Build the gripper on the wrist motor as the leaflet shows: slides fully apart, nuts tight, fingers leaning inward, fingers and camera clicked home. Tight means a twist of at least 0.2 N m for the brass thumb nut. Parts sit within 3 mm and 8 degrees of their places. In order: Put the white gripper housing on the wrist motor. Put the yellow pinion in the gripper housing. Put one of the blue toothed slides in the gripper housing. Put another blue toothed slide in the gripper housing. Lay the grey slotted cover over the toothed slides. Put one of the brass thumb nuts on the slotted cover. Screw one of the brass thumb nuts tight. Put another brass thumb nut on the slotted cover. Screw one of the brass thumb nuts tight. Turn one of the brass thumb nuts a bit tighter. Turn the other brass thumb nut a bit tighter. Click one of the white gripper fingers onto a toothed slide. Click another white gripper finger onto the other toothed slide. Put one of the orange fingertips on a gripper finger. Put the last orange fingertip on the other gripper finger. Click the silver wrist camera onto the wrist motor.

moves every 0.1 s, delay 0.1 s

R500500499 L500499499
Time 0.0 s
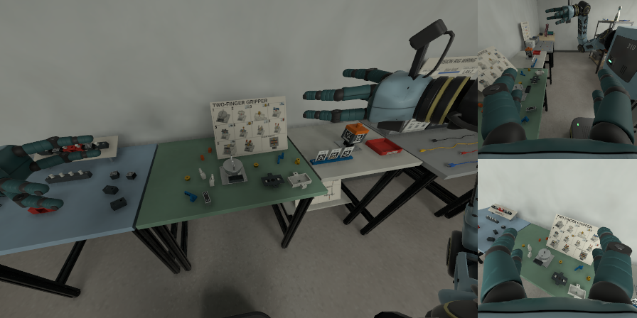C542 R545529333443520580579485560112t519434631i519566631m481566631r481434631e611584272 L421552303598513517518499402112t519566631i519434631m481434631r481566631e381592235

R501498499 L500498499
R501493499e500494500 L500493499e500494500
R501486499e500487500 L501487499e500487500
R500478498e500479500 L501479499e500479500
R500471498e501472500 L501471498e500473501
R500465498e502464501 L500464498e499468502
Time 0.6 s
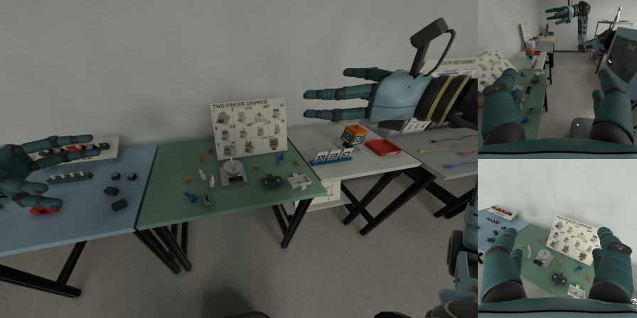C542 R545529333443520580579485560112t519434631i519566631m481566631r481434631e611582272 L421552303598513517518499402112t519566631i519434631m481434631r481566631e381591235

R500463499e502463501 L500463498e498466502
R501465499e501465501 L500465499e499467501
R501468499e500468500 L501468499e499468501
R501469499e500470500 L501469499e500469501
R500469499e500470500 L501469499e500469500
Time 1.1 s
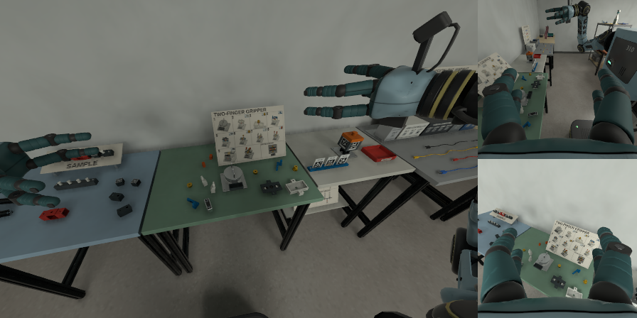C542 R545528333443521580579485560112t519434631i519566631m481566631r481434631e612581272 L421550303598513517518499402112t519566631i519434631m481434631r481566631e381590235

R500469498e500470500 L500469499e500469500
R500469498e500470500 L500469499e500469500
R500470498e500471500 L500470499e500470500
R500469499e500470500 L500469499e500470501
R501469499e500470500 L501469499e500470501
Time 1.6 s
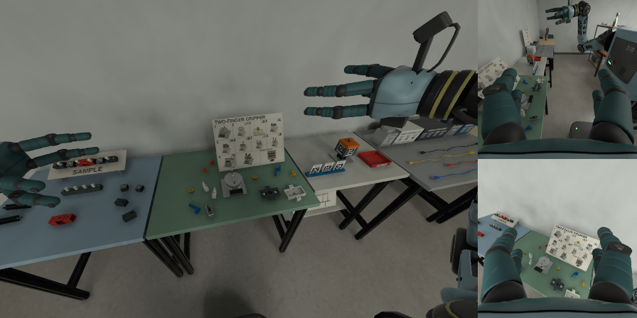C542 R545528333443520580579485560112t519434631i519566631m481566631r481434631e612581272 L421550303598513517518499402112t519566631i519434631m481434631r481566631e381590235

R501469499e500470500 L501469499e500470501
R501470499e500470500 L501470498e500470500
R501472498e499472499 L500471498e500471500
R500475498e498477498 L500475498e501473498
R500482498e497484498 L500482499e502479498
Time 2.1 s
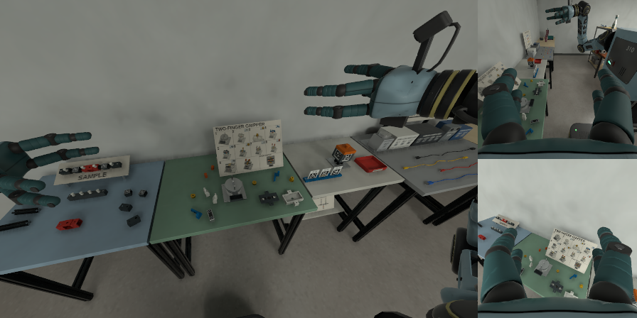C542 R545528333443520580579485560112t519434631i519566631m481566631r481434631e612581272 L421550303598513517518499402112t519566631i519434631m481434631r481566631e381590235

hold
hold
hold
hold
hold
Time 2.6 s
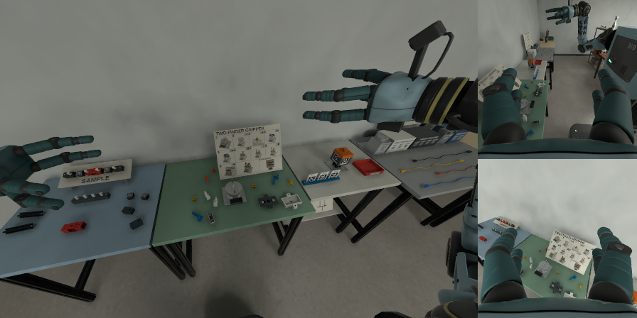C542 R545529333443520580579485560112t519434631i519566631m481566631r481434631e611584272 L421552303598513517518499402112t519566631i519434631m481434631r481566631e381592235

hold
B503500500
L501499498 B509499500
B518497500
B527495500
B536494500
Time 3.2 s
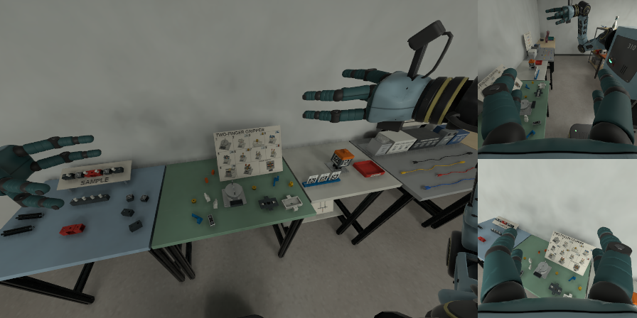C541 R545529334443520580579485560112t519434631i519566631m481566631r481434631e611584274 L421552304598512518518500402112t519566631i519434631m481434631r481566631e382592237

B543493499
B549492499
B553492499
B557491500
B559491500
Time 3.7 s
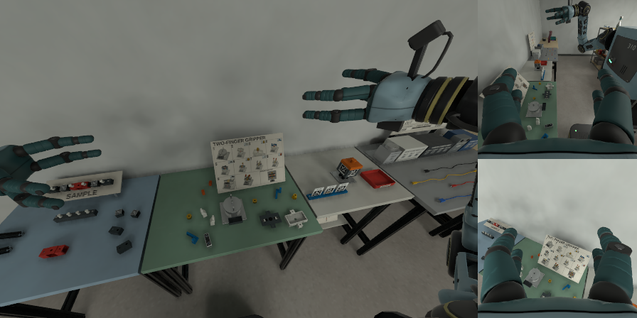C542 R545529334443520580579485560112t519434631i519566631m481566631r481434631e611584272 L421552303598513517518499402112t519566631i519434631m481434631r481566631e381592235

B560490500
B559491499
R501499498 B558491499
B554492499
B549492500
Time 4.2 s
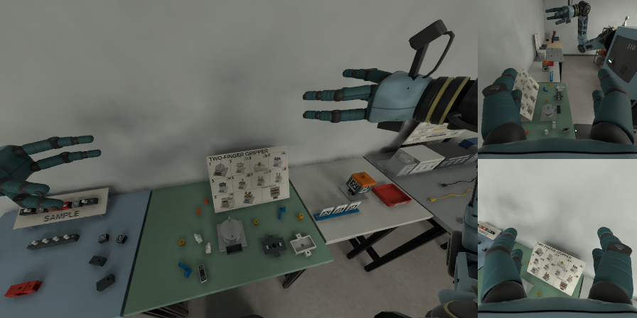C542 R545529333443521580579485560112t519434631i519566631m481566631r481434631e611584271 L421552303598513517518499402112t519566631i519434631m481434631r481566631e381592234

B542493500
B536494500
B528496499
B519497499
B510498500
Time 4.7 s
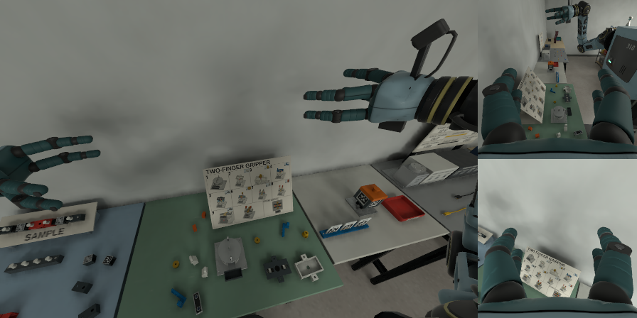C542 R545529333443521580579485560112t519434631i519566631m481566631r481434631e611584270 L422552302598513517518499402112t519566631i519434631m481434631r481566631e381592233

hold
hold
hold
hold
hold
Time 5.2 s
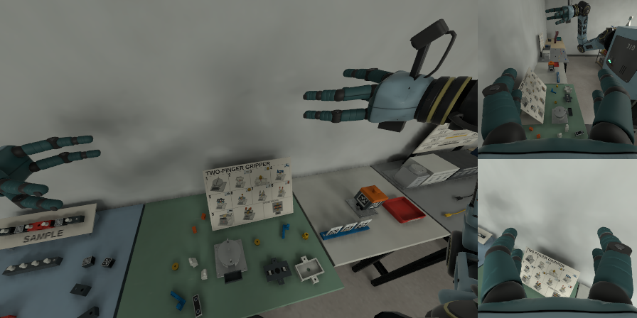C542 R545529333443520580579485560112t519434631i519566631m481566631r481434631e611584272 L421552303598513517518499402112t519566631i519434631m481434631r481566631e381592235

hold
R498502498498499503500
R491505496494496508500e499504498
R481511494486492517500e499508496
R471518493477488528500e498511492
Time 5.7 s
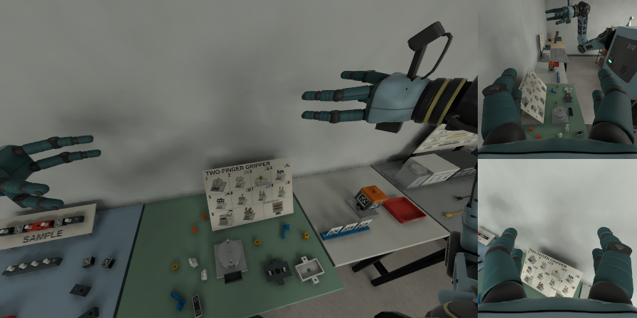C542 R543531333440521577578493563112t519434631i519566631m481566631r481434631e611585272 L421552303598513517518499402112t519566631i519434631m481434631r481566631e381592235

R462523490465484540500e497517488
R457525486453481551500e495522484
R457523482440479561500e493526479
R462519481426478570500e492528474
R472515486412478579500e492530467
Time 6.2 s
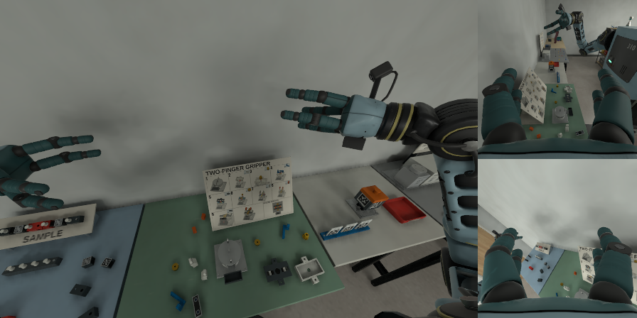C542 R527539328413510549540573555112t519434631i519566631m481566631r481434631e609592265 L421552303598513517518499402112t519566631i519434631m481434631r481566631e381592234

R486514497399479585500e491530460
R504518514388480591500e491528454
R523531531380481596500e490525448
R540555546375483600500
R553586553374488605500
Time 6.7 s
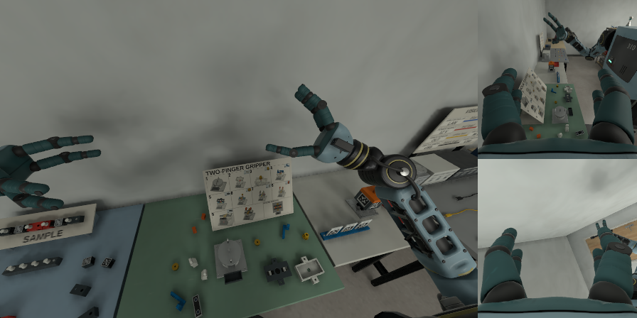C542 R528546333420463547441543432112t519434631i519566631m481566631r481434631e606603248 L421552303598513517518499402112t519566631i519434631m481434631r481566631e381592235

R560621550376495607500
R561654534381505608500
R561677509387517606500e488497436
R564686480396531600500e486493437
R564682450404543589500e486488441
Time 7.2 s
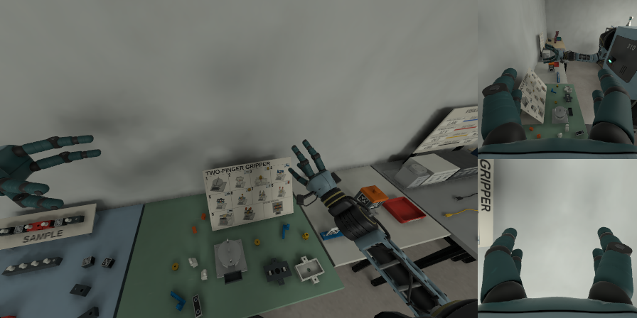C542 R551601346466499594507400502112t519434631i519566631m481566631r481434631e601604224 L421552303598513517518499402112t519566631i519434631m481434631r481566631e381592235

R556668424413549576500e485486445
R542645406422549562500e485484452
R527617400432545550500e485485459
R514588405444539538500e487486468
R506561421456530528500
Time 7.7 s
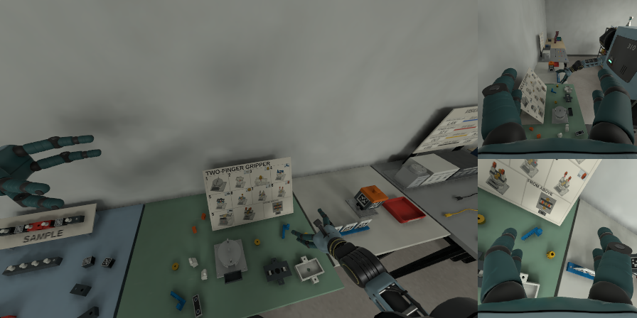C542 R568657315488572569588475541112t519434631i519566631m481566631r481434631e595599206 L421552303598513517518499402112t519566631i519434631m481434631r481566631e381592235

R501538443470521518500
R501520467482512510500
hold
R501502495
hold
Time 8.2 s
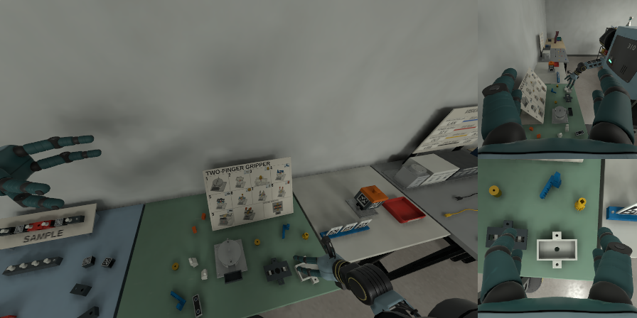C542 R568667300486586550596500527112t519434631i519566631m481566631r481434631e594596202 L421552303598513517518499402112t519566631i519434631m481434631r481566631e381592235

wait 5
R501499499
hold
hold
hold
R500507500t500503500i500497500m500497500r500503500
R500514500t500506502i500491503m500491503r500509503
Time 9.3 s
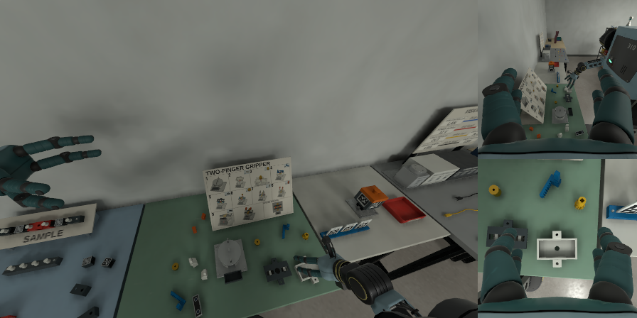C542 R568667300486586549596500527112t519434631i519566631m481566631r481434631e594596202 L421552303598513517518499402112t519566631i519434631m481434631r481566631e381592235

R500525500t500502500i500498500m500498500r500502500
R500533500t500507502i500489503m500489503r500511503
R500536499t500498499i500503499m500502499r500497499
R500536499t500504501i500493502m500493502r500507502
R500530499t500497499i500505498m500505498r500495498
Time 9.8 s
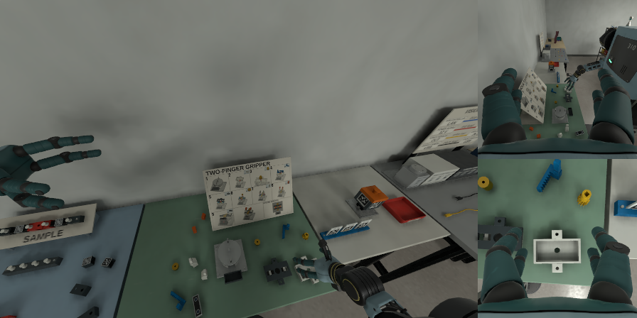C542 R568677300486586549596500527104t519439632i519559633m481559633r481441633e591601204 L421552303598513517518499402112t519566631i519434631m481434631r481566631e381592235

R500523499
R500514499
Rt500498499
hold
Rt500504500i500496500m500496500r500504500
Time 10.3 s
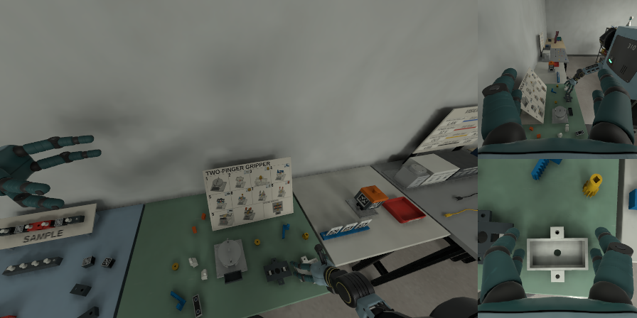C542 R568684300486586549596500527109t519437631i519563631m481562631r481437631e590603206 L421552303598513517518499402112t519566631i519434631m481434631r481566631e381592235

Rt500505500
Ri500496500m500496500r500504500
Rt500504500i500496500m500496500r500504500
Rt500504500m500496500
Rt500502501i500497501m500497501r500503501
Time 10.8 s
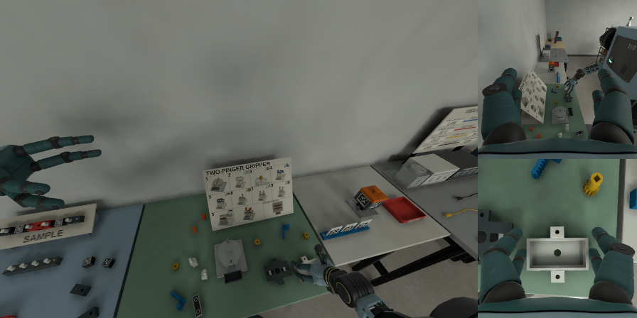C542 R568684300486586549596500527096t519444631i519556632m481557631r481443631e590603206 L421552303598513517518499402112t519566631i519434631m481434631r481566631e381592235

Rt500510501i500484502m500483502r500517502
Rt500519502i500470502m500469502r500531502
Rt500522500i500465498m500461499r500539499
Rt500491498i500512497m500499499r500501499
hold
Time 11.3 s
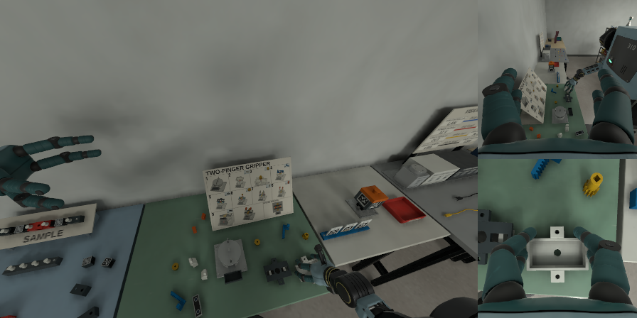C542 R568684300486586549596500527053t519461633i519530633m481555632r481444632e590603206 L421552303598513517518499402112t519566631i519434631m481434631r481566631e381592235

hold
Rr500503500
Rm500497500r500504500
Rm500496500
Rr500504500
Rm500495501r500505501
hold
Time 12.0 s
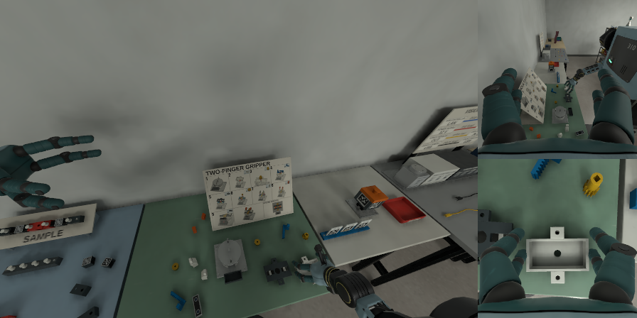C542 R568684300486586549596500527093t519445631i519554631m481557630r481444630e590603206 L421552303598513517518499402112t519566631i519434631m481434631r481566631e381592235

hold
R501493499m500494501r500506501
R500484499m500494502r500506502
R497470500e507490493
R491458501m500493502r500507502
R480449503
R467446504500501501500
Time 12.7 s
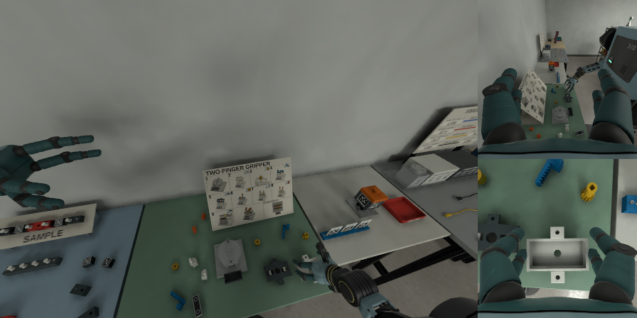C542 R566675300486586549596500527093t519445631i519554631m481556631r481444631e591600203 L421552303598513517518499402112t519566631i519434631m481434631r481566631e381592235

R454450506500502501500m500492501
R445456508r500508501
R437465509500502500500e463529511
R433472511500502500500m500491501e459532517
R430478511500502500500r500509501e454532521
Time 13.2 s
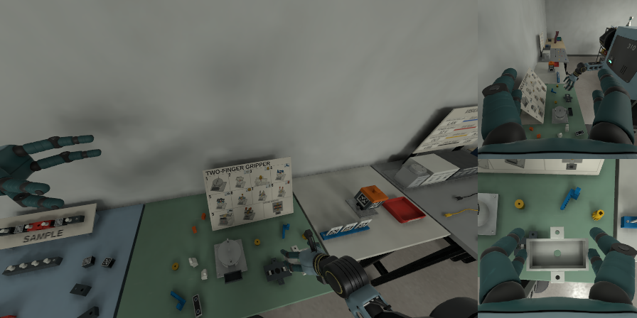C542 R548659303487586549597500525093t519445631i519554631m481556631r481444631e580608205 L421552303598513517518499402112t519566631i519434631m481434631r481566631e381592235

R429483511500502500500e450530524
R428487511500502501500m500491502e448527525
R427490510500502501500r500510502e446522526
R426493510500502501500m500490502e446518526
R427495510e447513526
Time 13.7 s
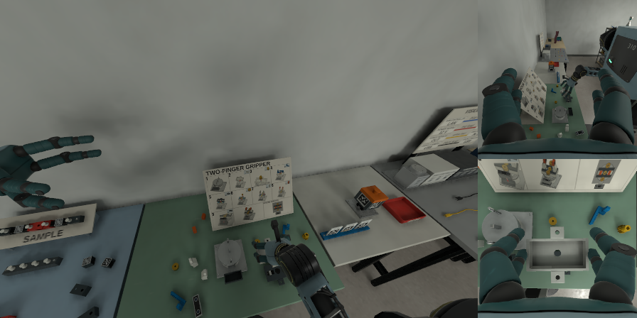C542 R521653307489586549598500522093t519445631i519554631m481556631r481444631e560618214 L422552303598513517518499402112t519566631i519434631m481434631r481566631e382592235

R431497509500501501500e451508525
R436498508m500489502r500511502e461507528
R445500507e474506530
R454503506e485507532
R468506504e494506527
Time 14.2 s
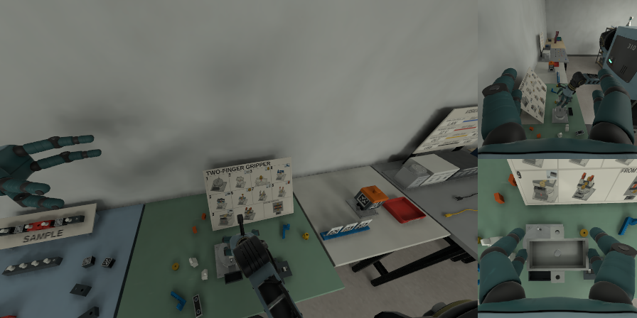C542 R496653311490586550598500520093t519445631i519554631m481556631r481444631e546621225 L422552303598512518518499402112t519566631i519434631m481434631r481566631e382592235

R480509502500500501500m500488501r500512501e500505521
R490508501e503503513
hold
hold
Rm500487502
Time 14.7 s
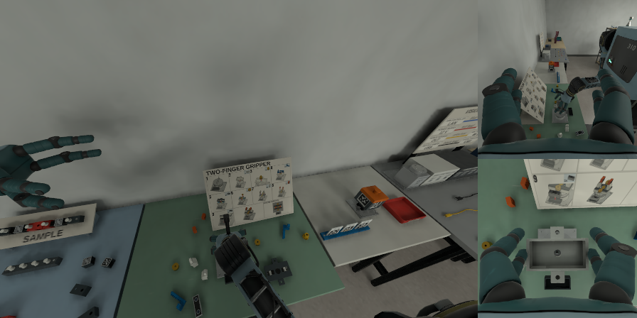C542 R489655312490586550598500520093t519445631i519554631m481556631r481444631e546622230 L422552303598513517518499402112t519566631i519434631m481434631r481566631e382592235

R501500499500500500500r500513502
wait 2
R501501498
R502504497m500486502r500514502
R502506497
R502506498
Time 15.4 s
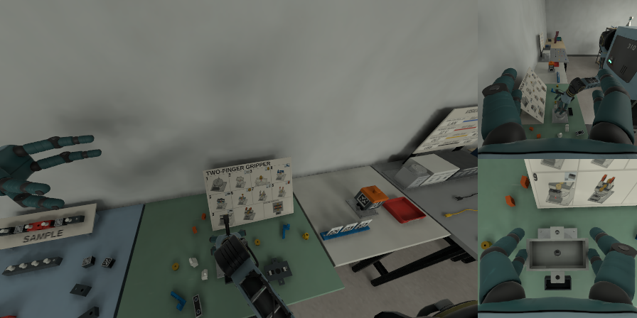C542 R489657312490586550598500520093t519445631i519554631m481556631r481444631e547622230 L422552303598512517518499402112t519566631i519434631m481434631r481566631e382592235

R501506498
R501505499m500485502r500515502
R501505499
R501504499
R501504499
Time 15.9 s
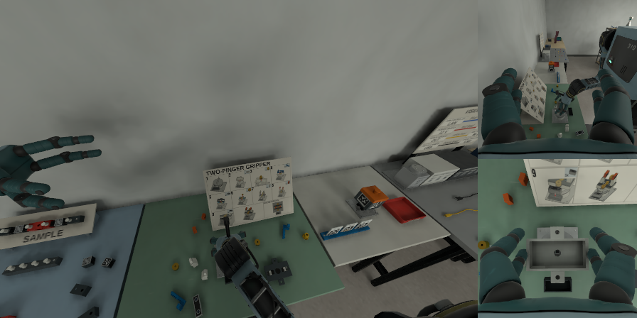C542 R489659312490586550598500520093t519445631i519554631m481556631r481444631e547623230 L422552303598512517518499402112t519566631i519434631m481434631r481566631e382592235

R501504499
Rm500484502r500516502
hold
hold
hold
hold
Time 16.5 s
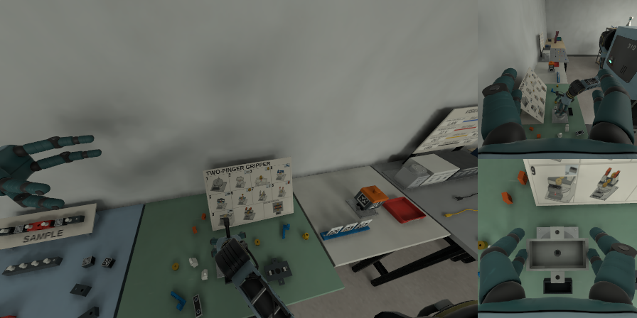C542 R489660312490586550598500520093t519445631i519554631m481556631r481444631e547623229 L422552303598512517518499402112t519566631i519434631m481434631r481566631e382592235

Rm500483502r500517502
R502499499
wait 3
R501503499r500518502
R501507499m500482502
R501511499
R501514499
R502514499
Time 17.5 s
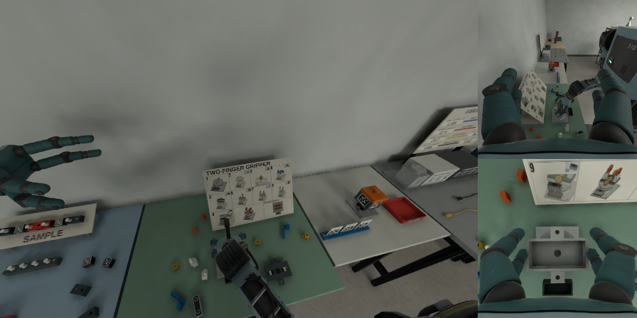C542 R489663312490586549598500520093t519445631i519554631m481555631r481444631e548623229 L422552303598512517518499402112t519566631i519434631m481434631r481566631e382592235

R502514499
R501511499m500481502r500519502
R501509499
R501506499
hold
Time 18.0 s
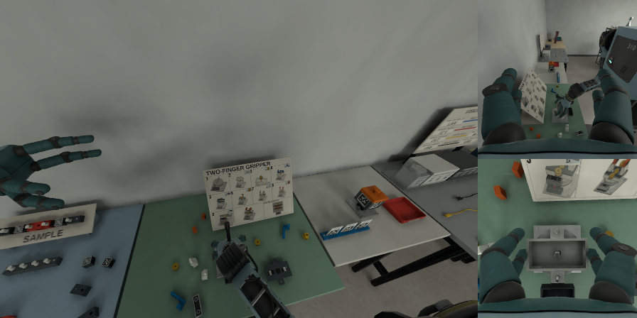C542 R489667312490586550598500520093t519445631i519554631m481555631r481444631e548623229 L422552303598512517518499402112t519566631i519434631m481434631r481566631e382592235

Rr500520502
R501501499
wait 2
Rt500494500i500506500m500486503r500515504
Rt500490500i500510500m500492505r500509505
Rm500494505r500507505
Rm500495504r500506504
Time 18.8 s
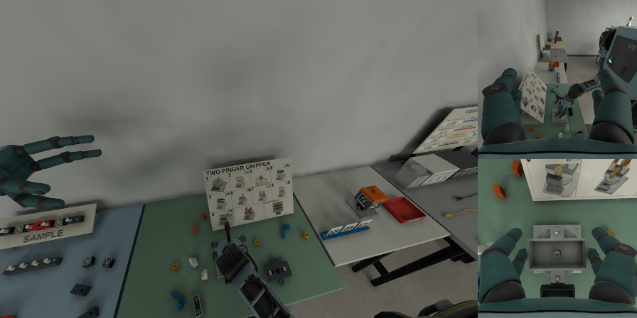C542 R489667312490586549598500520108t519438631i519561631m481557633r481444633e548623229 L422552303598512517518499402112t519566631i519434631m481434631r481566631e382592235

Rm500496503r500505503
Rm500497501r500503501
Rm500498501r500502501
Rm500499500r500501500
Rm500500499r500500499
Rm500501499r500499499
Rm500502499r500498499
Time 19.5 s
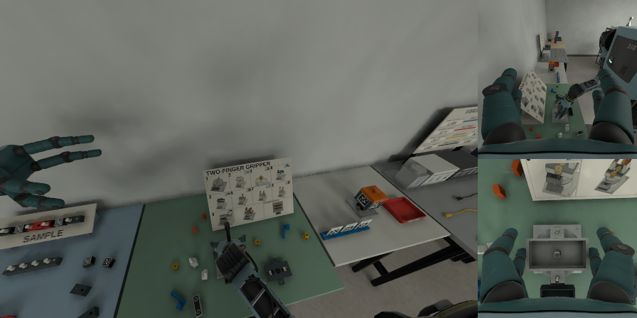C542 R489668312490586549598500520112t519435631i519564631m481559633r481441633e548623229 L422552303598512517518499402112t519566631i519434631m481434631r481566631e382592235

Rm500504498r500497499
Rm500505498r500496498
Rr500496498
hold
R501498499
R501492499
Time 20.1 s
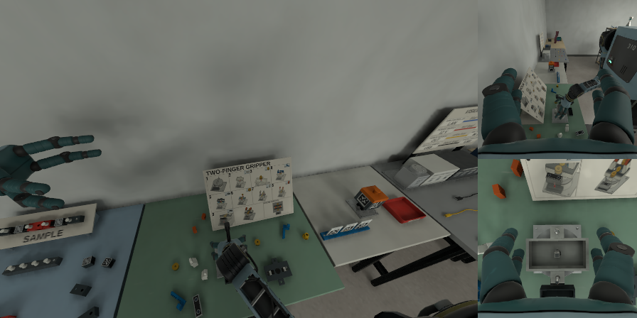C542 R489668312490586550598500520112t519435631i519564631m481564631r481436631e548623229 L422552303598512517518499402112t519566631i519434631m481434631r481566631e382592235

R504484500t500507500i500493500m500495500r500506500
R516478503t500513500i500487500m500489500r500512500e508501500
R531477507t500512500i500488500m500489500r500512500e518502500
R549480511500498500500t500512500i500488500m500490500r500511500e531502499
R561485514501497500500t500512500i500488500m500490499r500511500e540500498
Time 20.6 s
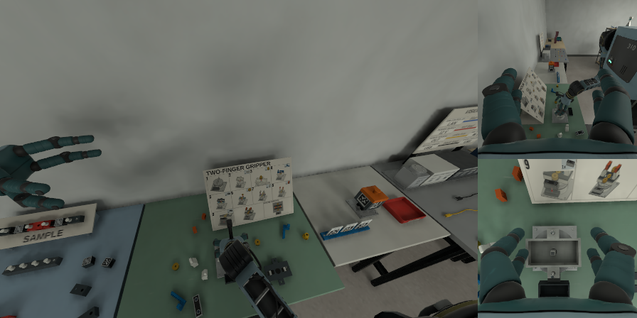C542 R494662313489586549598500520088t519448631i519552631m481554632r481447631e552623229 L422552303598512517518499402112t519566631i519434631m481434631r481566631e382592235

R569489515501496500500t500512500i500488500m500490500r500511500e547498498
R572492516502495500500t500512500i500488500m500489500r500511500
R574495517502495500500t500512500i500488500m500489500r500511500
R574497517502494500500t500512500i500488500m500489500r500511500
R574499517502494500500t500505500i500489500m500489500r500512500
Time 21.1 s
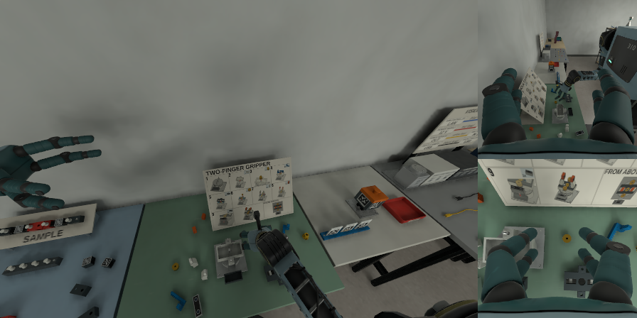C542 R519658319486586550597501526052t519467631i519535631m481538631r481463631e571621228 L422552303598512517518499402112t519566631i519434631m481434631r481566631e382592235

R574501517501495500500t500505500i500495500m500489500r500505500e552483501
R574502517501495500500i500496500m500495500r500506500
R574504517501495500500t500501500i500499500r500502500
R574507517502495500500t500505499i500491498m500493498r500509498
R572510516502495500500t500501500i500498500m500497500r500502500
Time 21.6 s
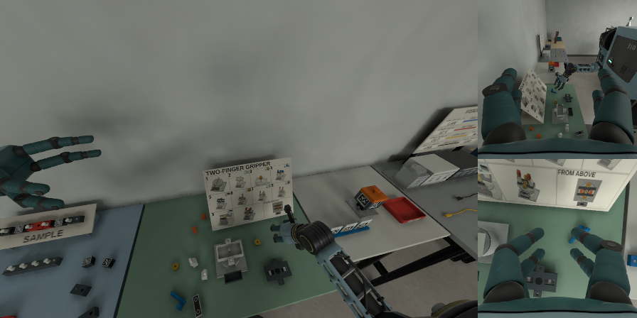C542 R546660325482585550594501533037t519474631i519527631m481528632r481472632e589614228 L421552303598512517518499402112t519566631i519434631m481434631r481566631e382592235

R568514515502495500500m500498500r500501500
R561518514501496500500
R551522512
R539525509501499500500i500501500
R526524505
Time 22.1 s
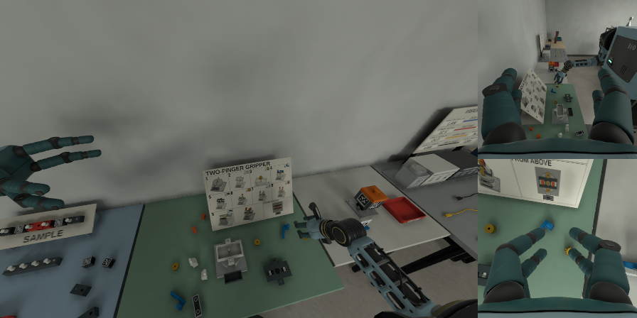C542 R570666331479584550592501539034t519475631i519525631m481525631r481475631e599608230 L421552303598513517518499402112t519566631i519434631m481434631r481566631e381592235

R514522502
R506515500
hold
hold
hold
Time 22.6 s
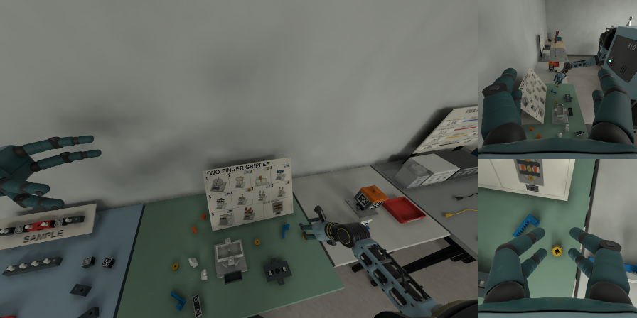C542 R574673332478584550592500539035t519475631i519525631m481525631r481475631e599608231 L421552303598513517518499402112t519566631i519434631m481434631r481566631e381592235

hold
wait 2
R501503499500504500500
R500507499500509500500
R501511499500515500500e483512495
R500512499500517500500
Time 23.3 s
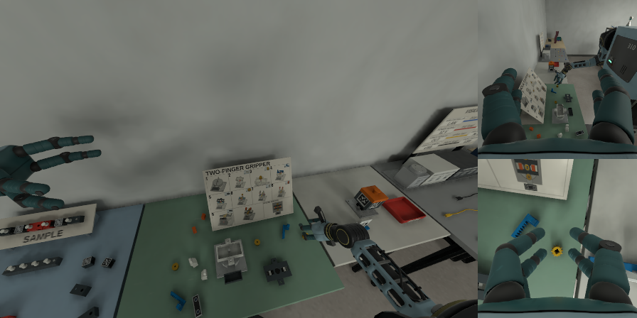C542 R575674332481584551594500534035t519475631i519525631m481525631r481475631e596610230 L421552303598513517518499402112t519566631i519434631m481434631r481566631e381592235

R501515499500517499500
R500517499500514499500
R500518499
R500516499500505500500
hold
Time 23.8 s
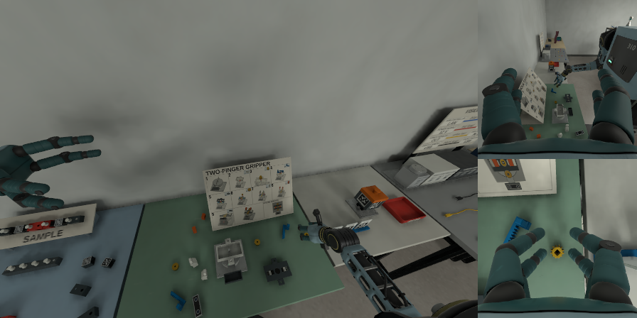C542 R575680332491584554599500517035t519475631i519525631m481525631r481475631e589615229 L421552303598513517518499402112t519566631i519434631m481434631r481566631e381592235

R501506499
hold
Rt500505500i500495500m500495500r500505500
hold
Rt500505500i500495500m500495500r500505500
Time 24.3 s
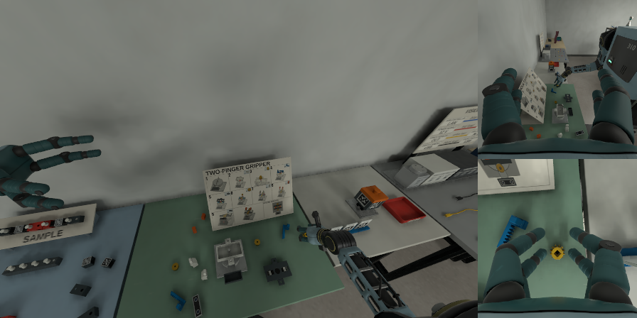C542 R575682332492584554599500515030t519477631i519523631m481523631r481477631e588615229 L421552303598513517518499402112t519566631i519434631m481434631r481566631e381592235

Rt500505500i500495500m500495500r500505500
Rt500505500i500495500m500495500r500505500
Rt500505500i500495500m500495500r500505500
Rt500505500i500495500m500495500r500505500
Rt500505500i500495500m500498500r500501500
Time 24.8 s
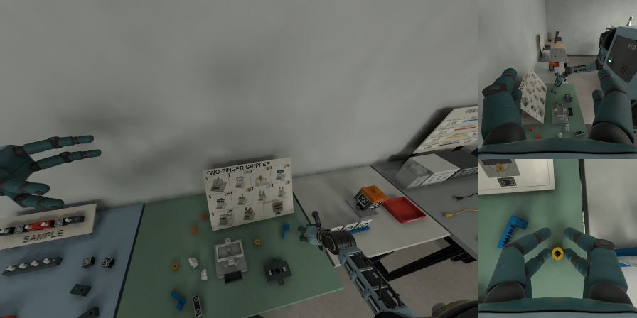C542 R575682332492584554599500515015t519485631i519516631m481517631r481484631e588615229 L421552303598513517518499402112t519566631i519434631m481434631r481566631e381592235

Rt500505500i500495500m500500499
Rt500505500i500495500
Rt500505500i500495500
Rt500505500i500495500
Rt500504500i500495500m500501500
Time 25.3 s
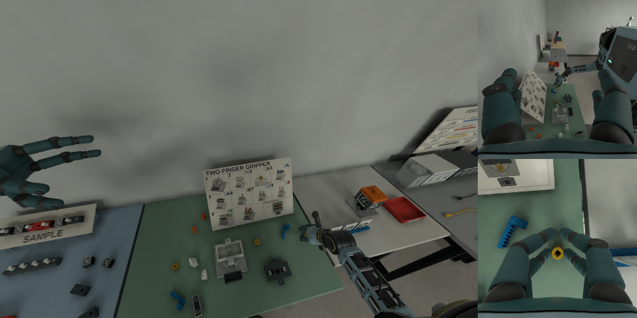C542 R575682332492584554599500515000t519493631i519509631m481517631r481484631e588615229 L421552303598513517518499402112t519566631i519434631m481434631r481566631e381592235

Rt500502498i500496498m500496499r500505498
Rt500505497i500491495m500490497r500511496
Rt500502498i500496497m500495498r500506498
Rm500496499
hold
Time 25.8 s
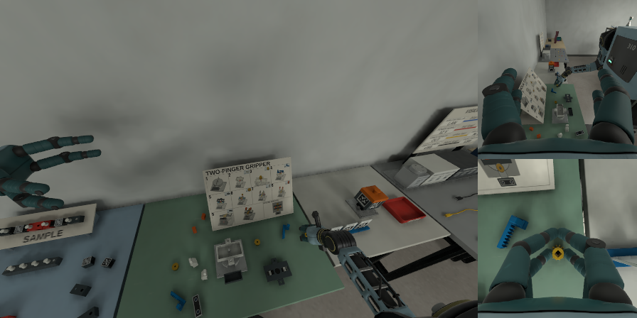C542 R575682332492584554599500515000t519494630i519507630m481517631r481485631e588615229 L421552303598513517518499402112t519566631i519434631m481434631r481566631e381592235

hold
R500491499
R499481499500499500500
R493467498500497500500
R484456496500495500500
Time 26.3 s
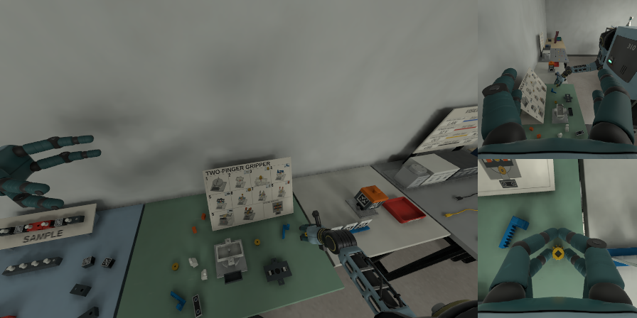C542 R575679332491584554599500516000t519494630i519507630m481517631r481485631e589614228 L421552303598513517518499402112t519566631i519434631m481434631r481566631e381592235

R470451492500490500500
R456452488500485500500
R443459485500481500500i500497499e509495501
R435466483500479500500
R430474482500478501500
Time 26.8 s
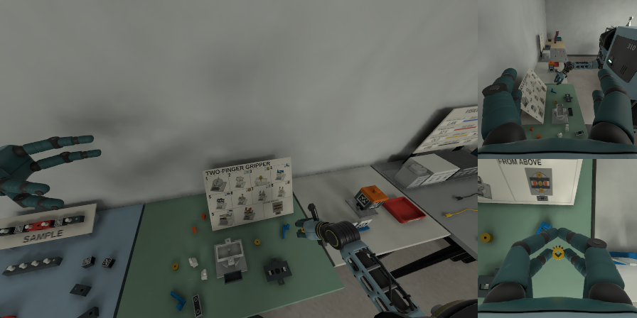C542 R561662328484584552595499531000t519494630i519507630m481517631r481485631e592612227 L421552303598512517518499402112t519566631i519434631m481434631r481566631e381592235

R427480481500477501500
R426485480500477501500
R425488479500476501500
R425491479500476501500
R425493479500476501500
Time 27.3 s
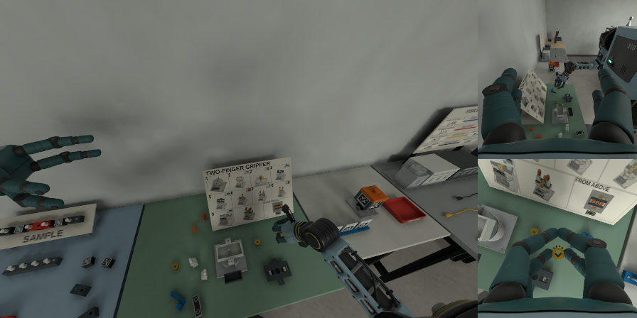C542 R533656321470584545582499557000t519494630i519507630m481517631r481485631e588616232 L421552303598513517518499402112t519566631i519434631m481434631r481566631e381592235

R424495480500477501500
R424497480500477501500e473514527
R427499480500479501500e470513526
R431500481500482501500e469511523
R439502482500486501500
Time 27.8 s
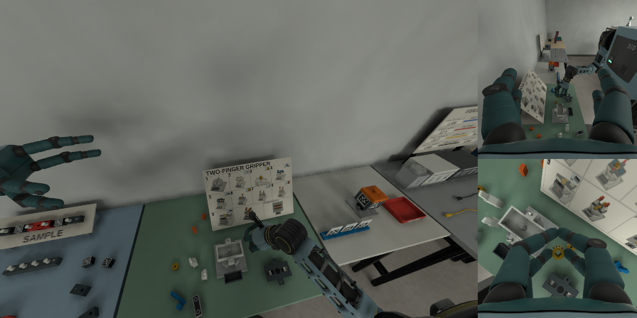C542 R505654314459584534563499578000t519494630i519507630m481517631r481485631e578621240 L422552303598513517518499402112t519566631i519434631m481434631r481566631e382592235

R448503485500490501500
R462506489
R475509492
R486507495
hold
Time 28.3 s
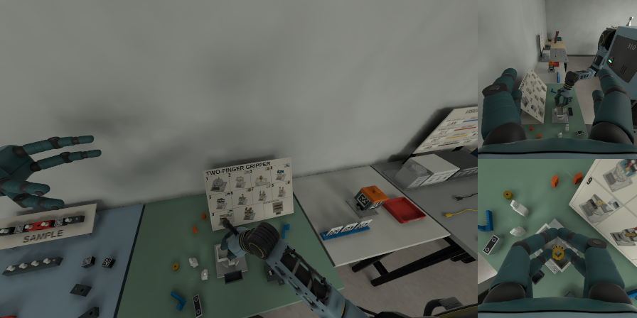C542 R488657310455584530555500584000t519494630i519507630m481517631r481485631e570623243 L422552303598512517518499402112t519566631i519434631m481434631r481566631e382592235

hold
hold
hold
R500502499
R499504499
R499505499
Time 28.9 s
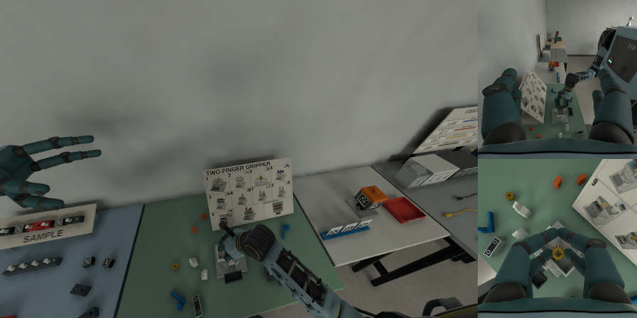C542 R487658309454584530554500584000t519494630i519507630m481517631r481485631e569623243 L422552303598512517518499402112t519566631i519434631m481434631r481566631e382592235

R500504499
R501503499
R501503499
R501504499
R501504499
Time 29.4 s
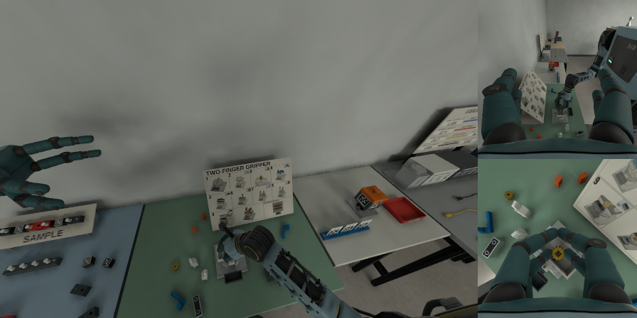C542 R486659309454584530554500584000t519494630i519507630m481517631r481485631e569623243 L422552303598512517518499402112t519566631i519434631m481434631r481566631e382592235

hold
hold
hold
hold
R501502499
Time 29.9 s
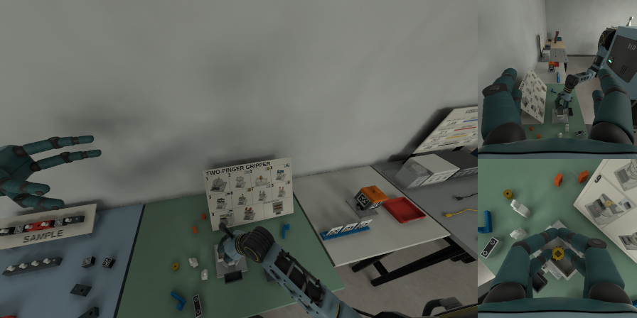C542 R486660309454584530554500584000t519494630i519507630m481517631r481486631e569623243 L422552303598512517518499402112t519566631i519434631m481434631r481566631e382592235

R501505499
R501507499
R501508500
R501507500
R501506499
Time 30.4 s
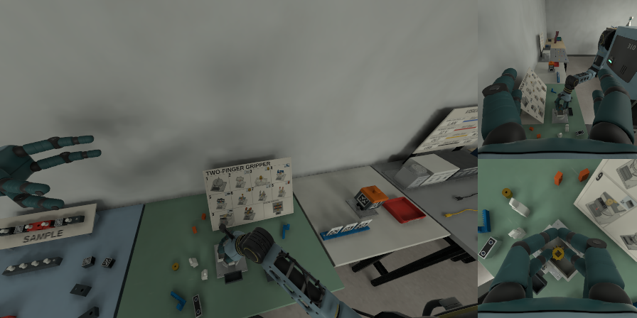C542 R486663309454584530554500584000t519494630i519507630m481517631r481486631e569623242 L422552303598512517518499402112t519566631i519434631m481434631r481566631e382592235

R501504499
R501503499
hold
hold
hold
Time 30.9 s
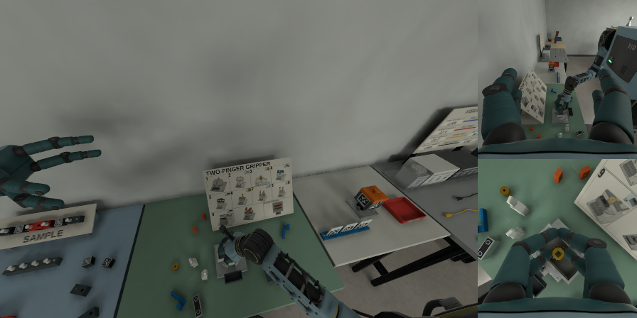C542 R486664309454584530554500584000t519494630i519507630m481517631r481486631e569623242 L422552303598512517518499402112t519566631i519434631m481434631r481566631e382592235

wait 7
Rt500500499i500498499m500496499r500503499
Rt500493501i500505500m500500499r500498500
Rt500486501i500512500m500504500r500494500
Rt500486501i500514501m500505500r500493500
hold
hold
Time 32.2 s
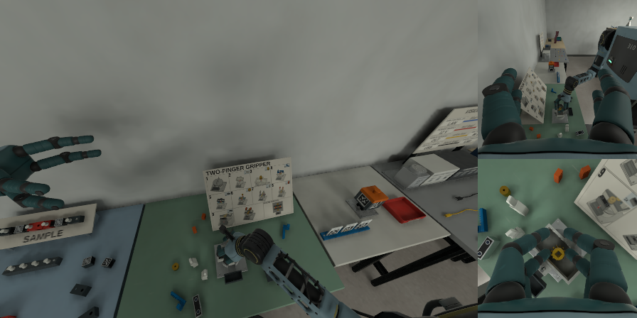C542 R486664309454584530554500584024t519479631i519520631m481521631r481479631e569623242 L422552303598512517518499402112t519566631i519434631m481434631r481566631e382592235

hold
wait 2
R501492499
R499485497
R489481488
R476483476501499500500
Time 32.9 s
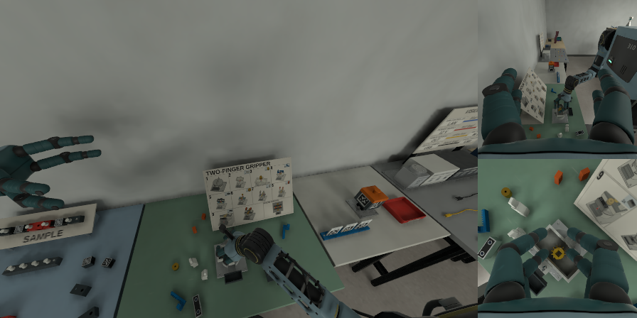C542 R486661309454584530554500584027t519478631i519522631m481522631r481478631e568623242 L422552303598512517518499402112t519566631i519434631m481434631r481566631e382592235

R462488463501497501500
R453493454501495501500
R448497449500495502500e473502485
R447500447500494502500
R446503447500494502500
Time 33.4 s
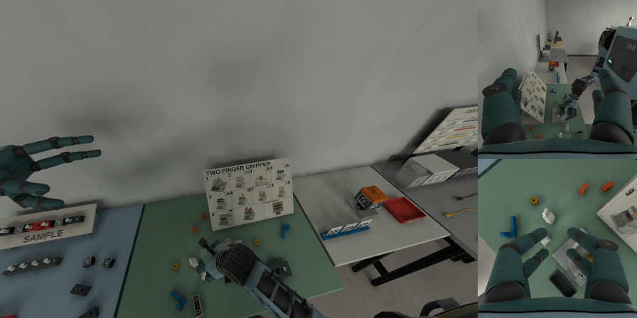C542 R469658293452583528550500586028t519478631i519522631m481522631r481478631e559624237 L422552303598512517518499402112t519566631i519434631m481434631r481566631e382592235

R447506447501494502500
R450510450501494502500
R454514454501495502500
R463519462500496501500
R472523471500497501500
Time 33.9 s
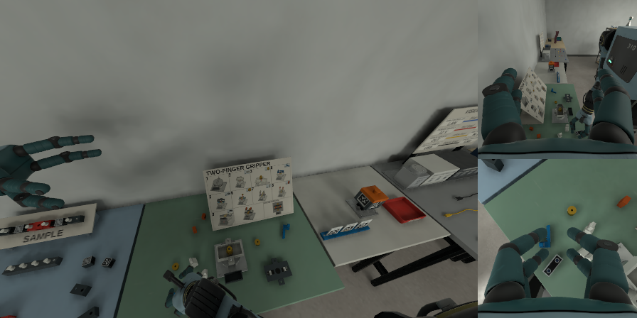C542 R450663275449582526544500590028t519478631i519522631m481522631r481478631e548623231 L422552303598512517518499402112t519566631i519434631m481434631r481566631e382592235

R483524481
R491522489e495500503
R497516495e499500504
hold
hold
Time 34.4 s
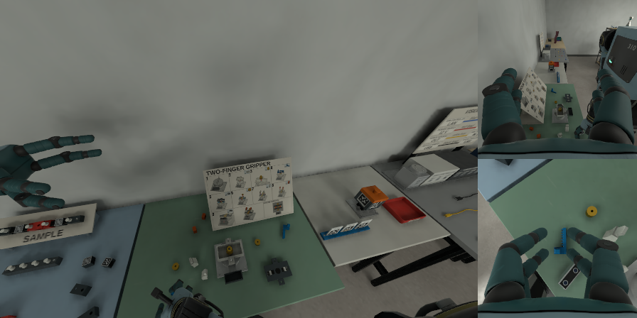C542 R445670271448582525543500590028t519478631i519522631m481522631r481478631e546623231 L422552303598513517518499402112t519566631i519434631m481434631r481566631e382592235

hold
hold
hold
R501505499
R500511499
R500519500
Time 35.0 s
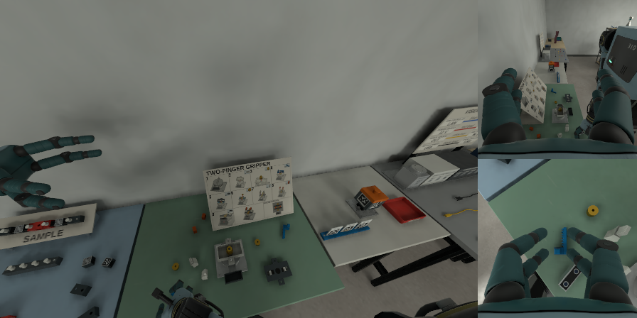C542 R445672271448582525543500590028t519478631i519522631m481522631r481478631e546623231 L422552303598512517518499402112t519566631i519434631m481434631r481566631e382592235

R500523500500501501500
R501523500
R501519499
R502512499
hold
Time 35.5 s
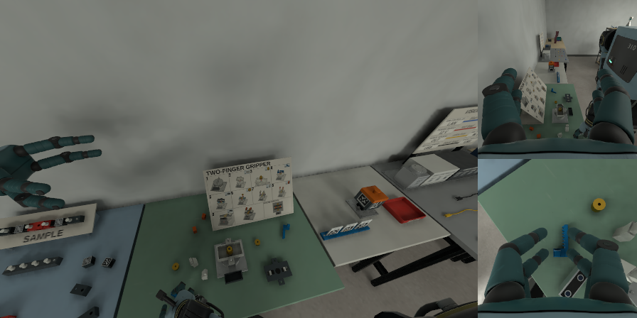C542 R445680271448582525544500590028t519478631i519522631m481522631r481478631e545623232 L422552303598512517518499402112t519566631i519434631m481434631r481566631e382592235

R501502499
R501501499t500505500i500495500m500495500r500504500
hold
Rt500505500i500495500r500504500
Rt500506500i500495500m500495500r500504500
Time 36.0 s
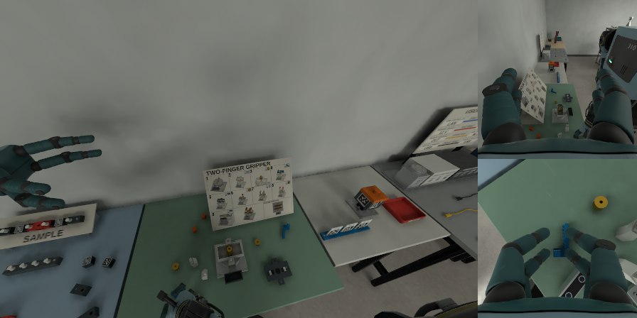C542 R445680271448582525544500590018t519483631i519517631m481518631r481482631e545623232 L422552303598512517518499402112t519566631i519434631m481434631r481566631e382592235

Rt500505500i500495500m500495500r500504500
Rt500506500i500495500m500495500r500504500
Rt500506500i500495500m500495500r500504500
Rt500506500i500495500m500495500r500504500
Rt500506500i500495500m500498500r500504500
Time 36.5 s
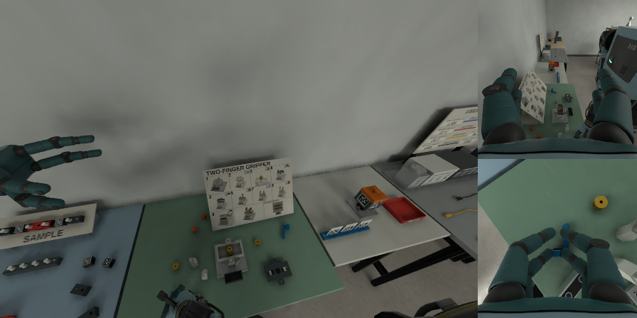C542 R445680271448582525544500590002t519492631i519510631m481512631r481486631e545623232 L422552303598512517518499402112t519566631i519434631m481434631r481566631e382592235

Ri500495500m500501500r500499500
Rt500502499i500497499m500496499r500503499
Rt500505497i500492496m500490496r500509496
Rt500503498i500495497m500493498r500506498
Ri500496498
Rt500502499
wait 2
R501491499
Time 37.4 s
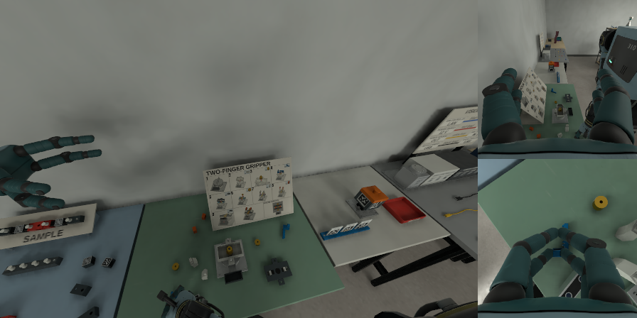C542 R445680271448582525544500590000t519495631i519508631m481511631r481487631e545623232 L422552303598512517518499402112t519566631i519434631m481434631r481566631e382592235

R501482500500499500500
R504467501500497500500
R508455504500495500500e509502506
R516446511500490500500
R524443518500486500500t500502499i500497498
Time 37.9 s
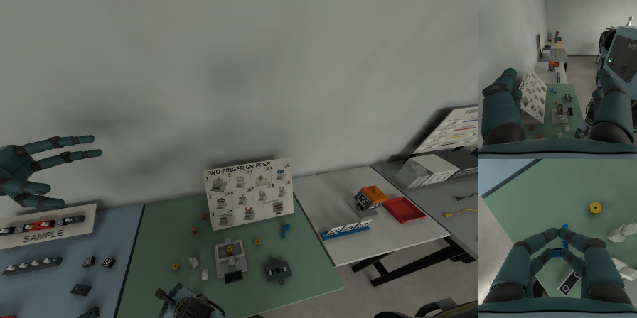C542 R446671272447582523541500591000t519495631i519508631m481511631r481487631e548623233 L422552303598512517518499402112t519566631i519434631m481434631r481566631e382592235

R534447527500482500500
R542454533500480500500
R549463538500479500500
R553471541500478500500
R556479543500478500500
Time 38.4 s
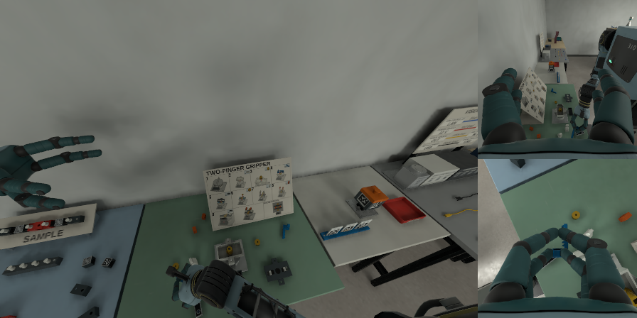C542 R459653282443582511519500598000t519495631i519508630m481511631r481487631e559624244 L422552303598512518518499402112t519566631i519434631m481434631r481566631e382592235

R557485545501479500500
R558490546501479500500
R558495547500479500500
R557500545500481500500
R553505543500484500500
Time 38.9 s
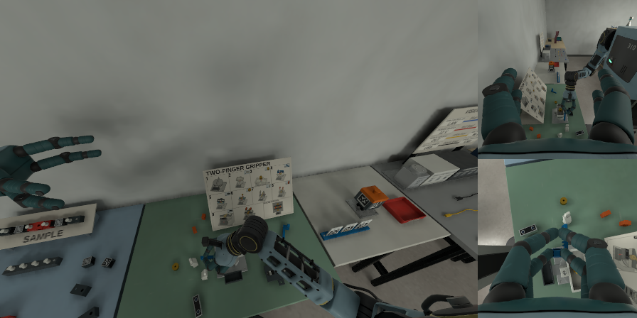C542 R480649298443582495492500600000t519495631i519508630m481511631r481487631e573620258 L422552303598512518518499402112t519566631i519434631m481434631r481566631e382592235

R545511536500489500500
R536516528500493500500
R523520517
R513520509
R506514503
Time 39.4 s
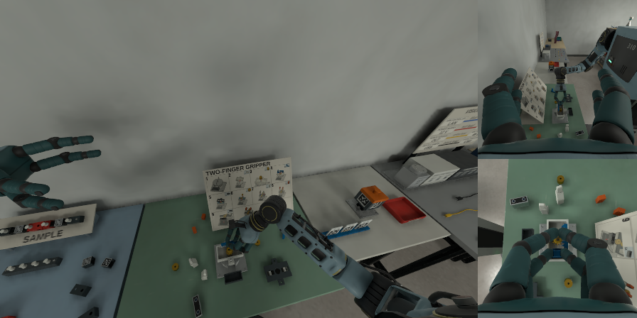C542 R494654309444582488479500598000t519495631i519508630m481511631r481487631e579617262 L421552303598512518518499402112t519566631i519434631m481434631r481566631e382592234

R503508500
hold
hold
hold
hold
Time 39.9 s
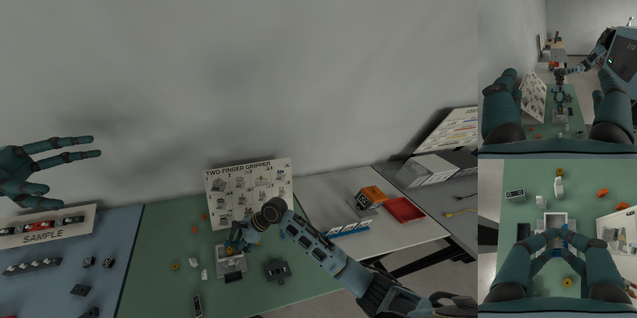C542 R495657310444582488479500598000t519495631i519508630m481511631r481487631e579617262 L421552303598512517518499402112t519566631i519434631m481434631r481566631e382592235

R501501498500500503500
R501502497500501505500
R501503497
R501503498
R501503499
R501503499
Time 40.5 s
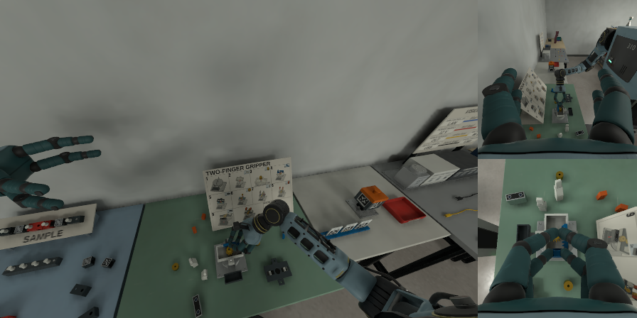C542 R495658309440579488480499598000t519495631i519508630m481511631r481487631e580617260 L421552303598512517518499402112t519566631i519434631m481434631r481566631e382592235

R501503499
R501503499
R501504499
R501504499
hold
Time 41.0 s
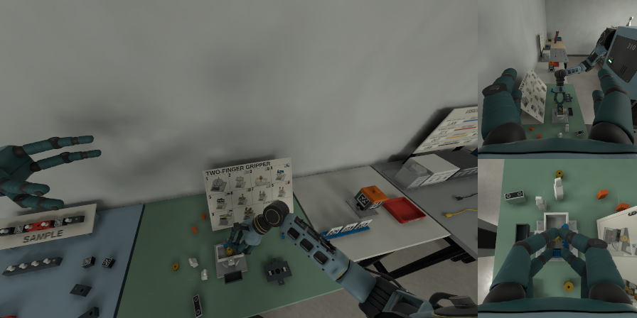C542 R495659309440579488480499598000t519495631i519508630m481511631r481487631e580618260 L421552303598512517518499402112t519566631i519434631m481434631r481566631e382592235

hold
hold
hold
R501502499
R502503499
R502505499
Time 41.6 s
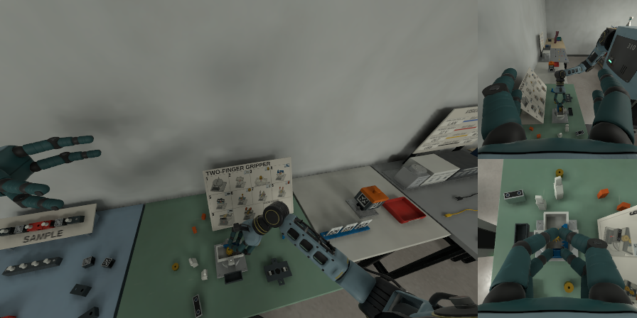C542 R495660309440579488480499598000t519495631i519508630m481511631r481487631e580618259 L421552303598512517518499402112t519566631i519434631m481434631r481566631e382592235

R501504499
R501504499
hold
hold
hold
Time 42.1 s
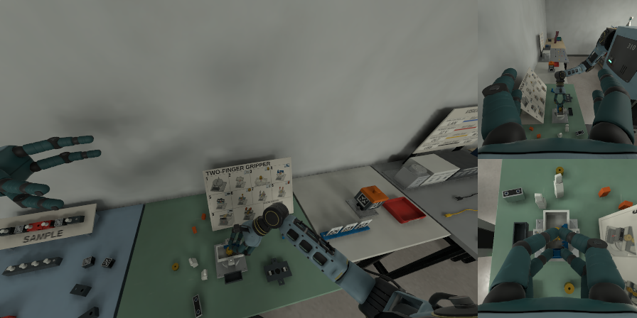C542 R495662309440579488480499598000t519495631i519508630m481511631r481487631e580618259 L422552303598512517518499402112t519566631i519434631m481434631r481566631e382592235

R501500500
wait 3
R501500499
Rt500498500i500500499m500498499r500503499
Rt500491500i500506500m500503499r500498499
Rt500488501i500510501m500507500r500495500
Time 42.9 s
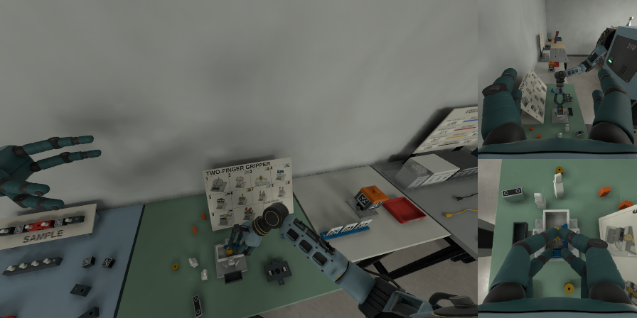C542 R495662309440579488480499598002t519492631i519509630m481512631r481486631e580618259 L421552303598512517518499402112t519566631i519434631m481434631r481566631e382592235

Rt500490500m500507500r500495500
Rt500494500m500505500
Rm500502500
hold
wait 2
R501492499
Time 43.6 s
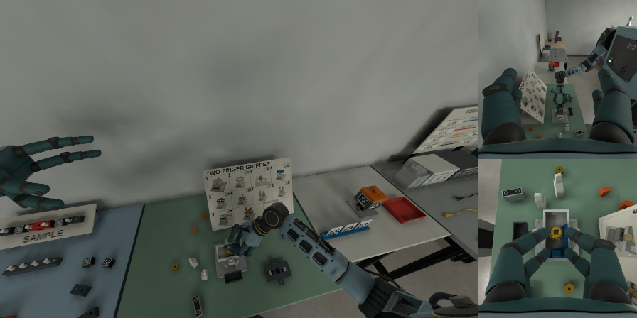C542 R495662309440579488480499598021t519481631i519518631m481518631r481481631e580618259 L422552303598512517518499402112t519566631i519434631m481434631r481566631e382592235

R503485500t500497500i500504500m500504500r500497500
R515481506500505500500
R528482513500512500500m500503500
R540488520500524499500t500499500
R546492524500536499500
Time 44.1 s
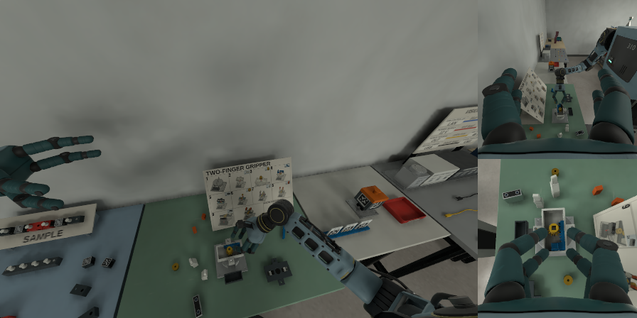C542 R501657313440580494490499599027t519478631i519522631m481522631r481478631e584616258 L422552303598512517518499402112t519566631i519434631m481434631r481566631e382592234

R549496525500544499500
R549498525500549498500
R549500524499551498500
R548501525499552498500
R548502525499552498500
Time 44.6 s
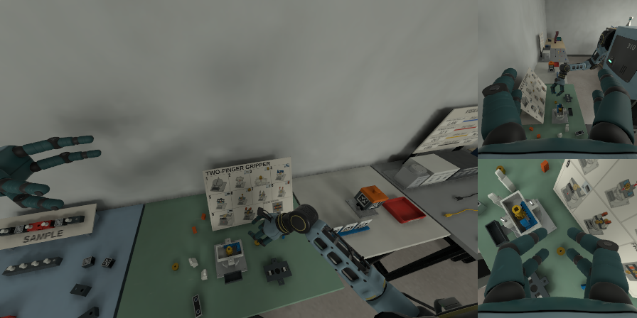C542 R519656323448581528548501588028t519478631i519522631m481522631r481478631e590616244 L421552303598512517518499402112t519566631i519434631m481434631r481566631e382592235

R549503525499552498500
R550504524499552498500
R550506523499552498500
R550508523499553498500
R549510522499553499500
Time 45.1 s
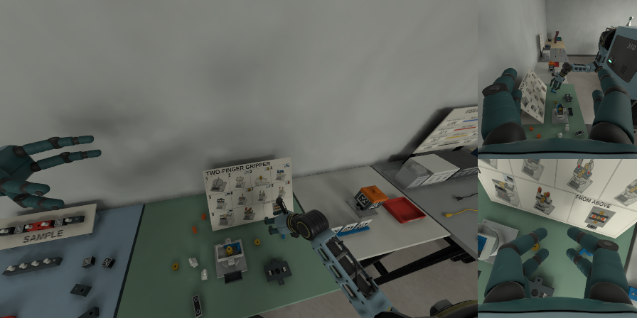C542 R538658333477583551592501539028t519478631i519522631m481522631r481478631e580620235 L421552303598513517518499402112t519566631i519434631m481434631r481566631e382592235

R548514521499551499500
R547519520499548499500
R540524517499539499500
R531527513499529499500
R520526508e487503509
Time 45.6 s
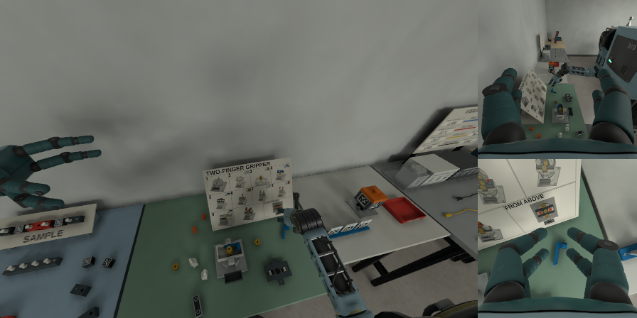C542 R555665341509584554599501483028t519478631i519522631m481522631r481478631e565623236 L421552303598513518518499402112t519566631i519434631m481434631r481566631e382592235

R511523503500509499500e494502506
R505516501
hold
hold
hold
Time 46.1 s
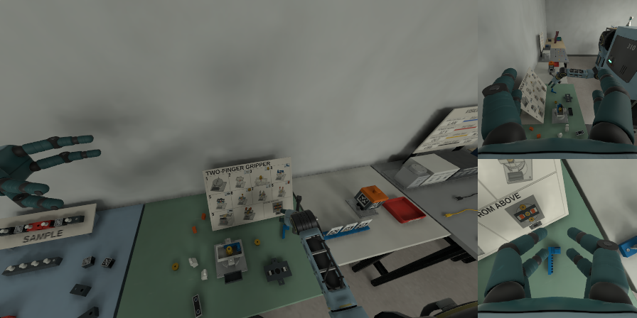C542 R558670342514584553597500475028t519478631i519522631m481522631r481478631e564624237 L421552303598513517518499402112t519566631i519434631m481434631r481566631e382592235

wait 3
R501505499
R501511499
R501519499499501501500
R501523499
R501523500
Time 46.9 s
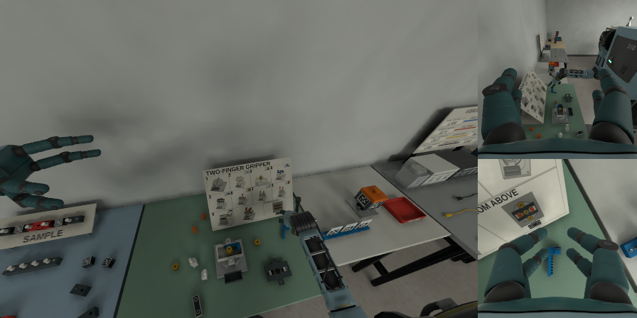C542 R558674342514584553597500475028t519478631i519522631m481522631r481478631e563624238 L421552303598512517518499402112t519566631i519434631m481434631r481566631e382592235

R501519499500500500500
R501512499
hold
hold
Rt500505500i500495500m500494500r500505500
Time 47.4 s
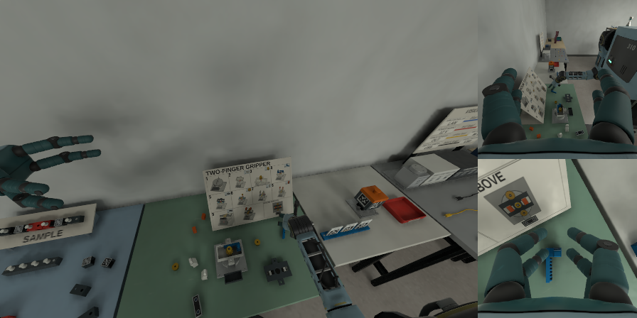C542 R558680342514584552597500475028t519478631i519522631m481522631r481478631e563624238 L421552303598512517518499402112t519566631i519434631m481434631r481566631e382592235

hold
Rt500505500i500495500m500494500r500505500
Rt500505500i500495500m500494500r500505500
Rt500505500i500495500m500494500r500505500
Rt500505500i500495500m500494500r500505500
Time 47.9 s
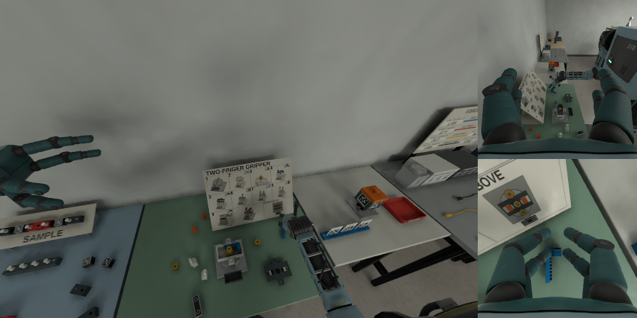C542 R558680342514584552597500475014t519485631i519516631m481514631r481485631e563624238 L421552303598512517518499402112t519566631i519434631m481434631r481566631e382592235

Rt500505500i500495500m500494500r500505500
Rt500505500i500495500m500499500r500500499
Rt500505500i500495500m500500499r500500499
Rt500505500i500495500
Rt500501499i500498499m500496498r500502499
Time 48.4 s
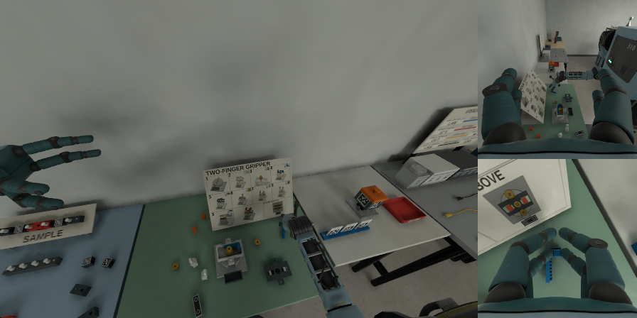C542 R558680342514584552597500475000t519493631i519508631m481512632r481486631e563624238 L421552303598512517518499402112t519566631i519434631m481434631r481566631e382592235

Rt500503498i500494497m500490497r500508498
Rt500507496i500488494m500484494r500514495
Rt500511494i500482490m500479490r500520491
Rt500505498i500492496m500489495r500511496
Rt500501500i500498499m500495498r500505498
Rt500499500i500499499
R501499500t500500499
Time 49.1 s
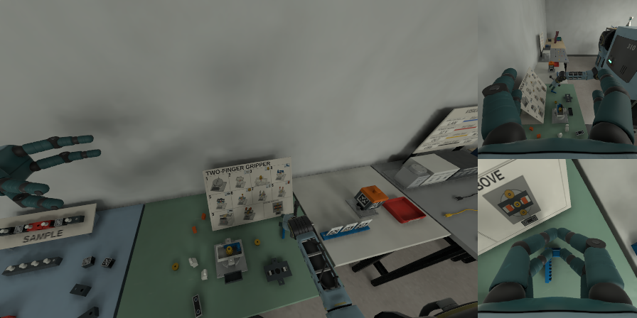C542 R558680342514584552597500475000t519494630i519507630m481510631r481486631e563624238 L421552303598512517518499402112t519566631i519434631m481434631r481566631e382592235

R500492500t500501499
R500483499500499500500
R496469497500495500500e509498497
R491457495500489500500
R481449491500478500500t500502500i500497499
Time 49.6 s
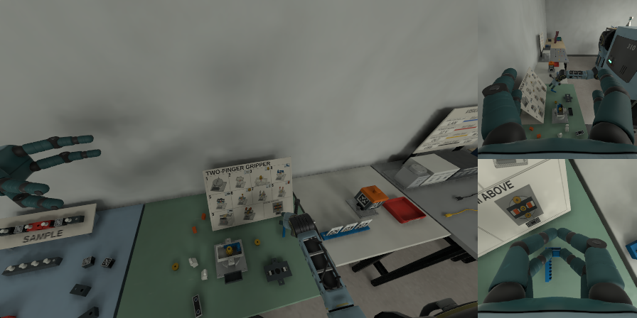C542 R557673342512584553598500478000t519493630i519507630m481510631r481486631e564624237 L421552303598512517518499402112t519566631i519434631m481434631r481566631e382592235

R471447487500468500500
R459451482500459501500
R450458478500454501500e536492502
R444466474500451501500e535491507
R440473472500450501500e531491513
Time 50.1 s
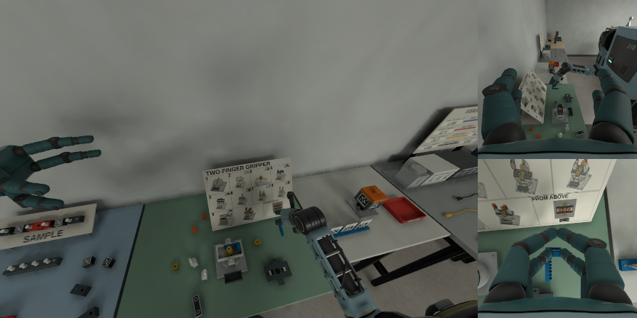C542 R542655336486584553597500526000t519494630i519507630m481510631r481486631e576621236 L421552303598512517518499402112t519566631i519434631m481434631r481566631e382592235

R437479470500450501500e525492518
R436484469500449501500
R436488468500449501500
R436491468500449501500
R436493467499449501500
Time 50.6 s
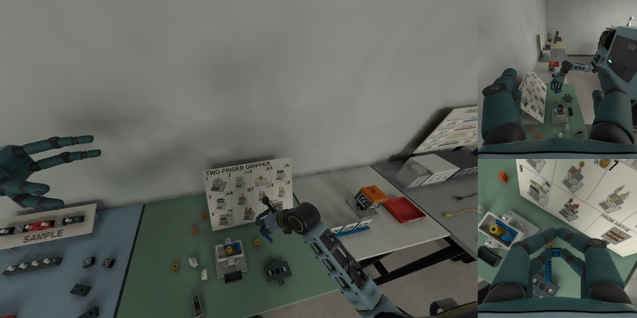C542 R517649325458584534561499579000t519494630i519507630m481510631r481486631e582619244 L421552303598512517518499402112t519566631i519434631m481434631r481566631e382592235

R437496467499450501500
R437498467499450501500
R438501467500451501500
R440504469500456501500
R443507470500464501500
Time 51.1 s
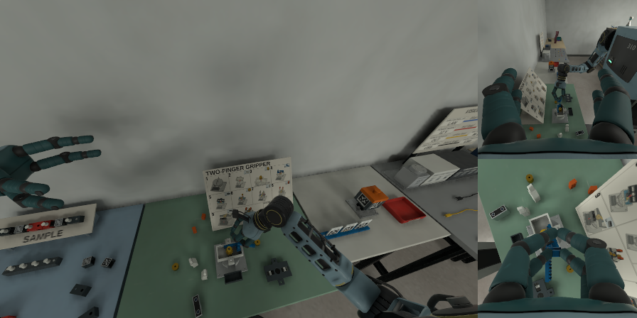C542 R493649312446584502503500600000t519494630i519507630m481510631r481486631e576619259 L422552303598513518518499402112t519566631i519434631m481434631r481566631e382592235

R451511475500474501500
R461515479500484501500
R475519486
R487519492500496500500
R495514496
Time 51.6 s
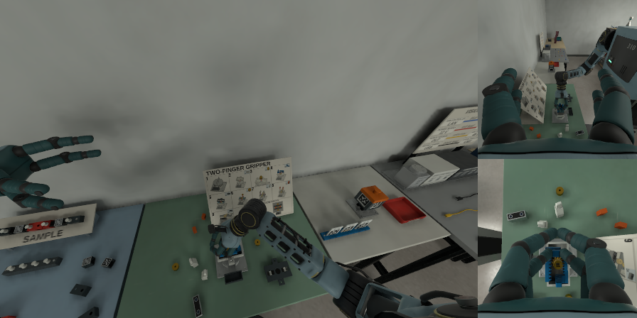C542 R478655305447584489480500598000t519494630i519507630m481510631r481486631e567620264 L422552303598512517518499402112t519566631i519434631m481434631r481566631e382592235

hold
R501503499
hold
hold
hold
R500502501500500499500
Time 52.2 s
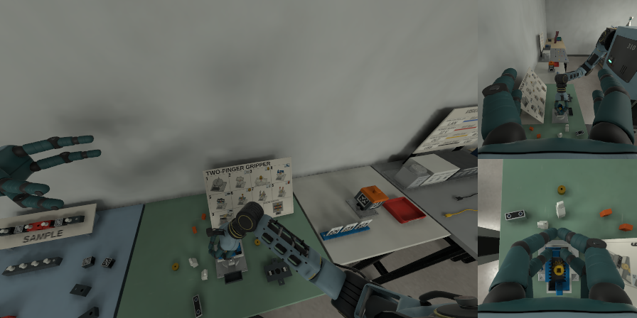C542 R478657305447584489479500598000t519494630i519507630m481510631r481486631e567620263 L422552303598512517518499402112t519566631i519434631m481434631r481566631e382592235

R500503503500500498500
R499504503
R500504502
R500503500
R501503499
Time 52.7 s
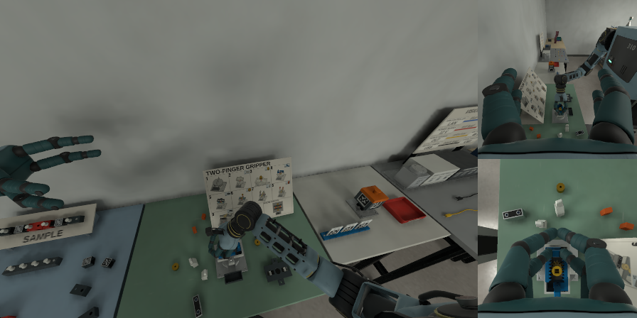C542 R477658306449585489479500598000t519494630i519507630m481510631r481486631e566620264 L422552303598512517518499402112t519566631i519434631m481434631r481566631e382592234

R501503499
R501503499
R501503499
R501503499
hold
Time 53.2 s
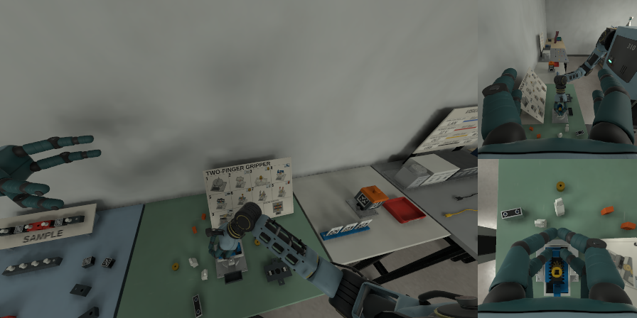C542 R477660306449585489479500598000t519494630i519507630m481510631r481486631e565620264 L422552303598512517518499402112t519566631i519434631m481434631r481566631e382592235

hold
hold
hold
R501502499
R500504499
R500505499
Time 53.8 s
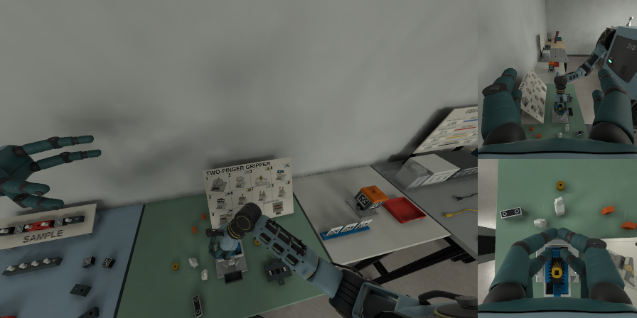C542 R477661306449585489479500598000t519494630i519507630m481510631r481486631e565620264 L422552303598512517518499402112t519566631i519434631m481434631r481566631e382592235

R501505499
R501504499
hold
hold
hold
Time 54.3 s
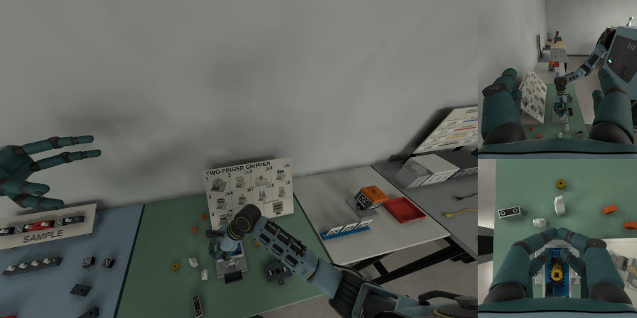C542 R477662306449585489479500598000t519494630i519507630m481510631r481486631e565620264 L422552303598512517518499402112t519566631i519434631m481434631r481566631e382592235

hold
Rt500498500i500500499m500498499r500503499
Rt500492501i500507501m500504500r500499500
Rt500489501i500511501m500508500r500496500
Rt500491500i500510501m500508500r500496500
Rt500495500m500505500
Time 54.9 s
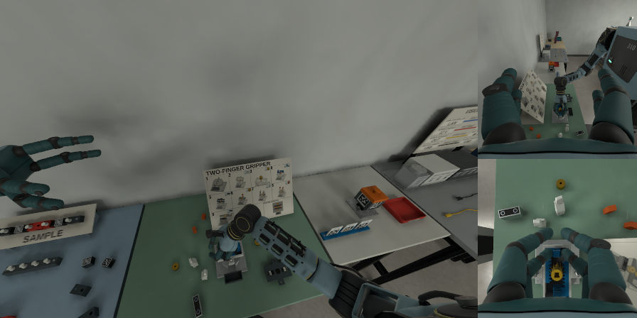C542 R477662306449585489479500598016t519484631i519516631m481517631r481483631e565620264 L422552303598512517518499402112t519566631i519434631m481434631r481566631e382592235

hold
hold
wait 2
R501492499
R504483499500501500500t500494500i500505500m500505500r500494500
R516475497500506500500t500482500i500517500m500517500r500483500
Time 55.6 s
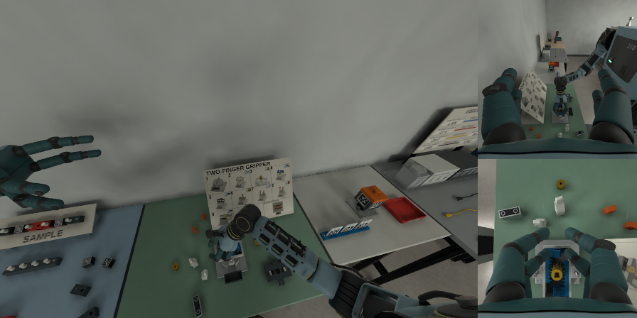C542 R477660306449585489479500598023t519480631i519519631m481520631r481481631e565620264 L422552303598512517518499402112t519566631i519434631m481434631r481566631e382592235

R531473494500513500500t500472500i500528500m500528500r500472500
R547477491500526500500t500467500i500536500m500535500r500465500
R559484489500538500500t500469499i500530500m500530500r500471500
R566491488500547499500i500522499m500522499r500478499
R569497487500552499500
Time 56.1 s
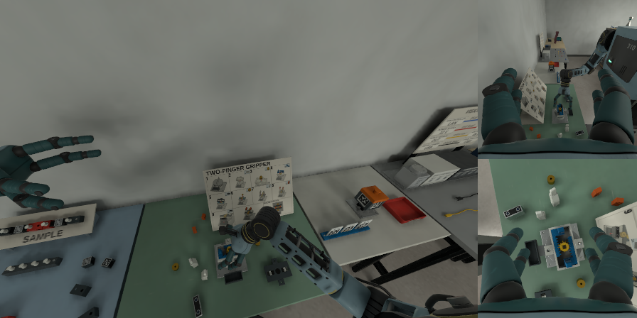C542 R493653303448585506513500599108t519436631i519561632m481561632r481440632e579620250 L422552303598512517518499402112t519566631i519434631m481434631r481566631e382592234

R570503488500554499500e532484418
R570508488500555499500e521480415
R570514488500555499500
R569520488500555499500
R564529489500554499500
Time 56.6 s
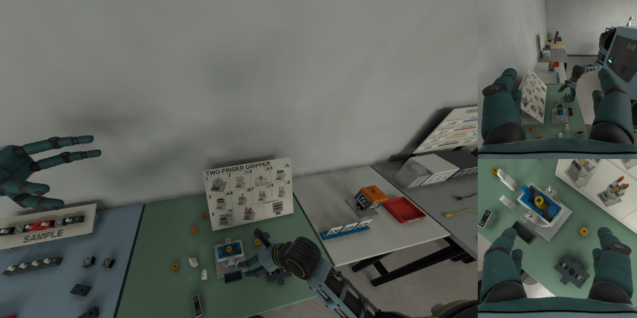C542 R518656300464585537574502567112t519434631i519566631m481566631r481434631e587613220 L421552303598512517518499402112t519566631i519434631m481434631r481566631e382592235

R557538490500551498500
R544543491500541498500
R531543492500530498500e468494471
R518538494501518498500
R510531496
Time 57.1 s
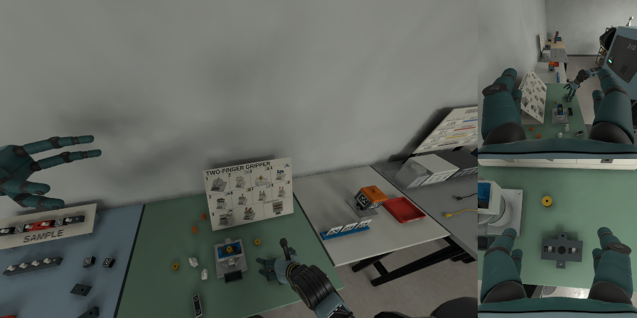C542 R535670298487586550597501523112t519434631i519566631m481566631r481434631e576609204 L421552303598512517518499402112t519566631i519434631m481434631r481566631e382592235

R505520498
hold
R502504499
hold
hold
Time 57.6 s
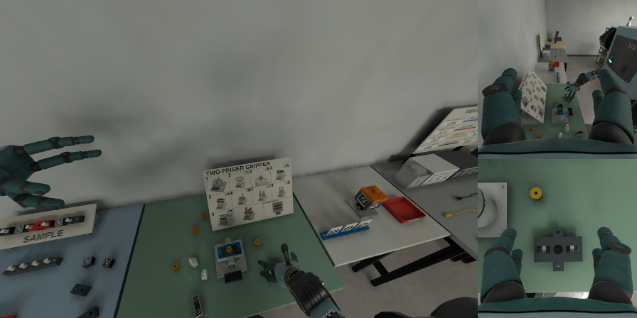C542 R536675297490586551598500519112t519434631i519566631m481566631r481434631e574609203 L421552303598512517518499402112t519566631i519434631m481434631r481566631e382592235

R501505501
R501510502
R501517503499499500500
R501521502
R501521501
R501518500
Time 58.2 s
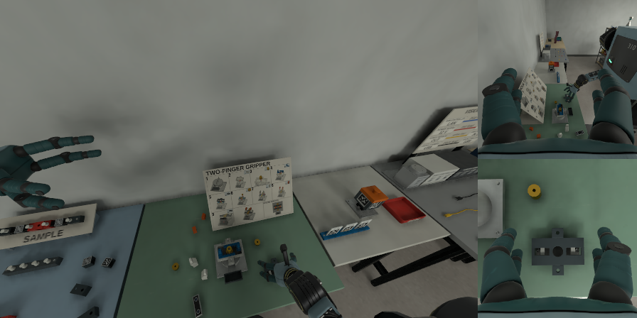C542 R536680298490586550598500520112t519434631i519566631m481566631r481434631e573611205 L421552303598512517518499402112t519566631i519434631m481434631r481566631e382592235

R501512499
hold
hold
Rt500506500i500494500m500494500r500506500
Rt500508501i500494501m500493501r500506501
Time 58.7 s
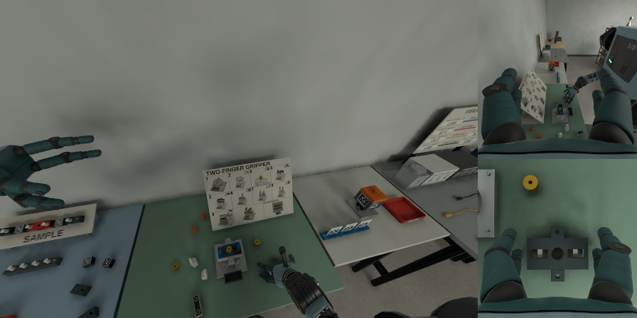C542 R536684298490586550598500520112t519434631i519566631m481566631r481434631e573611206 L421552303598512517518499402112t519566631i519434631m481434631r481566631e382592235

Rt500512503i500482504m500482504r500518504
Rt500505500i500497499m500497499r500504499
Ri500500498m500502498r500498498
Rt500500498i500503497m500505498r500495498
Ri500500499m500500499r500499500
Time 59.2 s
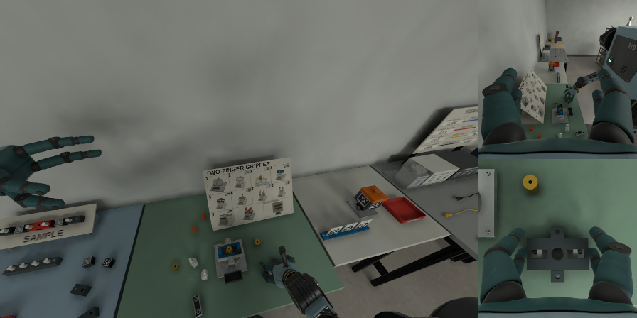C542 R536684298490586550598500520096t519445632i519557632m481559631r481441631e573611206 L421552303598512517518499402112t519566631i519434631m481434631r481566631e382592235

Rt500511501i500482502m500480502r500520502
Rt500501500i500498500m500495500r500505500
Rt500501500i500499500m500498500r500501500
Rt500495499i500506498r500502499
Ri500504499m500497500
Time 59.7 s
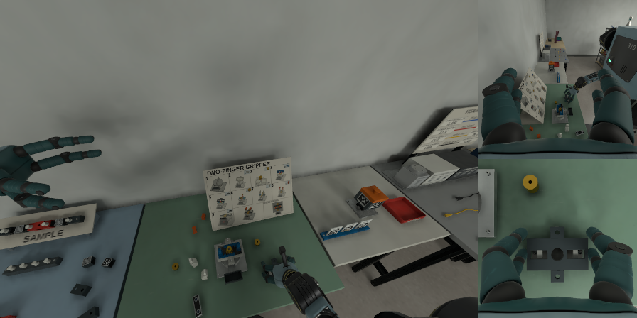C542 R536684298490586550598500520087t519448631i519551632m481557631r481443631e573611206 L421552303598512517518499402112t519566631i519434631m481434631r481566631e382592235

Rr500504500
Rt500499500
Rm500496500r500505501
hold
Rm500495501
R501498499r500506501
R501492499
R501482500m500494501e506497497
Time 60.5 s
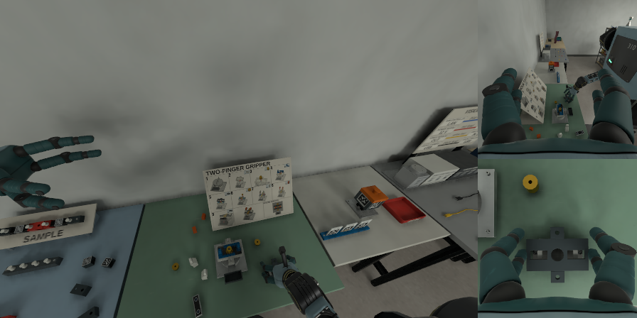C542 R536684298490586550598500520093t519445631i519554631m481556630r481444630e573611205 L421552303598512517518499402112t519566631i519434631m481434631r481566631e382592235

R499468500r500507501e506495496
R494454502e504496495
R483445505m500493502r500507502e493501498
R469443508r500507502e480509505
R454449513m500492502r500508502
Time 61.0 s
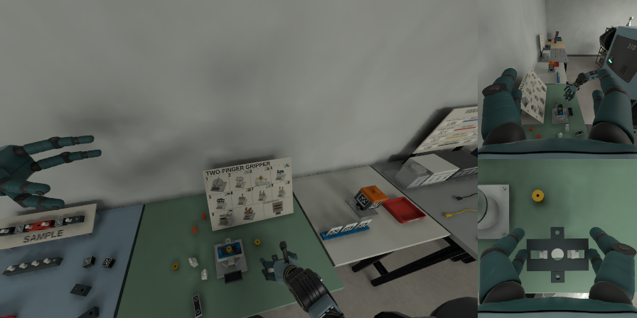C542 R533670299490586550598500520093t519445631i519554631m481556631r481444631e572611205 L421552303598512517518499402112t519566631i519434631m481434631r481566631e381592235

R442458516499500500500
R434469519
R430478520m500491501
R430487519r500509501e448516536
R434492518e461514541
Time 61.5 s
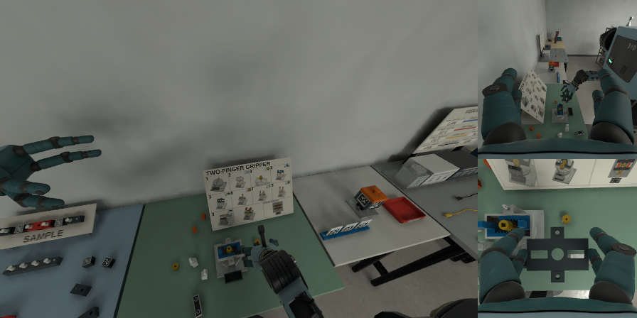C542 R511657306490587549598500520093t519445631i519554631m481556631r481444631e553618214 L422552303598512517518499402112t519566631i519434631m481434631r481566631e382592235

R442497515500500501500m500491502e474512542
R452501512m500490502e485511542
R466507508r500510501e491507532
R478510505e495504521
R489509502
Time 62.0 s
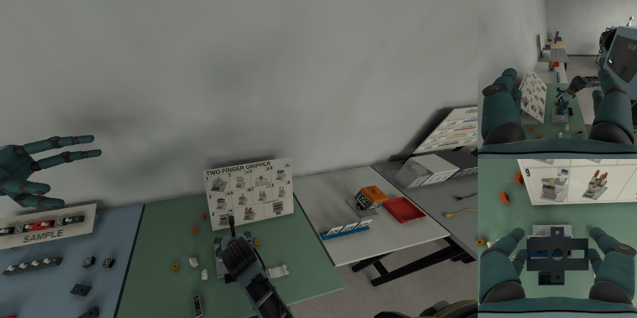C542 R491656311491587549598500520093t519445631i519554631m481556631r481444631e546622228 L422552303598513518518499402112t519566631i519434631m481434631r481566631e382592235

Rm500489502r500510502
hold
hold
Rm500488501r500511502
hold
Rr500512502
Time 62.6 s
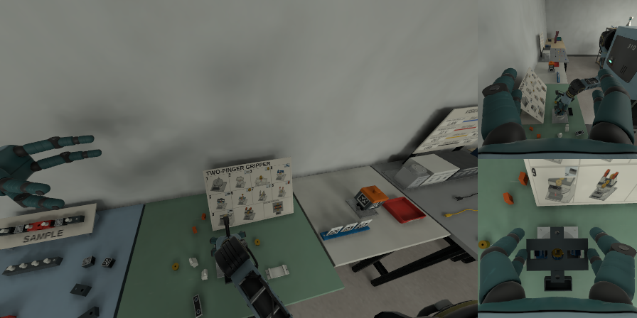C542 R489658312490587549598500520093t519445631i519554631m481555631r481444631e546622229 L422552303598512517518499402112t519566631i519434631m481434631r481566631e382592235

R502501499
R502503498501500500500r500513502
R502504499
R502504499
R502505499m500488502r500514502
R502505499
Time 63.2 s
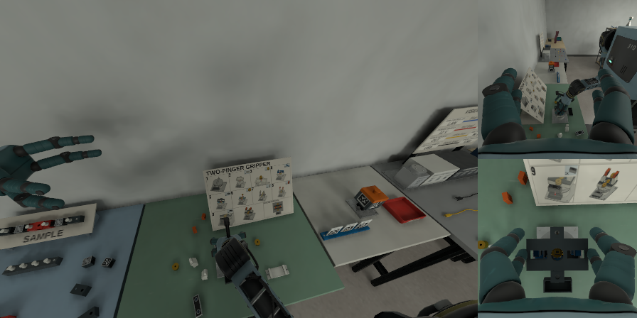C542 R489660312490586549598500520093t519445631i519554631m481555631r481444631e546622229 L422552303598512517518499402112t519566631i519434631m481434631r481566631e382592235

R501506499
R501507499m500487502
R501507499r500514501
R501506499m500486502
R501505499r500514501
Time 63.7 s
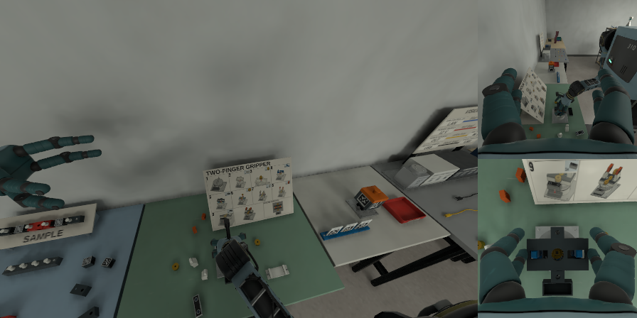C542 R489662312490586549598500520093t519445631i519554631m481556631r481445631e547622228 L422552303598512517518499402112t519566631i519434631m481434631r481566631e382592235

R501505499
Rr500515502
Rm500485502
hold
hold
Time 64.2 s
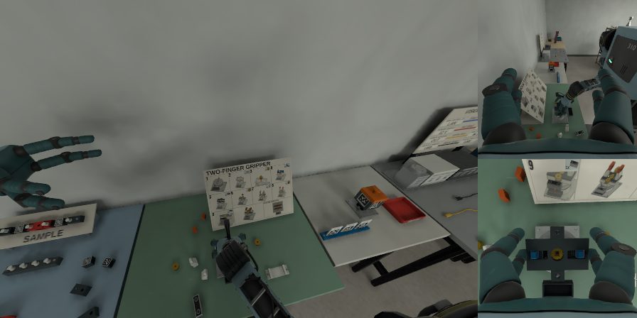C542 R489663312490586549598500520093t519445631i519554631m481556631r481444631e547622229 L422552303598512517518499402112t519566631i519434631m481434631r481566631e382592235

R501494499r500516502
R501486499
R501484499m500484501
R502487499
Rr500517502
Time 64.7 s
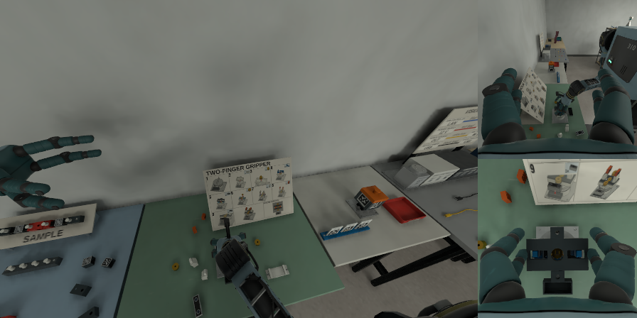C542 R489660312490586549598500520093t519445631i519554631m481555631r481444631e546622228 L422552303598512517518499402112t519566631i519434631m481434631r481566631e382592235

hold
R501498499m500484502
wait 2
Rm500483502r500518502
hold
R500500500
R500500500499500500500
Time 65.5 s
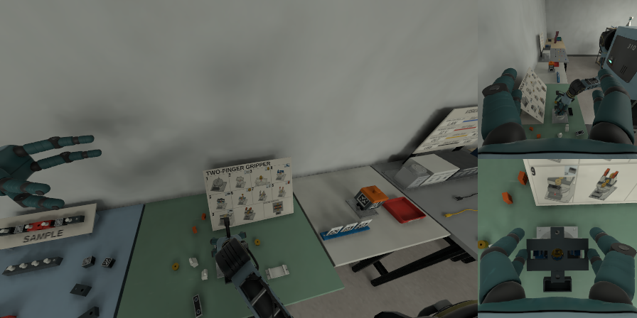C542 R489659311490586549598500520093t519445631i519554631m481556631r481445631e546622228 L422552303598512517518499402112t519566631i519434631m481434631r481566631e382592235

R500501501m500482502
R500502500
R501504500r500518502
R501505499
R501506499m500481502r500519502
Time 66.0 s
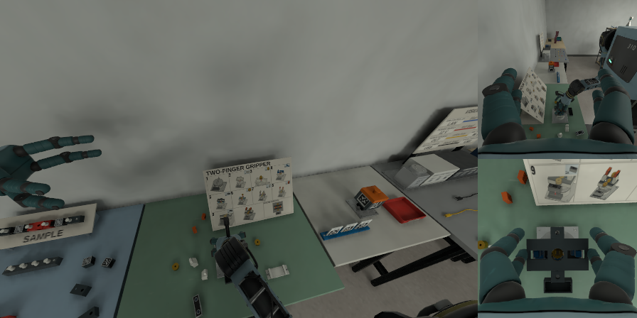C542 R489660312490587549598500520093t519445631i519554631m481556631r481445631e546622229 L422552303598512517518499402112t519566631i519434631m481434631r481566631e382592235

R501507499
R501506499
R501506499
R501505499
R501505499m500480503
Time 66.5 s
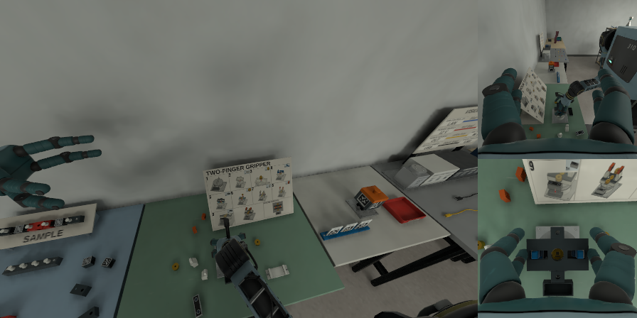C542 R489663312490587549598500520093t519445631i519554631m481556631r481445631e546622228 L422552303598512517518499402112t519566631i519434631m481434631r481566631e382592235

hold
hold
Rm500480502r500520503
hold
hold
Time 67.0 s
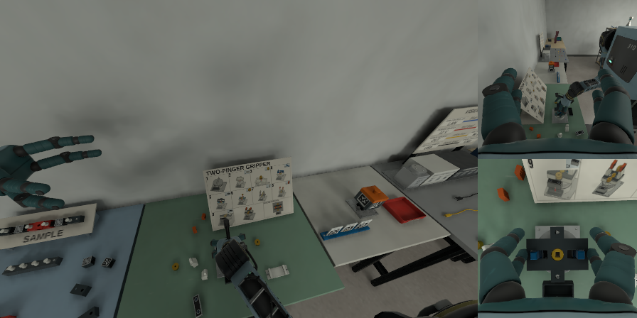C542 R489664312490587549598500520093t519445631i519554631m481555631r481444631e546622228 L422552303598512517518499402112t519566631i519434631m481434631r481566631e382592235

R501502499m500479501
R501504499r500521502
R501505499r500521501
R501505499
R501505499e502501503
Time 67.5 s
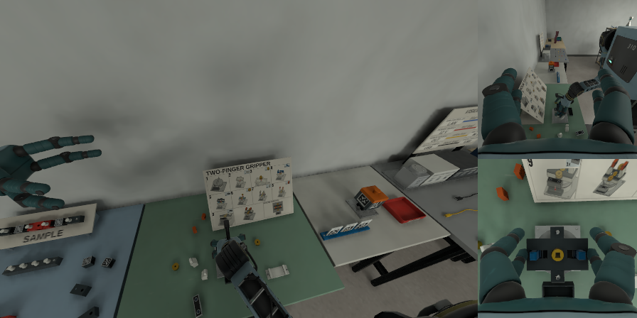C542 R489665312490587549598500520093t519445631i519554631m481555631r481445631e546622228 L422552303598512517518499402112t519566631i519434631m481434631r481566631e382592235

Rr500521501
R502504500
Rr500521501
Rm500478501
R501502500r500522501
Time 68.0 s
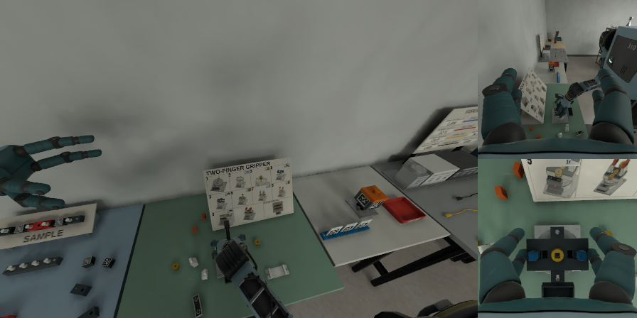C542 R489666312490587548598500520093t519445631i519554631m481555631r481445631e547622229 L422552303598512517518499402112t519566631i519434631m481434631r481566631e382592235

hold
hold
Rt500490500i500510500m500489505r500511505
R501500499m500490505r500509505
Rm500492505r500508505
Rm500493504r500506504
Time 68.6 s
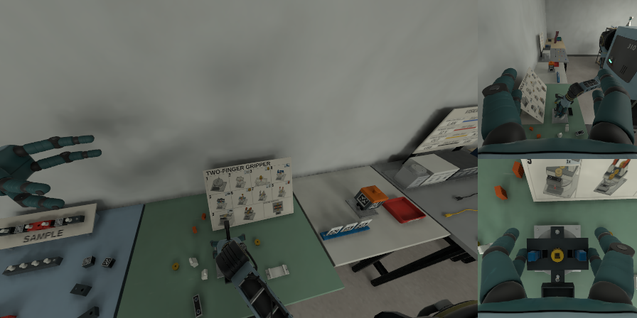C542 R489666312490587549598500520112t519436631i519564631m481557633r481444634e547622229 L422552303598512517518499402112t519566631i519434631m481434631r481566631e382592235

Rm500494503r500505502
Rm500495502r500504501
Rm500497501r500502500
Rm500498500r500501500
Rm500499500r500499500
Rm500500499r500499499
Rm500501499r500498499
Rm500502498r500497498
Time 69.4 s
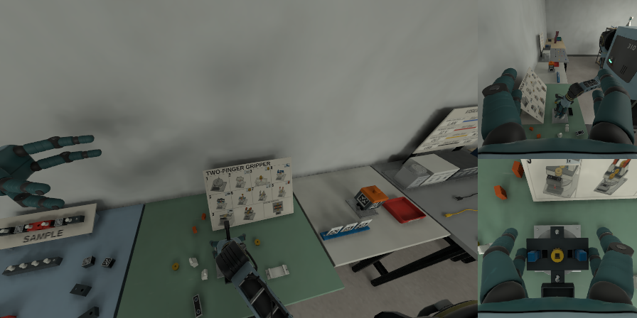C542 R489666312490587548598500520112t519435631i519564631m481559633r481441633e547622229 L422552303598512517518499402112t519566631i519434631m481434631r481566631e382592235

Rm500504498r500495498
Rm500505498
Rr500497499
R501495499
R501487499
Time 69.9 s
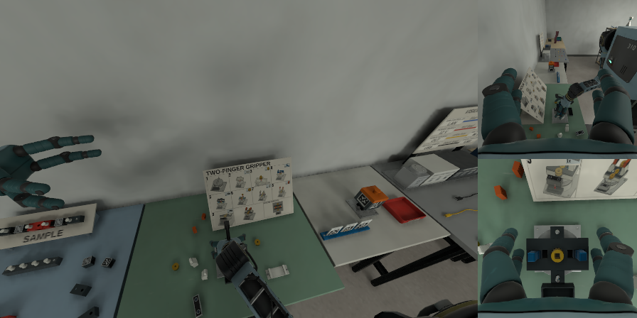C542 R489666312490587549598500520112t519435631i519564631m481563631r481436631e547622229 L422552303598512517518499402112t519566631i519434631m481434631r481566631e382592235

R503475500500499500500t500512500i500488500m500488500r500511500
R507461502501496500500m500488500
R517453507501492500500t500511500i500489500m500489500r500510500
R531451513502488500500t500511499i500489499m500490499r500510499e519504511
R545463520502485500500t500512500i500489500m500489500r500510500
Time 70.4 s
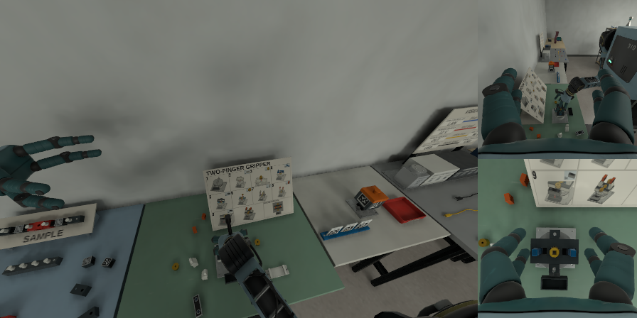C542 R492653313487586549597500526084t519450631i519551631m481550631r481449632e548623230 L422552303598512517518499402112t519566631i519434631m481434631r481566631e382592235

R556480525502482501500t500512500i500489500m500489500r500510500
R559503526502481501500t500513500i500488500m500488500r500511500
R556524525503481501500t500512500i500488500m500489500r500511500
R546541520503481501500t500505500i500488500m500489500r500511500
R535552514502482501500t500505500i500495500m500495500r500510500
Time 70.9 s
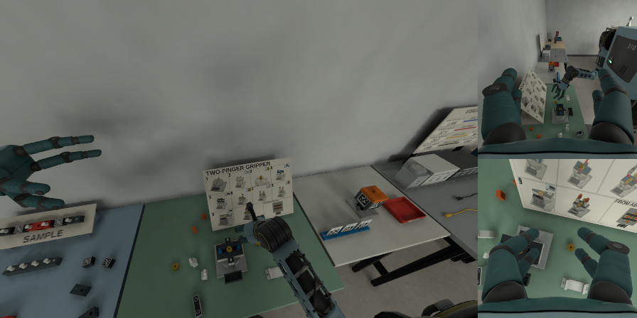C542 R511654322474585546587500549049t519468631i519533631m481533631r481465632e565623233 L422552303598512517518499402112t519566631i519434631m481434631r481566631e382592235

R524555509502485501500t500503500i500495500m500495500r500505500
R515552504501489501500i500495499m500495499r500504499
R509545502501493501500t500508498i500486497m500486497r500512497e514497504
R505536500t500501500i500499500m500499500r500501500
R502525499t500498501i500503501
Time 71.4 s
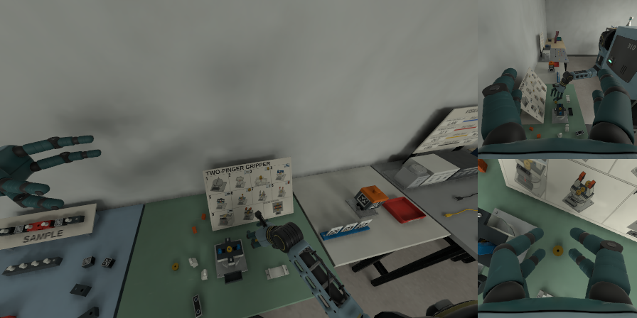C542 R517673325467584543579500561032t519475630i519523630m481523630r481476630e573622235 L421552303598512518518499402112t519566631i519434631m481434631r481566631e382592235

Rt500496501i500506501m500506501
hold
Rr500499500
hold
R501500499
hold
R501503499
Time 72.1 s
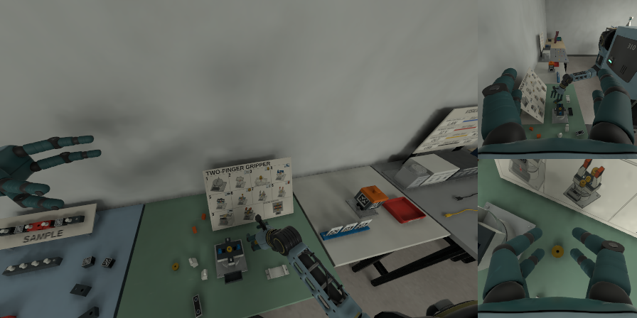C542 R517676325467584543579500561042t519471631i519529631m481529631r481471631e573622235 L421552303598512517518499402112t519566631i519434631m481434631r481566631e382592235

R501508499
R501514499
R501520500
R501522500
R501520499501500501500
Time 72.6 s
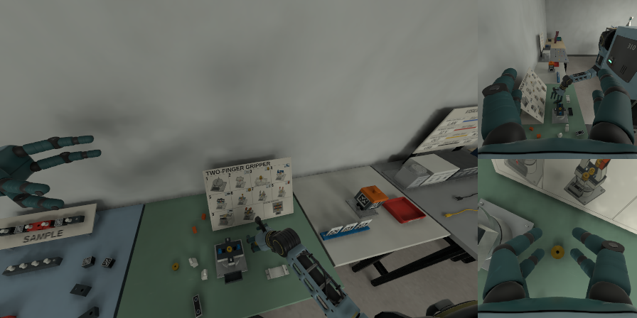C542 R517681325467584543579500561042t519471631i519529631m481529631r481471631e573622235 L421552303598512517518499402112t519566631i519434631m481434631r481566631e382592235

R501515499
hold
R501504499
hold
Rt500505500i500495500m500495500r500505500
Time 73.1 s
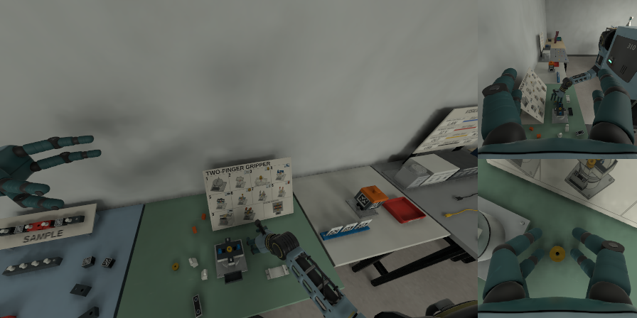C542 R517685325466583543579500562042t519471631i519529631m481529631r481471631e572622236 L421552303598512517518499402112t519566631i519434631m481434631r481566631e382592235

hold
Rt500505500i500495500m500495500r500505500
Rt500505500i500495500m500495500r500506500
Rt500505500i500495500m500495500r500505500
Rt500505500i500495500m500495500r500505500
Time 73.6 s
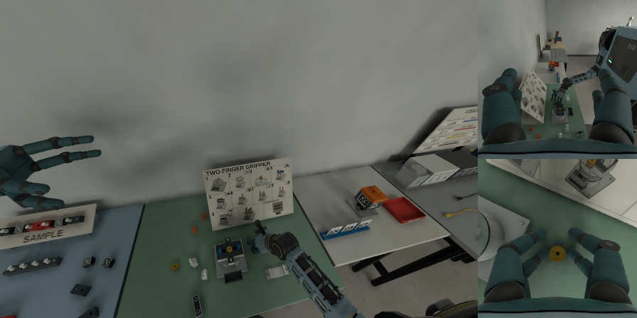C542 R517685325466583543579500561027t519479631i519522631m481522631r481479631e572622235 L421552303598512517518499402112t519566631i519434631m481434631r481566631e382592235

Rt500505500i500495500m500495500r500505500
Rt500505500i500495500m500495500r500506500
Rt500505500i500495500m500501500r500500499
Rt500505500i500495500m500501500r500500499
Rt500505500i500495500
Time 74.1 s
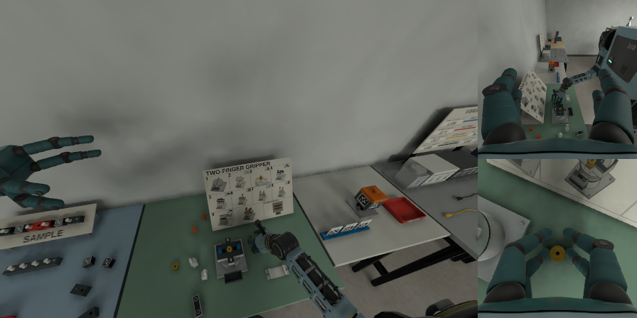C542 R517685325466583543579500561012t519487631i519515631m481520632r481480631e572622236 L421552303598512517518499402112t519566631i519434631m481434631r481566631e382592235

Rt500505500i500495500
Rt500505500i500495500
Rt500505500i500495500
Rt500504500i500495500
Rt500503500i500495500
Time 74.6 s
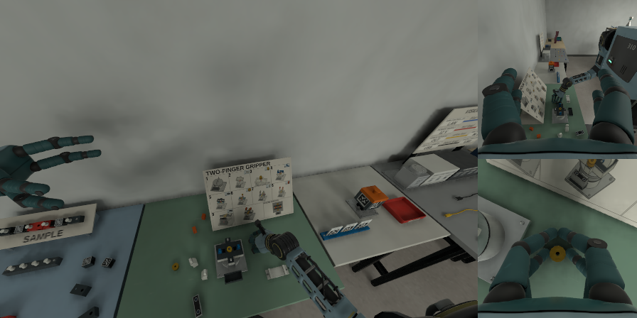C542 R517685325466583543579500561000t519494631i519508631m481520631r481480631e572622235 L421552303598512517518499402112t519566631i519434631m481434631r481566631e382592235

Rt500503498i500495498m500493498r500506498
Ri500496497
Rr500505499
hold
hold
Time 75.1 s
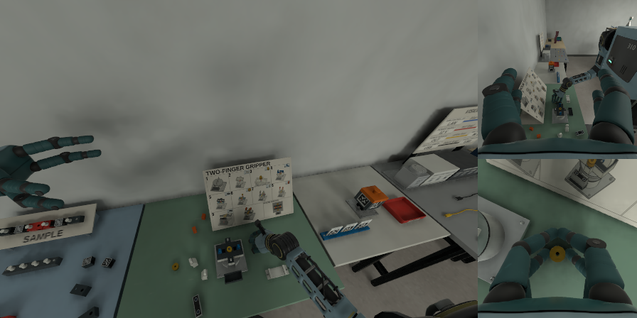C542 R517685325466583543579500561000t519495631i519507630m481519631r481481631e572622235 L421552303598512517518499402112t519566631i519434631m481434631r481566631e382592235

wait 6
Rt500502499
hold
hold
Ri500497499
hold
hold
hold
hold
R501498499
R501492499
R501484499500497500500
R499472499500489500500
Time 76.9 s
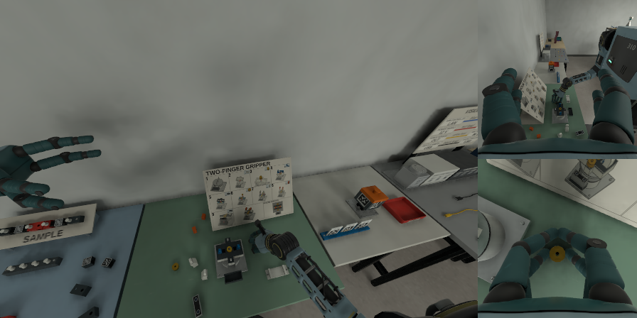C542 R517684325466583543579500562000t519494630i519508630m481519631r481481631e572622235 L421552303598512517518499402112t519566631i519434631m481434631r481566631e382592235

R497462498500478500500
R493456497500467500500
R490455495500458500500
R485456494500452500500
R481459493500449501500
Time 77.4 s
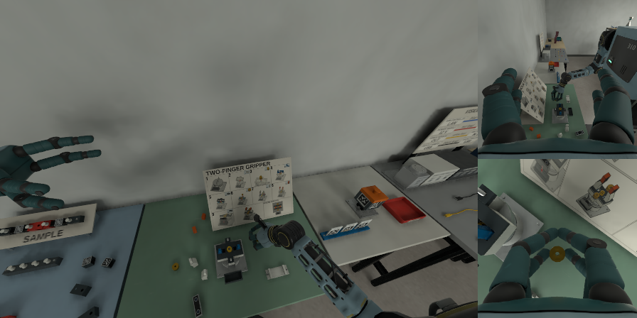C542 R515670324454584530554499584000t519495630i519508631m481519631r481481631e583619245 L421552303598512517518499402112t519566631i519434631m481434631r481566631e382592235

R475463492499448501500
R470467490499448501500
R466473489499448501500
R463478489499448501500
R460484489500448501500
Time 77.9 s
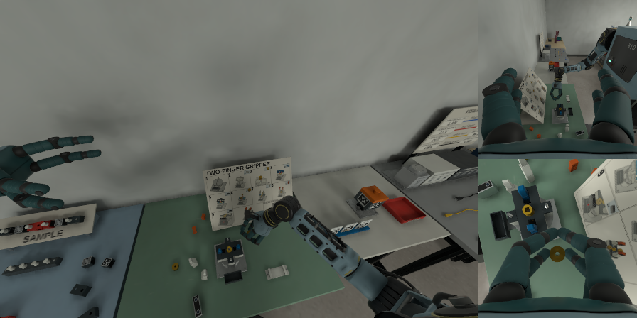C542 R504658320446584495491500600000t519495630i519508631m481519631r481481631e582615265 L422552303598513518518499402112t519566631i519434631m481434631r481566631e382592235

R458489489500449501500
R459495489500457500500
R463500490500467500500
R472505492500479500500
R482508494
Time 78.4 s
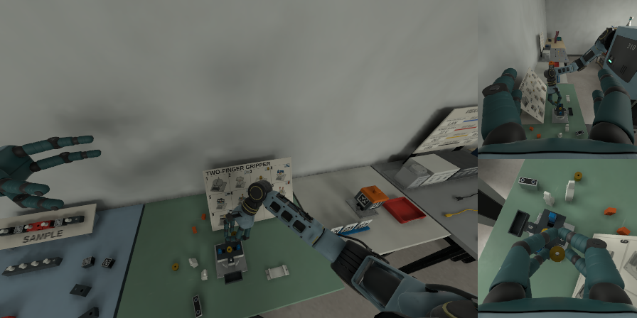C542 R489656315457583466439500579000t519495630i519508631m481519631r481481631e566612280 L422552303598513518518499402112t519566631i519434631m481434631r481566631e382592234

R491508497
R497505498
hold
hold
hold
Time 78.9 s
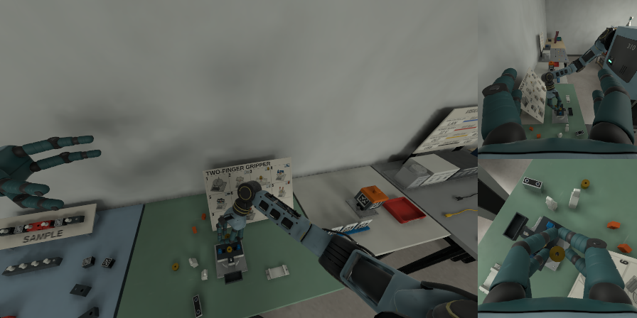C542 R485658314459583463433500575000t519495630i519508631m481519631r481481631e563611281 L422552303598512517518499402112t519566631i519434631m481434631r481566631e382592234

hold
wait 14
R501501499
R501503499
R501505499
R501505499
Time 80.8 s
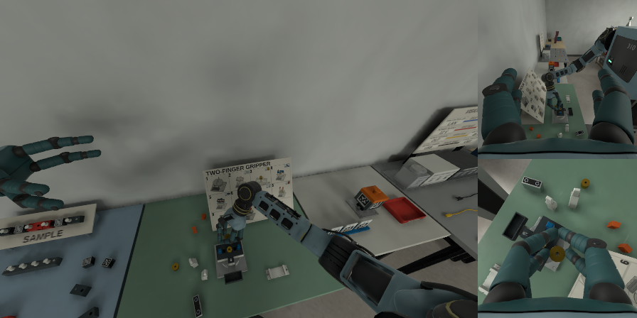C542 R485659314459583463434500575000t519495630i519508631m481519631r481481631e563612281 L422552303598512517518499402112t519566631i519434631m481434631r481566631e382592234

R501505499
R501505499
R501505499
R501504499
R501503499
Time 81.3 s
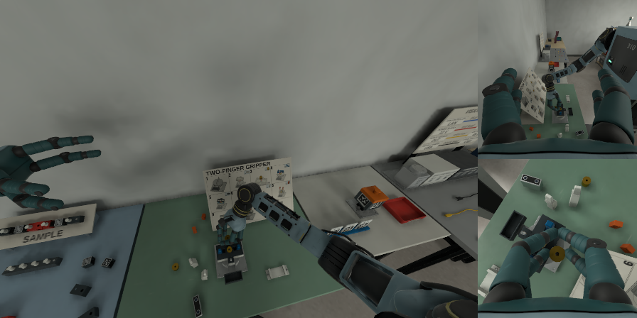C542 R485661314459583463433500575000t519495630i519508631m481519631r481481631e563612281 L422552303598512517518499402112t519566631i519434631m481434631r481566631e382592234

hold
hold
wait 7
R501499500500508500500
R500500500500516500500
R500500501500528500500
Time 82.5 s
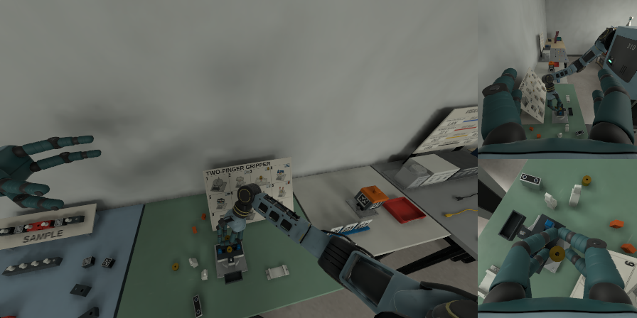C542 R485661315458583465436500577000t519495630i519508631m481519631r481481631e564613280 L422552303598512517518499402112t519566631i519434631m481434631r481566631e382592234

R500500501500536501500
R501500501500541501500
R501500502500544501500
R501499502500545501500
R501500502500546500500
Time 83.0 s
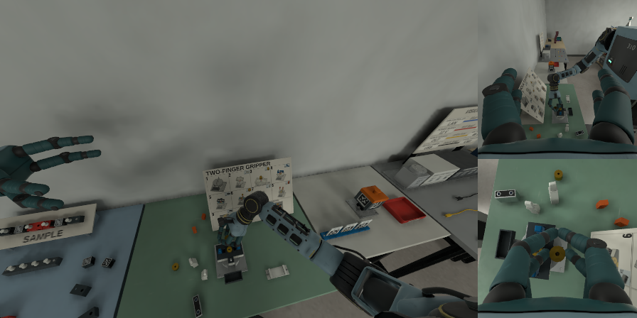C542 R484662316446583488478500598000t519495630i519508631m481519631r481481631e570618268 L422552303598512517518499402112t519566631i519434631m481434631r481566631e382592235

R501499502500546500500
R502500502500546500500
R502499502501546501500
R502499502501546501500
R503499501501546500500
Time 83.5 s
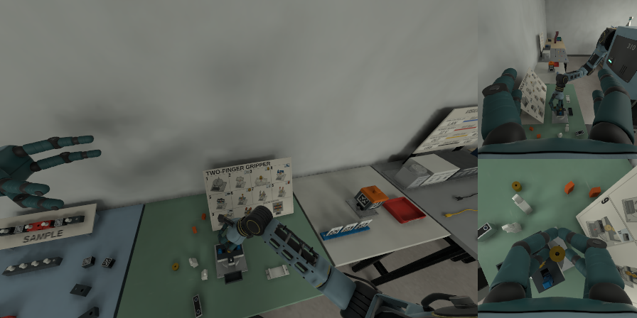C542 R485662318449584519536501593000t519495630i519508631m481519631r481481631e568622254 L422552303598512517518499402112t519566631i519434631m481434631r481566631e382592235

R503500501500546500500
R503500501500546500500
R503500501501546500500
R504499500501546500500
R504500500501545499500
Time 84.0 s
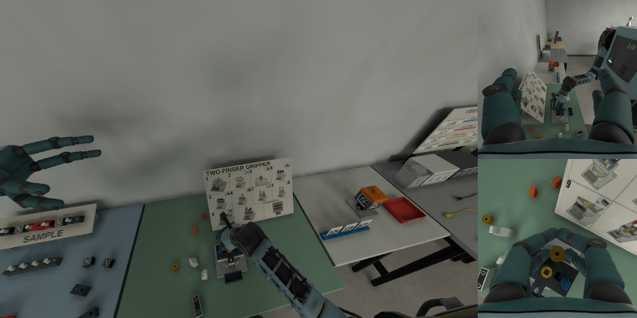C542 R486662320468584545582501557000t519495630i519508631m481519631r481481631e555624239 L422552303598512517518499402112t519566631i519434631m481434631r481566631e382592235

R504500499500541499500e459495480
R503499499500534499500e469496491
R502499499501523500500
R502499499501513500500
hold
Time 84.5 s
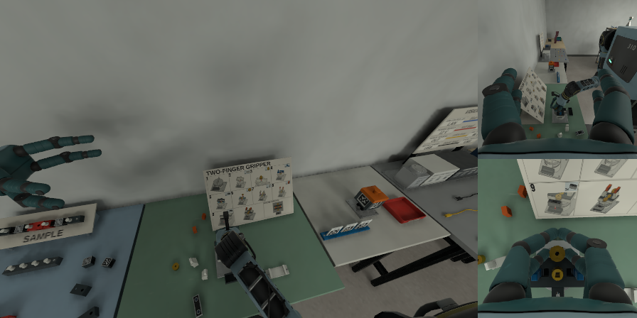C542 R488661320491583554599501515000t519495630i519508631m481519631r481481631e545623234 L422552303598512517518499402112t519566631i519434631m481434631r481566631e382592235

hold
hold
hold
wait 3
Rt500498500i500500499m500497499r500504499
Rt500489501i500509501m500502500r500499500
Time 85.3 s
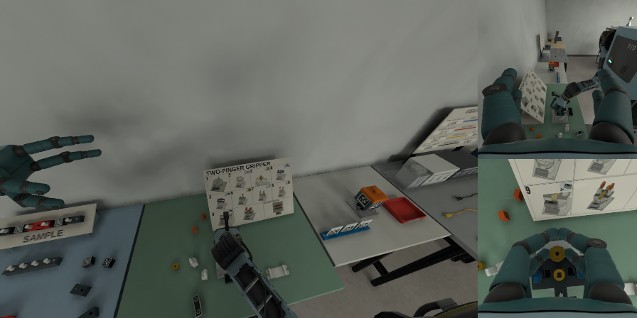C542 R488661320493583555599500512000t519494630i519508630m481519631r481480631e544623234 L422552303598512517518499402112t519566631i519434631m481434631r481566631e382592235

Rt500482501i500516501m500506500r500495500
Rt500483500i500516501m500506500r500494500
Rt500490500
Rr500498500
hold
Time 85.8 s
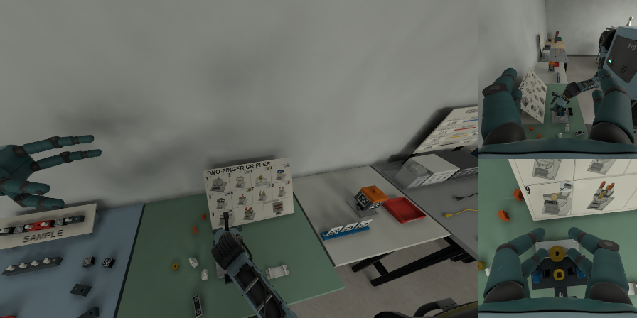C542 R488661320493583555599500512035t519475631i519525631m481525631r481475631e544623234 L422552303598512517518499402112t519566631i519434631m481434631r481566631e382592235

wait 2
R500496499497496499500
R500492499493491499500
R500491498488480497500
R500492498483468495500t500506500i500494500m500494500r500506500e507502531
R500496497480452491500m500490500e511502545
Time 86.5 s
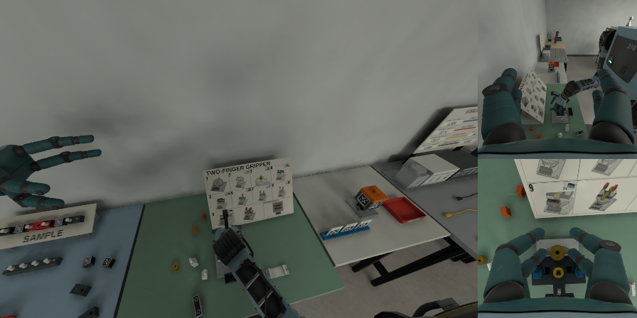C542 R487660320489587548597500523035t519475631i519525631m481525631r481475631e545623238 L422552303598512517518499402112t519566631i519434631m481434631r481566631e382592235

R500498497479439487500t500506500i500494500m500495500r500506500
R501500496480430484500t500506500i500494500m500495500r500506500
R502500496483426482500t500503499i500495499m500496499r500504499
R503500497488424482500t500510496i500485494m500484494r500515494
R504499498493423482500t500505499i500493498m500494498r500507498
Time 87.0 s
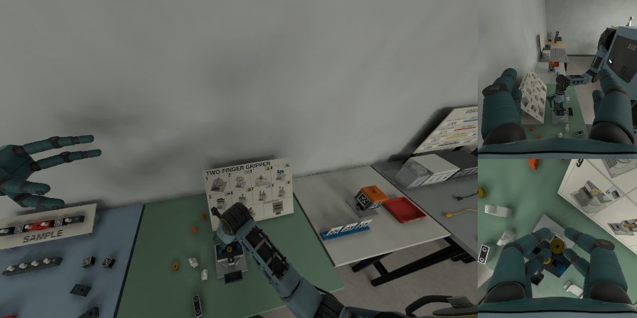C542 R486660317484598512551498586016t519484631i519516631m481515631r481484631e548622259 L422552303598513518518499402112t519566631i519434631m481434631r481566631e382592235

R504499498497423484500t500509497i500487495m500488495r500513495
R505499499500423486500t500496502i500506503m500507503r500494503
R505500499501424491500
R504500500501424495500
R503500500500424498500
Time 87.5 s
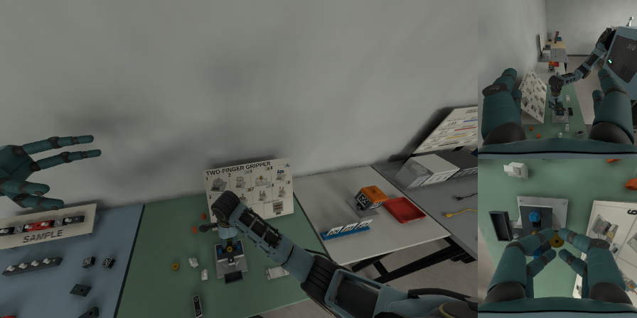C542 R488660317499600501454499589010t519486631i519512630m481513630r481487630e552616275 L422552303598512518518499402112t519566631i519434631m481434631r481566631e382592234

R502500500500424499500
R502500499500424500500
R502500499500424500500
R502499499500424500500
R501499499500424500500
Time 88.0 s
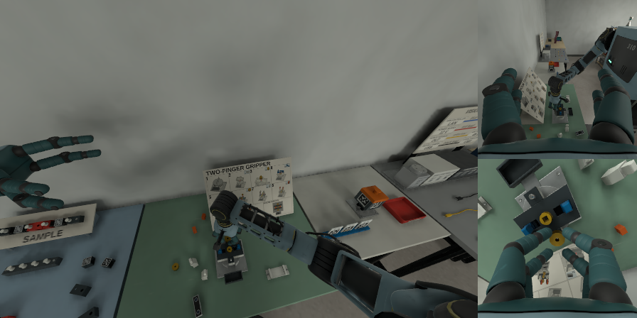C542 R488660317500600501401500510014t519485631i519515631m481515631r481485631e557610283 L422552303598512517518499402112t519566631i519434631m481434631r481566631e382592234

R501499499500424500500
R501500500500424500500
R501500500500424500500
R502499500500424500500
R502499499500424500500
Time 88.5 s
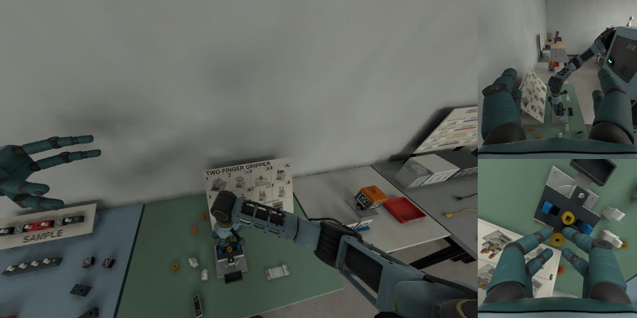C542 R488660317500600501437500422014t519485631i519515631m481515631r481485631e560604291 L422552303598512517518499402112t519566631i519434631m481434631r481566631e382592234

R502499499500424500500
R501499499500424500500
R501500500500424500500
R501502499500424500500
R501505499500425500500
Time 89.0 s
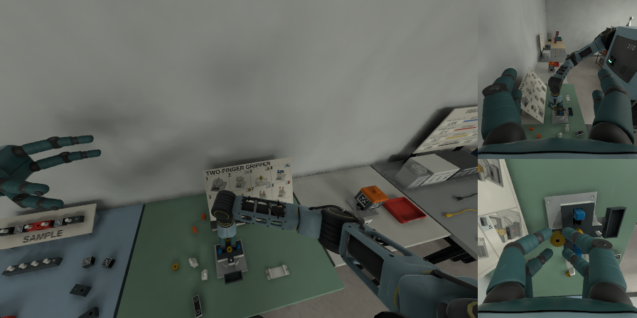C542 R488660317500600500531500405014t519485631i519515631m481515631r481485631e561597296 L422552303598512517518499402112t519566631i519434631m481434631r481566631e382592234

R501507499500432500500
R502507499500443500500t500505500i500495500m500495500r500505500
R501506500500462500500
R502506499500478500500t500505500i500495500m500495500r500505500
Rt500505500i500494500m500495500r500505500
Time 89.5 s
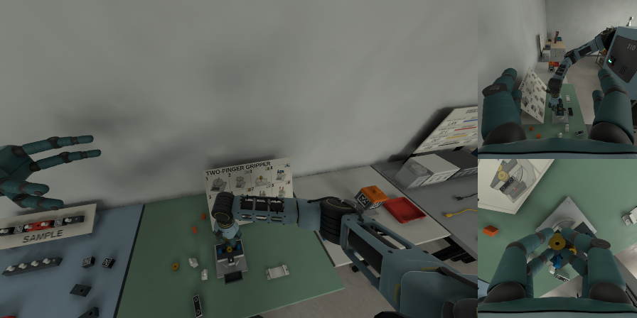C542 R488663317500600500589500454006t519489631i519511631m481511631r481489631e561594299 L422552303598512517518499402112t519566631i519434631m481434631r481566631e382592234

R501502499t500505500i500495500m500495500r500505500
Rt500505500i500495500m500495500r500505500
Rt500503498i500494497m500494497r500506497
Rt500511494i500482491m500483491r500517491
Rt500517491i500474485m500475486r500525486
Ri500475485m500476486r500524486
hold
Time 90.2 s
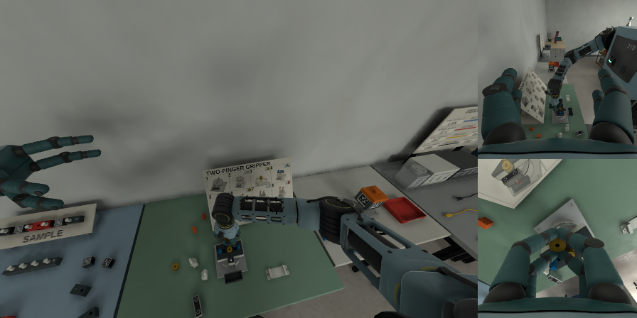C542 R488664317500600500591500458000t519495630i519505631m481505630r481495631e561594299 L422552303598512517518499402112t519566631i519434631m481434631r481566631e382592234

R502499500500503501500
R502499500500515501500
R501499500500531500500
R501499499500551500500t500517490i500473482m500474483r500526483
R501499500500566500500t500518489i500472480m500474482r500527481
R501500500500577500500t500519488i500469478m500471479r500529479
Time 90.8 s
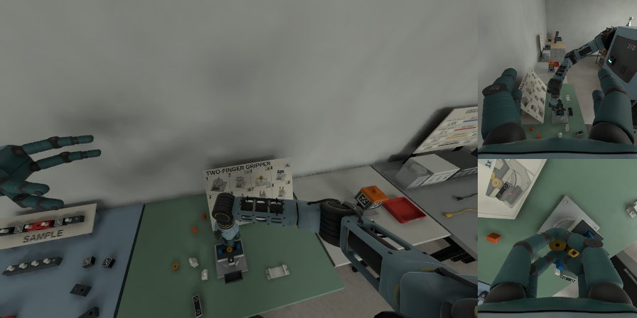C542 R488664317500600500566500425000t519497630i519504630m481504630r481497630e561596297 L422552303598512517518499402112t519566631i519434631m481434631r481566631e382592235

R502500499500582500500
R502500499500584500500i500469477
R502499499500584500500
R501499499500584500500
R501500499500584500500
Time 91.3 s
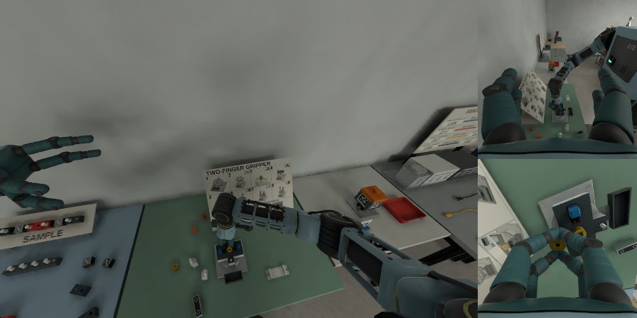C542 R488663317499600500465500406000t519497629i519505631m481504630r481498630e561603291 L422552303598512517518499402112t519566631i519434631m481434631r481566631e382592234

R501500499500584500500
R501500499500584500500
R501499499500585500500
R501499499500585500500
R501500499500585500500i500467476
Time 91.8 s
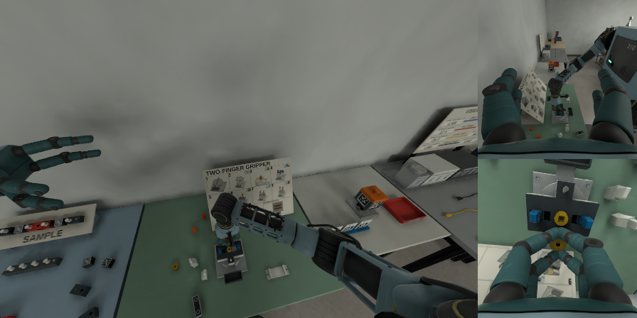C542 R488663317500600500401500489000t520498628i519506632m481505631r481498630e557610284 L422552303598513517518499402112t519566631i519434631m481434631r481566631e382592235

R500500499500584500500
R501500500500584500500
R500500500500584500500
R501500500500584500500t499518489
R501500499500585500500
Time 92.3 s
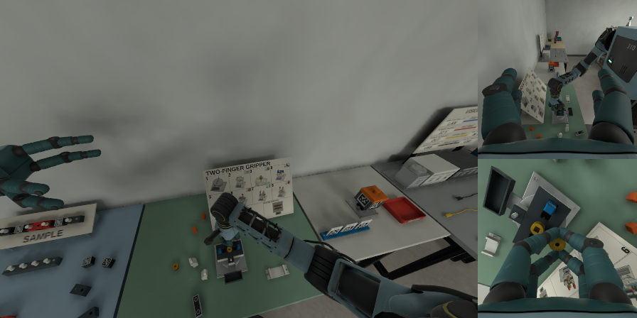C542 R488663317500600500445500583000t520498629i519506632m481506631r481498629e551616275 L422552303598512517518499402112t519566631i519434631m481434631r481566631e382592235

R501500499500585500500m500468477
R501500499500585500500
R501500498500584500500
R501499498500584499500e479503479
R501499498500584499500t499516491m500466476e487501488
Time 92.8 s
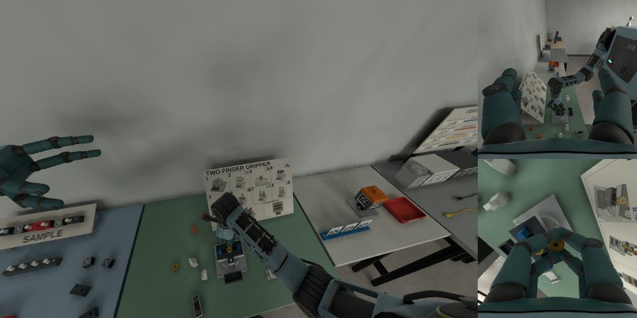C542 R488664317499600499549501587000t519500628i519506632m481507632r481498629e542619264 L422552303598513517518499402112t519566631i519434631m481434631r481566631e382592235

R501499499500584499500e494500495
R501500499500584499500r500526481e498500499
R500500499500583500500i500465474e499500500
R500500500500575500500e499500501
R500499500500563500500i500465474m500467476r500525481e498500499
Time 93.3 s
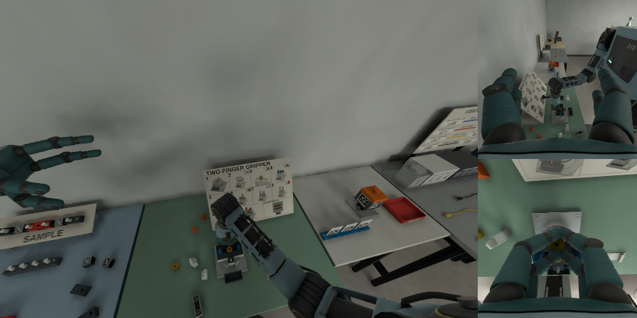C542 R488664317499600499600501497000t519500628i519507633m481508632r481500629e541619263 L422552303598512517518499402112t519566631i519434631m481434631r481566631e382592235

R500498500500542500500t499509495i500473482m500475483r500517488
R500496500t499496501i500492493m500492494r500500498
R500497500500510500500t499486503i500505498m500505498r500487502
Rt499486503i500507498m500506499r500486503
Ri500506500r500488503
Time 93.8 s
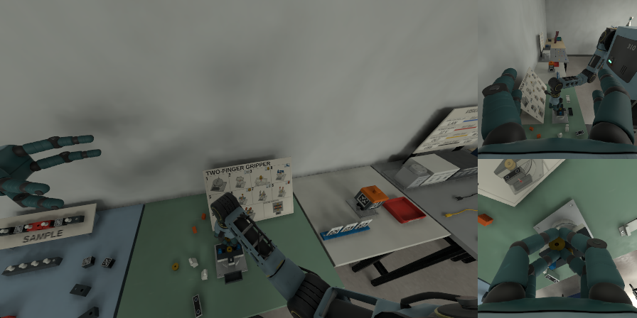C542 R488663317499600499592500461006t518489630i519511631m481512631r481492629e540619262 L422552303598512517518499402112t519566631i519434631m481434631r481566631e382592235

Rt500496501r500491502
Rr500497501
Ri500501500
R502499499501497500500
R501499499501485500500m500502501
R501499499501469500500
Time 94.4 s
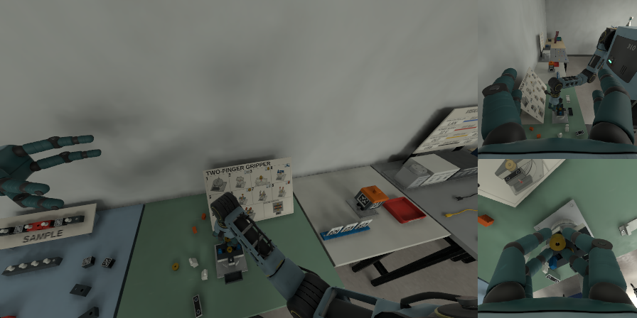C542 R488663317500600500593500462014t518485631i519515631m481514631r481485631e541619262 L422552303598512517518499402112t519566631i519434631m481434631r481566631e382592235

R501499499500450500500
R501500499500434500500e521495524
R502500499500424500500m500499500
R502500499500419500500
R502500499500417500500
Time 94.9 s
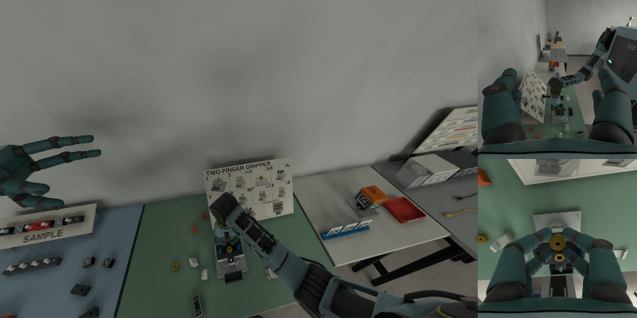C542 R488663317500600501595500532014t518485631i519515631m481515632r481485631e548618270 L422552303598512518518499402112t519566631i519434631m481434631r481566631e382592235

R501499499499416500500
R502499499499416500500e520485530
R502500499499415500500
R502500499499416500500
R502500499499416500500
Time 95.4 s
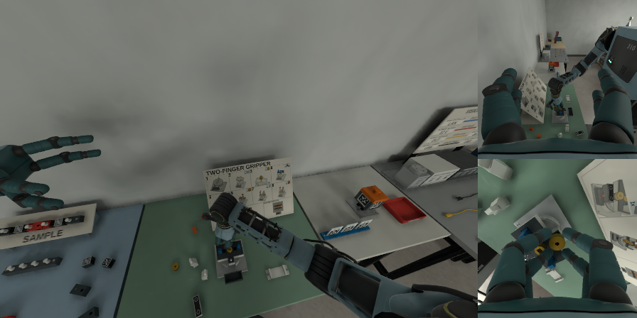C542 R488662317500600501514499599014t518485631i519515631m481515631r481485631e555613280 L422552303598512518518499402112t519566631i519434631m481434631r481566631e382592235

R502499499499416500500
R501499500499416501500
R501499500499416501500
R501499500500416500500
R502499499500416500500
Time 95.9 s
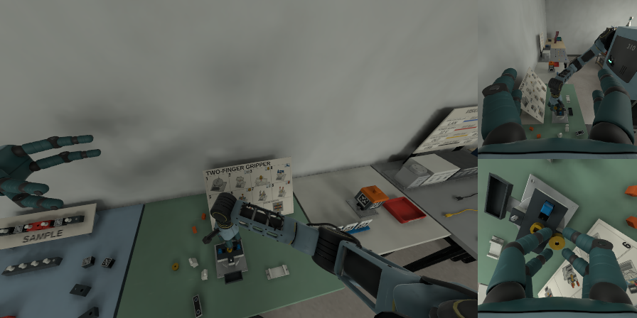C542 R488663317500600500418500558014t518485631i519515631m481515631r481485631e559606288 L422552303598512518518499402112t519566631i519434631m481434631r481566631e382592234

R502499499500416500500
R502500499500416500500
R501500499500416500500e502478518
R501500500500416500500
R501499500500416500500
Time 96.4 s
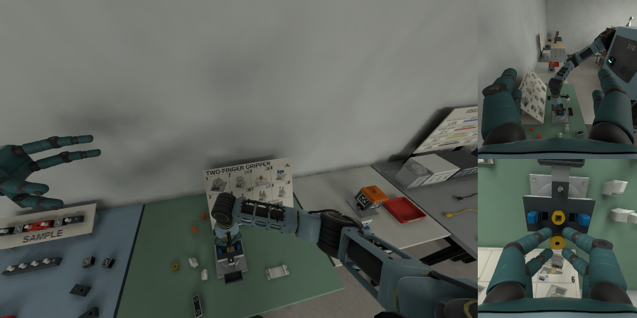C542 R488663317500600501412500453014t518485631i519515631m481515631r481485631e561599295 L422552303598512517518499402112t519566631i519434631m481434631r481566631e382592234

R502499499500416500500
R502499498500416499500
R502499499500415500500
R501499499500415500500
R501499500500416500500
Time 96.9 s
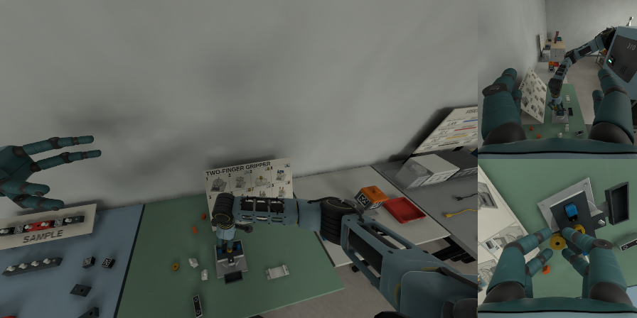C542 R488663317500600500501500400014t518485631i519515631m481515631r481485631e561592300 L422552303598512517518499402112t519566631i519434631m481434631r481566631e382592234

R501500499500418500500
R501500499500426500500
R501500499500437500500t500505500i500496500m500494500r500505500
R501501499500457500500
R501502499t500505500i500496500m500494500r500505500
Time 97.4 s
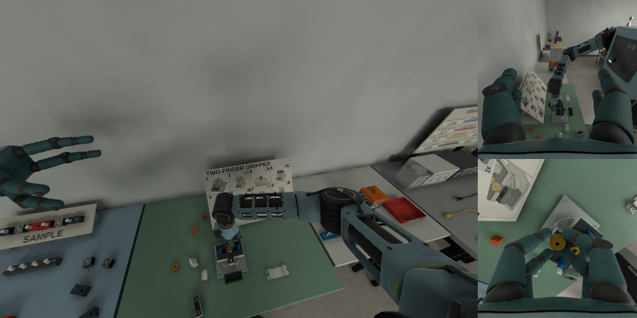C542 R488663317500600500584500446010t518487631i519513631m481512632r481487631e560588303 L422552303598512517518499402112t519566631i519434631m481434631r481566631e382592234

R501502499t500505500i500496500m500494500r500505500
Rt500505500i500496500m500495500r500505500
Rt500505500i500496500r500505500
Ri500495500
Rt500504498i500494498m500492496r500507497
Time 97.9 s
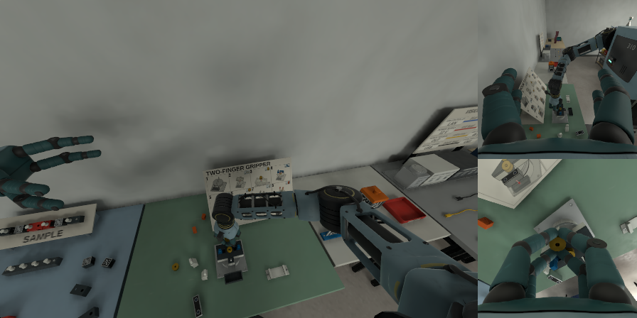C542 R488664317500600500591500458000t519494631i519507631m481506632r481493632e560587303 L422552303598512517518499402112t519566631i519434631m481434631r481566631e382592234

Rt500513493i500481490m500479488r500521489
Rt500521487i500470480m500468478r500531479
Rt500522486i500468477m500466475r500533476
R502499500501502500500i500469478m500467476
R502499500501515500500t500521487
R502499500500531500500
R501499499500551501500
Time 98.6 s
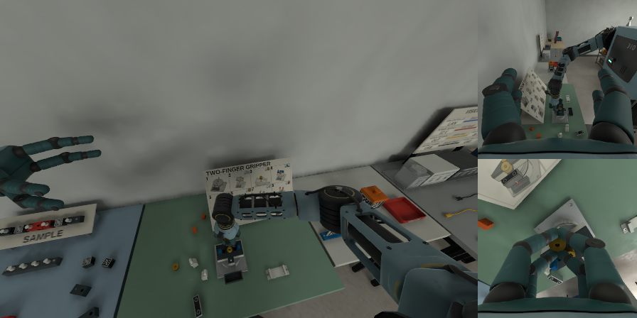C542 R488664317500600500588500452000t519496630i519506630m481505631r481495631e561588302 L422552303598512517518499402112t519566631i519434631m481434631r481566631e382592234

R501500500500566501500
R501500500500576500500e501512493
R501499499500581500500
R501499499500583500500
R501499499500584500500
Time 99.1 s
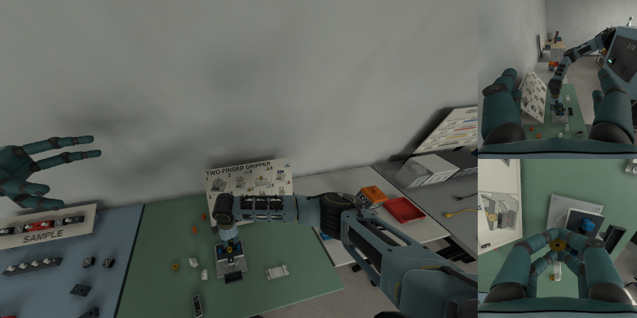C542 R488664317500600500519500402000t519496630i519506630m481505631r481495631e561593300 L422552303598512517518499402112t519566631i519434631m481434631r481566631e382592235

R501499500500585500500
R501499500500585500500
R501499499500585500500
R501499499500584500500
R501500499500584500500
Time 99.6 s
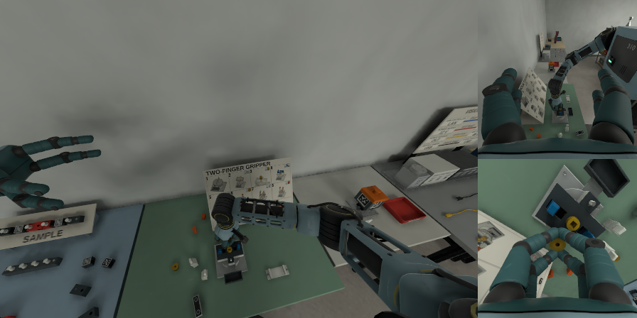C542 R488664317500600500421500438000t519496630i519506630m481505631r481495631e561600295 L422552303598513517518499402112t519566631i519434631m481434631r481566631e382592234

R501500499500584500500
R502499499500585500500e496516485
R502499499500585500500
R501499500500585500500
R501499500500584500500
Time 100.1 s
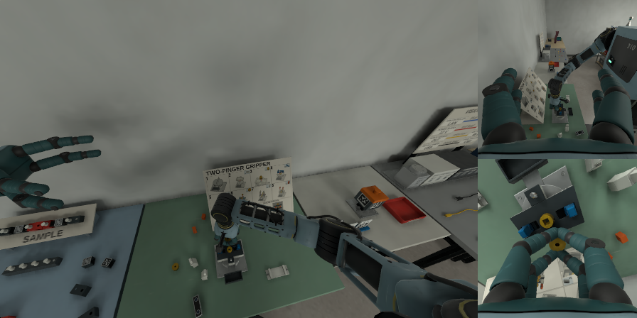C542 R488664317500600500409500542000t519496630i519506630m481505631r481495631e559606288 L422552303598512517518499402112t519566631i519434631m481434631r481566631e382592234

R501499499501584500500
R502500499501584500500
R502500499501584500500
R501500499500584500500
R501499499500585500500e485514476
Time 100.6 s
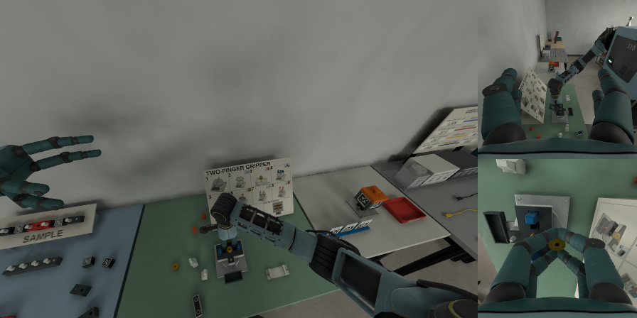C542 R488664317500600500496500600000t519496630i519506630m481505631r481495631e555613280 L422552303598512517518499402112t519566631i519434631m481434631r481566631e382592235

R501499499500585500500
R501499499501585500500
R501499499501584500500
R501499499500584500500
R501499499500582500500e476507474
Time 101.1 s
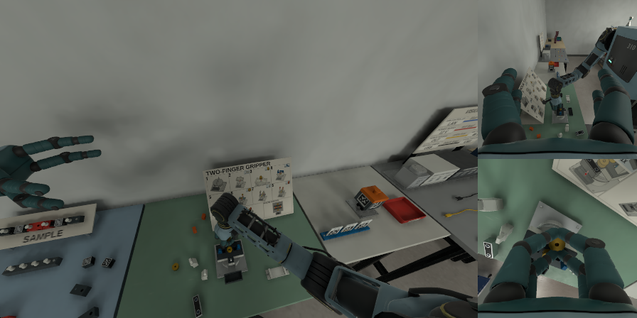C542 R488664317499600500588501548000t519496630i519506630m481505631r481495631e548618269 L422552303598513517518499402112t519566631i519434631m481434631r481566631e382592235

R501499499500574499500
R501499499500563499500r500531478
R501497499500543499500t499514492i500478486m500476484r500523485
R501496500t499500498i500495496m500494495r500505495
Rt500490501i500507500m500508500r500492500
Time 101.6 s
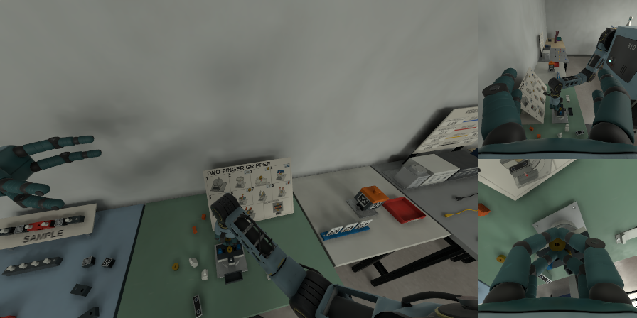C542 R488664317500600499594500466000t519496630i519506630m481505631r481495631e541619262 L422552303598512517518499402112t519566631i519434631m481434631r481566631e382592235

R501496500501503500500t500490501i500509501m500510500r500490500
Rr500492501
Rr500495501
hold
hold
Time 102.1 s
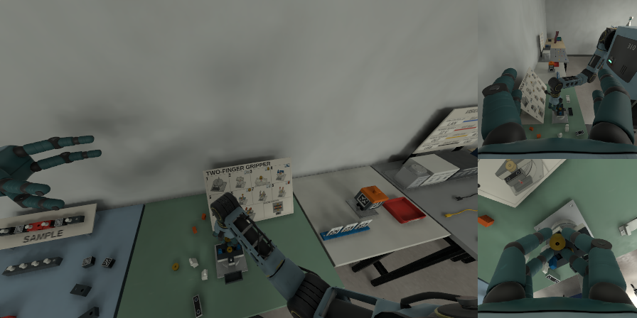C542 R488663317500600500592500461013t519485631i519514631m481515631r481485631e541619262 L422552303598512517518499402112t519566631i519434631m481434631r481566631e382592235

R501500498500485500500
R501500499500469500500
R501499499500448500500e518497520
R501500499500433500500
R502499499500423500500
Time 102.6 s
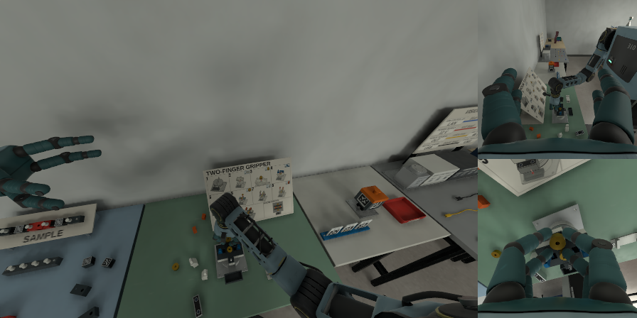C542 R488663317500600500600500502014t519485631i519515631m481515631r481485631e545619266 L422552303598512517518499402112t519566631i519434631m481434631r481566631e382592235

R502500499500419500500
R502499499500417500500
R501500499499416500500e521486530
R501499499499416500500
R502500499499416500500
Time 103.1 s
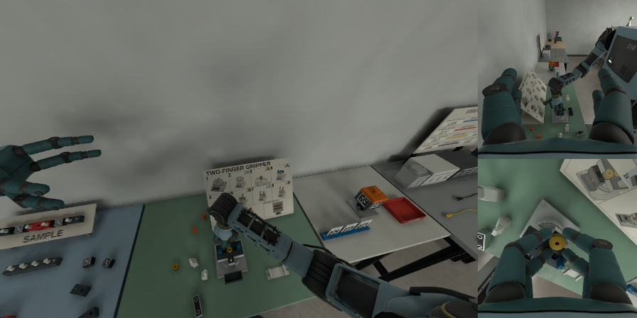C542 R488663317501600501546499589014t519485631i519515631m481515631r481485631e553615276 L422552303598512518518499402112t519566631i519434631m481434631r481566631e382592234

R502499499499416501500
R502500500499416501500
R502500500499416500500
R502500500500416500500
R501499499500416500500
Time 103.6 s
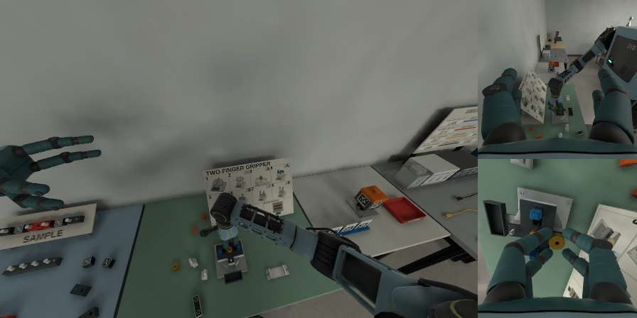C542 R488663317500600501442500581014t519485631i519515631m481515631r481485631e558609285 L422552303598512517518499402112t519566631i519434631m481434631r481566631e382592234

R502499499500416500500
R501499499499416500500
R502499499499416500500
R501500500500416500500e503479520
R501499500500415500500
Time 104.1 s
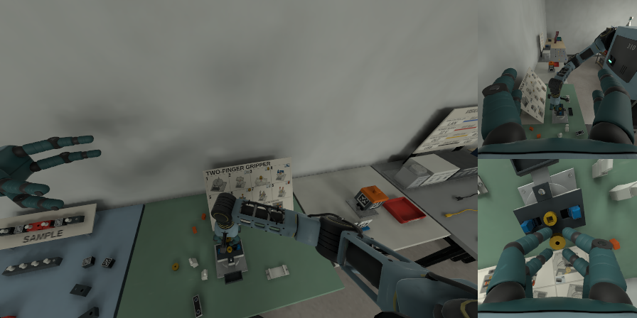C542 R488663317500600500401500485014t519485631i519515631m481515631r481485631e561602292 L422552303598512517518499402112t519566631i519434631m481434631r481566631e382592234

R501499500500415500500
R502499499500416500500
R502499499500416500500
R502500498500416500500
R501500499500416500500
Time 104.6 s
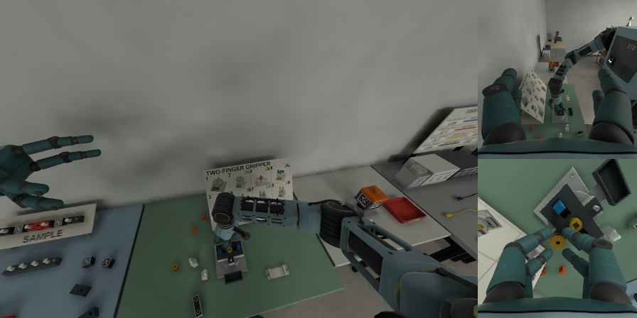C542 R488663317500600500469500405014t519485631i519515631m481515631r481485631e562595298 L422552303598512517518499402112t519566631i519434631m481434631r481566631e382592234

R501499499500416500500
R501499500500416500500
R501499499501417500500
R501499499500425500500
R501500499500437500500t500504500i500495500m500496500r500505500
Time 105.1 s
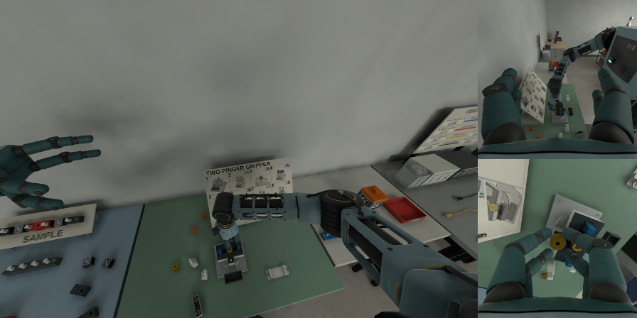C542 R488663317500600500569500428014t519485631i519515631m481515631r481485631e561589302 L422552303598512517518499402112t519566631i519434631m481434631r481566631e382592234

R501501499500458500500
R501503499500476500500t500505500i500495500m500495500r500506500
R501503499t500505500i500495500m500495500r500506500
Rt500505500i500495500m500495500r500506500
Rt500505500i500495500m500495500r500505500
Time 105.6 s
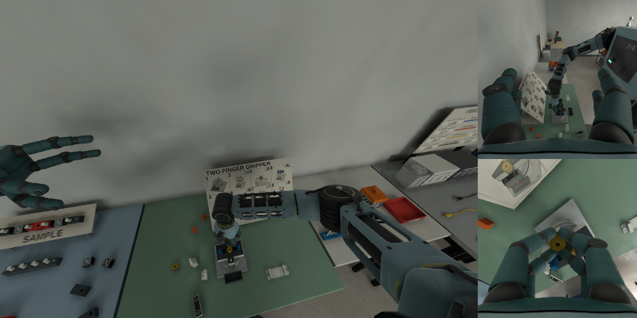C542 R488664317500600500591500458000t519492631i519508631m481509631r481492632e560587303 L422552303598512517518499402112t519566631i519434631m481434631r481566631e382592234

Ri500499500m500495500r500501500
Rt500507497i500488494m500489495r500513494
Rt500515491i500476485m500477486r500525485
Rt500523486i500465476m500468477r500535476
Ri500467477
R501499500500503500500t500521487r500533476
R501499500500515500500
R501499500500531500500
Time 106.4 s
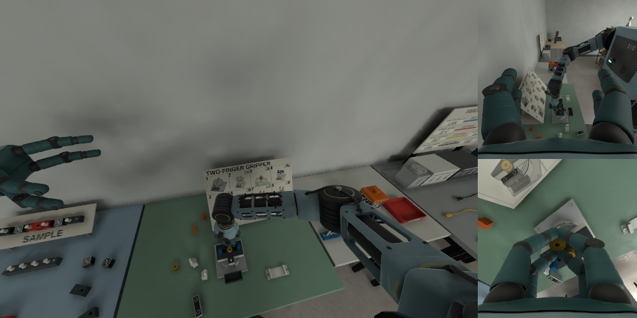C542 R488664317500600500590500457000t519496630i519506631m481505631r481496631e560588303 L422552303598512517518499402112t519566631i519434631m481434631r481566631e382592234

R501499500501551500500e501506496
R502499499500566500500
R502499499500576500500
R502499499500581500500
R502500499500583500500
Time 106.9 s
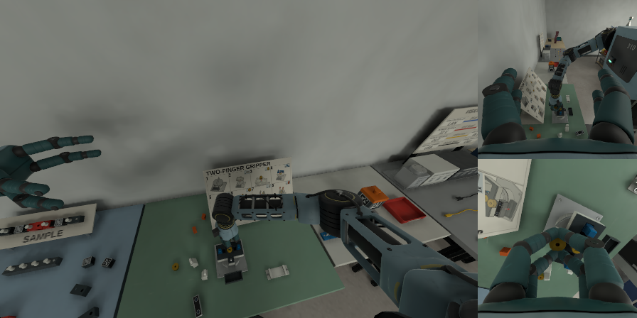C542 R488664317500600500540500408000t519496630i519505631m481506631r481496631e561591300 L422552303598512517518499402112t519566631i519434631m481434631r481566631e382592234

R501500499500584500500
R501499499500585500500m500471479r500530477
R501499499500585500500
R501500499500585500500
R501500499500584500500t499518489e498516488
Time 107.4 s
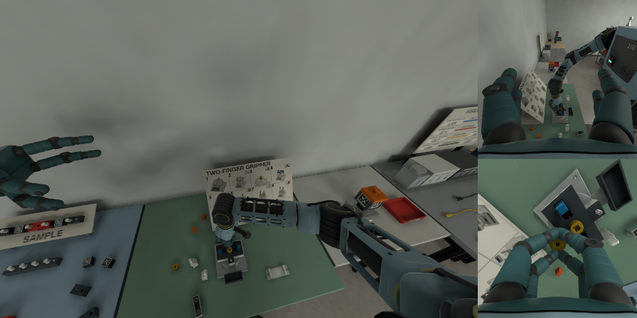C542 R488664317500600500437500423000t520498629i519505631m481504630r481497630e561598295 L422552303598513517518499402112t519566631i519434631m481434631r481566631e382592234

R501500499500584500500
R501500499500584500500
R501499499500585500500
R501499499500585500500i500467476
R501499499500584500500
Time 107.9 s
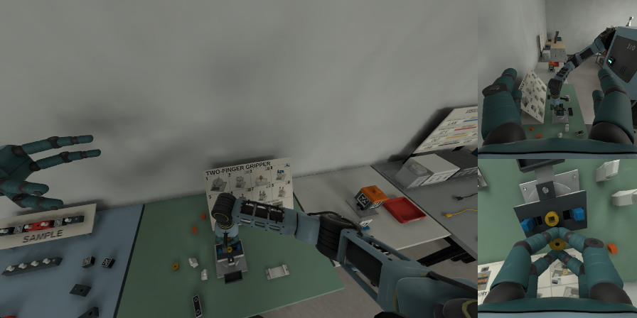C542 R488664317500600500402500521000t520498629i519506632m481504630r481497630e560605290 L422552303598512517518499402112t519566631i519434631m481434631r481566631e382592234

R501500499500584500500
R501500499500584500500
R501500499500585500500
R501499499500585500500r500531477e488515478
R501499499501584499500
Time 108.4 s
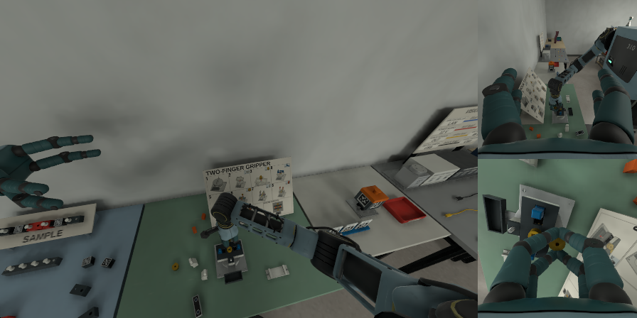C542 R488664317499600499475501597000t520497629i519506632m481503629r481496631e556612282 L422552303598513517518499402112t519566631i519434631m481434631r481566631e382592234

R501499499500584499500
R501500499500584500500
R501500499500584500500
R501500499501584500500r500532476
R501499499501585499500m500473481e478510474
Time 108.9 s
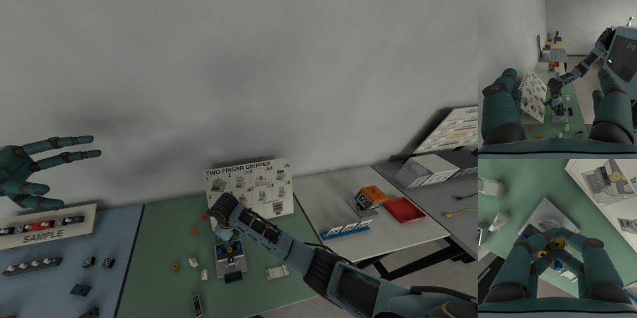C542 R488664317499600499575501567000t520497629i519506632m481502629r481496631e550617272 L422552303598513517518499402112t519566631i519434631m481434631r481566631e382592235

R501499499501583499500
R501499500500575499500
R501499500500563500500
R501498500500542500500t499512493i500475484m500481488r500525483
R501496500501524500500t499498499i500493495m500498498r500507494
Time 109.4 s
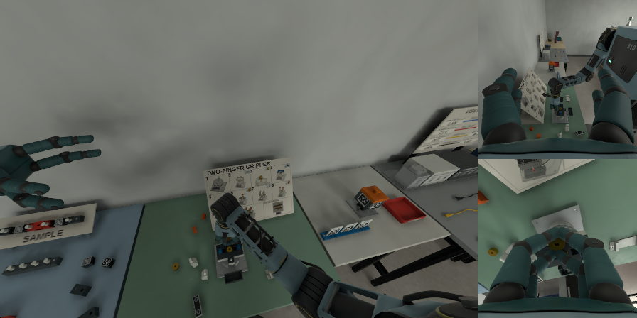C542 R488664317499600499597501474000t520497629i519506632m481502629r481494632e542619263 L422552303598512517518499402112t519566631i519434631m481434631r481566631e382592235

Rt499489502i500507499m500511502r500493499
R501496500t499489502i500509500m500512502r500492499
hold
hold
hold
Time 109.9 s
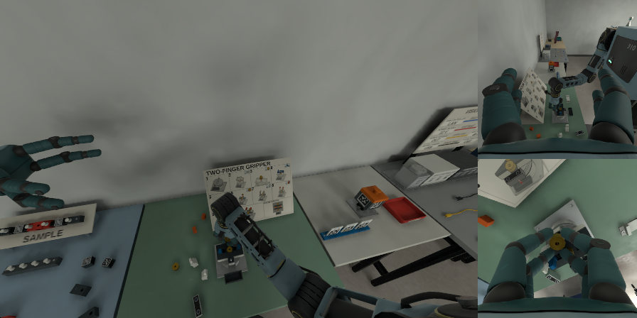C542 R488663317499600500592501461013t518486631i519514631m481514631r481486631e541619262 L422552303598512517518499402112t519566631i519434631m481434631r481566631e382592235

hold
R500500499500485500500
R501500499500469500500e510497514
R501500499500448500500
R502500499500433500500
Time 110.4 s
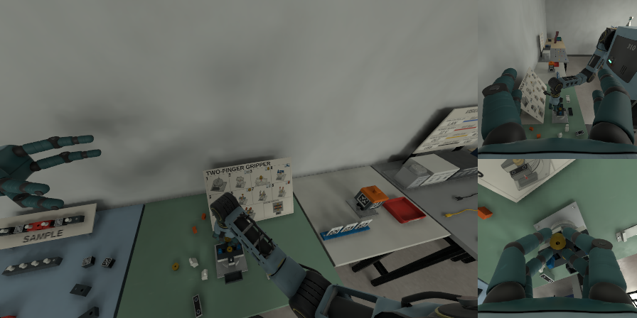C542 R488663317500600500599500484014t518485631i519515631m481515631r481485631e543619265 L422552303598512517518499402112t519566631i519434631m481434631r481566631e382592235

R501499499500423500500
R501499499500418500500e523490530
R501499499500417500500
R502500499500416500500
R502500499499416500500
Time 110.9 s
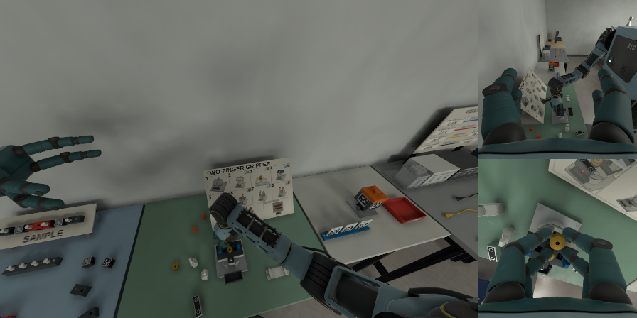C542 R488663317500600501564499577014t518485631i519515632m481515631r481485631e552616275 L422552303598512517518499402112t519566631i519434631m481434631r481566631e382592234

R502500499499416500500
R502499499499416500500
R501499499499416501500
R502499500499416500500
R501499500499416500500e510480525
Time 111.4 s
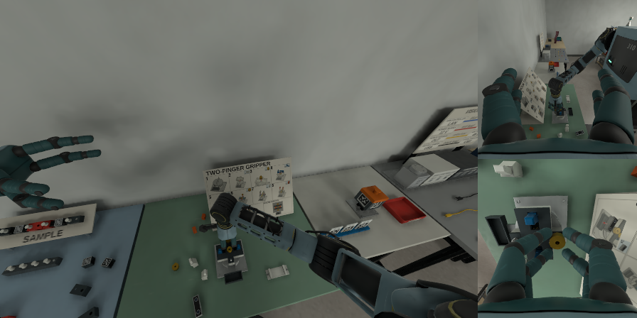C542 R488663317500600501460499592014t518485631i519515632m481515631r481485631e557610284 L422552303598512517518499402112t519566631i519434631m481434631r481566631e382592234

R501499500499416500500
R501499500500416500500
R501499499499416500500
R502500499500416500500
R502500499499416500500
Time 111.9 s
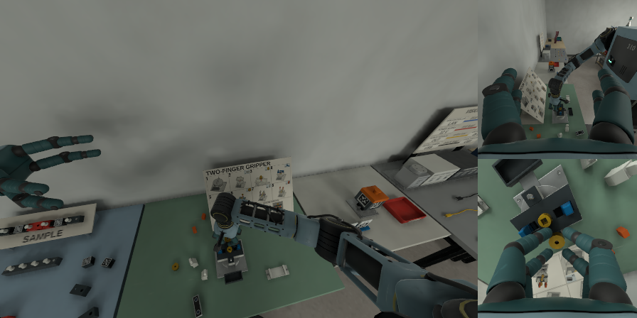C542 R488663317500600500400500506014t518485631i519515632m481515631r481485631e560603292 L422552303598512517518499402112t519566631i519434631m481434631r481566631e382592234

R501500499500416500500
R502499499500416500500
R501499499500416500500
R501499499500416500500
R502500498500415499500
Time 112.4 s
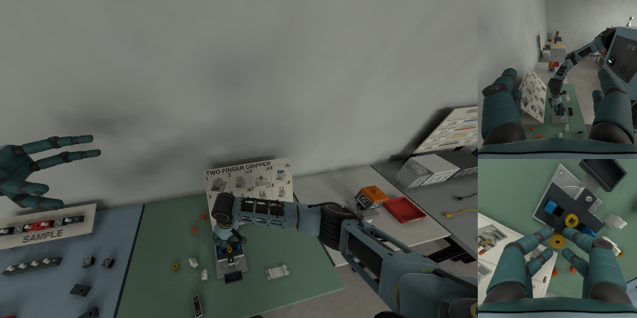C542 R488663317500600500449500414014t518485631i519515631m481515631r481485631e561596297 L422552303598512517518499402112t519566631i519434631m481434631r481566631e382592234

R502499499500415500500
R502499499500416500500e498480513
R501499500500416500500
R501500500500418500500
R501499499500425500500
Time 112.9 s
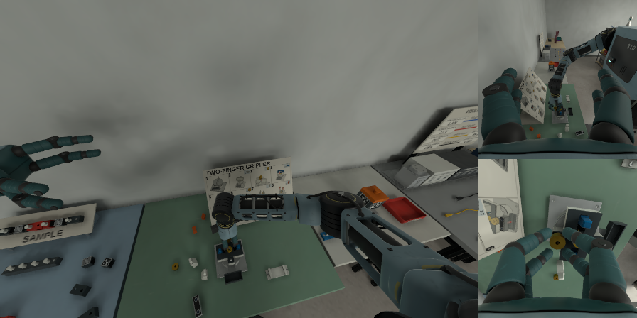C542 R488663317500600500553500415014t518485631i519515631m481515631r481485631e561589302 L422552303598512517518499402112t519566631i519434631m481434631r481566631e382592234

R501500499500437500500t500505500i500494500m500495500r500505500
R501501499500457500500
R501503499t500505500i500494500m500495500r500505500
R501503499t500505500i500494500m500495500r500505500
R501502499t500505500i500494500m500495500r500505500
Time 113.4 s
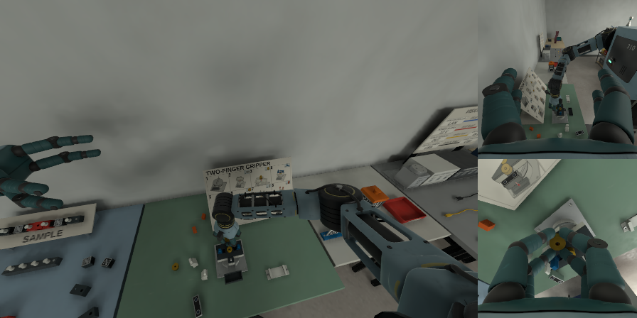C542 R488663317500600500590500457001t518491631i519509632m481510631r481491631e560587303 L422552303598512517518499402112t519566631i519434631m481434631r481566631e382592234

Rt500505500m500495500r500505500
Rt500505498i500492496m500493497r500507497
Rt500514493i500478488m500480489r500520489
Rt500522487i500468478m500470480r500531480
Rt500523486i500466476m500468478r500532478
hold
R501499499500502500500
R501499499500515500500
R501499499500531500500
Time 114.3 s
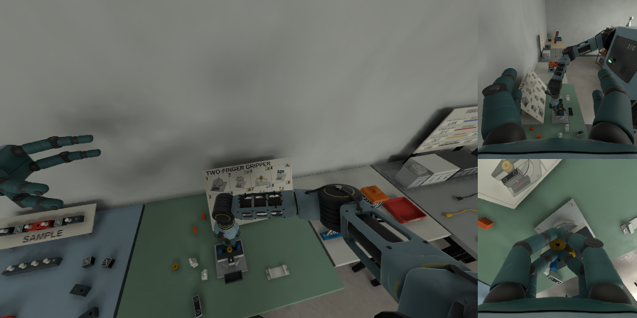C542 R488664317500600500590500457000t519495631i519505631m481505630r481495630e560587303 L422552303598512517518499402112t519566631i519434631m481434631r481566631e382592234

R501499499500551500500
R501499499500566500500
R501499499500576500500
R501500499500581500500
R501500499500583500500
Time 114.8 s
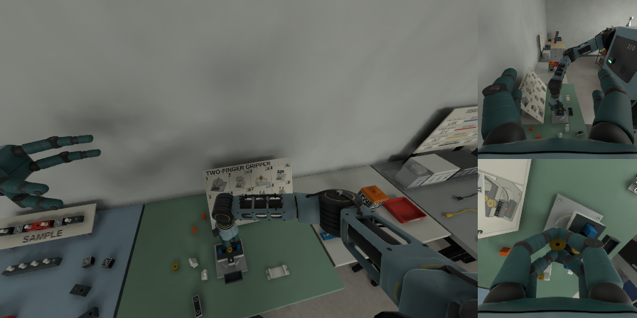C542 R488664316500600500540500408000t519495631i519505631m481505630r481495630e561591300 L422552303598512517518499402112t519566631i519434631m481434631r481566631e382592234

R501499499500584500500e500514490
R501499499500585500500
R501499499500585500500
R501499499500585500500
R501499499500584500500
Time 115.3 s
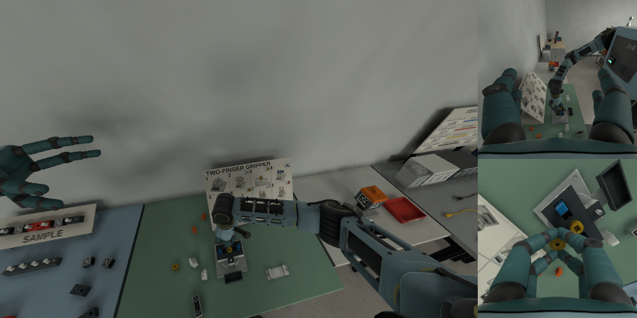C542 R488664316500600500437500423000t519495631i519505631m481505630r481495630e561598296 L422552303598512517518499402112t519566631i519434631m481434631r481566631e382592234

R501499499500584500500
R501499499500584500500
R501500499500585500500
R501500499500585500500
R501499499500585500500e493517483
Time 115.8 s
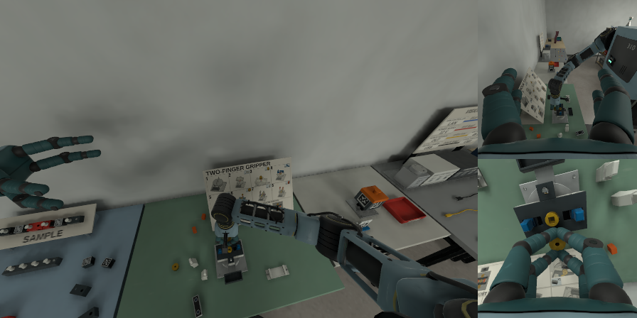C542 R488664316500600500402500521000t519495631i519505631m481505630r481495630e559605290 L422552303598512517518499402112t519566631i519434631m481434631r481566631e382592234

R501499499500584500500
R501499499500584500500
R501499499500584500500
R501499499500584500500
R501499499500585499500
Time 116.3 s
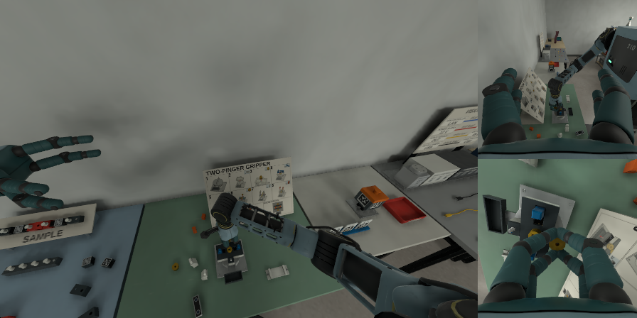C542 R488664317499600499474501597000t519495631i519505631m481505630r481495630e556611282 L422552303598512517518499402112t519566631i519434631m481434631r481566631e382592234

R501500499500585499500
R501500499501585499500e483513476
R501499499501584499500
R501499499501584500500
R501499500501584500500
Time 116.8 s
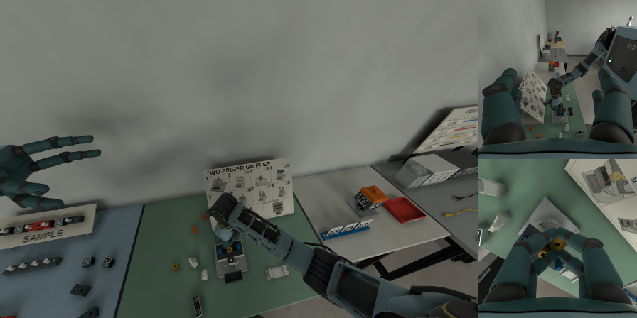C542 R488664317500600499575501566000t519495631i519505631m481505630r481495630e550617272 L422552303598513517518499402112t519566631i519434631m481434631r481566631e382592235

R501499500500583500500
R501499499500574499500e478505477
R501499499500562499500t500522487
R501497499500542499500t500515491i500476484m500477486r500522486
R501495499t500501497i500494495m500495496r500504496
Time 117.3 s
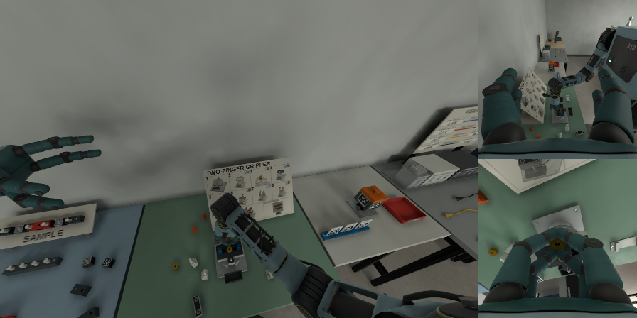C542 R488664317500600499597500475000t519495631i519505631m481505630r481496630e542619264 L422552303598512517518499402112t519566631i519434631m481434631r481566631e382592235

R501495499501511500500t500491500i500508499m500508500r500491500
Rt500491501i500510501m500509501r500490501
Ri500509501m500508501
R501499499500500500500
hold
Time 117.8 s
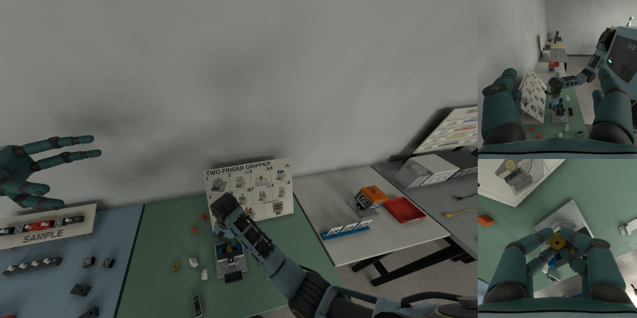C542 R488663317500600500592500461012t519486631i519514631m481514631r481486631e541619263 L422552303598512517518499402112t519566631i519434631m481434631r481566631e382592235

hold
hold
hold
hold
hold
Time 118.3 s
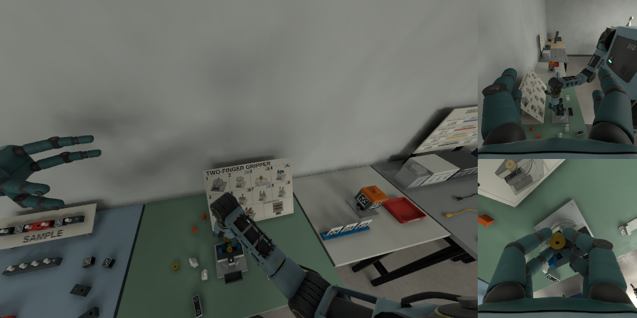C542 R488663317500600500592500461014t519485631i519515631m481515631r481485631e541619263 L422552303598512517518499402112t519566631i519434631m481434631r481566631e382592235

hold
hold
hold
hold
hold
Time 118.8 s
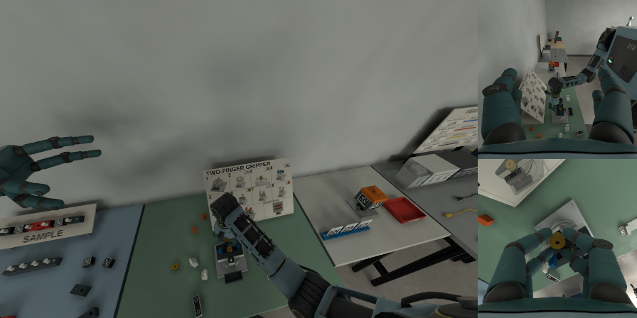C542 R488663317500600500592500461014t519485631i519515631m481515631r481485631e541619263 L422552303598512517518499402112t519566631i519434631m481434631r481566631e382592235

hold
hold
R501500499500485500500
R501500500500469500500
R501500500500448500500
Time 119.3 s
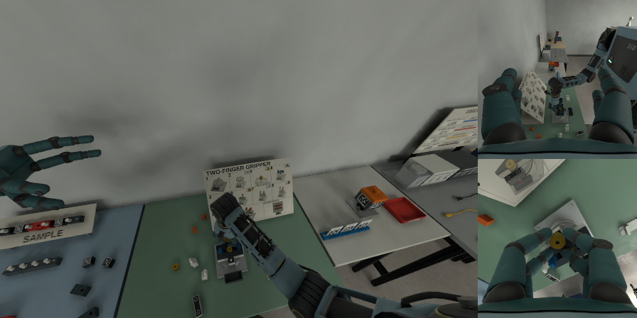C542 R488663317500600500594500467014t519485631i519515631m481515631r481485631e542619264 L422552303598512517518499402112t519566631i519434631m481434631r481566631e382592235

R502499500500433500500e521494525
R502500499500423500500
R502499499500419501500
R502500499500417501500
R502499500500416501500
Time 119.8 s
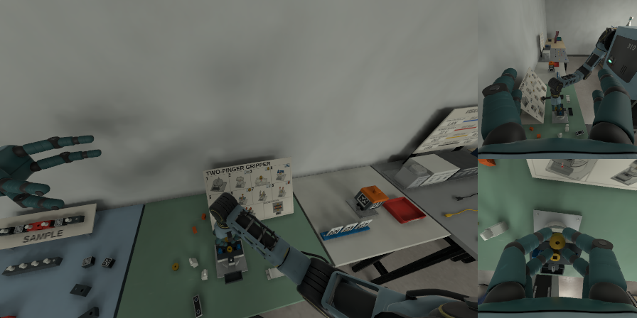C542 R488663317500600500585499552014t519485631i519515631m481515631r481485631e550617273 L422552303598512518518499402112t519566631i519434631m481434631r481566631e382592234

R501499499500416500500e519484529
R502499499499416500500
R502499499499416500500
R502500500499416500500
R501500500499416500500
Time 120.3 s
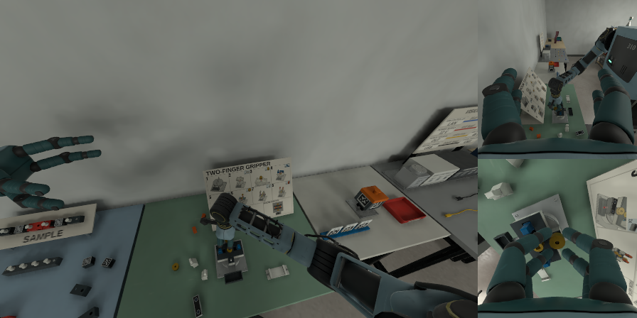C542 R488663317500600500492500600014t519485631i519515631m481515631r481485631e557611283 L422552303598512518518499402112t519566631i519434631m481434631r481566631e382592234

R501500499499416500500
R501499499500416500500
R502499499500416500500
R501499499499416500500
R502500499499416500500
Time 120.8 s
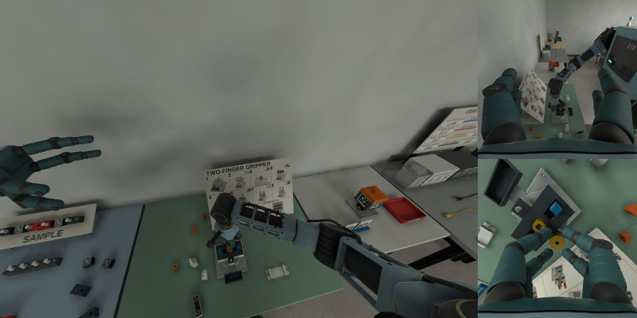C542 R488663317500600501408500538013t519486631i519515631m481515631r481485631e560604290 L422552303598512517518499402112t519566631i519434631m481434631r481566631e382592234

R502500499499416500500
R501499500500416500500
R501499499500416500500e502479517
R501499499500416500500
R501499499500416500500
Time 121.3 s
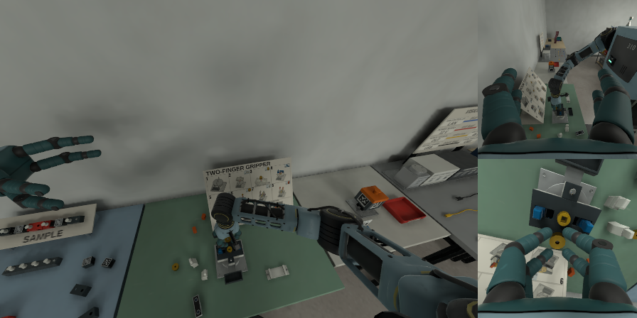C542 R488663317500600500424500435014t519485631i519515631m481515631r481485631e561597296 L422552303598512517518499402112t519566631i519434631m481434631r481566631e382592234

R502500499500416500500
R502499499500416500500
R502499499500416500500
R501499499500415500500
R501499500500417500500
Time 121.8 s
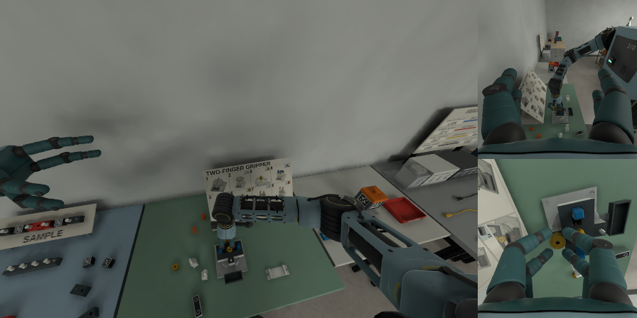C542 R488663317500600500523500403014t519485631i519515631m481515631r481485631e561591301 L422552303598512517518499402112t519566631i519434631m481434631r481566631e382592234

R501499499500425500500
R501500499500438500500t500505500i500496500m500495500r500505500
R501502499500458500500
R501503499500476500500t500506500i500495500m500495500r500505500
R501503499t500506500i500495500m500495500r500505500
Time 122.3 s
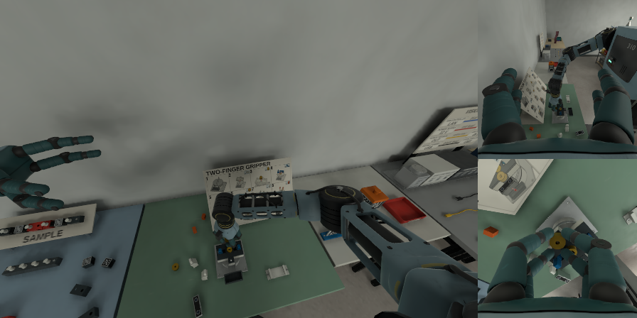C542 R488663317500600500588500453006t519490631i519512631m481511631r481489631e560587303 L422552303598512517518499402112t519566631i519434631m481434631r481566631e382592234

R501502499t500506500i500495500m500495500r500505500
Ri500495500m500495500r500505500
Rt500502499i500498499m500498499r500502499
Rt500511495i500485493m500486493r500515493
Rt500519489i500473484m500474484r500527483
Rt500523485i500467477m500468477r500533476
Rm500469478r500532478
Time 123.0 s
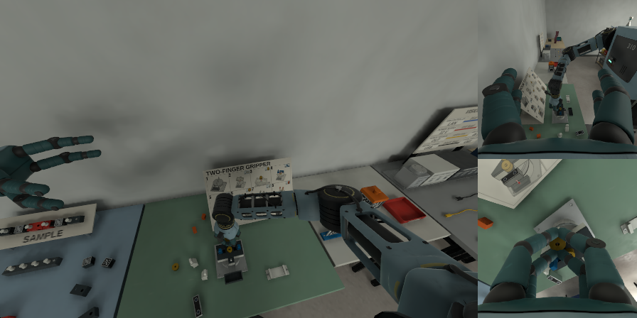C542 R488664317500600500591500458000t519497630i519507631m481505630r481496630e560587303 L422552303598512517518499402112t519566631i519434631m481434631r481566631e382592234

Rr500531478
R501499500500502500500t499521487
R501499500500512500500
R501499499500525500500
R501499499500540500500
R501499499500553500500t500521487
R501499499500561500500e501509495
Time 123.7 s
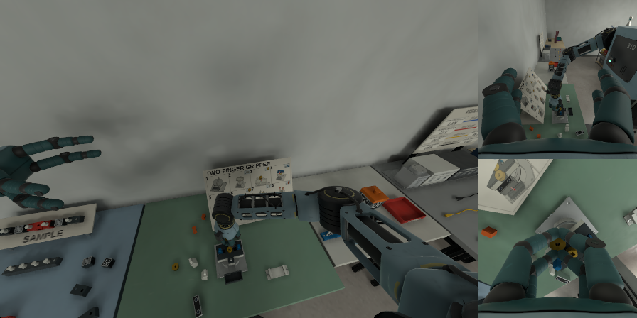C542 R488664317500600500577500436000t519497630i519506631m481505630r481496630e560589302 L422552303598512517518499402112t519566631i519434631m481434631r481566631e382592234

R501499499501564500500
R501499499501559500500
R502499500500550500500i500469478
R501497500500534500500t499512492i500478486m500477486r500522486
R502496499t499498499i500495496m500497497r500502497
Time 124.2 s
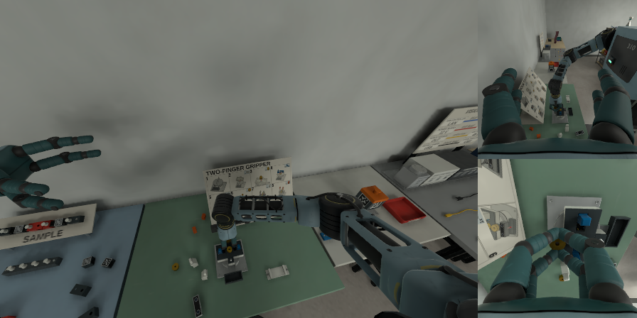C542 R488664317500600500513500401000t519498630i519505630m481504630r481497630e561592300 L422552303598512517518499402112t519566631i519434631m481434631r481566631e382592234

Rt499489501i500508501m500510501r500489501
R501497499t500488502i500511502m500510502r500488502
Rm500508502
Ri500505501m500505501
Rt500499500i500502500m500502500
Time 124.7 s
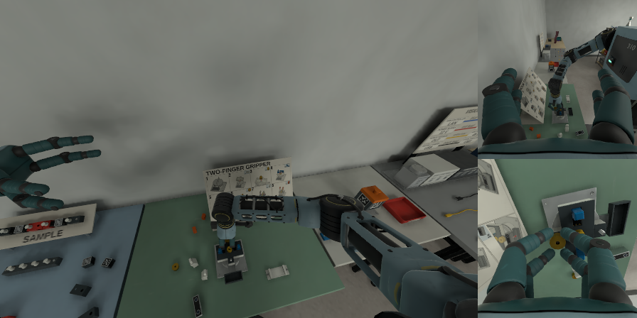C542 R488663317500600500502500400012t519485631i519514631m481513631r481487631e561592300 L422552303598512517518499402112t519566631i519434631m481434631r481566631e382592234

hold
hold
hold
hold
hold
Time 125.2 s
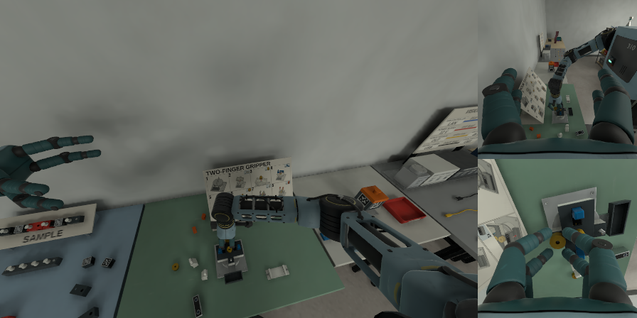C542 R488663317500600500502500400014t519485631i519515631m481515631r481485631e561592300 L422552303598512517518499402112t519566631i519434631m481434631r481566631e382592234

hold
hold
hold
hold
hold
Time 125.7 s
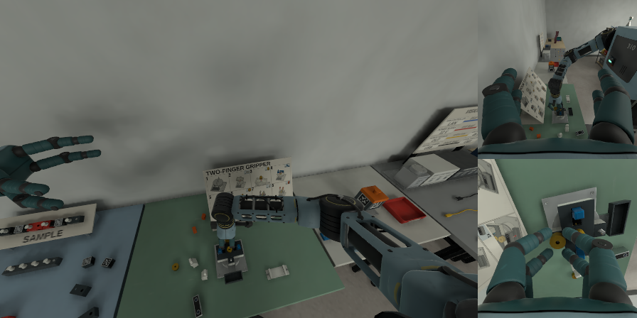C542 R488663317500600500502500400014t519485631i519515631m481515631r481485631e561592300 L422552303598512517518499402112t519566631i519434631m481434631r481566631e382592234

hold
hold
hold
hold
hold
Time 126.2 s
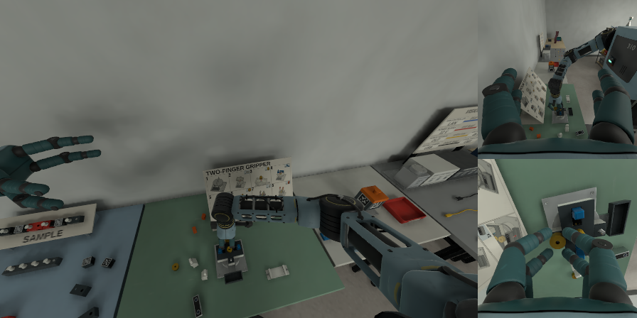C542 R488663317500600500502500400014t519485631i519515631m481515631r481485631e561592300 L422552303598512517518499402112t519566631i519434631m481434631r481566631e382592234

hold
hold
hold
hold
hold
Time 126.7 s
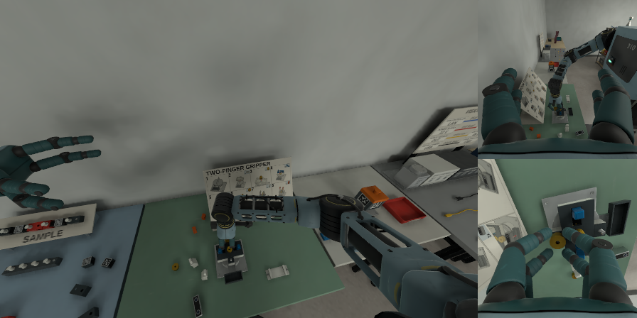C542 R488663317500600500502500400014t519485631i519515631m481515631r481485631e561592300 L422552303598512517518499402112t519566631i519434631m481434631r481566631e382592234

hold
hold
hold
hold
hold
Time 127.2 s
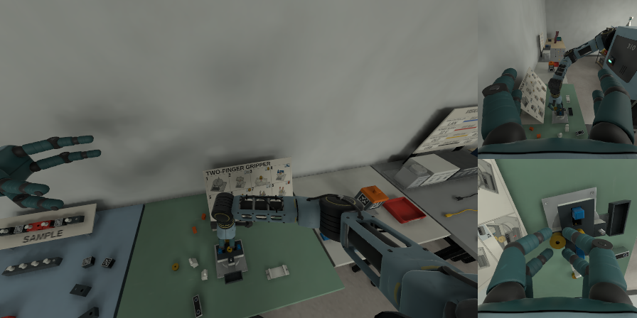C542 R488663317500600500502500400014t519485631i519515631m481515631r481485631e561592300 L422552303598512517518499402112t519566631i519434631m481434631r481566631e382592234

hold
hold
hold
hold
hold
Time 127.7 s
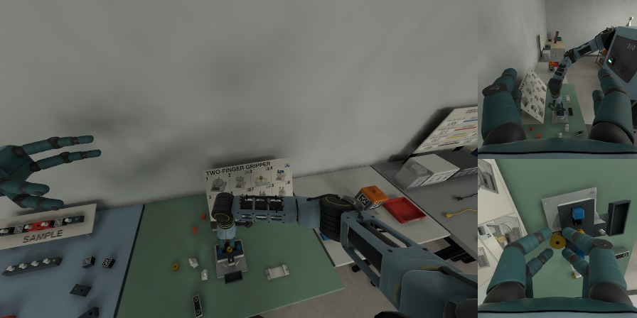C542 R488663317500600500502500400014t519485631i519515631m481515631r481485631e561592300 L422552303598512517518499402112t519566631i519434631m481434631r481566631e382592234

hold
hold
hold
hold
hold
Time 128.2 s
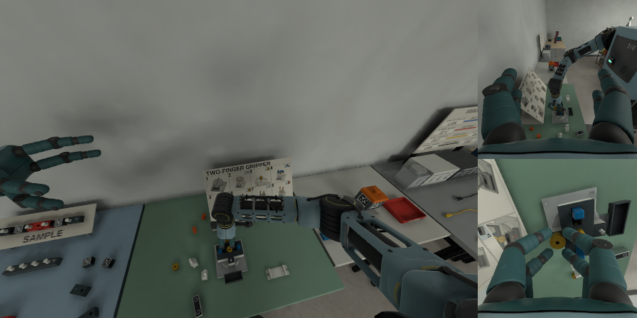C542 R488663317500600500502500400014t519485631i519515631m481515631r481485631e561592300 L422552303598512517518499402112t519566631i519434631m481434631r481566631e382592234

hold
hold
hold
hold
hold
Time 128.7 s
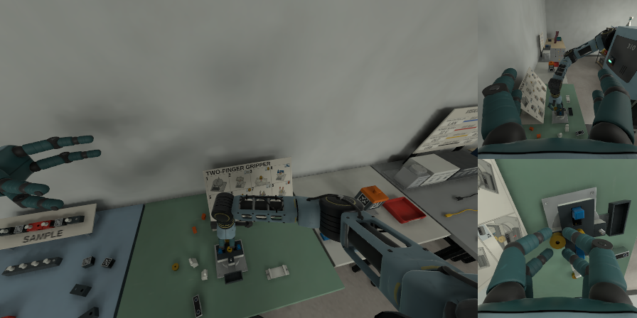C542 R488663317500600500502500400014t519485631i519515631m481515631r481485631e561592300 L422552303598512517518499402112t519566631i519434631m481434631r481566631e382592234

hold
hold
hold
hold
hold
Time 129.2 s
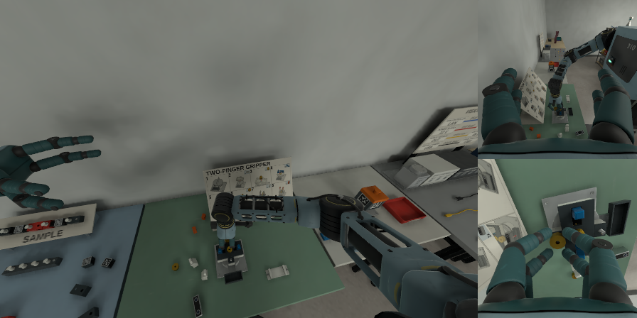C542 R488663317500600500502500400014t519485631i519515631m481515631r481485631e561592300 L422552303598512517518499402112t519566631i519434631m481434631r481566631e382592234

hold
hold
hold
hold
hold
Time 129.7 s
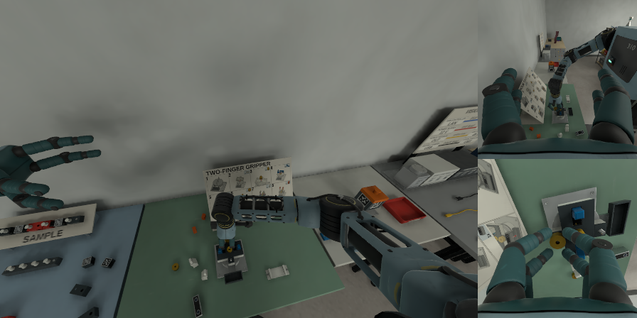C542 R488663317500600500502500400014t519485631i519515631m481515631r481485631e561592300 L422552303598512517518499402112t519566631i519434631m481434631r481566631e382592234

hold
hold
hold
hold
hold
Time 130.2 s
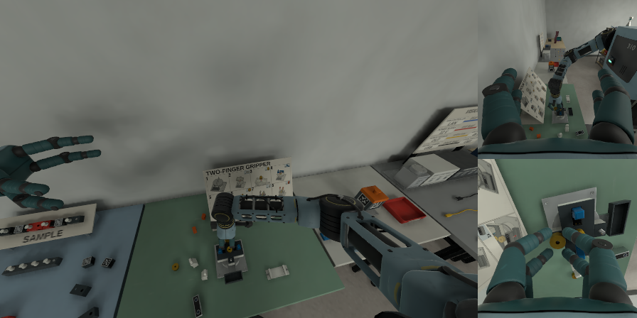C542 R488663317500600500502500400014t519485631i519515631m481515631r481485631e561592300 L422552303598512517518499402112t519566631i519434631m481434631r481566631e382592234

hold
hold
hold
hold
hold
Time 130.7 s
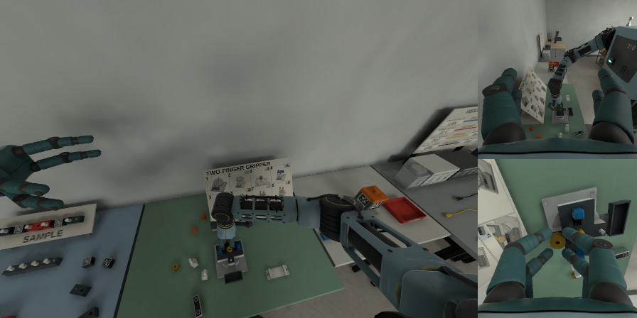C542 R488663317500600500502500400014t519485631i519515631m481515631r481485631e561592300 L422552303598512517518499402112t519566631i519434631m481434631r481566631e382592234

hold
hold
hold
hold
hold
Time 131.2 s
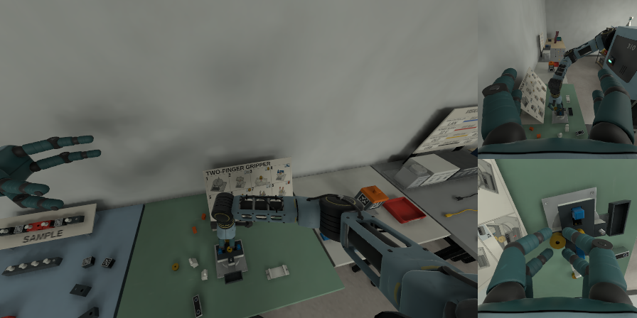C542 R488663317500600500502500400014t519485631i519515631m481515631r481485631e561592300 L422552303598512517518499402112t519566631i519434631m481434631r481566631e382592234

hold
hold
hold
hold
hold
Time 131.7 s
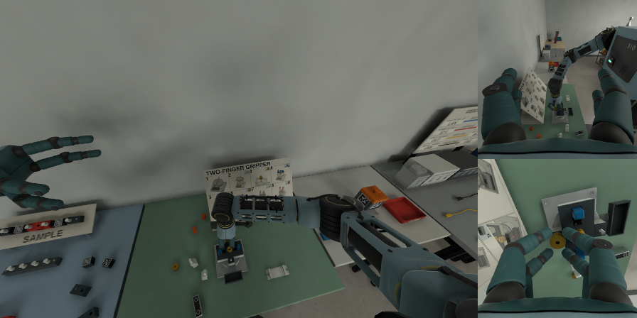C542 R488663317500600500502500400014t519485631i519515631m481515631r481485631e561592300 L422552303598512517518499402112t519566631i519434631m481434631r481566631e382592234

hold
hold
hold
hold
hold
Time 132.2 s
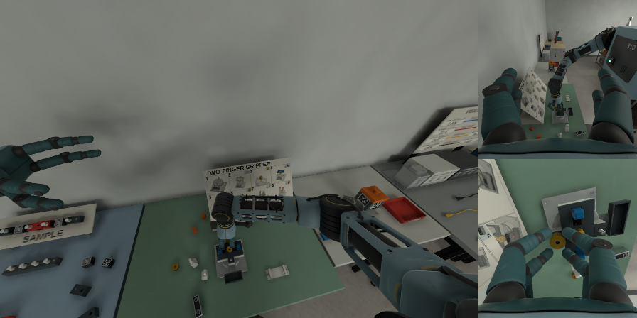C542 R488663317500600500502500400014t519485631i519515631m481515631r481485631e561592300 L422552303598512517518499402112t519566631i519434631m481434631r481566631e382592234

hold
hold
R500492499
R497486497500503500500t500494500i500506500m500506500r500494500
R485483491500514500500t500489500i500511500m500511500r500489500
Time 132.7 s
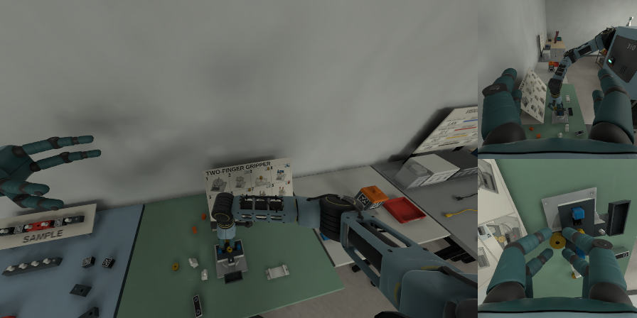C542 R488662317500600500502500400014t519485631i519515631m481515631r481485631e561592300 L422552303598512517518499402112t519566631i519434631m481434631r481566631e382592234

R472485484500527498500
R462490479499543496500
R459493478498555494500
R458496478496563492500
R459497479494566492500
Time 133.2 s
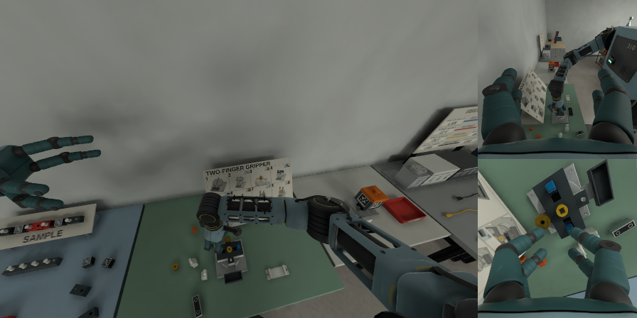C542 R476658311504600498458500409036t519474631i519526631m481525631r481475631e547595298 L422552303598512517518499402112t519566631i519434631m481434631r481566631e382592234

R459498480492568492500
R459499481489568493500
R458500483487568495500e456499481
R458502485485568497500
R459503488484568499500
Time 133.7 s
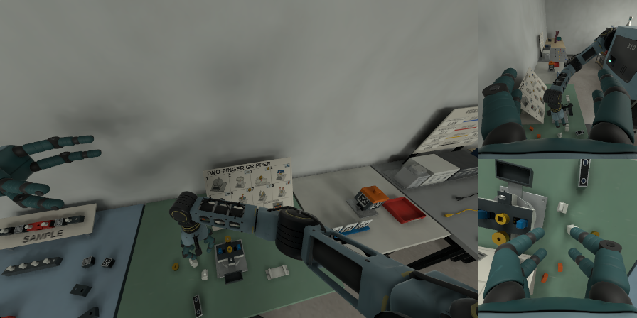C542 R460657304505598480403499475036t519474631i519526631m481526631r481475631e529596290 L422552303598513517518499402112t519566631i519434631m481434631r481566631e382592234

R461505490483568502500
R463506492484568506500
R465509493484568509500
R467511495485568513500
R470515496487569516500
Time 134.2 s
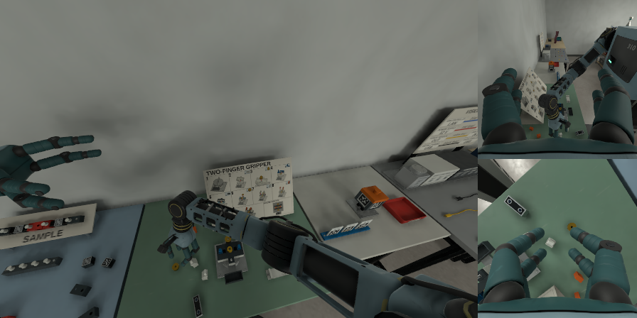C542 R444659300476591467419500559036t519474631i519526631m481526631r481474631e527602284 L422552303598513517518499402112t519566631i519434631m481434631r481566631e382592234

R474519497490569519500
R479523497492567520500e535541458
R484527497496558519500e530532464
R489530496498547517500e522521473
R493528496500530512500e512512484
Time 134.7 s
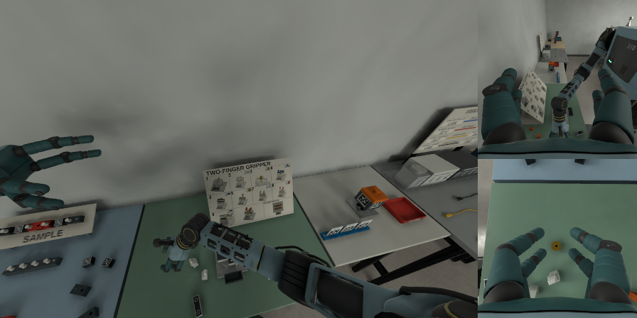C542 R434668300439579495492500600036t519474631i519526631m481526631r481474631e538615271 L422552303598513517518499402112t519566631i519434631m481434631r481566631e382592235

R497523496501517508500e506505492
R500516498e502502498
hold
hold
hold
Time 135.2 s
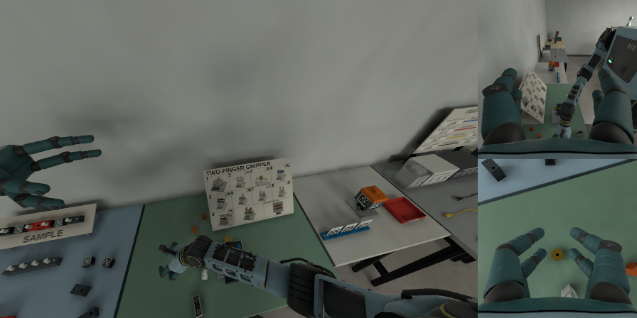C542 R432675300433573508512500599036t519474631i519526631m481526631r481474631e539617269 L422552303598512517518499402112t519566631i519434631m481434631r481566631e382592235

R501499499
hold
hold
hold
hold
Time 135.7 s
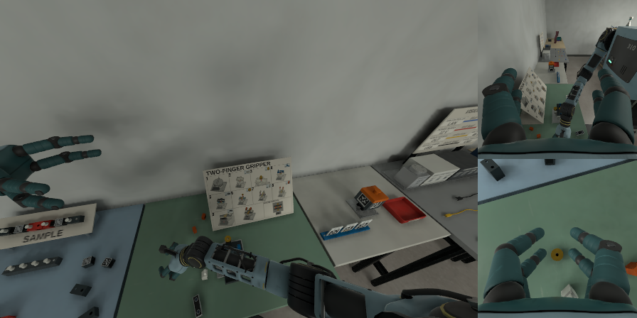C542 R432675300432573508512500599036t519474631i519526631m481526631r481474631e539617269 L422552303598512517518499402112t519566631i519434631m481434631r481566631e382592235

hold
hold
hold
hold
hold
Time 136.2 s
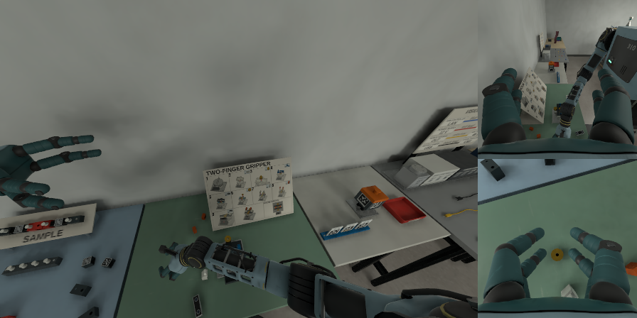C542 R432675300432573508512500599036t519474631i519526631m481526631r481474631e539617269 L422552303598512517518499402112t519566631i519434631m481434631r481566631e382592235

hold
hold
hold
hold
hold
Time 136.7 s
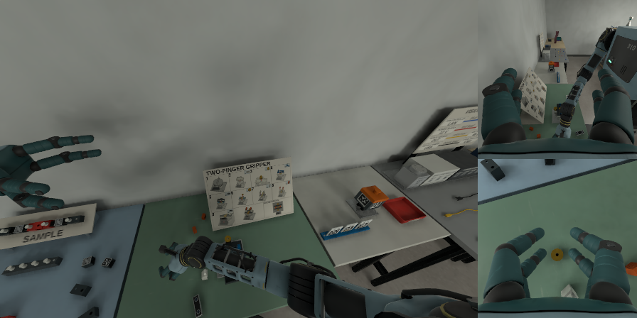C542 R432675300432573508512500599036t519474631i519526631m481526631r481474631e539617269 L422552303598512517518499402112t519566631i519434631m481434631r481566631e382592235

hold
hold
hold
hold
hold
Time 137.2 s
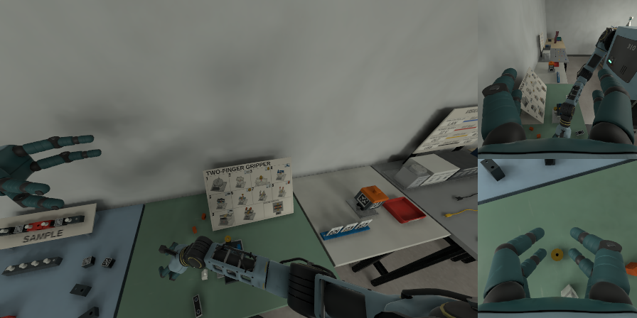C542 R432675300432573508512500599036t519474631i519526631m481526631r481474631e539617269 L422552303598512517518499402112t519566631i519434631m481434631r481566631e382592235

hold
hold
hold
Re500496508
Re502494514
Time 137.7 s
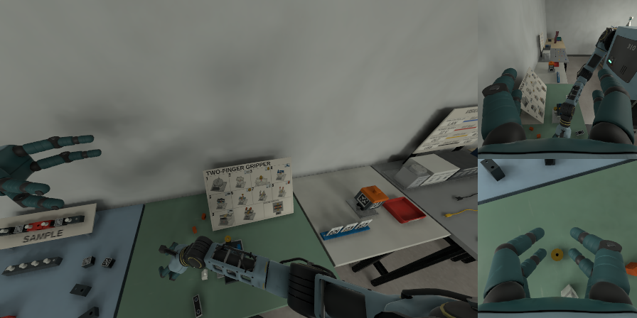C542 R432675300432573508512500599036t519474631i519526631m481526631r481474631e539616269 L422552303598512517518499402112t519566631i519434631m481434631r481566631e382592235

R501501499500498500500
R501505499499493501500e499490518
R501509498499488501500e495489518
R502511499500484500500
R502512499500482500500
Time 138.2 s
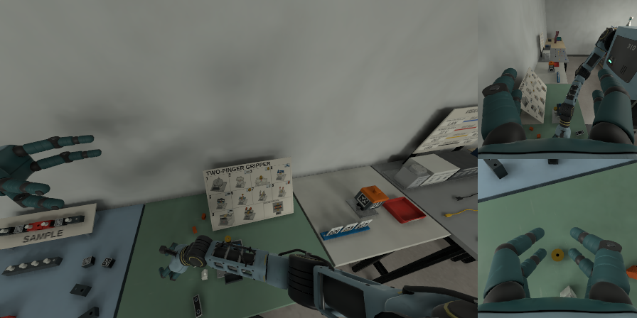C542 R432677299432573503505500600036t519474631i519526631m481526631r481474631e539613275 L422552303598512518518499402112t519566631i519434631m481434631r481566631e382592235

R502514500500484500500
R501515499500487501500
R501516499
R501513498e486494499
Re491495500
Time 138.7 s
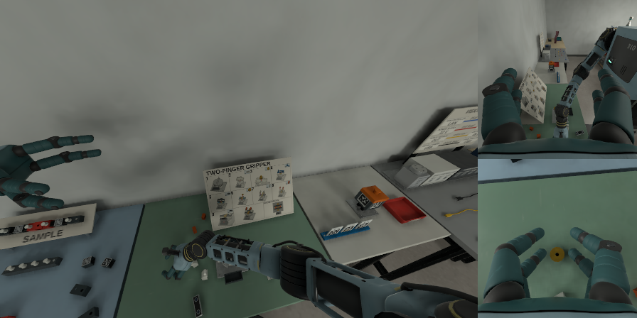C542 R432683299432573491487500599036t519474631i519526631m481526631r481474631e534610276 L422552303598512517518499402112t519566631i519434631m481434631r481566631e382592235

R502504499
hold
Rt500505500i500495500m500495500r500506500
hold
Rt500505500i500495500m500495500r500506500
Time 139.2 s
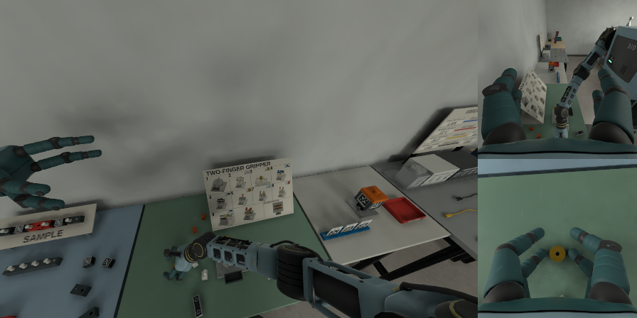C542 R432685299432573491487500599031t519477631i519524631m481524631r481477631e533610277 L422552303598512517518499402112t519566631i519434631m481434631r481566631e382592234

Rt500505500i500495500m500495500r500506500
Rt500505500i500495500m500495500r500506500
Rt500505500i500495500m500499500r500501500
Rt500505500i500495500
Rt500505500i500495500r500500499
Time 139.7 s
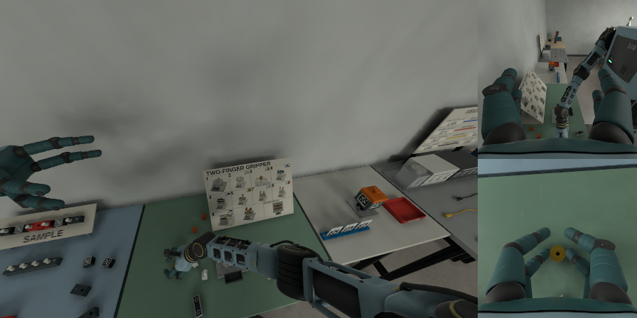C542 R432685299432573491487500599016t519484631i519517631m481520632r481481632e533610277 L422552303598512517518499402112t519566631i519434631m481434631r481566631e382592235

R501499499t500505500i500495500
Rt500505500i500495500
Rt500505500i500495500
Rt500505500i500495500
Rt500505500i500495500
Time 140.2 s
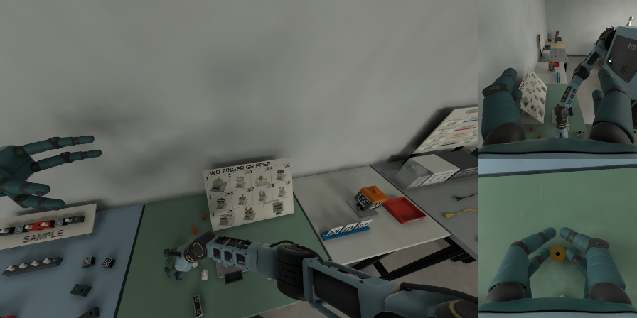C542 R432685299432573491487500599001t519492631i519509631m481520632r481480631e533610277 L422552303598512517518499402112t519566631i519434631m481434631r481566631e382592234

Rt500501499i500498499m500496499r500503499
Rt500504497i500492496m500490497r500509497
Rt500502498i500496497m500493498r500506498
Ri500496498
hold
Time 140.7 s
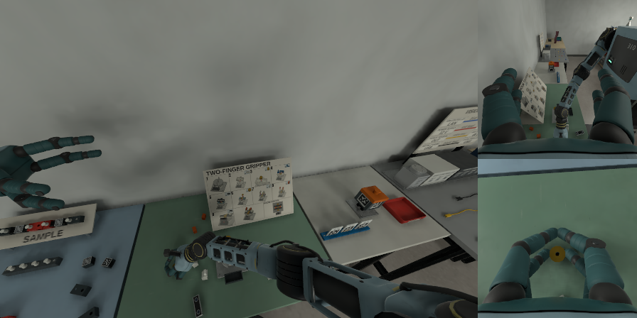C542 R432685299432573491487500599000t519494630i519507630m481519631r481481631e533610277 L422552303598512517518499402112t519566631i519434631m481434631r481566631e382592234

Ri500497499
hold
hold
hold
hold
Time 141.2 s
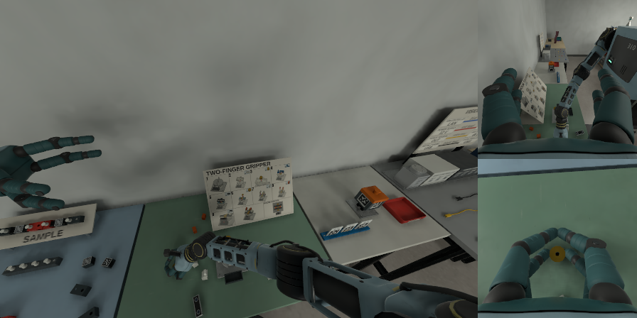C542 R432685299432573491487500599000t519494630i519507631m481519631r481481631e533610277 L422552303598512517518499402112t519566631i519434631m481434631r481566631e382592234

hold
hold
hold
hold
hold
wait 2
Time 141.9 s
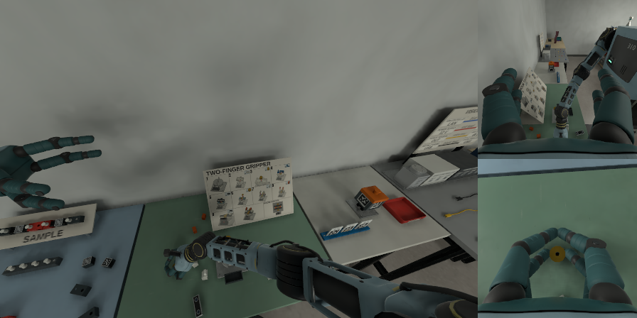C542 R432685299432573491487500599000t519494630i519507631m481519631r481481631e533610277 L422552303598512517518499402112t519566631i519434631m481434631r481566631e382592234

hold
hold
hold
hold
hold
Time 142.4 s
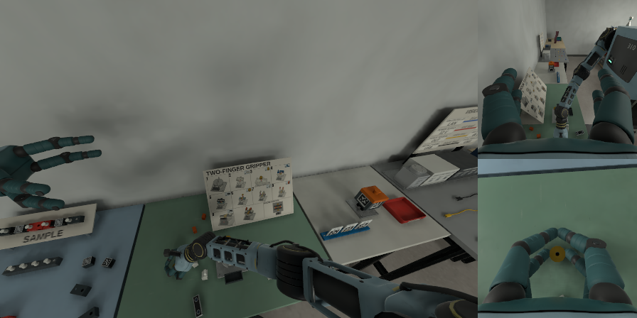C542 R432685299432573491487500599000t519494630i519507631m481519631r481481631e533610277 L422552303598512517518499402112t519566631i519434631m481434631r481566631e382592234

hold
hold
hold
hold
hold
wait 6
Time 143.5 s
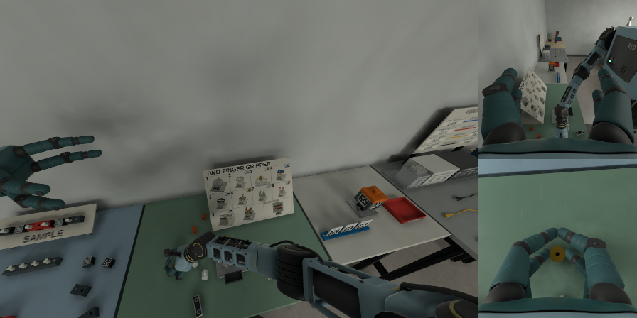C542 R432685299432573491487500599000t519494630i519507631m481519631r481481631e533610277 L422552303598512517518499402112t519566631i519434631m481434631r481566631e382592234

hold
hold
hold
hold
hold
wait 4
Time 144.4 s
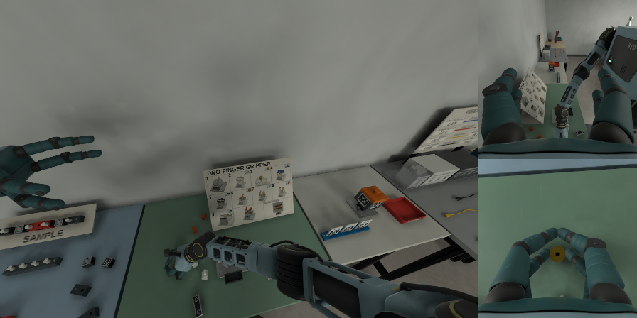C542 R432685299432573491487500599000t519494630i519507631m481519631r481481631e533610277 L422552303598512517518499402112t519566631i519434631m481434631r481566631e382592234

hold
hold
hold
hold
hold
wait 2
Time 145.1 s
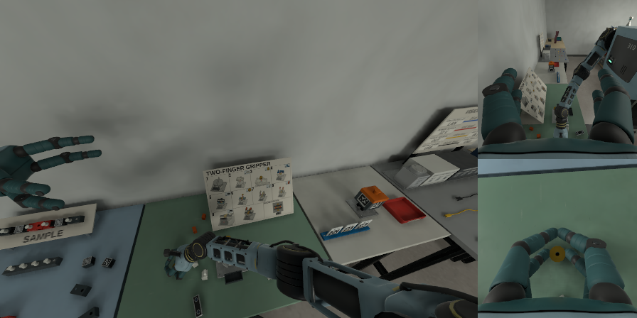C542 R432685299432573491487500599000t519494630i519507631m481519631r481481631e533610277 L422552303598512517518499402112t519566631i519434631m481434631r481566631e382592234

hold
hold
hold
hold
hold
hold
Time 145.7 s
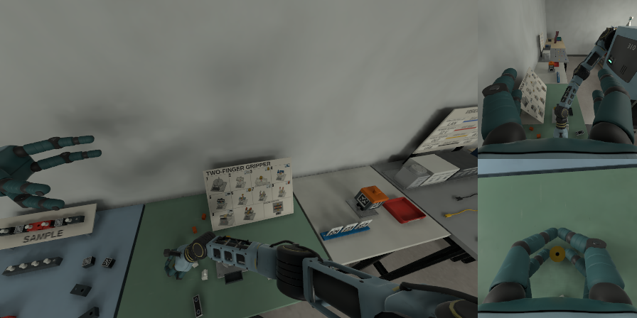C542 R432685299432573491487500599000t519494630i519507631m481519631r481481631e533610277 L422552303598512517518499402112t519566631i519434631m481434631r481566631e382592234

R501491499
R502482499500499500500
R505467500500497500500
R510456499500494500500
R520447499500489500500
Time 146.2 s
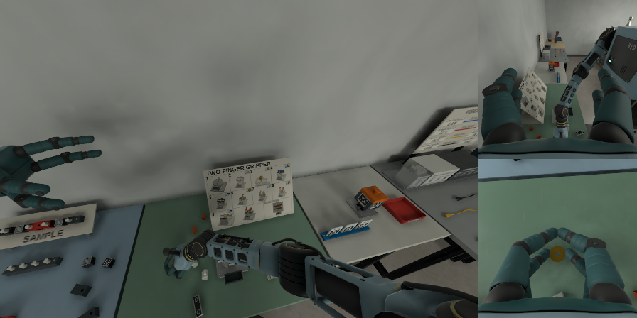C542 R433680299432573490485500599000t519494630i519507631m481519631r481481631e538610280 L422552303598512517518499402112t519566631i519434631m481434631r481566631e382592234

R531444498500485500500
R545448498500481500500
R555455498500479500500e552487523
R564465498499478500500e554487519
R569474498499478500500e554487513
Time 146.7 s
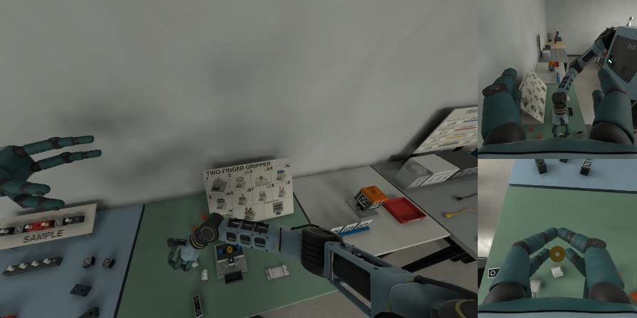C542 R446661298436573478467499594000t519494630i519507631m481519631r481481631e556606288 L422552303598512517518499402112t519566631i519434631m481434631r481566631e382592234

R572482498499478500500e552487507
R573487498499478501500
R571492498499479501500
R567496498499481500500
R559500498499486500500
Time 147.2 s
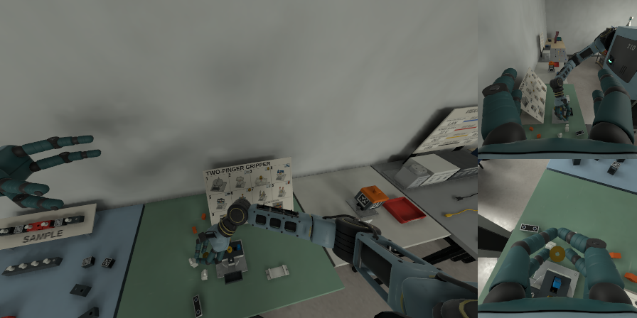C542 R472655297443573461443499582000t519494630i519507631m481519631r481481631e575602289 L422552303598512517518499402112t519566631i519434631m481434631r481566631e382592234

R550503498499490500500
R537508498499494500500
R525510498
R514509499
hold
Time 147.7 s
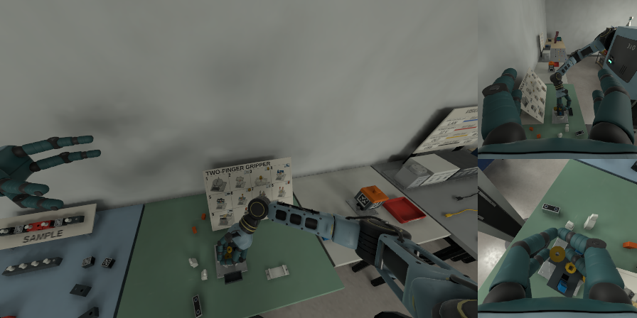C542 R488657297448573455434500575000t519494630i519507631m481519631r481481631e583600287 L421552303598512517518499402112t519566631i519434631m481434631r481566631e382592234

hold
hold
hold
hold
hold
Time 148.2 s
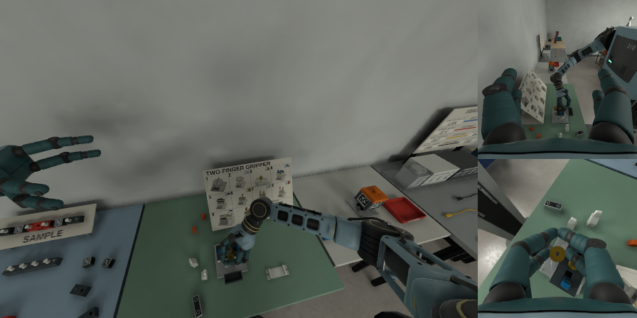C542 R489658297448573455434500575000t519494630i519507631m481519631r481481631e584600286 L422552303598512517518499402112t519566631i519434631m481434631r481566631e382592234

hold
hold
hold
hold
hold
hold
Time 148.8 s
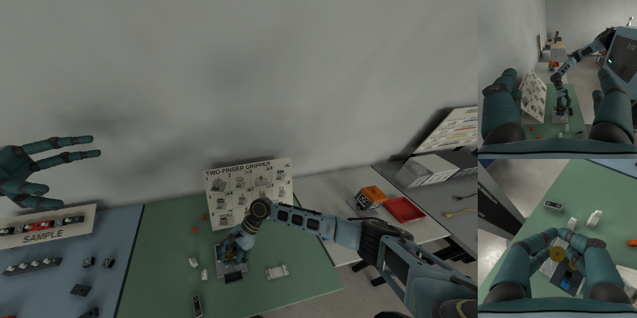C542 R489658297448573455434500575000t519494630i519507631m481519631r481481631e584600286 L422552303598512517518499402112t519566631i519434631m481434631r481566631e382592234

hold
hold
hold
hold
hold
hold
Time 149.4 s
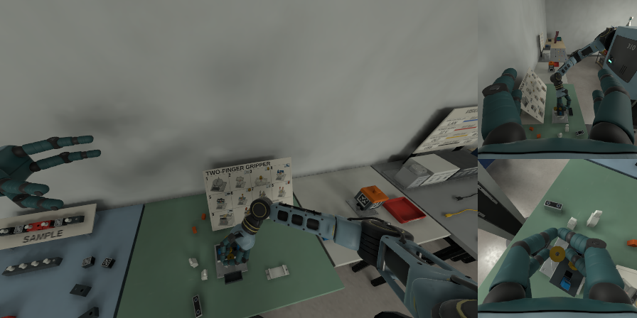C542 R489658297448573455434500575000t519494630i519507631m481519631r481481631e584600286 L422552303598512517518499402112t519566631i519434631m481434631r481566631e382592234

R501501499
R501503498
R501505498
R501505498
R501506499
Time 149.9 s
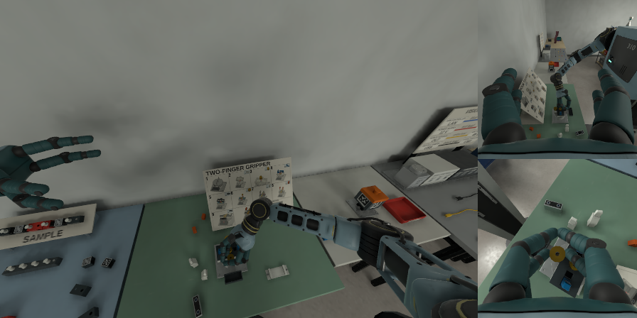C542 R489659297448573455434500575000t519494630i519507631m481519631r481481631e583601286 L422552303598512517518499402112t519566631i519434631m481434631r481566631e382592234

R501506499
R501505499501500500500
R502505500
hold
Rr500505499
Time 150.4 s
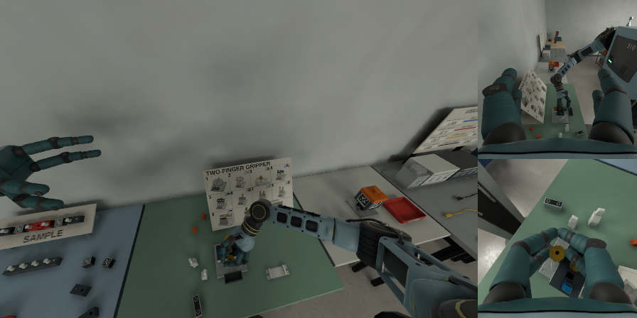C542 R489661297448573455434500575000t519494630i519507631m481519631r481481631e583601286 L422552303598512517518499402112t519566631i519434631m481434631r481566631e382592234

hold
R501500498
hold
hold
hold
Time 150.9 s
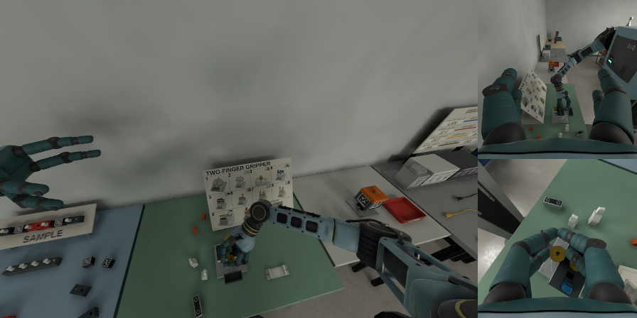C542 R489661297448573455434499575000t519494630i519507631m481520631r481482631e583601286 L422552303598512517518499402112t519566631i519434631m481434631r481566631e382592234

R501499499
hold
hold
hold
hold
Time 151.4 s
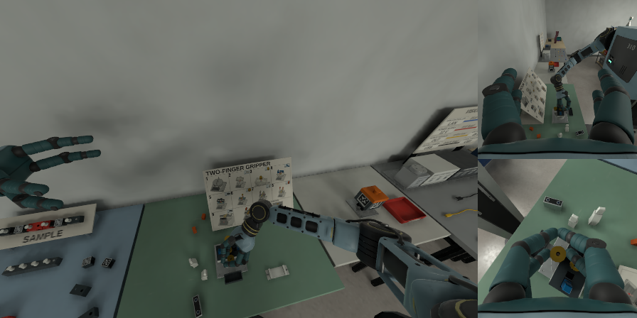C542 R489661297448573455434499575000t519494630i519507631m481520631r481482631e583601286 L422552303598512517518499402112t519566631i519434631m481434631r481566631e382592234

R501499499500508501500
R501499499500516501500
R501499499500528501500
R501500500500536500500m500494498e529498480
R501500500500542500500
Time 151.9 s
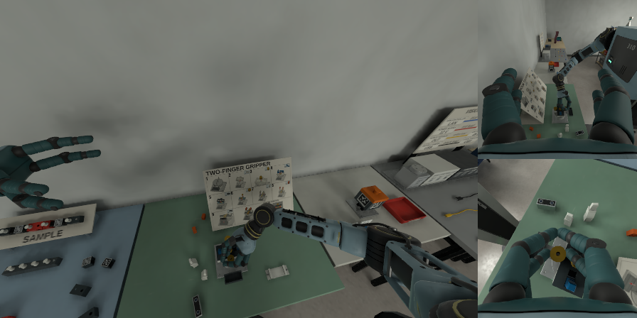C542 R489661297440573468452499588000t519494630i519507631m481520631r481482631e588601282 L422552303598512517518499402112t519566631i519434631m481434631r481566631e382592234

R501500500500544501500
R501499500500545501500
R501499500500545502500
R501499500500545502500
R501498500500546502500
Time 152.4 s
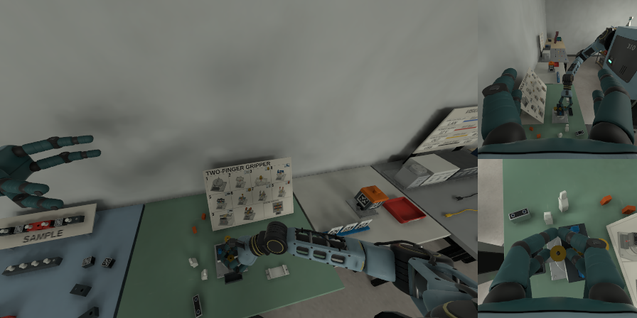C542 R489661299432573505507499600000t519494630i519507631m481520631r481482631e596604270 L421552303598512517518499402112t519566631i519434631m481434631r481566631e382592235

R501498500500546502500
R501499500500547501500
R502499501501547501500
R503499501501548500500
R504499501501548500500e454525433
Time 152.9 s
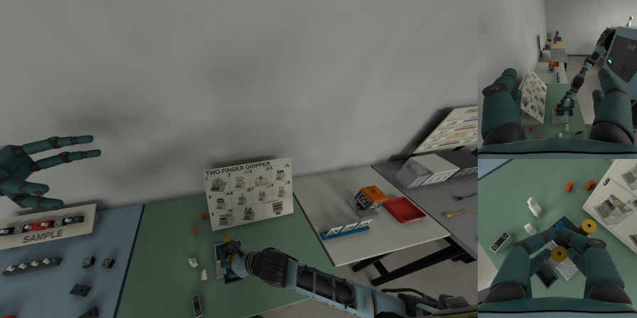C542 R488661300445572542561501580000t519494630i519507631m481521632r481483631e589616247 L421552303598513517518499402112t519566631i519434631m481434631r481566631e381592235

R504499500500548500500e447520438
R504499500500548500500e442515444
R504499499500547500500e439510451
R504499499500542499500e443505462
R503499498501535499500e451502473
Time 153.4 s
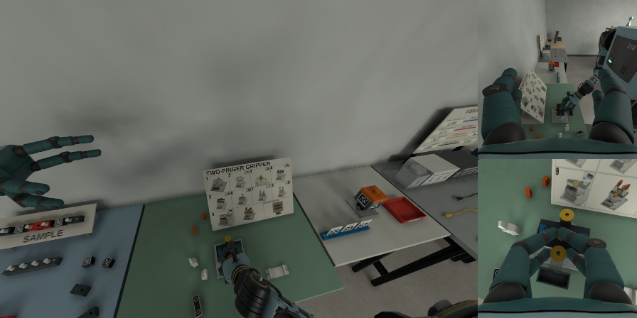C542 R490661302477573565595501532000t519494630i519507631m481520631r481482631e569621228 L422552303598512517518499402112t519566631i519434631m481434631r481566631e382592235

R503499498501524499500
hold
hold
hold
hold
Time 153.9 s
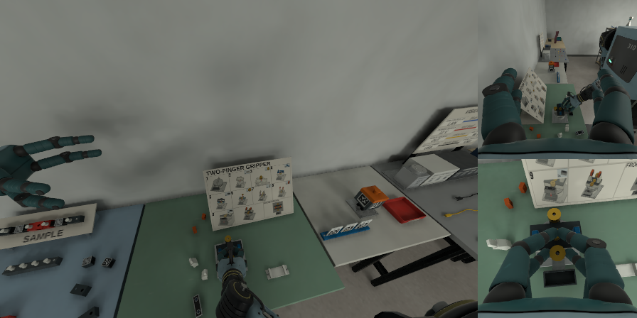C542 R491661302492572569599500512000t519494630i519507631m481519631r481481631e561622224 L422552303598512517518499402112t519566631i519434631m481434631r481566631e382592235

hold
hold
hold
hold
Rt500501500i500498499
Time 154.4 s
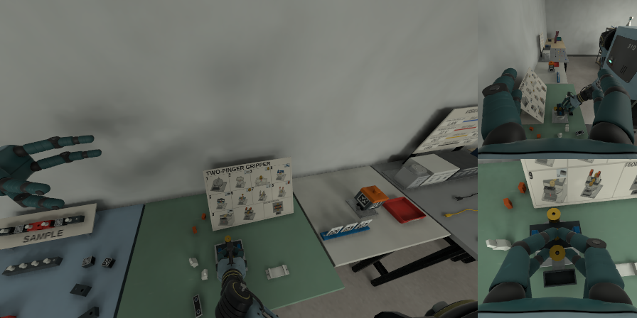C542 R491661301492572569599500512000t519494630i519507631m481519631r481481631e561622224 L422552303598512517518499402112t519566631i519434631m481434631r481566631e382592235

Rt500494501i500504500m500499499r500501499
Rt500485501i500513501m500504500r500496500
Rt500482500i500517500m500506500r500494500
Ri500514500m500506500
Rm500503500
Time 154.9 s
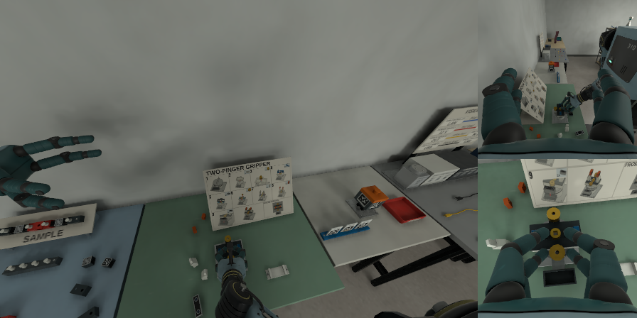C542 R491661301492572569599500512029t519477631i519522631m481524631r481476631e561622224 L422552303598512517518499402112t519566631i519434631m481434631r481566631e382592235

hold
hold
hold
hold
hold
hold
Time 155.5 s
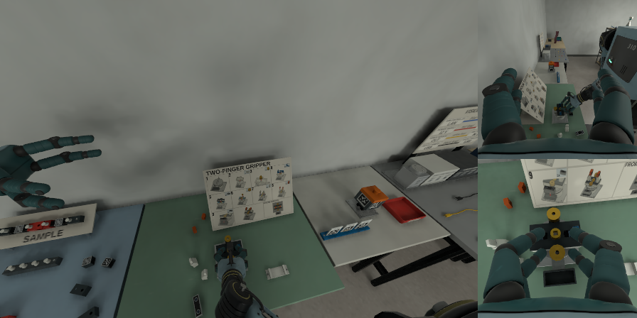C542 R491661301492572569599500512035t519475631i519525631m481525631r481475631e561622224 L422552303598512517518499402112t519566631i519434631m481434631r481566631e382592235

hold
hold
hold
hold
hold
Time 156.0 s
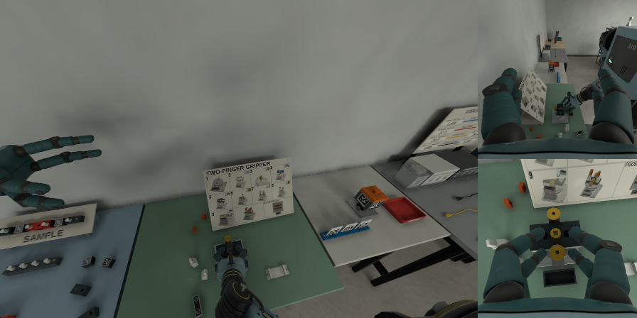C542 R491661301492572569599500512035t519475631i519525631m481525631r481475631e561622224 L422552303598512517518499402112t519566631i519434631m481434631r481566631e382592235

hold
hold
hold
hold
hold
hold
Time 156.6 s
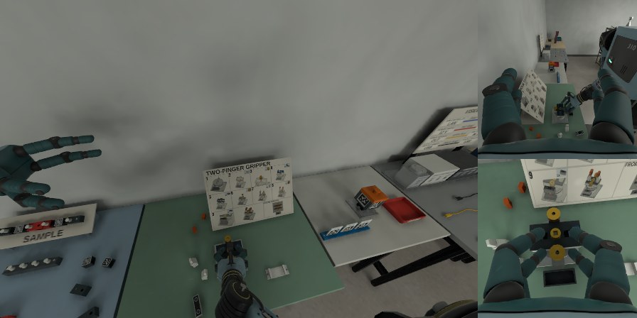C542 R491661301492572569599500512035t519475631i519525631m481525631r481475631e561622224 L422552303598512517518499402112t519566631i519434631m481434631r481566631e382592235

hold
hold
hold
hold
hold
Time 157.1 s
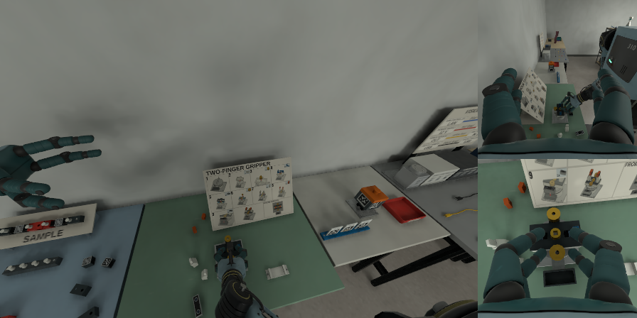C542 R491661301492572569599500512035t519475631i519525631m481525631r481475631e561622224 L422552303598512517518499402112t519566631i519434631m481434631r481566631e382592235

R501496500495497500500
R501493500491491498500
R501491500484481496500
R500493500479469493500t500505500i500494500m500495500r500505500
R499495499474454489500t500510500i500490500e511507548
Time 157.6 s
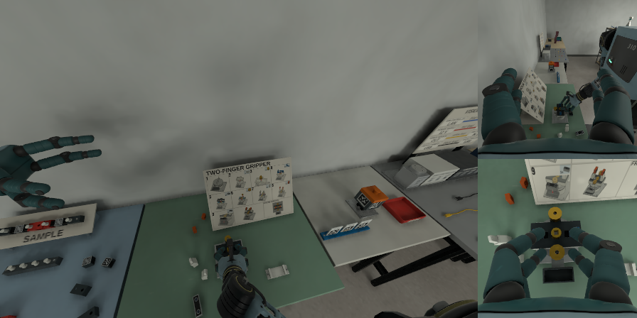C542 R491660301487579560598499522034t519475631i519525631m481525631r481475631e562622227 L422552303598512517518499402112t519566631i519434631m481434631r481566631e382592235

R499498498472442484500t500504500i500495500m500495500r500505500e508506565
R500499498474433480500t500505500i500495500m500495500r500506500
R501500498477429478500t500503500i500497500m500495500r500505500
R501499498483427477500t500502499i500496499m500496499r500504499
R502498498489427477500t500509497i500486495m500486495r500514495
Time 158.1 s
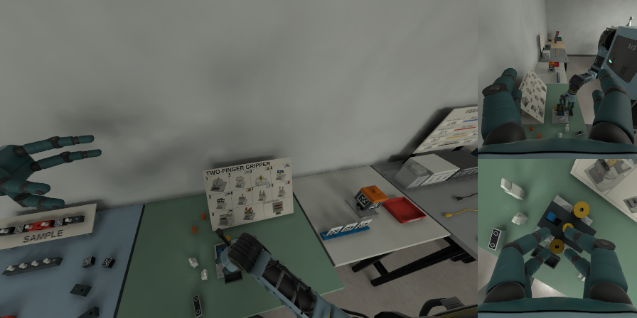C542 R490660300479596517555497583016t519484631i519516631m481517631r481483631e563623251 L422552303598513518518499402112t519566631i519434631m481434631r481566631e382592235

R503498499494427479500t500503499i500495498m500494498r500506498
R504499499498427482500t500508497i500489495m500488495r500512495
R504499500501427488500t500496502i500506503m500506503r500494503
R503500500501427493500m500507503r500493503
R503500500501427497500
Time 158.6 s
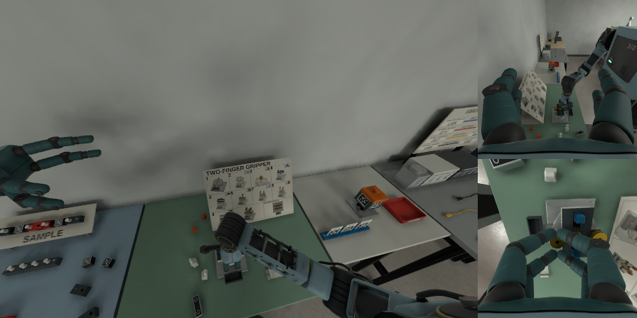C542 R491660299498600501463499593005t519488630i519509629m481510629r481490629e562618270 L422552303598512518518499402112t519566631i519434631m481434631r481566631e382592235

R502500500500427498500
R502500500500427499500
R502499500500428500500i500501500
R501499500499428500500
R502499499499428500500
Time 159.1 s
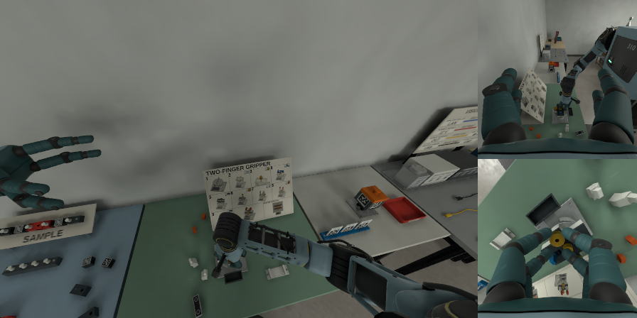C542 R491660299500600501403500524013t519485631i519515631m481515631r481485631e566611281 L422552303598512518518499402112t519566631i519434631m481434631r481566631e382592235

R501500499500427500500
R502500499500427500500
R502500500500427500500
R501499500500428500500
R501499500500428500500
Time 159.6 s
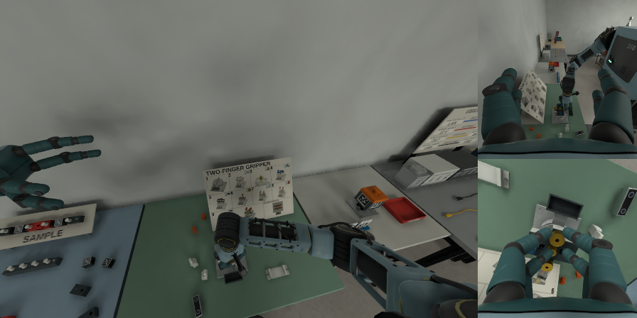C542 R491660299500600500424500435014t519485631i519515631m481515631r481485631e568604289 L422552303598512517518499402112t519566631i519434631m481434631r481566631e382592234

R501499499500428500500
R501500499500427500500
R501500499500427500500
R502500499500427500500
R502500499500428500500
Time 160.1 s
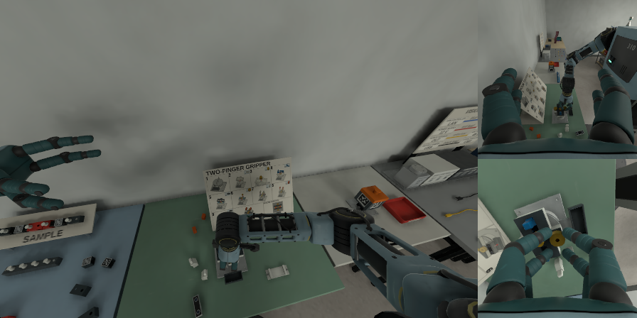C542 R491660299500600500509500400014t519485631i519515631m481515631r481485631e568597296 L422552303598512517518499402112t519566631i519434631m481434631r481566631e382592234

R501502499500428500500
R501505499500429500500
R501507499500436500500
R501507499500446500500t500505500i500495500m500496500r500505500
R502506499500463500500
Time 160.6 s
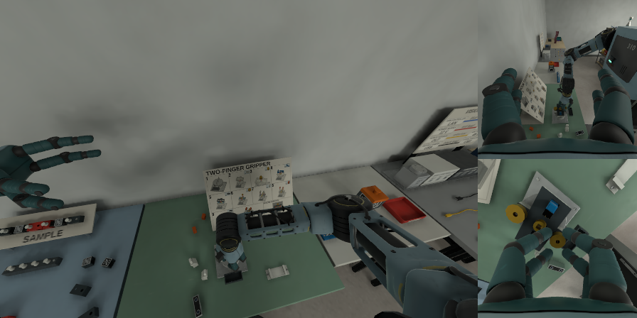C542 R491662299500600500584500446014t519485631i519515631m481515631r481485631e566591300 L422552303598512517518499402112t519566631i519434631m481434631r481566631e382592234

R502505500t500505500i500495500m500495500r500505500
Rt500505500i500495500m500495500r500505500
R501502499t500505500i500495500m500495500r500505500
Rt500505500i500495500m500495500r500505500
Rt500503499i500496498m500496498r500505498
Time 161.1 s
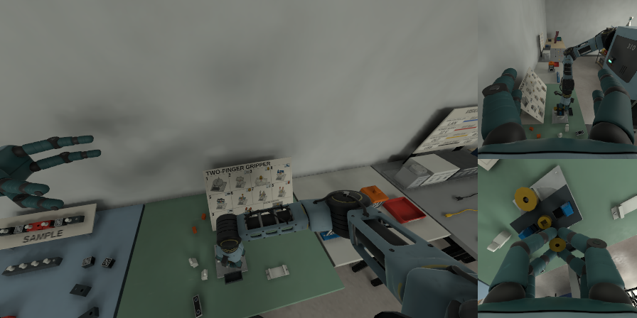C542 R491663299500600500595500468000t519493631i519508631m481508631r481492631e566590301 L422552303598512517518499402112t519566631i519434631m481434631r481566631e382592234

Rt500508495i500487493m500487493r500513493
Rt500516492i500476487m500477487r500523487
Rt500517491i500475486m500476486r500524486
Rm500477487
hold
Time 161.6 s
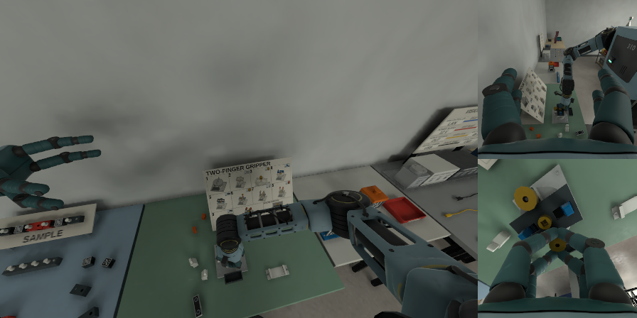C542 R491664299500600500595500468000t519496630i519506631m481506630r481495630e566590301 L422552303598512517518499402112t519566631i519434631m481434631r481566631e382592234

hold
hold
hold
hold
hold
hold
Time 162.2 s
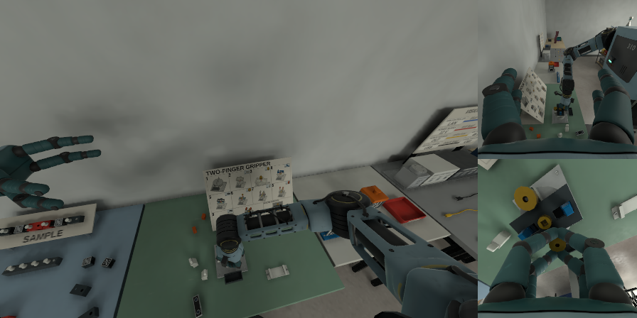C542 R491664299500600500595500468000t519496630i519506631m481505630r481495630e566590301 L422552303598512517518499402112t519566631i519434631m481434631r481566631e382592234

hold
hold
hold
hold
hold
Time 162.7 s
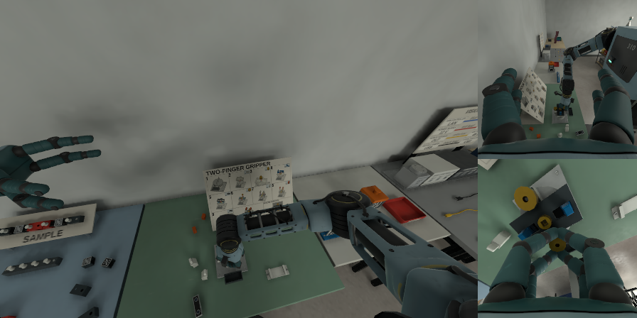C542 R491664299500600500595500468000t519496630i519506631m481505630r481495630e566590301 L422552303598512517518499402112t519566631i519434631m481434631r481566631e382592234

hold
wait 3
R501500500500514500500
R501500500500531500500
R501500499500552500500
R501499499500567500500t500517490i500473483m500474484r500526484
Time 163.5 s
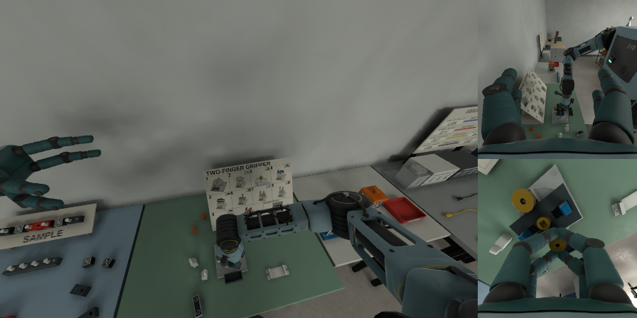C542 R491664299500600499588500453000t519496630i519506631m481506630r481495630e566592300 L422552303598512517518499402112t519566631i519434631m481434631r481566631e382592234

R501499499500577500500t500519488i500470480m500472481r500528481
R501499499500581500500t499519488i500470478m500472480r500528479
R501500499500583500500m500471479
R501499499500584500500
R501499499500584500500
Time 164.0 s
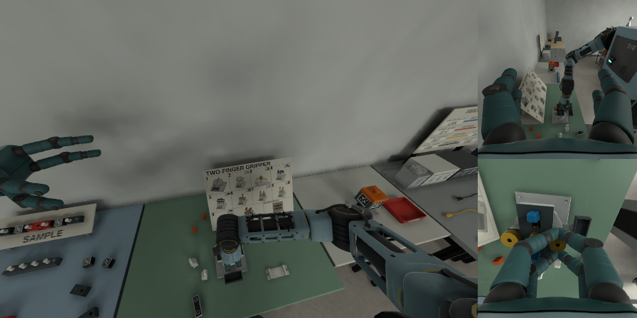C542 R491664299500600499508499400000t519498629i519504631m481504630r481497630e567599294 L422552303598512517518499402112t519566631i519434631m481434631r481566631e382592234

R501499499500585500500i500469477r500529479
R501500499500585500500
R501500499500585500500m500472480
R501500499500584500500
R501499499500584500500
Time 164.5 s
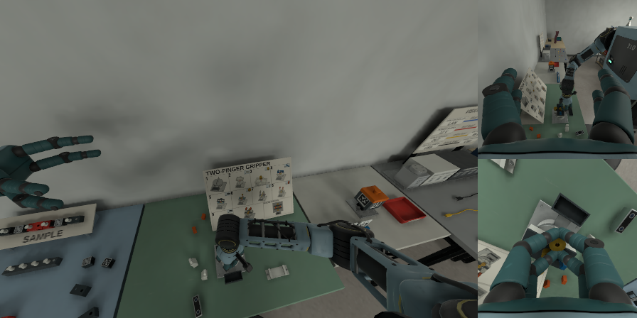C542 R491664299499600500415499448000t519497629i519506631m481503630r481497630e567608285 L422552303598513517518499402112t519566631i519434631m481434631r481566631e382592234

R501499499500584499500i500467476
R501500499500584500500
R501500499500584500500
R501500499500584500500
R501499499500585500500e487517470
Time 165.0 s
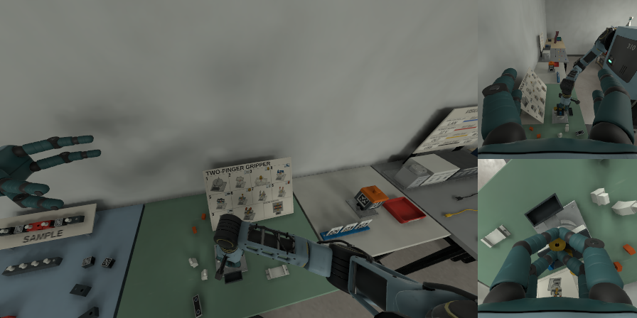C542 R491664299500600500414500552000t519497629i519506631m481503629r481497630e564616275 L422552303598512517518499402112t519566631i519434631m481434631r481566631e382592235

R501499499500585500500
R501499499500585500500r500530478
R501499499500584500500
R501500499500584500500
R501500499500584499500
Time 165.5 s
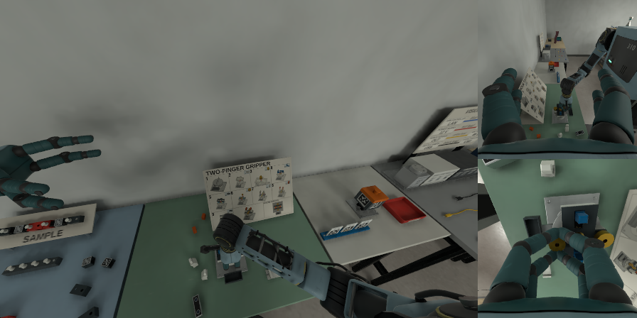C542 R491664299499600499508501600000t519497629i519506631m481503629r481496631e557621262 L422552303598512517518499402112t519566631i519434631m481434631r481566631e382592235

R501500499500584499500
R501499499500584499500e471504464
R501499499501584499500
R501499499501583499500e470499467
R501499499501575499500e476498475
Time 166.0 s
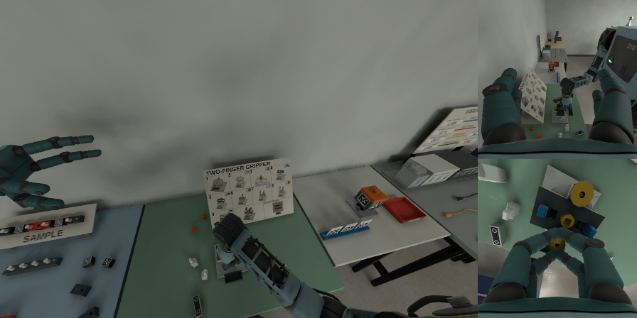C542 R492664299499600499592501538000t519497629i519506631m481503629r481495631e547623248 L422552303598512517518499402112t519566631i519434631m481434631r481566631e382592235

R501499499501563499500i500467477e486499487
R501497500501542500500t499512493i500476484m500481488r500522485
R501496500t500498499i500493494m500498497r500505495
R500496500500510500500t500489502i500507500m500511502r500492500
Rt500489502i500508500m500513502r500490501
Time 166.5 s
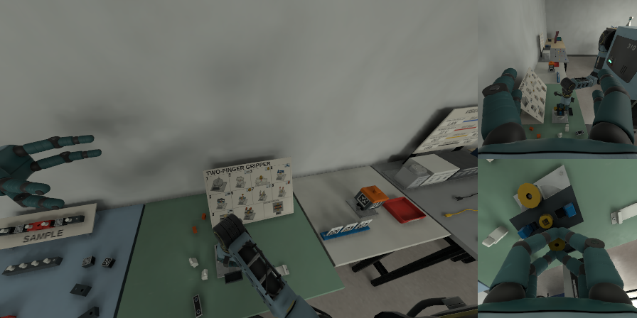C542 R492663299500600500596500473000t519495629i519507630m481503628r481496630e543623244 L422552303598512517518499402112t519566631i519434631m481434631r481566631e382592235

R500498500500501500500m500513503r500488502
Rr500492501
R501500499i500502500m500502500r500497500
hold
R501500499500497500500t499498500m500499500r500501500
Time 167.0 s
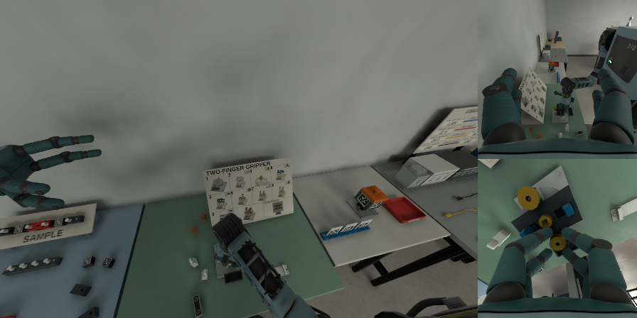C542 R491663299500600500596500471013t519486631i519515631m481516631r481484631e543623244 L422552303598512517518499402112t519566631i519434631m481434631r481566631e382592235

R501500499500485500500
R501500499500469500500e514501516
R501500499500449500500t500499501
R502499500500434500500
R502499499500424500500t500501500
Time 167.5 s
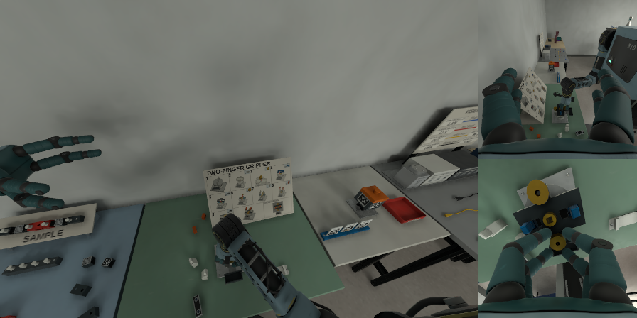C542 R491663299500600500600500504015t518484631i519515631m481515631r481485631e548623250 L422552303598512517518499402112t519566631i519434631m481434631r481566631e382592235

R502499499500419500500e530495538
R502500499500417500500
R502500499499416500500
R502500500499415500500
R502500500499415500500
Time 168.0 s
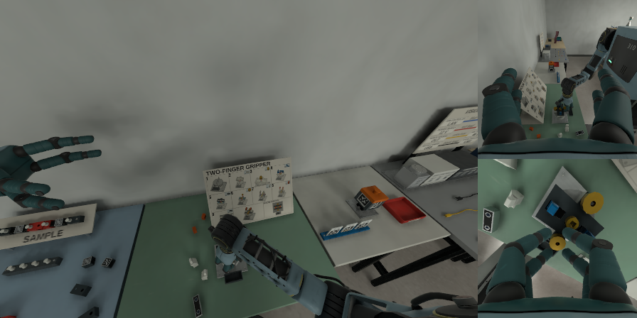C542 R491663299501600501546499589014t518485631i519515631m481515631r481485631e558621263 L422552303598512518518499402112t519566631i519434631m481434631r481566631e382592235

R502500500499415500500
R502499499499416500500
R502499499499416500500
R501499499499416500500
R501499500499416500500
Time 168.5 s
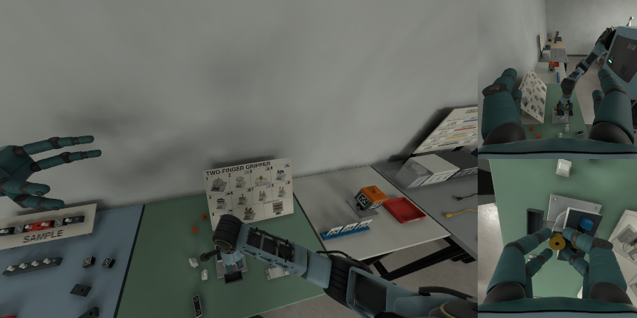C542 R491663299500600501442499581014t518485631i519515631m481515631r481485631e564615276 L422552303598512518518499402112t519566631i519434631m481434631r481566631e382592235

R501500500499416500500
R501500500499416500500
R501500499499416500500
R501500499499416500500
R502499499500416500500
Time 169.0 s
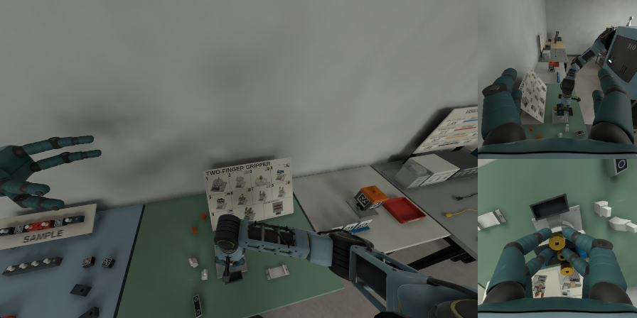C542 R491663299500600501401500485014t518485631i519515631m481515631r481485631e567607287 L422552303598512518518499402112t519566631i519434631m481434631r481566631e382592234

R502499499500416500500
R502499499500416500500
R501499500500416500500
R500499501500415500500
R500500500500415500500
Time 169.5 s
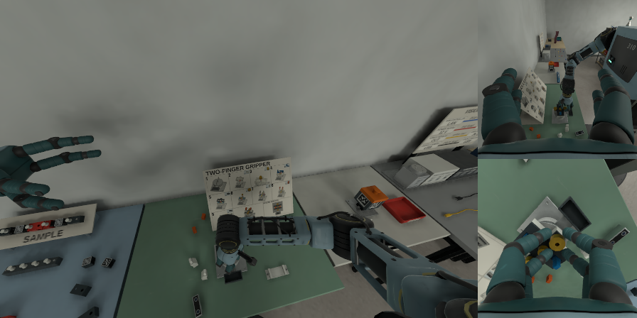C542 R491663299500600500468500405014t518485631i519515631m481515631r481485631e567598295 L422552303598512518518499402112t519566631i519434631m481434631r481566631e382592235

R501499499500416500500
R502499499500416500500
R502499499500418500500
R502499499500425500500
R501500500500437500500t500505500i500495500m500495500r500505500
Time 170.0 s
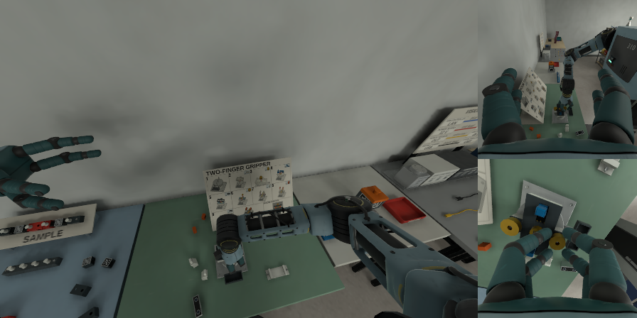C542 R491663299500600500570500428014t518485631i519515631m481515631r481485631e566590300 L422552303598512517518499402112t519566631i519434631m481434631r481566631e382592234

R501501500500458500500
R501503500500476500500t500505500i500495500m500495500r500505500
R501503499t500505500i500495500m500495500r500505500
Rt500505500i500495500m500495500r500505500
Rt500505500i500495500m500495500r500505500
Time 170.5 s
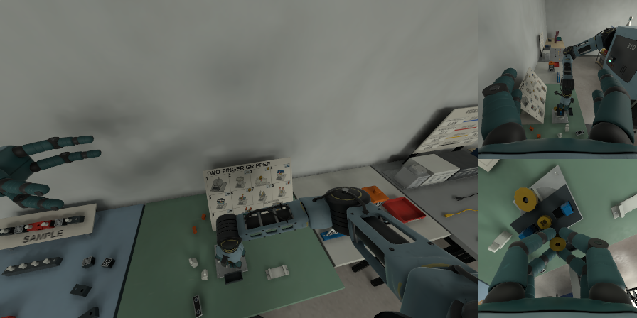C542 R491664299500600500595500468001t518492631i519509631m481509631r481491631e565588302 L422552303598512517518499402112t519566631i519434631m481434631r481566631e382592234

Rt500505498i500493497m500492497r500508497
Rt500514493i500480489m500479489r500521489
Rt500521487i500469479m500469479r500531479
Rt500522486i500468477m500467476r500533476
Rm500468477r500532477
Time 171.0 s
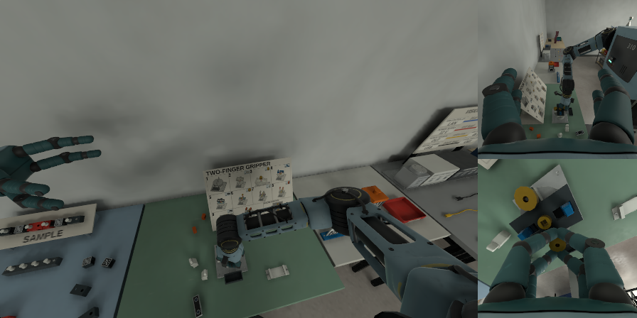C542 R491664299500600500595500468000t518495630i519505630m481505631r481495631e565588302 L422552303598512517518499402112t519566631i519434631m481434631r481566631e382592234

hold
Rt500521487
hold
hold
hold
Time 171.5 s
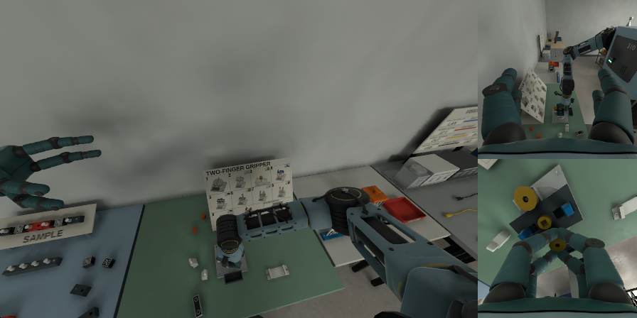C542 R491664299500600500595500468000t518496630i519505630m481505631r481495631e565588302 L422552303598512517518499402112t519566631i519434631m481434631r481566631e382592234

hold
hold
hold
hold
hold
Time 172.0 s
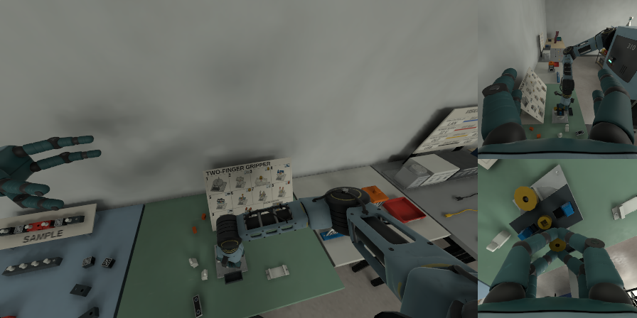C542 R491664299500600500595500468000t518496630i519505630m481505631r481495631e565588302 L422552303598512517518499402112t519566631i519434631m481434631r481566631e382592234

hold
hold
hold
hold
hold
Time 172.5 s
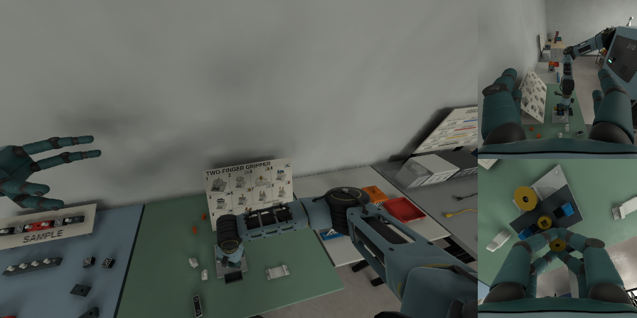C542 R491664299500600500595500468000t518496630i519505630m481505631r481495631e565588302 L422552303598512517518499402112t519566631i519434631m481434631r481566631e382592234

hold
R501499499500515500500
R501499499500531500500
R501499499500552500500
R501499499500567500500e503514492
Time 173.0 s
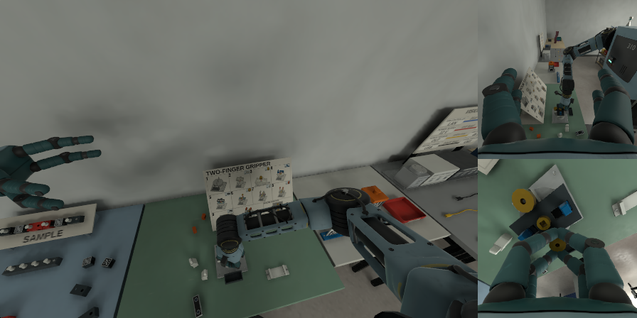C542 R491664299500600500588500453000t518496630i519505630m481505631r481495631e566590301 L422552303598512517518499402112t519566631i519434631m481434631r481566631e382592234

R501499499500577500500
R501499499500582500500
R501499499500584500500
R501499499500584500500
R501499499500584500500
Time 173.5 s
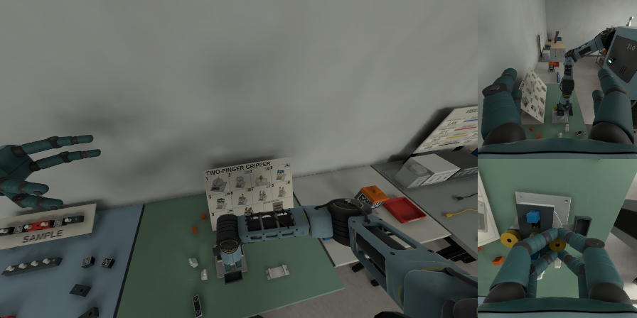C542 R491664299500600500508500400000t518496630i519505630m481505631r481495631e567597296 L422552303598512517518499402112t519566631i519434631m481434631r481566631e382592234

R501499499500584500500
R501499499500584500500
R501499499500585500500
R501499499500585500500
R501499499500585500500
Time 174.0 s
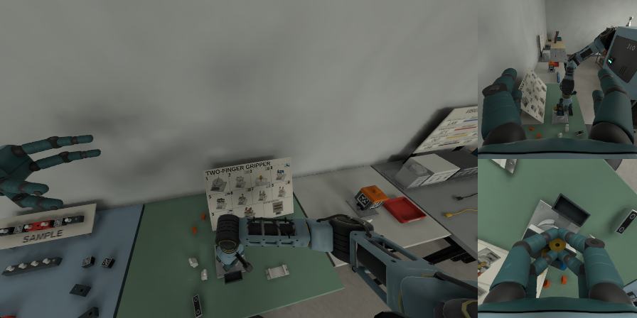C542 R491664299500600500415500447000t519496630i519505630m481505631r481495631e567605288 L422552303598513517518499402112t519566631i519434631m481434631r481566631e382592234

R501499499500584500500
R501499499500584500500
R501499499500584500500
R501499499500584500500
R501499499500584500500
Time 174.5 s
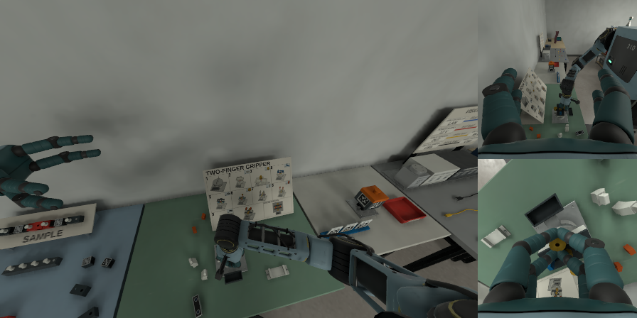C542 R491664299500600499415500552000t519496630i519505630m481505631r481495631e565613278 L422552303598512517518499402112t519566631i519434631m481434631r481566631e382592235

R501499499500585500500
R501499499500585500500
R501499499500585500500e483515467
R501499499500584499500
R501499499501584499500
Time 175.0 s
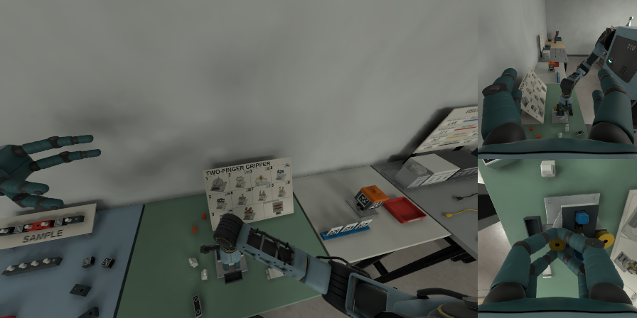C542 R491664299499600499508501600000t519496630i519505630m481505631r481495631e560620266 L422552303598512517518499402112t519566631i519434631m481434631r481566631e382592235

R501499499501584499500
R501499499501584499500
R501499499500584500500e472505463
R501499499500583500500
R501499499500575500500
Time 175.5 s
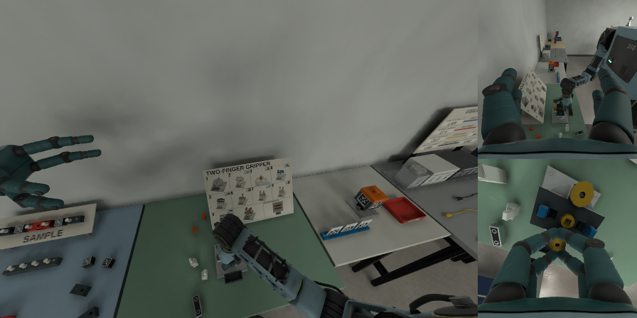C542 R491664299499600499592501538000t519496630i519505630m481505631r481495631e550623251 L422552303598512517518499402112t519566631i519434631m481434631r481566631e382592235

R501499499501563499500i500469478r500531478
R501497499501542499500t500514492i500477486m500477485r500523486
R501496499t500500498i500495496m500495495r500505496
Rt500491501i500508500m500508500r500492500
R501496499t500491501i500510501m500509500r500490500
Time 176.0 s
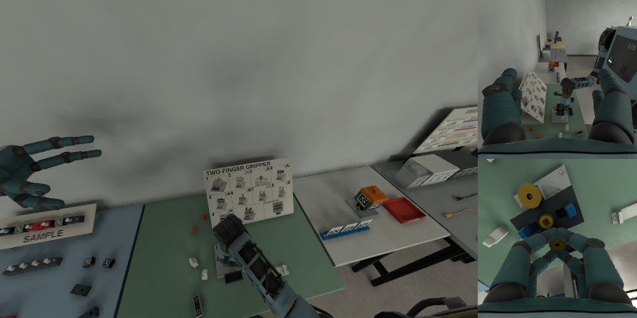C542 R492664299500600500596500473000t519493630i519506630m481506630r481494630e543623244 L422552303598512517518499402112t519566631i519434631m481434631r481566631e382592235

R501497499500501500500t500493501m500508501r500491501
hold
Rt500498500
hold
R501500500
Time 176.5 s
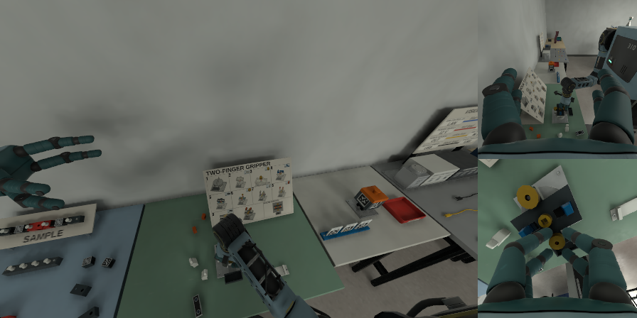C542 R491663299500600500596500471014t519485631i519515631m481515631r481485631e543623244 L422552303598512517518499402112t519566631i519434631m481434631r481566631e382592235

hold
R501500500500498500500e503501504
R501500499500485500500e508502510
R501500499500469500500t500499501
R501500500500449500500
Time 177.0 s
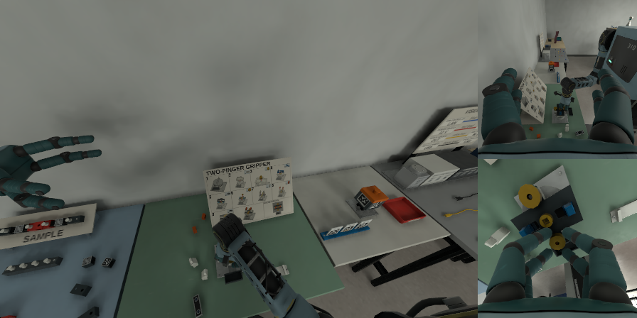C542 R491663299500600500598500482015t518484631i519515631m481515631r481485631e545623246 L422552303598512517518499402112t519566631i519434631m481434631r481566631e382592235

R501499500500434500500t500501500
R502499500500424500500t500501500e529497536
R502500499500419501500
R502500499500417501500
R502500499499416501500
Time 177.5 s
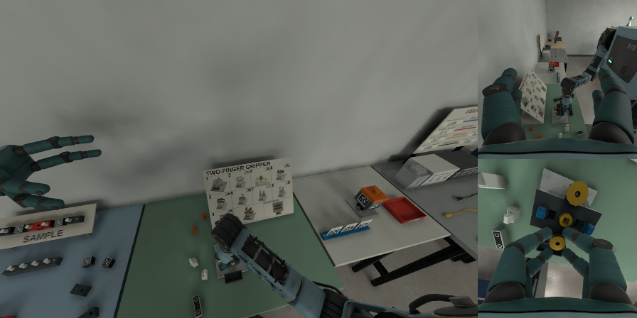C542 R491663299500600501572499569014t518485631i519515631m481515631r481485631e554622258 L422552303598512518518499402112t519566631i519434631m481434631r481566631e382592235

R502500499499416500500
R502500499499416500500
R502500499500416500500e519483539
R502500500500415500500
R502500500499415500500
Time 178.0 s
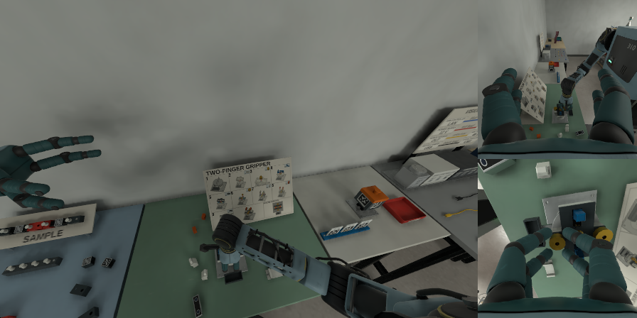C542 R491663299500600501471499596014t518485632i519515631m481515631r481485631e563617272 L422552303598512518518499402112t519566631i519434631m481434631r481566631e382592235

R502499500499416500500
R501499499499416500500
R501499499499416500500
R501499499500416500500
R501500499500416500500
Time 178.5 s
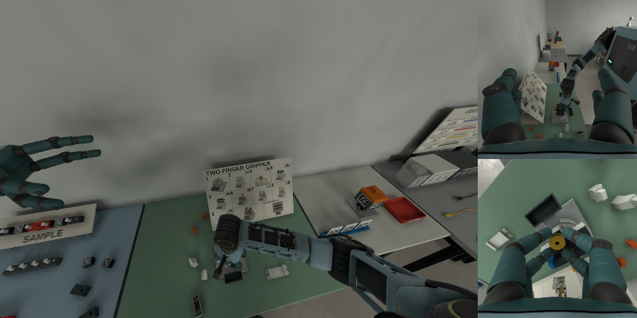C542 R491663299500600501402500518014t518485632i519515631m481515631r481485631e566609283 L422552303598512518518499402112t519566631i519434631m481434631r481566631e382592235

R501500500499416500500
R502500499499416500500
R502499500500416500500
R502499499500416500500
R501499500500416500500
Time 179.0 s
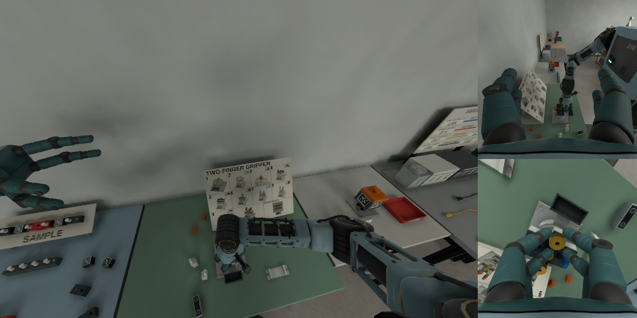C542 R492663299500600500439500421014t518485632i519515631m481515631r481483632e568601292 L422552303598513517518499402112t519566631i519434631m481434631r481566631e382592235

R497499501500415500500r500503500
R498500501500415499500
R500500500500415500500r500501500
R502499499500416500500
R503499498500418500500
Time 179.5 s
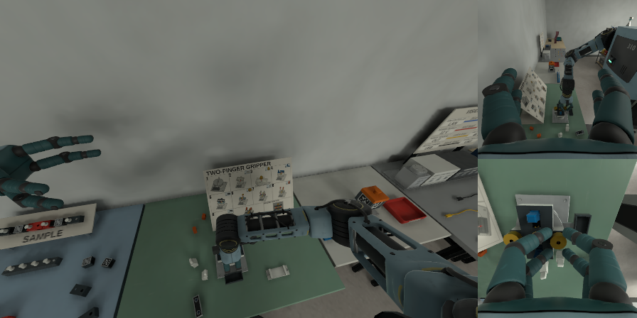C542 R492663299500600500544500410014t518485632i519515631m481515631r481485631e567593298 L422552303598512517518499402112t519566631i519434631m481434631r481566631e382592234

R502499499500426500500
R501499499500437500500t500506500i500495500m500495500r500506500
R500501500500457500500
R501503500t500506500i500495500m500495500r500506500
R501503499t500506500i500495500m500495500r500506500
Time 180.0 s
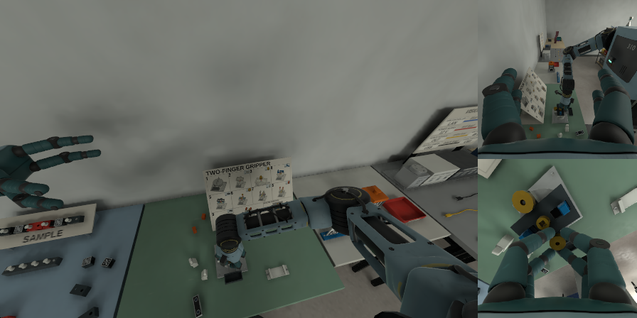C542 R491663299500600500594500465004t518491631i519511631m481511631r481490631e565588302 L422552303598512517518499402112t519566631i519434631m481434631r481566631e382592234

Rt500505500i500495500m500495500r500506500
Ri500495500m500495500r500502500
Rt500505497i500493497m500493497r500508496
Rt500513493i500482491m500482491r500519490
Rt500517491i500476486m500477487r500525486
Rt500517491i500475485m500476486r500525485
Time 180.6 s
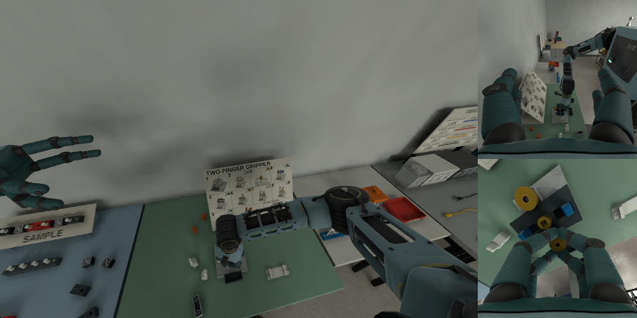C542 R491664299500600500595500468000t519496631i519506631m481506631r481495631e565588302 L422552303598512517518499402112t519566631i519434631m481434631r481566631e382592234

hold
hold
hold
hold
hold
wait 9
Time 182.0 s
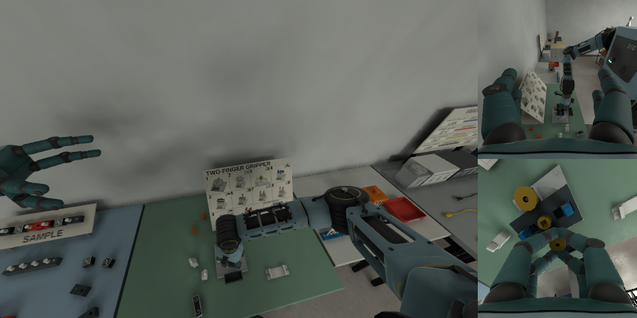C542 R491664299500600500595500468000t519496631i519506631m481506631r481495631e565588302 L422552303598512517518499402112t519566631i519434631m481434631r481566631e382592234

hold
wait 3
R501500499500515501500
R501500499500531501500
R501500499500552500500
R502500499500567500500
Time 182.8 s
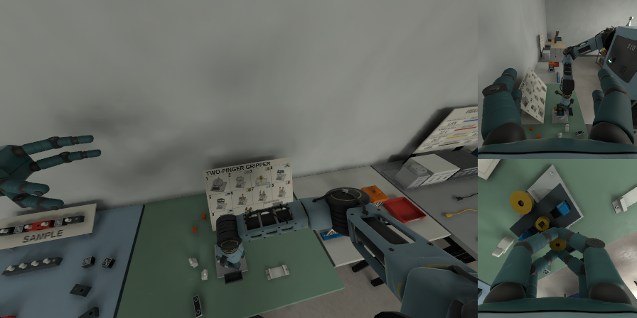C542 R491664299500600500584500446000t519496631i519506631m481506631r481496631e566589301 L422552303598512517518499402112t519566631i519434631m481434631r481566631e382592234

R501499500500577500500t500518490i500473483m500474484r500527483
R501499499500581500500t500520488i500470480m500471481r500530480
R501500499500583500500t500522486i500468477m500468477r500532476
R502500499500584500500
R501500499500584500500r500532477e502519484
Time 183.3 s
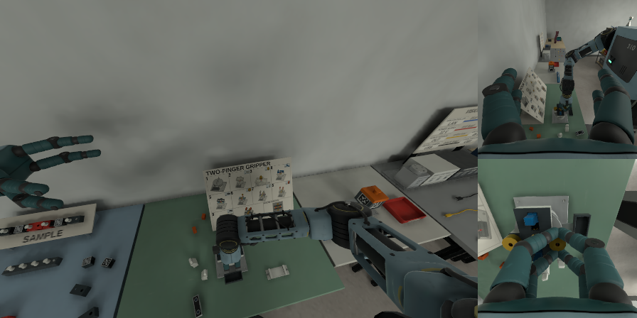C542 R491664299500600500497500400000t519498630i519505630m481506631r481496631e567597296 L422552303598512517518499402112t519566631i519434631m481434631r481566631e382592234

R501499499500585500500i500470478
R501499499500584500500
R501499499500584500500t499519488
R501500499500584500500
R501500499500585500500
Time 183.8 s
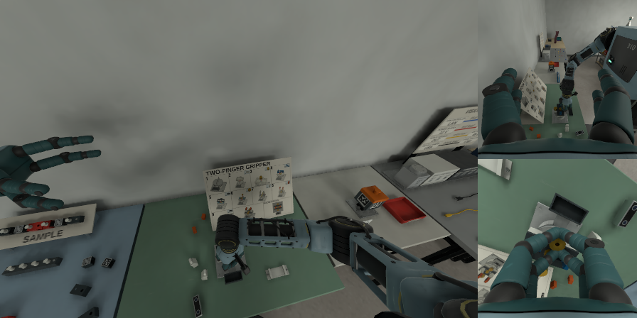C542 R491664299500600500410500457000t520498629i519506631m481506631r481496631e567605288 L422552303598512517518499402112t519566631i519434631m481434631r481566631e382592234

R501500499500585500500
R501500499500585500500
R501500499501584500500
R501500499501584500500i500467477
R501499499501584500500
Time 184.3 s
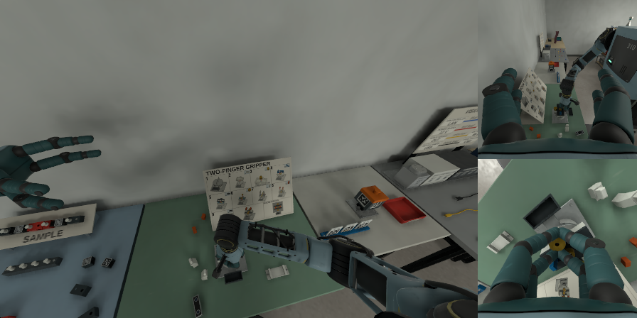C542 R491664299500600500421500561000t520498630i519507631m481506631r481496631e565613278 L422552303598512517518499402112t519566631i519434631m481434631r481566631e382592234

R501499499500584500500
R501499499500584500500e486517469
R501500499500585500500
R501500499501585500500
R501500499501584500500
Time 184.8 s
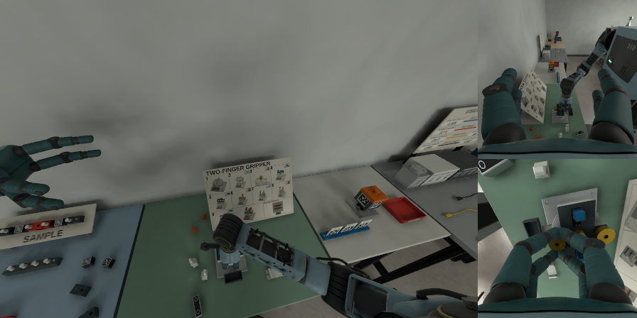C542 R491664299500600499519501598000t520498630i519507631m481506631r481496631e560620266 L422552303598512517518499402112t519566631i519434631m481434631r481566631e382592235

R501499499501584500500
R501499499500584500500m500471479e474508464
R501499499500584500500
R501499499500583499500
R501499499500575499500r500530477
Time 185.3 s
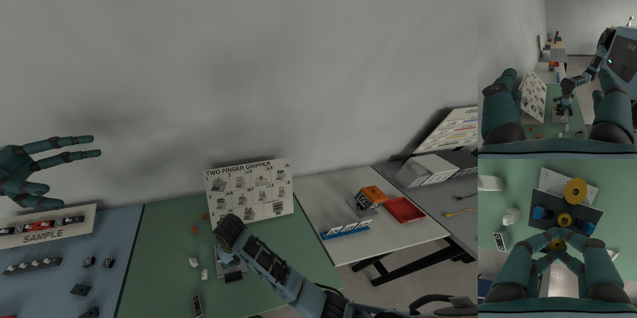C542 R491664299499600499596501528000t520498630i519507631m481504630r481497631e550623252 L422552303598512517518499402112t519566631i519434631m481434631r481566631e382592235

R501499500500563499500i500467477r500530477
R501498500501542499500t499512493i500475485m500480487r500522485e483499484
R501496500501524499500t499498499i500493495m500497497r500504496
Rt499489501i500506499m500510501r500490500
R500496500t499489501i500508500m500511502r500488501
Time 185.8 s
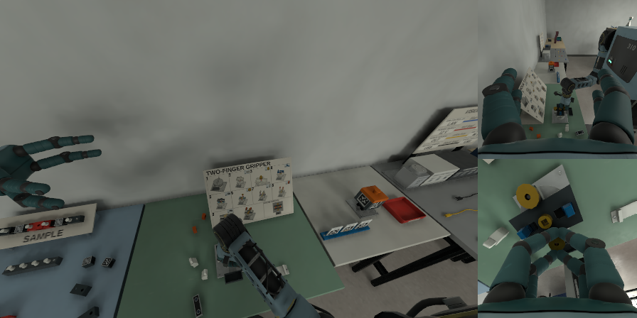C542 R492663299500600500596500472000t519493630i519508630m481505629r481496629e544623245 L422552303598512517518499402112t519566631i519434631m481434631r481566631e382592235

Rm500511503r500488502
Rm500506501r500491501
Rt500497501r500497500
Rm500501500
hold
hold
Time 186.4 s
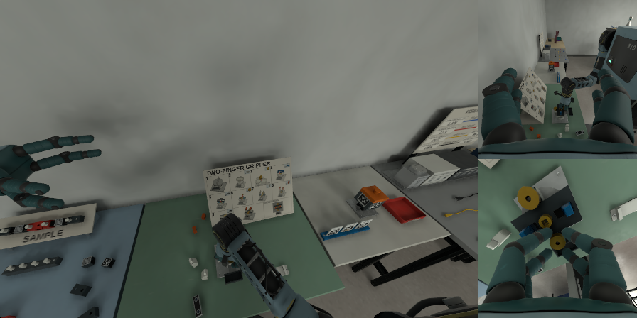C542 R491663299500600500596500471013t519485631i519515631m481515631r481484631e543623245 L422552303598512517518499402112t519566631i519434631m481434631r481566631e382592235

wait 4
R501500499500485500500t500498500
R501500499500469501500
R501500499500448500500
R501500499500433500500t500501500e527499531
R502500499500423500500
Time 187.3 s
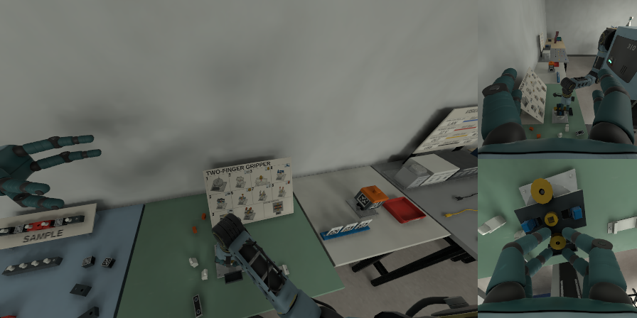C542 R491663299500600500599500513015t519484631i519515631m481515631r481484631e548623250 L422552303598512517518499402112t519566631i519434631m481434631r481566631e382592235

R502500500500418500500
R502500500499416500500
R502499499499416500500
R501499500499416501500e524487540
R500500501499416500500
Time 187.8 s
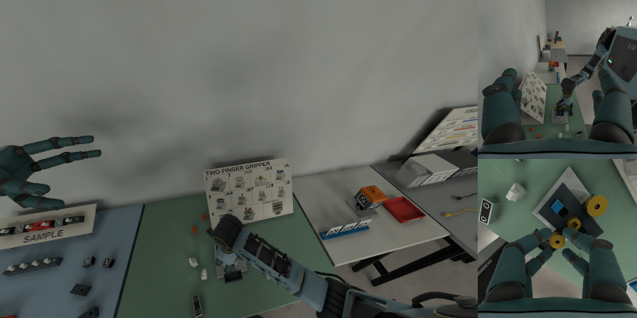C542 R491663299500600501536499593014t519485631i519515631m481515631r481484631e557621264 L421552303598513518518499402112t519566631i519434631m481434631r481566631e381592235

R501500500499416500500
R502500499499416500500
R503500499499415501500
R502499499499415500500
R501499499499415500500
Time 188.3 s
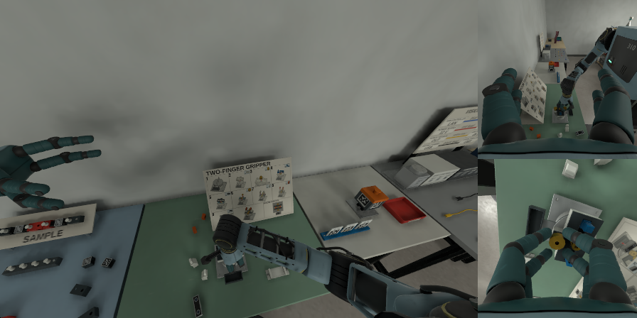C542 R491663299500600501433499574014t519485631i519515631m481515631r481484631e565614277 L422552303598513518518499402112t519566631i519434631m481434631r481566631e382592235

R501499500499416500500
R501500500499416500500
R501500499499416500500
R502500499500416500500
R502499499500416500500
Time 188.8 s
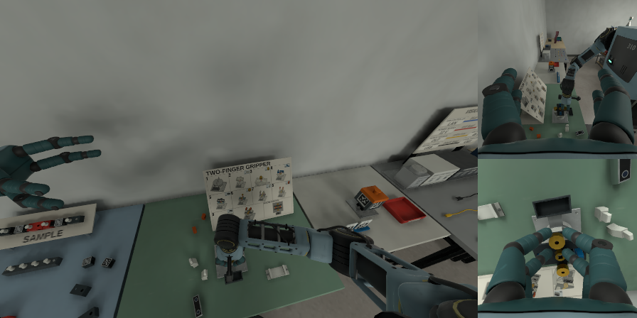C542 R491663299500600500404500474014t519485631i519515631m481515631r481484631e567606287 L422552303598512517518499402112t519566631i519434631m481434631r481566631e382592234

R502499499500416500500
R501499500500416500500
R501499500500416500500r500501500
R498499501500416501500
R499500500500416499500
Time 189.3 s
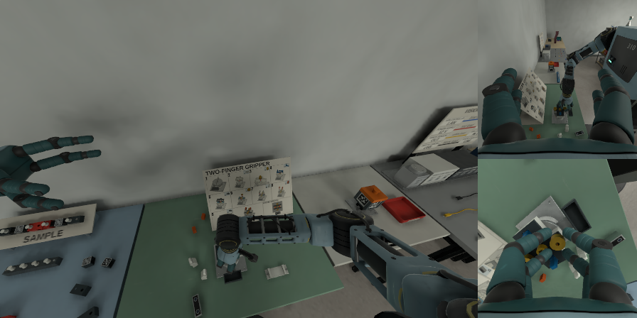C542 R491663299499600501479500402014t519485631i519515631m481515631r481485631e567598295 L421552303598513518518499402112t519566631i519434631m481434631r481566631e381592235

R500500499500416500500
R502499499500415500500
R502499499500417500500
R502499499500425500500
R501500500500438500500t500505500i500495500m500495500r500505500
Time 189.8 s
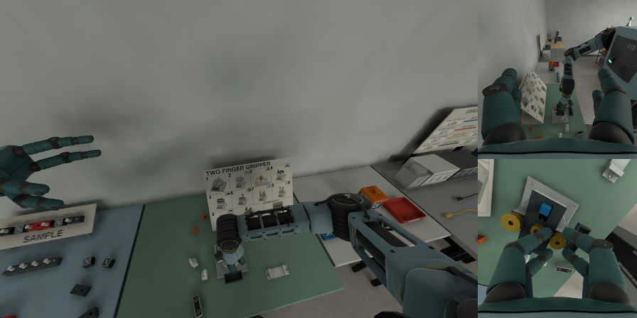C542 R491663299500600500577500436014t519485631i519515631m481515631r481485631e566590301 L422552303598513518518499402112t519566631i519434631m481434631r481566631e382592234

R501502500500458500500
R501503500500476500500t500505500i500495500m500495500r500505500
R501503499t500505500i500495500m500495500r500505500
Rt500504500i500495500m500495500r500505500
Rt500504500i500495500m500495500r500505500
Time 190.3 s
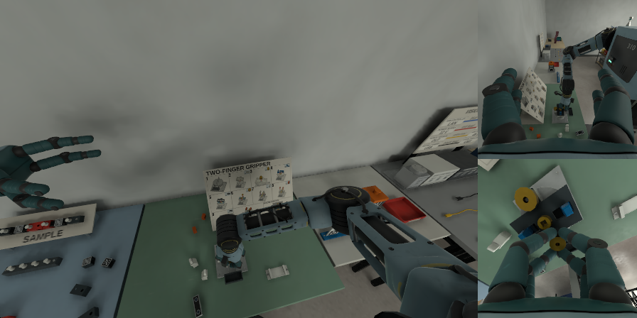C542 R491664299500600500595500468000t519493631i519508631m481508631r481492631e565588302 L422552303598512517518499402112t519566631i519434631m481434631r481566631e382592234

Rt500503498i500494497m500494497r500506497
Rt500511495i500483492m500483492r500517492
Rt500516491i500475485m500475485r500525485
Rt500516492
hold
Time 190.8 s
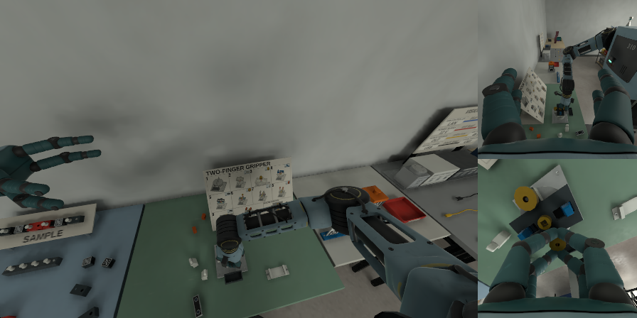C542 R491664299500600500595500468000t519495630i519506631m481505631r481495631e565588302 L422552303598512517518499402112t519566631i519434631m481434631r481566631e382592234

hold
hold
hold
hold
hold
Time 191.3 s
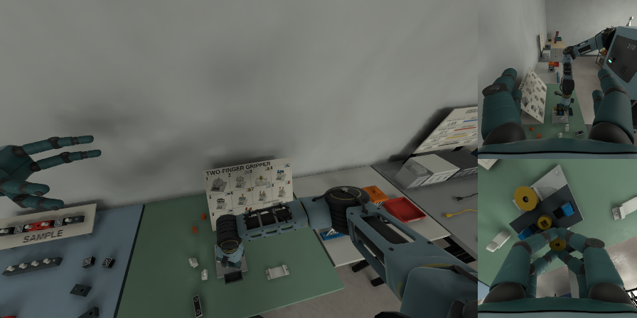C542 R491664299500600500595500468000t519495630i519506631m481505631r481495631e565588302 L422552303598512517518499402112t519566631i519434631m481434631r481566631e382592234

hold
hold
hold
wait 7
R501500499500515500500
R501500499500531500500
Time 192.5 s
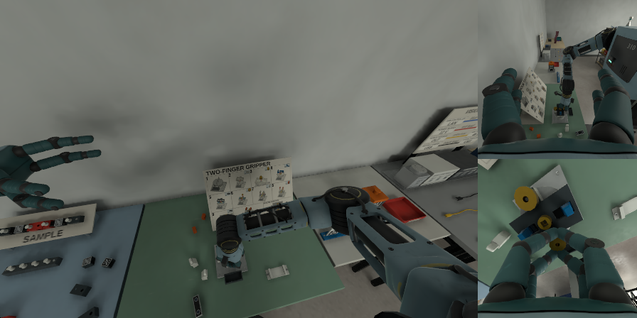C542 R491664299500600500594500466000t519495630i519506631m481505631r481495631e565588302 L422552303598512517518499402112t519566631i519434631m481434631r481566631e382592234

R501500499500552500500
R501500499500567500500
R501499499500577500500t500517490i500474483m500474483r500526483
R501499499500582500500t500519489i500471481m500471481r500528481
R501499499500584500500t500521488i500468478m500468478r500531478
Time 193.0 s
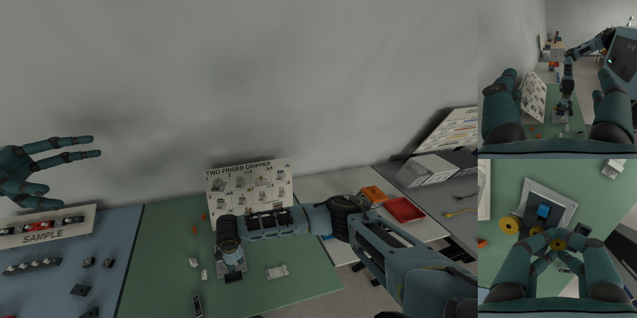C542 R491664299500600500540500408000t519496630i519506631m481505631r481495630e566594298 L422552303598513517518499402112t519566631i519434631m481434631r481566631e382592234

R501500499500584500500e503519486
R501500499500584500500
R501500499500584500500
R501499499500584500500
R501499499500584500500
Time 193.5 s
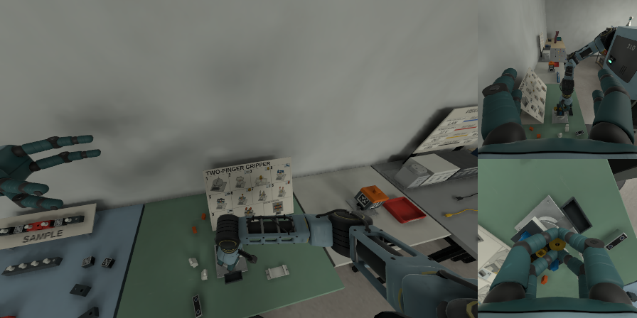C542 R491664299500600500437500423000t519496630i519505631m481505631r481495630e567601292 L422552303598512517518499402112t519566631i519434631m481434631r481566631e382592234

R501499500500585500500
R501500500500585500500
R501500499500585500500
R501500499500584500500
R501499499500584500500
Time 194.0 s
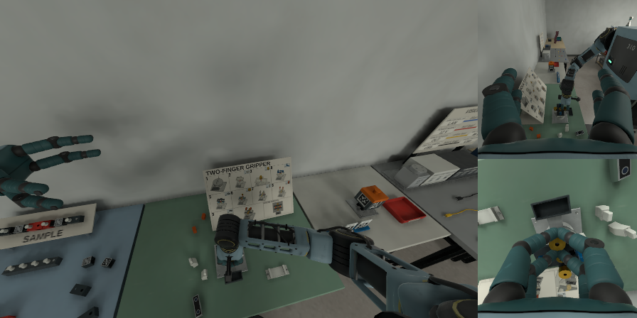C542 R491664299500600499402500522000t519496630i519505631m481505631r481495630e566610283 L422552303598512517518499402112t519566631i519434631m481434631r481566631e382592235

R501499499500584500500
R501499499500584500500
R501500499500584500500
R501500499500585500500
R501499499500585499500
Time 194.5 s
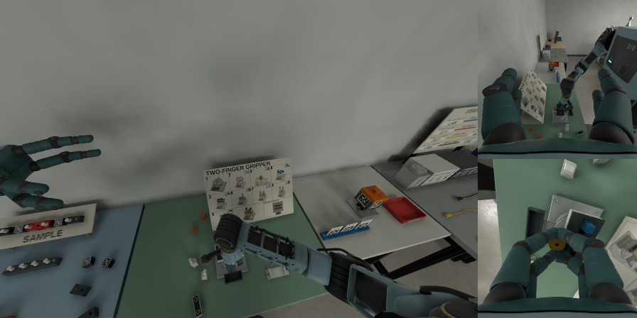C542 R491664299499600499475501597000t519496630i519505631m481505631r481495630e562618271 L422552303598513517518499402112t519566631i519434631m481434631r481566631e382592235

R501499499500585499500e481514466
R501499499500584499500
R501499499501584499500
R501499499501584499500
R501499499501584499500e473506463
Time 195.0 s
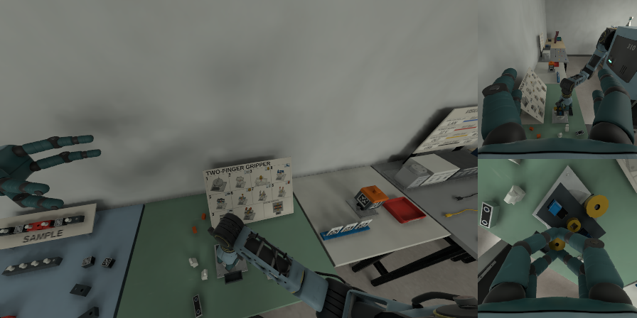C542 R491664299500600499575501566000t519496630i519505631m481505631r481495630e554623258 L422552303598513517518499402112t519566631i519434631m481434631r481566631e382592235

R501499499501583500500
R501500499501574500500
R501499499501563500500t499520488i500469478m500469478
R501497499500542499500t500513492i500477485m500477485r500522486
R501495499500524499500t500500498i500495496m500495496r500504496
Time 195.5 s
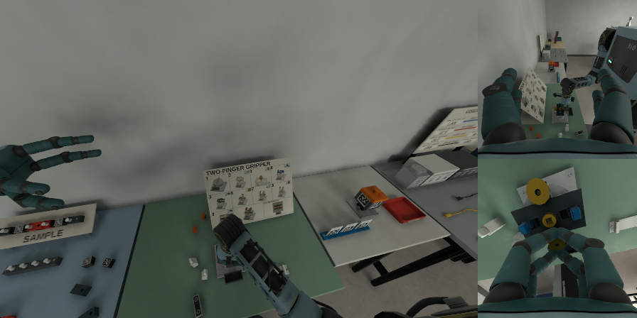C542 R492664299499600500598501480000t519495630i519505631m481505631r481495630e545623245 L422552303598512517518499402112t519566631i519434631m481434631r481566631e382592235

Rt500491501i500508500m500508500r500491500
R500496500t499491502i500510501m500509501r500490501
Rt500493501m500508501
hold
Rt500497500
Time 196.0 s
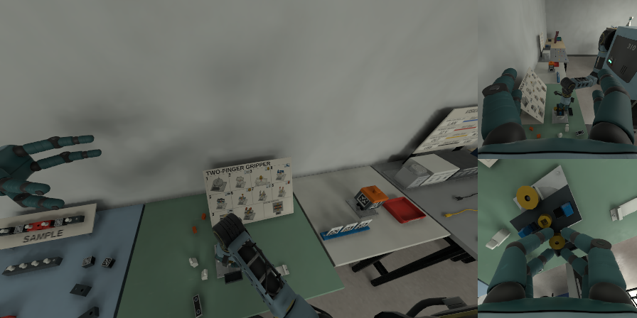C542 R491663299500600500596500471012t519487630i519515631m481514631r481486631e543623245 L422552303598512517518499402112t519566631i519434631m481434631r481566631e382592235

Rt500497501
R501498500t500497501
R501492500500499500500t500497501
R499486502500494501500t500491501i500506500m500506500r500494500
R494484507500477501500t500488500i500511500m500511500r500489500e502499521
R488486512501458500500t500492500e505497535
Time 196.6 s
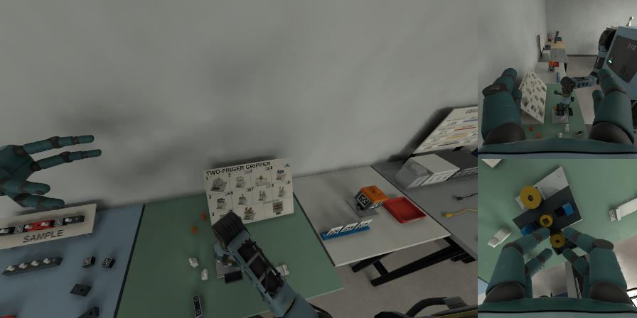C542 R491660300500600500597500477026t518478632i519520631m481520631r481480631e543623246 L422552303598512517518499402112t519566631i519434631m481434631r481566631e382592235

R485491513501442500500e508495543
R485495511500434500500
R486497508500430500500
R487498506500429500500
R488498503500429501500
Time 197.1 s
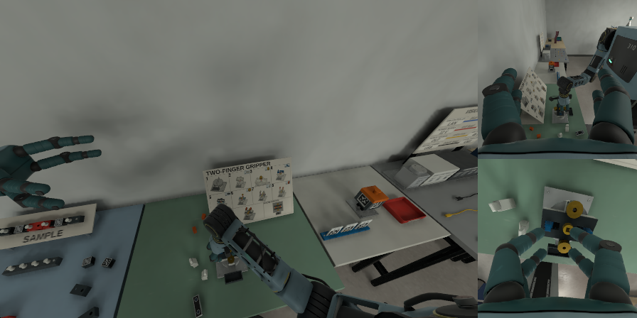C542 R485658304500600501583499555036t518474631i519526631m481526631r481474631e546621261 L422552303598512518518499402112t519566631i519434631m481434631r481566631e382592234

R489499502499429501500
R491499501499429501500
R493499500500429500500e510486533
R495499500500429500500e511486532
R497499499500429500500e511485531
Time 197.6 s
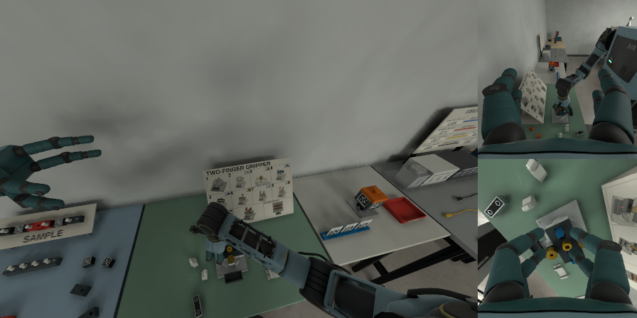C542 R481657305500600501506499600036t518474631i519526631m481526631r481474631e550616273 L422552303598512518518499402112t519566631i519434631m481434631r481566631e382592235

R499500500499429500500
R501500500499429500500
R503500502499429500500
R504500503499429501500
R506500505499429500500
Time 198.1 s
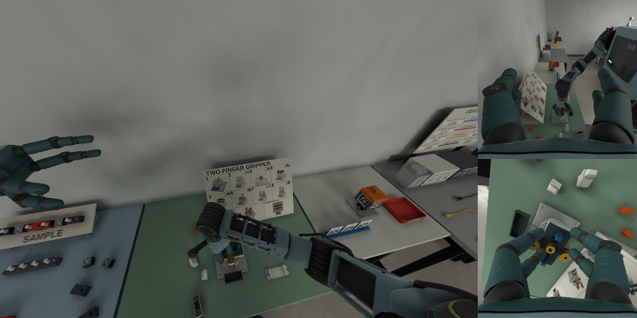C542 R481657305500600501423500564036t518474631i519526631m481526631r481474631e554610283 L422552303598512518518499402112t519566631i519434631m481434631r481566631e382592235

R507500506499429500500
R507500508500429500500
R507500510500429500500
R507501513500429500500
R507501515500429500500
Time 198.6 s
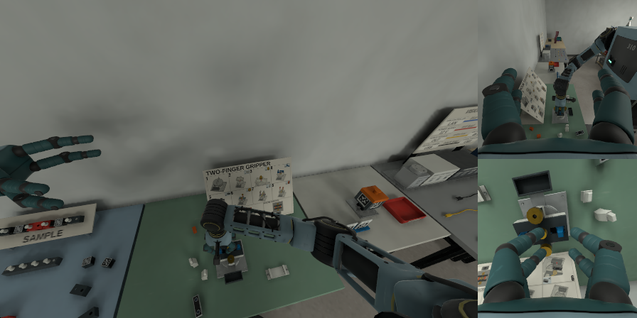C542 R482658309500600500403500477036t518474631i519526631m481526631r481474631e557603291 L422552303598512518518499402112t519566631i519434631m481434631r481566631e382592234

R506502517500429500500
R504503518500430500500
R502508520500436500500
R500513520500446500500
R499516515500463500500
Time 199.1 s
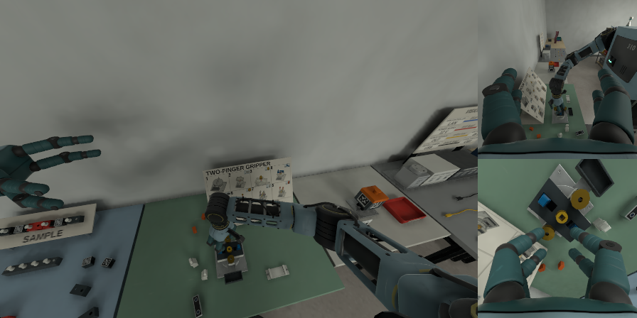C542 R484660316500600500455500411036t518474631i519526631m481526631r481474631e558597297 L422552303598512518518499402112t519566631i519434631m481434631r481566631e382592234

R500517508
R500513503
hold
hold
hold
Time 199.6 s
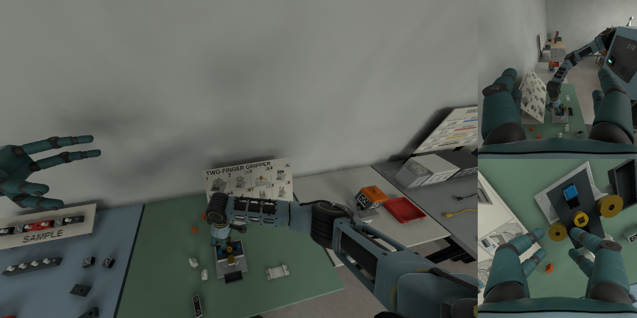C542 R483665318500600500472500404036t518474631i519526631m481526631r481474631e556596297 L422552303598512517518499402112t519566631i519434631m481434631r481566631e382592234

hold
Rt500506500i500495500m500495500r500505500
hold
Rt500506500i500495500m500495500r500505500
Rt500506500i500495500m500495500r500505500
Rt500506500i500495500m500495500r500505500
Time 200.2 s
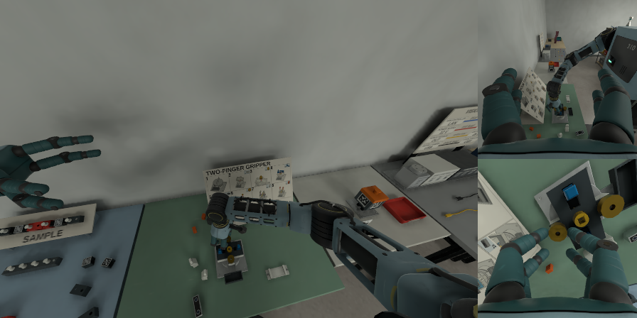C542 R483665318500600500472500404023t518481632i519521631m481520631r481480631e556596297 L422552303598512517518499402112t519566631i519434631m481434631r481566631e382592234

Rt500501500i500499500m500495500r500505500
Rt500500499m500495500r500505500
Rm500495500r500505500
Rm500495500r500505500
Rm500495500r500505500
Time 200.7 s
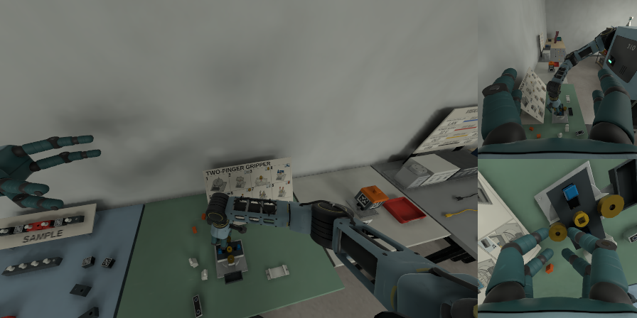C542 R483665318500600500472500404024t518481631i519521632m481513631r481487631e556596297 L422552303598512517518499402112t519566631i519434631m481434631r481566631e382592234

Rm500495500r500505500
Rm500495500r500505500
Rm500495500r500505500
Rt500505498i500492497m500494497r500506497
Rt500515494i500477490m500481488r500520488
Rt500523489i500465481m500470478r500531478
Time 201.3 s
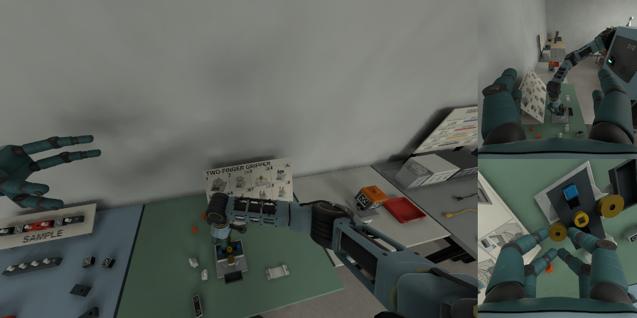C542 R483665318500600500472500404020t518483630i519519631m481505630r481495630e556596297 L422552303598512517518499402112t519566631i519434631m481434631r481566631e382592234

Rt500525487i500462478m500467475r500533475
Rm500468476
Rt500524488r500532476
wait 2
R502499500500510500500
R503499502500521500500
R503499503500531500500
R504499504500536500500
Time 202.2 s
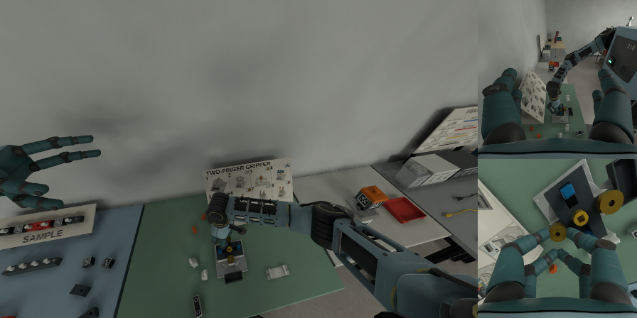C542 R483665319500600500457500410018t518484630i519518631m481505629r481495630e556597296 L422552303598512517518499402112t519566631i519434631m481434631r481566631e382592234

R504498504500537500500
R505499504500537500500
R505499503500537500500
R505499503500536500500
R504499501500527500500
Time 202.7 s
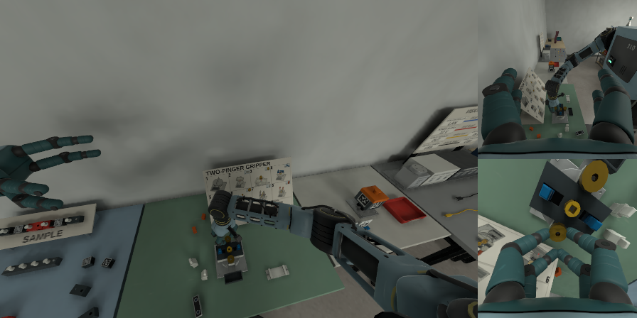C542 R485665320499600500420499440018t518484630i519518631m481505629r481495630e557600294 L422552303598512517518499402112t519566631i519434631m481434631r481566631e382592234

hold
R502498500
hold
hold
hold
hold
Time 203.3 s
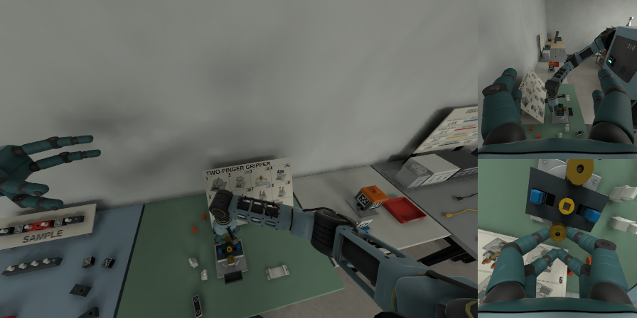C542 R485665321499600500413499451018t518484630i519518631m481505629r481495630e557601294 L422552303598512517518499402112t519566631i519434631m481434631r481566631e382592234

R502499500500508500500e499498501
R503499500500516500500
R504499500500523500500
R505499500500526500500
R505499500500527500500
R505498500500526500500
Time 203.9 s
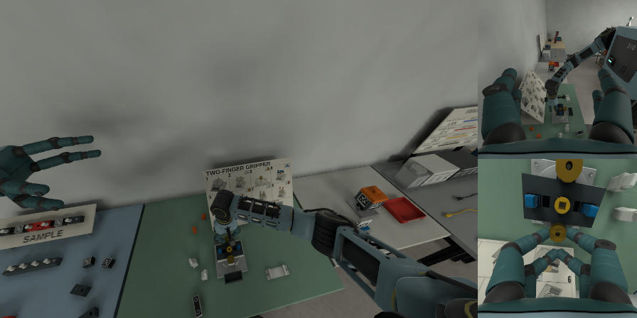C542 R486665321499600500404499472018t518484630i519518631m481505629r481495630e558602293 L422552303598512517518499402112t519566631i519434631m481434631r481566631e382592234

R504498500500519500500
hold
hold
hold
hold
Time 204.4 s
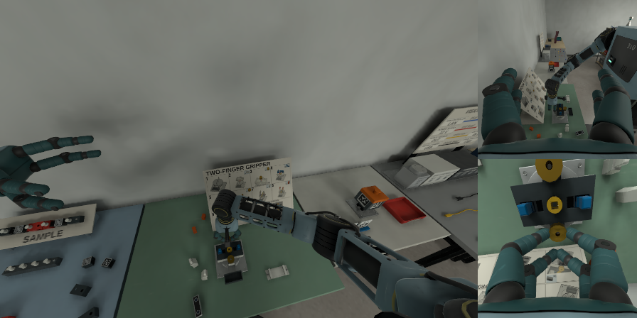C542 R487665321499600500400499491018t518484630i519518631m481505629r481495630e558603292 L422552303598512517518499402112t519566631i519434631m481434631r481566631e382592234

hold
R502499499500508500500
R503499499500516500500
R504499499500523500500
R505499499500525500500
R504499499500519500500
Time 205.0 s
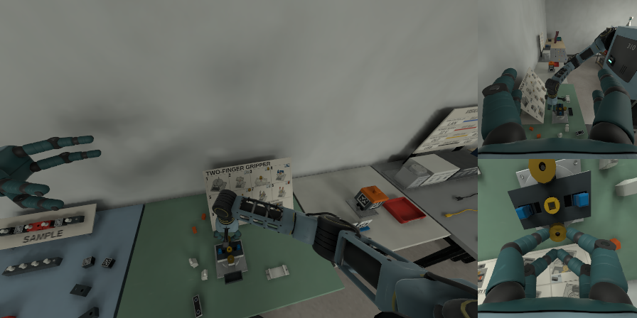C542 R488665321499600500400499506018t518483630i519518631m481505629r481495630e559604291 L422552303598512517518499402112t519566631i519434631m481434631r481566631e382592234

R503499499500512500500
hold
hold
hold
hold
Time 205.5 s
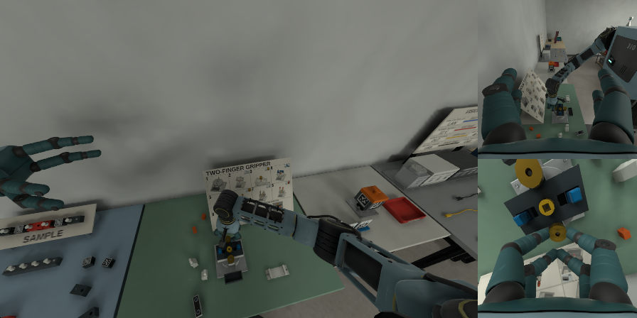C542 R489665321499600500402499519019t518484630i519518631m481505629r481495630e559605290 L422552303598512517518499402112t519566631i519434631m481434631r481566631e382592234

R502498499500508500500i499463477
R503498499500516500500i499463477
R504499499500523500500i499463478
R504499498500525500500i499463478
R503499499500519500500i499463477
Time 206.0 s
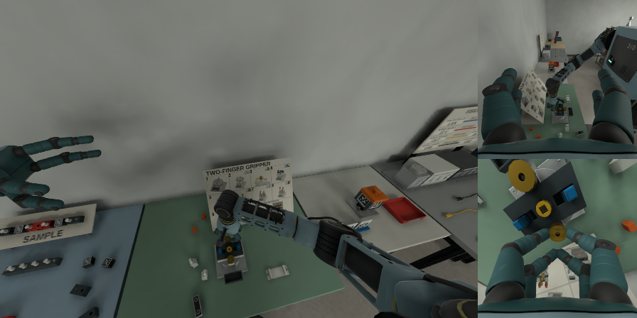C542 R489665321500600500407499536019t518483630i519518631m481505629r481495630e559606289 L422552303598512517518499402112t519566631i519434631m481434631r481566631e382592234

R502499499500512500500i499463477
Ri498463477
Ri498463478
Ri498463478
Ri498463477
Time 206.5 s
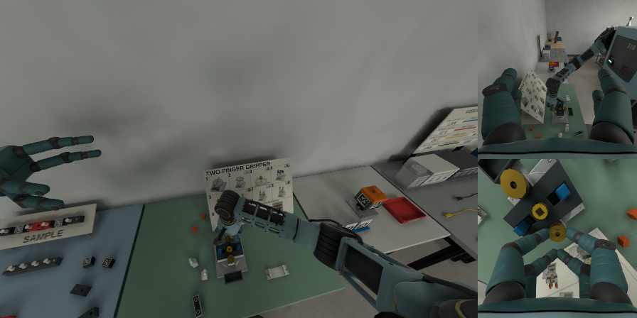C542 R490665321500600500411500545019t517483630i519518631m481505629r481495630e559607288 L422552303598512517518499402112t519566631i519434631m481434631r481566631e382592234

R501498500500502500500i498463477
R502498499500509500500i498463477
R503498499500516500500i498463477
R504499498500522500500i498463477
R504499498500524500500i498463477
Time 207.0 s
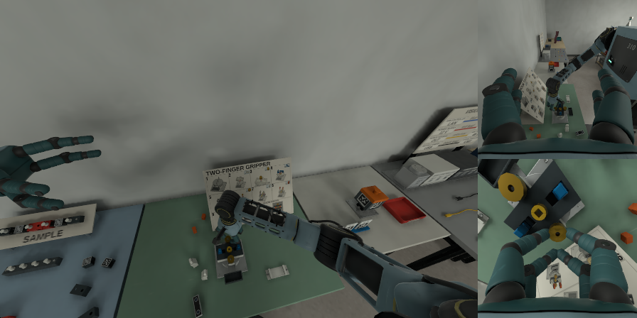C542 R490665321500600500416500555019t517483630i519518631m481505629r481495630e560607287 L422552303598512517518499402112t519566631i519434631m481434631r481566631e382592234

R503499498500519500500i498463477
Ri498463478
Ri498464478
Rt501523489i498465479
Ri498465479
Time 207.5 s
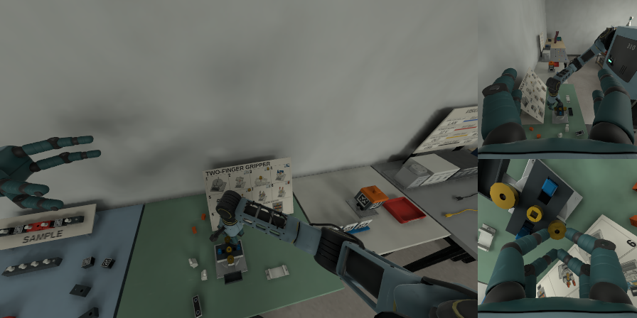C542 R491665321500600500427500568017t518484630i519517630m481505629r481495630e559608286 L422552303598513517518499402112t519566631i519434631m481434631r481566631e382592234

Ri497465479
Rt501518492i498472485m500475483r500525483
Rt500506498i499490497m500491496r500509496
Rt500499500i500501500m500501500r500499500
Rt500497500i500503500m500503500r500497500
Rt500496500i500505500m500505500r500495500
Rt501490500i500511500m500516500r500483500
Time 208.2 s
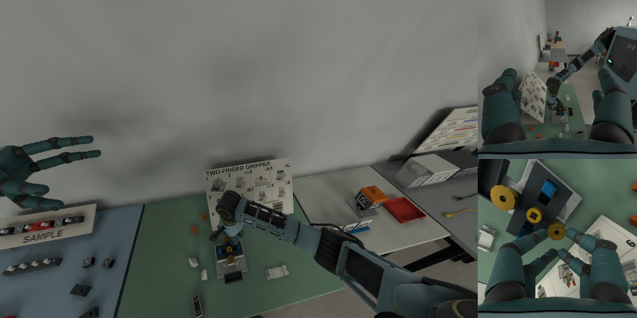C542 R491665320500600500427500568025t517479630i519520630m481508630r481492630e560608286 L422552303598512517518499402112t519566631i519434631m481434631r481566631e382592234

Rt501489501i500508501m500516501
Rt501495501i500502501m500513501r500487501
Rt501502500i500499500
Rr500497500
Rt500503500
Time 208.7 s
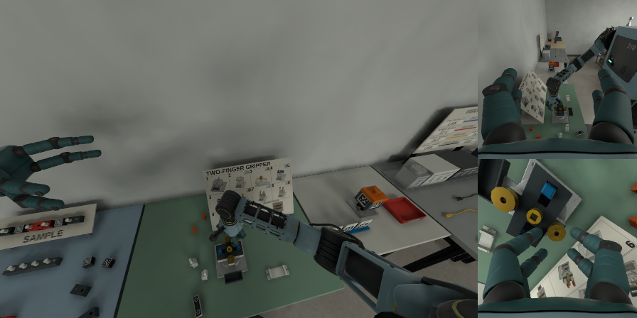C542 R491665320500600500427500568036t519474631i519525631m481525631r481475631e560608286 L422552303598512517518499402112t519566631i519434631m481434631r481566631e382592234

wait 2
R501491499
R502484497500503500500
R503478488500513500500e506500500
R505478476500526500500
R506484466500543500500
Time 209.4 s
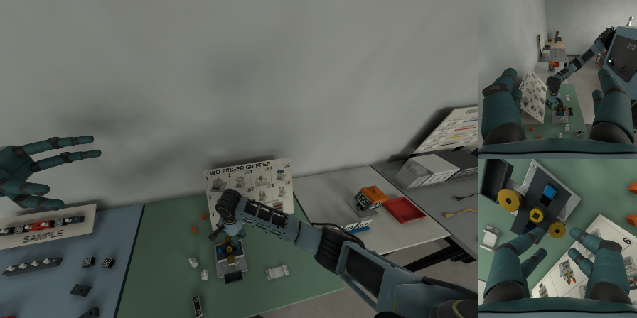C542 R491661319500600500431500572035t519474631i519525631m481525631r481475631e561609285 L422552303598512517518499402112t519566631i519434631m481434631r481566631e382592234

R508490460500557500500
R510497458499566500500
R511502458499568500500
R511509462499557500500
R510515468500543500500
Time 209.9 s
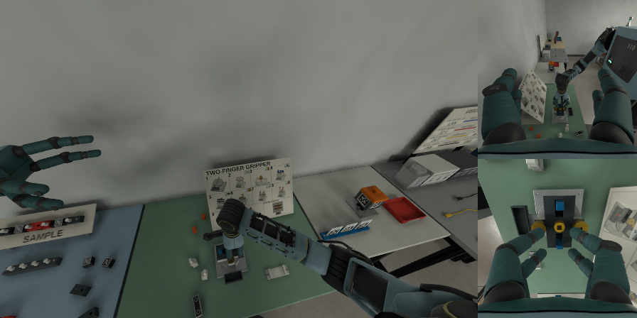C542 R494658304499600500498500600035t519474631i519525631m481525631r481475631e564617272 L422552303598512517518499402112t519566631i519434631m481434631r481566631e382592235

R507519478500526500500
R505520488
R503515495
hold
hold
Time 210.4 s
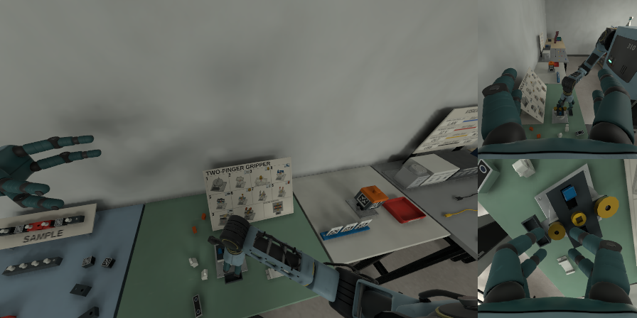C542 R496664298499600500528500596035t519474631i519525631m481525631r481475631e565620265 L422552303598512517518499402112t519566631i519434631m481434631r481566631e382592235

hold
hold
Rt500505500i500496500m500495500r500504500
hold
Rt500505500i500496500m500495500r500504500
Rt500505500i500496500m500495500r500504500
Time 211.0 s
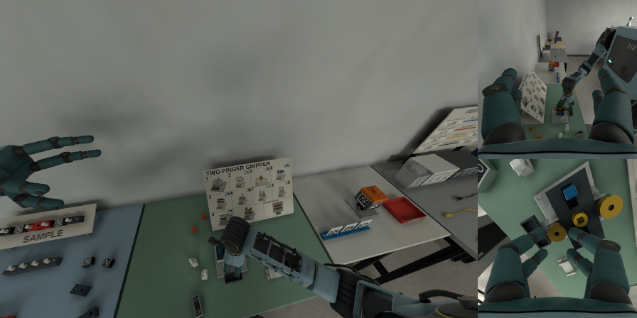C542 R496665298499600500528500596028t519479631i519522631m481521631r481478631e565620265 L422552303598512517518499402112t519566631i519434631m481434631r481566631e382592235

Rt500505500i500496500m500495500r500504500
Rt500500499i500496500m500495500r500504500
Rt500499499i500501500m500495500r500504500
Ri500501500m500495500r500504500
Rm500495500r500504500
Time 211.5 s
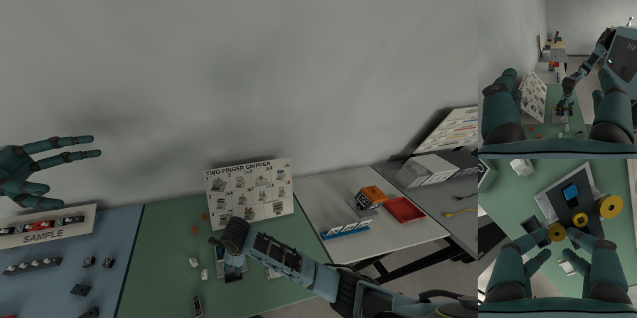C542 R496665298499600500528500596024t519479631i519520631m481514631r481483631e565620265 L422552303598512517518499402112t519566631i519434631m481434631r481566631e382592235

Rm500495500r500504500
Rt500499500m500495500r500504500
Rm500495500r500504500
Rm500495500r500504500
Rr500504500
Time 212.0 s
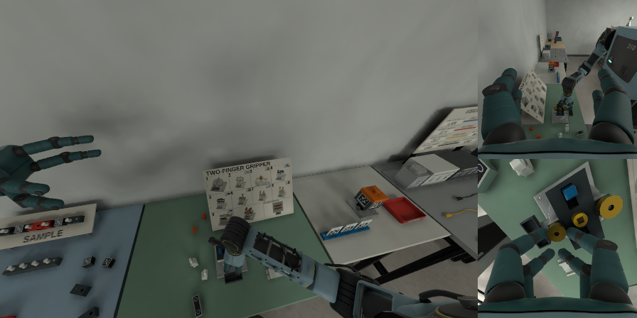C542 R496665298499600500528500596026t519478631i519520631m481507631r481489631e565620265 L422552303598512517518499402112t519566631i519434631m481434631r481566631e382592235

Rr500504500
Rr500505500
Ri500499500m500498499r500501500
Rt500510497i500484495m500484492r500514493
Rt500504500i500495500m500498499r500504499
Rt500501500i500496499m500495498r500505498
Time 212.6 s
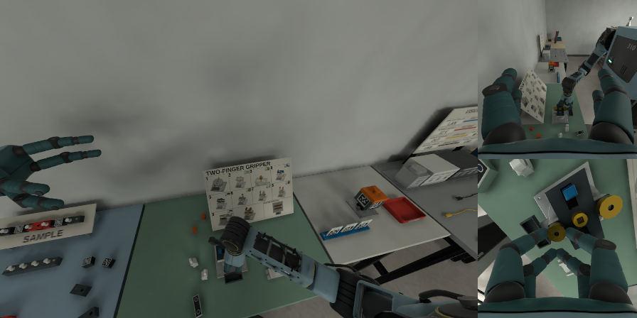C542 R496665298499600500528500596020t519481630i519517631m481504631r481493631e565620265 L422552303598512517518499402112t519566631i519434631m481434631r481566631e382592235

Rt500511496i500482492m500481489r500519490
Rt500521491i500468483m500468478r500532479
Rt500524488i500464478m500465472r500536473
hold
Ri500464478m500465472
hold
R501499499
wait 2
R500499498500508500500
R500499496500516500500
R499499495500523500500
R499499495500526500500
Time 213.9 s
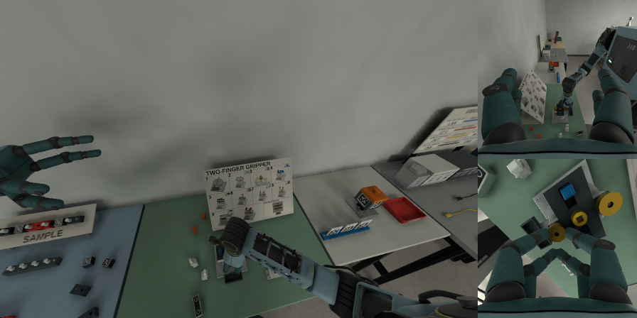C542 R496665297500600500539500592019t518482630i519517630m481503631r481494631e564620263 L422552303598512517518499402112t519566631i519434631m481434631r481566631e382592234

R499499495500527500500
R498499495500528500500e492504489
R498499495500528500500
R498499496500527500500
R499499497500520500500
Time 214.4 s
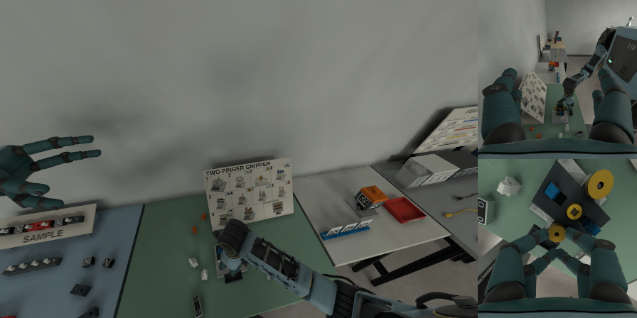C542 R495665296500600500568500573019t518482630i519517630m481503631r481494631e561622259 L422552303598512517518499402112t519566631i519434631m481434631r481566631e382592235

hold
hold
hold
hold
hold
R500499498500508501500
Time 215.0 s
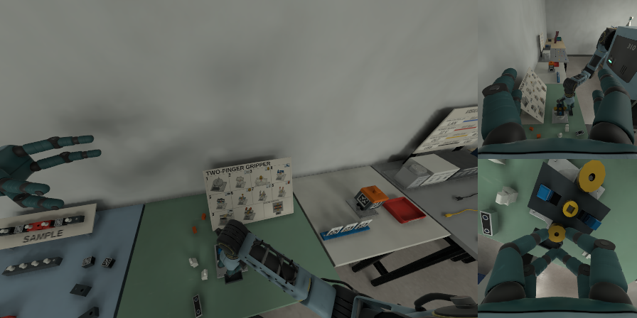C542 R495665296500600500575500566019t518482630i519517630m481503631r481494631e560622257 L422552303598512517518499402112t519566631i519434631m481434631r481566631e382592235

R499499497500516501500
R498499497500523500500
R497499497500526500500
R497499497500527500500
R497499497500526500500
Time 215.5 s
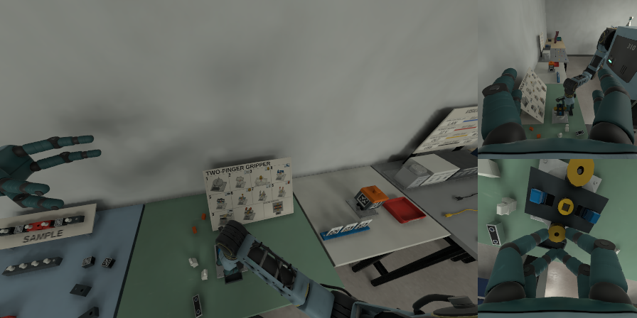C542 R493665295500600500589500545019t518482630i519517630m481503631r481494631e557623254 L422552303598512517518499402112t519566631i519434631m481434631r481566631e382592235

R498499498500520500500
hold
hold
Rt501523490i499463477
hold
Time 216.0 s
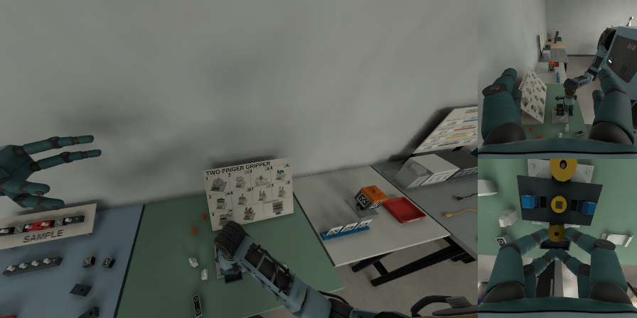C542 R493665295500600499596500529019t518482630i519517630m481503631r481494631e554624251 L422552303598512517518499402112t519566631i519434631m481434631r481566631e382592235

hold
Rt501517493i499471485m500472481r500528482
Rt500506498i500490496m500490495r500510495
Rt500499500i500501500m500501500r500499500
Rt500497500i500503500m500503500r500497500
Rt500495500i500504500m500505500r500495500
Rt501489501i500510500m500519500r500483500
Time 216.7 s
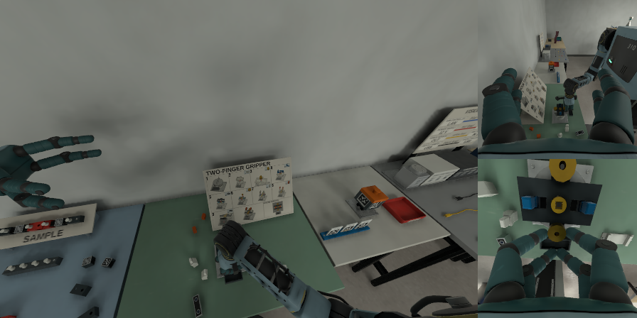C542 R493665295500600500596500529026t518478630i519520631m481507631r481490631e554624251 L422552303598512517518499402112t519566631i519434631m481434631r481566631e382592235

Rt501491501i500508500
Rt501498501i500503500m500514500
Rt500504500
Rt500504500
R501500499
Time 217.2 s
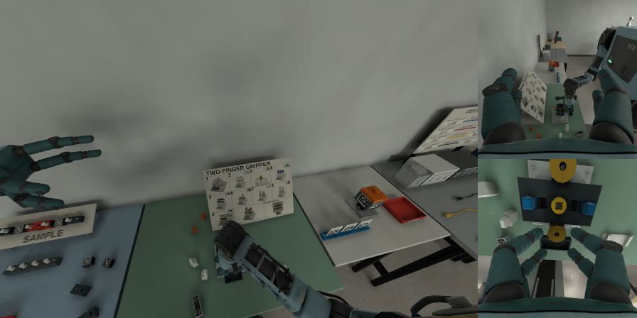C542 R493665295500600500596500529036t519474631i519526631m481525631r481475631e554624251 L422552303598512517518499402112t519566631i519434631m481434631r481566631e382592235

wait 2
R502500500501489500500
R504499501501478500500
R506499502500463501500e517496521
R508500504500453500500e521494527
R508500505500446500500
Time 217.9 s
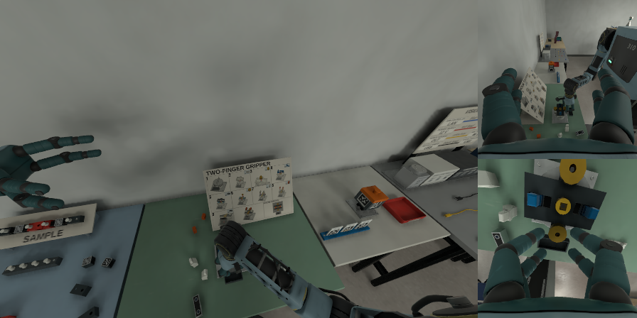C542 R494665295500600500586500550036t519475631i519526631m481525631r481475631e558623256 L422552303598512517518499402112t519566631i519434631m481434631r481566631e382592235

R508500506500444500500
R506499506500448500500
R505499505499456500500
R504499504499471500500
hold
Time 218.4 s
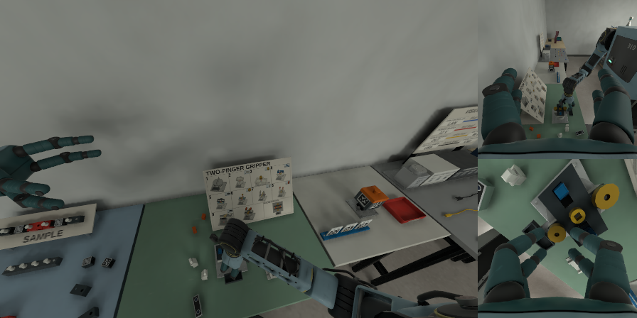C542 R496665297500600501537499593036t519475631i519526631m481525631r481475631e564620265 L422552303598512517518499402112t519566631i519434631m481434631r481566631e382592235

R502500500500493501500
hold
hold
R501500499500500500500
Rt500505500i500495500m500494500r500506500
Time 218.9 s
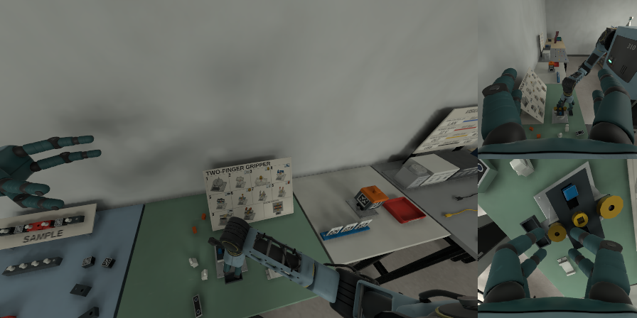C542 R496665298500600500527500596036t519475631i519526631m481525631r481475631e565620265 L422552303598512517518499402112t519566631i519434631m481434631r481566631e382592235

hold
Rt500505500m500494500r500506500
Rt500505500i500496500m500494500r500506500
Rt500505500i500496500m500494500r500506500
Rt500499500i500496500m500494500r500506500
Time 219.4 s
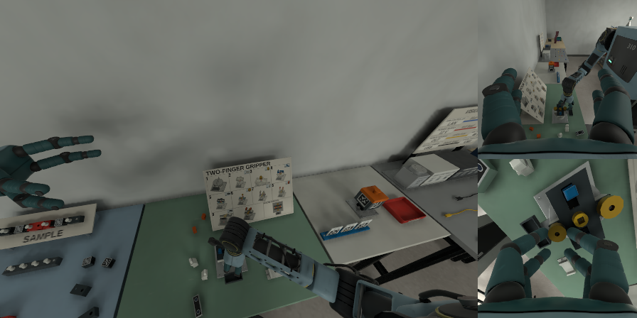C542 R496665298500600500528500596023t519481631i519520631m481517631r481483631e565620265 L422552303598512517518499402112t519566631i519434631m481434631r481566631e382592235

R501499500i500501500m500494500r500506500
Rm500494500r500506500
Ri500501500m500494500r500506500
Rm500494500r500506500
Rm500494500r500506500
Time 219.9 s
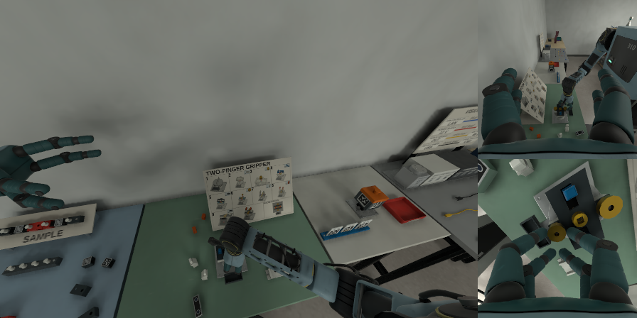C542 R496665298500600500528500596026t519479631i519521631m481508632r481492631e565620265 L422552303598512517518499402112t519566631i519434631m481434631r481566631e382592235

Rt500511497i500485495m500486493r500514493
Rt500521492i500470487m500473483r500526483
Rt500527487i500462478m500465472r500534473
Rm500466473
Rr500533474
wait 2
R500499498500508500500
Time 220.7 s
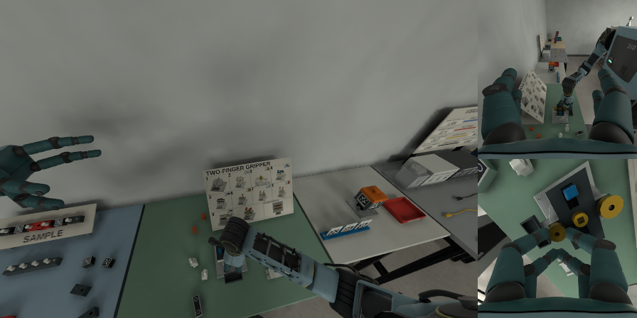C542 R496665298500600500528500596019t519482630i519517630m481505631r481495630e565620266 L422552303598512517518499402112t519566631i519434631m481434631r481566631e382592235

R500499497500515500500
R500499496500522500500
R500499496500525501500
R499499496500526501500
R499499496500526500500
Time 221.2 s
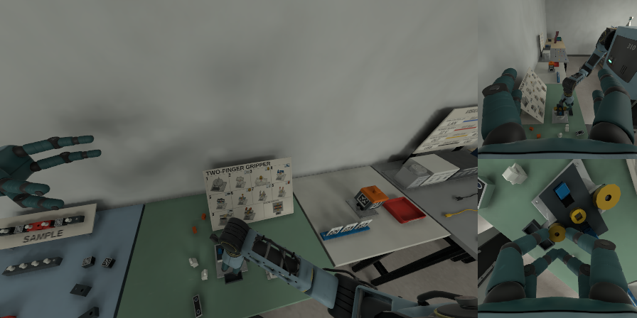C542 R495665297500600500550500586019t518483630i519517630m481505631r481495630e563621262 L422552303598512517518499402112t519566631i519434631m481434631r481566631e382592235

R499499497500519500500e495503493
R500500497500512500500
hold
hold
hold
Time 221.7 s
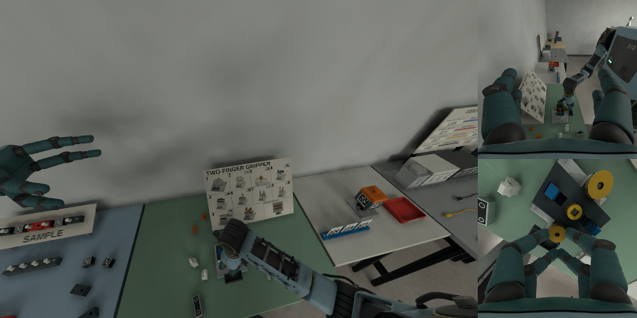C542 R495665296500600500564500577019t517483630i519517630m481505631r481495630e561622260 L422552303598512517518499402112t519566631i519434631m481434631r481566631e382592235

hold
R501499498500509500500
R500499497500516500500
R499499497500523500500
R498499497500525500500
R499500497500520500500
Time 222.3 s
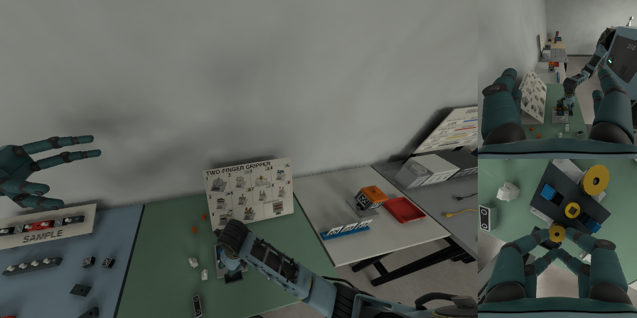C542 R495665296500600500574500567019t517483630i519517630m481505631r481495630e560623257 L422552303598512517518499402112t519566631i519434631m481434631r481566631e382592235

hold
hold
hold
Ri499464478
Ri499464478
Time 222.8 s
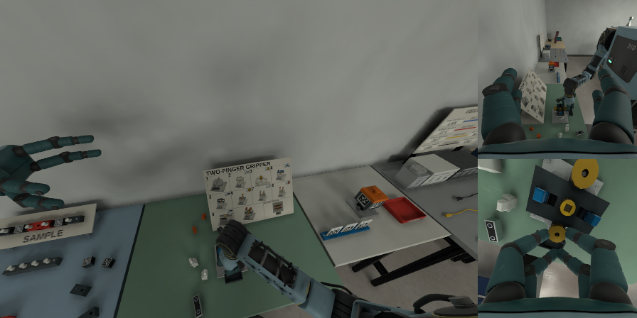C542 R494665295500600500583500556019t517482630i519517630m481505631r481495630e558623255 L422552303598512517518499402112t519566631i519434631m481434631r481566631e382592235

Rt501519492i499471485m500473482r500527482
Rt500507498i500489496m500490495r500510495
Rt500499500i500501500m500501500r500499500
Rt500497500i500503500m500503500r500497500
Rt501495500i500505500m500505500r500495500
Rt501489500i500510500m500518500r500483500
Ri500508500r500483500
Rt501498500i500502500
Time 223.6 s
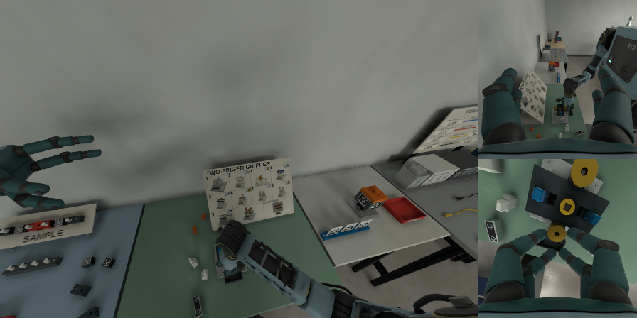C542 R494665295500600500583500556036t518473631i519526631m481516631r481484631e558623255 L422552303598512517518499402112t519566631i519434631m481434631r481566631e382592235

Rt501503501
hold
R501499499
hold
hold
R501491499
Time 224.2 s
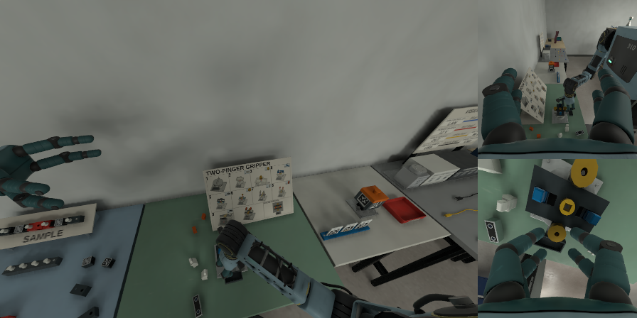C542 R494665295500600500583500556036t519474631i519526631m481525631r481475631e558623255 L422552303598512517518499402112t519566631i519434631m481434631r481566631e382592235

R498483499501498501500t500502500m500499500
R486477498505489504500t500505499i500494499m500493499r500506499
R471477496510476508500t500501500i500500501m500499500r500500501
R458482494514461515500i500499500r500500501e505496514
R450488492517449522500e515495516
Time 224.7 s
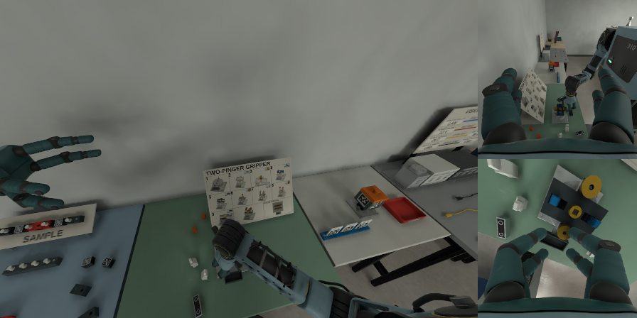C542 R487658295493600507571500570032t519477631i519524631m481523631r481476631e557623258 L422552303598512517518499402112t519566631i519434631m481434631r481566631e382592235

R449495491516441528500
R451501491513438532500
R457509492508442531500
R465515495504451528500
R476519497502466521500
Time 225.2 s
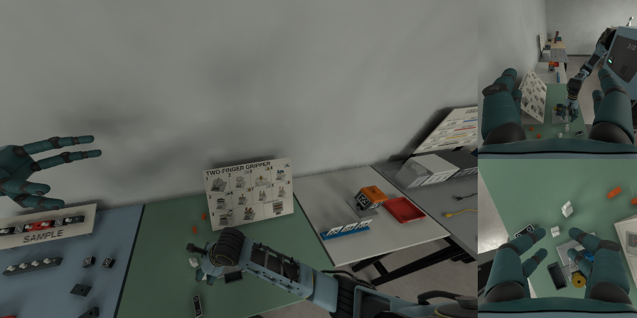C542 R468659292454589501504501600032t519476631i519524631m481524631r481476632e564620264 L422552303598513518518499402112t519566631i519434631m481434631r481566631e382592235

R487519499500480513500
R495514499
hold
R501504499500499502500
hold
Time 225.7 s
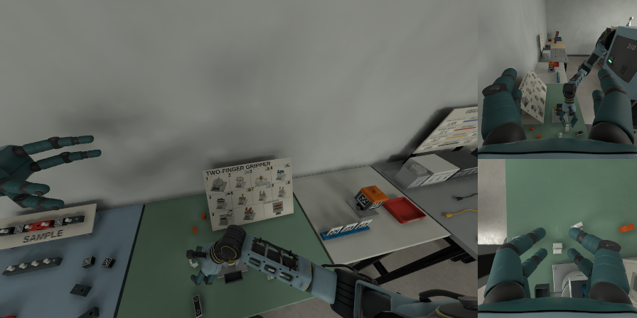C542 R464664291445583492486500599032t519476631i519524631m481524631r481476632e565620265 L422552303598512517518499402112t519566631i519434631m481434631r481566631e382592235

hold
hold
R501505500
R500512500500499500500
R500520499
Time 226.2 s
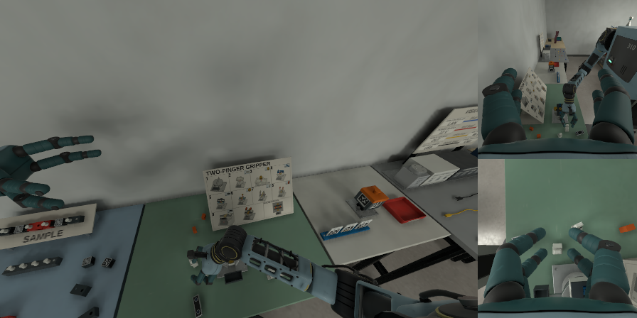C542 R464665292444583492486500599032t519476631i519524631m481524631r481476632e565620265 L422552303598512517518499402112t519566631i519434631m481434631r481566631e382592235

R500524499
R501523499
R501520499
hold
R501507499
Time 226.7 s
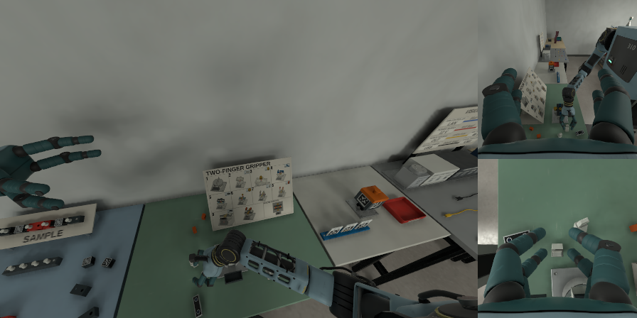C542 R464674291445583491485500599032t519476631i519524631m481524631r481476632e564620264 L422552303598512517518499402112t519566631i519434631m481434631r481566631e382592235

hold
Rt500506500i500496501m500495500r500506500
hold
Rt500506500i500495500m500495500r500506500
Rt500506500i500494500m500495500r500506500
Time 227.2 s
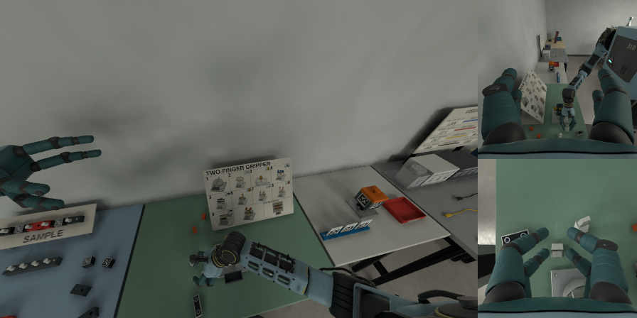C542 R464674291445583492485500599023t519482631i519520631m481519631r481481632e564620264 L422552303598512517518499402112t519566631i519434631m481434631r481566631e382592235

Rt500506500i500494500m500495500r500506500
Rt500506500i500494500m500495500r500506500
Rt500506500i500494500m500495500r500506500
Rt500506500i500494500m500499500r500501500
Rt500506500i500494500r500501499
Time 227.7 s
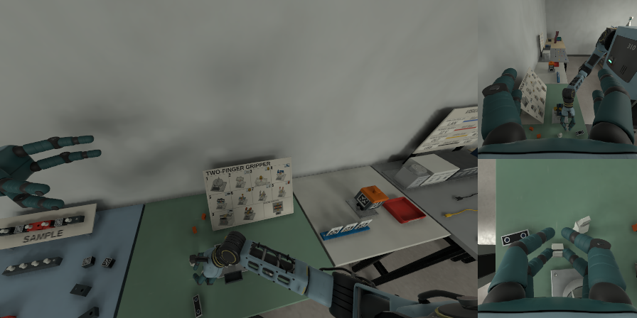C542 R464674291445583492485500599004t519491632i519512631m481515632r481486632e564620264 L422552303598512517518499402112t519566631i519434631m481434631r481566631e382592235

Rt500505500i500494500
Ri500494500
Rt500503498i500495497m500492497r500509497
Rm500493498
Rt500503498i500496497m500493498
Rr500507498
hold
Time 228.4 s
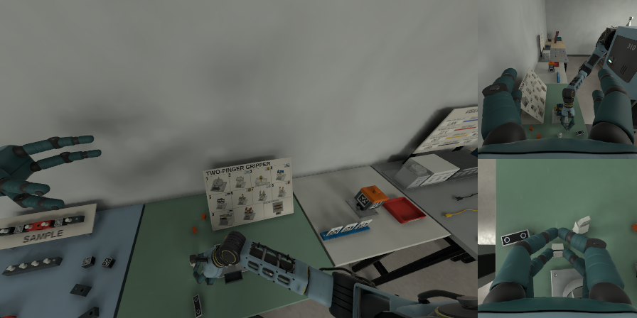C542 R464674291445583492485500599000t519495631i519508631m481515631r481487632e564620264 L422552303598512517518499402112t519566631i519434631m481434631r481566631e382592235

hold
R501493499
R501485500
R502472500500499500500
R503461501
R505450503500498500500t500502499i500497499
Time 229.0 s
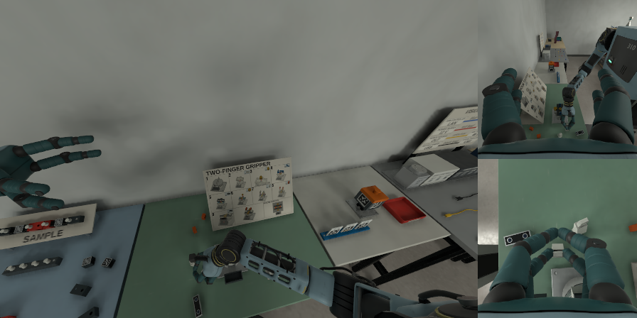C542 R464670292445583491485500599000t519495631i519508631m481515632r481487632e565620265 L422552303598512517518499402112t519566631i519434631m481434631r481566631e382592235

R508442505500498500500e507492518
R514439511500497500500
R521442517i500497498
R527453522500497500500
R532466526
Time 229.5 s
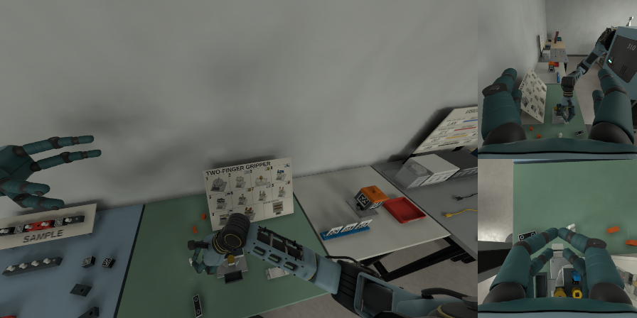C542 R468649295445583490483500598000t519495631i519508631m481515632r481487632e569616272 L422552303598512517518499402112t519566631i519434631m481434631r481566631e382592235

R532481526500498500500
R529493524
R522503518i500496499
R514508511500499500500
R508508505
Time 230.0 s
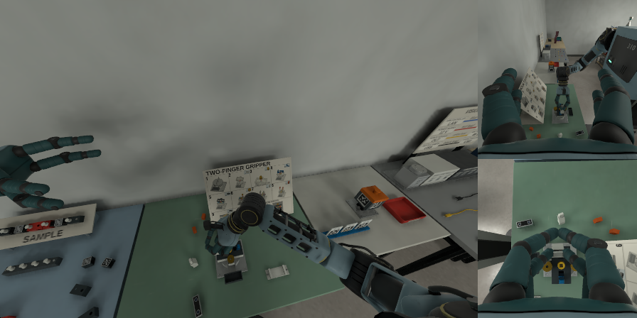C542 R478643304445583489481500598000t519495631i519508631m481515632r481487632e575614274 L422552303598512517518499402112t519566631i519434631m481434631r481566631e382592234

R504505502
hold
hold
hold
R500501500500501500500
R500503500
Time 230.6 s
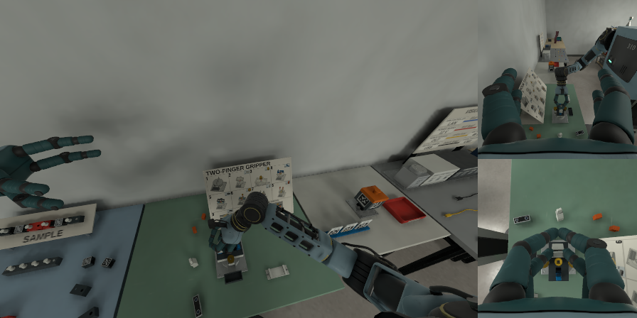C542 R480645305445583489480500598000t519495631i519508631m481515632r481487632e575613274 L422552303598512517518499402112t519566631i519434631m481434631r481566631e382592235

R500504500
R500504500
R501504500
R501505499
R501506499
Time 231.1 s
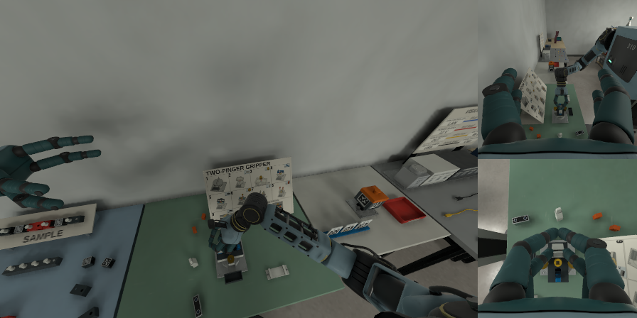C542 R479647306445583489481500598000t519495631i519508631m481515632r481487632e575614273 L422552303598512517518499402112t519566631i519434631m481434631r481566631e382592235

R501506499
hold
hold
R501501499i500497498
hold
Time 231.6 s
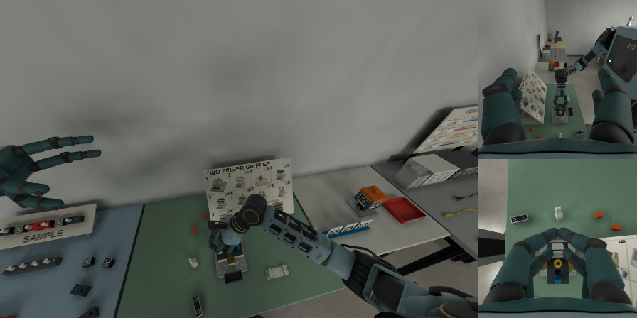C542 R479648306445583489481500598000t519495631i519508631m481515632r481487632e575614273 L422552303598512517518499402112t519566631i519434631m481434631r481566631e382592234

hold
hold
R501502499
R501504499
R501506499
R501506499
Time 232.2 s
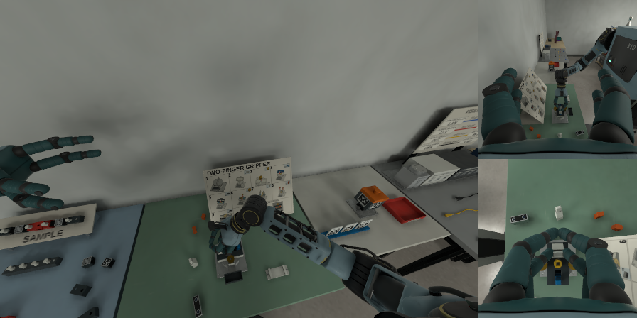C542 R479650306445583489481500598000t519495631i519508630m481515632r481487632e575614273 L422552303598512517518499402112t519566631i519434631m481434631r481566631e382592235

R501506499
R501506499
R501506499
R501507499
R501507499
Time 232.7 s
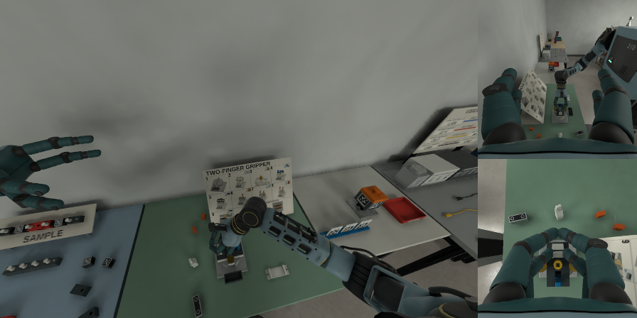C542 R479652306445583489481500598000t519495631i519508630m481515631r481487632e575614272 L422552303598513517518499402112t519566631i519434631m481434631r481566631e382592235

hold
Ri500496499
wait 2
R501501499
R501499499
R501498499
R501497500
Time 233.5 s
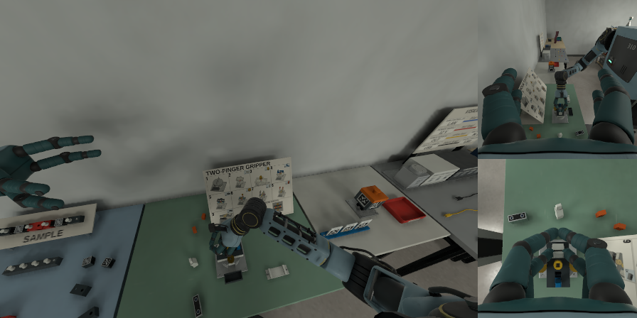C542 R479652306445583489481500598000t519495631i519508631m481515631r481487632e575615272 L422552303598512517518499402112t519566631i519434631m481434631r481566631e382592235

hold
hold
R501498499
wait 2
Rt500500499i500498499m500494498r500506498
Rt500493500i500504500m500499499r500501499
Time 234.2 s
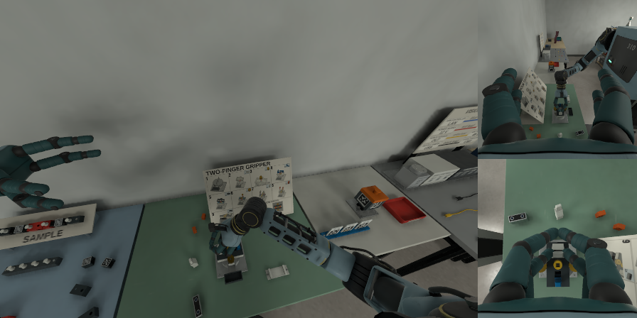C542 R479652306445583489481500598000t519495631i519508631m481515632r481487632e575614272 L422552303598512517518499402112t519566631i519434631m481434631r481566631e382592234

Rt500487500i500511500m500504499r500495499
Rt500486500i500513500m500505499r500493499
Ri500509501r500493500
Rt500496500r500496500
hold
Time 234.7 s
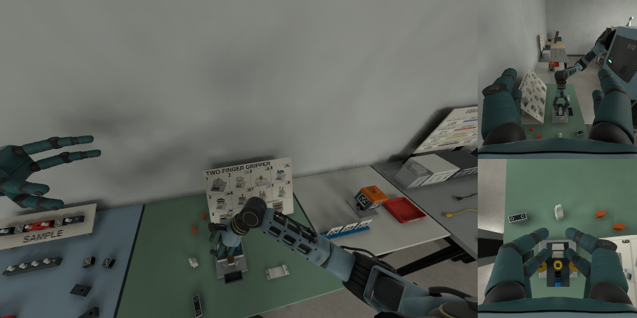C542 R479651306445583489481500598025t519479631i519520631m481520631r481479631e575614272 L422552303598512517518499402112t519566631i519434631m481434631r481566631e382592235

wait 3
R501492499
R501485499
R501484499e504493510
Re508489515
R497493498499503501500i500497499m500499500r500502499
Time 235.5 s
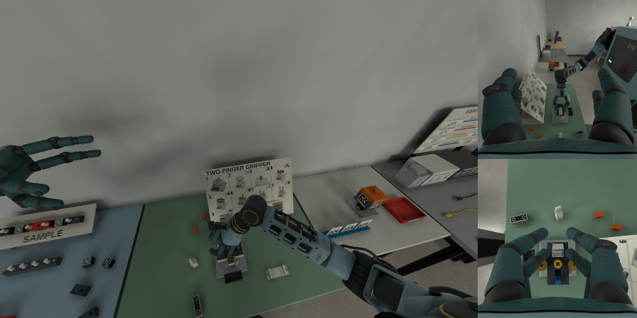C542 R479648306445583489481500598025t519479631i519521631m481521631r481479631e576613274 L422552303598512517518499402112t519566631i519434631m481434631r481566631e382592235

R484492497499511501500t500503500i500492498m500494499r500508498
R469490495499521501500t500500501i500498499m500499500r500502500
R457492493500534501500t500500501i500502501r500499501
R451498492501543501500i500504501
R449505493501550502500
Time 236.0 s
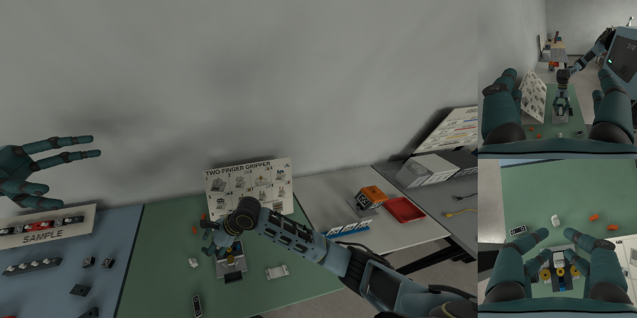C542 R470645305444583501503501600022t519480631i519518631m481519631r481482631e568616273 L422552303598513517518499402112t519566631i519434631m481434631r481566631e382592234

R451513493501554502500
R456522494502555502500r500499500
R464529494502553502500e442511456
R474535494503546502500e452505461
R484536495503537501500e463501470
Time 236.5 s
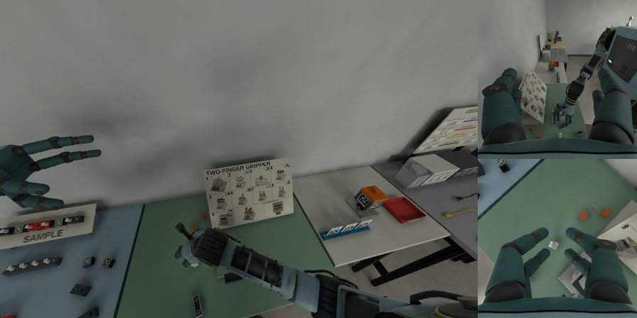C542 R453653304456582536565501576024t519480632i519520631m481519631r481480631e547622259 L422552303598513517518499402112t519566631i519434631m481434631r481566631e382592235

R492533496502524501500
R497526497502514501500
hold
R501508499
hold
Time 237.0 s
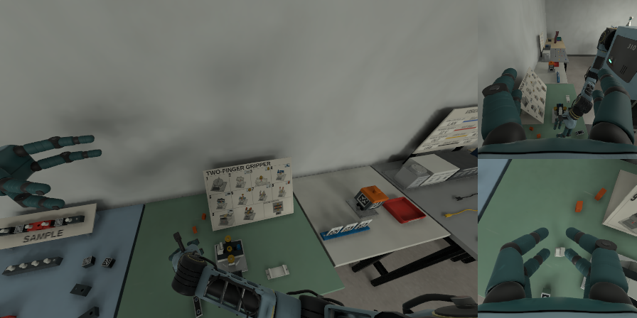C542 R450663304467581549583500556024t519480632i519520631m481519631r481480631e541622253 L422552303598513517518499402112t519566631i519434631m481434631r481566631e382592235

R501501499500500500500
hold
hold
R502506499
R502512499
R502520499500501499500
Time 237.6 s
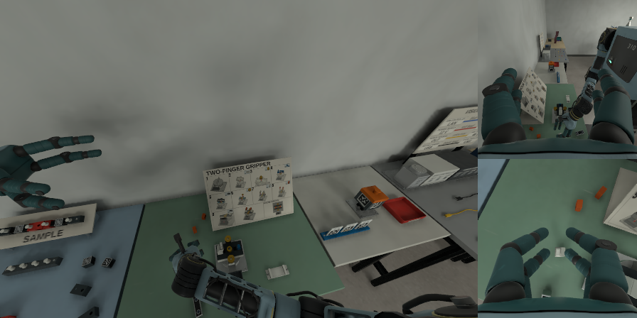C542 R450665304467581549583500555024t519480632i519520631m481519631r481480631e541622253 L422552303598512517518499402112t519566631i519434631m481434631r481566631e382592235

R502524499
R501523499e498499504
R501520499e500499507
R501513500
hold
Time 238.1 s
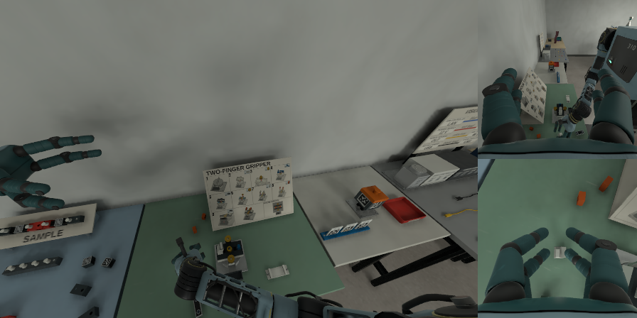C542 R450673304468581549584499555024t519480632i519520631m481519631r481480631e541621254 L422552303598512517518499402112t519566631i519434631m481434631r481566631e382592235

hold
Rt500506500i500495500m500496501r500506500
hold
Rt500506500i500495500m500496501r500506500
Rt500506500i500495500m500494500r500506500
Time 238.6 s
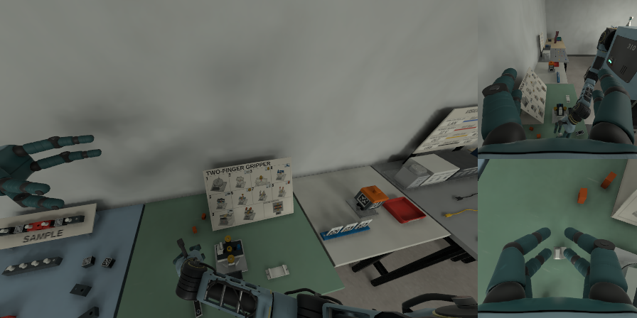C542 R450674304468581549584500555015t519485632i519516631m481516631r481485631e541621255 L422552303598512517518499402112t519566631i519434631m481434631r481566631e382592235

Rt500506500i500495500m500494500r500506500
Rt500506500i500495500m500494500r500506500
Rt500506500i500495500m500494500r500506500
Ri500495500m500499499r500501499
Ri500495500
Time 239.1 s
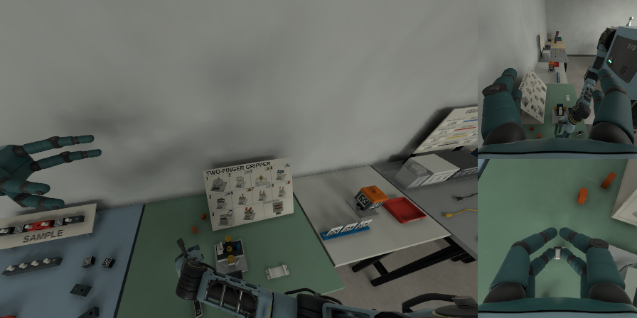C542 R450674304468581549584500555000t519494632i519509631m481511632r481490632e541621255 L422552303598512517518499402112t519566631i519434631m481434631r481566631e382592235

Rt500503498i500496498m500493497r500507497
Rt500507496i500491495m500486495r500513495
Rt500504497i500496497m500491497r500509497
Rt500503498i500496498
Rt500503499
Rr500508497
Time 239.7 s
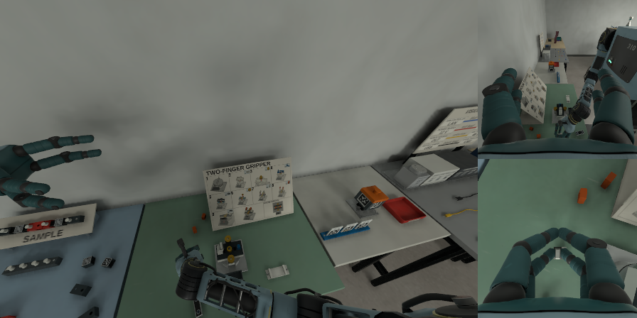C542 R450674304468581549584500555000t519495631i519508631m481510632r481490632e541621255 L422552303598512517518499402112t519566631i519434631m481434631r481566631e382592235

R501498499
R501492499
R502483498i500496498
R504470497500502500500
R508458494500504500500t500502498
R515449488500507500500e507502493
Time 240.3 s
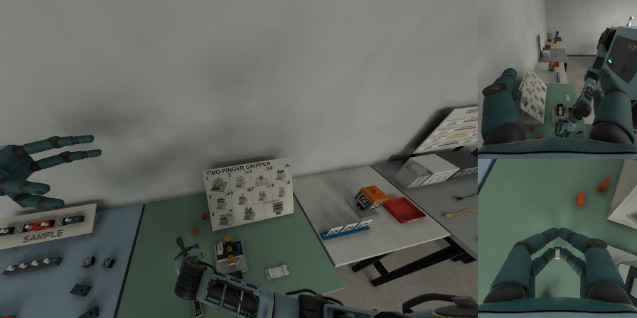C542 R451667303469581550584500554000t519496631i519508631m481510632r481490632e542622254 L422552303598512517518499402112t519566631i519434631m481434631r481566631e382592235

R524445483500510500500t500502499e510504489
R535446479500512500500e516505486
R546451478500513500500e521506482
R556459482500514500500i500497499e528505482
R563468489500514499500e534504484
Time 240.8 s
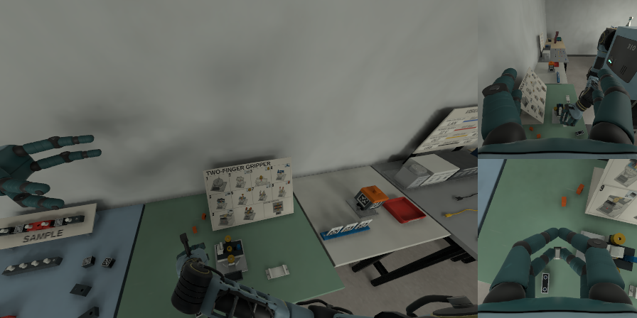C542 R464648297475581553591501542000t519495631i519508630m481510632r481490632e549624248 L422552303598512517518499402112t519566631i519434631m481434631r481566631e382592235

R567478502500515499500e537502488
R566485515500514499500e537500494
R561492527500514499500e532499500
R552497534500512499500e526498504
R542501536500509499500e520498508
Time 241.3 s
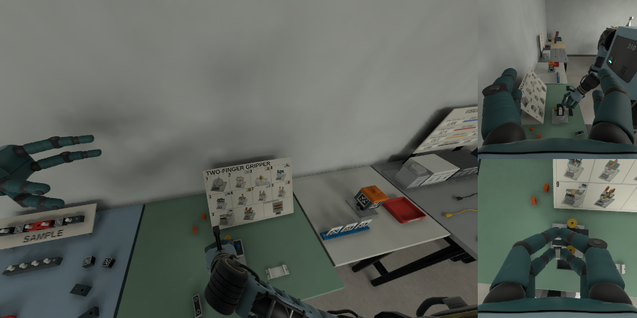C542 R487642302485581556597501526000t519495631i519508631m481510632r481490632e562624246 L422552303598512517518499402112t519566631i519434631m481434631r481566631e382592235

R532503534500506499500e515497509
R522506526
R514508518
R508508510
hold
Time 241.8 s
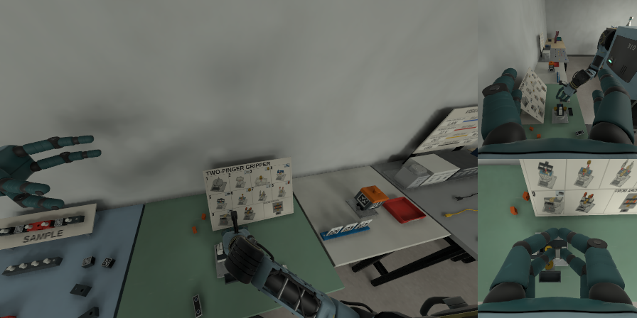C542 R495644312488581557598500521000t519495631i519508631m481510632r481490632e567623248 L422552303598512517518499402112t519566631i519434631m481434631r481566631e382592235

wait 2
R501500499
Rt500502499
hold
R501501499
R501502499500501499500
R501504500
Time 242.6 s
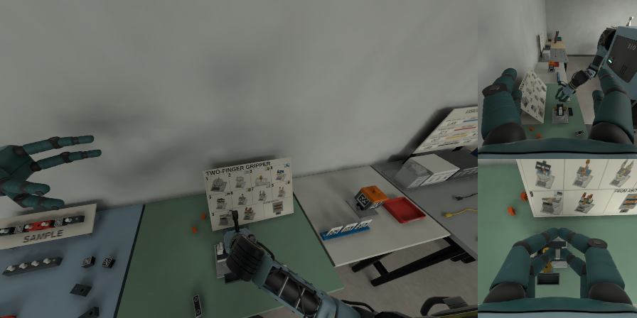C542 R495645312488581557598500520000t519495631i519508631m481510632r481490632e567623248 L422552303598512517518499402112t519566631i519434631m481434631r481566631e382592235

R501504500
R501504499
R502505499
R502506499
R502506499
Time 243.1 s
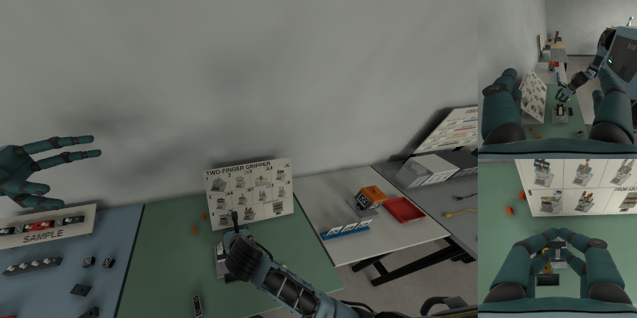C542 R496647312490582557598499520000t519495631i519508631m481510632r481490632e567623248 L422552303598512517518499402112t519566631i519434631m481434631r481566631e382592235

R501504499
hold
hold
hold
R501502499
R502505499
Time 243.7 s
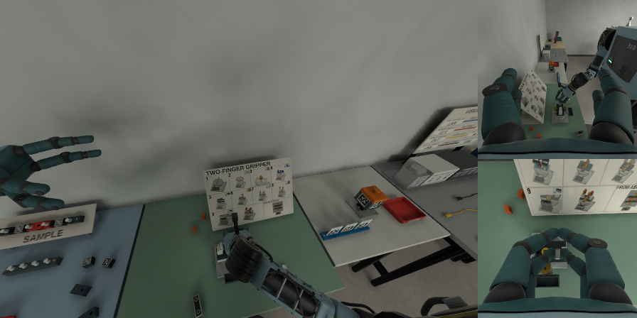C542 R496648312490582557598499520000t519495631i519508631m481510632r481490632e567623247 L422552303598512517518499402112t519566631i519434631m481434631r481566631e382592235

R502506499
R502507499
R501506499
R501506499
R501507499
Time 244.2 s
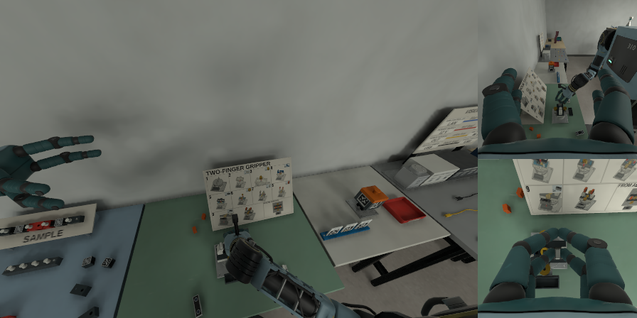C542 R496651312490581557598499519000t519495631i519508631m481510632r481490632e568623247 L422552303598512517518499402112t519566631i519434631m481434631r481566631e382592235

R501508499
hold
hold
hold
hold
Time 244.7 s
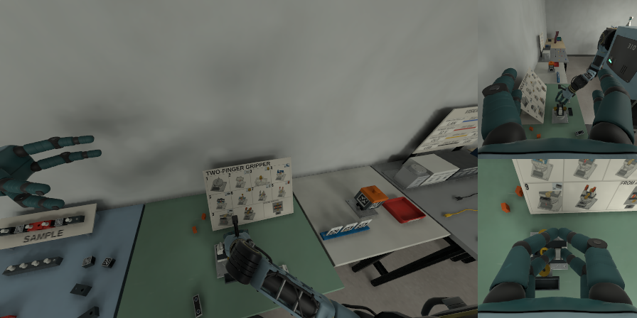C542 R496652313490581557598499519000t519495631i519508631m481510632r481491631e568623247 L422552303598512517518499402112t519566631i519434631m481434631r481566631e382592235

R501500500
R501498500
R501497500
R501496500
hold
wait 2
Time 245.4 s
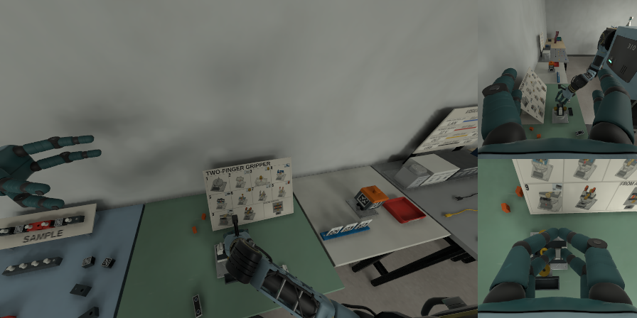C542 R496652312490582557598499520000t519495631i519508631m481510632r481490632e568623246 L422552303598512517518499402112t519566631i519434631m481434631r481566631e382592235

Rm500492497
Rt500498500i500500499m500495498r500505498
Rt500492500i500506500m500501499r500498499
Rt500488500i500509500m500505499r500494499
Ri500508501m500505499r500493499
hold
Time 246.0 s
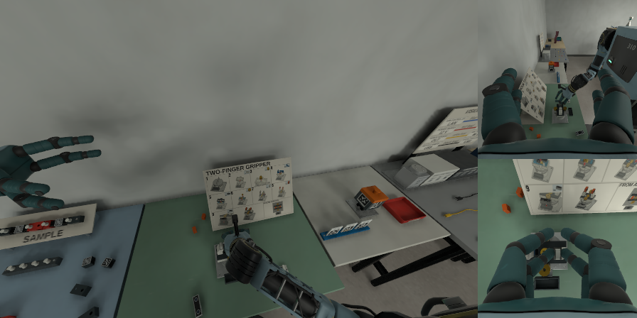C542 R496651313490581557598499520015t519484631i519515631m481514631r481486631e568623246 L422552303598512517518499402112t519566631i519434631m481434631r481566631e382592235

Rr500498500
hold
hold
R502491499t500501500i500499500e501500505
R502481499
R502465500
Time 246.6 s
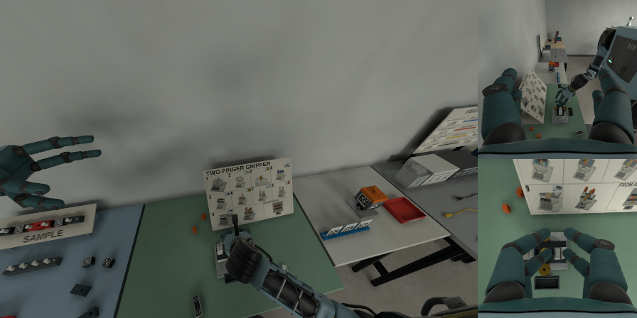C542 R496649312490582557598499520017t519483631i519517631m481516631r481484631e568623247 L422552303598512517518499402112t519566631i519434631m481434631r481566631e382592235

R504452501501499500500
R508440505e488500518
R515433509500498501500e488498524
R524431516500498501500e490496529
R533435522500497501500e494495531
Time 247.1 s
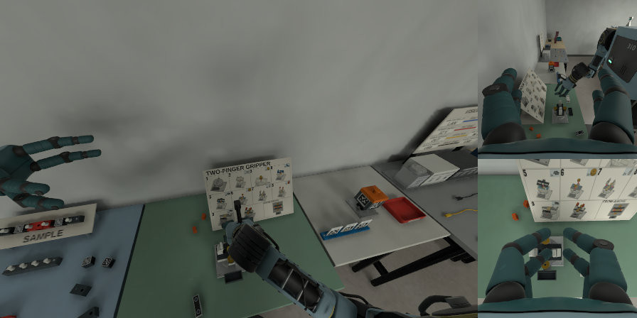C542 R499628315488581557598500521017t519484631i519516631m481516631r481484631e564623254 L422552303598512517518499402112t519566631i519434631m481434631r481566631e382592235

R543444529500497500500e501493529
R551453534500497500500e508492527
R558464539501497500500
R561474541
R561483541501498500500
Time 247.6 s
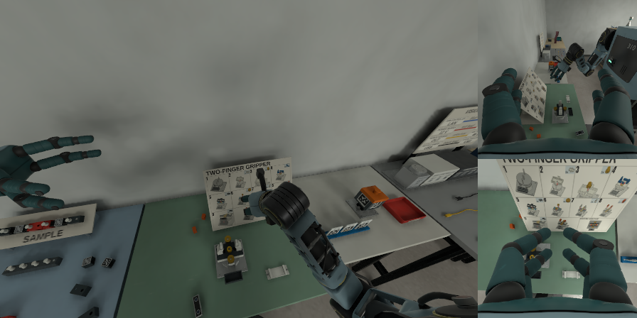C542 R517611328485581556597501526017t519484631i519516631m481516631r481484631e568620262 L422552303598512518518499402112t519566631i519434631m481434631r481566631e382592235

R558490539501498500500
R552496535
R545499530
R535503522
R526505516
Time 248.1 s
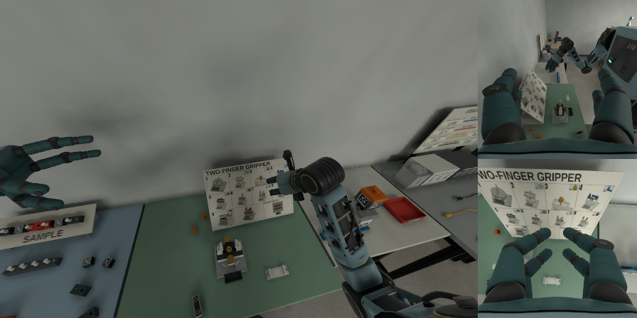C542 R535609341483581556596501528017t519484631i519516631m481516631r481484631e574618264 L421552303598512518518499402112t519566631i519434631m481434631r481566631e382592234

R516505509
R509503504
hold
hold
hold
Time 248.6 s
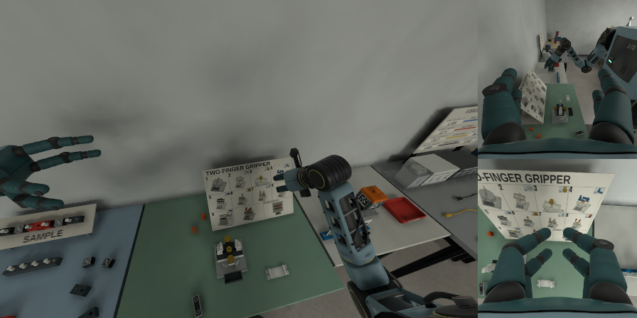C542 R539610343484581557596500527017t519484631i519516631m481516631r481484631e576618263 L421552303598512517518499402112t519566631i519434631m481434631r481566631e382592235

hold
L502497499499500499500
L504492500496499495500
L507484502491498489500
L509475504484497481500e501502499
L511465507476498472500e501502498
L509455509468499464500e501502497
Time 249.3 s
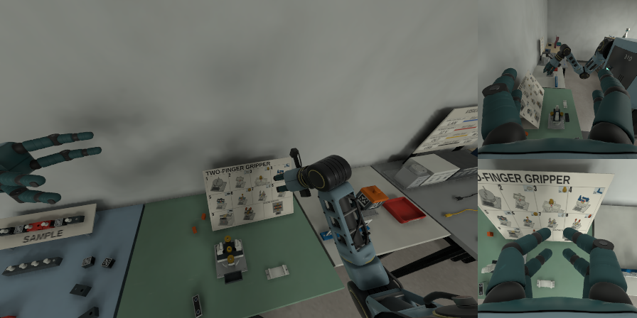C542 R539610343484581557596500527017t519484631i519516631m481516631r481484631e576618263 L423547304598503519519487403112t519566631i519434631m481434631r481566631e382592234

L505446512459502455500e502503497
L498440516451506447500e502504496
L489439521442512439500
L478443529434519432500
L467453537428527425500
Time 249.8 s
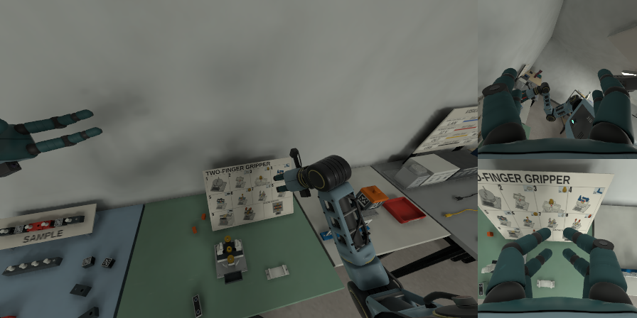C542 R539610343484581557596500527017t519484631i519516631m481516631r481484631e576618263 L423525310587457526488432428112t519566631i519434631m481434631r481566631e382593233

L458469547424535418500
L454491556421541412500
L455517564420546406500
L464545567420548401500
L477573566421547397500
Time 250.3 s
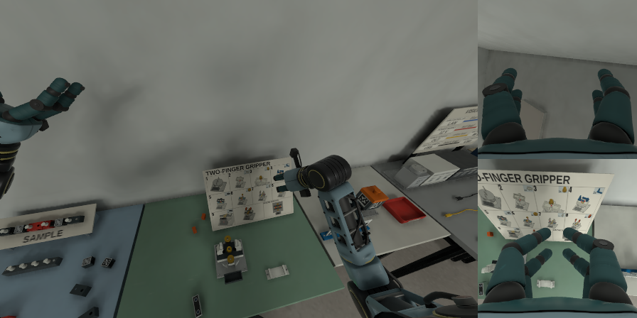C542 R539610343484581557596500527017t519484631i519516631m481516631r481484631e576618263 L406517330538429559408470524112t519566631i519434631m481434631r481566631e382594231

L495597557421543395500e507510495
L514615543422537395500e506508495
L532624524422529399500e504505495
L545625504423520405500e502504495
L555619484424513415500e501503496
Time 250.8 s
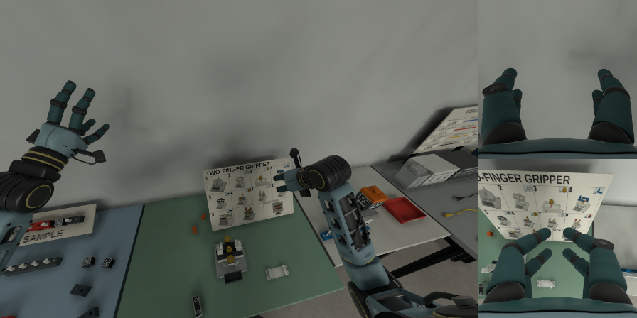C542 R539610343484581557596500527017t519484631i519516631m481516631r481484631e576618263 L406555350516485598486598517112t519566631i519434631m481434631r481566631e385598229

Re503499502 L561608466426508426500e501501496
L561593453429504438500
L557577445434502450500
L550560443441500461500
L541545447450500471500
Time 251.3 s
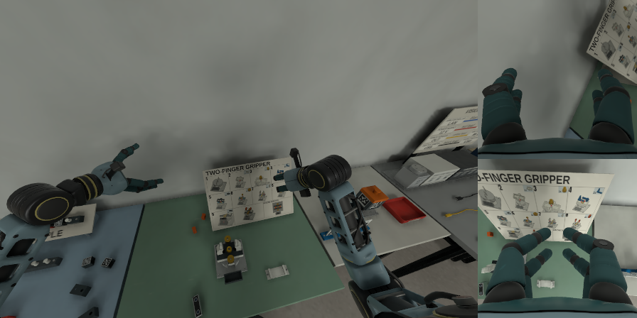C542 R539610343484581557596500527017t519484631i519516631m481516631r481484631e576618263 L428595337541548578562548438112t519566631i519434631m481434631r481566631e386599227

L531532455460500480500
L521521466471500487500
L513512478482500493500
hold
hold
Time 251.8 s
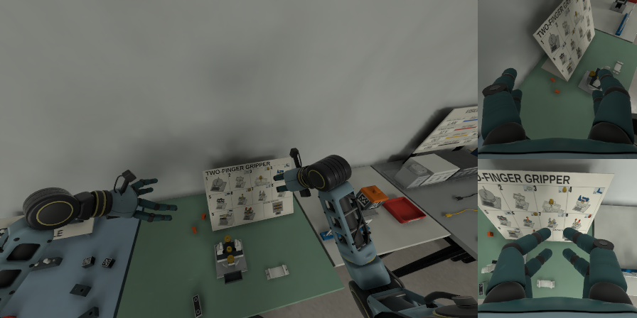C542 R539610343484581557596500527017t519484631i519516631m481516631r481484631e576618263 L438606322554566552568502427112t519566631i519434631m481434631r481566631e385598226

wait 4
L500499499
hold
L501498498
L501499498
hold
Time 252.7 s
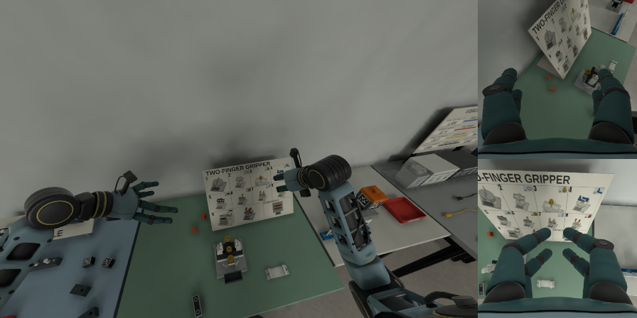C542 R539610343484581557596500527017t519484631i519516631m481516631r481484631e576618263 L439606321554567551568500427112t519566631i519434631m481434631r481566631e385598227

hold
R501500499
R501503499e500503501 L501502499e502505501
R501508499e500508501 L501507499e502510501
R501515499e500515501 L500514499e502517501
R501522499e500522501 L500522499e501523500
R500528499e500527499 L500529499e501528499
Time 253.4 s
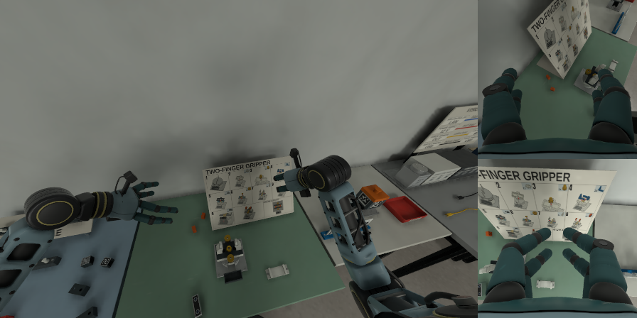C542 R539611343484581557596500527017t519484631i519516631m481516631r481484631e577618263 L438606321554567551568500427112t519566631i519434631m481434631r481566631e386599227

R500533499e500530497 L501534499e501531498
R500534499e500530497 L501534499e501531498
R501533499e500530498 L501532499e501530499
R501530499e500529500 L501529499e500529500
R501529499e500529500 L501528499e500529500
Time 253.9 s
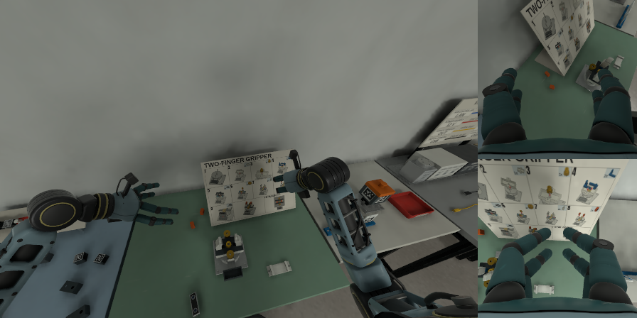C542 R539612343484581557596500527017t519484631i519516631m481516631r481484631e577618262 L439608321554567551568500427112t519566631i519434631m481434631r481566631e386599226

R501527499e500529501 L500527499e500529501
R501528499e500529501 L500528499e500529500
R501529499e500529501 L500529499e500530500
R500530499e500530500 L501530499e500530500
R500529499e500530501 L501528499e500530501
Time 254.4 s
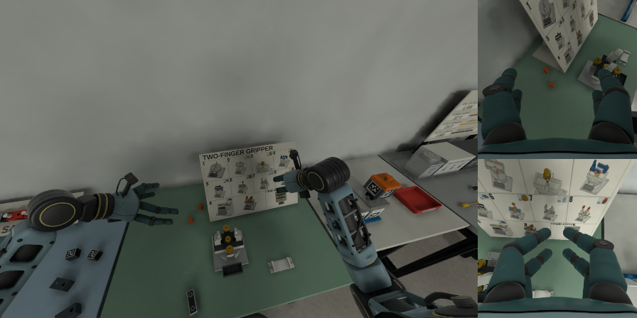C542 R539612343484581557596500527017t519484631i519516631m481516631r481484631e577618262 L438608321554567551568500427112t519566631i519434631m481434631r481566631e386599226

R500530499e500530501 L501529499e500530500
R501529499e500530501 L501529499e500530500
R501529499e500530501 L500529499e500530500
R501528499e500530501 L500529499e500530500
R501529499e500530501 L500529499e500530500
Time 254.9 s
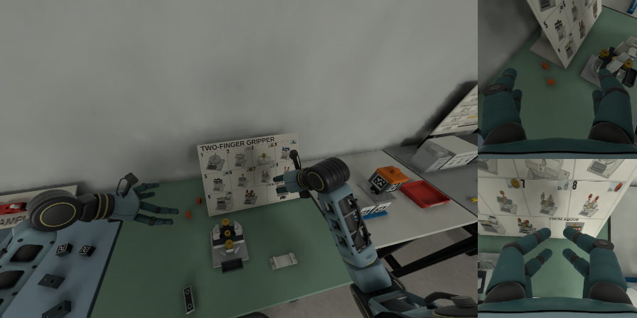C542 R539612343484581557596500527017t519484631i519516631m481516631r481484631e577618262 L438608321554567551568500427112t519566631i519434631m481434631r481566631e386599226

R500529499e500530501 L501529499e500530500
R500527499e499529503 L501526499e499529501
R500521499e499527506 L501521499e499526503
R501514499e499519505 L500514499e499519503
R501507499 L500507499
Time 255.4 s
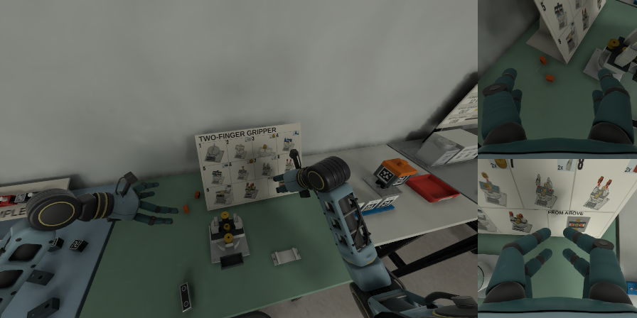C542 R539611343484581557596500527017t519484631i519516631m481516631r481484631e577618263 L439606321554567551568500427112t519566631i519434631m481434631r481566631e386599227

hold
hold
hold
L503497503t500494500i500506500m500506500r500494500
L506494509499502501500t500488500i500512500m500512500r500488500
L512494519498506502500t500488500i500512500m500512500r500488500
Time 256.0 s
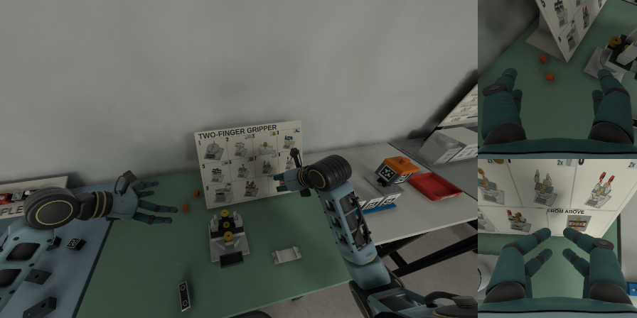C542 R539610343484581557596500527017t519484631i519516631m481516631r481484631e577618264 L439606322554567551568500427109t519562631i519437631m481437631r481563631e385599228

L517498529497510504500t500489500i500511500m500511500r500489500
L521509536495514506500t500489500i500511500m500511500r500489500
L522521538495516508500t500489500i500511500m500511500r500489500
L520532532495518509500t500489500i500511500m500511500r500489500
L516539524495517509500t500489500i500511500m500511500r500489500
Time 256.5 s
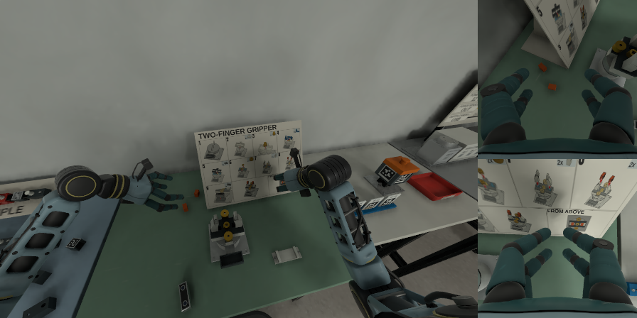C542 R539610343484581557596500527017t519484631i519516631m481516631r481484631e577618263 L445608333557573538557499418072t519543631i519455631m481455631r481545631e390599248

L511540514496515508500t500489500i500511500m500511500r500489500
L507538507497511506500t500489500i500511500m500511500r500489500
L504531503499507504500t500495500i500506500m500506500r500494500
L502524500t500496500i500505500m500505500r500495500
L501515499t500497499i500504499m500504499r500496499
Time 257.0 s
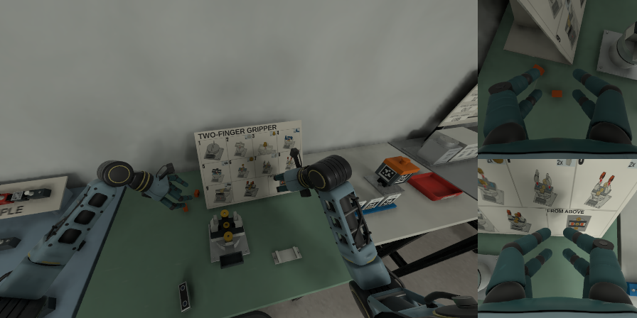C542 R539610343484581557596500527017t519484631i519516631m481516631r481484631e577618263 L449622338556579525542500409044t519529631i519468632m481468632r481532632e395600254

Lt500491498i500512497m500512497r500487497
L500503499500500501500t500500499i500502500m500503500r500498500
Lt500502500
Lt500504501i500497501m500497501
hold
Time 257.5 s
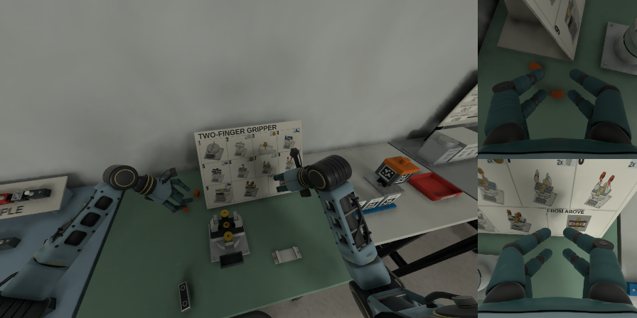C542 R539610343484581557596500527017t519484631i519516631m481516631r481484631e577618263 L449625338555580525542500409037t519527631i519473631m481474631r481527631e395600254

L500500499
L501505499
L501511499
L501518499
L500522499
L500522499
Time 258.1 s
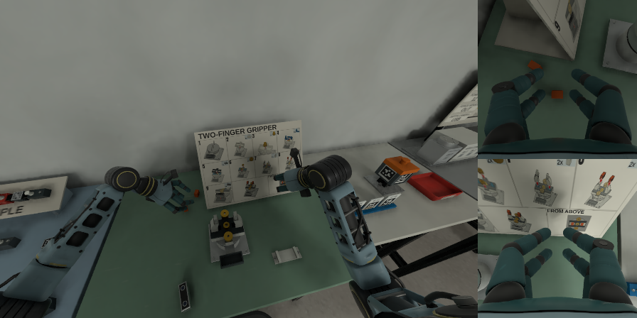C542 R539610343484581557596500527017t519484631i519516631m481516631r481484631e577618263 L449629338555580525541500409038t519527631i519473631m481473631r481527631e395602253

L500519499
hold
hold
L500502499
Lt500495500i500505500m500505500r500494500
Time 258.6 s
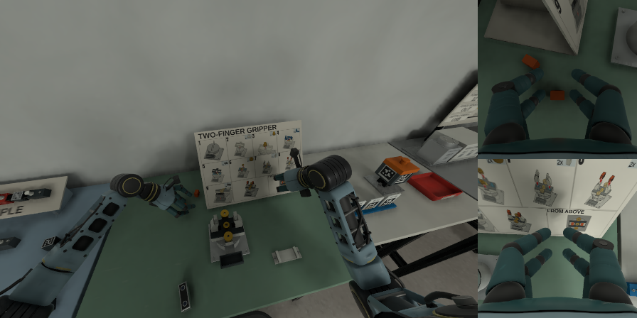C542 R539610343484581557596500527017t519484631i519516631m481516631r481484631e577618263 L449634338555580525541500409038t519527631i519473631m481473631r481527631e396603252

hold
Lt500495500i500505500m500505500r500494500
Lt500495500i500505500m500505500r500494500
Lt500495500i500505500m500505500r500494500
Lt500495500i500505500m500505500r500494500
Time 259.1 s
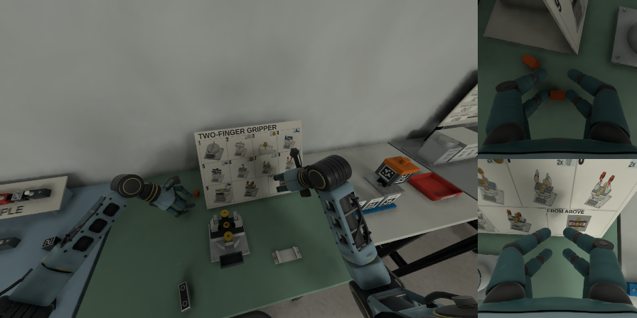C542 R539610343484581557596500527017t519484631i519516631m481516631r481484631e577618263 L449635338555580525542500409025t519520631i519479631m481479631r481520631e396603252

Lt500495500i500505500m500505500r500494500
Lt500495500i500505500m500500499r500499500
Lt500495500i500505500m500500499r500500499
Lt500495500i500505500
Lt500495500i500505500
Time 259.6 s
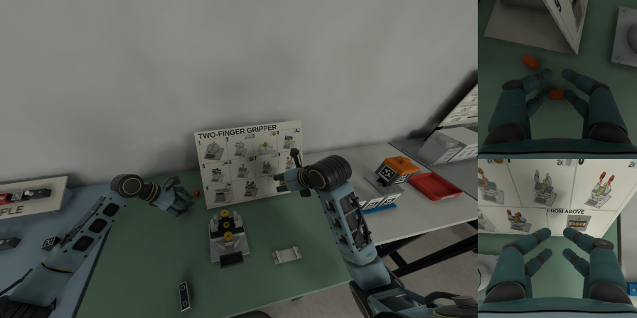C542 R539610343484581557596500527017t519484631i519516631m481516631r481484631e577618263 L449635338555580525542500409010t519512631i519487631m481480631r481518632e396603252

Lt500495500i500505500m500500501
Lt500495500i500505500m500499500
Lt500496500i500505500
Lt500499499i500502499m500503499r500498499
Lt500496497i500507496m500510497r500491497
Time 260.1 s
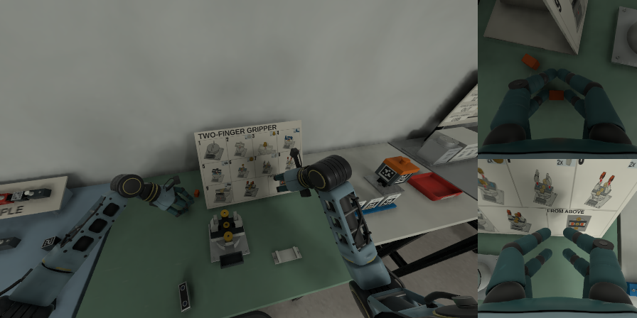C542 R539610343484581557596500527017t519484631i519516631m481516631r481484631e577618263 L449635338555580525542500409000t519506631i519492632m481480631r481518631e396603252

Lt500498498i500504497m500506498r500495498
Lt500498499i500503498m500505499r500495499
hold
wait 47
L501492499
L501483499
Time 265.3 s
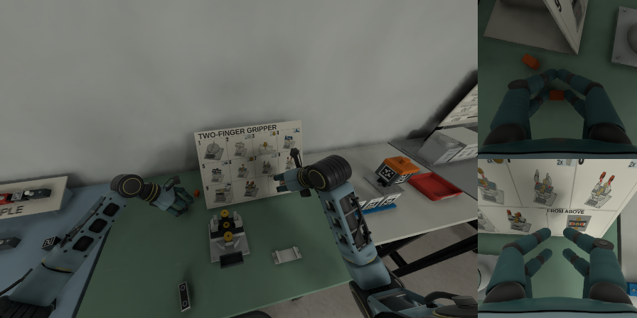C542 R539610343484581557596500527017t519484631i519516631m481516631r481484631e577618263 L449635338555580525542500409000t519506630i519493630m481481631r481517631e396603252

L502469498500501500500
L503456497500502500500
L508444495500503500500
L513437492500505500500
L521434488500506500500
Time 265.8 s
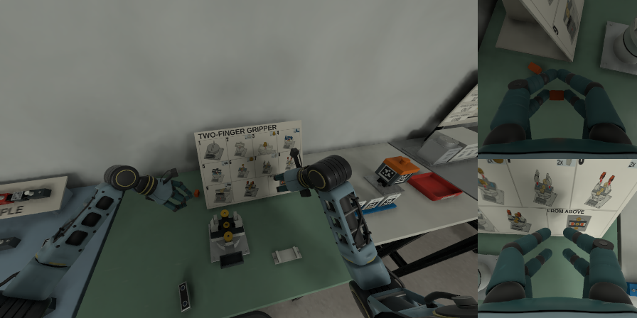C542 R539610343484581557596500527017t519484631i519516631m481516631r481484631e577618263 L450621337555580524540500408000t519506630i519493630m481481631r481517631e395599256

L529436483500507500500
L539442478500507500500
L547450474500507499500
L553460470500507499500
L558468467500507499500
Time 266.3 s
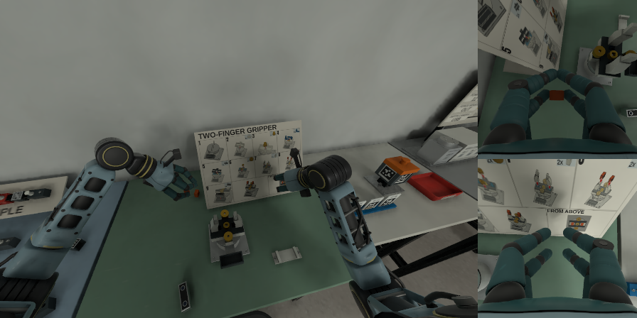C542 R539610343484581557596500527017t519484631i519516631m481516631r481484631e577618263 L463599330557580520532501405000t519506630i519493630m481481631r481517631e398595265

L561477465500507500500
L562484465500507500500
L560490466500506500500
L557495468500506499500
L549498472
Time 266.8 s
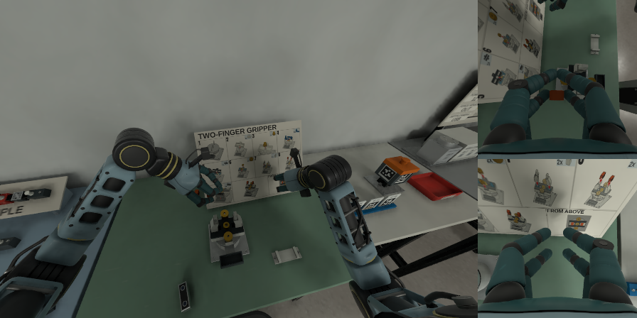C542 R539610343484581557596500527017t519484631i519516631m481516631r481484631e576618263 L485591318558580515524501403000t519506630i519493630m481481631r481517631e407595273

L541502476
L530506482500502499500
L519509488
L510508493
hold
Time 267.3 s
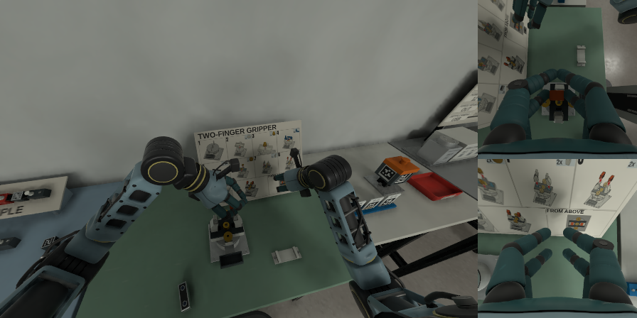C542 R539610343484581557596500527017t519484631i519516631m481516631r481484631e576618263 L498593310559580513521501402000t519506630i519493630m481481631r481517631e413597275

hold
hold
hold
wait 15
L500501499499500500500
L499503499
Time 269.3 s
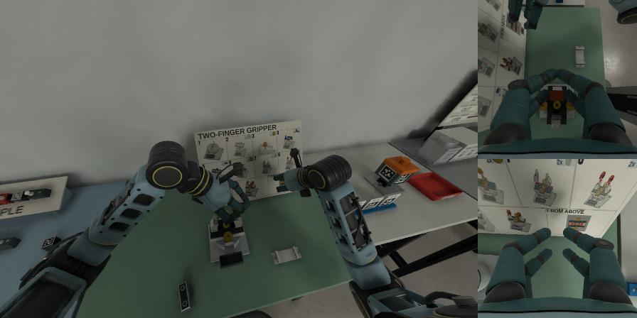C542 R539610343484581557596500527017t519484631i519516631m481516631r481484631e576618263 L499594310559580513521500402000t519506630i519493630m481481631r481517631e413597275

L499505499
L499505499
L499505499
L500506499
L500507498
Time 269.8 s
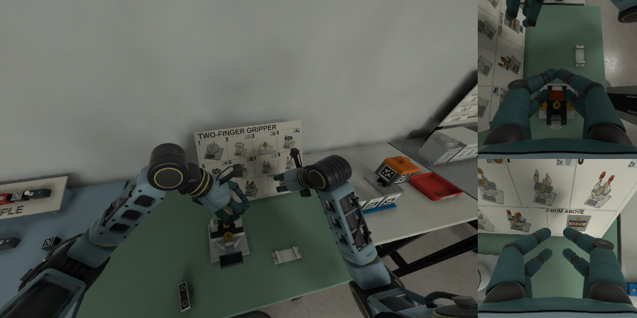C542 R539610343484581557596500527017t519484631i519516631m481516631r481484631e576618263 L499596310559580512521499402000t519506630i519493630m481481631r481517631e413598274

L500509498
L500509498
L500509499
L500508499
L500506499
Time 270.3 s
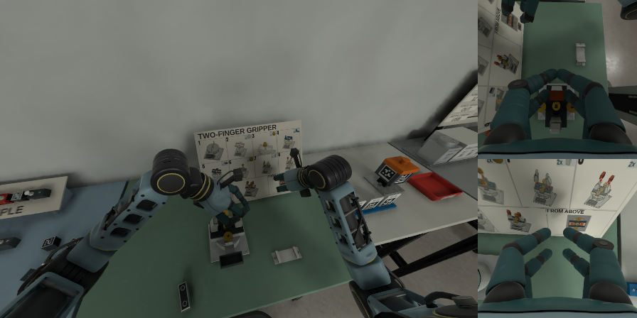C542 R539610343484581557596500527017t519484631i519516631m481516631r481484631e576618263 L499599310559580512521499402000t519506630i519493630m481481631r481517631e412599272

L499504499
hold
hold
L500500499
hold
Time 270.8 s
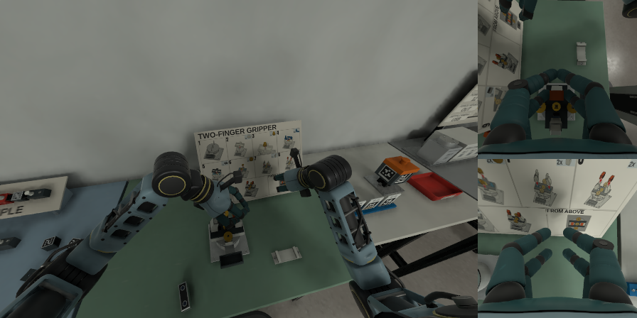C542 R539610343484581557596500527017t519484631i519516631m481516631r481484631e576618263 L499600310559580512521499402000t519506630i519493630m481481631r481517631e412600271

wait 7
Lt500499500i500502499m500504499r500496499
Lt500506500i500495500m500501499r500500499
Lt500514501i500487501m500497500r500505500
Lt500516501i500484501m500495500r500506500
Lm500495500r500506500
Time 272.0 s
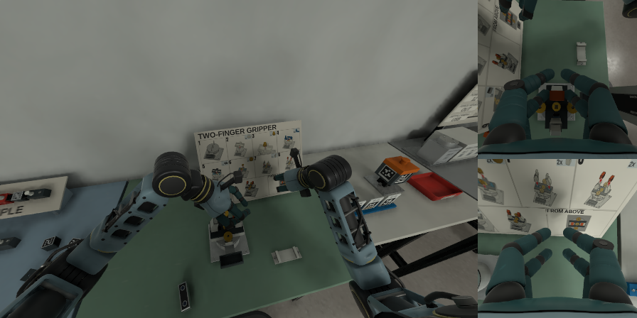C542 R539610343484581557596500527017t519484631i519516631m481516631r481484631e576618263 L499601310559580512521499402019t519518631i519483631m481479631r481521631e412600271

Lt500506500m500497500
Lr500501500
hold
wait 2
L500492499
L498484499t500503500i500497500m500496500r500504500
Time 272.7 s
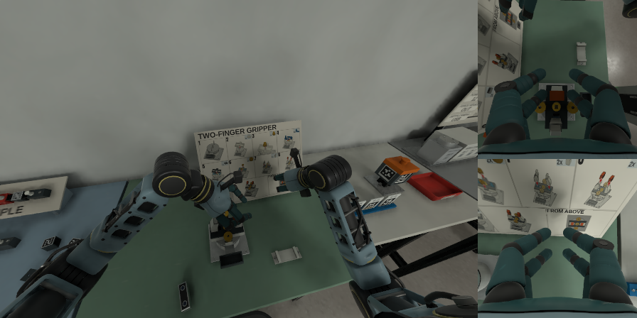C542 R539610343484581557596500527017t519484631i519516631m481516631r481484631e576618263 L499600310559580512521499402032t519524631i519476631m481476631r481524631e412600272

L487476501500501499500
L473474504500502499500i500497500m500497500
L455477508501503498500
L442483512501505498500
L434490517501507497500
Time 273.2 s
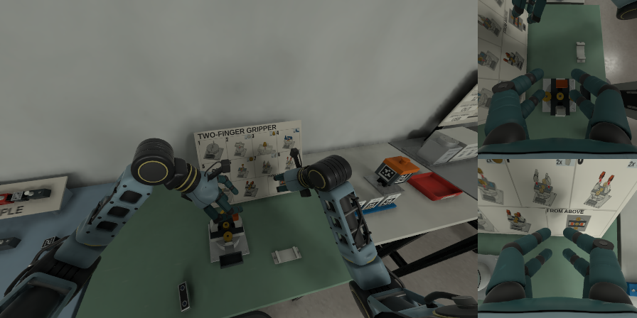C542 R539610343484581557596501527017t519484631i519516631m481516631r481484631e576618263 L489592312561579511518500402038t519527631i519473631m481473631r481527631e407596271

L431495521500508497500
L432500526500509496500
L433505530501509496500
L437512535501509496500
L441518539501509496500
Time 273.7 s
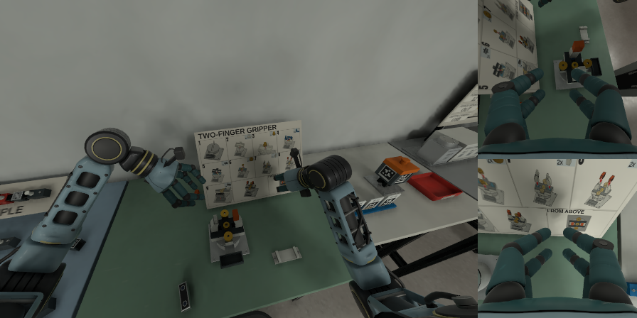C542 R539610343484581557596500527017t519484631i519516631m481516631r481484631e577618263 L464592322565575504507499400038t519527631i519473631m481473631r481528631e397594265

L449526544501509496500
L459534547501508496500
L472542548501508496500
L484548547500508497500
L496551542500507497500
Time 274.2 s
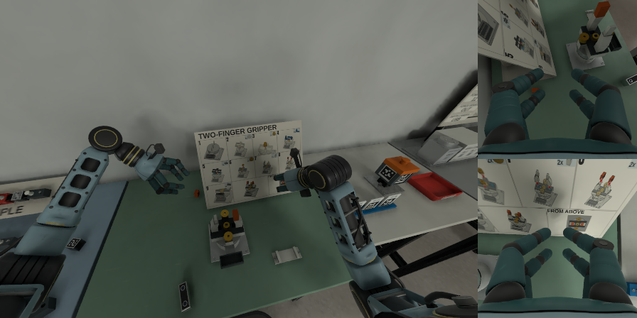C542 R539610343484581557596500527017t519484631i519516631m481516631r481484631e577618263 L449604339570571496495499400038t519527631i519473631m481472631r481528631e400591270

L505551537501506498500
L511546529501504499500
L512540522
L511532515501501501500
L508525510
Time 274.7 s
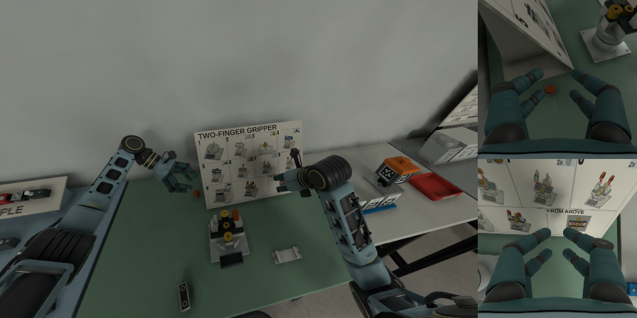C542 R539610343484581557596500527017t519484631i519516631m481516631r481484631e576618263 L452621351572569491489499401038t519527631i519473631m481472631r481528631e410589279

L506516506
hold
L501503500
hold
hold
hold
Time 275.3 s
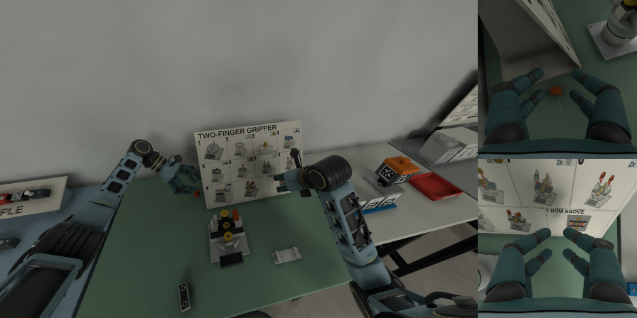C542 R539610343484581557596500527017t519484631i519516631m481516631r481484631e577618263 L453625352572569492489500401038t519527631i519473631m481472631r481528631e413589280

L505503500
L510508500500499500500
L511516500
L510523499
L506524499
L503521499
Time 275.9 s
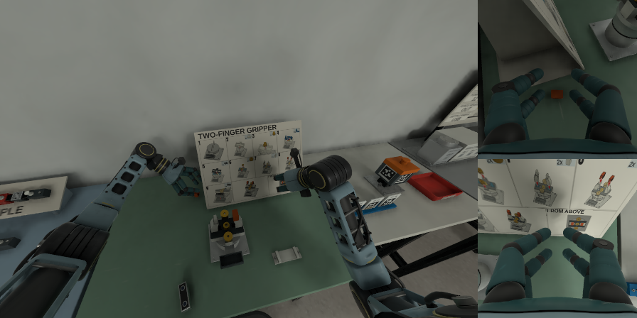C542 R539610343484581557596500527017t519484631i519516631m481516631r481484631e576618263 L456630353572569492490500401038t519527631i519473631m481472631r481528631e415590280

L501514499
hold
hold
Lt500494500i500505500m500505500r500495500
hold
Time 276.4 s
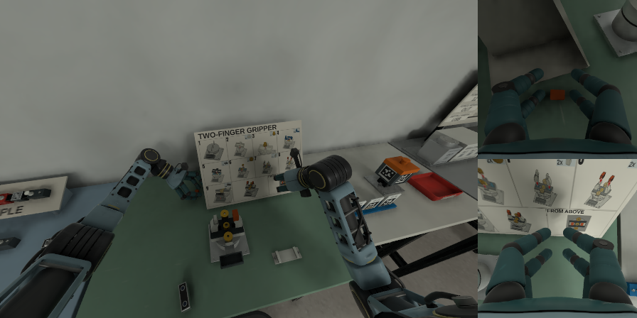C542 R539610343484581557596500527017t519484631i519516631m481516631r481484631e576618263 L456634353572569492490500401038t519527631i519473631m481473631r481527631e416591280

Lt500494500i500505500m500505500r500495500
Lt500494500i500505500m500505500r500495500
Lt500494500i500505500m500505500r500495500
Lt500494500i500505500m500505500r500495500
Lt500494500i500505500m500505500r500495500
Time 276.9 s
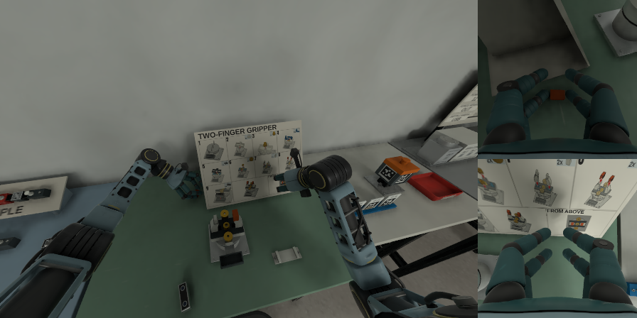C542 R539610343484581557596500527017t519484631i519516631m481516631r481484631e576618263 L456635353572569492490500401020t519517631i519481631m481480631r481520631e416591280

Lt500494500i500505500m500505500r500495500
Lt500494500i500505500m500499500r500501500
Lt500494500i500505500m500499500r500501500
Lt500494500i500505500
Li500505500
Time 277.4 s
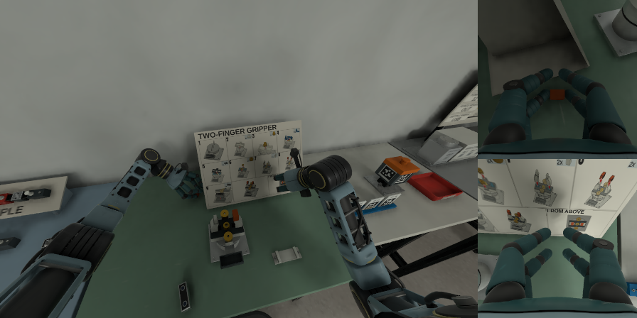C542 R539610343484581557596500527017t519484631i519516631m481516631r481484631e576618263 L456634353572569492490500401003t519507631i519488631m481481631r481519632e416591280

Li500505500
Li500505500
Lt500498499i500503499m500503499r500497499
Lt500496498i500505497m500506498r500493498
Lt500495498m500506498
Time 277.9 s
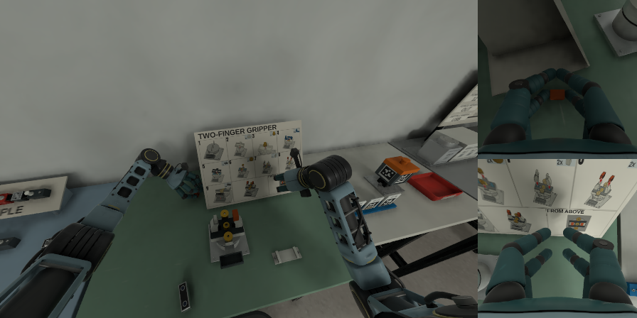C542 R539610343484581557596500527017t519484631i519516631m481516631r481484631e576618263 L456635353572569492490500401000t519505632i519491632m481481631r481519631e416591280

hold
Li500505498
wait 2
L498491497i500505498
L496482495t500497498
L489469491500498500500
L484458485500497500500
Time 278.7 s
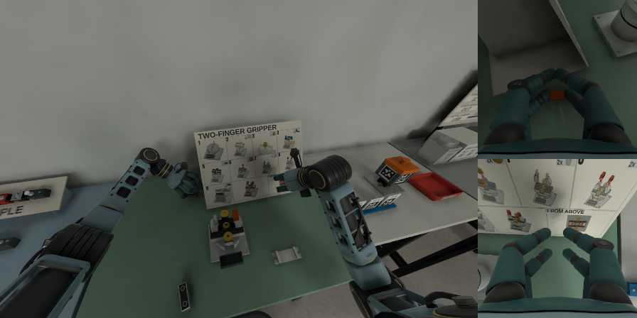C542 R539610343484581557596500527017t519484631i519516631m481516631r481484631e576618263 L456632352572569493490500401000t519504631i519491631m481482631r481518631e414591279

L479447478500495500500
L478440471500494500500i500504498
L482437463500493500500t500498499
L489437457500492499500e465502470
L501442451499492499500
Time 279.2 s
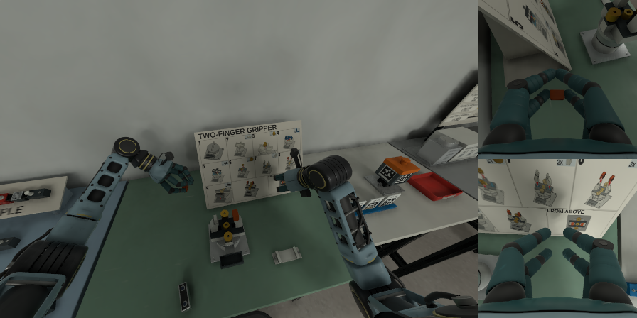C542 R539610343484581557596500527017t519484631i519516631m481516631r481484631e577618263 L449612344571570499498501400000t519504631i519491631m481482631r481518631e401593269

L513448446499492499500
L527457444499492499500
L539466444499492499500
L550475447499492499500
L557483450499492499500
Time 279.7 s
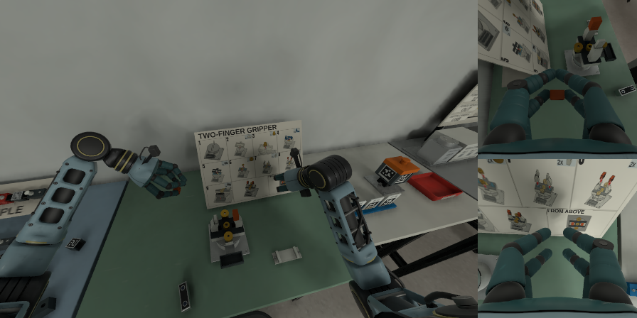C542 R539610343484581557596500527017t519484631i519516631m481516631r481484631e577618263 L456594325571570508510501400000t519504631i519491631m481482631r481518631e394596259

L560490456499492499500
L559495462499493498500
L554499470
L547502476500497498500
L535506483
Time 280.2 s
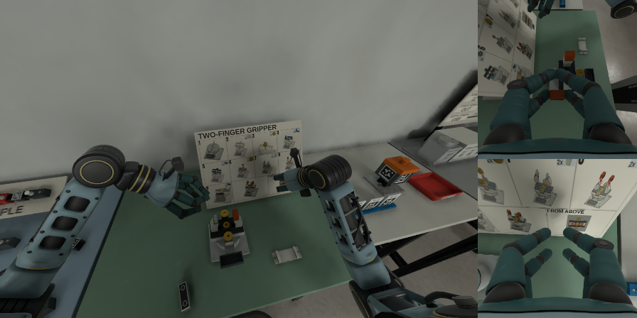C542 R539610343484581557596500527017t519484631i519516631m481516631r481484631e576618264 L477591310570570514519500402000t519504631i519491631m481482631r481518631e397599259

L524508489
L514507493t500498499
hold
Li500503499
hold
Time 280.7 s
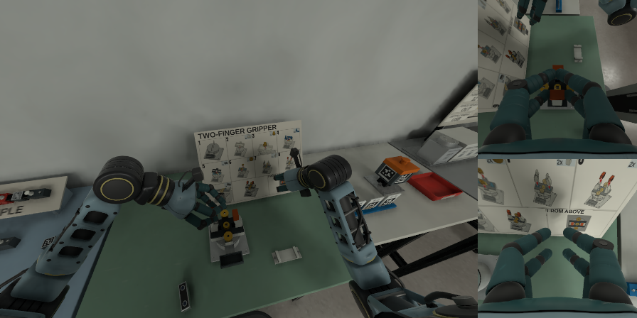C542 R539610343484581557596500527017t519484631i519516631m481516631r481484631e576618263 L485594307571569515520500402000t519504631i519491631m481482631r481518631e400601259

L500500499
hold
Li500503498
hold
hold
L499500499
hold
hold
L500500499
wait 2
L500501499499500500500
L500502499
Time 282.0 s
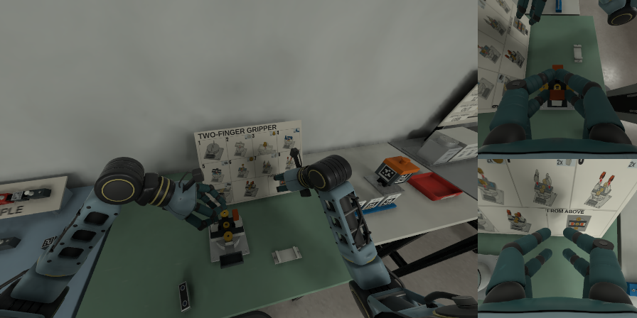C542 R539610343484581557596500527017t519484631i519516631m481516631r481484631e576618263 L484594307571569515520500402000t519504631i519491630m481482631r481518631e399601259

L499504499
L500504499500499499500
L500505499
L500506499
L500507499500500500500
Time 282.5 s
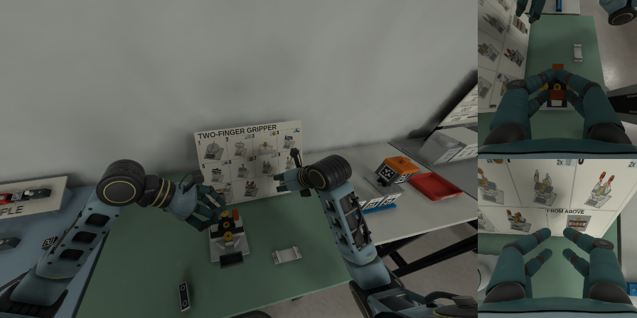C542 R539610343484581557596500527017t519484631i519516631m481516631r481484631e576618263 L484596307571569515521499402000t519504631i519491630m481482631r481518631e399602257

L500508499
L500509499
L500509499
L500508499
L500506499
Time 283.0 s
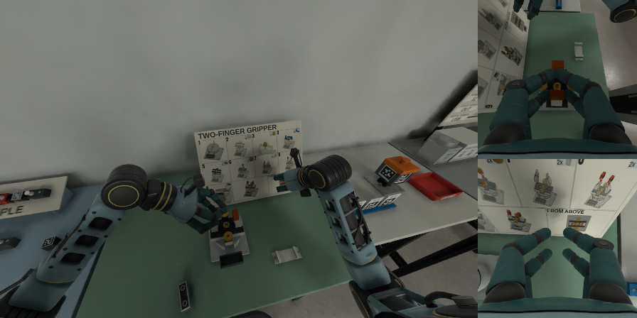C542 R539610343484581557596500527017t519484631i519516631m481516631r481484631e576618263 L484599307571569514521499402000t519504631i519491630m481482631r481518631e399603255

L500504499
hold
hold
hold
hold
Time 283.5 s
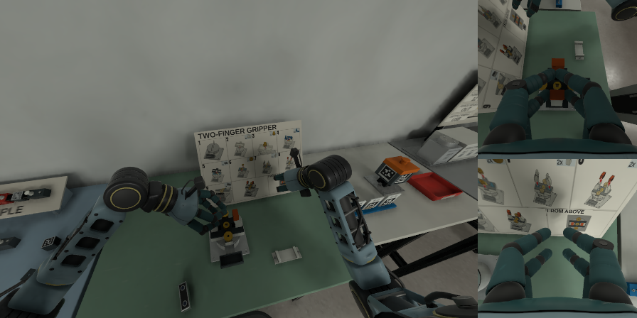C542 R539610343484581557596500527017t519484631i519516631m481516631r481484631e576618263 L484600307571569514521499402000t519504631i519491630m481482631r481518631e399603255

Lt500500499i500502499r500496498
Lt500509500i500494500m500500499r500500499
Lt500518501i500486501m500496500r500505500
Lt500519501i500484501m500494500r500506500
Li500489500
Lt500505500i500495500
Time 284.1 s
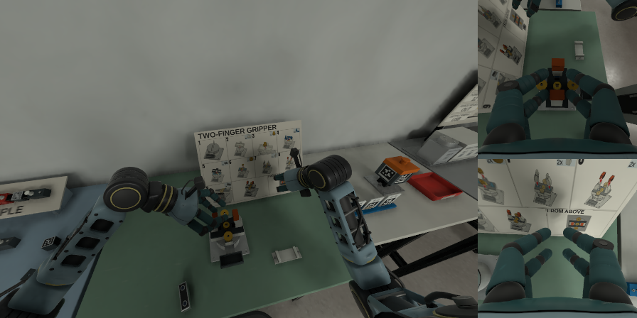C542 R539610343484581557596500527017t519484631i519516631m481516631r481484631e576618263 L484600307571569514521499402031t519524631i519477631m481477631r481523631e399603255

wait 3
Lt500499500i500501500
hold
hold
R500498499 L500498499
R500494499e500494501 L500494499e502496499
R500488499e500488500 L500488499e502490499
R500481499e500480500 L500481499e501482499
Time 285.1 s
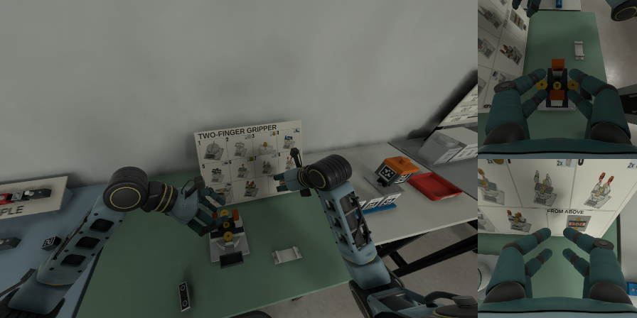C542 R539610343484581557596500527017t519484631i519516631m481516631r481484631e576617264 L484600307571569514521499402032t519524631i519476631m481476631r481524631e399604255

R500474499e499475501 L500474499e501475501
R500467499e499471504 L500467499e501471503
R500465499e499469505 L500465499e501469503
R500465499e499469504 L500465499e501469503
R500467499e499469503 L500467499e500469502
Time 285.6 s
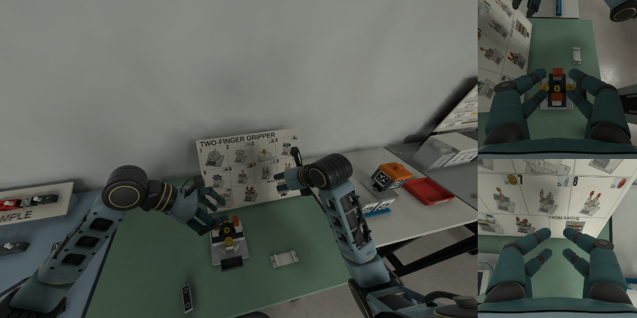C542 R539609343484581557596500527017t519484631i519516631m481516631r481484631e576617265 L484599307571569514521499402032t519524631i519476631m481476631r481524631e399603255

R500469499e500470501 L500470499e500470500
R500470499e500470500 L500471499e500470500
R500470499e500470500 L500470499e500470500
R500469499e500470501 L500469499e500470500
R500470499e500470500 L500470499e500470500
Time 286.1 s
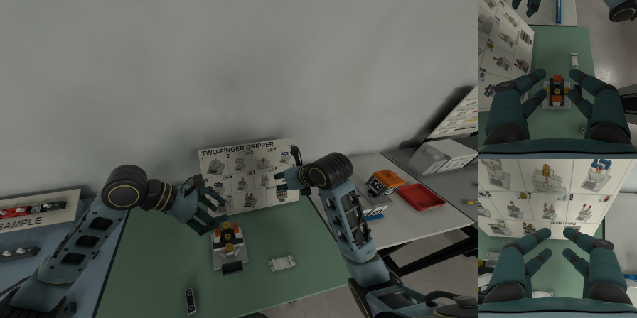C542 R539609343484581557596500527017t519484631i519516631m481516631r481484631e576617265 L484599307571569514521499402032t519524631i519476631m481476631r481524631e399603255

R500470498e500470500 L500471499e500470500
R500471498e500470500 L500471498e500471499
R500470498e500470501 L500470498e500471500
R500471499e499471501 L500470498e501471500
R500471499e499471500 L500471499e500471500
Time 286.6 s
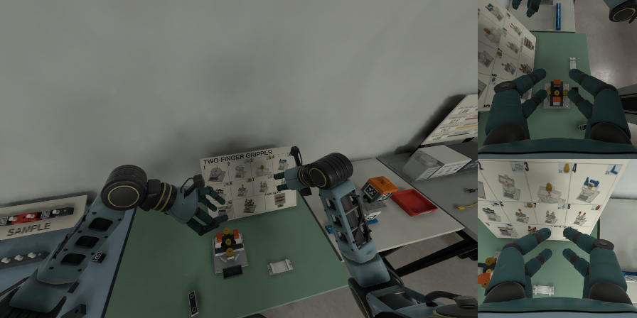C542 R539609343484581557596500527017t519484631i519516631m481516631r481484631e576617265 L484599307571569514521499402032t519524631i519476631m481476631r481524631e399603255

R500470499e499471501 L500470499e501471500
R500470499e500470501 L500471499e500471500
R500472499e500471499 L500473499e500471499
R500478499e501472496 L500478499e500473496
R500485499e501480496 L500485499e500481497
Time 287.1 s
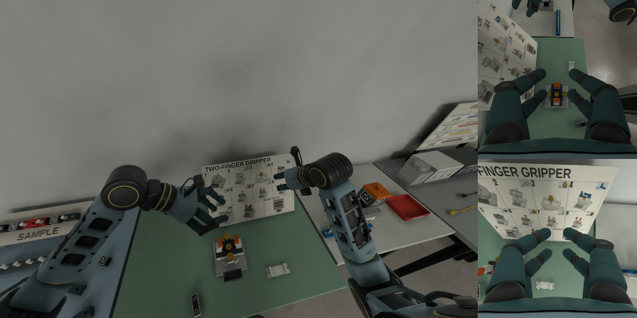C542 R539609343484581557596500527017t519484631i519516631m481516631r481484631e576617264 L484599307571569514521499402032t519524631i519476631m481476631r481524631e399604255

hold
hold
hold
hold
hold
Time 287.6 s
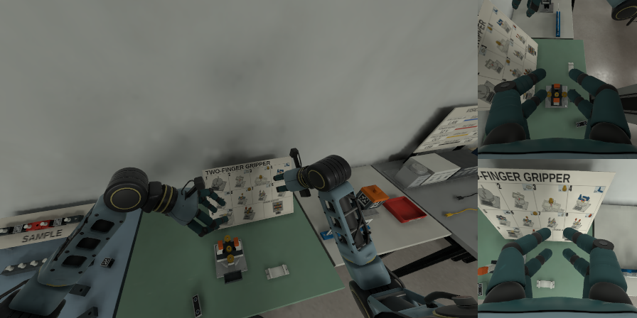C542 R539610343484581557596500527017t519484631i519516631m481516631r481484631e576618263 L484600307571569514521499402032t519524631i519476631m481476631r481524631e399604254

hold
L498505497t500506500i500494500m500494500r500506500
L494513496t500518500i500482500m500482500r500518500
L489526492500499501500t500520500i500480500m500480500r500520500
L484537488500498502500
L481547481499497505500
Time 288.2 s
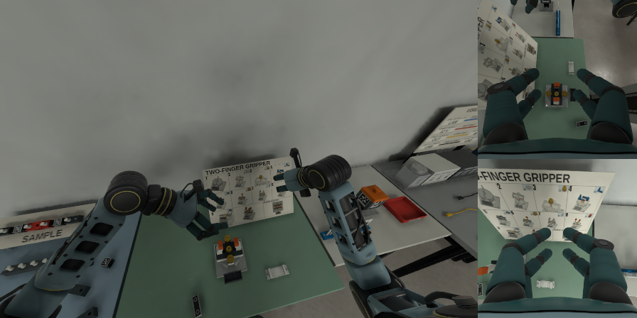C542 R539610343484581557596500527017t519484631i519516631m481516631r481484631e576618263 L482605306571569515521499402065t519542632i519460631m481460631r481540631e397605248

L479554476499496506500
L478557471498495508500
L479559467498494508500
L480559465498494509500
L482558463498494509500
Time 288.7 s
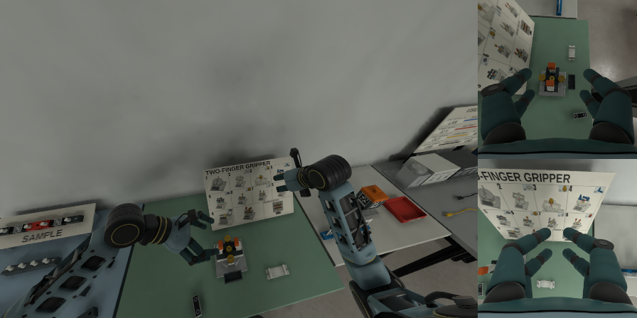C542 R539610343484581557596500527017t519484631i519516631m481516631r481484631e577618263 L474626297564575518527499404073t519545631i519456631m481455631r481545631e389603230

L483558462498494509500
L485558460497494508500
L486559460497494508500
L488559461497494508500
L491556464498495508500
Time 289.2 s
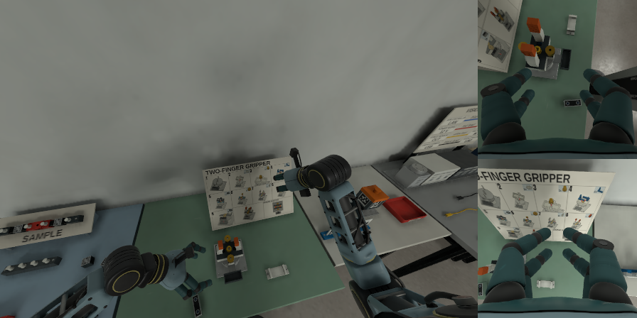C542 R539610344484581557596500527017t519484631i519516631m481516631r481484631e577618264 L468648284555581520535500406073t519545631i519455631m481455631r481545631e386598216

L493553468498496507500
L496547473
L497541478499498503500
L499532484
L500524488
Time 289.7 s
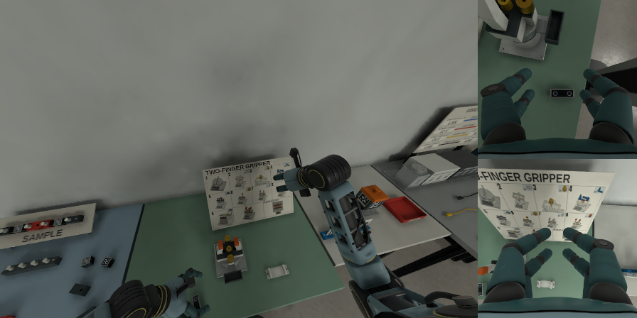C542 R539610344484581557596500527017t519484631i519516631m481516631r481484631e576618264 L465667273548585521539500408073t519545631i519455631m481455631r481545631e388599209

L500515492
hold
hold
hold
hold
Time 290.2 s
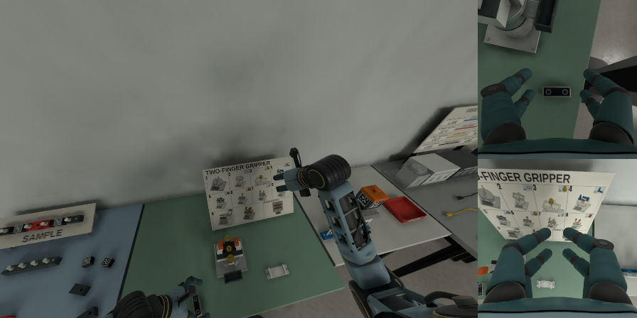C542 R539610344484581557596500527017t519484631i519516631m481516631r481484631e576618264 L465673271548585521540500408073t519545631i519455631m481455631r481545631e389599207

L501505500
L501511501499500501500
L501519501
L501523501
L500523500
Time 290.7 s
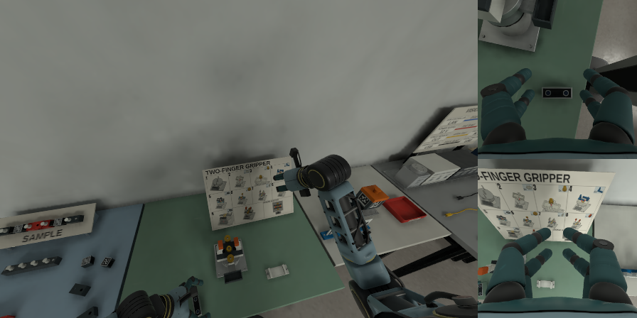C542 R539610344484581557596500527017t519484631i519516631m481516631r481484631e576617264 L465677271547586520540500408073t519545631i519455631m481455631r481545631e391602208

L500519499
L500512499
hold
hold
Lt500495500i500506500m500506500r500494500
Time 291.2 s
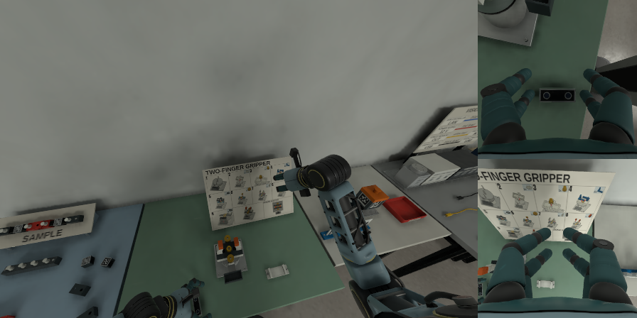C542 R539610344484581557596500527017t519484631i519516631m481516631r481484631e576618264 L466682271547586520540500408073t519545631i519455631m481455631r481545631e393604208

L500500499t500489500i500511500m500512500r500488500
Lt500493500i500506500m500506500r500494500
Lt500493499i500512499m500512499r500488499
Lt500496500i500504500m500504500r500496500
Lt500491498i500513498m500514498r500486498
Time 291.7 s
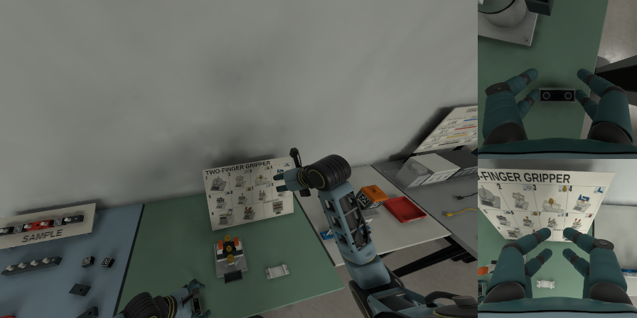C542 R539610344484581557596500527017t519484631i519516631m481516631r481484631e576618264 L465682271547586520540500408050t519534631i519468631m481465631r481536631e393604208

Lt500483496i500524493m500527493r500472493
Lt500501500i500498500m500502500r500498500
Lt500507502i500490502r500498500
Lm500502500
Lm500504500
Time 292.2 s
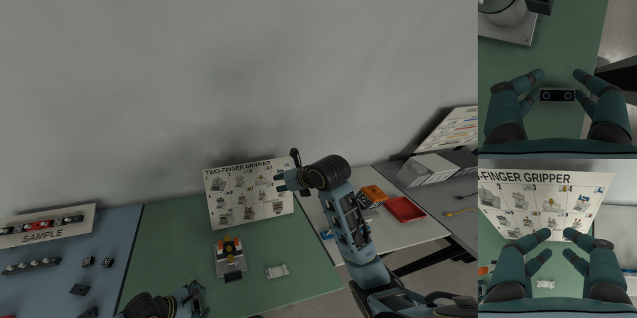C542 R539610344484581557596500527017t519484631i519516631m481516631r481484631e576618264 L465682271547586520540500408046t519532631i519470631m481464631r481536631e393604208

Lr500496500
Lm500505500r500495500
hold
Lm500506500r500494500e496498506
Le492496511
L500498499r500494500e489493514
L500491500m500507500r500493500e489492510
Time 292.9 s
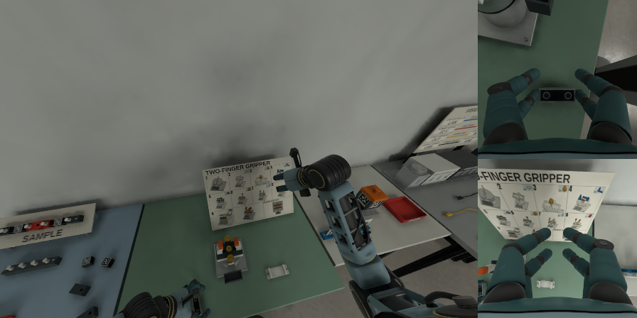C542 R539610344484581557596500527017t519484631i519516631m481516631r481484631e576618264 L465682271547586520540500408049t519533631i519467631m481465631r481535631e391603211

L501482500500496500500e492492502
L505470502500487500500m500508499r500492499
L509462505500477500500
L516459510500465500500
L521461515501457500500m500509499r500491499
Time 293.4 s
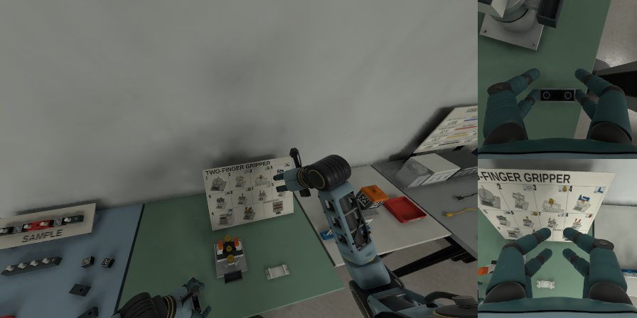C542 R539610344484581557596500527017t519484631i519516631m481516631r481484631e577618264 L467674272544586526552499414049t519533631i519467631m481465632r481535632e392602207

L527467520501451500500m500509498r500491498
L530473523501448501500
L533480525500447501500m500510498e604533473
L536485526500447501500r500490498e609526485
L538490526500448501500e609516497
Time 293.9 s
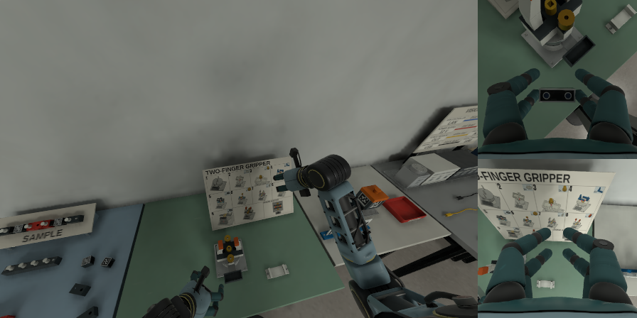C542 R539610344484581557596500527017t519484631i519516631m481516631r481484631e576617264 L477663281520586546592500460050t519533631i519467631m481465631r481535631e423614194

L539494525501451500500m500511499e603508507
L538498523501459500500r500489499e585503515
L535501519501470500500e560503522
L526505514501482500500r500488499e533505523
L517508509501491500500m500512498e513505519
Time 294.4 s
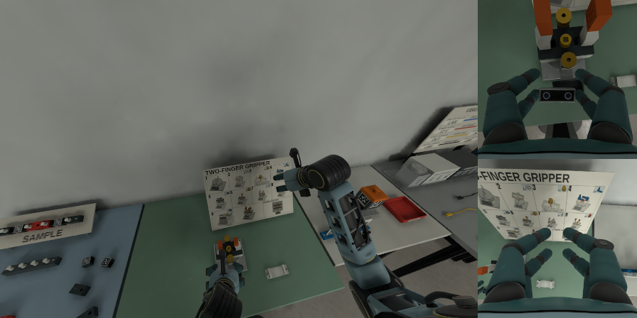C542 R539610344484581557596500527017t519484631i519516631m481516631r481484631e576618264 L489662290492586550599500515050t519533631i519467631m481465631r481535631e453617199

Le503504512
hold
Lm500513498r500487498
hold
Lr500486498
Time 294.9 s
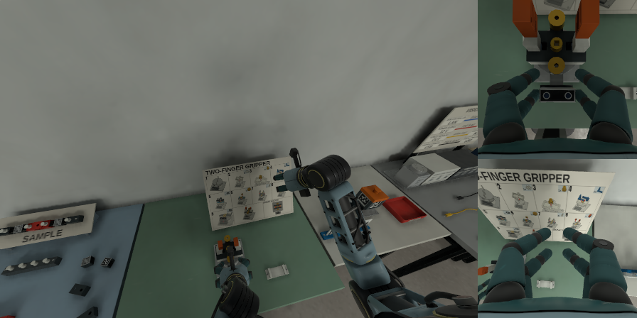C542 R539610344484581557596500527017t519484631i519516631m481516631r481484631e576618264 L493664292490586550598500520050t519533631i519467631m481465631r481535631e454618202

hold
L499500499m500514498
L498502499499500499500
L497503499498499499500r500485498
L497504499m500515498
L498504499
L499504499r500484497
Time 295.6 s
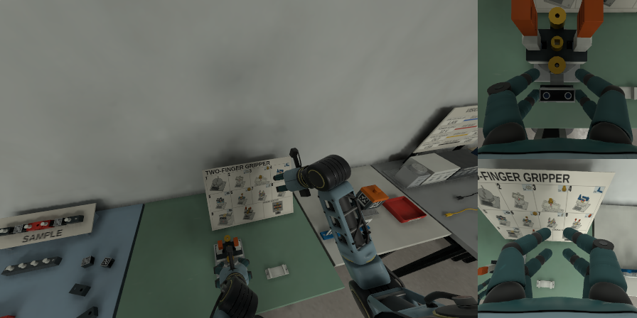C542 R539610344484581557596500527017t519484631i519516631m481516631r481484631e576618264 L492665292490587549598500521050t519533631i519467631m481465631r481535631e454618202

L499504499
L499504499m500516497
L499503498
Lr500484497
Lm500517497r500483497
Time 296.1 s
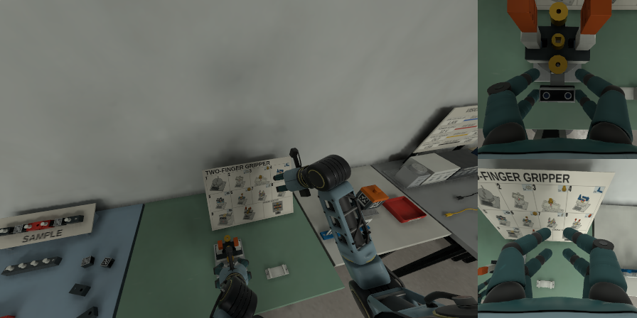C542 R539610344484581557596500527017t519484631i519516631m481516631r481484631e576618264 L492667292490587548598500521050t519533631i519467631m481465631r481534631e453618202

L500500499
hold
hold
Lm500518497r500482497
L499500499
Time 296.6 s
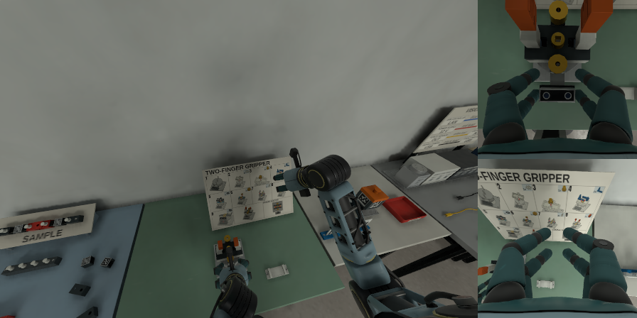C542 R539610344484581557596500527017t519484631i519516631m481516631r481484631e576618264 L492667292490587548598500521050t519533631i519467631m481465631r481534631e454618202

L499501499
L499503499m500519496
L499504499
L499505498r500481496
L499504498
L499504498m500519496
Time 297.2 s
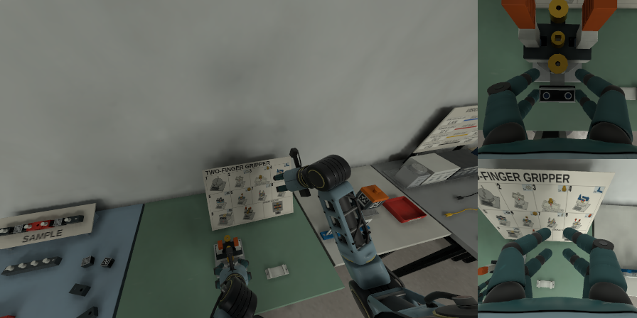C542 R539610344484581557596500527017t519484631i519516631m481516631r481484631e576618264 L492668292490587548598500521050t519533631i519467631m481466631r481534631e453618202

Lm500520496
Lr500480496
hold
hold
L499501499
L499500499m500521496r500479496
L499499499
hold
hold
Lr500478495
hold
Lm500522495
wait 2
Lr500477495
Lt500506500i500494500m500516497r500483497
Lt500511500i500489500m500511498r500489498
Lm500509499r500490499
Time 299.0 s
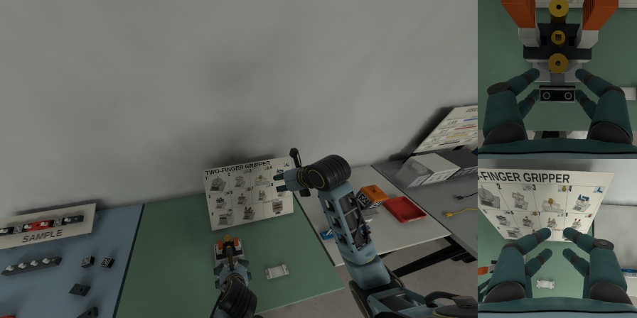C542 R539610344484581557596501527017t519484631i519516631m481516631r481484631e576618264 L492668292490587548598500521056t519536631i519464631m481466631r481534631e453618202

Li500494500m500507499r500492499
Lm500506499r500493499
Lm500504500r500495499
Lm500503500r500496500
Lm500501500r500498500
Lm500499500r500499500
Lm500498500r500501500
Lm500497500r500502500
Lm500495500r500503500
Lm500494500r500504500
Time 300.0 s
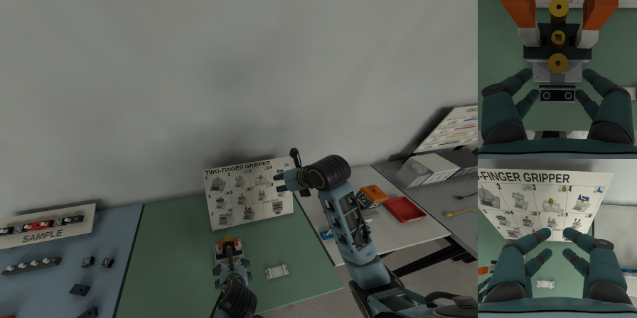C542 R539610344484581557596500527017t519484631i519516631m481516631r481484631e576618264 L492668292490587548598500521071t519544631i519457631m481462631r481537631e453618202

Lr500505500
L500499499m500497500r500505500
hold
hold
hold
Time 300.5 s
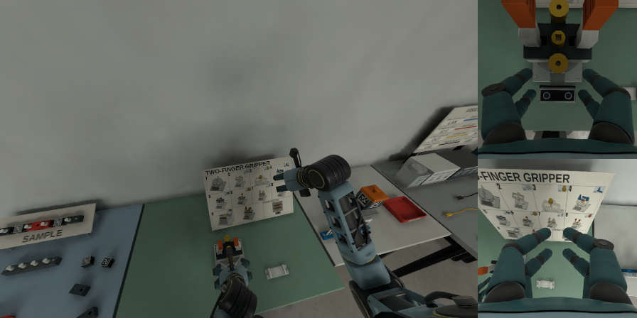C542 R539610344484581557596500527017t519484631i519516631m481516631r481484631e576618264 L492668292490587548598500521071t519544631i519457631m481457631r481543631e454618202

L499492499
L498484499500501500500
L493471499500506500500
L485462499500511500500e485502496
L471461500500521500500e467504496
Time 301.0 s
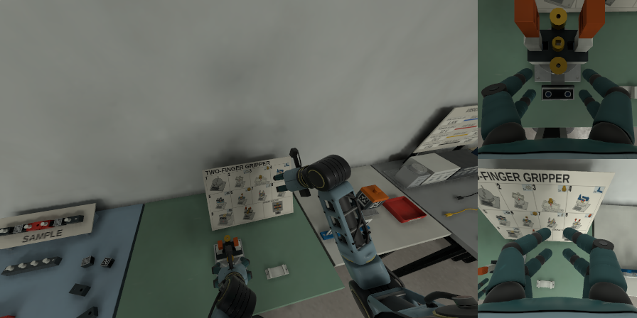C542 R539611344484581557596501527017t519484631i519516631m481516631r481484631e576618264 L490662292492587549599500517071t519544631i519457631m481457631r481543631e452618201

L457465501500529500500e449505497
L445474502500536500500e432503499
L438482502500538500500e421498502
L438488501501539500500
L440492501501537501500
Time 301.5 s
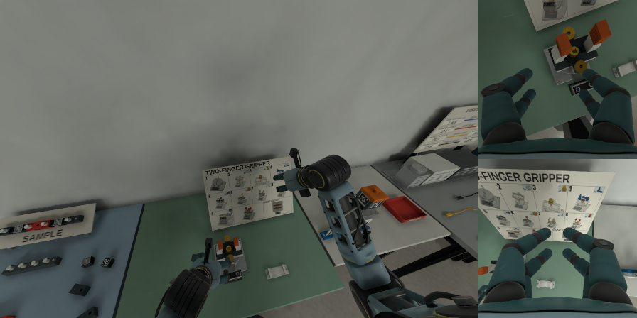C542 R539610344483581557596501527017t519484631i519516631m481516631r481484631e576618264 L473653292513587547597499475071t519544631i519457631m481457631r481544631e429619201

L447496501501531501500
L454499501501524500500
L464502501500515500500
L474504501
L484504500500504500500
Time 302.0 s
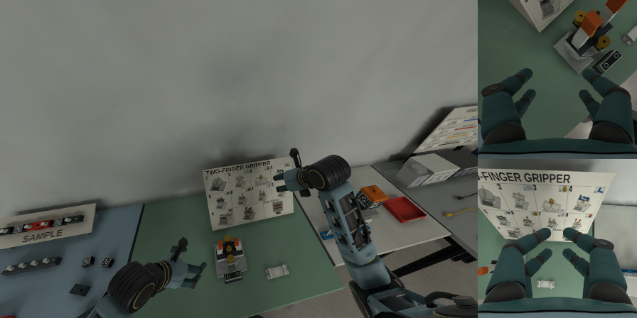C542 R539610344484581557596500527017t519484631i519516631m481516631r481484631e577618264 L456652293527587541584500446071t519544631i519457631m481457631r481544631e408612202

hold
hold
hold
hold
hold
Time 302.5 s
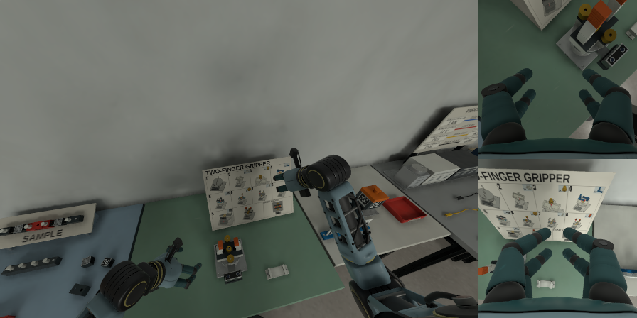C542 R539611344484581557596500527017t519484631i519516631m481516631r481484631e576618264 L454653293527587541583500445071t519544631i519457631m481457631r481544631e406611201

hold
hold
hold
hold
hold
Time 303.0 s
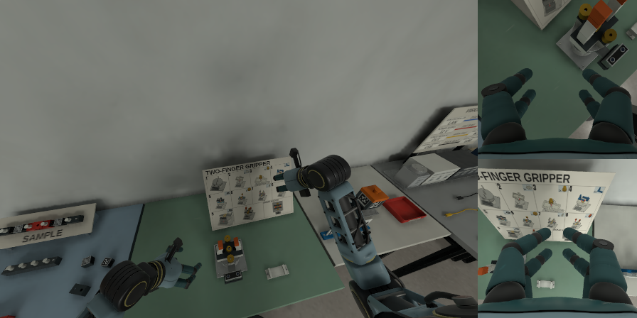C542 R539610344484581557596500527017t519484631i519516631m481516631r481484631e576618264 L454653293527587541583500445071t519544631i519457631m481457631r481544631e406611201

done
